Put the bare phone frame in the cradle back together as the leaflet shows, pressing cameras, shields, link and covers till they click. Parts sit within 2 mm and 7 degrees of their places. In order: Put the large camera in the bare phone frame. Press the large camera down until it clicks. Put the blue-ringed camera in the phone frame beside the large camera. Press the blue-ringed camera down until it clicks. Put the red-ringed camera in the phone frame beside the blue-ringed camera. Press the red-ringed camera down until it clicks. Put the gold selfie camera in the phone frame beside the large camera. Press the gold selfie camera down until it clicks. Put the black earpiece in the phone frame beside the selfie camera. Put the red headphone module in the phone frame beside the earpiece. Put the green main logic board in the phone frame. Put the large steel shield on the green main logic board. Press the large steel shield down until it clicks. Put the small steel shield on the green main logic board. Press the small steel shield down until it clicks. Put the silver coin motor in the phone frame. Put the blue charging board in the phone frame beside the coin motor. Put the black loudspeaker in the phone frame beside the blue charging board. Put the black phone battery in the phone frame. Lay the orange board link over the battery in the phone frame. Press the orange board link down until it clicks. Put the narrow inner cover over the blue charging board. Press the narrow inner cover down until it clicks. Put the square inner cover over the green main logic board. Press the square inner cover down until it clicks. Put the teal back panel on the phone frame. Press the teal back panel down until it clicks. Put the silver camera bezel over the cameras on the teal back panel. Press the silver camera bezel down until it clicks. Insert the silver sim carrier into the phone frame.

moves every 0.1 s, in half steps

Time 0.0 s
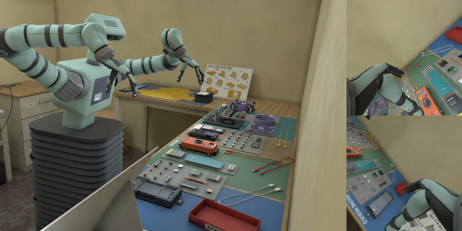C517 R461553486500600500596500473081t513490603i518589604m503590605e365519490 L522553562500600500404500527080t513510603i518411604m503410605e500541637

R498496502 L498496504
R496490502e502492500 L496490504e496482504
R494474504500500498500e498474504 L494474504e487448513
R492458506e498458502 L492456504498500498500e477424515
R492448504e502452498 L492446504e472420511
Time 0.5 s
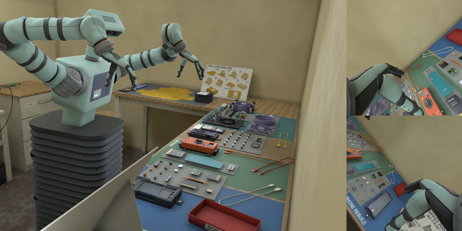C517 R460547487500600500596500473081t513490603i518589604m503590605e364514492 L521547562501600500404501527080t513510603i518411604m503410605e497530639

R494448502e506454494 L496446504e474430505
R500454502e506460490 L500454502500500500500e478444501
R502460502e506462490 L502462502e482452501
R502464502e504462490 L502466502e484456501
R502462502e506462490 L502462502e484454499
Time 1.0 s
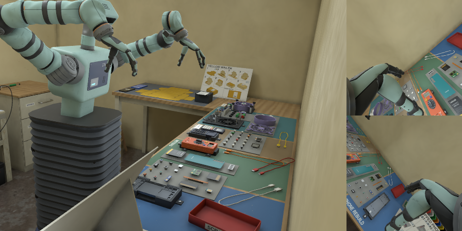C517 R460536487500600500596500473081t513490603i518589604m503590605e364502490 L522536562501600500404501527080t513510603i518411604m503410605e490513640

R500464502e506462490 L500466502e484456499
R500478502e506470490 L500480504500500502500e490466500
R500494502500500500500e506486494 L500494504e496486500
R500500502
hold
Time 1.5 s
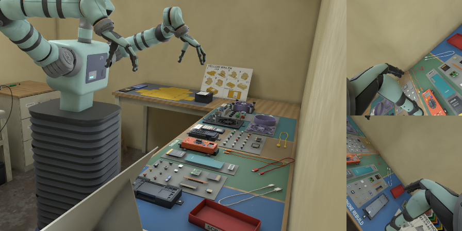C517 R461532486500600500596500473081t513490603i518589604m503590605e365495489 L522532562500600500404499527080t513510603i518411604m503410605e488506641

L500494502
hold
B501499500
B503494499
B506485497
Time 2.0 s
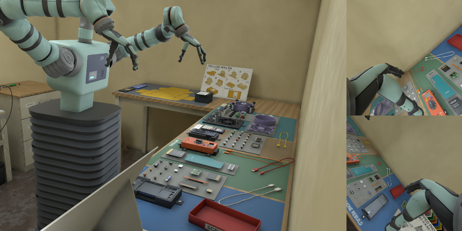C517 R461531486500600500596500472081t513490603i518589604m503590605e365495488 L522532561500600500404500528080t513510603i518411604m503410605e488506639

B509476495
B513468494
B517461493
R498500494500500500500 B520455491
R498498498 B521449490
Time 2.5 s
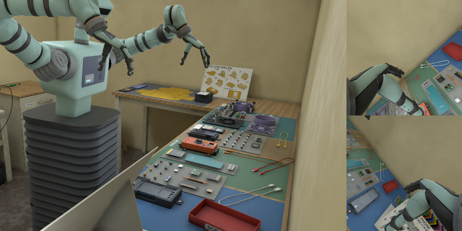C517 R460532460500600500595500470081t513490603i518589604m503590605e364495468 L524532533500600500405500530080t513510603i518411604m503410605e492506616

B523444489
B524441489
B525439489
B526438488
B526439488
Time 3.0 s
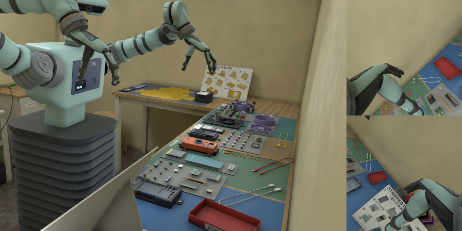C517 R457532420500600500594500465081t513490603i518589604m503590605e362495434 L524532491500600500406500534080t513510603i518411604m503410605e495506576

B525440488
B524442489
B522447490
B520452491
B518458492
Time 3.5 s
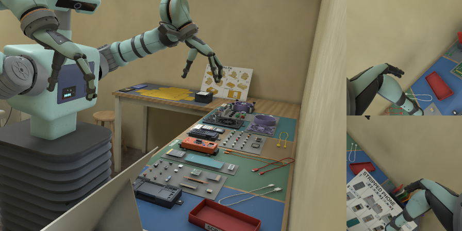C517 R453532385500600500592500462081t513490603i518589604m503590605e358495402 L522532453500600501408500538080t513510603i518411604m503410605e498505539

B515465493
B511473495
B508481497
B504490498
hold
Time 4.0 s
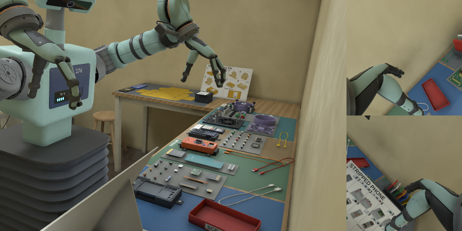C517 R451532372500600500592500460081t513490603i518589604m503590605e356495388 L522532439500600501408500539080t513510603i518411604m503410605e498505523

hold
hold
hold
hold
hold
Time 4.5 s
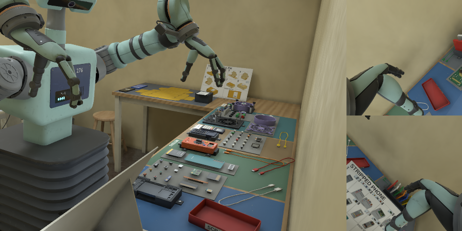C517 R451532373500600500592500460081t513490603i518589604m503590605e356495388 L522532440500600500408500539080t513510603i518411604m503410605e498506522

hold
hold
hold
hold
hold
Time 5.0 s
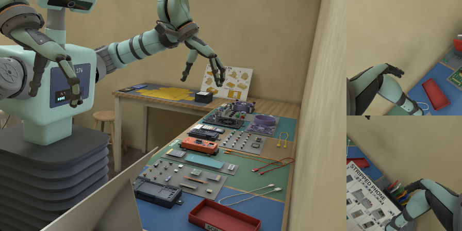C517 R451531373500600500592500460081t513490603i518589604m503590605e356495388 L522532440500600500408500539080t513510603i518411604m503410605e498506523

Li499500500m500510501
Li497500500m500537490
Li496500500m501549470
Li496500500m502538462
Lm502517470
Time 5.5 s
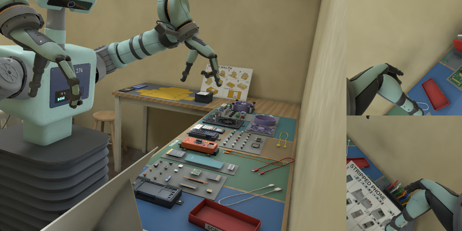C517 R451532373500600500592500460081t513490603i518589604m503590605e356495388 L522532440500600500408500539061t513510603i514411604m505461574e498506523

Lm501505486
Lm500502494
Lm500501496
L498498504m500500497
L498506506500504502500
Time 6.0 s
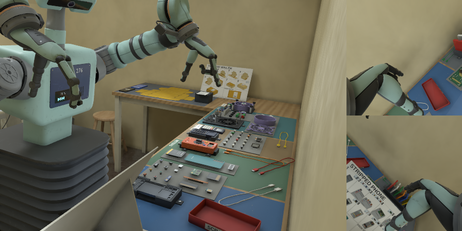C517 R451532373500600500592500460081t513490603i518589604m503590605e356495388 L522532440500600500408499540060t513511603i513412604m505464563e498506523

L500522510502508506500
L505540518503514512500e523542513
L505556526501522516500e531562525
L506570534501526518500e532572537
L506582542499530520500e532590545
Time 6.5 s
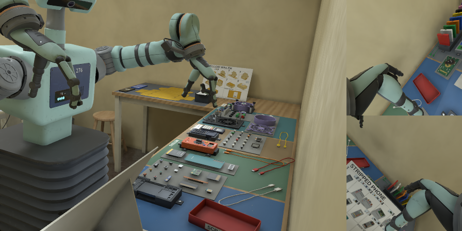C517 R451531373500600500592500460081t513490603i518589604m503590605e356495388 L523548446487599503418487556060t513511603i513412604m505463563e505518529

L504584552495534520500e529602557
L505592564493534520500e521612569
L505590576491532516500e508616580
L506590588487532513500e494618588
L504588598484530507500e478616597
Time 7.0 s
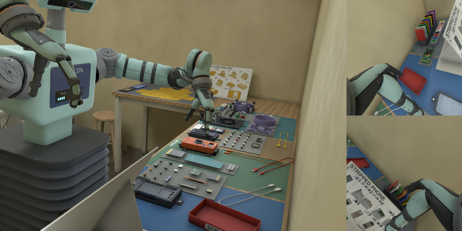C517 R451532373500600500592500460081t513490603i518589604m503590605e356495388 L524573466473596500443484580060t513511603i513412604m505463563e508549550

L501586606486526501500e465608602
L499580612488522495500e451594604
L495574616490520490500e441580603
L489564615493518486500e432564599
L483556611497516482500e428548591
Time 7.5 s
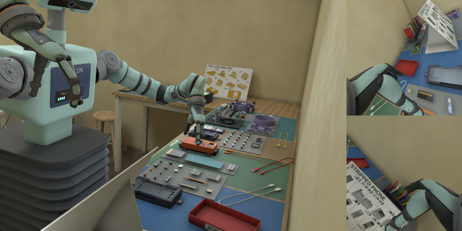C517 R451531373500600500592500460081t513490603i518589604m503590605e356495388 L523594497482598494459498591060t513511603i513412604m505463563e494574580

L481546603501514482500e430534581
L478538591503512484500e435522571
L479528577505512484500e445510559
L481520563507510486500e454502546
L484514549506508490500
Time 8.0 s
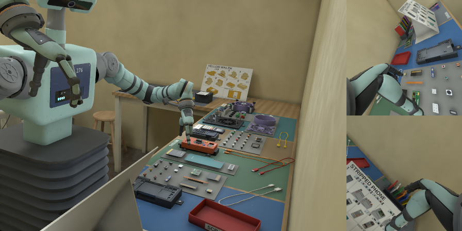C517 R451531373500600500592500460081t513490603i518589604m503590605e356495388 L518603519498600498469501595060t513511603i513412604m505463563e476579599

L487508533504506494500
L493502516
L496500506502500498500
hold
hold
L498496500
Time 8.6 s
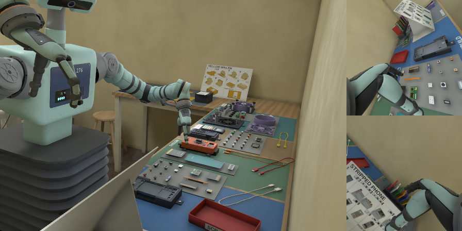C517 R451532373500600500592500460081t513490603i518589604m503590605e356495388 L517604522500600500471500596060t513511603i513412604m505463563e472579602

hold
hold
L496494500
hold
L498496502
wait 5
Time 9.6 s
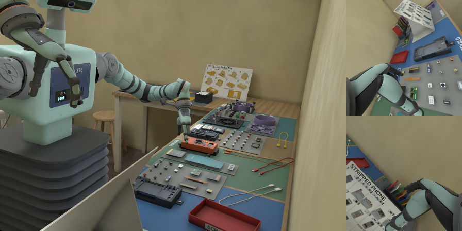C517 R451531373500600500592500460081t513490603i518589604m503590605e356495388 L517604522500600500471500596060t513511603i513412604m505463563e472579603

L488514497500508500500t500495501i500506501
L476532491500518500500t500491500i500511495
L467542489500532500500t500488495i500512491
L465548488500544500500t500487488i500509488
L465552488500550500500t500488487i500508489e495530478
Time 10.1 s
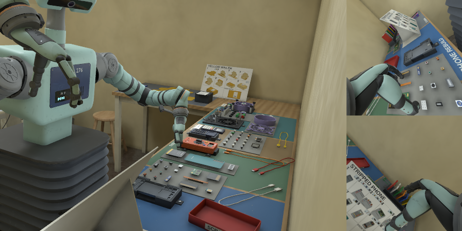C517 R451531373500600500592500460081t513490603i518589604m503590605e356495388 L511613520500600500494500600039t513497600i513427597m505463563e470583601

L467552489500550500500t500489491i500510494e499530474
L471552489500550500500t501489496i501510497e503524474
L476554491500548500500t501490499i501510500
L486546497500534500500t501489499i500505500
L494534498500518500500i501505500
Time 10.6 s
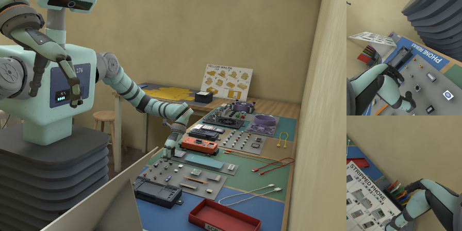C517 R451531373500600500592500460081t513490603i518589604m503590605e356495388 L504627517500600500535500594018t514482591i514440592m505463563e470590594

L496518500i501505500
Lt500503500i501505499
L498498502t500494497i502514494m500500498
L500498502500500500500t500501500i500501500m500500499
Lt501498500i500499501m500500501
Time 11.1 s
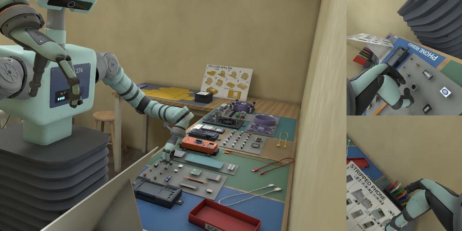C517 R451531373500600500592500460081t513490603i518589604m503590605e356495388 L504631517500600500540500592004t514474589i516452589m505464561e470591593

Li499494503m500500501
Lt500500501
hold
hold
L492508504500502500500
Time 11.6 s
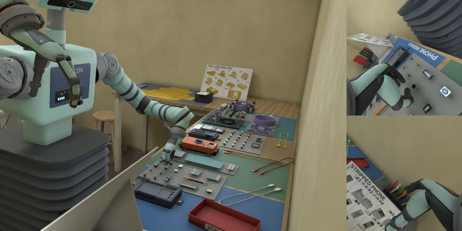C517 R451531373500600500592500460081t513490603i518589604m503590605e356495388 L504631517500600500540500592008t515475591i515446592m505464562e470591593

L486518507
L488522505
L494520502
L498510502
L498500500500502500500
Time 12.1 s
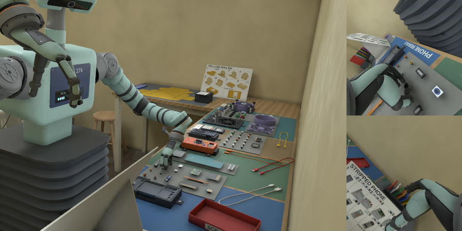C517 R451531373500600500592500460081t513490603i518589604m503590605e356495388 L502636518500600500541500591008t515475591i515446592m505464562e467593593

L498498500
hold
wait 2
Lt500495500i500505500
hold
Li501505500
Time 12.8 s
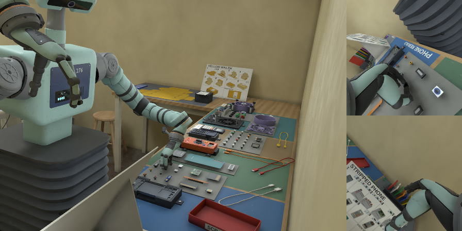C517 R451531373500600500592500460081t513490603i518589604m503590605e356495388 L502636518500600500541500591003t514472591i515449592m505464562e467593593

Lt500502500i500501500
Lt500500498i500503498m500500499
Lm500500497
L500494502t501497498i501504498
L500488502t501497499m500500497
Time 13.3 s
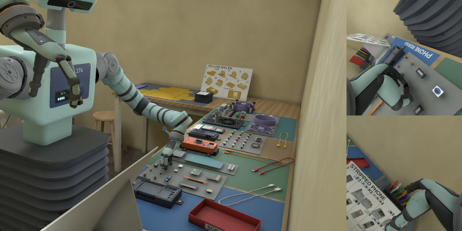C517 R451532373500600500592500460081t513490603i518589604m503590605e356495388 L502636518500600500541500591003t515473590i515451591m505464560e468593593

L498476498500502500500m500500497
L498460494502510500500i500503499
L501456482502524498500t500497499m500500498e539482482
L506464464502540498500e556486455
L508474450504550498500e567486437
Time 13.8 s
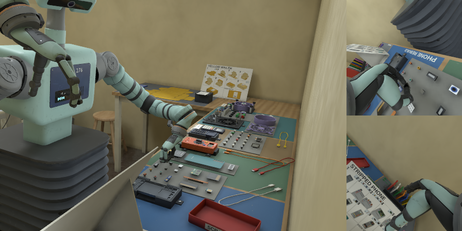C517 R451531374500600500592500460081t513490603i518589604m503590605e356495388 L503627512501600502561498579003t515474590i515451592m505463556e476589589

L507482444504552496500e565484427
L505488442504552496500e556486421
L505492444504552496500e548486416
L507496444502552496500
L507496442502552494500
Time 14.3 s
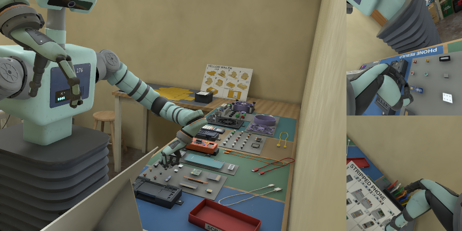C517 R451531373500600500592500460081t513490603i518589604m503590605e356495388 L506625496506600503592493539003t515474590i515451592m505464556e491585567

L505496442502552494500
L505496444502552494500
L507498444500552494500
L507500444498552494500
L506504446498552494500
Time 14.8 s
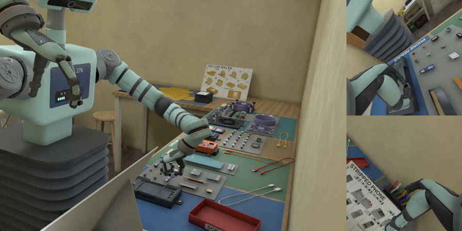C517 R451532373500600500592500460081t513490603i518589604m503590605e356495388 L508626481511599500599489494003t515474590i515451592m505464556e497579542

L506510446500552494500
L506516458500544494500
L503524476498530494500
L500522492498518496500
hold
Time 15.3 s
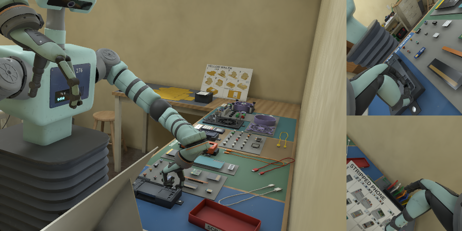C517 R451532373500600500592500460081t513490603i518589604m503590605e356495388 L509631470514599494590485460003t515474590i515451592m505464556e493578526

hold
L498498502
hold
hold
hold
hold
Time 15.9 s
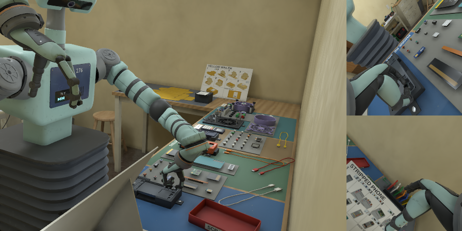C517 R451532373500600500592500460081t513490603i518589604m503590605e356495388 L509632470514599494590484460003t515474590i515451592m505464556e493578526

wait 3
L500498504
hold
hold
L500496502
hold
hold
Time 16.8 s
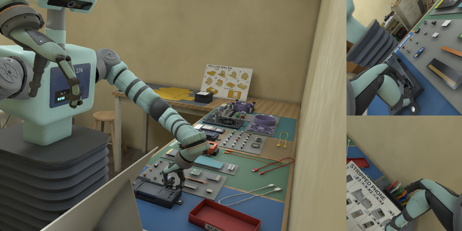C517 R451532373500600500592500460081t513490603i518589604m503590605e356495388 L510632470514599494590485460003t515474590i515451592m505464556e493578526

L498502504504496498500
L500506506506492496500
L500506506504494498500
L498506504502496500500e492508492
hold
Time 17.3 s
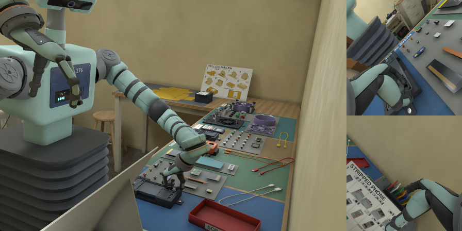C517 R451532373500600500592500460081t513490603i518589604m503590605e356495388 L510634471516599498592485463003t515474590i515451592m505464556e492579525

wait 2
Lt500498500i500501500
Lt500500501i500501500
Lt500501500i500499500
Lt500502500i500498500
Lt500503500i500497500
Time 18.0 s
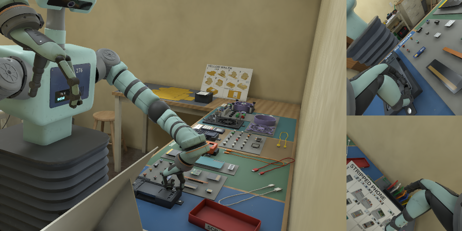C517 R451532373500600500592500460081t513490603i518589604m503590605e356495388 L510634471516599498592484463004t515474590i515450592m505464556e492579525

hold
L500494502500500502500
L500486500500500506500
L498480498501502514500i500498500m500500502
L498482496503502524500t500499500m500500504
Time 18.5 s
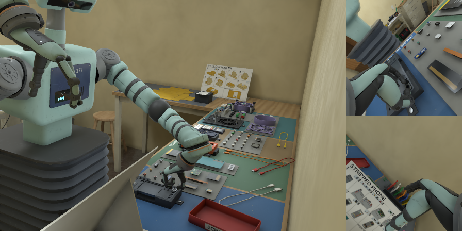C517 R451532373500600500592500460081t513490603i518589604m503590605e356495388 L510632471512599499592488463008t515476590i515448592m505464556e492577523

L500488496503500522500t500498500m500500504e500466458
L500492498500500510500m500500504e501478478
L498494502
L498496504500500500500
hold
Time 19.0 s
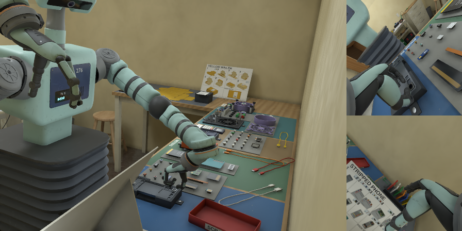C517 R451532373500600500592500460081t513490603i518589604m503590605e356495388 L510631470500600500593500463007t515475590i515446592m505464562e493572518

hold
hold
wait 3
Lt500496500i500505500
hold
Li500505500
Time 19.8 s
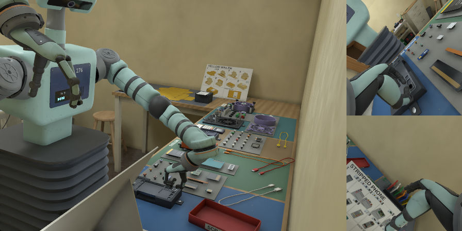C517 R451532373500600500592500460081t513490603i518589604m503590605e356495388 L510631470500600500593500463002t515472590i515450592m505464562e493572518

Li501505500
Lt500498500i501505500
Lt500498500i501505500
Lt500497500i500504499
Lt500496500
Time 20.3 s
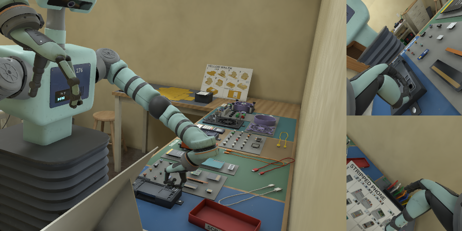C517 R451532373500600500592500460081t513490603i518589604m503590605e356495388 L510631470500600500593500463000t515469590i516456592m505464562e493572518

L498498504500488500500t500496500
L500502504500466500500t500496500i500501500
L502504506500452500500t500500499
L502506508500448500500t500498498i500503498m500500499
L500506508498452500500i501504498m500500498
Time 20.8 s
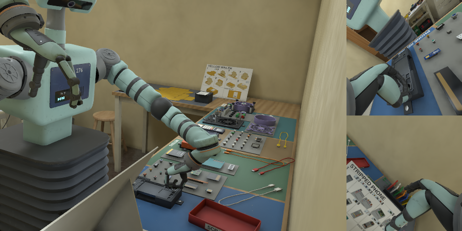C517 R451532373500600500592500460081t513490603i518589604m503590605e356495388 L510632470500600501600500499000t515467590i516457591m505464562e494575525

L500508506498462500500m500500497
L500510504500476500500
L498514502500490500500m500500498
L498514502t501496499i501503499m500500498
L498512504i500503499m500500497
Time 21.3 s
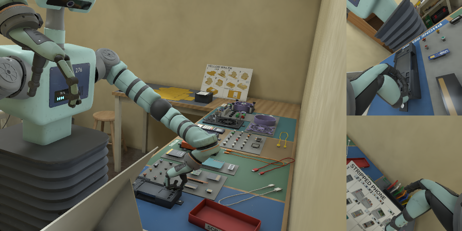C517 R451531373500600500592500460081t513490603i518589604m503590605e356495388 L510634471500600500599499514000t515467589i517459590m506464558e494578529

L500512504
Lm500500498
Lm500499498
L498500506t501497500i500502500m500500499
L497478512t500501501i499496501m500500502
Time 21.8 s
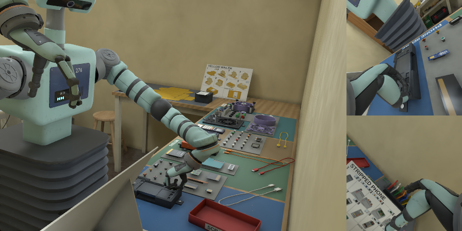C517 R451532373500600500592500460081t513490603i518589604m503590605e356495388 L510633471500600501599500514000t514467590i516458591m506463555e494578530

L492464536500510500500t500506501i498491501m500502504
L481462571498520500500t500507501i499489501m500500506
L472472597498526502500i499492501
L471486607500528502500t500503500
L473496609502530502500m500500502
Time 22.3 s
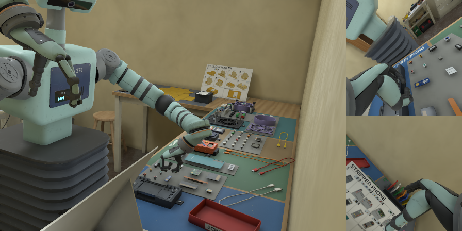C517 R451531374500600500592500460081t513490603i518589604m503590605e356495388 L505627493501600499600499494006t514474591i515447592m506463561e497579551

L473498607502530502500
L473498605502528502500
L473500607502530502500
L473502607500530502500
L475504601500528502500
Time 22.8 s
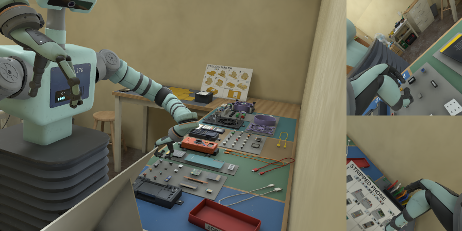C517 R451531373500600500592500460081t513490603i518589604m503590605e356495388 L497627522501600499595499468006t514474590i515447592m506464562e494576576

L480510581502522502500e483484557
L488520551502512502500e487494533
L493518526502506502500e491504514
hold
L498500502
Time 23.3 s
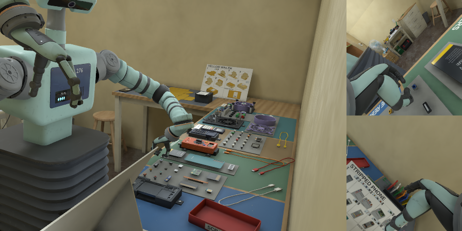C517 R451532373500600500592500460081t513490603i518589604m503590605e356495388 L495631532500600500592500460006t514474590i515447592m506464562e490574585

hold
hold
hold
hold
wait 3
L502508508
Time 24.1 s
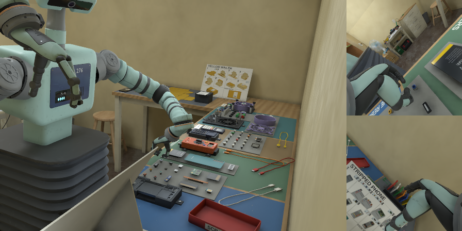C517 R451532373500600500592500460081t513490603i518589604m503590605e356495388 L495631532500600501592500460006t514474590i515447592m506464562e490575585

L505518514
L505522512
L502520506500502498500
L498512502
hold
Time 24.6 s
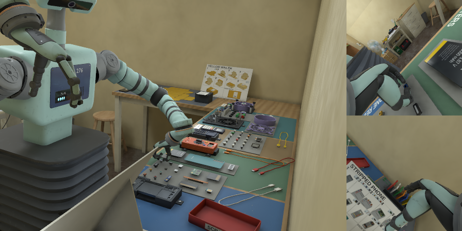C517 R451531373500600500592500460081t513490603i518589604m503590605e356495388 L496636534500600500591500459006t514474590i515447592m506464562e488578585

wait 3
Lt500497500i500503500
Lt500495500i500505500
Li500505500
Li501505500
Lt500501500i500502499
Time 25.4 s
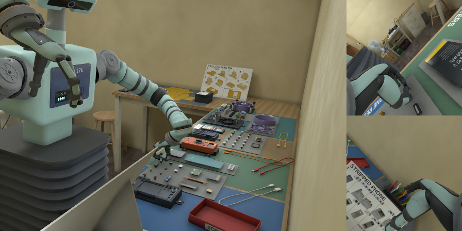C517 R451531373500600500592500460081t513490603i518589604m503590605e356495388 L496636533500600500591500459001t514471591i515450593m506464562e488578585

Lt501499498i501503497m500500498
L500498502m500500497
L500492502t501496498i501504498
L498482500i500503500m500500497
L498466494m500500497
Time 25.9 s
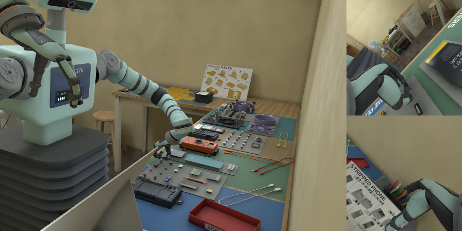C517 R451532373500600500592500460081t513490603i518589604m503590605e356495388 L496635533500600500591500459001t515472590i516451592m506464559e489577586

L501454484
L508458450498500498500
L512470417498500496500t500497499i501504498m500499498
L515482399498500496500
L515490395498500496500e524514405
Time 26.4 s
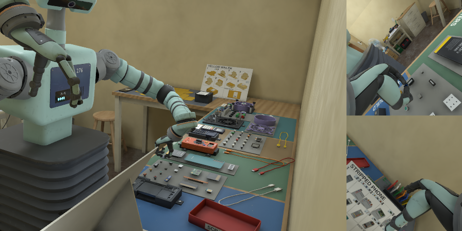C517 R451531373500600500592500460081t513490603i518589604m503590605e356495388 L498626520502600500591498459002t515472590i515451592m506463556e497572572

L515496395496500494500
L515496393496500494500
L515496395496500494500
L515500397496500494500
L515506399496500494500
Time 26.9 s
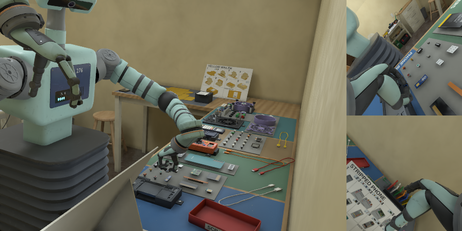C517 R451532373500600500592500460081t513490603i518589604m503590605e356495388 L503626490506600498591493459002t515472591i516452592m506463555e500574544

L512514409496500494500
L507522442
L503526476
L502516494
L500504502
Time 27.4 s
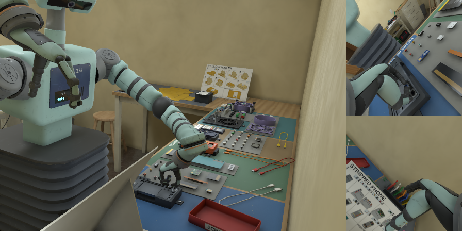C517 R451532373500600500592500460081t513490603i518589604m503590605e356495388 L506631472509600496591491459002t515472591i516452592m506463555e495576528

hold
L498498504500500498500
L498498502
hold
hold
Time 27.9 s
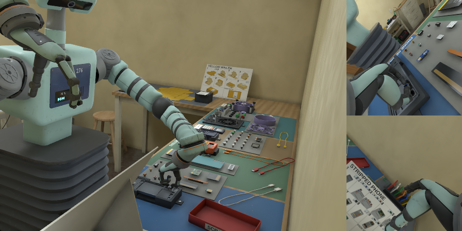C517 R451532373500600500592500460081t513490603i518589604m503590605e356495388 L506632472510599496591490459002t515472591i516452592m506463555e495576528

hold
hold
L498502502504494500500
L498506502506490498500
L500506502504492498500
L500506504
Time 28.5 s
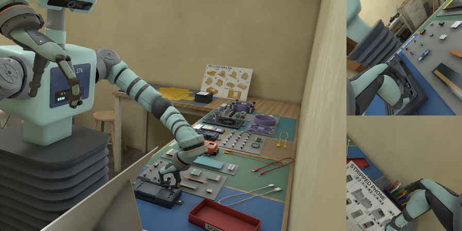C517 R451532373500600500592500460081t513490603i518589604m503590605e356495388 L506633473511599500593490463002t515472591i516452592m506463555e495576527

L498502504
hold
hold
Lt500497499i500502499
Lt500499500i500501500
Lt500501500i500499500
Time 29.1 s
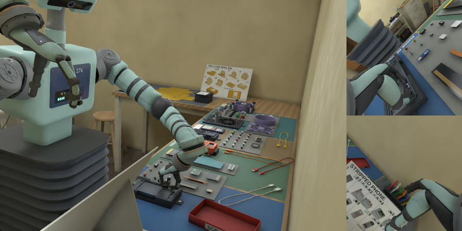C517 R451532373500600500592500460081t513490603i518589604m503590605e356495388 L506634473511599500593490463002t515472591i515452592m506463555e494576527

Lt500502500i500498500
Lt500503500i500497500
hold
hold
Lt500502500
hold
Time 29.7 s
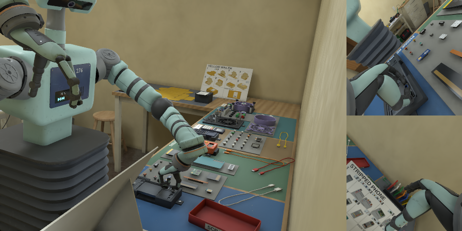C517 R451532373500600500592500460081t513490603i518589604m503590605e356495388 L506634473511599500593490463006t514475590i515449592m506463555e494577527

L500490500500500502500
L498482500500500506500
L498480496501500514500t500498500i499499499m500500503
L498484494501500518500m500500505
L498490496
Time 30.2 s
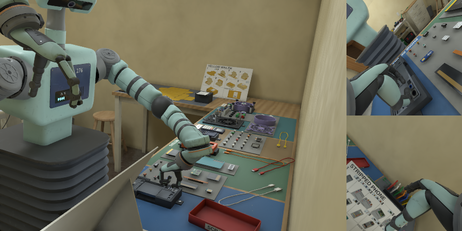C517 R451532373500600500592500460081t513490603i518589604m503590605e356495388 L506631472501600501593499463006t514474590i515448591m506463558e495574524

Lm500500504
L498496504498500500500
hold
hold
hold
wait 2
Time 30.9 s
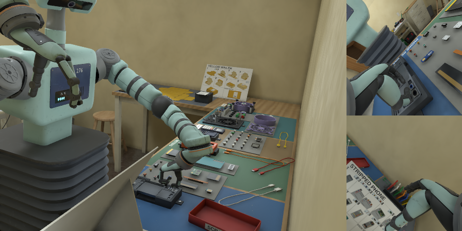C517 R451532373500600500592500460081t513490603i518589604m503590605e356495388 L506630471500600500593500463006t515474590i515448591m506463562e495573524

Lt500496500i500504500
hold
Lt500496500i500504500
Lt500497500i500505500
Lt500497500
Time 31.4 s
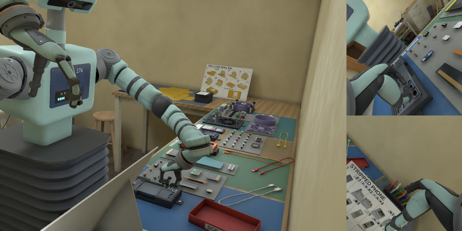C517 R451532373500600500592500460081t513490603i518589604m503590605e356495388 L506630471500600500593500463000t515469591i515453592m506463562e495573524

Lt500497500i501505500
Lt500497500
Lt500496500i500503500
L500500504t500496500
L502506508t500498498i500503498
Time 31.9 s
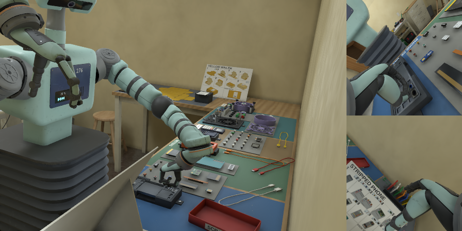C517 R451532373500600500592500460081t513490603i518589604m503590605e356495388 L506631472500600500593500463000t514466591i516456592m506463562e495574524

L502512510t501498498i501504498m500500498
L500514508m500500497
L500514504
L500514504m500500498
L498516504t500496498i500504498m500500498
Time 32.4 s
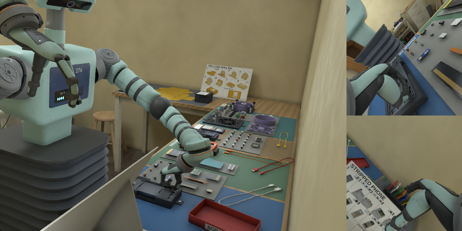C517 R451531373500600500592500460081t513490603i518589604m503590605e356495388 L506634472501600500593499463000t515467589i517458590m506463559e494575523

Lm500500497
hold
Lm500500497
hold
L498498506t500496500i500502500m500500499
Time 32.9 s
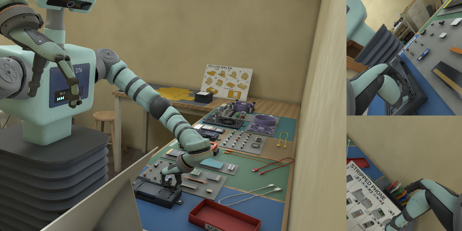C517 R451532373500600500592500460081t513490603i518589604m503590605e356495388 L506634472501600500593499463000t515467589i516458589m506463555e494575523

L494476510t500501501i499498501m499500502
L481462529t500505501i499492501m499500504
L459462560500502500500t501507501i499491501e522506585
L444474583t500506501m500502504e513516602
L440492589500502502500t500503500m500501503
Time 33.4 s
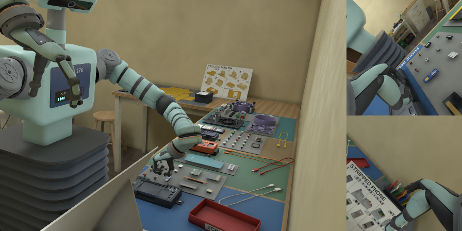C517 R451531373500600500592500460081t513490603i518589604m503590605e356495388 L497627486502600499593498462003t515473591i515449592m505464560e498576541

L449508574m500501503
L468520546502502504500
L485520521m500499501
L494510508m500499501
L498500504
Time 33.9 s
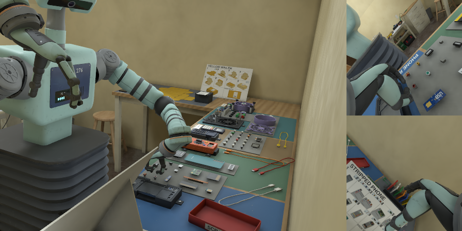C517 R451532373500600500592500460081t513490603i518589604m503590605e356495388 L491631495500600500592500461005t514473590i515448592m505464562e496580552

hold
hold
hold
hold
hold
L502508510500502500500
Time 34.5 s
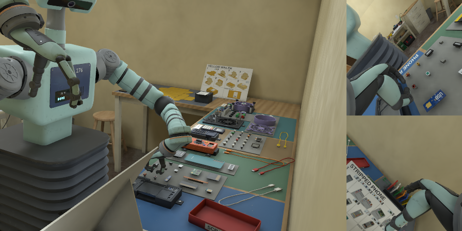C517 R451532373500600500592500460081t513490603i518589604m503590605e356495388 L491631495500600500592500461005t514473590i515448592m505464562e496580553

L503518516
L501522514500502500500
L500520508
L500510504
L498502502
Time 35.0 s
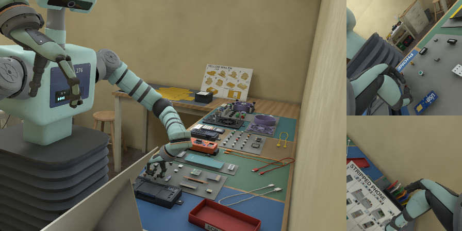C517 R451532373500600500592500460081t513490603i518589604m503590605e356495388 L492636497500600501592501460005t514473590i515448592m505464562e494583553

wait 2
Lt500498500i500503500
L500498500t500495500i500505500
Li500505500
Li501505500
Lt500501500i500502499
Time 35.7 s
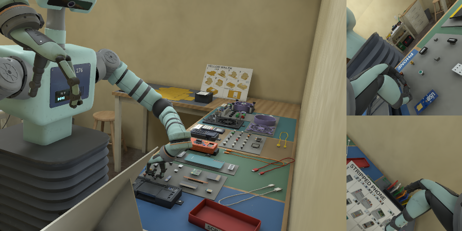C517 R451532373500600500592500460081t513490603i518589604m503590605e356495388 L492636497500600501592500460000t514470591i515452593m505464562e494583553

Lt501499498i501503497m500500498
L498498502m500500497
Lt501496498i501503499
Lm500500497
L500490502
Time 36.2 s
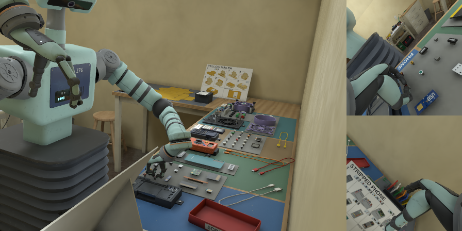C517 R451532373500600500592500460081t513490603i518589604m503590605e356495388 L492636497500600501592500460000t515471590i516453592m505463559e494583553

L500482502i500503499m500500497
L500466498498500498500
L505454488498500496500
L520456457498502494500e516476457
L535468426498502492500
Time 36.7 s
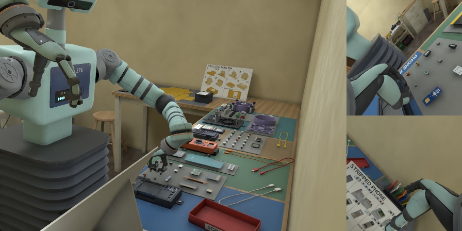C517 R451531373500600500592500460081t513490603i518589604m503590605e356495388 L494628492503600499591497459000t515471590i516452592m505463556e498578550

L540490414496500490500
L538508418496500490500
L526522447496502492500
L511526477
L502518496498500496500
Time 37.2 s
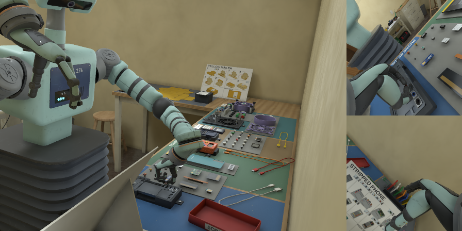C517 R451532373500600500592500460081t513490603i518589604m503590605e356495388 L503631474508600497591491459000t515471590i516452592m505464556e495578531

hold
hold
hold
hold
hold
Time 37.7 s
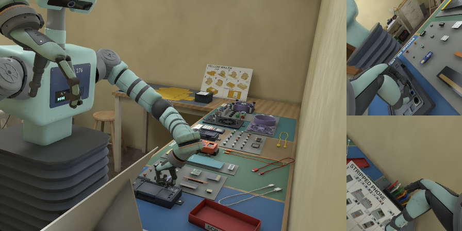C517 R451532373500600500592500460081t513490603i518589604m503590605e356495388 L503632474510599496591490459000t515471590i516452592m505464556e495578531

hold
L500502502508500498500
L500506502514500495500
L498508502510502496500
L498506502504502498500
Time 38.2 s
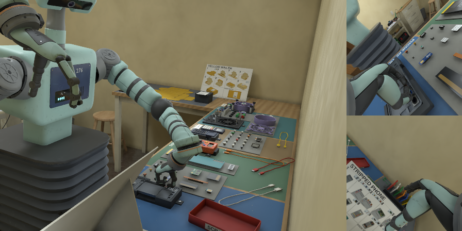C517 R451532373500600500592500460081t513490603i518589604m503590605e356495388 L503633474512599502590491458000t515471590i516452592m505464556e494577528

hold
hold
Lt500498499
Lt500499500i500501500
Lt500501500i500499500
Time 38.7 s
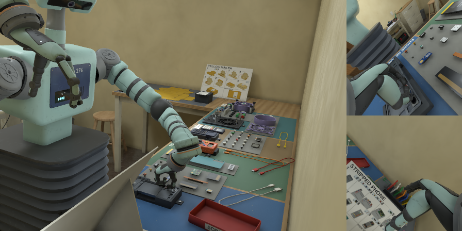C517 R451532373500600500592500460081t513490603i518589604m503590605e356495388 L503634474512599503590491457000t515471590i516453592m505464556e494578527

Li500498500
Lt500502500i500497500
L500498502t500502500
Lt500502500
Lt500502500
Li499499500
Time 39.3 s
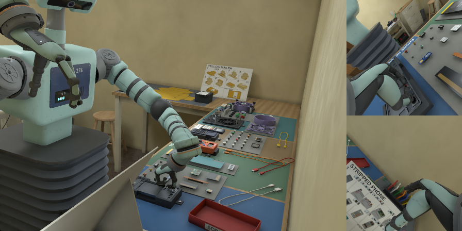C517 R451532373500600500592500460081t513490603i518589604m503590605e356495388 L503634474512599503590491457004t515473590i516450592m505464556e494577527

L498490502500500502500
L498482500498500506500i499498500
L498480496495500514500t500499500m500500502
L498484496493500520500i500499500m500500504
L498490498497500514500m500500505
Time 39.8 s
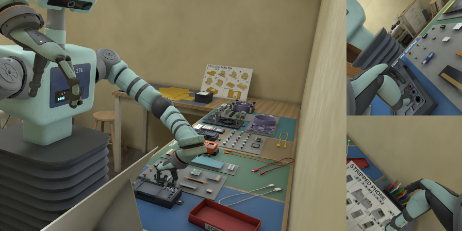C517 R451532373500600500592500460081t513490603i518589604m503590605e356495388 L502631473501600500591499458004t515473590i515448592m505464559e495575526

hold
hold
Lm500500501
Lm500500501
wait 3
Lt500496500i501505500
hold
Lt500496500i501505500
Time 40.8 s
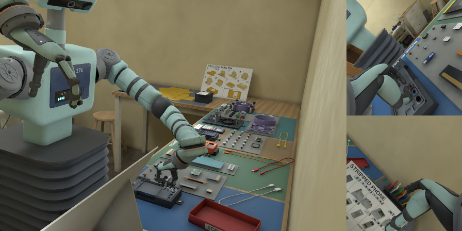C517 R451532373500600500592500460081t513490603i518589604m503590605e356495388 L502631473500600500591500458001t515471590i515450592m505464562e495575526

Lt500497501i500505500
Lt500497500i500505499
Lt500497500
L500500504t499496500
L502506508
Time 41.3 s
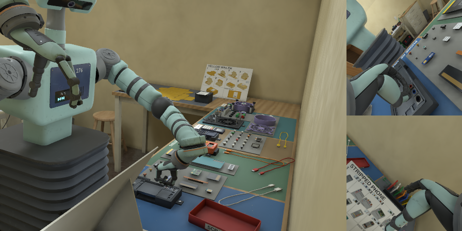C517 R451532373500600500592500460081t513490603i518589604m503590605e356495388 L502631473500600501591500458000t515467591i516456592m505464562e495575526

L500512510t500499499i500502499
L500514508t501498498i501503499m500500498
L500514504m500500497
L498514502
L498514504t500497499i500504499m500500497
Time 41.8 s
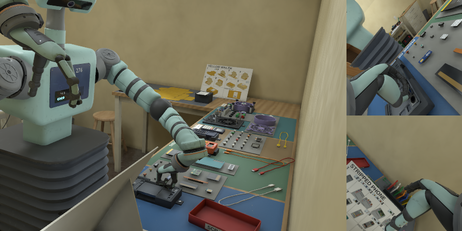C517 R451531373500600500592500460081t513490603i518589604m503590605e356495388 L503634474500600500591500458000t515466589i517457590m505464560e493577525

L500512504i500504499
Lm500500497
hold
Lm500500498
L500500504500498500500t500497500i500502500
L498482508500494500500t500501501i499498501m500500502
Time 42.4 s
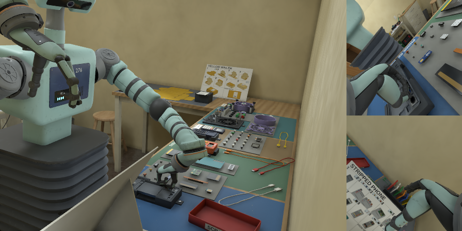C517 R451532373500600500592500460081t513490603i518589604m503590605e356495388 L503634474500600500591500458000t515467589i516458590m505464556e494577526

L495468518500480500500t500504501i499493501m500500504
L487466533500462500500t500506501i499492501
L482474543500450502500t500505500e508518582
L482482547498446502500m500500502
L484488547500446500500m500500502
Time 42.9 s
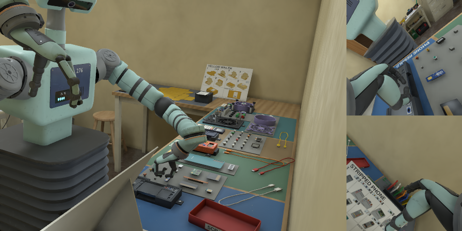C517 R451531373500600500592500460081t513490603i518589604m503590605e356495388 L500627482501600500600499493003t514472590i515449592m505464560e497580545

L484494545500446502500
L482496547500446502500m500500502
L482498547500446502500
L482498547500446502500
L482498547500446500500e458522580
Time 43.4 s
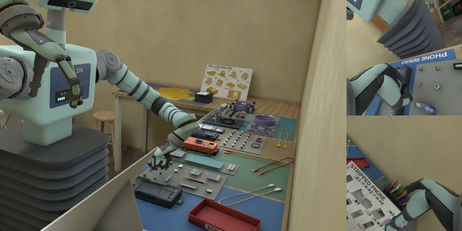C517 R451532373500600500592500460081t513490603i518589604m503590605e356495388 L496627493500600500592500540003t514473590i515449592m505464562e490585569

L484500547500446500500
L484502547500446502500
L482502547500446502500
L482504547500448500500
L484510539500456500500
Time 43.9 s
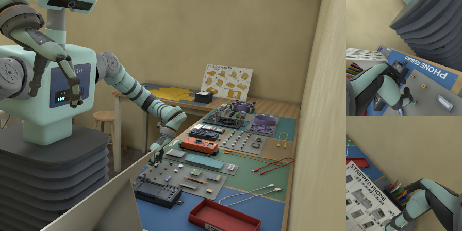C517 R451531373500600500592500460081t513490603i518589604m503590605e356495388 L491628508500600501555500583003t514473590i515449592m505464562e476588591

L489518529500470500500e450514534
L493518516500482500500
L496508506
hold
hold
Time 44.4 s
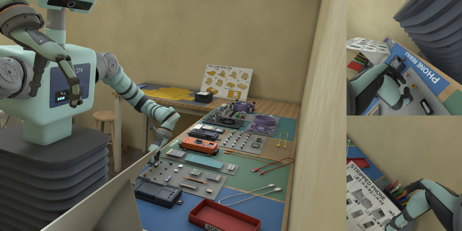C517 R451531373500600500592500460081t513490603i518589604m503590605e356495388 L489631511500600500541500591003t514473590i515449592m505464562e468590596

hold
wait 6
L498498500
hold
hold
L492508502
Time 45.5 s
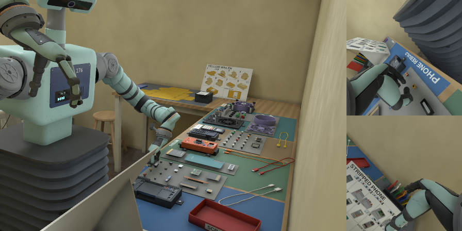C517 R451531373500600500592500460081t513490603i518589604m503590605e356495388 L489631511500600501541500591003t514473590i515449592m505464562e468590595

L486520503500498500500
L488524503
L494520502
L496510500
L498502500
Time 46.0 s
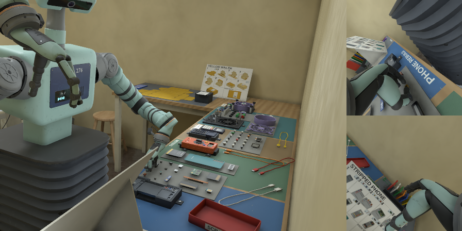C517 R451531373500600500592500460081t513490603i518589604m503590605e356495388 L487637512499600501541500591003t514473590i515449592m505464562e465593595

hold
hold
Lt500497500i500503499
L500496502t500495501i500505500
Lt500496500
L500498502t500496500i500505500
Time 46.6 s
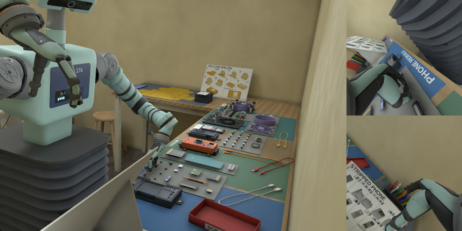C517 R451531373500600500592500460081t513490603i518589604m503590605e356495388 L487637512500600501541500591000t514469591i515452592m505464562e465592595

Lt500500499i500501499
Lt501498498i501503497m500500498
Lm500500497
Lt501497499i501504499
Lt500497499i500503499m500500497
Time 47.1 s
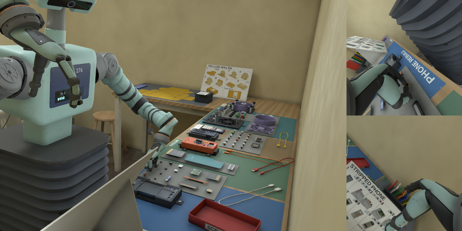C517 R451532373500600500592500460081t513490603i518589604m503590605e356495388 L487637512500600501541500591000t515470590i516453591m506464560e465592595

L498492500m500500497
L500484500
L502466496
L507454484m500499498
L522460453
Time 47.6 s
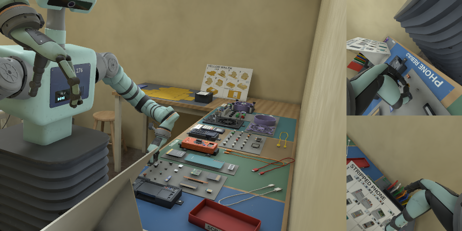C517 R451531374500600500592500460081t513490603i518589604m503590605e356495388 L489629508500600501541499591000t515470590i516454591m506463556e469590595

L539470424502500498500e559508427
L546482410e558512407
L546492404502500498500e554506401
L546496404502500498500e547500400
L546498406502500498500e539496398
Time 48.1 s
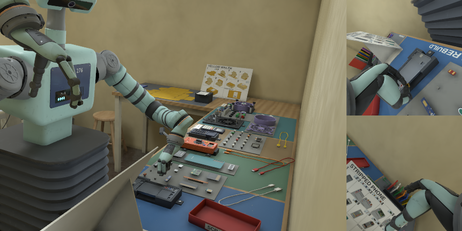C517 R451532373500600500592500460081t513490603i518589604m503590605e356495388 L502627483500600504541497591000t515470590i516454591m506463555e485591570

L544502410502500498500e529494399
L540510420502500496500
L528520447
L513524473
L504516492
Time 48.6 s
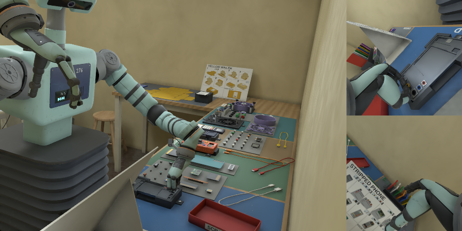C517 R451532373500600500592500460081t513490603i518589604m503590605e356495388 L510631467502600505541494591000t514470590i516454591m506463555e489590550

hold
hold
hold
L500498502
hold
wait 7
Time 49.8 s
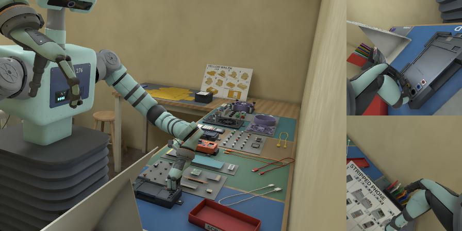C517 R451532373500600500592500460081t513490603i518589604m503590605e356495388 L510632467502600505541495591000t514470590i516454591m506463555e489590550

L500496504
hold
hold
hold
L500500502498490506500
L504502502496482510500
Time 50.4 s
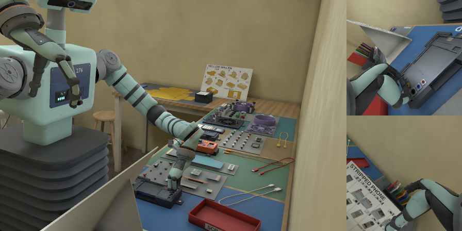C517 R451532373500600500592500460081t513490603i518589604m503590605e356495388 L510632467501600505540495592000t514470590i516454591m506463555e488591550

L504504502496486506500
L502506502498492502500
hold
hold
L498496502498500500500
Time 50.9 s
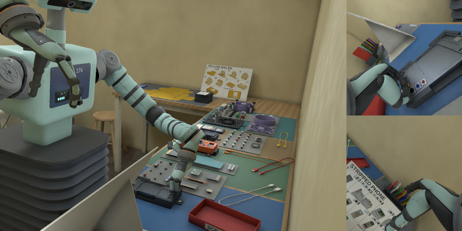C517 R451532373500600500592500460081t513490603i518589604m503590605e356495388 L511633467497600503531498595000t514470590i516454591m506463555e487592551

hold
L498498502
hold
hold
L498496500
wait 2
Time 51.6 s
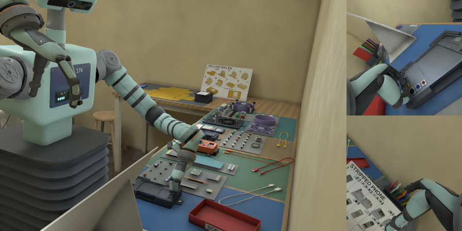C517 R451532373500600500592500460081t513490603i518589604m503590605e356495388 L511633467496600502531499595000t514470590i516454591m506463555e487592551

hold
Lt500498499i500501500
Lt500501500i500501500
Li500499500
Lt500502500i500498500
Li499496500m500500501
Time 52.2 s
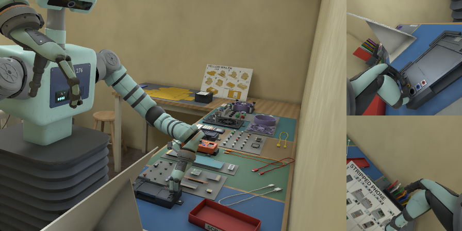C517 R451532373500600500592500460081t513490603i518589604m503590605e356495388 L511633467497600502531499595000t514471590i516453592m506463555e487592551

Lm500501504
Li500498500m500500505
Lm500500505
L500494502m500500503
L500486502
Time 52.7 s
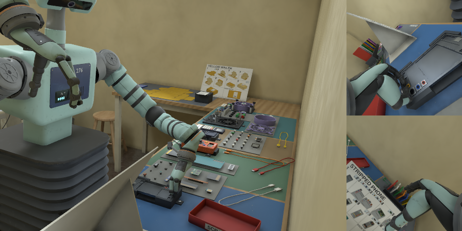C517 R451532373500600500592500460081t513490603i518589604m503590605e356495388 L511633467496600502531499595002t514472590i515450592m506463561e487592551

L502480502498500498500m500500501
L506482502496500494500
L506486502498500494500
hold
hold
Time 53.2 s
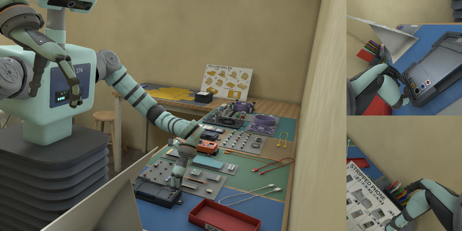C517 R451532373500600500592500460081t513490603i518589604m503590605e356495388 L512630466500600501531500595002t514472590i515450592m506463562e488591552

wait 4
Lt500495500i500505500
hold
Li500505500
Lt500497500i500505499
L498500502t500497500
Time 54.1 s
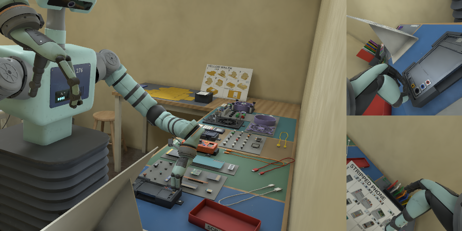C517 R451532373500600500592500460081t513490603i518589604m503590605e356495388 L512630466500600501531499595000t514467590i516455592m506463562e488591551

L494506504t500497500i500503500
L490510504t500500499i500501499
L490510504t501498498i501503498m500500498
L492510504m500500497
L494512504
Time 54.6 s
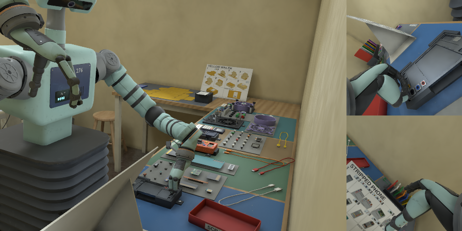C517 R451532373500600500592500460081t513490603i518589604m503590605e356495388 L510633467500600501531499595000t515466590i516457591m506463561e487592552

L496512504m500500498
L498512502m500500498
L500514502t500496499i500504499m500500498
L500512504500500500500m500500497
hold
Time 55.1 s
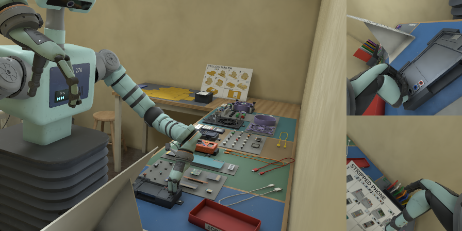C517 R451531373500600500592500460081t513490603i518589604m503590605e356495388 L510634467500600500531500595000t514466589i516458590m506463557e486593552

Lm500500498
hold
L500500506500502500500t500497500i500502500
L498480510500506500500t500502501i499496501m500500502
L497466524500518500500t500508501i499490501m500502504
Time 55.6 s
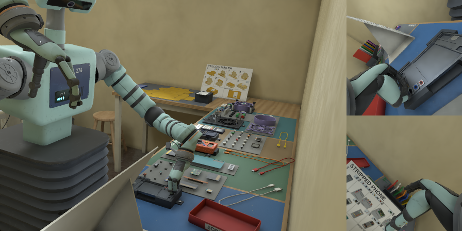C517 R451532373500600500592500460081t513490603i518589604m503590605e356495388 L510633467500600501533500594000t514466590i516457591m506463555e487592553

L496462544498536500500t500510501i498489500m499500506
L495470556498548500500t500507500i499492500
L493480562500550500500t500504500m500499503
L493490564500552500500e511484520
L495494566500552500500m500500501e509486518
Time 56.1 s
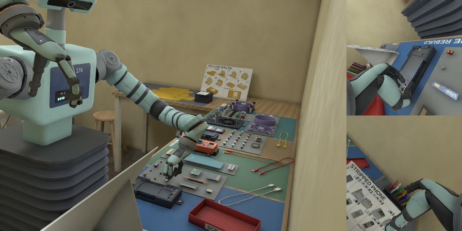C517 R451531373500600500592500460081t513490603i518589604m503590605e356495388 L509627482500600500569500572008t514475591i515446591m505463562e491587560

L495496566502552502500
L495498566502552502500
L495498568500552500500
L493498568500552500500
L493498566502554500500
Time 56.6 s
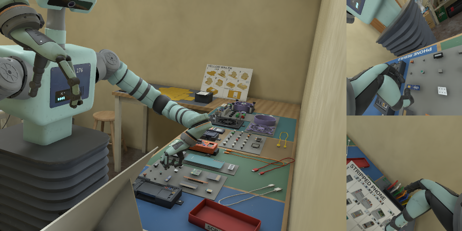C517 R451532373500600500592500460081t513490603i518589604m503590605e356495388 L508627498500600499593500536008t514476591i515446591m505464562e493582567

L495498566502554500500
L495498566502552502500
L493498566502552502500
L493500566500552500500
L495506566500552500500e505474528
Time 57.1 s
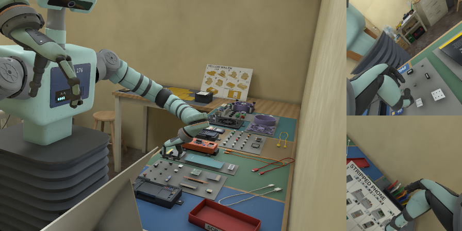C517 R451532373500600500592500460081t513490603i518589604m503590605e356495388 L506627516500600500599500487008t514476591i515446591m505464562e495576574

L495512556502544500500e507474522
L496518536502528500500e503488512
L497516518500512500500
L498506508500504500500
hold
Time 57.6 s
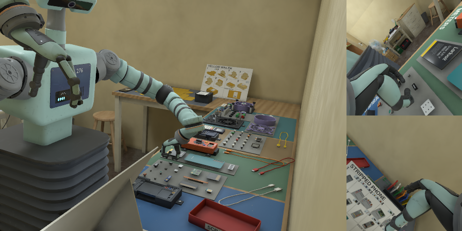C517 R451531373500600500592500460081t513490603i518589604m503590605e356495388 L505631527500600500591500459008t514476591i515446591m505464562e495573578

hold
hold
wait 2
L502508508
L505520514
L503522512
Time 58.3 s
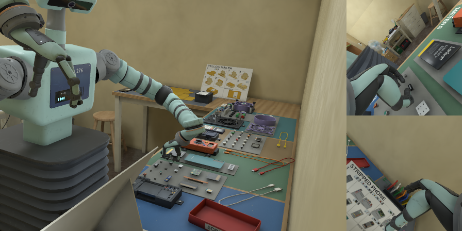C517 R451532373500600500592500460081t513490603i518589604m503590605e356495388 L506634529500600500591500459008t514476591i515446591m505464562e494574578

L500520506
L500512502
hold
hold
hold
Lt500495500i500505500
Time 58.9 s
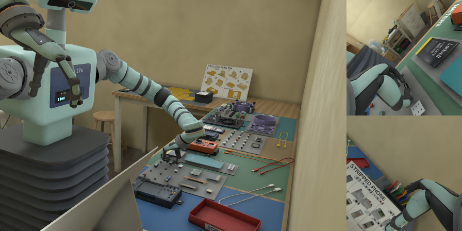C517 R451532373500600500592500460081t513490603i518589604m503590605e356495388 L506637529500600500591500459008t514476591i515446591m505464562e493576578

hold
hold
Lt500502500i500501500
Lt500500499i500503499m500500499
Lm500500497
L498494502t501497499i501503499
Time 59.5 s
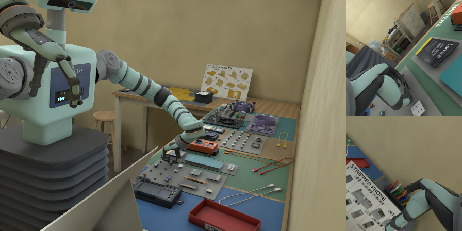C517 R451532373500600500592500460081t513490603i518589604m503590605e356495388 L506637529500600500591500459004t514474590i515450592m505464561e493576578

L498488502m500500497
L500476496500496500500m500500497
L500460490500490500500i500503499
L501458472500478500500m500500498
L502468446500460500500t500496498
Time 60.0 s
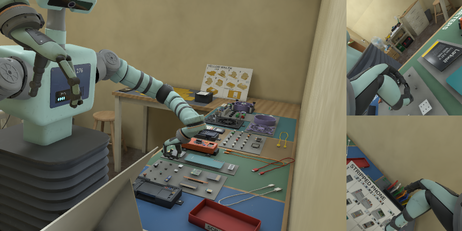C517 R451531373500600500592500460081t513490603i518589604m503590605e356495388 L506629526500600500595500468004t515473591i515450592m505463557e496572578

L501478428500450500500
L500488422500448500500
L500494422498446500500
L500496422498446500500e494528464
L500498422498446500500
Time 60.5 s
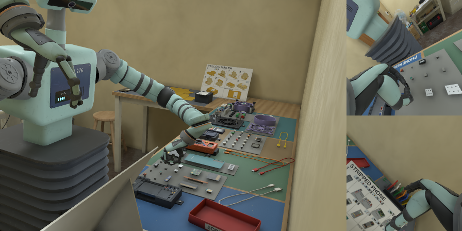C517 R451532373500600500592500460081t513490603i518589604m503590605e356495388 L507627504500600501599500517004t515473591i515450592m505463556e497575568

L500498422498446498500
L500498422498446498500
L502498422498446500500
L500498422498446500500
L500498422500446498500
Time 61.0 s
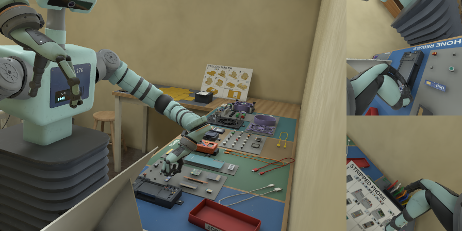C517 R451532373500600500592500460081t513490603i518589604m503590605e356495388 L507627482499600501577500564004t515473591i515450592m505463556e496581559

L500502422500446498500
L501506424498446498500
L501514438498454498500
L500522462498470498500
L499520482498484498500
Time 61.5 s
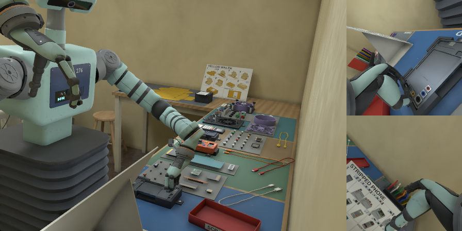C517 R451532373500600500592500460081t513490603i518589604m503590605e356495388 L508630464499600501545500589004t515473591i515450592m505463556e493585550

hold
hold
hold
hold
hold
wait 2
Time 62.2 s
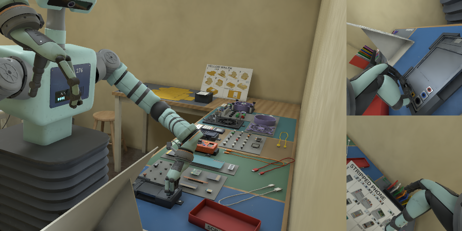C517 R451532373500600500592500460081t513490603i518589604m503590605e356495388 L508632463500600500541500591004t515473591i515450592m505463556e492586550

L500502502502500504500
L500508502506500506500t501497499i501504498
L498508502
L498506502
hold
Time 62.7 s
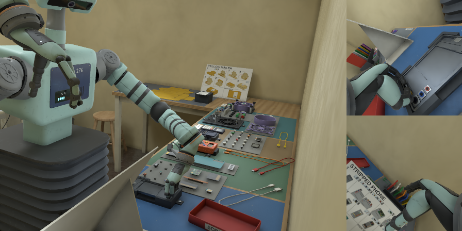C517 R451532373500600500592500460081t513490603i518589604m503590605e356495388 L508634463497600503541498591004t515473591i515450592m505463556e492586548

L500498502500500500500
hold
hold
Lt499498499i500503498
Lt500499500i500501500
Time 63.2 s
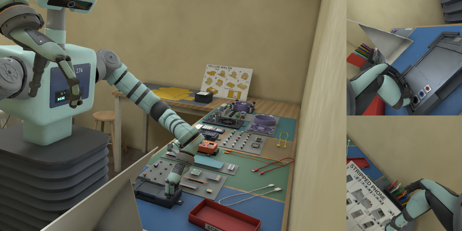C517 R451532373500600500592500460081t513490603i518589604m503590605e356495388 L508634463497600503541498591004t515474591i515450592m505463556e493586548

Lt500501500i500499500
Lt500501500i500498500
Lt500503500i500497500
hold
hold
Lt500502500
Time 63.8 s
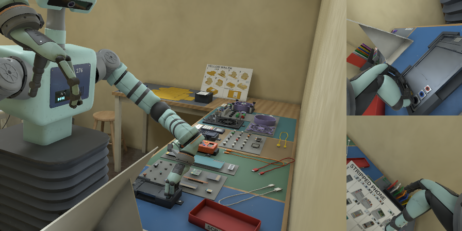C517 R451532373500600500592500460081t513490603i518589604m503590605e356495388 L508634463497600503541498591008t515476591i515447592m505463556e492586548

hold
L500490502
L500482502498500498500
L504480502496500496500t500498500i499499500m500500503
L506484500494500496500m500500504
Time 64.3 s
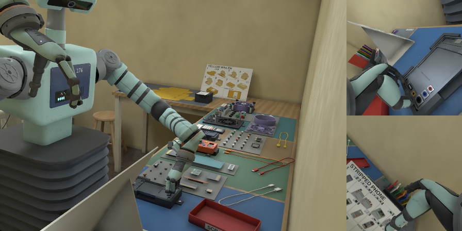C517 R451532373500600500592500460081t513490603i518589604m503590605e356495388 L509631463499600502541499591009t515477591i515447592m505464557e493585549

L504490500m500500505
hold
L500496502500500498500
Lm500500501
hold
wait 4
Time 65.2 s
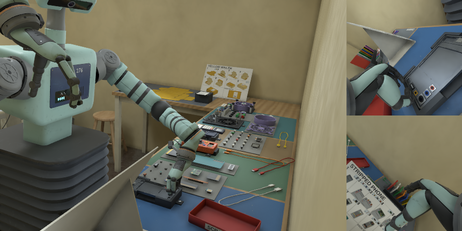C517 R451532373500600500592500460081t513490603i518589604m503590605e356495388 L510630462500600500541500591007t515475591i515446592m505464562e493585549

L491486514t500499500i500501500
L481478529
L468480550
L455488568
L450492578
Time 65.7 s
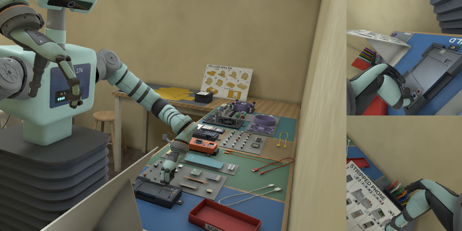C517 R451532373500600500592500460081t513490603i518589604m503590605e356495388 L504627470501600500541500591006t515474591i515447592m505464562e492585562

L446496581e472506581
L446500583e466504582
L446502581e466498580
L449504576e465496574
L455508568e465494564
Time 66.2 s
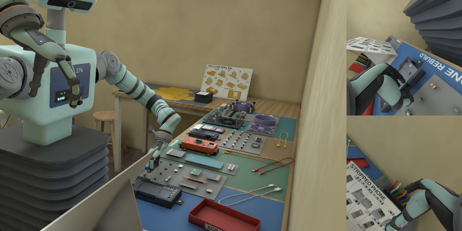C517 R451532373500600500592500460081t513490603i518589604m503590605e356495388 L490627492501600500541500591006t515474591i515447592m505464562e483585585

L470516545e470498541
L485520525e481504517
L492512510
hold
hold
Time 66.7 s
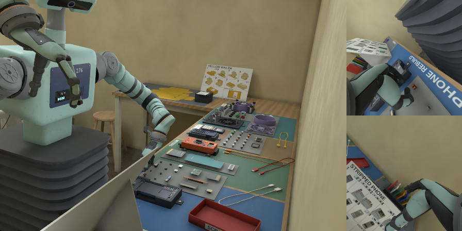C517 R451532373500600500592500460081t513490603i518589604m503590605e356495388 L484631500500600500541500591006t515474591i515447592m505464562e478586591

hold
hold
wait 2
L492510504
L486520507
L490522504
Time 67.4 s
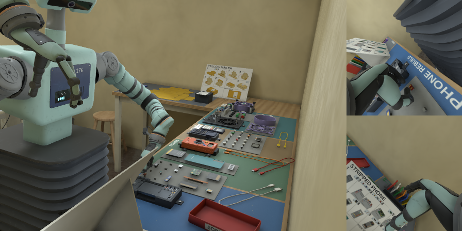C517 R451532373500600500592500460081t513490603i518589604m503590605e356495388 L483633501500600500541500591006t515474591i515447592m505464562e476587591

L494520502
L498512502
hold
hold
hold
Lt500496500i501505500
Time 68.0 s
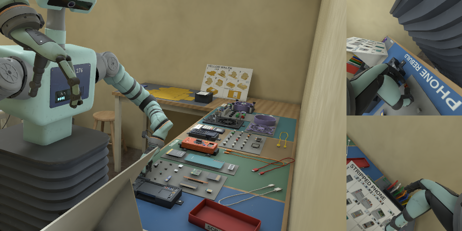C517 R451532373500600500592500460081t513490603i518589604m503590605e356495388 L482637501500600500541500591006t515474591i515447592m505464562e475588591

hold
Li501506500
Lt499500500
Lt500500499i500502498
Lt500498498i500503497m500500498
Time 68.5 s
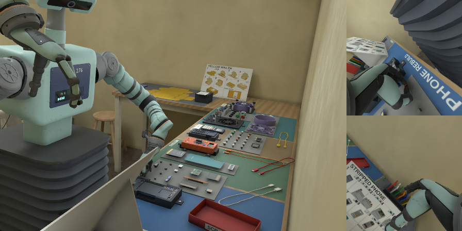C517 R451532373500600500592500460081t513490603i518589604m503590605e356495388 L482636501500600500541500591002t514472591i516452592m505464562e475588591

L498494502t501496498i501504498m500500497
L498488500
L500474498m500500497
L504458494i500503499
L515456473498500502500m500500498
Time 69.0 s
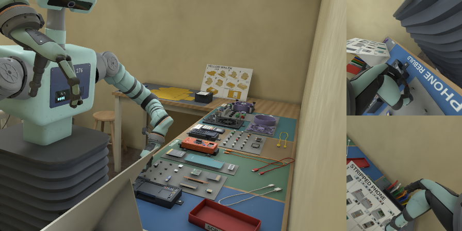C517 R451532373500600500592500460081t513490603i518589604m503590605e356495388 L483633501500600500541500591002t515473590i516452592m505464558e478586591

L531462443496500502500
L544474420494500502500
L550486410494500502500e534516412
L550494408492500502500
L550496408492500502500
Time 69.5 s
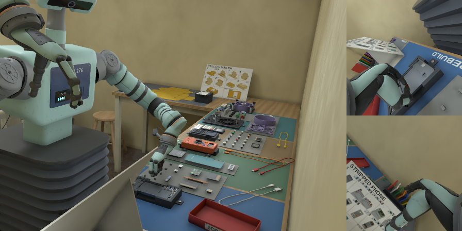C517 R451532373500600500592500460081t513490603i518589604m503590605e356495388 L495626479497600496541505591002t515472590i515452592m505464557e488587570

L548502412494498500500
L546508416494498500500m500499499
L537516434494500500500
L520524465
L507522488
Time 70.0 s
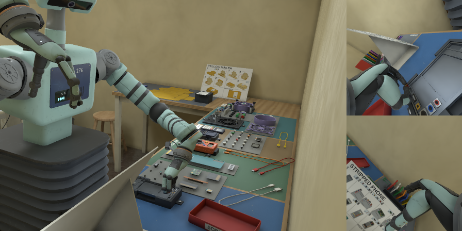C517 R451532373500600500592500460081t513490603i518589604m503590605e356495388 L506630459495600492541510591002t515472590i515452592m505463556e491588550

L502510498
hold
hold
hold
hold
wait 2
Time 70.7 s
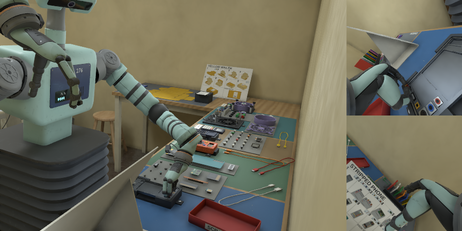C517 R451532373500600500592500460081t513490603i518589604m503590605e356495388 L506631458496600491541510591002t515472590i515452592m505463556e491588549

L500502502502500510500
L502506502505502518500
L502506500505502512500
L500506500502500506500
L498504502
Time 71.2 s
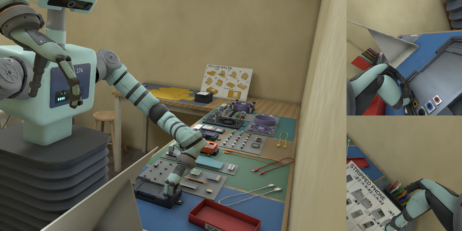C517 R451532373500600500592500460081t513490603i518589604m503590605e356495388 L506633458487599494541511591002t515472590i515452592m505463556e491587545

hold
hold
hold
Lt500497499i500502499
Lt500499500i500501500
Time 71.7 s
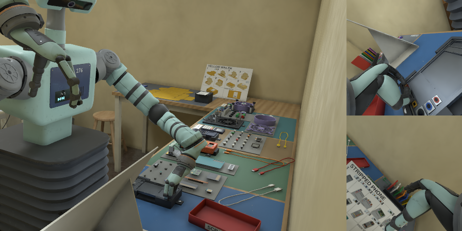C517 R451532373500600500592500460081t513490603i518589604m503590605e356495388 L506634458486599494540511591002t515473591i515452592m505463556e491588545

Lt500501500i500499500
Li500498500
Lt500502500i500497500
Lt500503500
Li499497501
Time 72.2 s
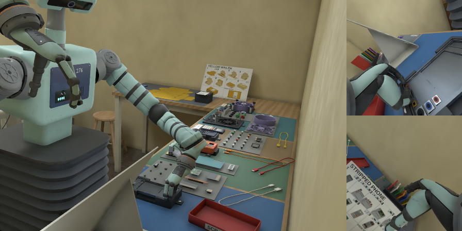C517 R451532373500600500592500460081t513490603i518589604m503590605e356495388 L506634458486599494540511591003t515473590i516452591m505463556e491588545

Lt500503500i499497501
L498496502i499496501
L500490500502500496500t500503501
L500482498504500490500
L502480498507500484500t500499500i500497500m500500502
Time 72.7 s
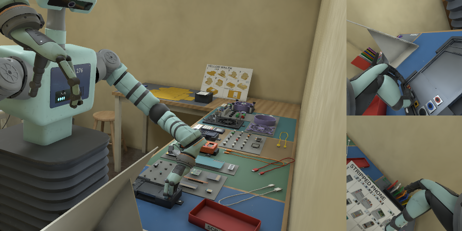C517 R451532373500600500592500460081t513490603i518589604m503590605e356495388 L506632458490599496541508591009t515477591i515448592m505463556e492587546

L504482498509500480500t500497500i500499500m500501504
L502488500505498486500m500500505
Lt500498500i500501500m500500504
hold
L500498502
Lm500500501
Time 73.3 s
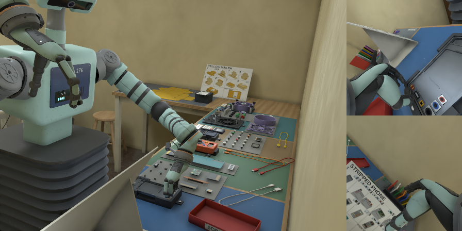C517 R451532373500600500592500460081t513490603i518589604m503590605e356495388 L507630458500600500540500591006t515474591i515447592m505463561e493585546

hold
hold
hold
L505486518500492500500t499506500i499494500
L514478535500482500500t498512500i498488499
L520482551500466500500
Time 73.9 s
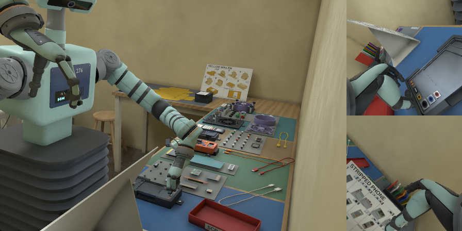C517 R451532373500600500592500460081t513490603i518589604m503590605e356495388 L509628461500600500534500594013t514479591i514442592m505463562e494584550

L525490561500454500500t499507500i499494500
L527494565500448500500
L529496567500448500500e479510567
L527498567500448500500
L527498565500446500500
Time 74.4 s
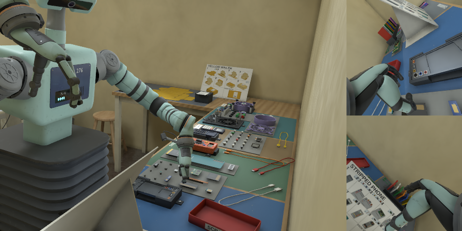C517 R451531373500600500592500460081t513490603i518589604m503590605e356495388 L517627479500600500486500599023t513486591i513436592m505463562e489586570

L529498565500448500500
L529498565500448500500
L527498565500448500500
L527498565500448500500
L527498565500446500500
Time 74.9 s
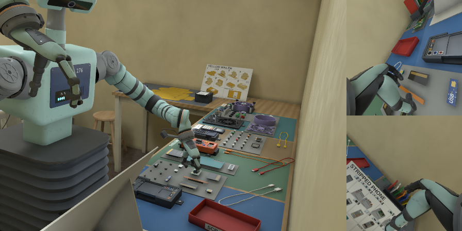C517 R451531373500600500592500460081t513490603i518589604m503590605e356495388 L526627498500600499436500577023t513486591i513436592m505463562e483587583

L527500565502446500500
L527506565502448500500
L525510559500450500500
L518518541500464500500
L509524524502480500500
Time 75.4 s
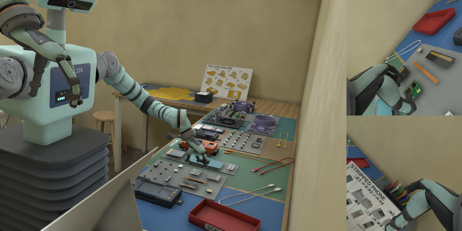C517 R451531373500600500592500460081t513490603i518589604m503590605e356495388 L532630513499600499410500543023t513486591i513436592m505463562e476589588

L503516512
L500504504500498498500
hold
L498496500500500500500
hold
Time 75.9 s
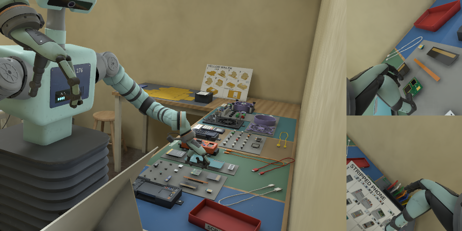C517 R451531373500600500592500460081t513490603i518589604m503590605e356495388 L533632513500600500409500541023t513486591i513436592m505463562e475590588

hold
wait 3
L498510500
L498522498
L498522498
L500518502
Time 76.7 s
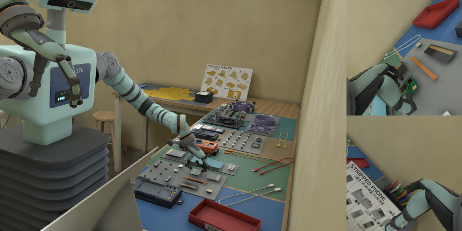C517 R451532373500600500592500460081t513490603i518589604m503590605e356495388 L533636513500600500409500541023t513486591i513436592m505463562e474592587

L500510502
hold
hold
hold
Lt501495500i501505500
hold
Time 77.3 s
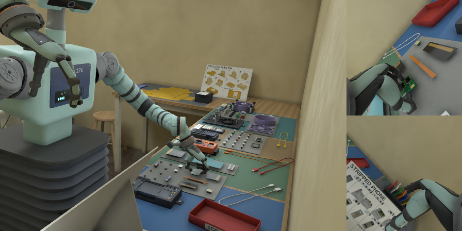C517 R451531373500600500592500460081t513490603i518589604m503590605e356495388 L533638513500600500409500541020t514484591i514438592m505463562e474592587

Li501505500
Lt500501499i500501499
Lt500499499i500503498m500500498
Lm500500497
L498494500t500496499i500504499
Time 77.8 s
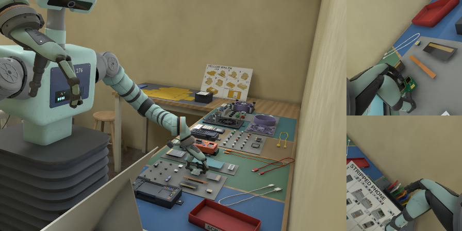C517 R451532373500600500592500460081t513490603i518589604m503590605e356495388 L533637513500600500409500541018t514483590i514440591m505463560e474592587

L498488502m500500497
L498476500
L496460494m500500497
L483456477
L464462450
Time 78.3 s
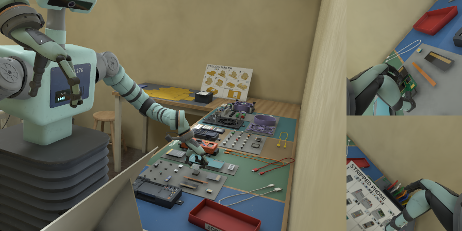C517 R451531373500600500592500460081t513490603i518589604m503590605e356495388 L530629509500600500409500541018t514482590i514440591m505463556e475591586

L453472428m500500498
L446486418
L444494416
L444496416
L444496416
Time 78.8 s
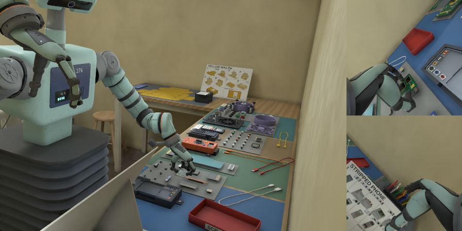C517 R451532373500600500592500460081t513490603i518589604m503590605e356495388 L517627488500600500409500541018t514482590i514440591m505463555e475600568

L444498416
L444502420
L449506426e485512429
L461512444e490506448
L477520469e493504474
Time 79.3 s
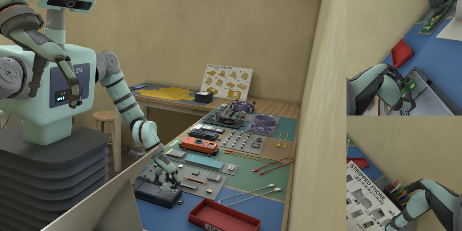C517 R451532373500600500592500460081t513490603i518589604m503590605e356495388 L503630466500600500409500541018t514482590i514440591m505463555e471605549

L489518488e498502490
L496506498e500500498
L498498502e502498500
hold
L500498502500498500500
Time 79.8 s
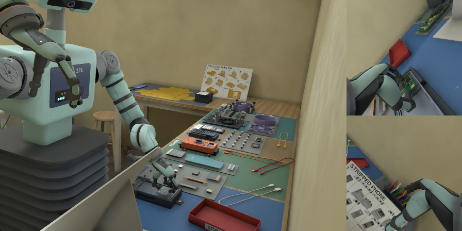C517 R451532373500600500592500460081t513490603i518589604m503590605e356495388 L502632465500600500409500541018t514482590i514440591m505463555e471605548

hold
hold
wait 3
L498504502502502502500
L498510502504502502500
L498508502
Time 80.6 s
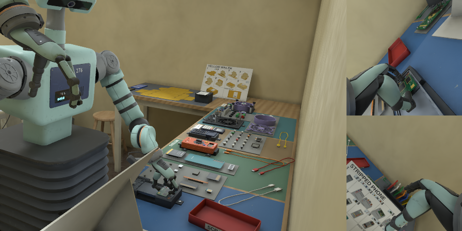C517 R451532373500600500592500460081t513490603i518589604m503590605e356495388 L502633465499600501409499541018t514482590i514440591m505463555e471605547

hold
L500498504
hold
Lt500498499i501503499
Lt500499500i500501500
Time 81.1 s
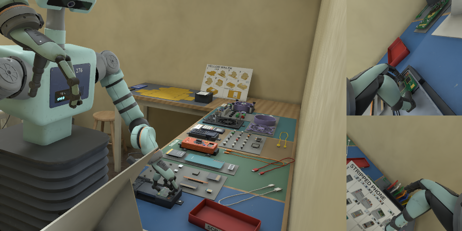C517 R451532373500600500592500460081t513490603i518589604m503590605e356495388 L502634466499600502409498541018t514482590i514440591m505463555e471605547

Lt500501500i500499500
Lt500502500
Lt500503500i500497500
hold
hold
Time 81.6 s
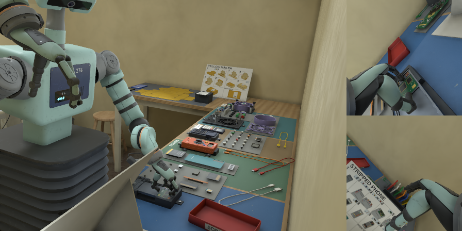C517 R451532373500600500592500460081t513490603i518589604m503590605e356495388 L502634466499600502409498541021t514484590i514439591m505463555e471605547

Li499498501
L498496502
L498490502
L500484502i500499500m500500502
L500482502498500500500m500500505
L498484502496500498500m500500505
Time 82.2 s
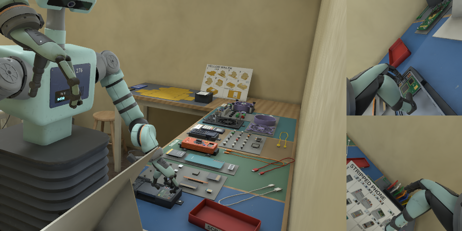C517 R451532373500600500592500460081t513490603i518589604m503590605e356495388 L502631466499600501409498541023t514485591i513436592m505463557e471605547

L498488502m500500505
hold
Lm500500502
hold
Lm500500501
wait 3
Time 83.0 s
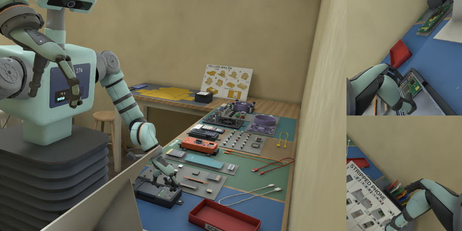C517 R451532373500600500592500460081t513490603i518589604m503590605e356495388 L502630465500600500409500541023t514485591i513436592m505463562e470605547

L503488520500510500500t500495500i500505500
L510478538500520500500
L514482551498534500500i500505500e538472576
L517490563498548500500t500497500i500503500
L519494569500552500500t500501500i500501500
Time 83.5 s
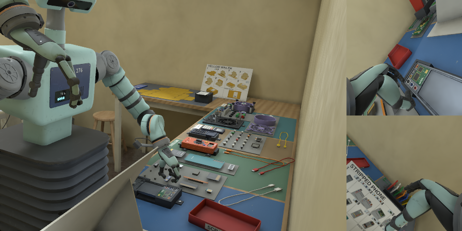C517 R451532373500600500592500460081t513490603i518589604m503590605e356495388 L506627478500600500425500567014t514480591i514442592m505463562e477599563

L519496569500554502500t500500499i500503499m500500499
L519498567500554502500t500501500i500501500m499500500
L519498567500554500500i500502500m499500500
L519498569500554500500t500499500i500499500m500500501
L519498569500552502500i500499500
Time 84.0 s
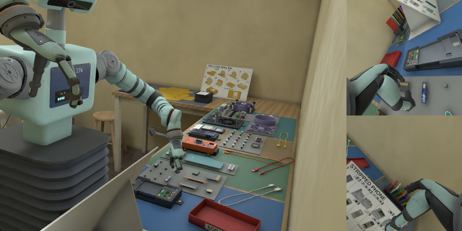C517 R451532373500600500592500460081t513490603i518589604m503590605e356495388 L511627496500600500468500595014t514480590i514443591m505464562e483583587

L521498569500552502500
L521498569500554500500
L521498567500554500500e501468524
L519500565500552500500
L517504565500554500500
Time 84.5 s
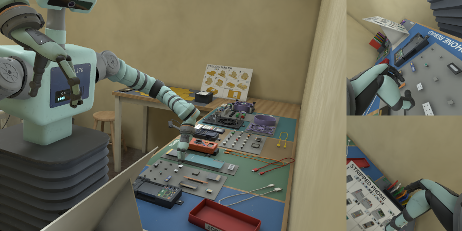C517 R451531373500600500592500460081t513490603i518589604m503590605e356495388 L517627515500600500518500598014t514479590i514442591m505463563e484571597

L517508561500552500500
L512518545500538500500
L505522526502520500500
L500514510502508500500
hold
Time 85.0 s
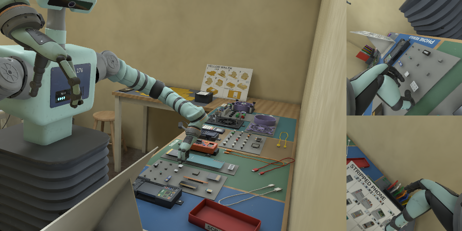C517 R451531373500600500592500460081t513490603i518589604m503590605e356495388 L519632523500600500541500591014t514479590i514442591m505463563e485571596

hold
hold
hold
hold
hold
L498498500
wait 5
L490508504
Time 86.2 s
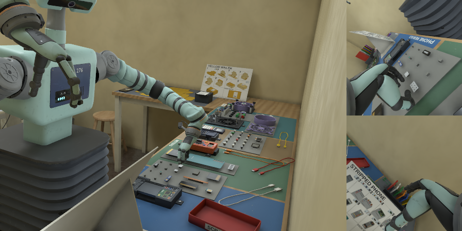C517 R451531373500600500592500460081t513490603i518589604m503590605e356495388 L519632523500600500541500591014t514479590i514442591m505463563e485571596

L484518507
L488520505
L494520502
L498512502
hold
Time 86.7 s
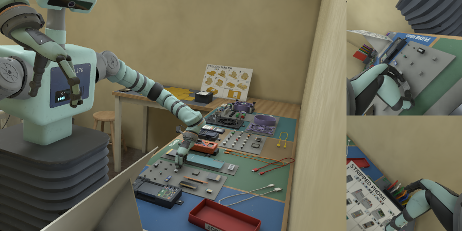C517 R451531373500600500592500460081t513490603i518589604m503590605e356495388 L517637524500600500541500591014t514479590i514442591m505463563e483574596

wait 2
Lt501496500i501505500
hold
Lt501496500
Lt500497500i500505500
Lt500501500i500502500m500500499
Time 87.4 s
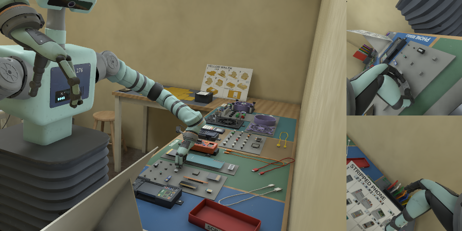C517 R451531373500600500592500460081t513490603i518589604m503590605e356495388 L517637524500600500541500591009t515476590i515446592m505463563e483574596

Lt500499499i500503498m500500497
L498496502i500502498
L498488500t500496499i500503499m500500497
L498474498t500497499m500500497
L498460492
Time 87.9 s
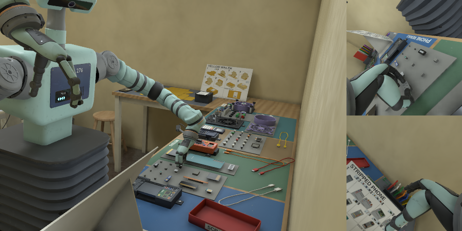C517 R451531373500600500592500460081t513490603i518589604m503590605e356495388 L517635524500600500541500591009t515476591i515447592m505463559e483573597

L493456470m500500498
L485462437
L480474413
L477486401
L475494399
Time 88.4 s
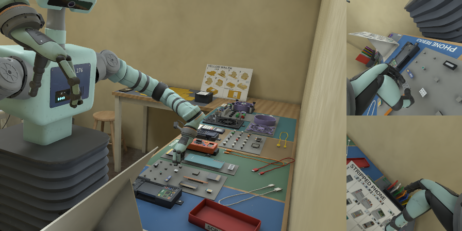C517 R451531373500600500592500460081t513490603i518589604m503590605e356495388 L513627506500600501541499591008t515476591i515447592m505463557e490573588

L475496399
L477496399498498500500
L477496401
L478500405
L478506409
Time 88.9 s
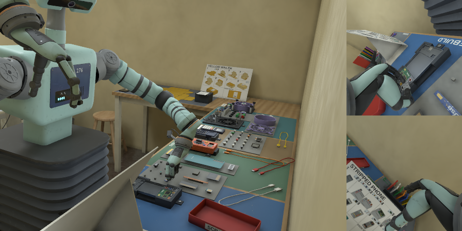C517 R451532373500600500592500460081t513490603i518589604m503590605e356495388 L508627480500600500541500591008t515476591i515447592m505463557e496578566

L483514429
L490520460
L495518486
L496508498
hold
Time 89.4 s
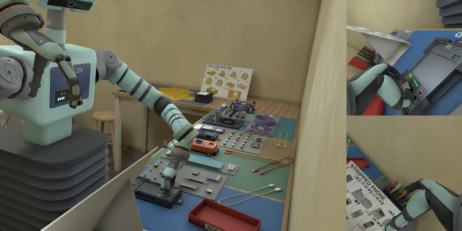C517 R451532373500600500592500460081t513490603i518589604m503590605e356495388 L505632466500600500541500591008t515476591i515447592m505463557e495582556

hold
hold
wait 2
L500496504
hold
hold
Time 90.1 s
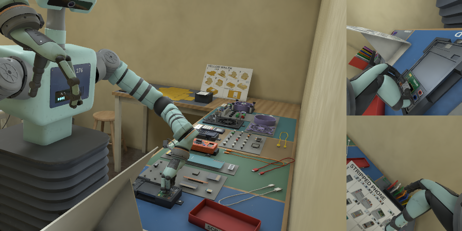C517 R451532373500600500592500460081t513490603i518589604m503590605e356495388 L505632466500600500541500591008t515476591i515447592m505463557e495582556

hold
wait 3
L498502504500500508500
L498508504503498514500
L500508502502498510500
L500506502500500504500
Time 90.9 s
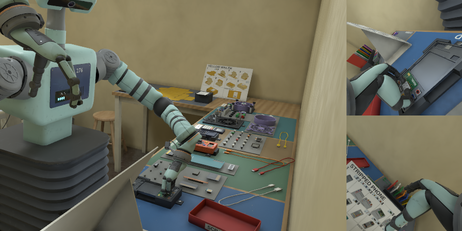C517 R451532373500600500592500460081t513490603i518589604m503590605e356495388 L505634467493600501540502592008t515476590i515447592m505463557e495582554

L498502502500500502500
hold
hold
hold
Lt500499499i501502499
Lt501500500i500501500
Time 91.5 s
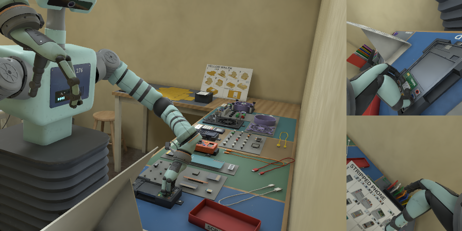C517 R451532373500600500592500460081t513490603i518589604m503590605e356495388 L505634467492600502540502592008t514476590i515447592m505463557e495582554

Lt500501500i500499500
Lt500502500i500498500
Lt500503500i500497500
hold
Lt499503501
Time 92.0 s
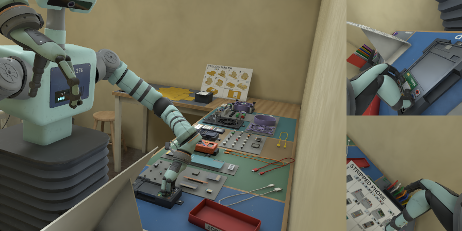C517 R451532373500600500592500460081t513490603i518589604m503590605e356495388 L505634467492600502540502592011t514478590i515444592m505463557e495582554

Lt499503501
L498494504498500496500
L498486504497500488500t500503501
L498484502497500486500i499499500
Lt500499500m500500503
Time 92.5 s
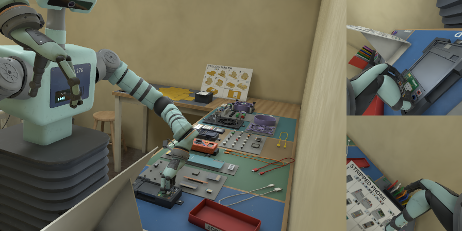C517 R451532373500600500592500460081t513490603i518589604m503590605e356495388 L505632467499600500540500592014t514481591i514443592m505463557e495582556

L498494502m500500504
L498496502t500498500m500500504
Lm500500503
Lt501495500i501506500m500500502
hold
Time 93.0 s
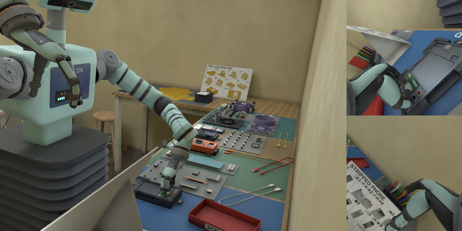C517 R451532373500600500592500460081t513490603i518589604m503590605e356495388 L505632467500600500540500592010t514477591i514445592m505464562e495582556

Li501506500
Lt500498500i500505500
Lt500498500
Lt500498500
Lt500497500i500502499
Lt500497500i500501499
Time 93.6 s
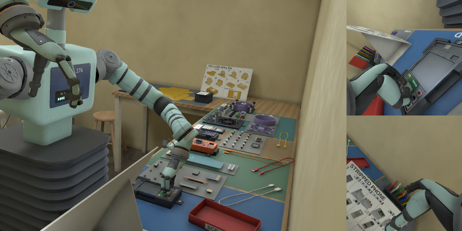C517 R451532373500600500592500460081t513490603i518589604m503590605e356495388 L505632467500600500540500592002t515473591i515451592m505464562e495582556

Lt500500499i500502499
Lt500498498i500503498m500500499
L500500502t500500499i500501500m500500501
L500504502t500498499i500502499m500500499
L500506502t500497499i500502499m500500497
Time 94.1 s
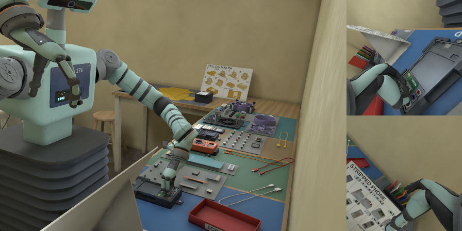C517 R451532373500600500592500460081t513490603i518589604m503590605e356495388 L505633467499600500540500592000t515470589i516454591m505464562e495582556

L500508502t500499501i500499500m500500501
L500504502m500500502
Lt500500501m500500502
Lt500500501i500498502
hold
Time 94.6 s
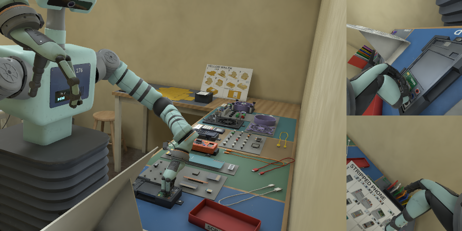C517 R451532373500600500592500460081t513490603i518589604m503590605e356495388 L505634467500600500540500592000t515468590i516453591m505464562e495582556

L498500502i499498502
hold
Li499497502
Lt500501501
hold
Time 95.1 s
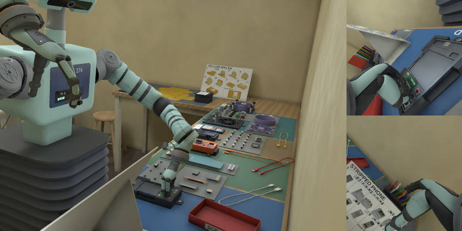C517 R451532373500600500592500460081t513490603i518589604m503590605e356495388 L505634467499600500540500592000t515468590i516453591m505464562e495582556

Li499496502
Lt499502501
hold
hold
L500500502500502500500
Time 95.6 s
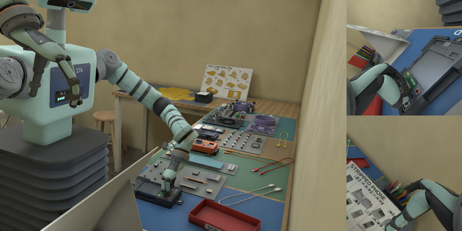C517 R451532373500600500592500460081t513490603i518589604m503590605e356495388 L505634467499600500540500592000t514469590i515452591m505464562e495582556

L500500502500504500500
L498504502t500502501
L498508502
L498510502
L498512502i499496503
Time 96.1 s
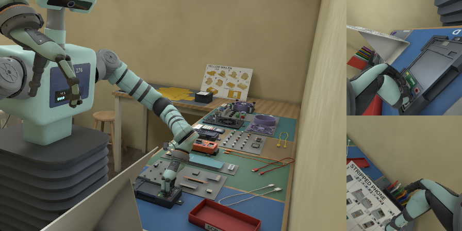C517 R451531373500600500592500460081t513490603i518589604m503590605e356495388 L505634467499600500541500591000t514469590i515452591m505464562e495583556

Lt500501502
Lt501499500i500499501
Lt501497499i501502499m500500498
Lm500500497
L498512502i500502500
L498510504m500500497
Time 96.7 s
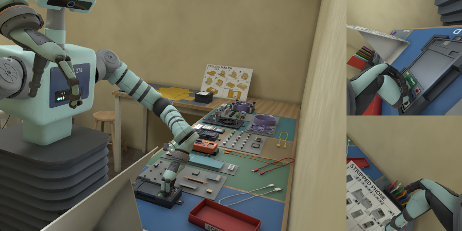C517 R451532373500600500592500460081t513490603i518589604m503590605e356495388 L505635466499600500541500591000t515467588i516454589m505464560e495583555

hold
L500506506m500500498
L500488510500496498500t500502501i499499501m499500500
L501470518500488498500t500506502i499495502m500500502
L503462532500470500500t500508502i499492502m500499503
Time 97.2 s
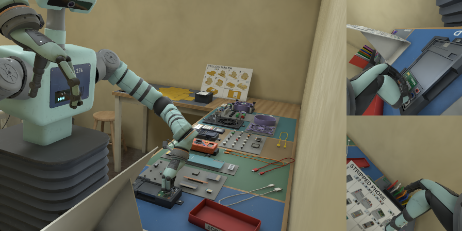C517 R451532373500600500592500460081t513490603i518589604m503590605e356495388 L505632468500600500537500593000t515469589i516453590m505464558e495582558

L506468548500454500500m500499503
L507478558500446500500m500500502
L509486562500444500500e477502569
L509494562500446502500m500500501e471508563
L511496560500446502500m500500501
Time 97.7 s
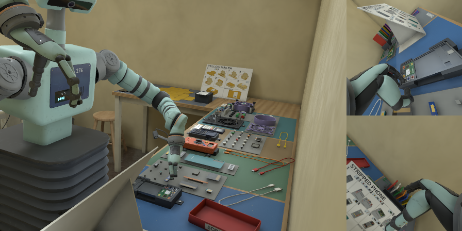C517 R451531373500600500592500460081t513490603i518589604m503590605e356495388 L507627482500600500494500600007t515475591i515446592m505463561e491580578

L511498560500446500500
L509498562500446500500
L507498562500444500500
L509498562500444500500
L509500560500446500500
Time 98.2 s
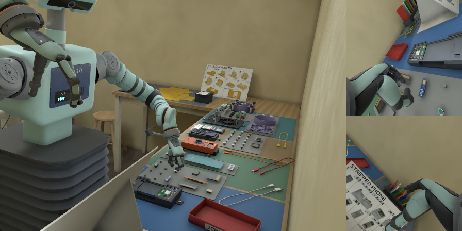C517 R451531373500600500592500460081t513490603i518589604m503590605e356495388 L510627498500600500444500583007t515475591i515446592m505463562e481582591

L509502560502446500500
L509506560502444500500
L507510556500446500500
L504518542500460500500
L503524526502476500500
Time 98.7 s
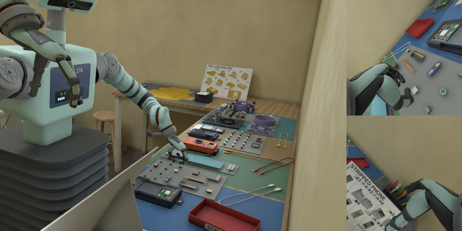C517 R451531373500600500592500460081t513490603i518589604m503590605e356495388 L513629515499600499410500543007t515475591i515446592m505463562e471586597

L501516512
hold
L500498500500500500500
hold
L498498502
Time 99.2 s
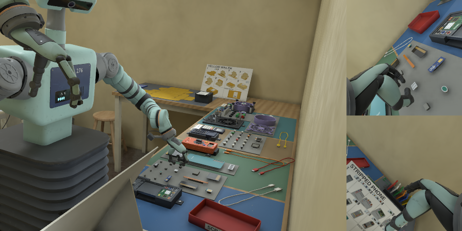C517 R451532373500600500592500460081t513490603i518589604m503590605e356495388 L513632516499600500408499539007t515475591i515446592m505463562e470588597

hold
hold
hold
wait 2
L498508492500502498500
L495518486500504498500
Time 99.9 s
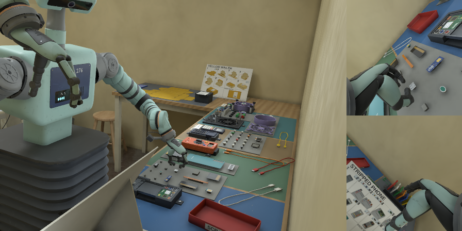C517 R451531373500600500592500460081t513490603i518589604m503590605e356495388 L513634515500600500408500540007t515475591i515446592m505463562e469588597

L496522490500504500500
L496520496
L498510500
L498502502
hold
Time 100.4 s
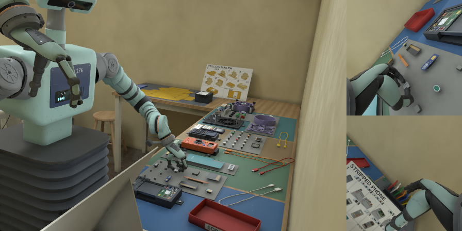C517 R451532373500600500592500460081t513490603i518589604m503590605e356495388 L513637514500600500409500541007t515475591i515446592m505463562e468590595

hold
L500498500t500497500i500503500
L500498498t500495500i501505500
hold
L500496500i501505500
L500490502t500501499i500502499
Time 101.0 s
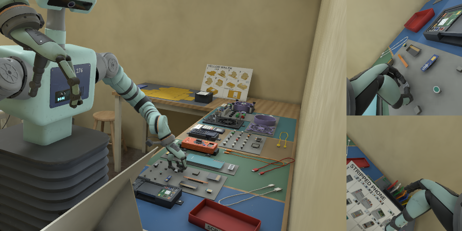C517 R451532373500600500592500460081t513490603i518589604m503590605e356495388 L513637514500600500409500541003t515472591i516450592m505463562e469591595

L498482500t500500498i500502498m500500497
L498466494t500499498
L495454480t500496499i500503499
L488458447m500500497
L482468413
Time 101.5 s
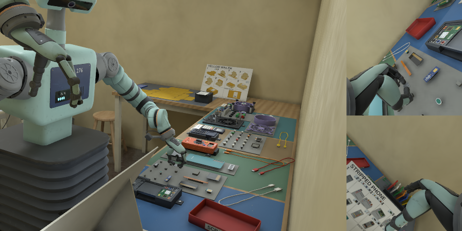C517 R451531374500600500592500460081t513490603i518589604m503590605e356495388 L512629508500600500409500541002t515472590i515451592m505463559e472592590

L477482397t501497499m500500497
L477492391
L477496391
L477498393e509516391
L477502397e505506400
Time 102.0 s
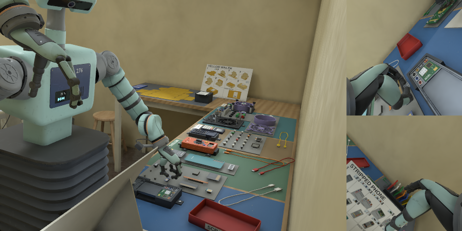C517 R451532373500600500592500460081t513490603i518589604m503590605e356495388 L506627478500600501409500541002t515472591i515451592m505463556e476601559

L480508407e500502410
L485518437e499500442
L491522468
L498514490
hold
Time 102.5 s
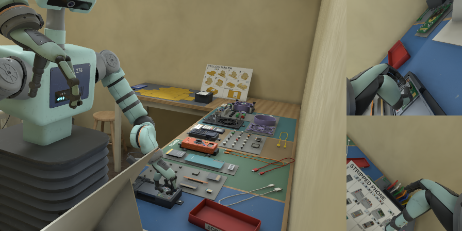C517 R451532373500600500592500460081t513490603i518589604m503590605e356495388 L503632462500600501409500541002t515472591i515451592m505463556e476602545

hold
hold
hold
hold
hold
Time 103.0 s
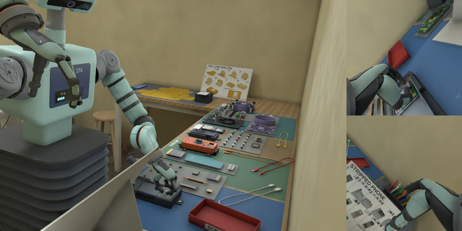C517 R451532373500600500592500460081t513490603i518589604m503590605e356495388 L503632462500600500409500541002t515472591i515451592m505463556e476602545

hold
L500502504488504505500
L500506504478508507500
L500508504480508507500
L500508504486506505500
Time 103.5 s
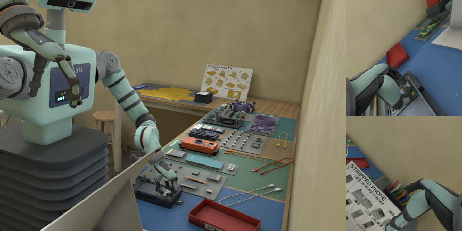C517 R451532373500600500592500460081t513490603i518589604m503590605e356495388 L503634462495599488411501545002t515472591i515451592m505463556e477601551

L500504502
hold
hold
Lt500499499i501502499
Lt500499500i500499500
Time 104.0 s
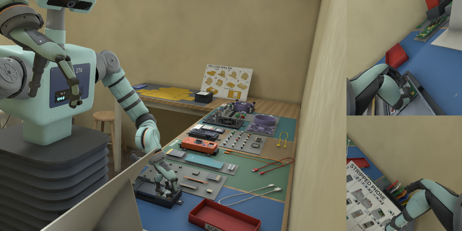C517 R451532373500600500592500460081t513490603i518589604m503590605e356495388 L503634462495599486411502546003t515473591i515451592m505463556e477601553

Lt500501500
Lt500502500i499498500
Lt500503500i499497500
hold
Lt500501500i499496501
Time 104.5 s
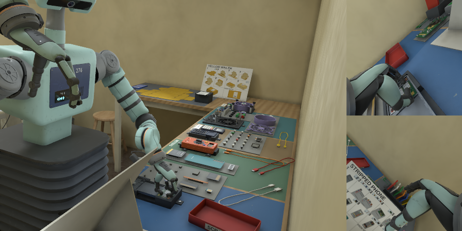C517 R451532373500600500592500460081t513490603i518589604m503590605e356495388 L503634462495599486411502546006t515475591i515450591m505463556e477601553

Li499496501
L500496502502500500500
L500490502506500498500i499497501
L498486500512500495500
L498486498520500493500m500500503
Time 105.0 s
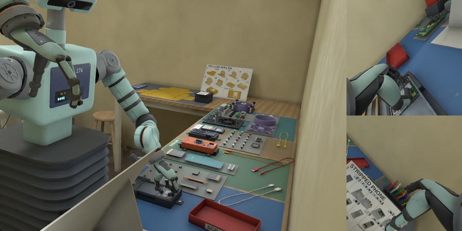C517 R451532373500600500592500460081t513490603i518589604m503590605e356495388 L503633462497600491411501546008t515475591i514446592m505463556e477601551

L498490498520500493500i500501500m500500504
Lm500500505
hold
hold
Lt500498500i501503500m500500502
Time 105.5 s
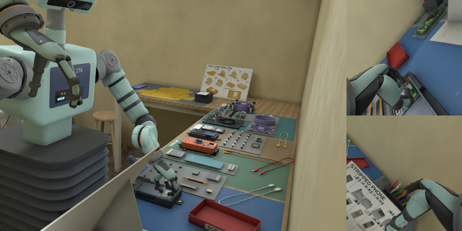C517 R451532373500600500592500460081t513490603i518589604m503590605e356495388 L503632462500600500411500546007t515475591i515447592m505464561e477601547

Lt500495500i501505500
Lm500500501
hold
Lt500498500
Lt500502499i500502499
Lt500499498i501504498m500500498
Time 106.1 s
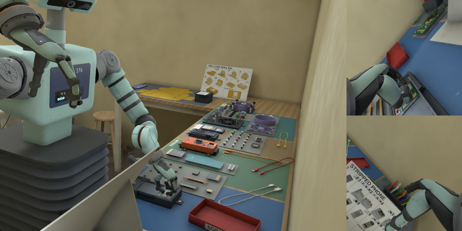C517 R451532373500600500592500460081t513490603i518589604m503590605e356495388 L503632462500600500411500546000t515471590i516452592m505464562e477601547

L498502502t500501500i500501500m499500500
L498506502t500498499i500502499m500500499
L498506502t499498501i499498501m500500501
L498506502e506496502
hold
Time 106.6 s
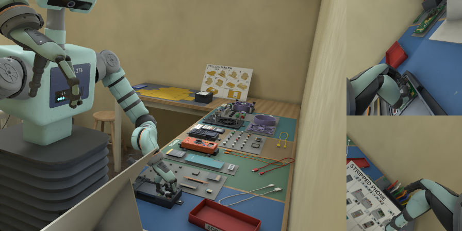C517 R451532373500600500592500460081t513490603i518589604m503590605e356495388 L503634462500600500411500546000t514469590i516453591m505464562e477601547

L500500502
hold
hold
Lt501500501
hold
Li500498501
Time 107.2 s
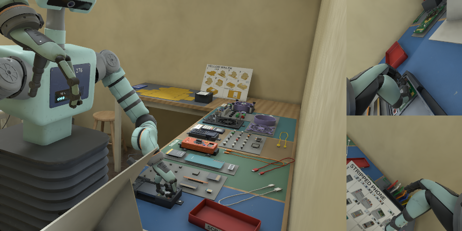C517 R451532373500600500592500460081t513490603i518589604m503590605e356495388 L503634462500600500411500546000t514469590i515453591m505464562e477600547

Lt501501500
hold
hold
Li499498501
Lt500501501
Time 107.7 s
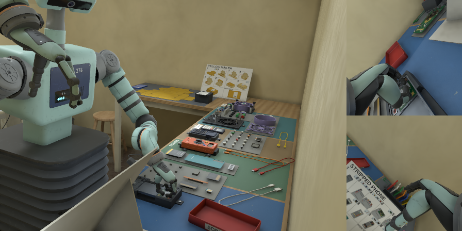C517 R451532373500600500592500460081t513490603i518589604m503590605e356495388 L503634462500600500411500546000t515469590i516452591m505464562e477600547

hold
Li499498502
L498500504500498500500
L498504504t499501501
L500508504
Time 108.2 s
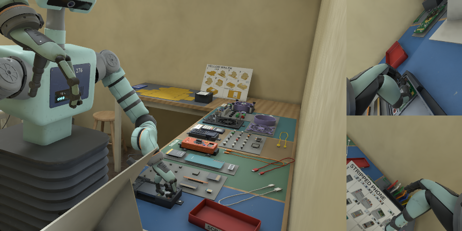C517 R451532373500600500592500460081t513490603i518589604m503590605e356495388 L503634462500600500411500545000t515469590i515452592m505464562e477601547

L500512504
L500514504
hold
hold
L500492508502502502500t500506502i499494502
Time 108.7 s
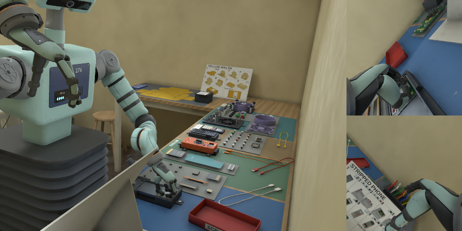C517 R451531373500600500592500460081t513490603i518589604m503590605e356495388 L503634462500600499411501545000t515469590i515452591m505464562e477601547

L499472520502506502500i498493502
L496460548500516500500t500505501i499494501
L492464580500528500500t500501499i500500499
L490478599500534500500e519466619
L493490604500536500500t500499499
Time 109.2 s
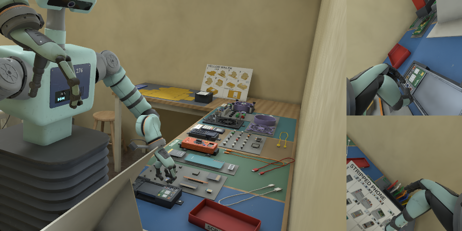C517 R451532373500600500592500460081t513490603i518589604m503590605e356495388 L502627477500600500421500561006t515474591i515447592m505464562e480597565

L493496606500536500500
L493498604500536502500
L493504600500536502500
L494508590500532500500
L495516562500520500500
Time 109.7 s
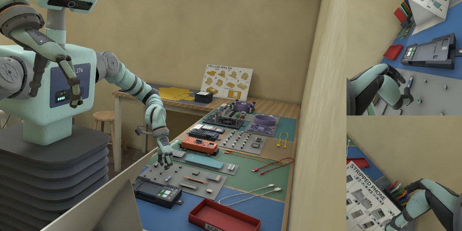C517 R451531373500600500592500460081t513490603i518589604m503590605e356495388 L500628504500600500446501584005t515473590i515447592m505464562e477579598

L495520532500510502500
L499514514
hold
hold
hold
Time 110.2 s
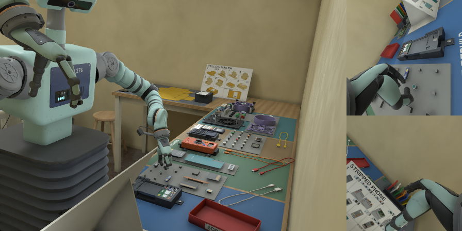C517 R451532373500600500592500460081t513490603i518589604m503590605e356495388 L500631509499600500449500586005t515473590i515447592m505464562e475577601

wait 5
L498498500
hold
hold
L492508496
L486518493
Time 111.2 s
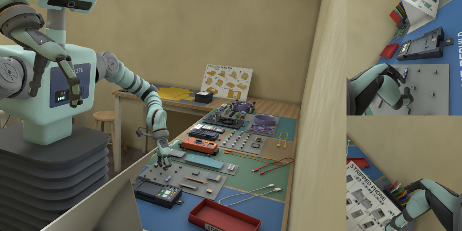C517 R451531373500600500592500460081t513490603i518589604m503590605e356495388 L499633508499600500449500586005t515473590i515447592m505464562e475578601

L488522495
L494520498
L498512500
hold
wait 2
L498496502t500497500i501505500
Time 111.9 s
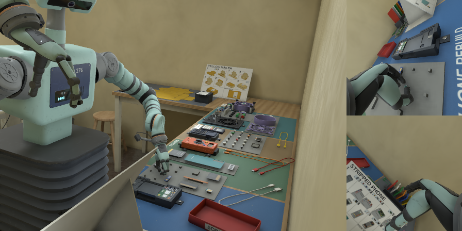C517 R451531373500600500592500460081t513490603i518589604m503590605e356495388 L498637507499600500449500586005t515473590i515447592m505464562e473581600

hold
Li501506500
L500498502t500497500i500506500
Li500505499
Lt500500499i500502498
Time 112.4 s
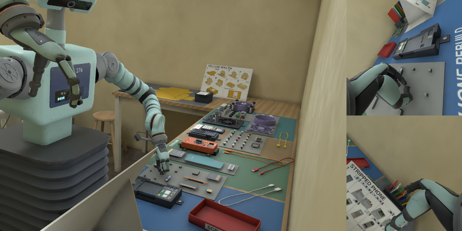C517 R451531373500600500592500460081t513490603i518589604m503590605e356495388 L498637507499600500449500586000t515471591i515453593m505464562e473581600

Lt501498498i501503497m500500498
Lm500500497
Lt500496498i500503499
Lm500500497
L498494500t500497499
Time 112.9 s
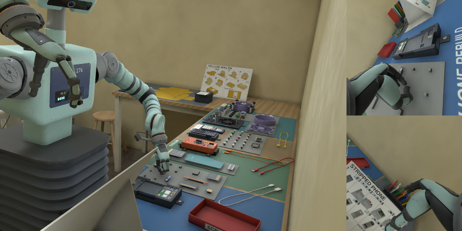C517 R451532373500600500592500460081t513490603i518589604m503590605e356495388 L498637508499600500449500586001t515472590i515454592m505464559e473581600

L498488500
L498478500
L496464498500498500500
L485460483500492500500
L470466459500480500500
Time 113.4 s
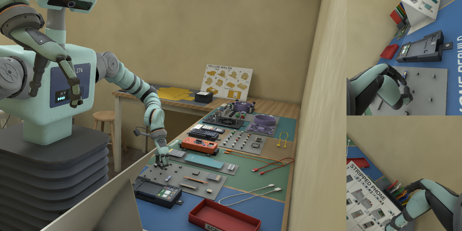C517 R451531373500600500592500460081t513490603i518589604m503590605e356495388 L496630506499600500447500585001t515472591i515454592m505464558e475580599

L459474440500472500500
L453484428500470500500
L451498428500472498500
L455508436502474498500
L466514454500478500500
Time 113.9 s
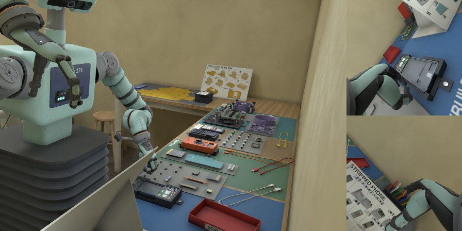C517 R451532373500600500592500460081t513490603i518589604m503590605e356495388 L484628487500600500426500568000t515472591i515454592m505464558e470601576

L481520477500488500500
L492518494500494500500
L498508500
hold
L498498502
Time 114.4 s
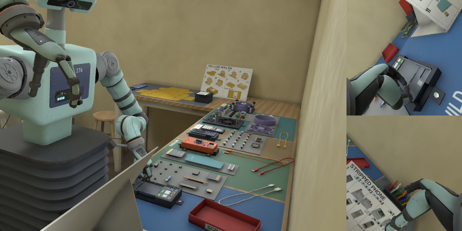C517 R451532373500600500592500460081t513490603i518589604m503590605e356495388 L482632484499600500422500563000t515472591i515454592m505464558e466605571

hold
hold
hold
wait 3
L500502502498500504500e510492506
L502506502494500508500e513490511
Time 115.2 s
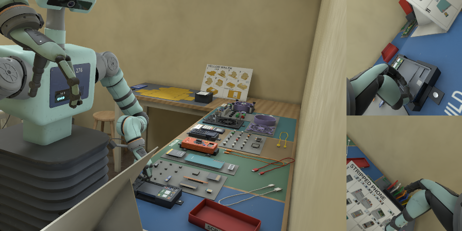C517 R451532373500600500592500460081t513490603i518589604m503590605e356495388 L482633484497600499422499563000t515472591i515454592m505464558e467604572

L500506504
L498506504
hold
hold
hold
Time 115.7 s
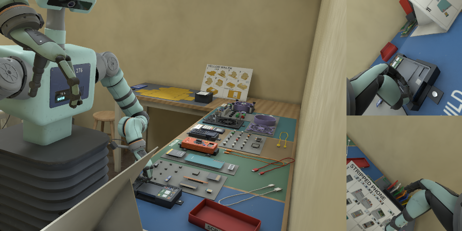C517 R451532373500600500592500460081t513490603i518589604m503590605e356495388 L482634484496600498422498563000t515472591i515454592m505464558e467603573

Lt500497499
Lt500499500i500501500
Lt500501500i500499500
Lt500502500i500498500
Lt500503500i500497500
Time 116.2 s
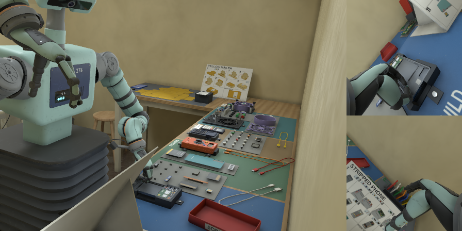C517 R451532373500600500592500460081t513490603i518589604m503590605e356495388 L482634484496600498422498563002t515473591i516453592m505464558e467603573

Lt500502500i499495500m500500502
Lt500499500
Lt500499500
Lm500500501
L500490502m500500502
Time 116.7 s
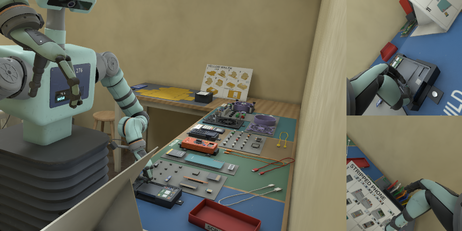C517 R451532373500600500592500460081t513490603i518589604m503590605e356495388 L482634484496600498422498563004t515473591i515448592m505464560e467603573

L500482504502500498500
L502482506504500496500m500500502
L504484508504500494500
L502490506502500494500
hold
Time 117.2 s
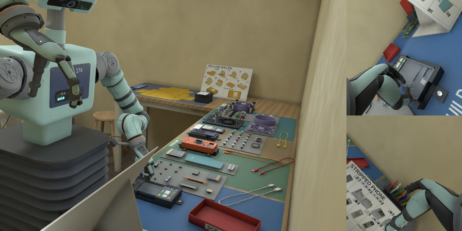C517 R451532373500600500592500460081t513490603i518589604m503590605e356495388 L483631485500600500422500563004t515473591i515448592m505464562e468604573

hold
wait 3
L510486508500498500500t500501500i500499500
L525474515500494500500
L549478524500484500500
L570490533500474500500
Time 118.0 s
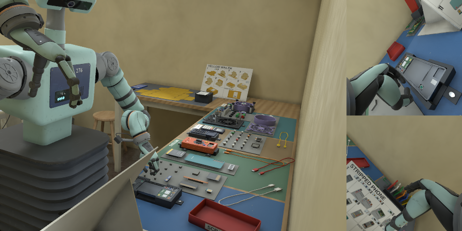C517 R451532373500600500592500460081t513490603i518589604m503590605e356495388 L489627488499600500418500558005t515474591i515447592m505464562e469602574

L574502537500472500500
L568510533500476498500e511486516
L543518522500484498500e507490512
L519522511500490500500e500498506
L504514504
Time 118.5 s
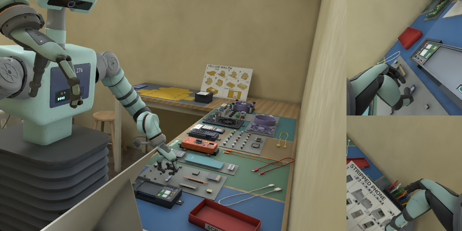C517 R451532373500600500592500460081t513490603i518589604m503590605e356495388 L503631494499600500409499541006t515474591i515447592m505464562e471600577

hold
hold
hold
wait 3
L500510502
L502522504
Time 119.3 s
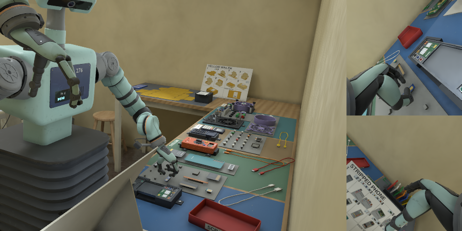C517 R451532373500600500592500460081t513490603i518589604m503590605e356495388 L504633494499600500409499541006t515474591i515447592m505464562e470600577

L500522504
L498518502
hold
L500500500
hold
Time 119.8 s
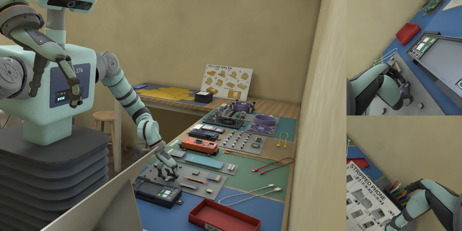C517 R451532373500600500592500460081t513490603i518589604m503590605e356495388 L504637494499600500409499541006t515474591i515447592m505464562e469600578

L500498502
Lt500497500i500504500
Lt500495500i501506500
hold
Lt500499500i501504499
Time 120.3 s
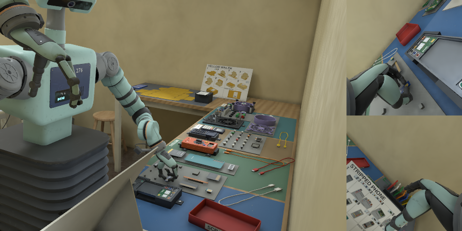C517 R451532373500600500592500460081t513490603i518589604m503590605e356495388 L504637494499600500409499541001t515471591i515451593m505464562e469600578

Lt500500499i500503498
Lt500499498m500500498
L498498502t500497498i500503498m500500497
L498492502t501497499
L498482500m500500497
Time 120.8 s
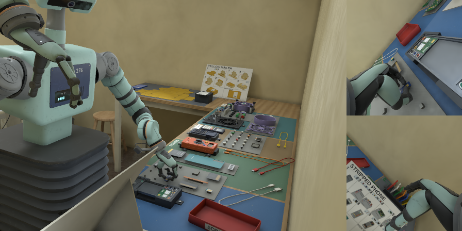C517 R451532373500600500592500460081t513490603i518589604m503590605e356495388 L504636494499600500409499541001t515471590i515452591m505464559e469600578

L494468498m500500497
L486458493
L463458474
L440466455e483530443
L425480443e473534431
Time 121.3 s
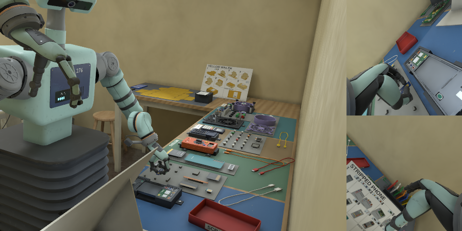C517 R451532373500600500592500460081t513490603i518589604m503590605e356495388 L494627487499600500409500541001t515471590i515452591m506464557e468604570

L419494440e461534428
L421502442e457530434
L432510449e461522444
L454518468e479512469
L477522487
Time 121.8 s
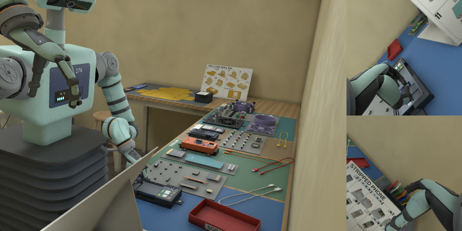C517 R451532373500600500592500460081t513490603i518589604m503590605e356495388 L477630474500600500409500541001t515471590i515452591m506464557e458611554

L492514496
L498504502
hold
hold
hold
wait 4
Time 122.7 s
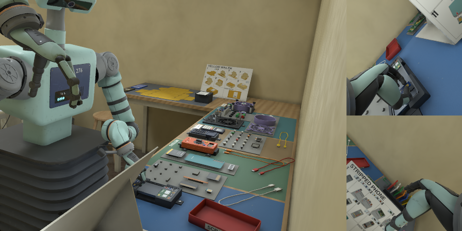C517 R451532373500600500592500460081t513490603i518589604m503590605e356495388 L476632473499600500409499541001t515471590i515452591m506464557e458611554

hold
hold
L500502504494496502500
L500506504490494504500i500502500m500499499
L500506504492496504500
L500506504
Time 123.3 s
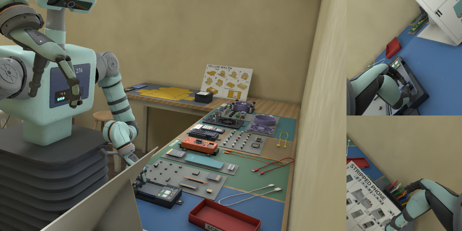C517 R451532373500600500592500460081t513490603i518589604m503590605e356495388 L477633473497600495408499538001t515471590i515452592m505463556e458611556

hold
Lt500496498i500503498
L498498500
hold
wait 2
L498498502
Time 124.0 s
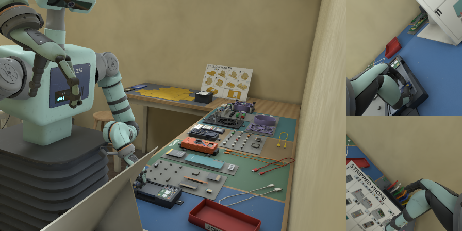C517 R451532373500600500592500460081t513490603i518589604m503590605e356495388 L477634473497600495408499538001t515471590i515452592m506463556e458611557

hold
hold
Lt500497499i500503499
Lt500499500i500501500
Lt500501500i500499500
Lt500502500i500498500
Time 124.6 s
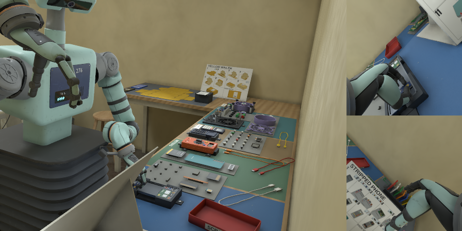C517 R451532373500600500592500460081t513490603i518589604m503590605e356495388 L476634473497600495408499538001t515471590i515452592m506463556e458611557

Lt500503500i500497500
hold
Lt500501500i499497500
hold
hold
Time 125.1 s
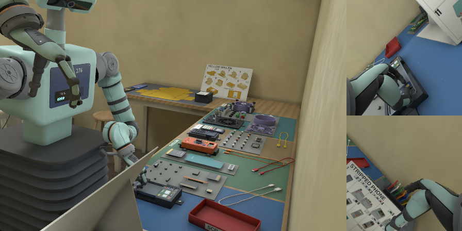C517 R451532373500600500592500460081t513490603i518589604m503590605e356495388 L476634473497600495408499538005t515474590i515448592m505463556e458611557

L500490502i500499500m500500502
L498484502502500498500m500501504
L498482500506500496500m500500505
L498482500508500496500m500500504
L498488502506500496500
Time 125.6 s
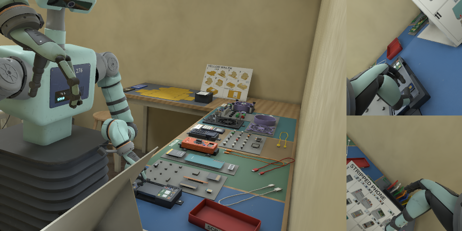C517 R451532373500600500592500460081t513490603i518589604m503590605e356495388 L476631473499600499408499538006t515474590i515447592m506463561e456612554

hold
L500498502m500500501
hold
Li500501499
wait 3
L500488510500508500500t500501500i500499500
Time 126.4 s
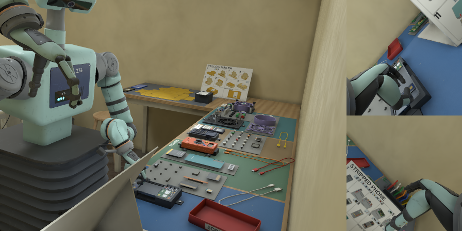C517 R451532373500600500592500460081t513490603i518589604m503590605e356495388 L476630473500600500408500539005t515474590i515448591m506463562e456612553

L503480520500516500500e527488525
L505482524500532500500
L507488526500546500500
L507492530500552502500
L507494530500554502500
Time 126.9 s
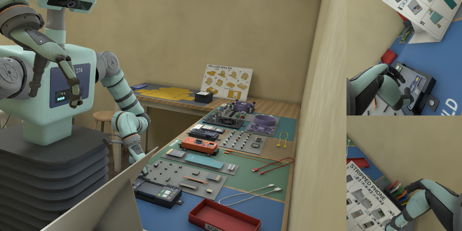C517 R451532373500600500592500460081t513490603i518589604m503590605e356495388 L478627479500600500426500567007t515475590i515447591m506463562e469604566

L507494528498554500500e563434565
L507496528498552500500
L507496528500554500500
L507496528500554502500
L507498530500552502500
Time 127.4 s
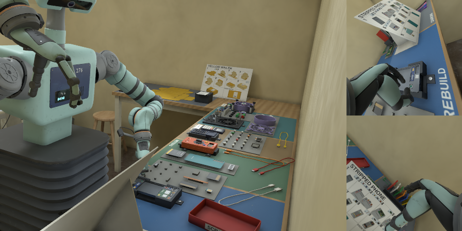C517 R451532373500600500592500460081t513490603i518589604m503590605e356495388 L480627487500600500473500596007t515475590i515447591m506463562e483586582

L507498530500552500500
L507498528500554500500
L509498528500554502500
L509496528500552502500
L507496528500552500500
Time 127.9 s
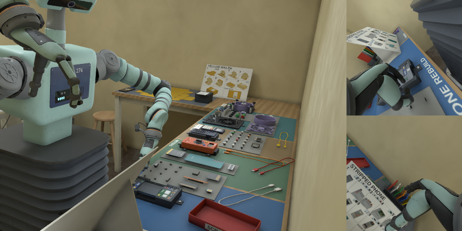C517 R451532373500600500592500460081t513490603i518589604m503590605e356495388 L483627495500600500523500597007t515475590i515447591m506463562e491570588

L507498528500554500500
L507498528500554502500
L507498528500552502500
L507498528500552500500
L505496528500554500500
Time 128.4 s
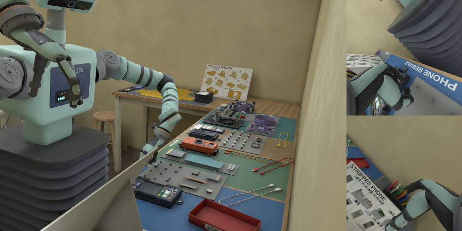C517 R451532373500600500592500460081t513490603i518589604m503590605e356495388 L485627503500600500568500574007t515475590i515447591m506463562e495562587

L505496526500554500500
L507498526500554500500
L505500528500554500500
L505498528502552500500
L505498528502552500500
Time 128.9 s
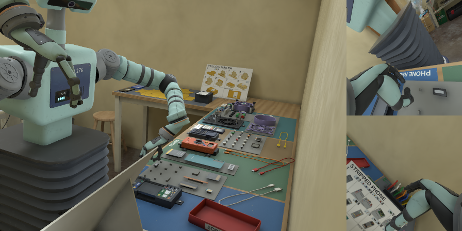C517 R451532373500600500592500460081t513490603i518589604m503590605e356495388 L487627509500600500593500535007t515475590i515447591m506463562e498561583

L507500526500552498500
L507500528500552498500
L507500528502552500500
L505502526502552500500
L505502526500552500500
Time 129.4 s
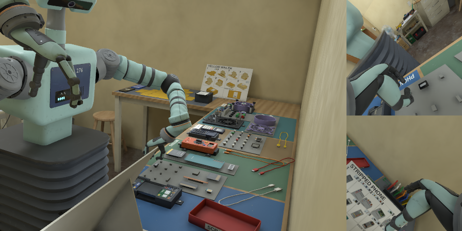C517 R451532373500600500592500460081t513490603i518589604m503590605e356495388 L489628517500600500598500480007t515475590i515447591m506463562e501560577

L505506526500550500500
L505512520502536498500
L503516516502520498500
L500510510500508500500
L498502504500502500500
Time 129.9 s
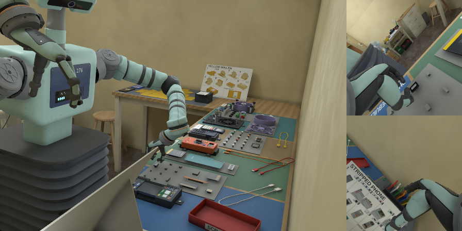C517 R451532373500600500592500460081t513490603i518589604m503590605e356495388 L490631521500600500591500457007t515475590i515447591m506463562e501561575

L498498500
hold
hold
hold
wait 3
L502508508500498500500
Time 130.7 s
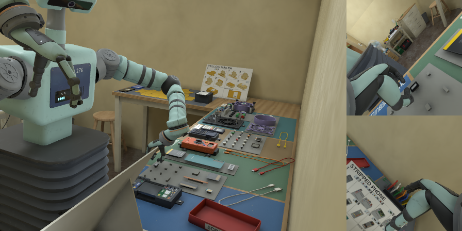C517 R451532373500600500592500460081t513490603i518589604m503590605e356495388 L490631521500600500590500457007t515475590i515447591m506463562e501561574

L505518516
L503522512500498500500
L500520506
L500512502
hold
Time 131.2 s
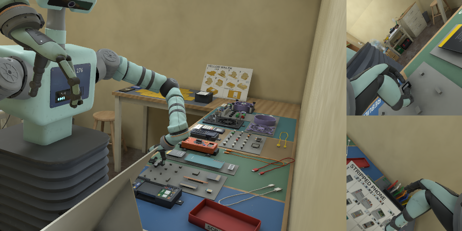C517 R451531373500600500592500460081t513490603i518589604m503590605e356495388 L491637523500600501591501459007t515475590i515447591m506463562e500565575

hold
L498496502
Lt500497500i500502500
Lt500495500i501505500
hold
Li501505500
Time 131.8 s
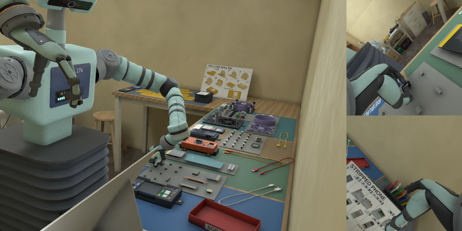C517 R451531373500600500592500460081t513490603i518589604m503590605e356495388 L491636523500600501591500459002t515471591i515450592m506463562e500564575

Lt500501499i500501499
Lt500499498i500503498m500500498
Lm500500497
L498492502t500497499
L498482500m500500497
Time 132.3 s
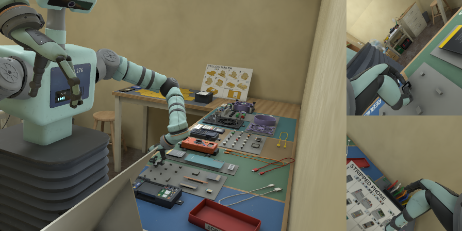C517 R451532373500600500592500460081t513490603i518589604m503590605e356495388 L491636523500600501591500459003t515472590i515451591m506463560e500564575

L498468498
L496458490m500500497
L484458465500498504500
L475462437502498506500
L468476419504500508500
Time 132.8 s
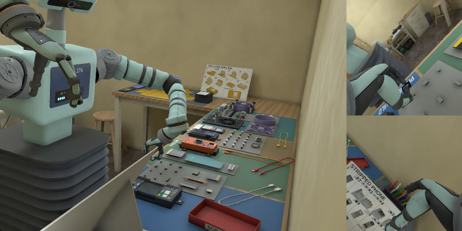C517 R451531373500600500592500460081t513490603i518589604m503590605e356495388 L487626513497600502591503459003t515472590i515451591m506463556e503560570

L466488411504500508500
L464494410502500508500
L464498412500500506500
L464498414500500506500
L464500414502500508500
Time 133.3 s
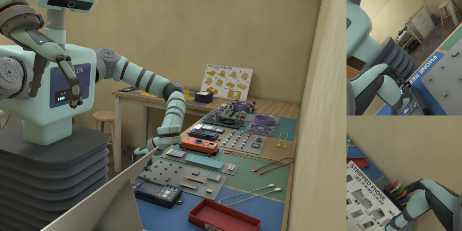C517 R451532373500600500592500460081t513490603i518589604m503590605e356495388 L477625487490599505591512459003t515472590i515451591m506463556e504564544

L466508419502500506500
L471516431500500506500
L482524457
L493526482
L498514498
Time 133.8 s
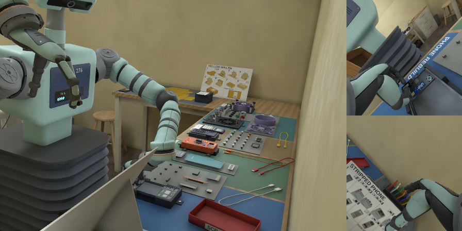C517 R451532373500600500592500460081t513490603i518589604m503590605e356495388 L472631474486599507590516459003t515472590i515451591m506463556e499569527

hold
L500498504500500500500
hold
hold
hold
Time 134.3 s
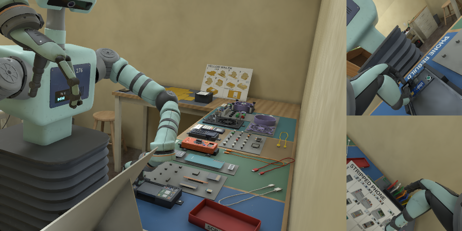C517 R451532373500600500592500460081t513490603i518589604m503590605e356495388 L472631474486599507590516459003t515472590i515451591m506463556e498569527

hold
hold
L500504504500496500500
L500508506500492500500
L500508504
L500506502
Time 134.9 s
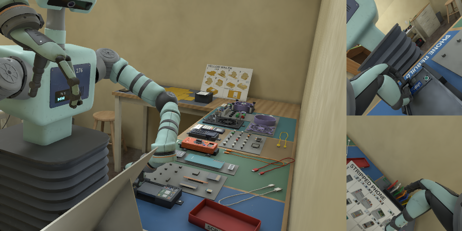C517 R451532373500600500592500460081t513490603i518589604m503590605e356495388 L472633475486599506591516463003t515472590i515451591m506463556e498571528

hold
hold
hold
Li500502500
Lt500499500i500501500
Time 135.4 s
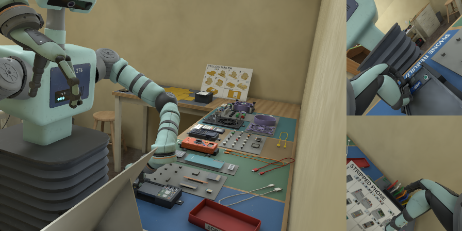C517 R451532373500600500592500460081t513490603i518589604m503590605e356495388 L472634474486599506591516462003t515472590i515451591m506463556e498571528

Lt500501500i500499500
Lt500502500i500498500
hold
hold
L498498504500500498500
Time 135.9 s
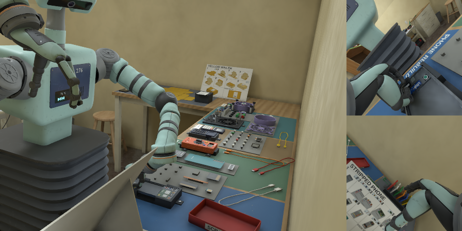C517 R451532373500600500592500460081t513490603i518589604m503590605e356495388 L472634474486599506591516462005t515474590i515450591m506463556e498571528

L496490502498500494500
L496482500496500490500i499498501
L494480496491498484500m500500502
L494484496489498478500i500499500m500500504
L496490498493500486500m500500505
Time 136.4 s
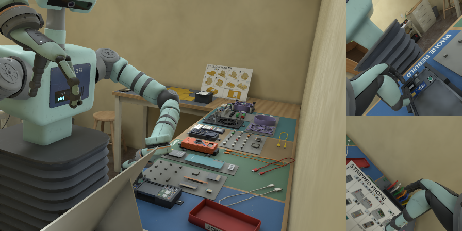C517 R451532373500600500592500460081t513490603i518589604m503590605e356495388 L472631474496600502593505463006t515474590i515448592m506463557e500568531

hold
L498498502500500500500m500500502
Lm500500501
hold
L498496502m500500501
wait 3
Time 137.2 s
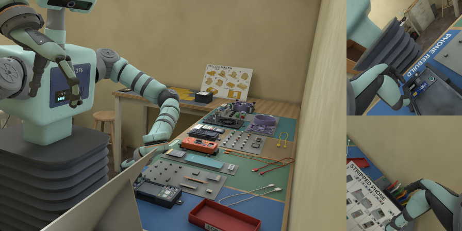C517 R451532373500600500592500460081t513490603i518589604m503590605e356495388 L472630473500600500593500463006t515474590i515447591m506463562e500568531

L502476506500496500500t500506500i499494500
L507456516500488500500t499511500i498488500
L522456545500474500500t497515501i498484500
L537464572500460500500t498517506i498483506
L546478588500454500500t499516511i499483513
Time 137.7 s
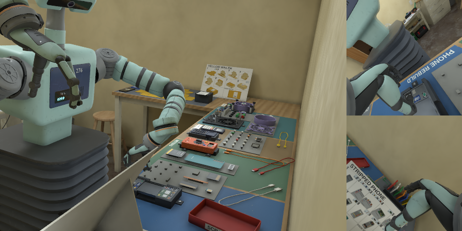C517 R451532373500600500592500460081t513490603i518589604m503590605e356495388 L477621482500600500598500481029t513489592i513431593m506463562e505563545

L548492596500452500500t500517512i500483512
L548498596500452500500t502516506i501487505
L550498594502454500500t500511502i501493500
L550498592502454502500
L548498592500452502500
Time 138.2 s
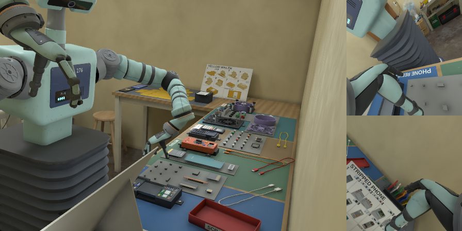C517 R451531373500600500592500460081t513490603i518589604m503590605e356495388 L492621510500600500595500532060t513510603i513412604m506463562e500558580

L548498594500452500500
L548498594500454500500
L548500594502454500500
L548500594502452500500
L548500594500452500500
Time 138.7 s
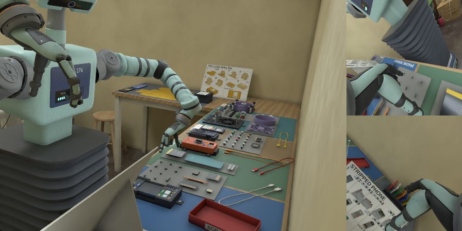C517 R451531374500600500592500460081t513490603i518589604m503590605e356495388 L506621537500600500570500571060t513510603i513412604m506463562e487548603

L548502590500454500500
L544516582500456500500
L537528570502460498500e479488519
L522532543502474498500
L507530516500486500500
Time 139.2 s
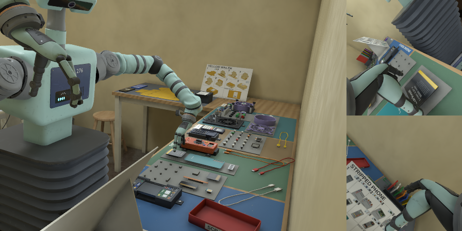C517 R451531374500600500592500460081t513490603i518589604m503590605e356495388 L516627554500600500544500590060t513510603i513412604m506463562e480544610

L500518502
L498504500
hold
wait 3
L498496498
hold
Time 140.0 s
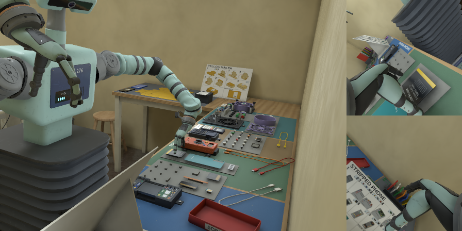C517 R451531374500600500592500460081t513490603i518589604m503590605e356495388 L516629554500600500541500591060t513510603i513412604m506463562e480545610

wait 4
Lm499500502
Li502499500m499498515
Li504499500m498486532
Li504499500m498459539
Lm499450527
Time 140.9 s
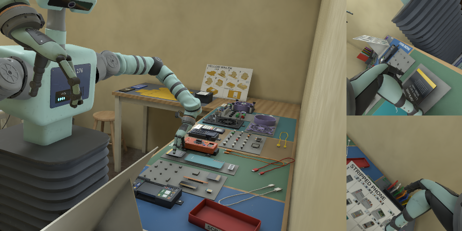C517 R451531374500600500592500460081t513490603i518589604m503590605e356495388 L516629554500600500541500591063t513510603i516411604m504458586e480545610

Lm500467511
Li501500500m501480500
Lm500492499
hold
hold
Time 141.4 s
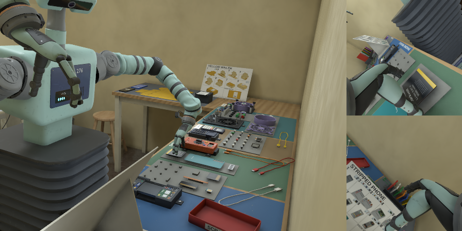C517 R451531374500600500592500460081t513490603i518589604m503590605e356495388 L516629554500600500541500591080t513510603i518411604m503411605e480545610

hold
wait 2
L496510498t500496501i500504501m500505500
L496520498t500492502i500502501m500502500
L496522500t500490502i500504501m500503500
L498518500t500499500m500502500
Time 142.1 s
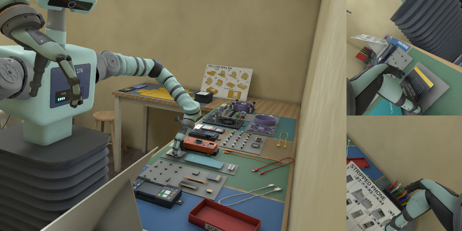C517 R451531373500600500592500460081t513490603i518589604m503590605e356495388 L515634554499600500541500591076t513503605i518415605m503414605e480548609

L498510500i500502500
hold
hold
hold
Lt500494500i500505500m500506500
hold
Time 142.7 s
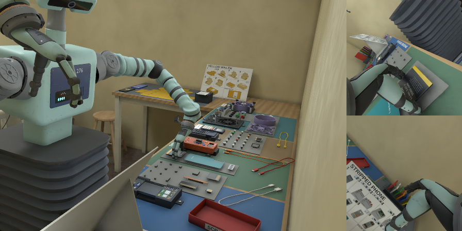C517 R451531374500600500592500460081t513490603i518589604m503590605e356495388 L515635554500600500541500591075t513505604i518417605m503417605e480549609

Lt500494500i500505500m500505500
Lt500494500i500505500m500505500
Lt500494500i500505500m500505500
Lt500499500i500501500m500505500
Lt500495500i500502500m500501500
Lt500490500i500505500m500501500
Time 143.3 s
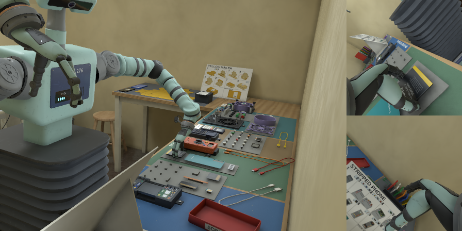C517 R451531374500600500592500460081t513490603i518589604m503590605e356495388 L515635554500600500541500591063t513499604i518423605m503423605e480549609

Lt500485500i500507500m500502500
Lt500487501i500507501m500504500
L498492500t500486500i500509501m500506500
L498486500
L498474500
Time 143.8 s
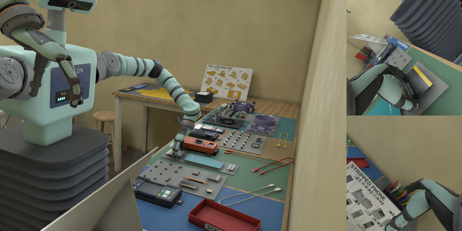C517 R451531374500600500592500460081t513490603i518589604m503590605e356495388 L515634554500600500541500591061t513497605i518423605m503423605e480548609

L498460498
L493446484500500498500
L486436459498500496500
L479446435498500494500
L472468417498500494500
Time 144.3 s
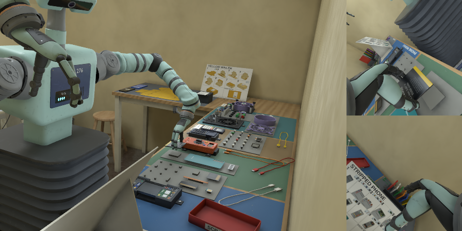C517 R451531374500600500592500460081t513490603i518589604m503590605e356495388 L513621545503600499541499591061t512497604i518423606m503423605e479541610

L470484405496500496500e527512477
L470492403496500496500
L469496401498500494500
L468498403498500494500
L468496403496500494500
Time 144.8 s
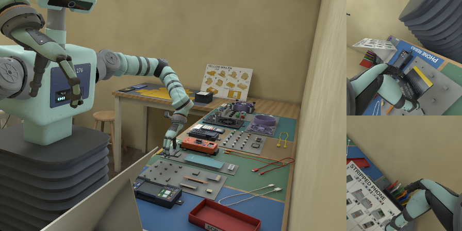C517 R451532373500600500592500460081t513490603i518589604m503590605e356495388 L506619521507600498541499591061t512497604i518423606m503423605e488547602

L468496403496500494500t502487500i499509500
L470496403496500494500
L470496403496500494500
L468498403496500494500
L468500405498498494500
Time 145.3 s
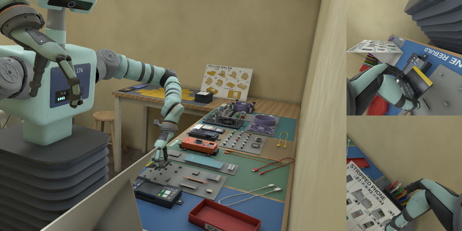C517 R451532373500600500592500460081t513490603i518589604m503590605e356495388 L497619491513599494542500591061t514497604i517424605m503423605e499557584

L472508411498498494500t499486500
L474522421496500494500
L479530443
L491532476498500498500
L498524496
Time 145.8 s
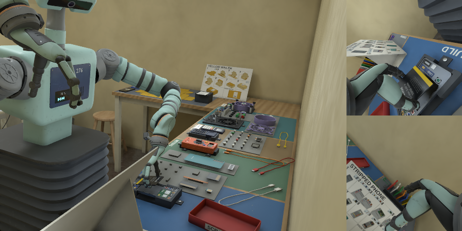C517 R451532373500600500592500460081t513490603i518589604m503590605e356495388 L491626472517598493541500591061t513497604i517424605m503423605e501568567

L498510504
L498500504
hold
hold
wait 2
L500498504
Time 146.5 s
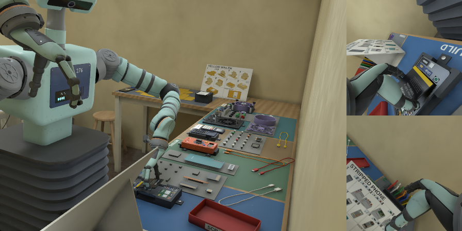C517 R451532373500600500592500460081t513490603i518589604m503590605e356495388 L491627472517598492541500591061t513497604i517424605m503423605e501569567

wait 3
L498496502
hold
hold
L500502502500500506500
L500508502498502510500
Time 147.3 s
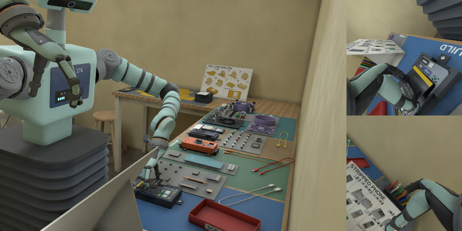C517 R451532373500600500592500460081t513490603i518589604m503590605e356495388 L491628472515599493541500591061t513497604i517424605m503423605e501569567

L500510502498502508500
L500508502
hold
hold
hold
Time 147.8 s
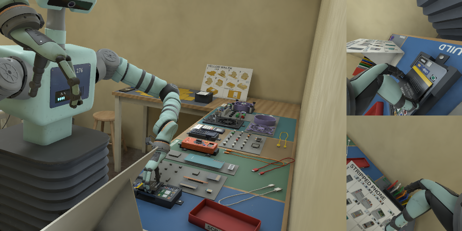C517 R451532373500600500592500460081t513490603i518589604m503590605e356495388 L492630472512599492542502591061t513497604i517424605m503423605e500569567

L498498500
hold
hold
hold
Lt500493500i500504500m500502500
Lt501500500i500501500m500501500
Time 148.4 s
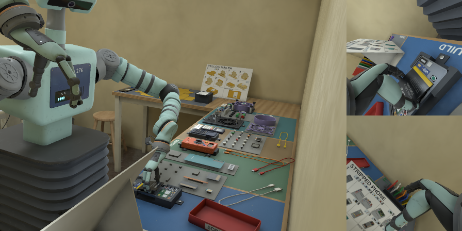C517 R451532373500600500592500460081t513490603i518589604m503590605e356495388 L491630472512599492542502591061t513498604i517424605m503423605e500569567

Lt500501500i500499500m500499500
Lt500501500i500498500m500498500
Lt500502500i500497500m500497500
hold
Lt500502500
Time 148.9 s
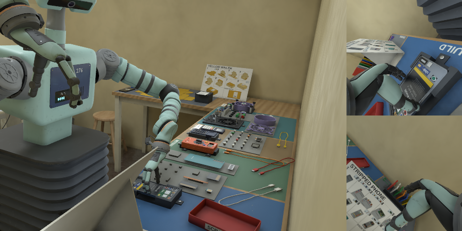C517 R451532373500600500592500460081t513490603i518589604m503590605e356495388 L491630472512599492542502591068t513501604i517420605m503420605e500569567

hold
L500492502500500502500t500501500
L500480502504500506500
L500472500509500512500
L500470500513500517500
L500476500511500516500
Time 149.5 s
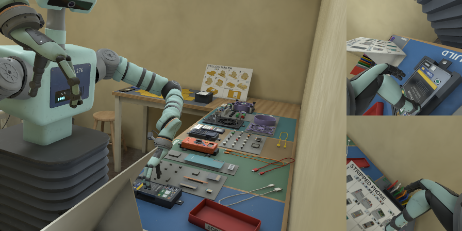C517 R451532373500600500592500460081t513490603i518589604m503590605e356495388 L491626472505600497542501591069t513502604i517420605m503420605e503565564

hold
hold
hold
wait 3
Li500499500m500501500
Lt500502500i499497500m500512498
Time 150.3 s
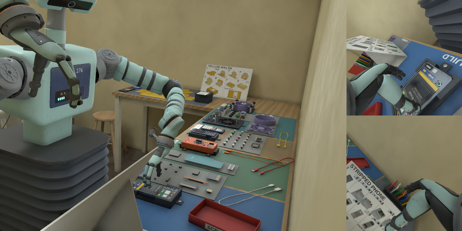C517 R451532373500600500592500460081t513490603i518589604m503590605e356495388 L491624472500600500542500591069t513502604i517420605m503421605e503564563

Lt500505500i497494500m501533485
Lt500507499i496493499m501538469
Lt500506499i496495499m501527464
Li498497499m501512475
hold
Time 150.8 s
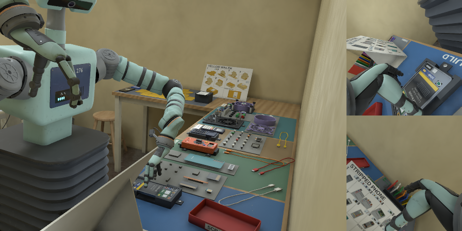C517 R451532373500600500592500460081t513490603i518589604m503590605e356495388 L491624472500600500542500591060t512510603i513412604m505462569e503564563

Lm501502494
hold
L508494508t501492500i500506501
L525490519t501488496i500511498
L546490532t500485490i500511495
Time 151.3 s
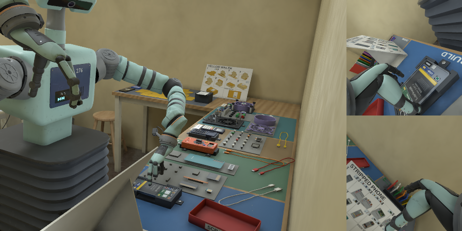C517 R451532373500600500592500460081t513490603i518589604m503590605e356495388 L495623475500600500542500591046t513500602i513420604m506463563e503563565

L564494543t500487487i500511488
L576496551t500488491i500511489
L583496554t500489495i500510492
L585500556t501490498i501510497
L585502554500498500500t501489499i501510499
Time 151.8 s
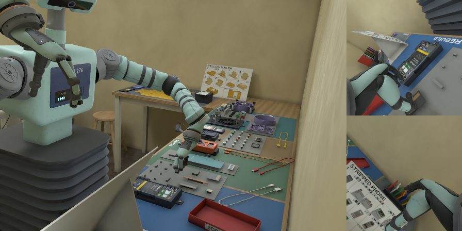C517 R451531373500600500592500460081t513490603i518589604m503590605e356495388 L515623487500600500542500591022t513484591i513435591m506464563e502561573

L578510550t501491499i501512500
L568524545i501508500
L550534534
L523536517t500498500
L504526504t500504500i501503499m500500499
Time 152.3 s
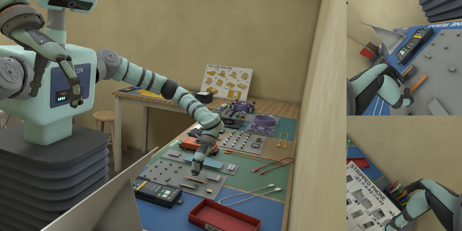C517 R451532373500600500592500460081t513490603i518589604m503590605e356495388 L532631497499600500541501591007t514474590i515447591m506464563e501565572

Lt500503500i500502500
Lt500499500i499500500
Lt500498500i500501500
L498498502t500499500
Li500501500
Lt500498499i500503499
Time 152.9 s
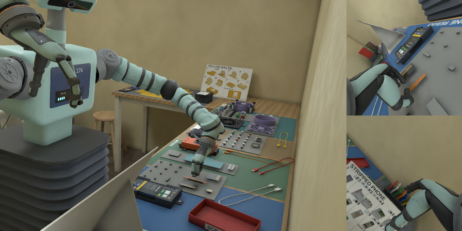C517 R451532373500600500592500460081t513490603i518589604m503590605e356495388 L531632497500600500541500591005t514475590i515450591m506464562e501566572

Lt500498500i500500501
Lt500499500i500501500
Lt500497499i500502499m500500499
Lt500499500i500499500m500500501
hold
L498504500t500500501
L496514500
L496520500e501508488
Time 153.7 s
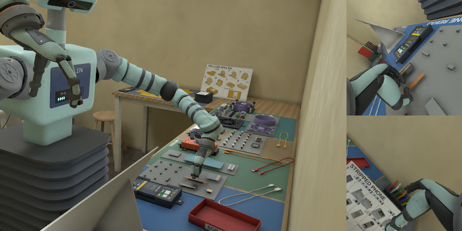C517 R451531373500600500592500460081t513490603i518589604m503590605e356495388 L531634497500600500541500591004t514473590i515449591m506464563e500567571

L498520500
L498514500
L498506500
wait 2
Lt500497500i500503500
Lt500495500i500505500
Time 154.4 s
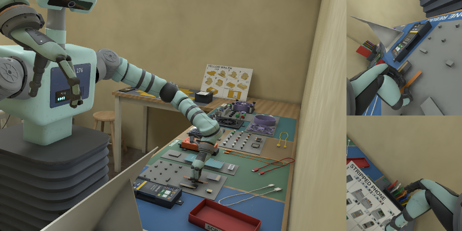C517 R451531373500600500592500460081t513490603i518589604m503590605e356495388 L531638497500600500541500591004t515473590i515449592m506464563e500568570

Lt500495500
Li501505500
Lt500500499i500501499m500500499
Lt501499498i501503498m500500498
L498498502i500502498m500500497
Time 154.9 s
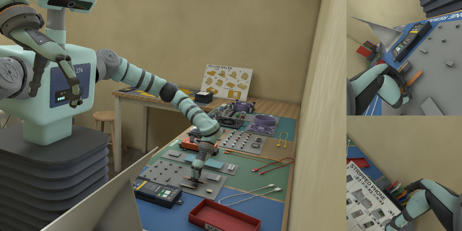C517 R451531373500600500592500460081t513490603i518589604m503590605e356495388 L531637497500600500541500591000t514469590i515453592m506464562e500568570

L498490502t500497499i500503499
L498482502t500497499m500500497
L498466500
L492454496m500500497
L467450481
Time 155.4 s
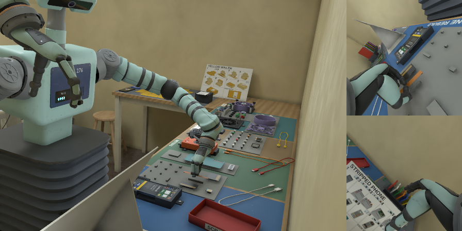C517 R451531373500600500592500460081t513490603i518589604m503590605e356495388 L530631497500600500541500591000t514469590i516453592m506463558e501565572

L442452465498500502500
L428468453496500502500
L420484448496500502500
L415492446496500502500
L413496446496500502500e507504476
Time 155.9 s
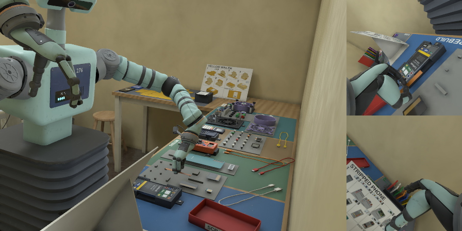C517 R451531373500600500592500460081t513490603i518589604m503590605e356495388 L513624485499600498541502591000t514469590i516453592m506464557e502563572

L413500446496500502500e507506470
L418502448496500502500
L424510451496500502500
L432520459496500502500
L457528474
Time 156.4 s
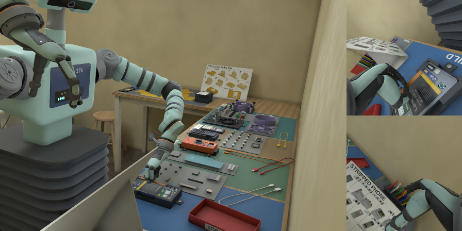C517 R451532373500600500592500460081t513490603i518589604m503590605e356495388 L489627469497600495540506591000t514469590i516453592m506464557e502567562

L482528491
L494516500
L498504504498500500500
hold
hold
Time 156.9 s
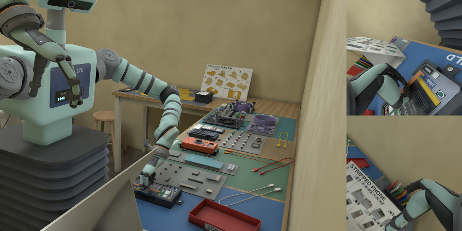C517 R451532373500600500592500460081t513490603i518589604m503590605e356495388 L487631468497600494540507591000t514469590i516453592m506464557e501570561

hold
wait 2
L500502500502500500500
L500506500502498500500
L498506502
L498506502
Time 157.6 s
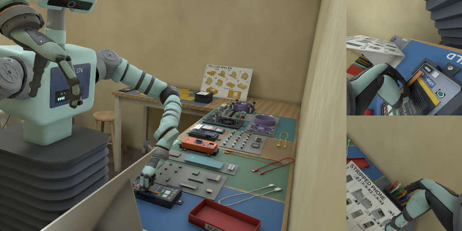C517 R451532373500600500592500460081t513490603i518589604m503590605e356495388 L487633467497600495540506592000t514469590i516453592m506464557e501571560

hold
hold
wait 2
Lt500500499i500499500m500500502
Lt500502500i499497500
Lt500503500i499496500
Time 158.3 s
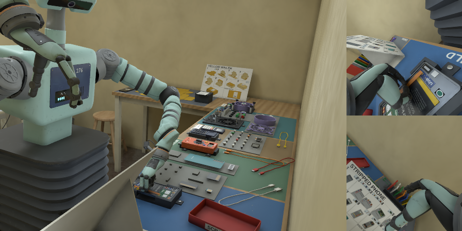C517 R451532373500600500592500460081t513490603i518589604m503590605e356495388 L487633467497600495540506592000t514470590i515452592m506464558e501571560

Lt500503501i499496500m500500502
Li500498500
L500496502m499500504
L500492502
L498488502
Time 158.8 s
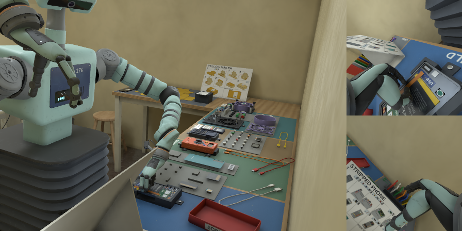C517 R451532373500600500592500460081t513490603i518589604m503590605e356495388 L487633467497600495540506592004t514473591i515449592m505464562e501571560

L498484502t500499500
L498484502
hold
hold
hold
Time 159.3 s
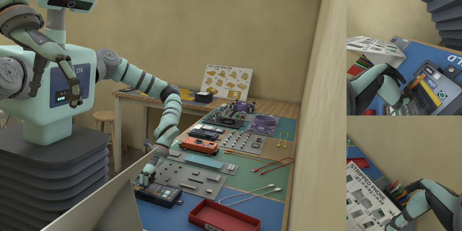C517 R451532373500600500592500460081t513490603i518589604m503590605e356495388 L487631467497600495540506592003t514472591i515449592m505464562e502570561

L502496502502522500500t500506500i499494500
L504494500502544498500t499511501i498489500
L502492498500550498500t499516500i498485499
L502492500500550500500t498517504i498483504
L504492500502552500500t499517509i499482511
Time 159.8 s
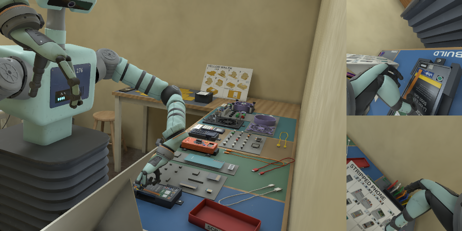C517 R451532373500600500592500460081t513490603i518589604m503590605e356495388 L488630467496600497573505568030t513489593i513430594m505464563e503569554

L504492500502552498500t500516512i500486513
L502494500502550498500
L502494500502550498500i500497503
L502494500500552498500
L504492500500552498500t500501501
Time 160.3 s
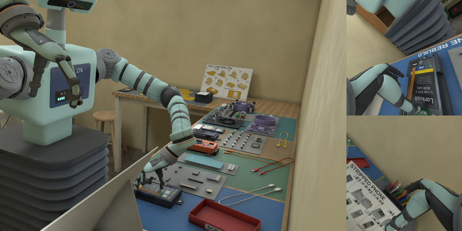C517 R451532373500600500592500460081t513490603i518589604m503590605e356495388 L489629467497600499597503525049t513503604i512418605m505464563e502568540

L504492502500550496500
L502494502500550496500
L504494500502550496500
L504494500502550498500
L502496502500550498500
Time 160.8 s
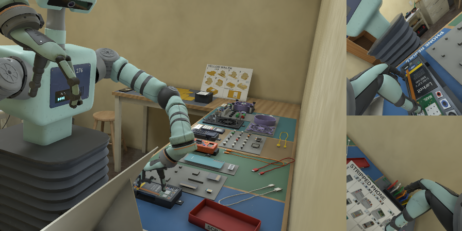C517 R451532373500600500592500460081t513490603i518589604m503590605e356495388 L491628466499600501597501476050t513504605i512418605m505464563e500565527

L502498502498546496500
L500500502500528498500
hold
hold
hold
hold
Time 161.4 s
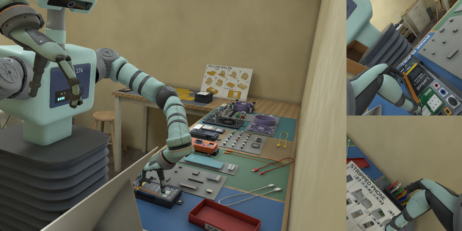C517 R451532373500600500592500460081t513490603i518589604m503590605e356495388 L491628466500600501592500460050t513504605i512418605m505464563e499564522

hold
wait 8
L492498506500504500500
L484500511500508500500
L482500511498508500500
L484500511498506500500
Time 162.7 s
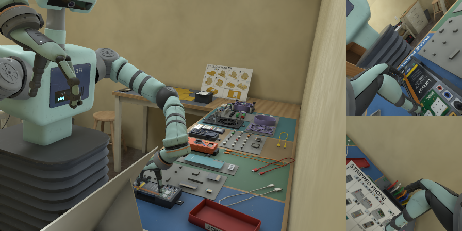C517 R451532373500600500592500460081t513490603i518589604m503590605e356495388 L488629467500600500590500456050t513504605i512418605m505464563e499565523

L488504509500504500500
L492508506
L496506504
hold
L498498502500494500500
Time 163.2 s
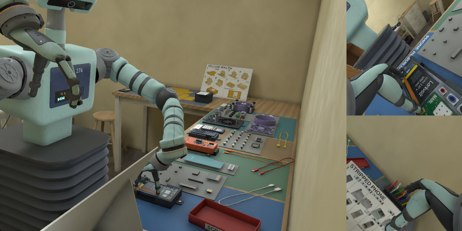C517 R451532373500600500592500460081t513490603i518589604m503590605e356495388 L487630468500600500589500454050t513504605i512418605m505464563e499566523

L500496502500488500500t499500500
L500496502
hold
hold
L498496502
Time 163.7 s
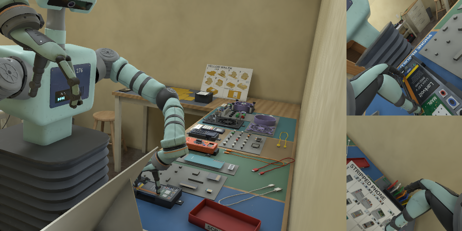C517 R451532373500600500592500460081t513490603i518589604m503590605e356495388 L487630468500600500591500459050t512504605i512418605m505464563e499566524

L498494502
hold
L500494502
L500492502
L508492500
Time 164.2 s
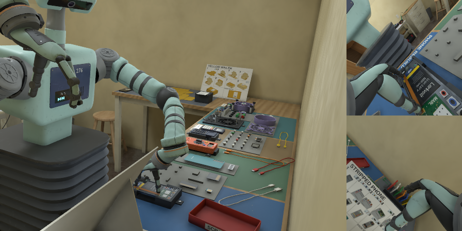C517 R451532373500600500592500460081t513490603i518589604m503590605e356495388 L487629468500600500591500459050t512504605i512418605m505464563e499566524

L514494495
L516494493
L516496495
L510496500
hold
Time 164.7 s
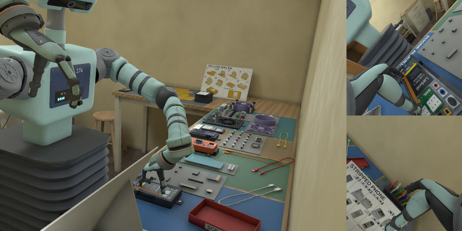C517 R451532373500600500592500460081t513490603i518589604m503590605e356495388 L491629466500600500591500459050t512504605i512418605m505464563e499565522

hold
L498498502
hold
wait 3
L508498500500498502500
L514500495
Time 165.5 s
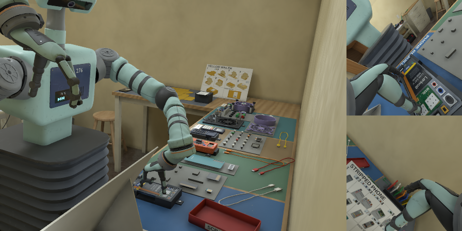C517 R451532373500600500592500460081t513490603i518589604m503590605e356495388 L492629466499600500591501460050t512504605i512418605m505464563e498565521

L512504495500498502500
L506508500
L502510502
L500508502
L498508504
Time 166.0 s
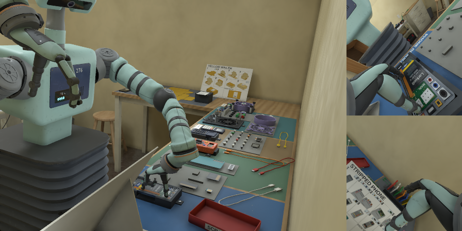C517 R451531373500600500592500460081t513490603i518589604m503590605e356495388 L493631465498600500592502460051t512504605i512417605m505464563e497566519

L498512504
L500516502t501499499
L500518502t501499500
Li501501501
L498518504
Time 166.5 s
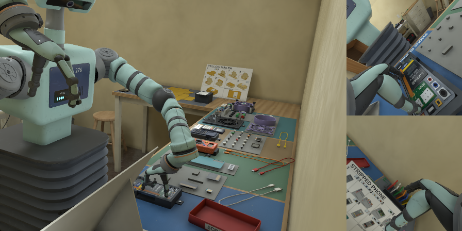C517 R451531373500600500592500460081t513490603i518589604m503590605e356495388 L493631465499600500592501460051t513504604i513417605m505464563e496566518

Lt500499500i500502500
Li500502500
Lt500498500
L500524504
L500528504i500503501
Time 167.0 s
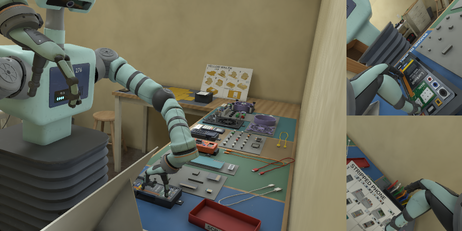C517 R451531373500600500592500460081t513490603i518589604m503590605e356495388 L494631465499600500592501460051t513504604i513416605m505464563e496566518

L498528506t500498501i500504501
hold
Li500504501
hold
Lt500497501i500505501
L500530504i501505501
L500532504
hold
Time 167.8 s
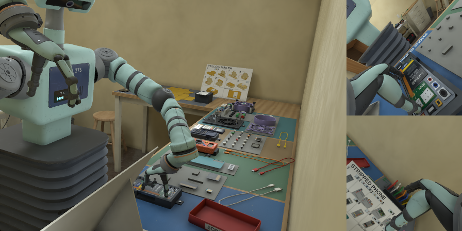C517 R450531374500600500592500460081t513490603i518589604m503590605e356495388 L493631465499600500592501460051t513504604i513417605m505464563e496566518

Lt500497501
Li501506501
Lt500496501
Li500506501
hold
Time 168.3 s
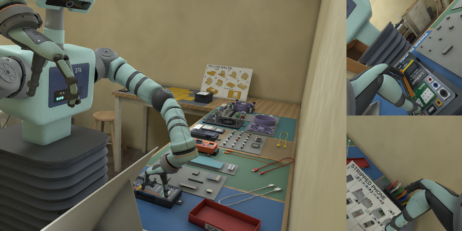C517 R450531374500600500592500460081t513490603i518589604m503590605e356495388 L493631465499600500592501460051t513504605i513417605m505464563e496566518

L500528504t500497500i500506498
L500510506t500495496i500510490e502500500
L504488508502496500500t500490491i500514487
L515468513500478502500t501485487i501511489
L523460521498458502500t501492494i501510495
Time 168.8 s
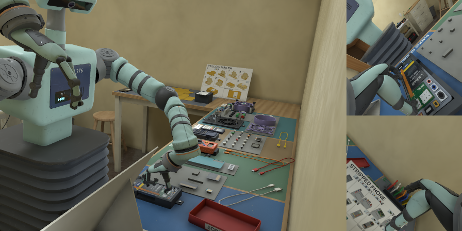C517 R452532373500600500592500460081t513490603i518589604m503590605e356495388 L495629465499600501593502463037t513497599i513430594m505464563e499563522

L527468529500448500500t500499500i500501499m500500499
L534478533500446500500t500501499i500502500m501500500
L537486530500444500500t500495496i500502500
L539492530500444500500t500495497i500501499
L541496530500446500500t499498500i500505499m500500499
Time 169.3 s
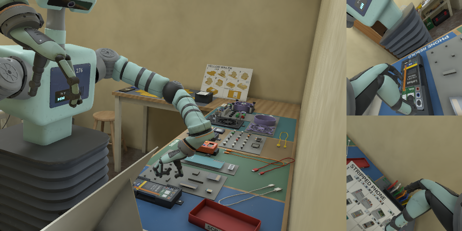C517 R451531373500600500592500460081t513490603i518589604m503590605e356495388 L505623474499600500598501519026t513489592i514436592m506464562e505561541

L540498532500446500500t499502499i500502500m499500500e507494560
L540500532500446500500t500498498
L540502532500446500500
L538504532500446498500
L537508530500446498500t500498500
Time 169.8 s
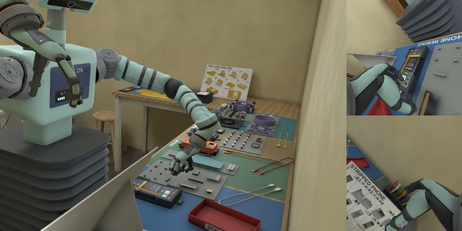C517 R451531373500600500592500460081t513490603i518589604m503590605e356495388 L516623481499600500579500562024t513487591i514438592m505464562e505560557

L535518528500446500500t500498499i500503499m501500499
L531526525500448500500t500499500i500499500m501500500
L519530515500460498500t500499500i500501500
L506530506500476498500t501498500i500498500
L500518502500488500500i500499500
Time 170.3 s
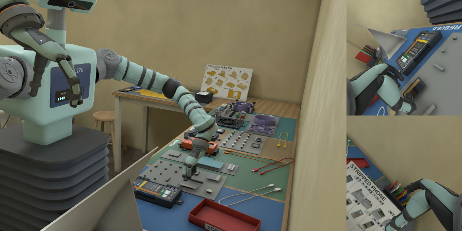C517 R451531373500600500592500460081t513490603i518589604m503590605e356495388 L524630487500600500544500590021t513485591i514439591m506464562e503563566

L498506502t500499500
hold
hold
hold
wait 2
L498510502e502502494
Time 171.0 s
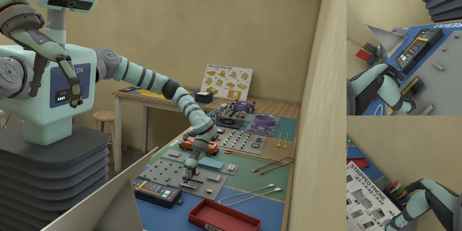C517 R451531373500600500592500460081t513490603i518589604m503590605e356495388 L524632487500600501541500591020t513484591i514438591m506464562e503564567

L498520502
L498522500
L498518500
L498510502
hold
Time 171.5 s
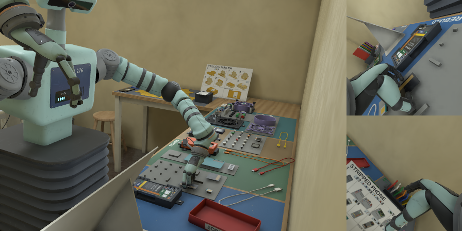C517 R451531373500600500592500460081t513490603i518589604m503590605e356495388 L523637487499600501541500591020t513484591i514438591m506464562e502566565

hold
hold
Lt501495500i501505500
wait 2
Lt500501500i499500500
Lt500500499i500502499m500500499
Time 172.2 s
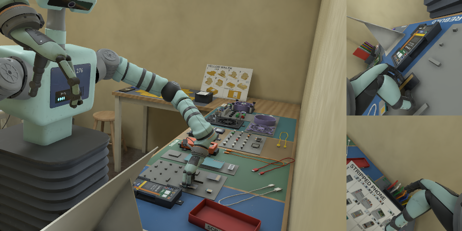C517 R451531373500600500592500460081t513490603i518589604m503590605e356495388 L523637487500600501541500591016t514481591i514441591m506464562e502566565

Lt500498499i500504499m500500497
L498494500
L498488500t500496499m500500497
L498476502500504500500i500504499m500500497
L494460500498510500500
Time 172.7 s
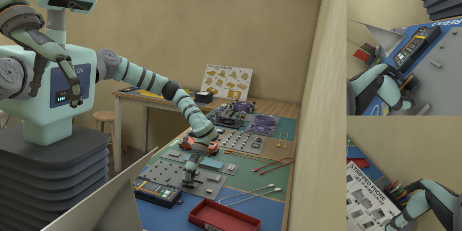C517 R451532373500600500592500460081t513490603i518589604m503590605e356495388 L523635487500600501542499591015t514480590i514442592m506464558e503565566

L480456497498522500500i501505498m500500497
L462464496500538500500
L450474494500550500500
L446482492498554502500m500499498
L444490491498552502500
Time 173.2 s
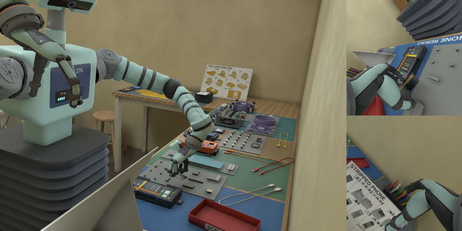C517 R451532373500600500592500460081t513490603i518589604m503590605e356495388 L512627485499600499576501565015t514480591i514442592m506463555e504563563

L442496493500552502500e504498464
L440496493500554502500
L442496493500552502500
L442498491500552502500
L442498491500552500500
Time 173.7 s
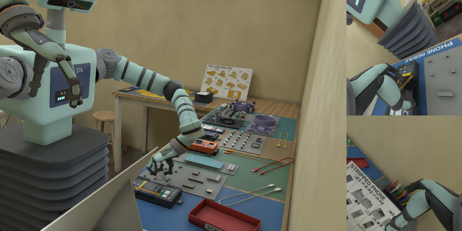C517 R451532373500600500592500460081t513490603i518589604m503590605e356495388 L495626482498600500598502520015t514480591i514442592m506463554e505563553

L442498493500552500500
L442498493500552502500
L442502493500552502500
L442506493500552502500
L452512494500546502500
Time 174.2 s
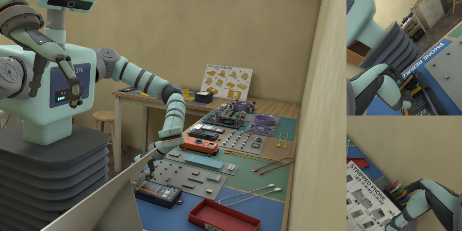C517 R451532373500600500592500460081t513490603i518589604m503590605e356495388 L480628479497600501595503470015t514480591i514442592m506463554e503565540

L468520495500532500500
L482518499500518500500
hold
hold
hold
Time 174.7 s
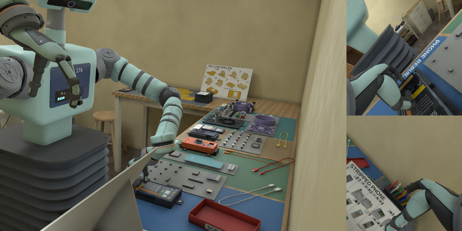C517 R451532373500600500592500460081t513490603i518589604m503590605e356495388 L477631479497600501591503459015t514480591i514442592m506463554e502567535

hold
L498498502
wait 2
L500502504500502502500
L500508504498504502500
L500510504498502502500
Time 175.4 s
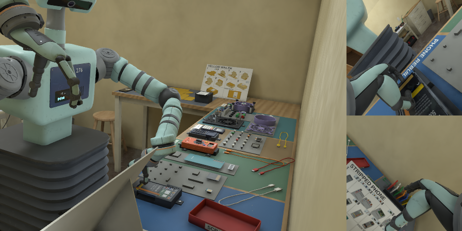C517 R451532373500600500592500460081t513490603i518589604m503590605e356495388 L476633479496600501591504458015t514480591i514442592m506463554e501568535

L500508504
hold
hold
Lt500498500i500504499
Lt500499500i500501500
Lt500501500i500499500
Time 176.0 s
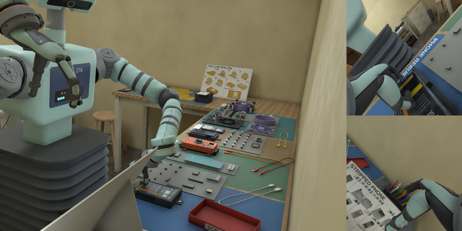C517 R451532373500600500592500460081t513490603i518589604m503590605e356495388 L477633479495600501591505458015t514480590i514442592m506463554e501569535

Lt500502500
Lt500503500i500497500
hold
hold
Li500497501
hold
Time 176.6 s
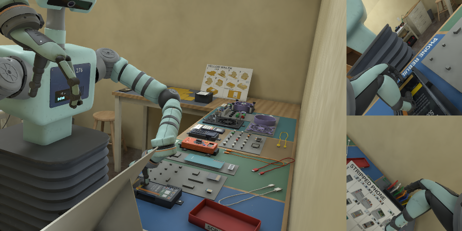C517 R451532373500600500592500460081t513490603i518589604m503590605e356495388 L477634479495600501591505458019t514483590i514440591m506463554e501569535

L498490502498500494500i499498501
L498484502498500490500i499498501
L498486502m500501503
L498492502500500498500m500500505
Li500501500m500501506
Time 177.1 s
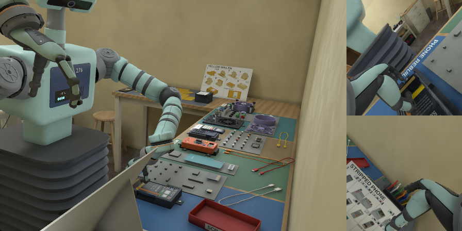C517 R451532373500600500592500460081t513490603i518589604m503590605e356495388 L477632479500600500591500458020t514483590i514438592m506463556e502567535

Lm500500505
Lt500497500i500503500m499500504
Lt501495500i501505500
Li501505500
Lt500497500i501505500
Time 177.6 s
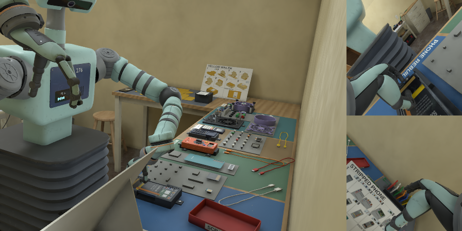C517 R451532373500600500592500460081t513490603i518589604m503590605e356495388 L477631479500600500591500458013t515479590i514443592m505463562e502567535

Lt500498500i501505500
Li500503500
Lt500498500
Lt500497500
Lt500500499i500503499
Lt500499500i500501500
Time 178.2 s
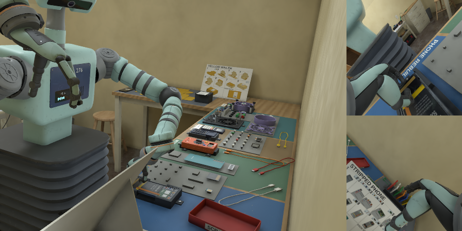C517 R451532373500600500592500460081t513490603i518589604m503590605e356495388 L477632479500600500591500458007t515476590i515447592m505463562e502567535

L498498502i500502499
L498502500t500497499i500503498m500500498
L498506498t500501500i500500499m501500500
L498508500t500499500i500499500m500500501
L498506502i500498501
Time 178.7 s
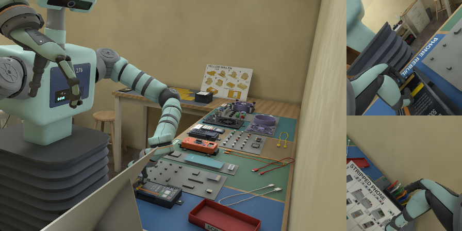C517 R451532373500600500592500460081t513490603i518589604m503590605e356495388 L476633479500600500591500458006t515475590i515448591m505464562e501568535

L500502502
hold
hold
Lt500500501i499499501
hold
Li499499502
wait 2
Lt500501501
L500502502
L500508502
L500512504
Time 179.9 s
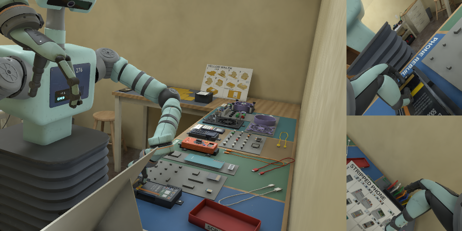C517 R451531373500600500592500460081t513490603i518589604m503590605e356495388 L476633478500600500591500458005t514474590i515448591m505463563e501568534

L500516504
L500520504i499498502
L500520504i499498503
hold
hold
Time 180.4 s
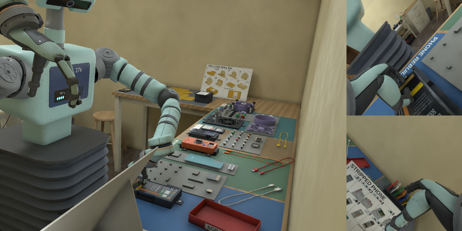C517 R451532373500600500592500460081t513490603i518589604m503590605e356495388 L476634478500600500591500458006t515474590i515448590m505463563e501569534

L504500504500498498500t500508503i498489504
L508480506500494498500t499516501i497482503
L519470511500478500500t496521501i496475501
L529468515500458500500t498512500i498487499
L535476518498448500500t499504499i500498498
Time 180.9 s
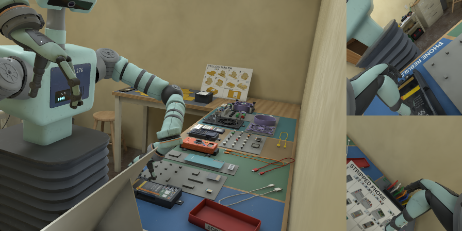C517 R451532373500600500592500460081t513490603i518589604m503590605e356495388 L482628480500600501598500480036t512493592i512426593m505463563e503566540

L539484518498446500500t501499499i501504499e511488556
L541490518500446500500
L543494518500448500500t500499500i500502500
L543496518500448500500
L541498518500448500500
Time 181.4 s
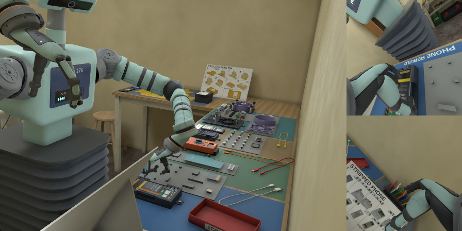C517 R451532373500600500592500460081t513490603i518589604m503590605e356495388 L494627485500600501595500531032t513491591i513430592m505463563e505563556

L541496518500448500500
L541498518500448500500
L543498518498448498500
L543498518500448498500
L541498516500446500500
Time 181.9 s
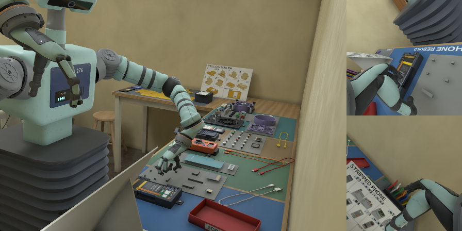C517 R451531373500600500592500460081t513490603i518589604m503590605e356495388 L506627489500600501568499573032t512491591i513430592m505463563e503562569

L541498516498446500500
L541498518500448500500
L541498518500448498500e495482530
L541498518500448498500
L541496518500448500500
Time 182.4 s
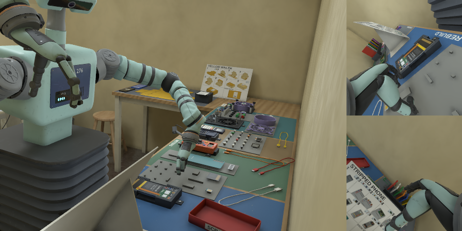C517 R451531373500600500592500460081t513490603i518589604m503590605e356495388 L518627494500600501523499597032t512491591i513430592m505463563e501559579

L541496516498448500500
L541498516500448498500
L541498518500448498500
L541496516500446500500
L541498518500446500500
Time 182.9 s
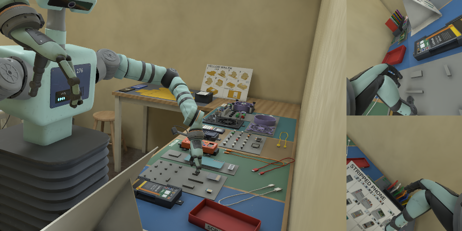C517 R451531373500600500592500460081t513490603i518589604m503590605e356495388 L530627498499600500472500596032t512491591i513430592m505463563e500555583

L541498516500448500500
L541498516500448500500
L541498516500446498500
L541500516500446498500
L541502518500446500500
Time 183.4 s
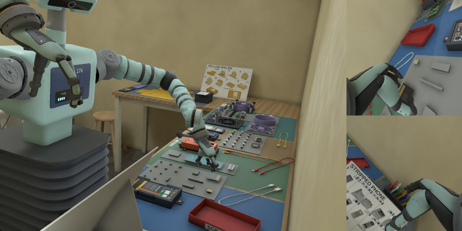C517 R451531373500600500592500460081t513490603i518589604m503590605e356495388 L540627502499600500433500574032t512491591i513430592m505463563e498558584

L541504518500446500500
L539508516500448498500
L527516513502462498500
L514522507502478500500
L506514504500490500500
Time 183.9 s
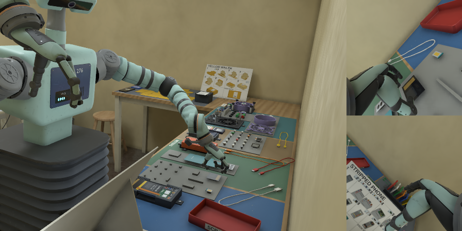C517 R451532373500600500592500460081t513490603i518589604m503590605e356495388 L550632506499600500409499542032t512491591i513430592m505463563e498564580

hold
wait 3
L498498500
hold
hold
L500508500
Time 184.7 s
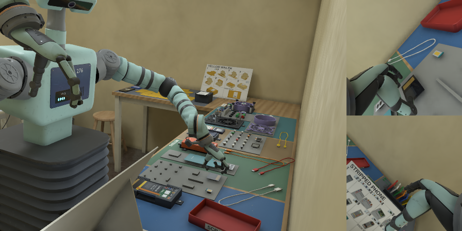C517 R451532373500600500592500460081t513490603i518589604m503590605e356495388 L550632506500600500409500541032t512491591i513430592m505463563e498565580

L500520498
L498524498
L498520500
hold
L498500500
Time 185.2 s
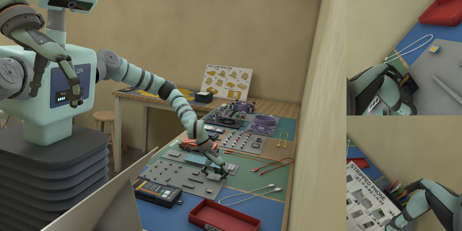C517 R451531373500600500592500460081t513490603i518589604m503590605e356495388 L550638505499600500409499541032t512491591i513430592m505463563e498568578

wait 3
Lt500497499i500503499
Lt501495499i501505499
hold
Lt500500501i500501500m500500499
Lt500498501i500503500m500500497
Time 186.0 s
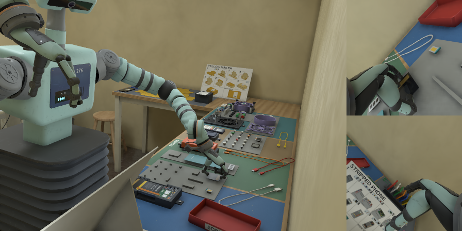C517 R451531373500600500592500460081t513490603i518589604m503590605e356495388 L550637505500600500409500541027t513488591i513433591m505463562e498568578

hold
L500498502t500496499i500505499m500500497
L500494502m501500497
L498484502
L494466498t500496499m500500497
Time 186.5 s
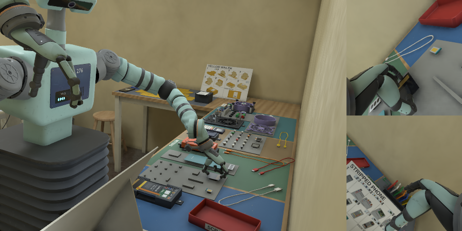C517 R451532373500600500592500460081t513490603i518589604m503590605e356495388 L550637505499600500409499541027t513488591i513433591m505463558e498567578

L484452491
L461456470500500498500e508484496
L436466447m500499498
L423478433
L419490432
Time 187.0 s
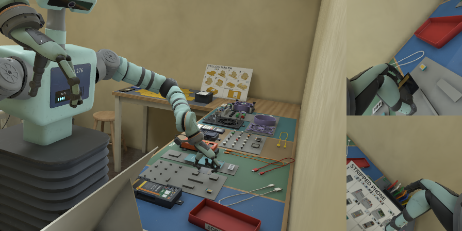C517 R451531373500600500592500460081t513490603i518589604m503590605e356495388 L537627494501600500409501541027t513488591i513433591m505462555e499566576

L417496432498500498500
L417498432
L415498432e497534436
L417500432500500498500e495532430
L421504436
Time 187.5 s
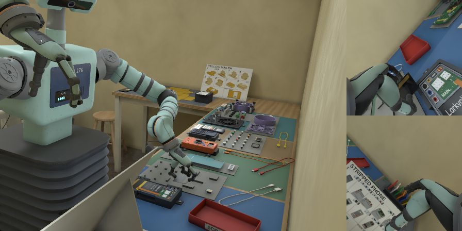C517 R451531373500600500592500460081t513490603i518589604m503590605e356495388 L514627475502600499409503541027t513488591i513433591m505462554e499576560

L429508441
L450518460498500500500
L473522481
L490514496
hold
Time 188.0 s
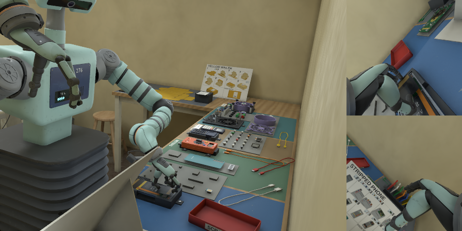C517 R451532373500600500592500460081t513490603i518589604m503590605e356495388 L503631465503600498409503541027t513488591i513433591m505462554e495583549

hold
hold
hold
hold
hold
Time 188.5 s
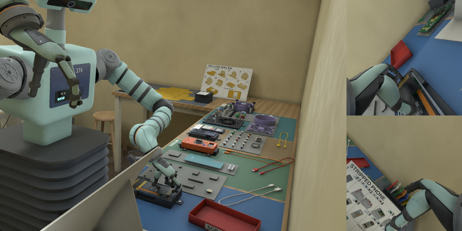C517 R451532373500600500592500460081t513490603i518589604m503590605e356495388 L503631465503600498409503541027t513488591i513433591m505462554e495583549

L498500500502502500500
L496504498504504502500
L496506498
L498506500
hold
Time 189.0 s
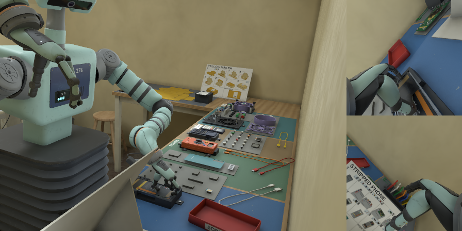C517 R451532373500600500592500460081t513490603i518589604m503590605e356495388 L503633465502600500410501543027t513488591i513433591m505462554e494583548

hold
L500498504
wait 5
Lt500497499
Lt500499500i500502500m500501503
Lt499502500i500499500m500501507
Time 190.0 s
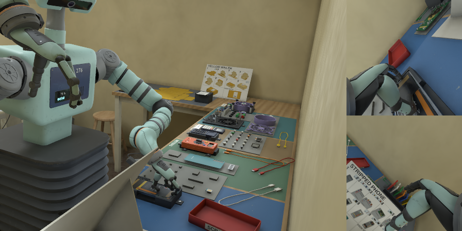C517 R451532373500600500592500460081t513490603i518589604m503590605e356495388 L503633465502600500410502543027t513488591i513433591m505463555e494583549

Lt499503500i500497500
Lt499504500m500500505
Lt501503500
Lt501501500i499497501
hold
L500494502
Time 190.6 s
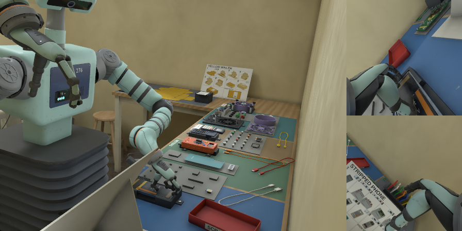C517 R451532373500600500592500460081t513490603i518589604m503590605e356495388 L503633465502600500410502543031t513491591i513431591m505463562e494583549

L500486504500500504500
L500484502i500499500
Li500501500
L498494502
hold
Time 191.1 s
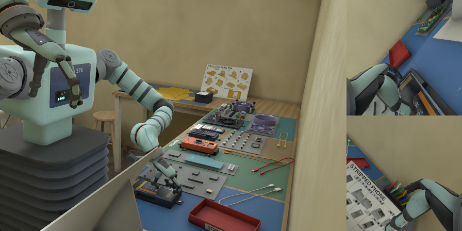C517 R451532373500600500592500460081t513490603i518589604m503590605e356495388 L503631465500600500410500543032t513491591i513430592m505463562e495582549

hold
L498498502t501494500i501506500
Lt501489500i501511500
Lt501489500i501511500
Lt500497499i501506499
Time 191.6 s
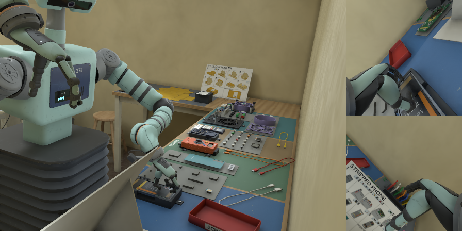C517 R451532373500600500592500460081t513490603i518589604m503590605e356495388 L503631465500600500410500543017t514481591i514440592m505463562e495582549

Li500503499
Lt500502500
Lt500499500i500501500
Lt501496500
Lt500499500i500502500
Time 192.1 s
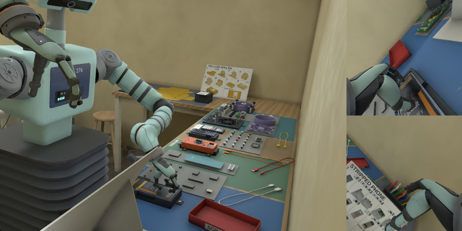C517 R451532373500600500592500460081t513490603i518589604m503590605e356495388 L503631465500600500410500543015t514481591i514442591m505463562e495582549

Lt500499500i500500501
L500500502t500499500i500502500
L500504502i500499500
L500508502e502498500
L500510502i500499500e502498500
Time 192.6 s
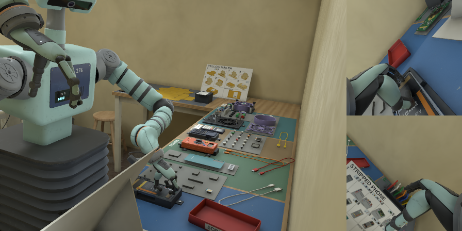C517 R451532373500600500592500460081t513490603i518589604m503590605e356495388 L503633465500600500410500543014t514479591i514442592m505463562e495582549

L500506504
hold
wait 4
L498500502500498502500
L498500502500496502500
L498506502
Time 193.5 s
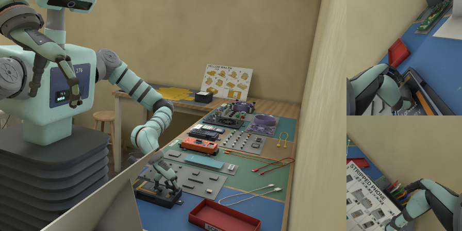C517 R451532373500600500592500460081t513490603i518589604m503590605e356495388 L503633465500600500409499541014t514479590i514442591m505463562e495583548

L498510502t501500500
L498514504500500500500i500500502
L498518504i499500502
Li499499502
Lt500498500i500502500m500500499
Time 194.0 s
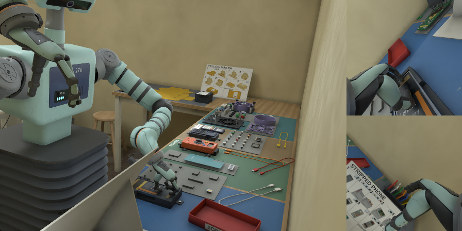C517 R451531373500600500592500460081t513490603i518589604m503590605e356495388 L503634465500600500409500541013t514479589i514442590m505463562e494583548

L498516504t500497500i500503500m500500497
hold
Lt501498501m500500497
Lm500500497
L500500504t501501505i499499505m500500499
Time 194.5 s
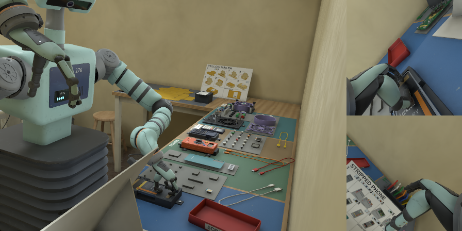C517 R451532373500600500592500460081t513490603i518589604m503590605e356495388 L503634465500600500409500541011t513477588i515443589m505463559e494583548

L500478504500504500500t502512514i498487515m500500502
L509452520500516500500t498527515i497472515m500500504
L520432543500534500500t499531509i499469508m500500504e535440562
L531440565500546500500i501480500e532426593
L540464582500550500500t499511499i501492499e515426609
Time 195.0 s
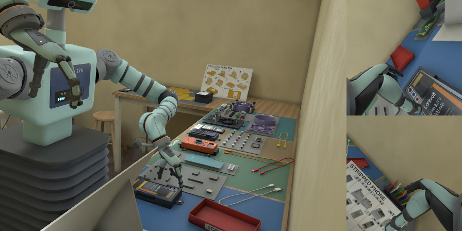C517 R451532373500600500592500460081t513490603i518589604m503590605e356495388 L507623473500600500420500561056t513507604i512413604m505463562e500572561

L546482592500552500500
L548492596500552502500
L548498596500550502500
L548498596500550500500
L548498596500550500500
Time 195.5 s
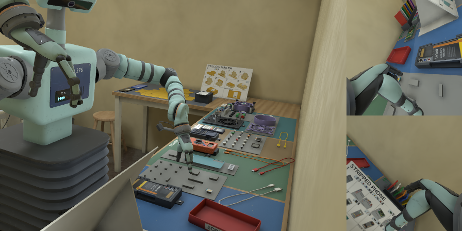C517 R451531373500600500592500460081t513490603i518589604m503590605e356495388 L520621498500600501459499591061t512510603i513411604m505463562e497553588

L550496594500550500500
L552496594500550500500
L550496594500550500500
L548498592500552500500
L546502590500552500500
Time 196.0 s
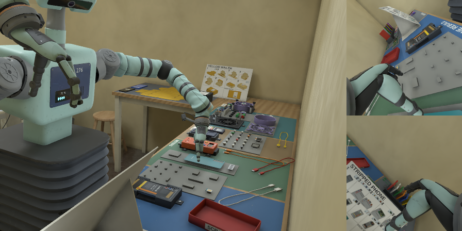C517 R451531373500600500592500460081t513490603i518589604m503590605e356495388 L533621522500600501500499600061t512510603i513411604m505463562e493548596

L540514584500550500500
L535530572500548500500
L524538547500536500500
L507538520502520500500
L498526504502510500500
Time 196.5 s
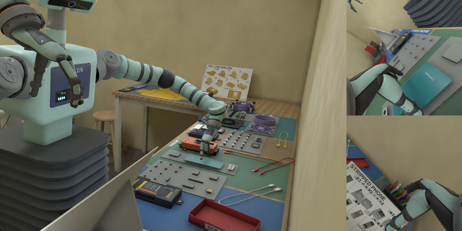C517 R451531374500600500592500460081t513490603i518589604m503590605e356495388 L543628541500600499539501592061t512510603i513411604m505463562e495557590

hold
hold
hold
hold
hold
hold
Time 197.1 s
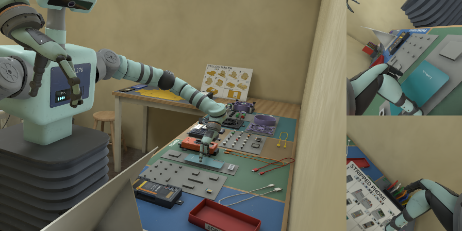C517 R451531373500600500592500460081t513490603i518589604m503590605e356495388 L543631541500600500541500591061t512510603i513411604m505463562e495558589

L498498498
hold
hold
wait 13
L498508500
L498520500
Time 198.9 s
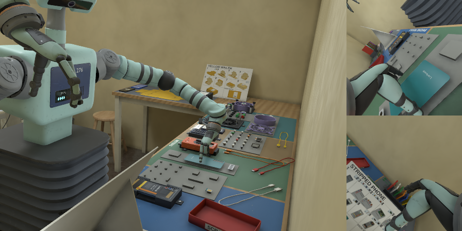C517 R451531373500600500592500460081t513490603i518589604m503590605e356495388 L543632540500600500541500591061t512510603i513411604m505463562e495559588

L498524500
L498518500
L498508500
hold
Lt501500500
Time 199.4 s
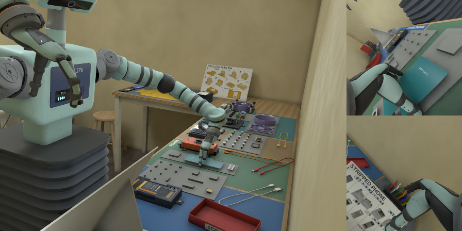C517 R451531373500600500592500460081t513490603i518589604m503590605e356495388 L543636540500600500541500591061t512511603i513411604m505463562e495562587

hold
Lt501497501i500503501
Lt500492501i500505501
Lt500491501
Lt500492501i500505501
Lt500493501i500508501
Lt500493501i500508501
Lt500494501i500505501
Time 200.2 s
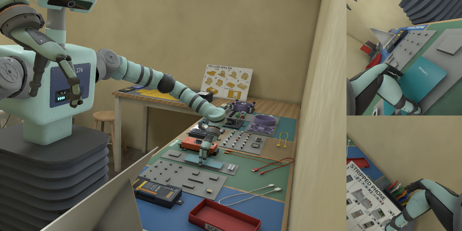C517 R451531373500600500592500460081t513490603i518589604m503590605e356495388 L543636540500600500541500591052t512505604i513417605m505463562e495562587

Lt500489502i500508502m500500498
Lt500485502i500512502m500500497
hold
Lm500500497
Lt501486501
L498500502m500500497
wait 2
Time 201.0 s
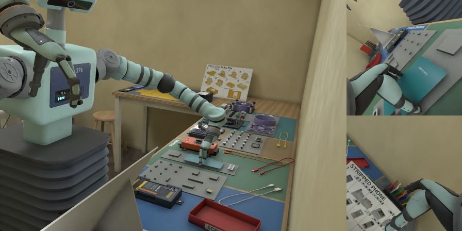C517 R451531373500600500592500460081t513490603i518589604m503590605e356495388 L543636540500600500541500591050t512503604i513417605m505463557e495562587

Lm500500498
hold
L498494500
L498484500m500499498
L498466500
L494452496
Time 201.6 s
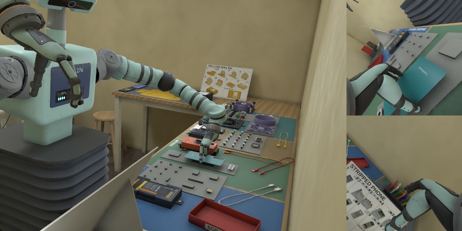C517 R451531373500600500592500460081t513490603i518589604m503590605e356495388 L543631540500600500541500591050t513503604i512417605m505462553e495560588

L479442475
L462440454
L447458436
L440478423
L438490419
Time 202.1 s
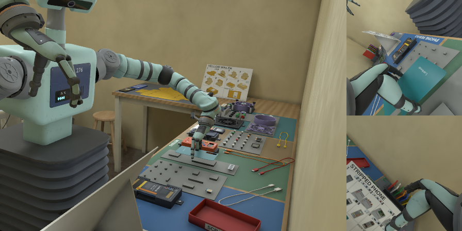C517 R451531374500600500592500460081t513490603i518589604m503590605e356495388 L532621526500600501541499591050t513503604i512417605m505462553e494553593

L436496419
L434498419
L434498419
L436496419
L436496419
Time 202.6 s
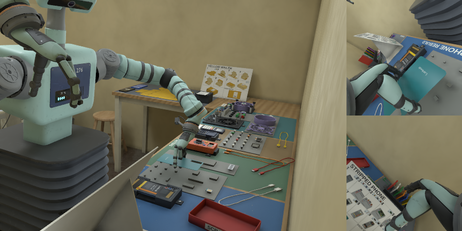C517 R451531373500600500592500460081t513490603i518589604m503590605e356495388 L515621504500600501541500591050t513503604i512417605m505462553e498555586

L436496419
L436498421e522512447
L438500421e521510439
L438502421
L443514429
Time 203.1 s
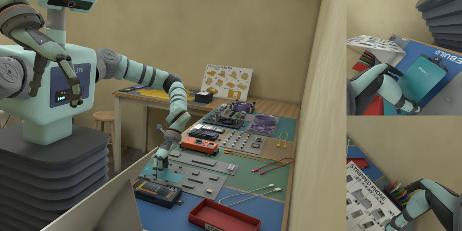C517 R451531373500600500592500460081t513490603i518589604m503590605e356495388 L496622478500600500541500591050t513503604i512417605m505462553e503559571

L451528442
L470534467t499487501i501513502
L490530490
L498516500
hold
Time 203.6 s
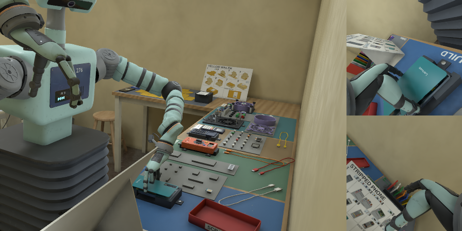C517 R451532373500600500592500460081t513490603i518589604m503590605e356495388 L491629472500600500541500591050t512502604i513417605m505462553e503566562

hold
hold
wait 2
L500498504t502488501i500513502
hold
L498498504
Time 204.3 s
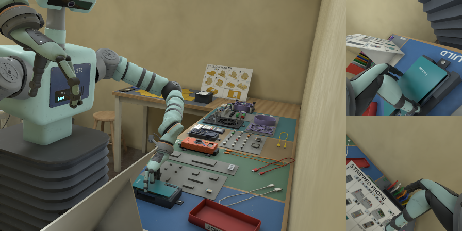C517 R451532373500600500592500460081t513490603i518589604m503590605e356495388 L491629472500600500541500591050t513503604i513417605m505462553e503566562

hold
hold
hold
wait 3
L500500502
L500506504
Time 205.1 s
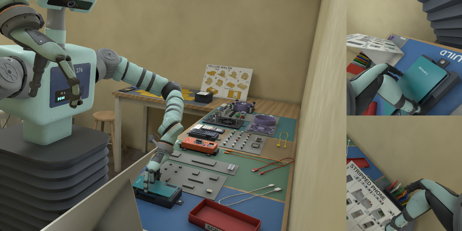C517 R451532373500600500592500460081t513490603i518589604m503590605e356495388 L491630472500600500541500591050t513503604i513417605m505462553e503566563

L498508504
L498506502498498500500
hold
L498500502500500500500
hold
L500498502
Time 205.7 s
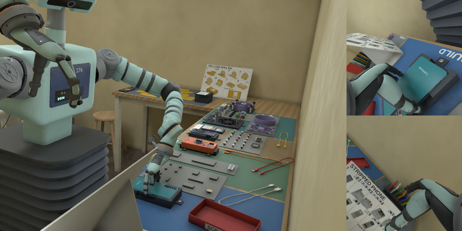C517 R451531373500600500592500460081t513490603i518589604m503590605e356495388 L491632473500600500541500591051t513503604i513418605m505462553e502567563

Lt500490501i500509501
Lt500497501i500503501
Lt500501500i500499500
Lt500501500i500499500
Lt500502500i500499500
Lt500502500i500498500
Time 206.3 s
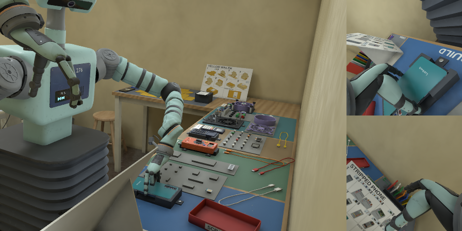C517 R451532373500600500592500460081t513490603i518589604m503590605e356495388 L491632473500600500541500591054t513505604i513415605m505462553e502567563

Lt500506499i500496499m500500501
Lm500501505
Lm500500505
Lt500501500m500500505
Lm500500505
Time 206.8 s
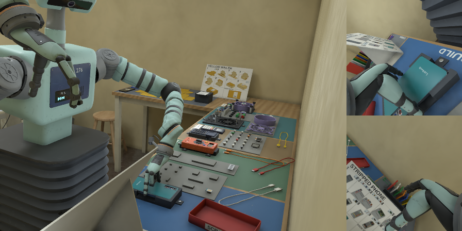C517 R451532373500600500592500460081t513490603i518589604m503590605e356495388 L491632473500600500541500591062t513511603i513411604m505463559e502567563

Lm500501504
L498496502
L498490502
L498482502
L498480502
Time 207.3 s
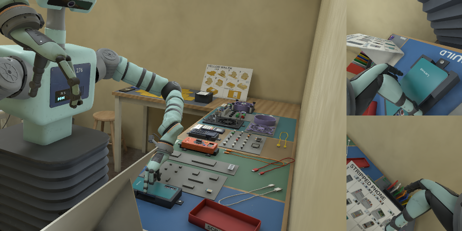C517 R451532373500600500592500460081t513490603i518589604m503590605e356495388 L491629473500600500541500591061t513511603i513411604m505464562e502566563

L498484502
L498490502
hold
hold
L500494500t500497501i500503501
L500492498t500492501i500508501
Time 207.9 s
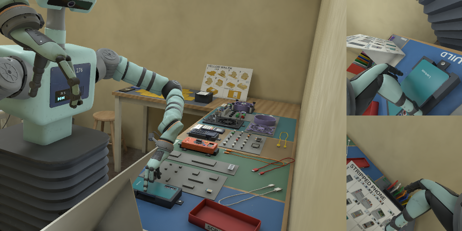C517 R451532373500600500592500460081t513490603i518589604m503590605e356495388 L491628473500600500541500591060t513510603i513412604m505464562e503565563

Lt500489501i500511501
Lt500488500i500512500
Lt500488500i500513500
Lt500488500i500513500
Lt500486500i500513500
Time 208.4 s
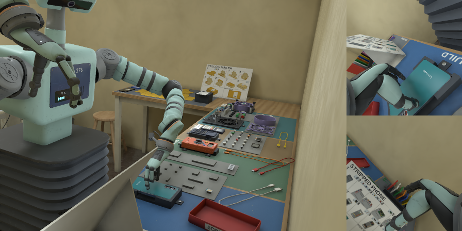C517 R451532373500600500592500460081t513490603i518589604m503590605e356495388 L491627472500600500541500591036t513495604i513429605m505464562e503565563

Lt500496500i500502500
Lt500493499i500505499m500500498
Lt500499500i500503500m500500501
Lt500497500m500500501
Lt500500501i500500501
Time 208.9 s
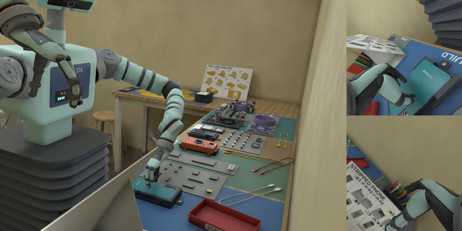C517 R451532373500600500592500460081t513490603i518589604m503590605e356495388 L491627472500600500541500591020t513484604i513439605m505464562e503565563

Lt500499500i500501500
Lt500498500i500503500
Lt500493499i500508499m500500498
Lt500498500i500502500m500499500
Li500498500
Lm500500501
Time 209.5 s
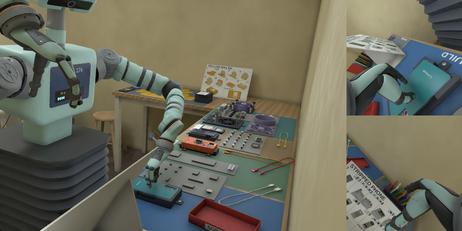C517 R451532373500600500592500460081t513490603i518589604m503590605e356495388 L491627472500600500541500591015t513480604i513443605m505463562e503565563

hold
L498498502
L498504502
L498510502
L498510502
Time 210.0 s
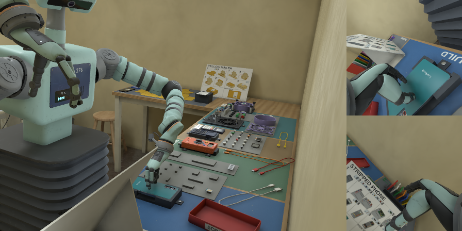C517 R451532373500600500592500460081t513490603i518589604m503590605e356495388 L491629472500600500541500591017t513482605i513440605m505463562e503565563

L500508502
L500510502
L500514504
L500518504502500500500i499499500
L500520504
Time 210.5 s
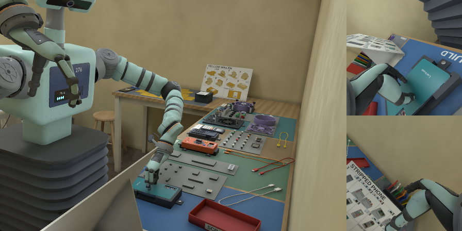C517 R451531373500600500592500460081t513490603i518589604m503590605e356495388 L491629472500600500541500591018t513482604i513440605m505463562e503566562

L500520504
Li500498501
Lt500499500
hold
Li499497501
L500506506
L500492506i499496501
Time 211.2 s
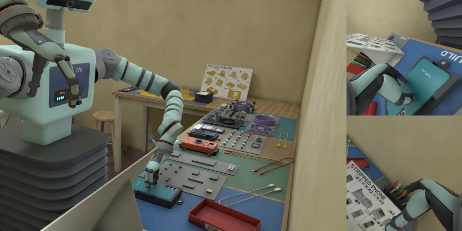C517 R451532373500600500592500460081t513490603i518589604m503590605e356495388 L491629472500600500541500591018t513483604i513441605m505464562e503566562

L500482504
L500476502i500499500
L498482502i501502499
hold
Li500501500
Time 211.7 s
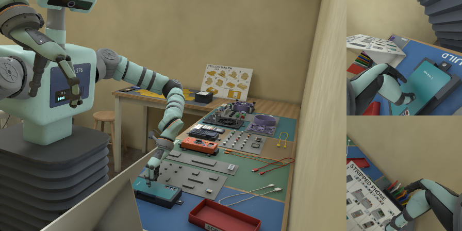C517 R451531373500600500592500460081t513490603i518589604m503590605e356495388 L491626472500600501541500591018t513482604i513439605m505464562e503564563

hold
hold
L498498502t500503501i500496501
Lt500512502i500490501
Lt500518501i500480500
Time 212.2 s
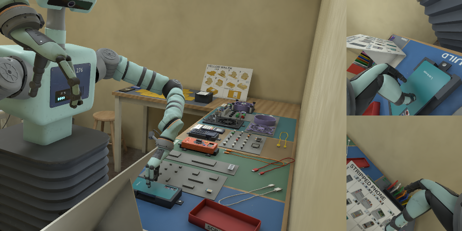C517 R451532373500600500592500460081t513490603i518589604m503590605e356495388 L491626472500600501541500591021t513483605i513437606m505464562e503564563

Lt500523498i500479498
Lt500518498
Lt500512497i500492498
Li500496499
Li500497499
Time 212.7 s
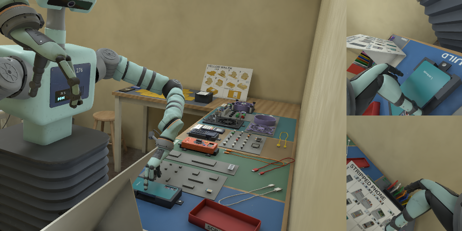C517 R451532373500600500592500460081t513490603i518589604m503590605e356495388 L491626472500600501541500591059t513510603i512413604m505464562e503564563

Lt502501500
Lt500499501i500501501
L508490508500498500500t500491500i500510498
L521480517500492500500t499486495i500516491
L544478534498478500500t500488494i500511493
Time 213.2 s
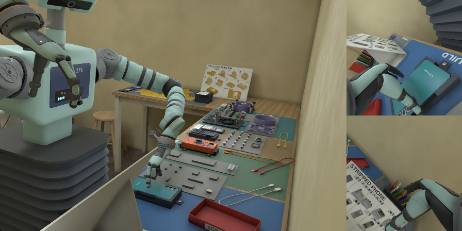C517 R451532373500600500592500460081t513490603i518589604m503590605e356495388 L494624474500600501538499592048t512504603i512423603m505464562e504562565

L568486551498464500500i500508489
L581492560500456500500t499500492i501510493
L585496564500452500500i501510495
L587498564500450500500i501509498
L587498562502450498500t499502489i501505500
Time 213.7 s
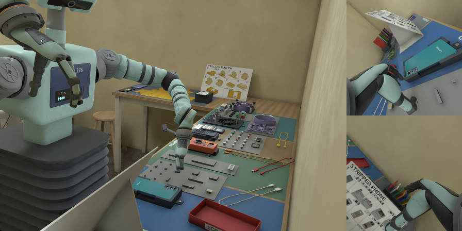C517 R451531373500600500592500460081t513490603i518589604m503590605e356495388 L513623488499600500502500600029t514492600i513436591m505464562e500557580

L587498562502452498500t500494493i501505500
L587498562500452500500t501489495
L585498562500450500500t501490497i500502500
L587496564500450498500t501495499
L587496562500452498500t500498500
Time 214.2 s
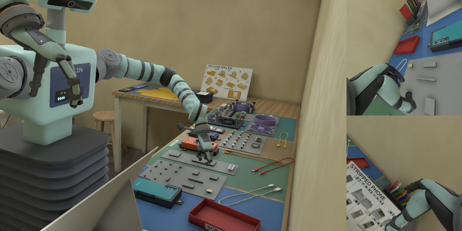C517 R451531373500600500592500460081t513490603i518589604m503590605e356495388 L538623505499600500456500590018t514483591i514442591m505464562e497553588

L585498562500452498500t500498500
L585500562502450498500t500496500
L587500560502452498500t500499499i500502499
L581510556500454498500t500497499i501504499m500500497
L572526553500454498500t500500499i500501500m499500500
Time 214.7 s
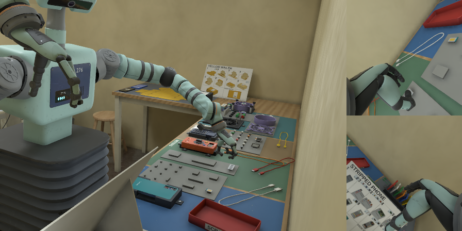C517 R451531373500600500592500460081t513490603i518589604m503590605e356495388 L562623522499600500420500560014t514480590i514443591m505464562e497554587

L550536536502464500500t500497500i500502500m500500499e511522471
L521536515502480500500t500500501i499498501m500500502
L504524504
L498508500
L496500498500500498500i500499500
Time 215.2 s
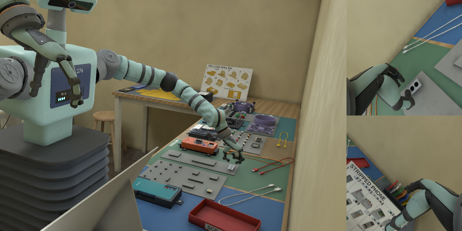C517 R451531373500600500592500460081t513490603i518589604m503590605e356495388 L571632529499600500409499541013t514479591i514443592m505464562e499559583

hold
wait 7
L498496500
hold
hold
L498508500
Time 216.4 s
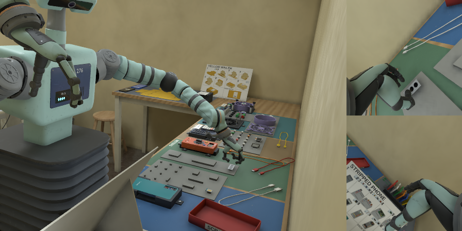C517 R451531373500600500592500460081t513490603i518589604m503590605e356495388 L571632528500600500409500541013t514479591i514442592m505464563e499559583

L498520500
L498522500
L498520500
hold
hold
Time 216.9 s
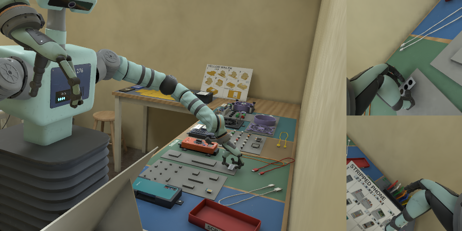C517 R451531373500600500592500460081t513490603i518589604m503590605e356495388 L571637528500600500409500541013t514479591i514442592m505464563e498562581

L496498500
hold
Lt500497500i500503500
Lt501495500i501505500
hold
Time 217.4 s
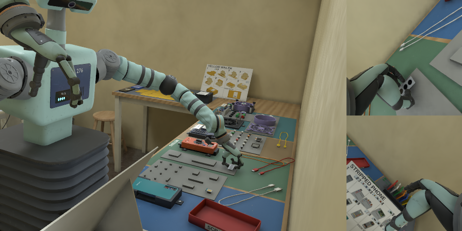C517 R451531373500600500592500460081t513490603i518589604m503590605e356495388 L571637528500600500409500541011t514478591i514444592m505464563e498562581

Li500505500
Lt500501499i500501499
Lt500499498i500503498m500500498
L498496502t500498498m500500497
L498490502t500497499i500503499
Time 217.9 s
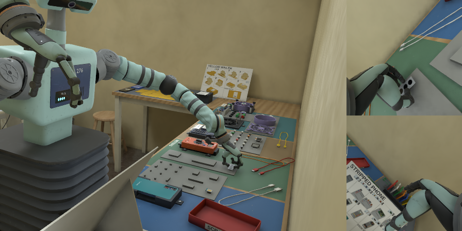C517 R451532373500600500592500460081t513490603i518589604m503590605e356495388 L571637528500600500409500541008t515476590i515447591m505464560e498562581

L498482500m500500497
L494466496500504500500t500497499i501504499m500500497
L483452489500514500500
L458456466500530500500m500500497
L435468445500546500500
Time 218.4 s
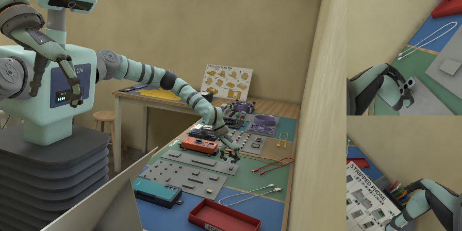C517 R451531373500600500592500460081t513490603i518589604m503590605e356495388 L567629524500600500415500552008t515476590i515447592m505463557e498557585

L423480435500554500500
L419490432498556502500m500499498
L419496432498556502500
L419498430500556500500
L417500430500556500500e511506475
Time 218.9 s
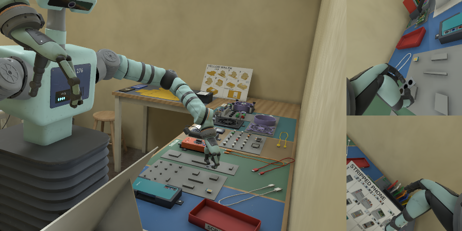C517 R451531373500600500592500460081t513490603i518589604m503590605e356495388 L543627504501600500457500590008t515476590i515447592m505462554e499557584

L415500430500556502500
L417496430500556502500
L419496430498556502500
L419498430498556502500
L419498432500556500500
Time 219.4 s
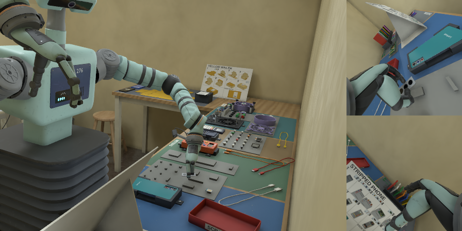C517 R451531373500600500592500460081t513490603i518589604m503590605e356495388 L523627486500600500504500600008t515476590i515447592m505462554e502560574

L421502436500552500500
L427506441500548500500
L448512458500534502500
L473516477500518502500
L488510493498508500500
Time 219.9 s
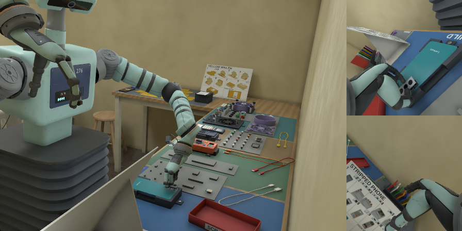C517 R451532373500600500592500460081t513490603i518589604m503590605e356495388 L507630472500600501540499592008t515476590i515447592m505462554e503566561

hold
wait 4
L500498502
hold
hold
hold
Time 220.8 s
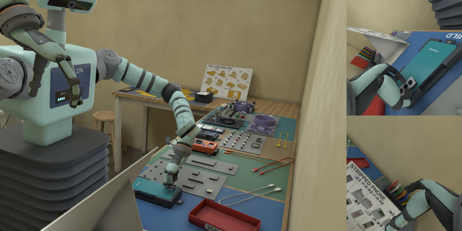C517 R451532373500600500592500460081t513490603i518589604m503590605e356495388 L507630472500600500541500591008t515476590i515447592m505462554e503567561

hold
hold
L498504502502498504500
L498508504502496506500
L498508504500496506500
L500506502
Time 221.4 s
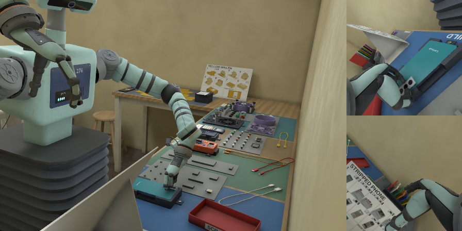C517 R451532373500600500592500460081t513490603i518589604m503590605e356495388 L507633473496600501539501592008t515476590i515447592m505462554e502568560

L498504502
L498500502
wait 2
Lt500499499i500502499
Lt500499500i500501500
Lt500501500i500499500
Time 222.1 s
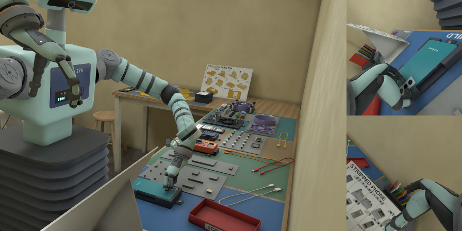C517 R451532373500600500592500460081t513490603i518589604m503590605e356495388 L507633473496600501539501592008t515476590i515447592m505462554e502569560

Lt500502500i500498500
Lt500503500i500497500
hold
hold
hold
L498492502500500498500i500499500
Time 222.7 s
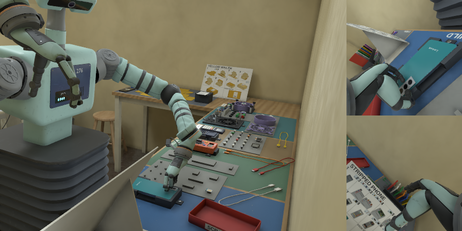C517 R451532373500600500592500460081t513490603i518589604m503590605e356495388 L507633473496600501539501592012t515479590i515444591m505462554e502569560

L498484502500500494500
L498482502498500492500t500499500m500501503
Lm500500505
Li499499500m500500505
Lm500500505
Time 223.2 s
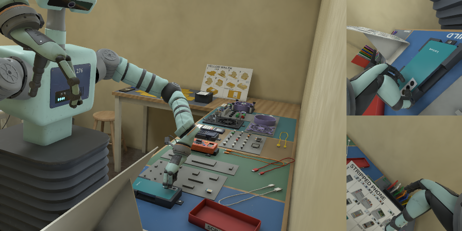C517 R451531373500600500592500460081t513490603i518589604m503590605e356495388 L507631473500600500539500592012t514478590i515444591m505463558e503567561

hold
Lt500495500i500505500m500500503
hold
Lm500500501
Li500505500
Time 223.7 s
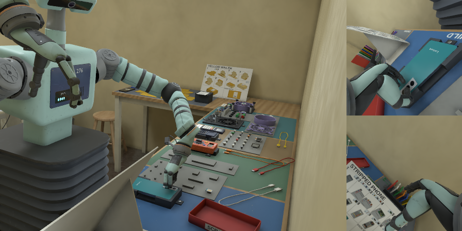C517 R451532373500600500592500460081t513490603i518589604m503590605e356495388 L507631473500600500539500592006t515474590i515447592m505463562e503567561

hold
Lt500499500i500503500
Lt500498500
Lt500498500
Lt500501499i500502499
Lt501498498i501504498m500500498
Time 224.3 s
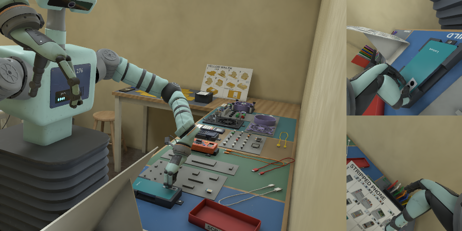C517 R451532373500600500592500460081t513490603i518589604m503590605e356495388 L507631473500600500539500592001t515472590i515452591m505463562e503567561

L498500502t500501500i500501500m500501500
L500504500t500498500i500502500m500500499
L502506500t500499501i500498501m500500501
L500506502
L498504502
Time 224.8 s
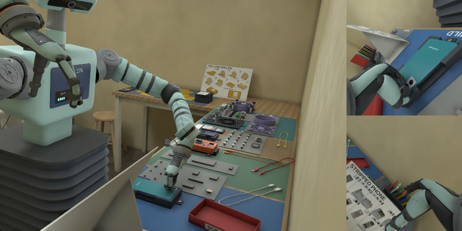C517 R451532373500600500592500460081t513490603i518589604m503590605e356495388 L507633472500600500539500592000t515470590i516452591m505464562e502568561

hold
Li499498501
hold
Lt500500501
hold
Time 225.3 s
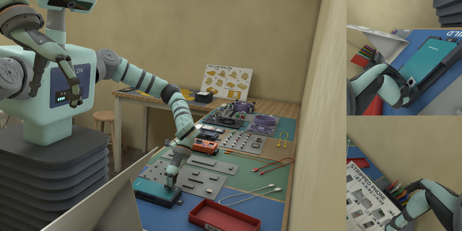C517 R451532373500600500592500460081t513490603i518589604m503590605e356495388 L507633472500600500539500592000t515470590i515452591m505464562e502568561

Li499498502
hold
Lt499500501i499498502
Li499497502
hold
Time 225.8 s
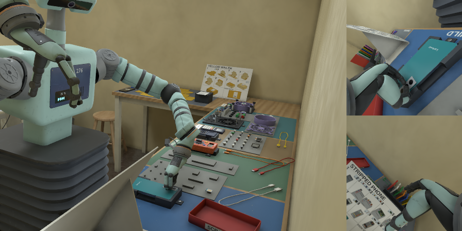C517 R451531373500600500592500460081t513490603i518589604m503590605e356495388 L507632472500600500539500592000t515470591i515452591m505464562e502568561

hold
L500500502500502500500
L500502502500504500500
L498506502500504500500i499497502
L498508502
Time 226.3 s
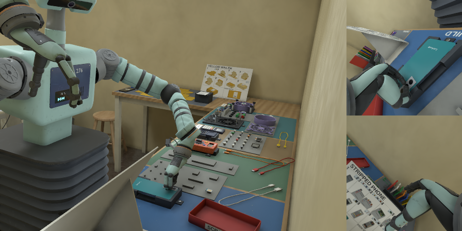C517 R451531373500600500592500460081t513490603i518589604m503590605e356495388 L507632472500600500541500591000t514469591i515452591m505464562e502569560

L498512502t500501501
L498514502
L498514502t500501501i499496502
Li499496503
hold
Lt500501501i499497502
L500508502t500500501i499498502
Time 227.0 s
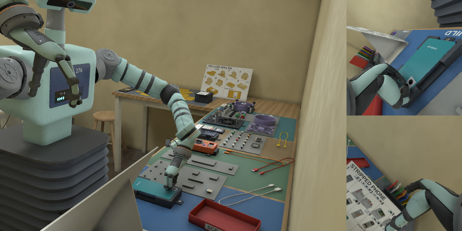C517 R451531373500600500592500460081t513490603i518589604m503590605e356495388 L507633472500600499541501591000t514470590i516452590m505464562e502569560

L502488504502500498500t500501501i499497502
L512466505500500496500t500505501i499494501e508472508
L547454510496498490500t500507500i499494500
L577458515493498484500i500495500
L593474518491496480500i500497500
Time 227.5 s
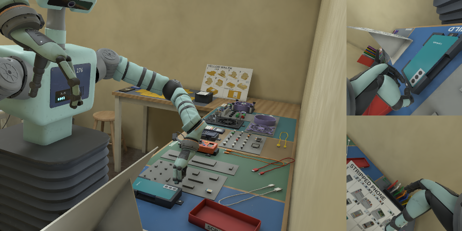C517 R451532373500600500592500460081t513490603i518589604m503590605e356495388 L515626473505600498540500592007t515475590i515446592m505463562e504564562

L601490519491496480500
L601506517493496482500
L589518516493496482500
L557528511495498486500
L524532507498500492500
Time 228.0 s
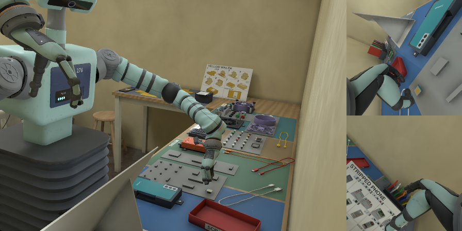C517 R451532373500600500592500460081t513490603i518589604m503590605e356495388 L542628478522597491537500593011t515477590i515444592m505463562e503567560

L506520504
hold
L498498502500498498500
hold
hold
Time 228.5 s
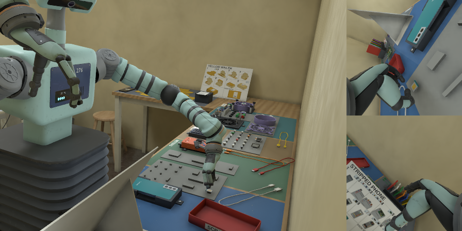C517 R451531373500600500592500460081t513490603i518589604m503590605e356495388 L543631478524597491537500593011t515477590i515444592m505463562e502569559

hold
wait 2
L488506507
L478516511500496500500
L482522509
L488522505
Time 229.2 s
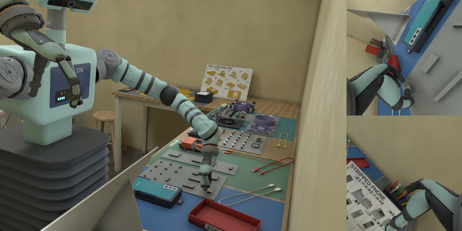C517 R451532373500600500592500460081t513490603i518589604m503590605e356495388 L540634479524597492535499594011t515477590i515444592m505463562e501571561

L494512502
L498502500
hold
hold
Lt500498500i500503500
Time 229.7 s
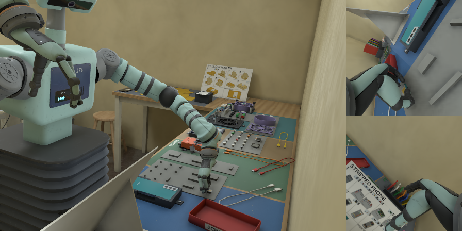C517 R451532373500600500592500460081t513490603i518589604m503590605e356495388 L540637479524597491535500594011t515477590i515444592m505463562e500572561

Lt500495500i500505500
Li500505500
Li501505500
Lt500502500i500501500
Lt500500499i500502498m500500499
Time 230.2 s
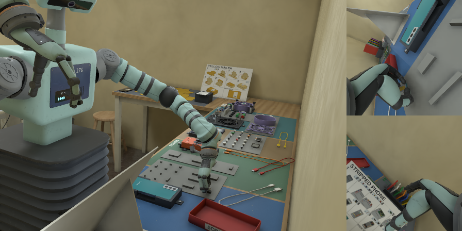C517 R451532373500600500592500460081t513490603i518589604m503590605e356495388 L540637479524597491535500594005t514474591i515448592m505463562e500572561

L498496502i500502498m500500498
L498490502t500498499i500503499m500500497
L498482502m500500497
L498464502i500502500e510476510
L494450502t500496501i500503501m500500503
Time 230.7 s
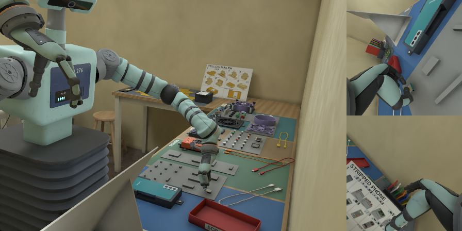C517 R451532373500600500592500460081t513490603i518589604m503590605e356495388 L539631479524597491535499594002t514473590i515452591m505463559e502569562

L490466502i500504501
Lt500496501i500504501
Lt500496500i501505499
Lt500496500
Lt500496500
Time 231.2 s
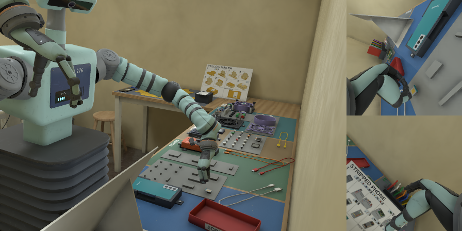C517 R451532373500600500592500460081t513490603i518589604m503590605e356495388 L539629479524597491535500594000t514467591i516457592m505464562e502566564

L498496502t500496500i500501500
Lt500499499i500502499
Lt500498498i500503498m500500498
Lt501498498m500500497
hold
Lm500500498
L506498498500502500500t500500499i500500499
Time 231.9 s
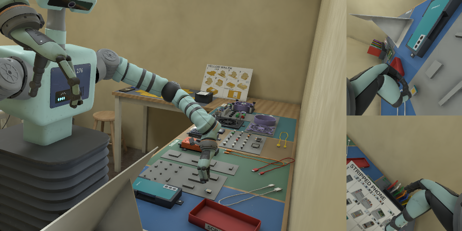C517 R451532373500600500592500460081t513490603i518589604m503590605e356495388 L538629479524597491535500594000t515466590i516457591m506463559e502566564

L518500493500508500500t500505500i499494500m500500501
L518506493498508500500t500509500i499488500m500501503
L510512498498506500500t500510501i499488501
L504510500500504498500t500507500m500500502
Li499496500
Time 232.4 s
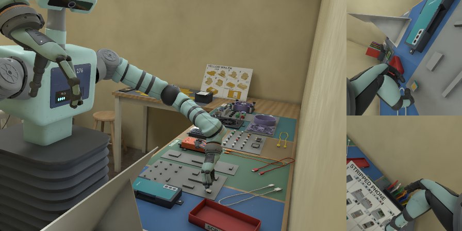C517 R451532373500600500592500460081t513490603i518589604m503590605e356495388 L542631478523597489541500591009t515477590i515445592m506464562e502569559

Lt500501500
hold
hold
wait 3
L488506507500502500500
L478516511
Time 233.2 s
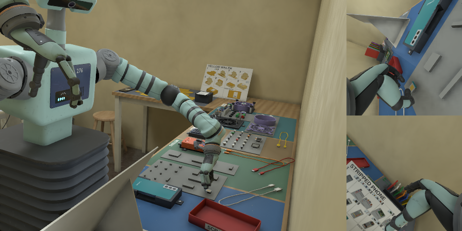C517 R451532373500600500592500460081t513490603i518589604m503590605e356495388 L541633478524597490541500591011t514477591i514444591m506464562e502569560

L482520511
L492520506
L496512502
hold
hold
L498498502
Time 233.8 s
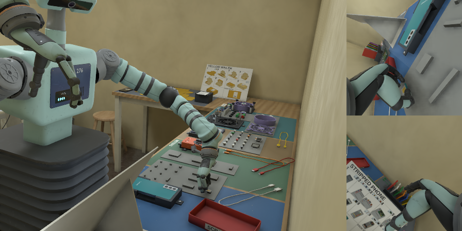C517 R451532373500600500592500460081t513490603i518589604m503590605e356495388 L539637479524597489541500591011t514477591i514444591m506464562e501572561

Lt500497500i500502500
Lt500495500i500505500
hold
Li500505500
Lt500503500i500501500
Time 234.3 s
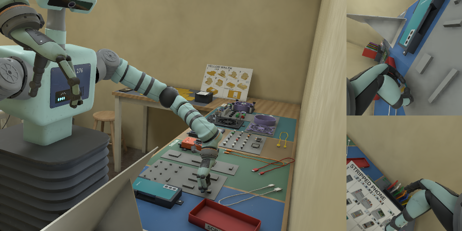C517 R451532373500600500592500460081t513490603i518589604m503590605e356495388 L539637479524597489541500591005t514474591i515448592m506464562e500572561

Lt500501499i500502499m500500499
Lm500500498
L498490502t500498499i500502499m500500497
L498480502
L498464500m500500498
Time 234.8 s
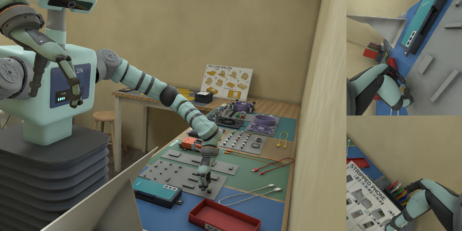C517 R451532373500600500592500460081t513490603i518589604m503590605e356495388 L539634479524597490541500591006t514475590i515449591m506464559e501571561

L490450500i500502499m500499498
L460450506500498502500
L426460509500496502500
L404476510500496502500e498474546
L394492511502498504500
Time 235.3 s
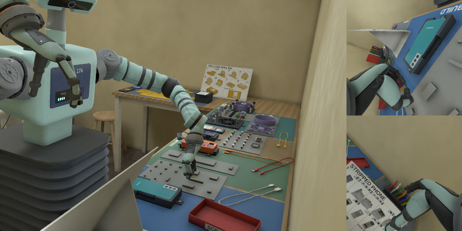C517 R451531373500600500592500460081t513490603i518589604m503590605e356495388 L522625481523597491539500592006t514475590i515449591m506463557e502563571

L390498511502498504500
L388498511500496504500
L388498511500496504500
L390498511500498504500
L390500511500498504500
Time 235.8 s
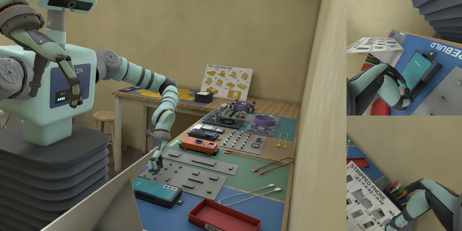C517 R451532373500600500592500460081t513490603i518589604m503590605e356495388 L492625484521597492536500593006t514475590i515449591m506463557e498565579

L396504511502496504500
L422520510
L452536506500498502500
L476532503
L492518500
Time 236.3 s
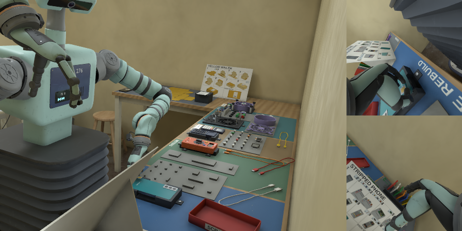C517 R451532373500600500592500460081t513490603i518589604m503590605e356495388 L477632485520598493534500594006t514475590i515449591m506463557e493576580

L500510502
L500506502
hold
hold
hold
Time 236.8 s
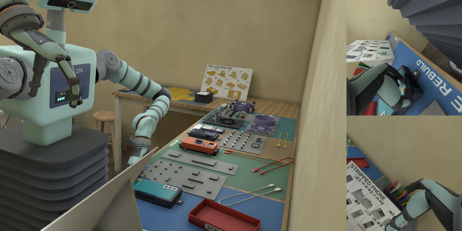C517 R451532373500600500592500460081t513490603i518589604m503590605e356495388 L477633485520598493534500594006t514475590i515449591m506463557e492577580

hold
hold
hold
L490496504500494500500
L482492509500486500500
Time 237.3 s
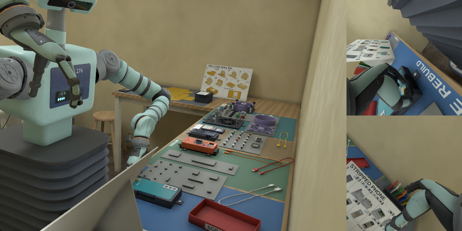C517 R451532373500600500592500460081t513490603i518589604m503590605e356495388 L476633485520598494532499595006t514475590i515449591m506463557e492577580

L476492511500482500500
L472494511500482500500
L474500511500482500500
L480504511500482500500
L490510506500486500500
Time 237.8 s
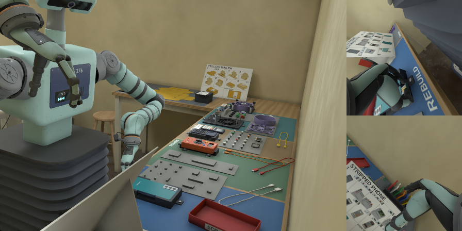C517 R451531373500600500592500460081t513490603i518589604m503590605e356495388 L470633488520598498514499599006t514475590i515449591m506463557e485585583

L498512500500490500500
L500508500
hold
hold
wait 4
L502496502494494498500
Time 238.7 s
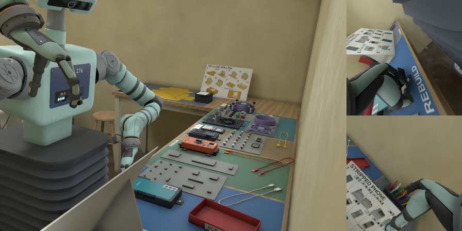C517 R451532373500600500592500460081t513490603i518589604m503590605e356495388 L470635488520598499511499599006t514475590i515449591m506463557e483587583

L504496502490490496500
L502496502494492496500t501497499i500501500
hold
hold
hold
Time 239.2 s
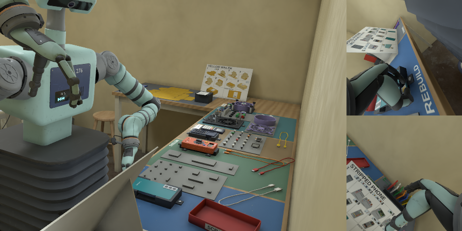C517 R451531373500600500592500460081t513490603i518589604m503590605e356495388 L470634488522597495505503600006t514474590i515448592m506463557e480589585

hold
hold
hold
L498498500500500502500
hold
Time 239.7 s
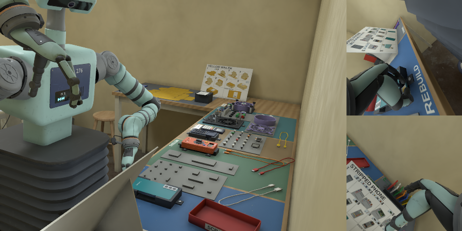C517 R451532373500600500592500460081t513490603i518589604m503590605e356495388 L470634488522597495505503600006t515474590i515448592m506463557e480589584

hold
hold
L500498500
L502498500
hold
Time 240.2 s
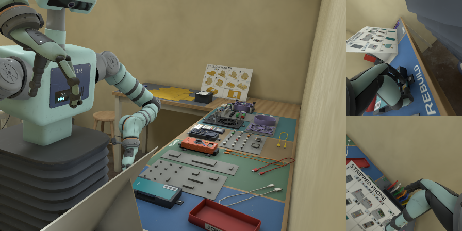C517 R451532373500600500592500460081t513490603i518589604m503590605e356495388 L471635488521598496505503600004t515473590i515449591m506463557e480589584

Li500503499
hold
Lt500500501i500501501m500501505
Lt500497501i501504501
hold
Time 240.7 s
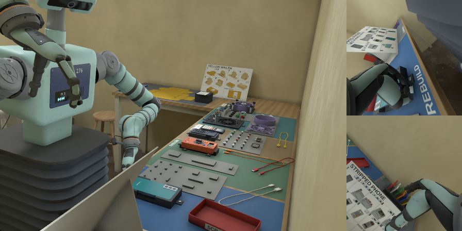C517 R451532373500600500592500460081t513490603i518589604m503590605e356495388 L471635488521598496505503600001t515472590i515451592m506464561e480589584

Lt500496500i501505500
Lt500496500i500504499
Lt500496500
Lt500496500i500502500
Lt500496500
Lt500499499i500502499
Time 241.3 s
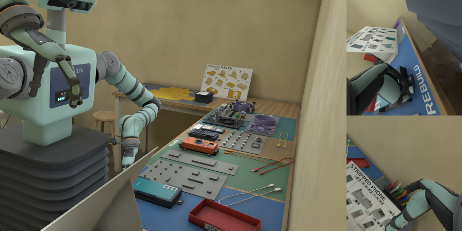C517 R451532373500600500592500460081t513490603i518589604m503590605e356495388 L471635488521598496505503600000t515466591i516456592m506464562e480589584

Lt500498498i501504498m500500498
Lm500500497
hold
L496498502m500500498
L494498504498500498500m500500498
hold
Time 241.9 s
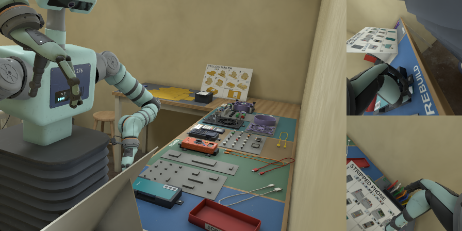C517 R451532373500600500592500460081t513490603i518589604m503590605e356495388 L470635488522597495505504600000t515466590i517458592m506464558e479589585

L498496504
hold
L498498502m500499499
Lt500498499i500502499
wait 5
L502502502502524498500
L504508504504548496500t500499499
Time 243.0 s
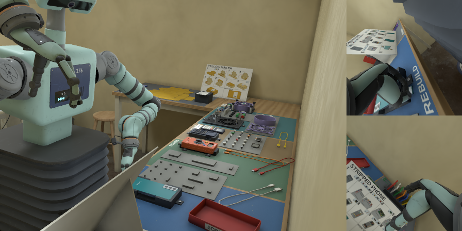C517 R451531373500600500592500460081t513490603i518589604m503590605e356495388 L470635488522597494513503599000t515466590i516458592m506463557e482587585

L506512504504556494500i500501499
L506512504502554496500
L504512504502540498500
L502512502500524498500
hold
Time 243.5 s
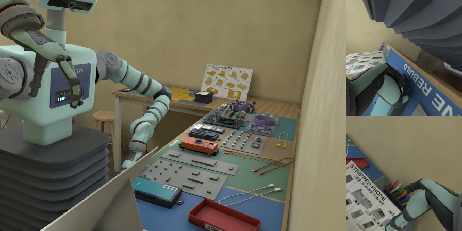C517 R451532373500600500592500460081t513490603i518589604m503590605e356495388 L471639488522597486552501586000t514467590i516458591m506463557e493575581

hold
L498500504
L496500504t500498499i500502499
L494500504
L492500504
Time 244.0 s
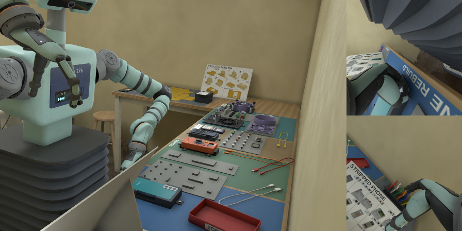C517 R451532373500600500592500460081t513490603i518589604m503590605e356495388 L471639489522597486552501585000t514467590i516458591m506463557e493575581

L492500506500502500500t501497499
L492500508500504500500
L492500510500510500500
L492500510500518500500
L494498510500524500500
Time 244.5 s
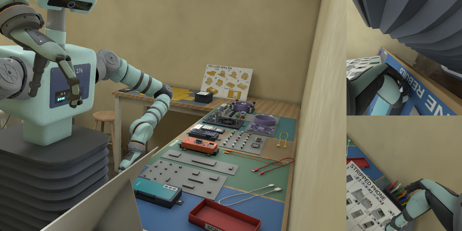C517 R451531373500600500592500460081t513490603i518589604m503590605e356495388 L469640491521597484559501581000t515466590i516457591m506463557e494572581

L495498512500526500500
L495498514500526500500
L497498514502526500500
L497498512502524500500
L496498508500520500500
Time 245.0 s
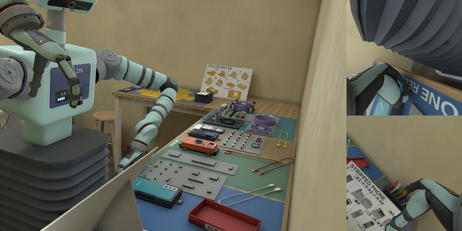C517 R451532373500600500592500460081t513490603i518589604m503590605e356495388 L468640494517597480577500564000t515466590i516458591m506463557e500563576

L498498506500512500500t500498499
L498498504500506500500
hold
hold
L500494502i500501499
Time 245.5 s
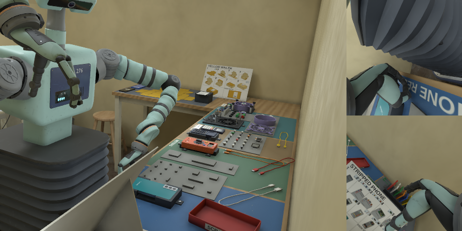C517 R451532373500600500592500460081t513490603i518589604m503590605e356495388 L467640494515597479581500559000t514466590i516458591m506463557e502560575

L500488500502500502500t500502500i500497500m500500501
L504478494514500509500t500508502i499490501m500500502
L508472490525500519500t500512502i499486501
L507474488527500521500m499500504
L505480488523500517500t500506499i499494500
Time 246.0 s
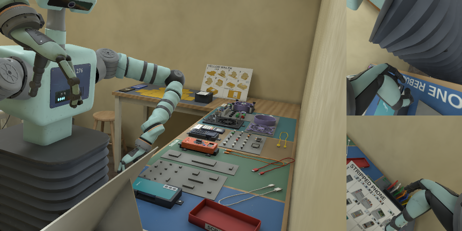C517 R451532373500600500592500460081t513490603i518589604m503590605e356495388 L469635493504600494581500559010t514476592i515445592m506463559e506553566

L502488494512500509500t500502499
L500494500504500504500
hold
hold
hold
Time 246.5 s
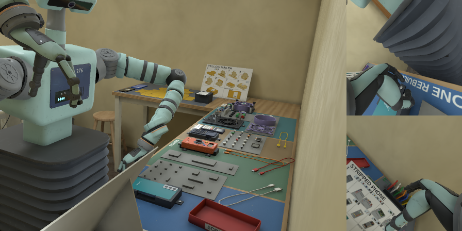C517 R451532373500600500592500460081t513490603i518589604m503590605e356495388 L469634492500600500581501559013t514478591i514443592m505463562e507552563

hold
hold
L500498500490486492500t500499499i500502499
L502498498479472487500t500497499i500503499m500501499
L502500498473468485500t500499500i500501500m500501501
L500502496473468485500t500498500i500502500m500500499
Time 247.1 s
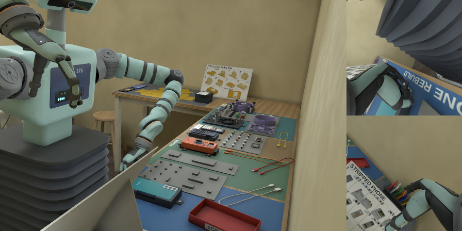C517 R451532373500600500592500460081t513490603i518589604m503590605e356495388 L470634490510598486568504573010t514477590i514445591m505464562e505554570

L500504494475468483500m500500498
L502506492477468479500t500499500i500501500m500500501
L504506492479468477500i500502500m500500501
L504506494481468479500i500500501m500500502
L504502498487480487500
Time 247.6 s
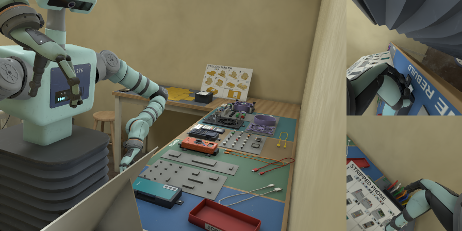C517 R451531373500600500592500460081t513490603i518589604m503590605e356495388 L471636488532591474545509589008t514475590i515446592m505464562e488577587

Li500499500
hold
hold
hold
hold
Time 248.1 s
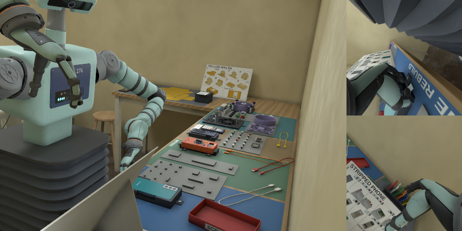C517 R451532373500600500592500460081t513490603i518589604m503590605e356495388 L472636488534590473545510589008t514475590i515445592m505464562e486579588

hold
L500504502
L502512502
L502514500500502498500
L502512500
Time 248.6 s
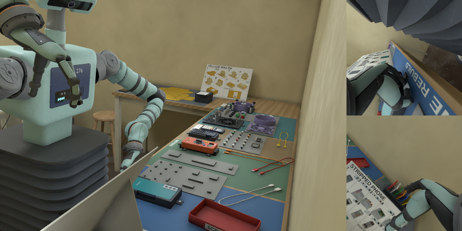C517 R451532373500600500592500460081t513490603i518589604m503590605e356495388 L472639488534590473545509589008t514475590i515445592m505464562e485580588

L500504500500502500500
hold
hold
Lt500498500i500502500
Lt500495500i500504500
Lt500496500
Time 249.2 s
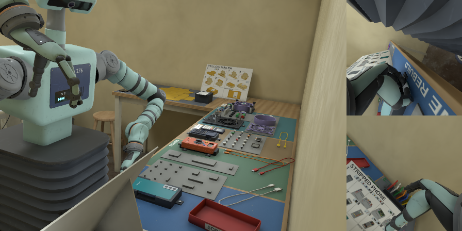C517 R451532373500600500592500460081t513490603i518589604m503590605e356495388 L472639488534590473546509588004t514473590i515447591m505464562e486580587

L500500502i500504500
Lt500499500i500504500
Lt500502500i500501500
Lt501499498i501503499m500500498
Lm500500497
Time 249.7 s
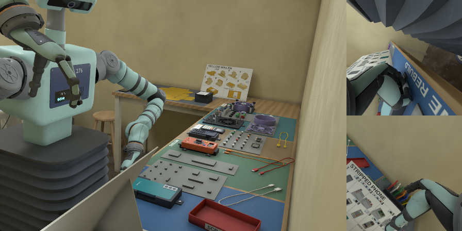C517 R451532373500600500592500460081t513490603i518589604m503590605e356495388 L472639488534590473546510588004t515473590i515449591m505464561e486580587

Lt501497499i501504499
Lt500497499m500500497
hold
L496498504m500500497
L492494506i500503499
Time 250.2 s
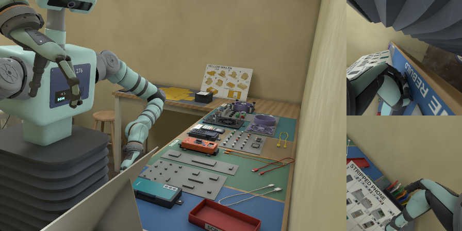C517 R451532373500600500592500460081t513490603i518589604m503590605e356495388 L472639488534590473546509588003t514473590i516450591m505464557e486580588

L486480509m500500498
L484462507m500499498
L496454496504498506500i500501500m500499499
L509458486509498512500t500500502i500500502m500500507
L511476485t500497502i500503502
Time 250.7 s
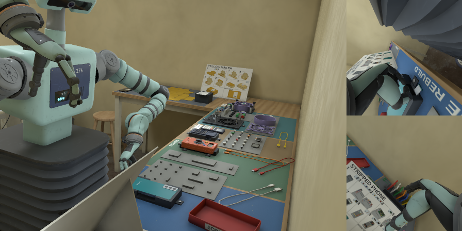C517 R451531373500600500592500460081t513490603i518589604m503590605e356495388 L471630487530592476545508589000t515470589i516452591m505463556e489575586

Li500504501
Lt500495500i501505499
L498496504t500495500
Lt500498500i500501500
Lt500499499i500503499m500500499
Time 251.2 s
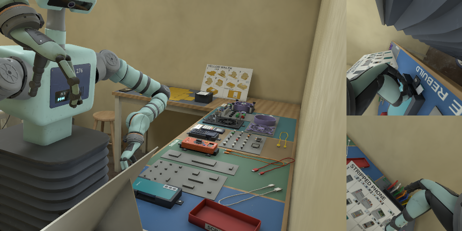C517 R451531373500600500592500460081t513490603i518589604m503590605e356495388 L472629487529593477545508589000t515466591i516456592m505464562e491575585

Lt500499498m500500498
L500504502t500500499i500501499
L498516506498502498500t500504500i499495500m500500501
L498522508496502496500t500508501i499490500
L498522506496502496500t500509500i499490500
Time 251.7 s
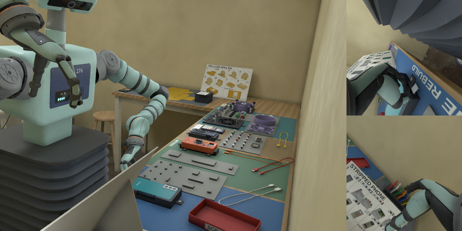C517 R451532373500600500592500460081t513490603i518589604m503590605e356495388 L472633487530592475546509588001t515471591i515450592m505464562e489576586

L498518504496502496500t500506500
L500514504496502498500
L500512502498502498500
L502512502498502498500
L502510502498500498500
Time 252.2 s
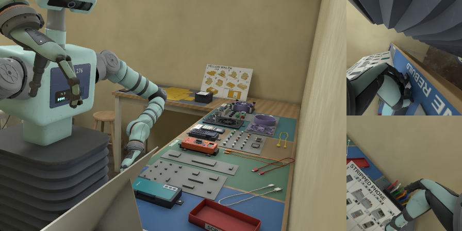C517 R451532373500600500592500460081t513490603i518589604m503590605e356495388 L472638488532591472548511587008t515475591i515446592m505464562e487578587

L500508502498500498500
L500504500
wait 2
Lt500499500i500501501
Lt500495500i500504501
hold
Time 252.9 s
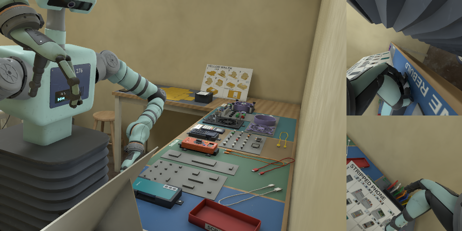C517 R451532373500600500592500460081t513490603i518589604m503590605e356495388 L472639487532590471548511587006t515474591i515447592m505464562e486579588

Li501505500
Lt500502500i500501500
Lt500500498i501503498
Lm500500498
Lt500498499i500504499m500500497
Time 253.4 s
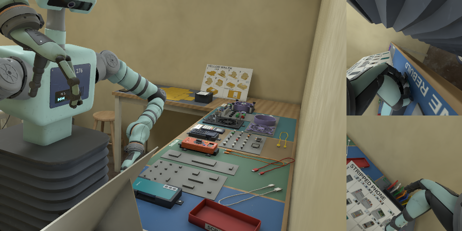C517 R451532373500600500592500460081t513490603i518589604m503590605e356495388 L472639487532590471548511587004t515473590i515450591m505464562e486579588

L498500502
Lm500500497
L496500502
L494500504
L492500506m500499498
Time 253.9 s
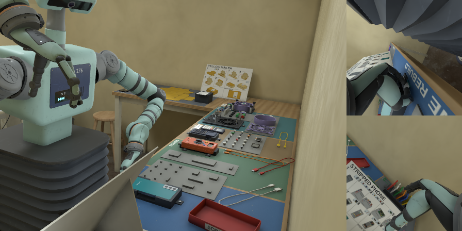C517 R451532373500600500592500460081t513490603i518589604m503590605e356495388 L472639488532590471548511587004t514474590i515450592m505464557e486579588

L492500506502504500500
L492500506502506502500
L492500506504512504500
L494500506506518502500t501496499
L494500508506522502500
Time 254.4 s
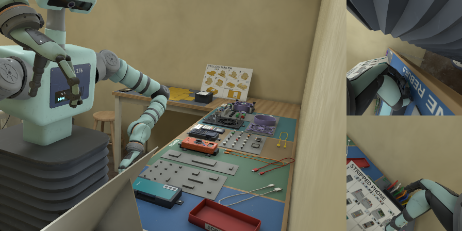C517 R451532373500600500592500460081t513490603i518589604m503590605e356495388 L470639489528592471557509582004t515473591i515451591m505463556e490575586

L494500510508526502500
L494500510508528500500
L494500510508526500500
L494500510508522500500
L496500510508520500500
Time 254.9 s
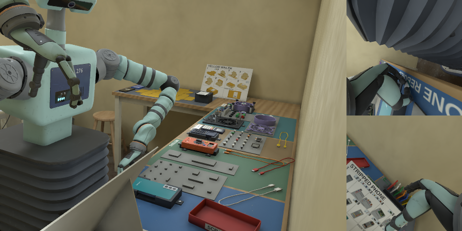C517 R451532373500600500592500460081t513490603i518589604m503590605e356495388 L468639491522593471573504568004t515473591i515450592m505463556e500562577

L498500508506514500500
L498500504
L498500504502504498500
hold
L498500502500500500500
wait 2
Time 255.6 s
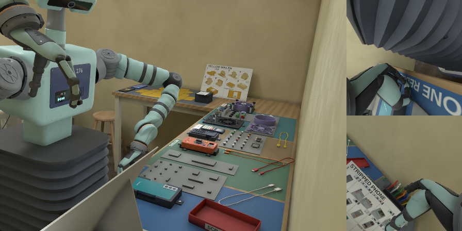C517 R451532373500600500592500460081t513490603i518589604m503590605e356495388 L468639492520594473578501562004t515473591i515450592m505463556e503557572

hold
hold
hold
L498498502
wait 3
Lt500497499
Lt500499500i500501500
Lt500501500i500499500
Lt500502500i500498500
Lt500503500i500497500
Lt500503500i500497500
Lt500504500i499495500
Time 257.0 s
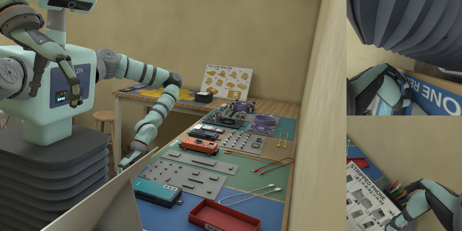C517 R451532373500600500592500460081t513490603i518589604m503590605e356495388 L468639492520594473578501563008t515476591i515447592m505463556e503557572

hold
hold
hold
L498496502498500498500
L498496502492500492500i500501500
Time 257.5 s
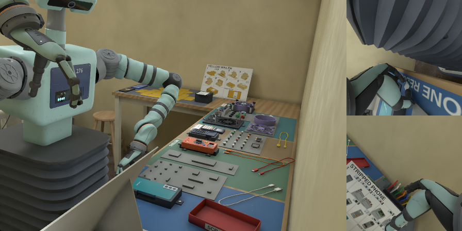C517 R451532373500600500592500460081t513490603i518589604m503590605e356495388 L468639492521594472578501563012t515478591i514444592m505463556e503558573

L496496502483502487500t500499500i500500499m500501503
L496494504477502483500i500500499m500501504
L496496506473500479500i500499500m500500505
L496498508473500475500i500500501
L496500508473502477500m500500502
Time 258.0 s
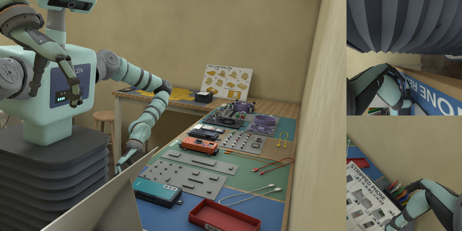C517 R451531373500600500592500460081t513490603i518589604m503590605e356495388 L468638493535581454579501562011t515477591i514444592m505463561e492569587

L496502504477502481500
L498504502485500487500m500500501
L498502502492500492500
hold
Li500500499
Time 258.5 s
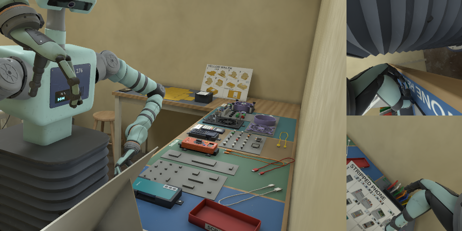C517 R451532373500600500592500460081t513490603i518589604m503590605e356495388 L468639493543570444580500561011t514477590i514444592m505463562e484575594

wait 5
Lt501496500i501504500
hold
Li500504500
Lt500497500i500504500
Li500504500
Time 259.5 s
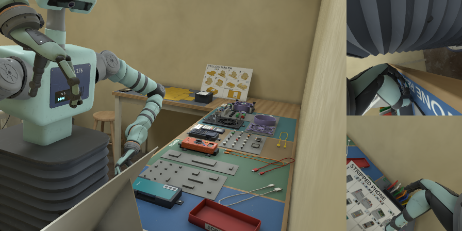C517 R451532373500600500592500460081t513490603i518589604m503590605e356495388 L468639493543571444580500561005t514474590i515448591m505463562e484575594

Li500500501
Lt500502500i500501500
L500500502t501500499i501502499m500500499
Lt501498499i501504499m500500497
hold
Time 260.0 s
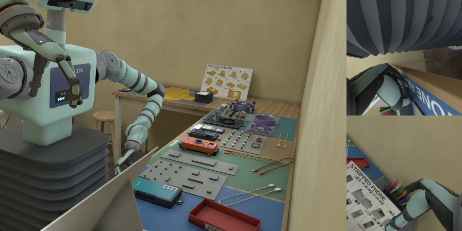C517 R451532373500600500592500460081t513490603i518589604m503590605e356495388 L468639493543571444580500561004t514473590i515449591m505463562e484575594

Li500504499m500500497
Lt500497499m500500497
L500498502t501496499
L500494502m500500497
L500480500t501497499
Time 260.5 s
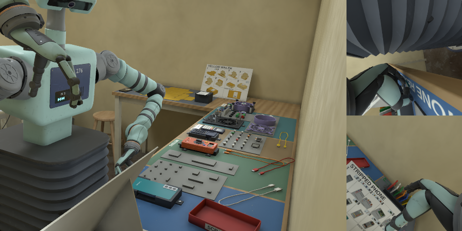C517 R451532373500600500592500460081t513490603i518589604m503590605e356495388 L468639493543571444580500561004t515473590i515450592m505463557e484575594

L498462500t500498499i500503499
L500454500m500500501
L504452496502498502500
L512460489508488508500
L519472479519474517500
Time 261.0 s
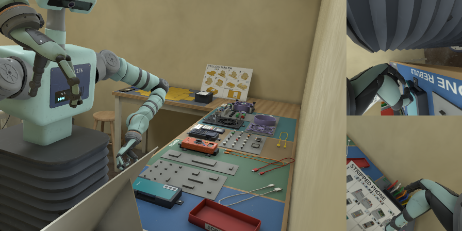C517 R451531373500600500592500460081t513490603i518589604m503590605e356495388 L470627491543575451575500566004t515473591i515450592m505463556e488569594

L517482477525466525500
L509486482525464529500
L503488488523462531500
L500492492521462531500
L502494492520464533500
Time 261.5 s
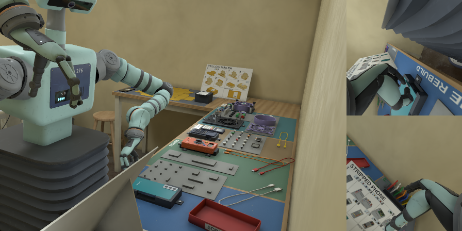C517 R451532373500600500592500460081t513490603i518589604m503590605e356495388 L472626488530594484547500588004t515473591i515450592m505463556e494571583

L508496490516462535500
L511496487514462535500
L513496487512464536500
L513498487508464536500
L513498487506462538500
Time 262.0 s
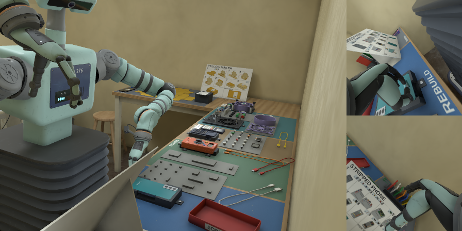C517 R451532373500600500592500460081t513490603i518589604m503590605e356495388 L474626484497600500513500599004t515473591i515450592m505463556e496570578

L513498487502462538500
L514498489500464538500
L514498489496464538500
L516500491494462536500
L514500491492462536500
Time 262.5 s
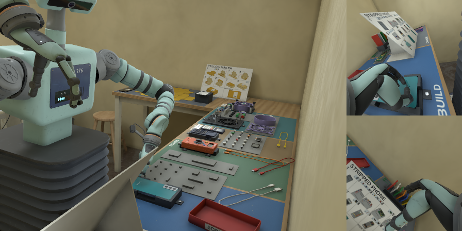C517 R451532373500600500592500460081t513490603i518589604m503590605e356495388 L478626481462592491476500597004t515473591i515450592m505463556e495572579

L514500491490464537500
L514500493486464535500
L512500493484462535500
L510502494481462533500
L510502494479462531500
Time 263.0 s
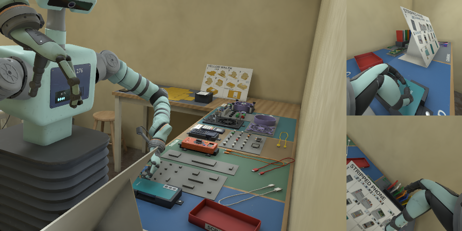C517 R451532373500600500592500460081t513490603i518589604m503590605e356495388 L480626477443574464447500585004t515473591i515450592m505463556e488579585

L510504494475462529500
L508506492473462527500t500496498i501504498
L506510494475466525500
L504514496481474519500m500500499
L502512498486484511500t500495498
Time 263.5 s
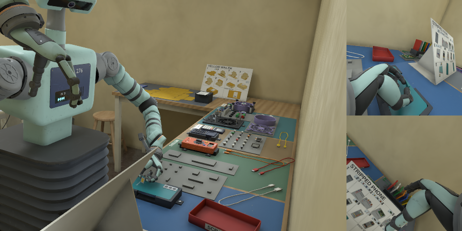C517 R451531373500600500592500460081t513490603i518589604m503590605e356495388 L483628474445547431422499562004t514473591i515450592m505463556e476590589

Lt500497499i500503499
L498500502498498500500
Lm500500501
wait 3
L498496500
hold
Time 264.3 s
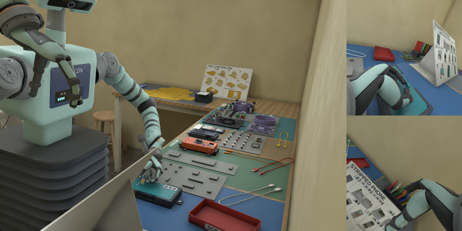C517 R451532373500600500592500460081t513490603i518589604m503590605e356495388 L483628474446545429421500561004t514473591i515450592m505463556e474591589

hold
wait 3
L498502500
L498506500
L498508502
L498506502
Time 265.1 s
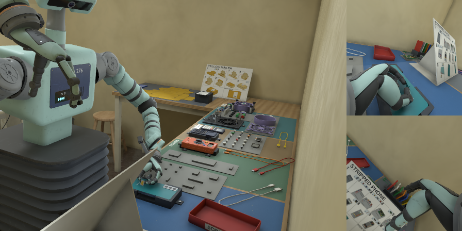C517 R451532373500600500592500460081t513490603i518589604m503590605e356495388 L483630474446545429421500561004t514473591i515450592m505463556e475591588

L498502502
L498500502
hold
hold
Lt500498499
Lt500499500i500501500
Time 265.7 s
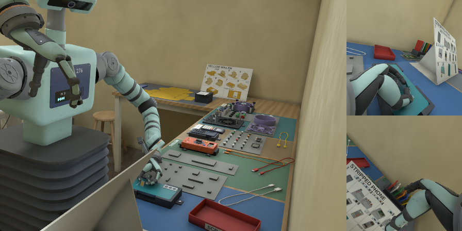C517 R451532373500600500592500460081t513490603i518589604m503590605e356495388 L483631474446545429421500561004t514473591i515451592m505463556e475591588

Lt500501500i500499500
Lt500502500i500498500
Lt500503500i500497500
Lt500505500i499493500m500500503
Lt500503500m500500504
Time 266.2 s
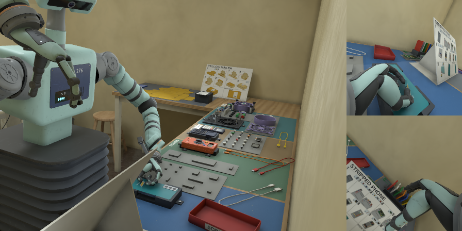C517 R451532373500600500592500460081t513490603i518589604m503590605e356495388 L483631474446545429421500561008t514476591i515447592m505463557e475591588

Lm500500504
Lm500500503
hold
hold
Lm500500501
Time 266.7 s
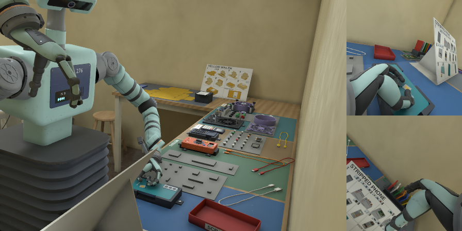C517 R451532373500600500592500460081t513490603i518589604m503590605e356495388 L483631474446545429421500561012t514478591i514443592m505463562e475591588

L498494500502500498500
L496486500510500494500
L496478500519500485500
L496476498529500477500
L498478498535500472500
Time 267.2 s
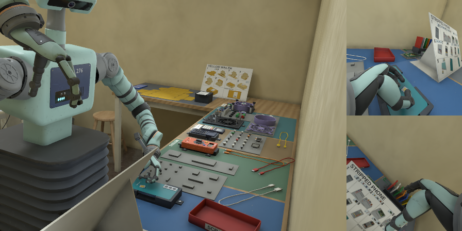C517 R451531373500600500592500460081t513490603i518589604m503590605e356495388 L482628474451560437421500561012t514478591i514443592m505463562e467598587

L500486500525498481500
hold
L500498502
hold
hold
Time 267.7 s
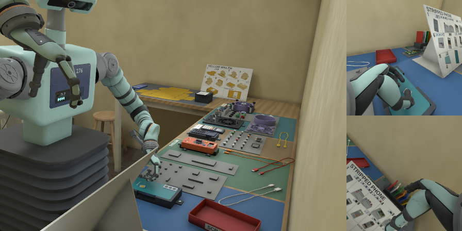C517 R451532373500600500592500460081t513490603i518589604m503590605e356495388 L483626474457571444420500561012t514478591i514443592m505463562e466599585

hold
hold
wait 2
L498498498502514498500t500499500i500501500
L496498496506530494500
L498498496508542492500
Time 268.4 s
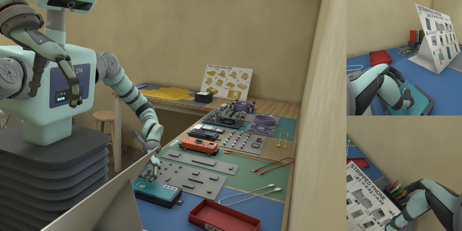C517 R451531373500600500592500460081t513490603i518589604m503590605e356495388 L482627473451574453431500572011t514477591i514443592m505463562e473595584

L500498498508548492500
L502496498508552490500e573444471
L502494498507552488500
L500494498505552488500
L498494498503552488500
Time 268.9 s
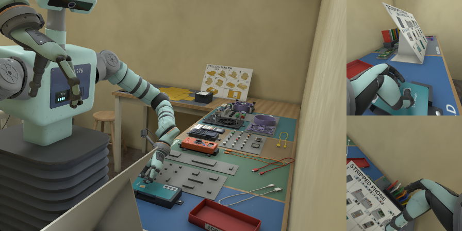C517 R451532373500600500592500460081t513490603i518589604m503590605e356495388 L482627473444582484473500596011t514477591i514444592m505463562e491582576

L498494496501552488500
L496496496501552488500
L496496498501552486500
L496496498499552486500
L496496498497552486500
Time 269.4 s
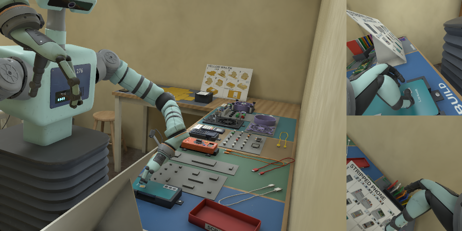C517 R451532373500600500592500460081t513490603i518589604m503590605e356495388 L482627473452588508518500598011t514477591i514444592m505463562e497578563

L496496498495552486500
L496496500495552488500
L496496500495552488500
L496496500493550488500
L496496500492550490500
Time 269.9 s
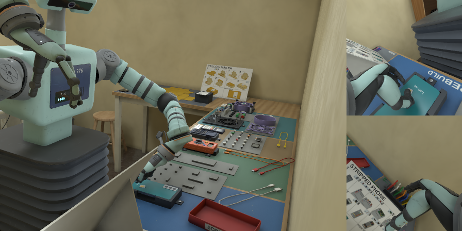C517 R451532373500600500592500460081t513490603i518589604m503590605e356495388 L482627473473593524567500574011t514477591i514444592m505463562e499576550

L496498500490552490500
L496498502490552490500
L496496504490550492500
L496496502488550493500
L496498502488552495500
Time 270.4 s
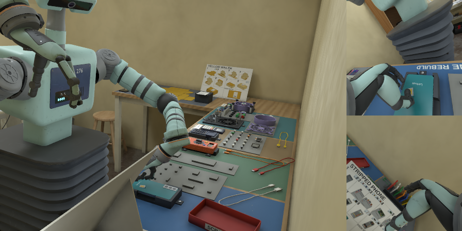C517 R451532373500600500592500460081t513490603i518589604m503590605e356495388 L482627473492597521594500533011t514477591i514444592m505463562e499574541

L496496502488552497500
L498496504488550497500
L498498504488550499500
L496498504486552501500
L498496504486552501500
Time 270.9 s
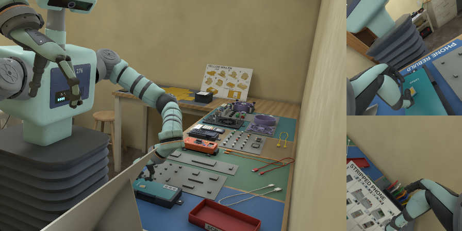C517 R451532373500600500592500460081t513490603i518589604m503590605e356495388 L482627473501600510599500483011t514477591i514444592m505463562e499573533

L498496504488550503500
L498498504488550505500
L500498504488552505500
L498498504488552507500
L498498504488550507500
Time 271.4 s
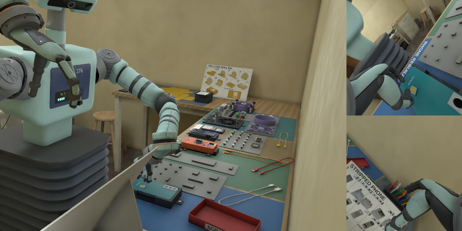C517 R451532373500600500592500460081t513490603i518589604m503590605e356495388 L481627473498600498579501438011t514477591i514444592m505463562e498572528

L500498502490550508500
L500496502492552510500
L500496502492552510500e499484480
L500498502492550510500e503476480
L502498502492550510500e503472478
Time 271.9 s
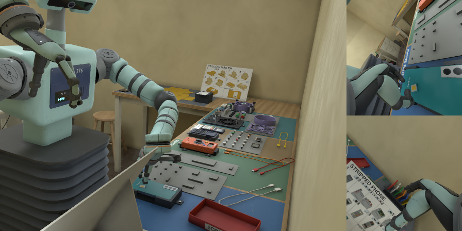C517 R451532373500600500592500460081t513490603i518589604m503590605e356495388 L482627473485599494539500408011t514477591i514444592m505463562e497569523

L500498502495550512500e503472476
L500498502497550512500e499474474
L500498500498544510500
L498498500498534508500e495490480
L496500502500518504500
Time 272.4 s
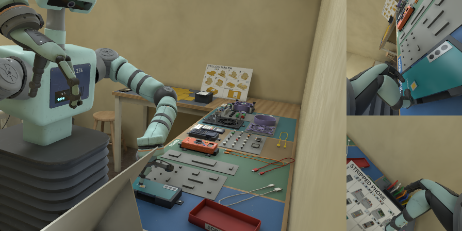C517 R451532373500600500592500460081t513490603i518589604m503590605e356495388 L481627473475597500502500400011t514477591i514444592m505463562e497563518

hold
L500496502
hold
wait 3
L500498504
hold
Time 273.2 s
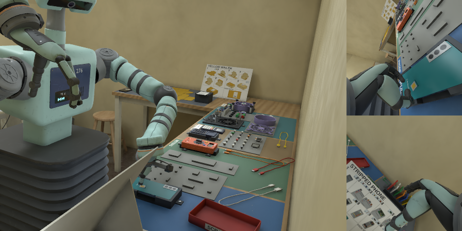C517 R451532373500600500592500460081t513490603i518589604m503590605e356495388 L481627473474597501500501400011t514477591i514444592m505463562e497563517

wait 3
L498498502
hold
hold
L512506503
L522516505e498506500
L516520503498502500500e496504496
L508522502e494510494
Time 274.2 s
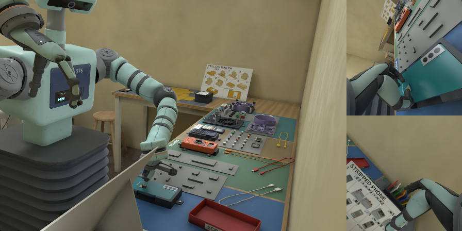C517 R451532373500600500592500460081t513490603i518589604m503590605e356495388 L484630473474597501500501400011t514477591i514444592m505463562e497564517

L502512502500500500500
L498502502
hold
hold
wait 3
Lt501496500i501505500
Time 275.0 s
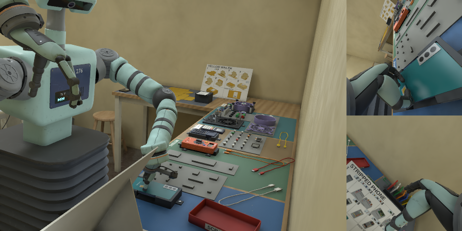C517 R451532373500600500592500460081t513490603i518589604m503590605e356495388 L485633473474597501499501400011t514477591i514444592m505463562e496565517

hold
hold
Lt500498500i500505500
Lt500502499i500501499
Lt500501499i500502499m500500498
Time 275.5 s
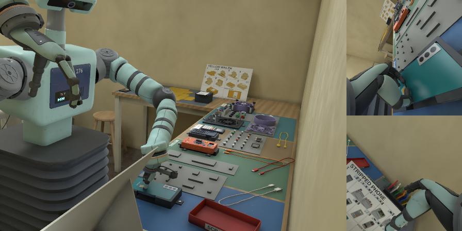C517 R451532373500600500592500460081t513490603i518589604m503590605e356495388 L485633473474597501499500400006t515475590i515448591m505463562e496565517

L498496502t500499499i500502499m500500497
L498488502
L498478504m500500497
L498470504500496500500t500498499i500502499
L498472506500484500500
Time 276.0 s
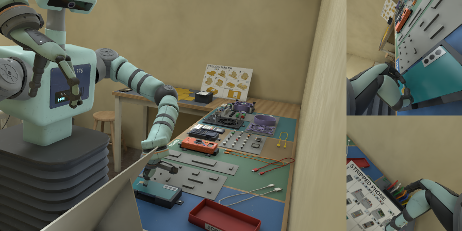C517 R451532373500600500592500460081t513490603i518589604m503590605e356495388 L485628473474597500502500400006t515475590i515448591m505463558e498562517

L496480510500464500500
L495486512500450500500
L495488512500446498500
L493490512500446500500
L491492514500444500500
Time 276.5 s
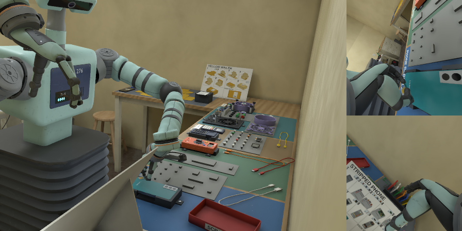C517 R451532373500600500592500460081t513490603i518589604m503590605e356495388 L483625475478597488549500413006t515475590i515449591m505463558e502560526

L491494514500444500500
L493496514500446500500
L491496514500448500500
L491496514500448500500
L491498514500446500500
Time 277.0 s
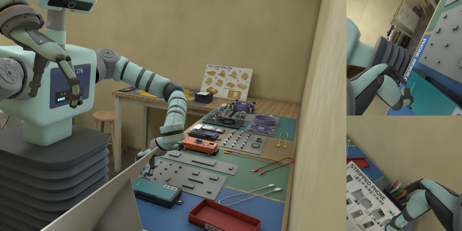C517 R451532373500600500592500460081t513490603i518589604m503590605e356495388 L482625478487597480583500444006t515475590i515449591m505463558e505563541

L491498514500446500500
L491498514500446500500
L491498514500446502500
L491498514500446502500
L491500514502446500500
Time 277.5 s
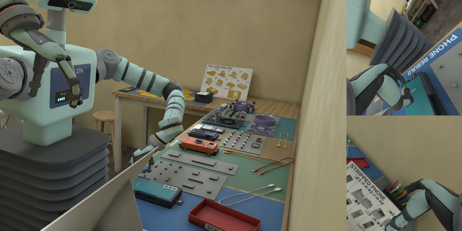C517 R451532373500600500592500460081t513490603i518589604m503590605e356495388 L479625482500597477600500499006t515475590i515449591m505463558e504565558

L491502512502446500500
L490502510500448500500
L490504510500448500500
L492506510500446500500
L492506508500446500500
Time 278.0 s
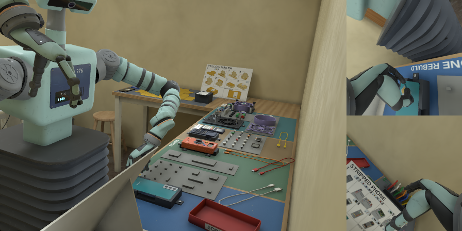C517 R451532373500600500592500460081t513490603i518589604m503590605e356495388 L478627484511598481587499550006t515475590i515449591m505463558e501567571

L494508508500446502500
L494510506500446502500
L494510504500446500500
L496510502500446500500
L498510500500446500500
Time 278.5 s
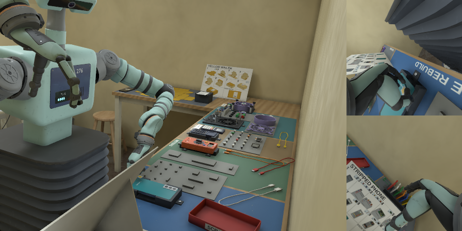C517 R451532373500600500592500460081t513490603i518589604m503590605e356495388 L477630485517598489555500583006t515475590i515449591m505463558e495572579

L498510500500456500500
L500508502500472500500
L500508502500486498500
L498506500
L498504502
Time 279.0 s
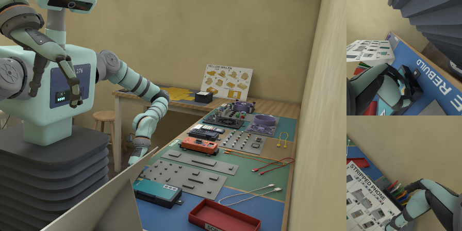C517 R451532373500600500592500460081t513490603i518589604m503590605e356495388 L477633485520598493534500594006t514475590i515449591m505463558e490579581

hold
hold
hold
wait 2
L490494504500496500500
L480490509500492500500
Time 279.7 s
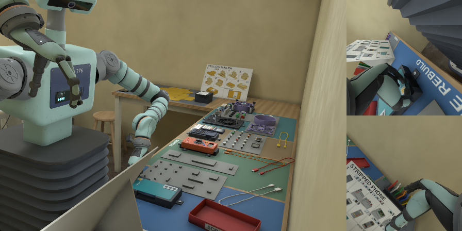C517 R451532373500600500592500460081t513490603i518589604m503590605e356495388 L476633486520598494532499595006t514475590i515448591m505463558e489580581

L474492511500490500500
L472496511500488500500
L472500511500488500500
L476504511500488500500
L488510505500490500500
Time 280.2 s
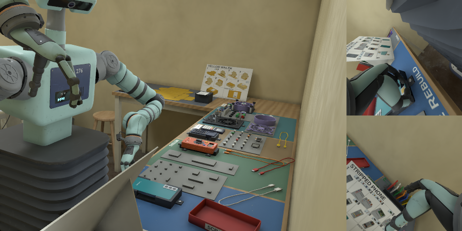C517 R451531373500600500592500460081t513490603i518589604m503590605e356495388 L470632488520598496523500597006t514475590i515448591m505463558e484585584

L498514500500494500500
hold
L500502502
hold
hold
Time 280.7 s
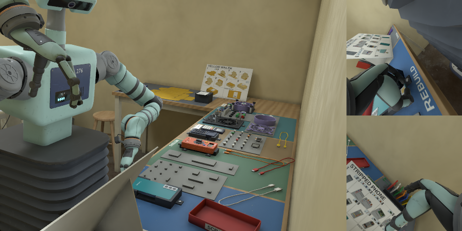C517 R451532373500600500592500460081t513490603i518589604m503590605e356495388 L469635488520598497519499598006t514475590i515448591m505463558e482587584

hold
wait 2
L502496500498500502500
L502496500498500504500
hold
hold
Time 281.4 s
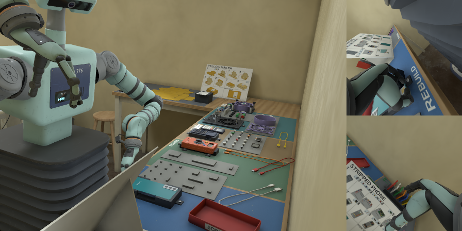C517 R451532373500600500592500460081t513490603i518589604m503590605e356495388 L470635488519598496519500598006t514475590i515448591m505463558e483587584

L500496500
L502498500
L502498500
hold
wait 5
L498498500
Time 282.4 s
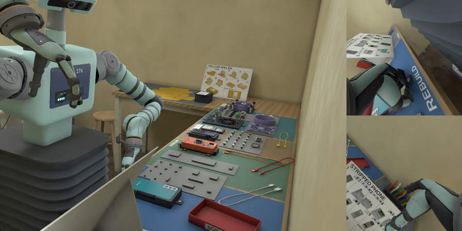C517 R451532373500600500592500460081t513490603i518589604m503590605e356495388 L470635488519598496519500598006t514475590i515448591m505463558e483586584

hold
hold
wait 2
L498498500
hold
hold
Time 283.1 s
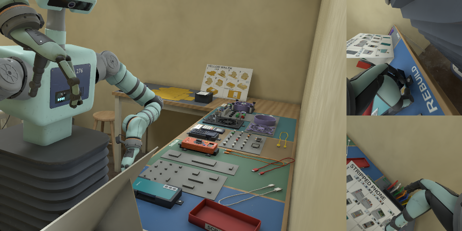C517 R451532373500600500592500460081t513490603i518589604m503590605e356495388 L470635487519598496519500598006t515475590i515448591m505463558e483587583

hold
L500496502
L502496500
L502498500
hold
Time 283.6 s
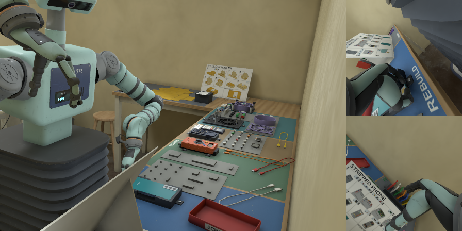C517 R451532373500600500592500460081t513490603i518589604m503590605e356495388 L470635487519598496519500598006t515475590i515448591m505463558e483587583

hold
hold
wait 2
L500498502500506504500
L502498502500512506500
L504496502500512504500
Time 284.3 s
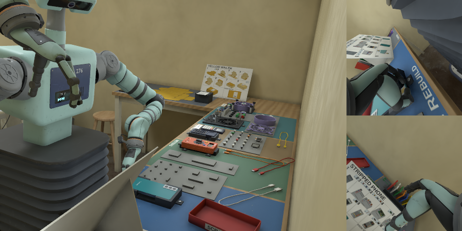C517 R451531373500600500592500460081t513490603i518589604m503590605e356495388 L471635487517598496522501598006t515475590i515448591m505463558e485584583

L504496502500510502500
L504496502500508500500
L502498502500506500500
L500498502500504500500
hold
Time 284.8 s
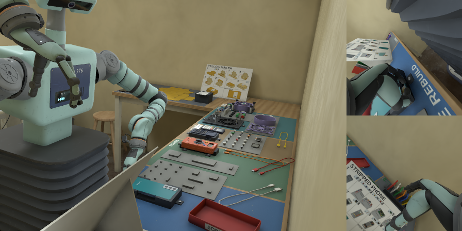C517 R451532373500600500592500460081t513490603i518589604m503590605e356495388 L472635487515599494530501595006t515475590i515448591m505463558e488582582

hold
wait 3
Lt500499500i500501500
Lt499500500i500501500
Lt500501500i500499500
Lt500502500i500498500
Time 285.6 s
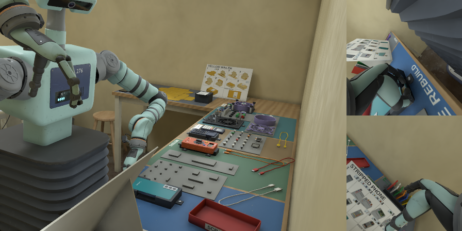C517 R451532373500600500592500460081t513490603i518589604m503590605e356495388 L472635487515599495530501595006t514475590i515449591m505463558e488581582

Lt500503500i499496500
Lt500503500i499495500m500500502
Lm500500503
Li499496500
Li499496501
hold
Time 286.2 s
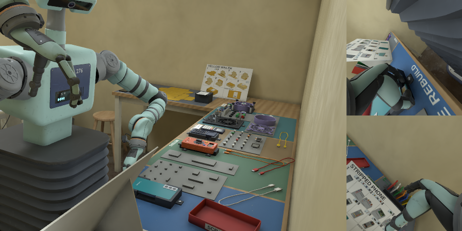C517 R451531373500600500592500460081t513490603i518589604m503590605e356495388 L472635488515599494530501595012t514479590i514444591m505463560e488581583

L496498504500502498500i499497501
L492500508500504496500
L493502514500506496500
L499502518498506494500i500501500m500500501
L505502520498506494500
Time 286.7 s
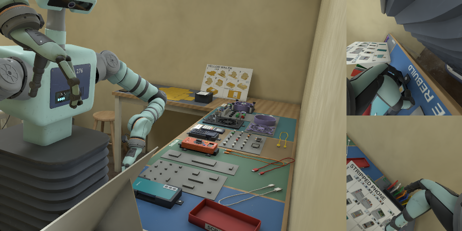C517 R451532373500600500592500460081t513490603i518589604m503590605e356495388 L471635490518598493534500594014t514479590i514441592m505463561e487581585

L509502518498506494500m500500501
L509502512498504496500m500500501
L508500504500504496500
L508498498
L510498496498502498500
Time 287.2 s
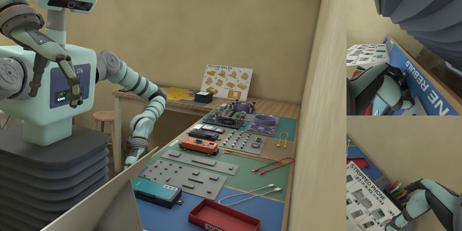C517 R451532373500600500592500460081t513490603i518589604m503590605e356495388 L474636492522597491538500592013t514479590i514442592m505463562e487578587

L508498498498504496500
L508496498
L506496498500502498500
hold
L494498504
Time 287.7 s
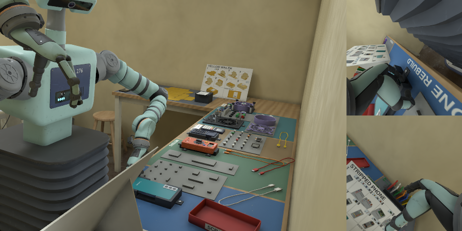C517 R451532373500600500592500460081t513490603i518589604m503590605e356495388 L476636491523597490540500591013t514479590i514442592m505463562e488578586

L484496509
L482490509
L486484507
L492484504
hold
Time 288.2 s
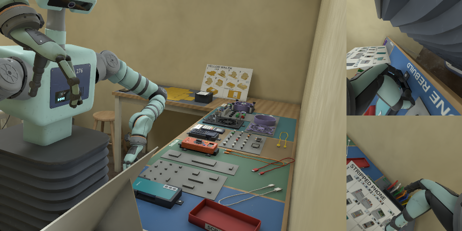C517 R451531373500600500592500460081t513490603i518589604m503590605e356495388 L473634493524597490540500591013t514479590i514442592m505463562e487578588

L498496502
hold
hold
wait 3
L500474504500500504500t499506500i499495500
L504448508502500510500t498511501i499489500
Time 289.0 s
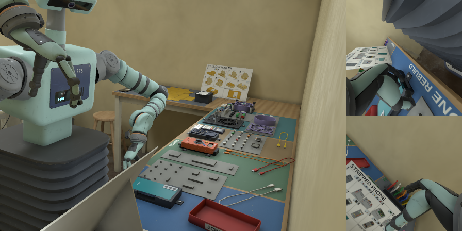C517 R451532373500600500592500460081t513490603i518589604m503590605e356495388 L473630493521597490540500592018t514482590i514439592m505463562e488576588

L511432522509500520500t499516505i499484505
L518426533515500529500t499516511i499483512
L518438533513500527500t500516513i500482512
L513456525507500522500t502517508i500486506
L507478516505500512500t500511501
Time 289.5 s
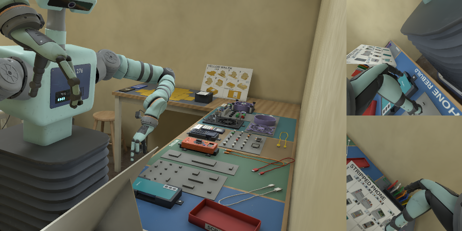C517 R451532373500600500592500460081t513490603i518589604m503590605e356495388 L476615500501600500540500592056t514507604i513412604m505463562e495555591

L500492506
hold
hold
hold
hold
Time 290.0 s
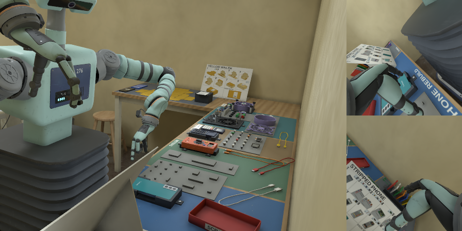C517 R451532373500600500592500460081t513490603i518589604m503590605e356495388 L476615501500600500540500592060t513510603i513412604m505463562e495554591

hold
hold
hold
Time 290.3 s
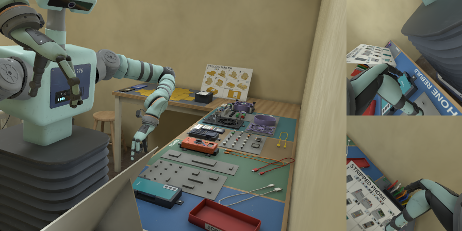C517 R451532373500600500592500460081t513490603i518589604m503590605e356495388 L476615501500600500540500592060t513510603i513412604m505463562e495554591

hold
hold
hold
hold
hold
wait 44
done
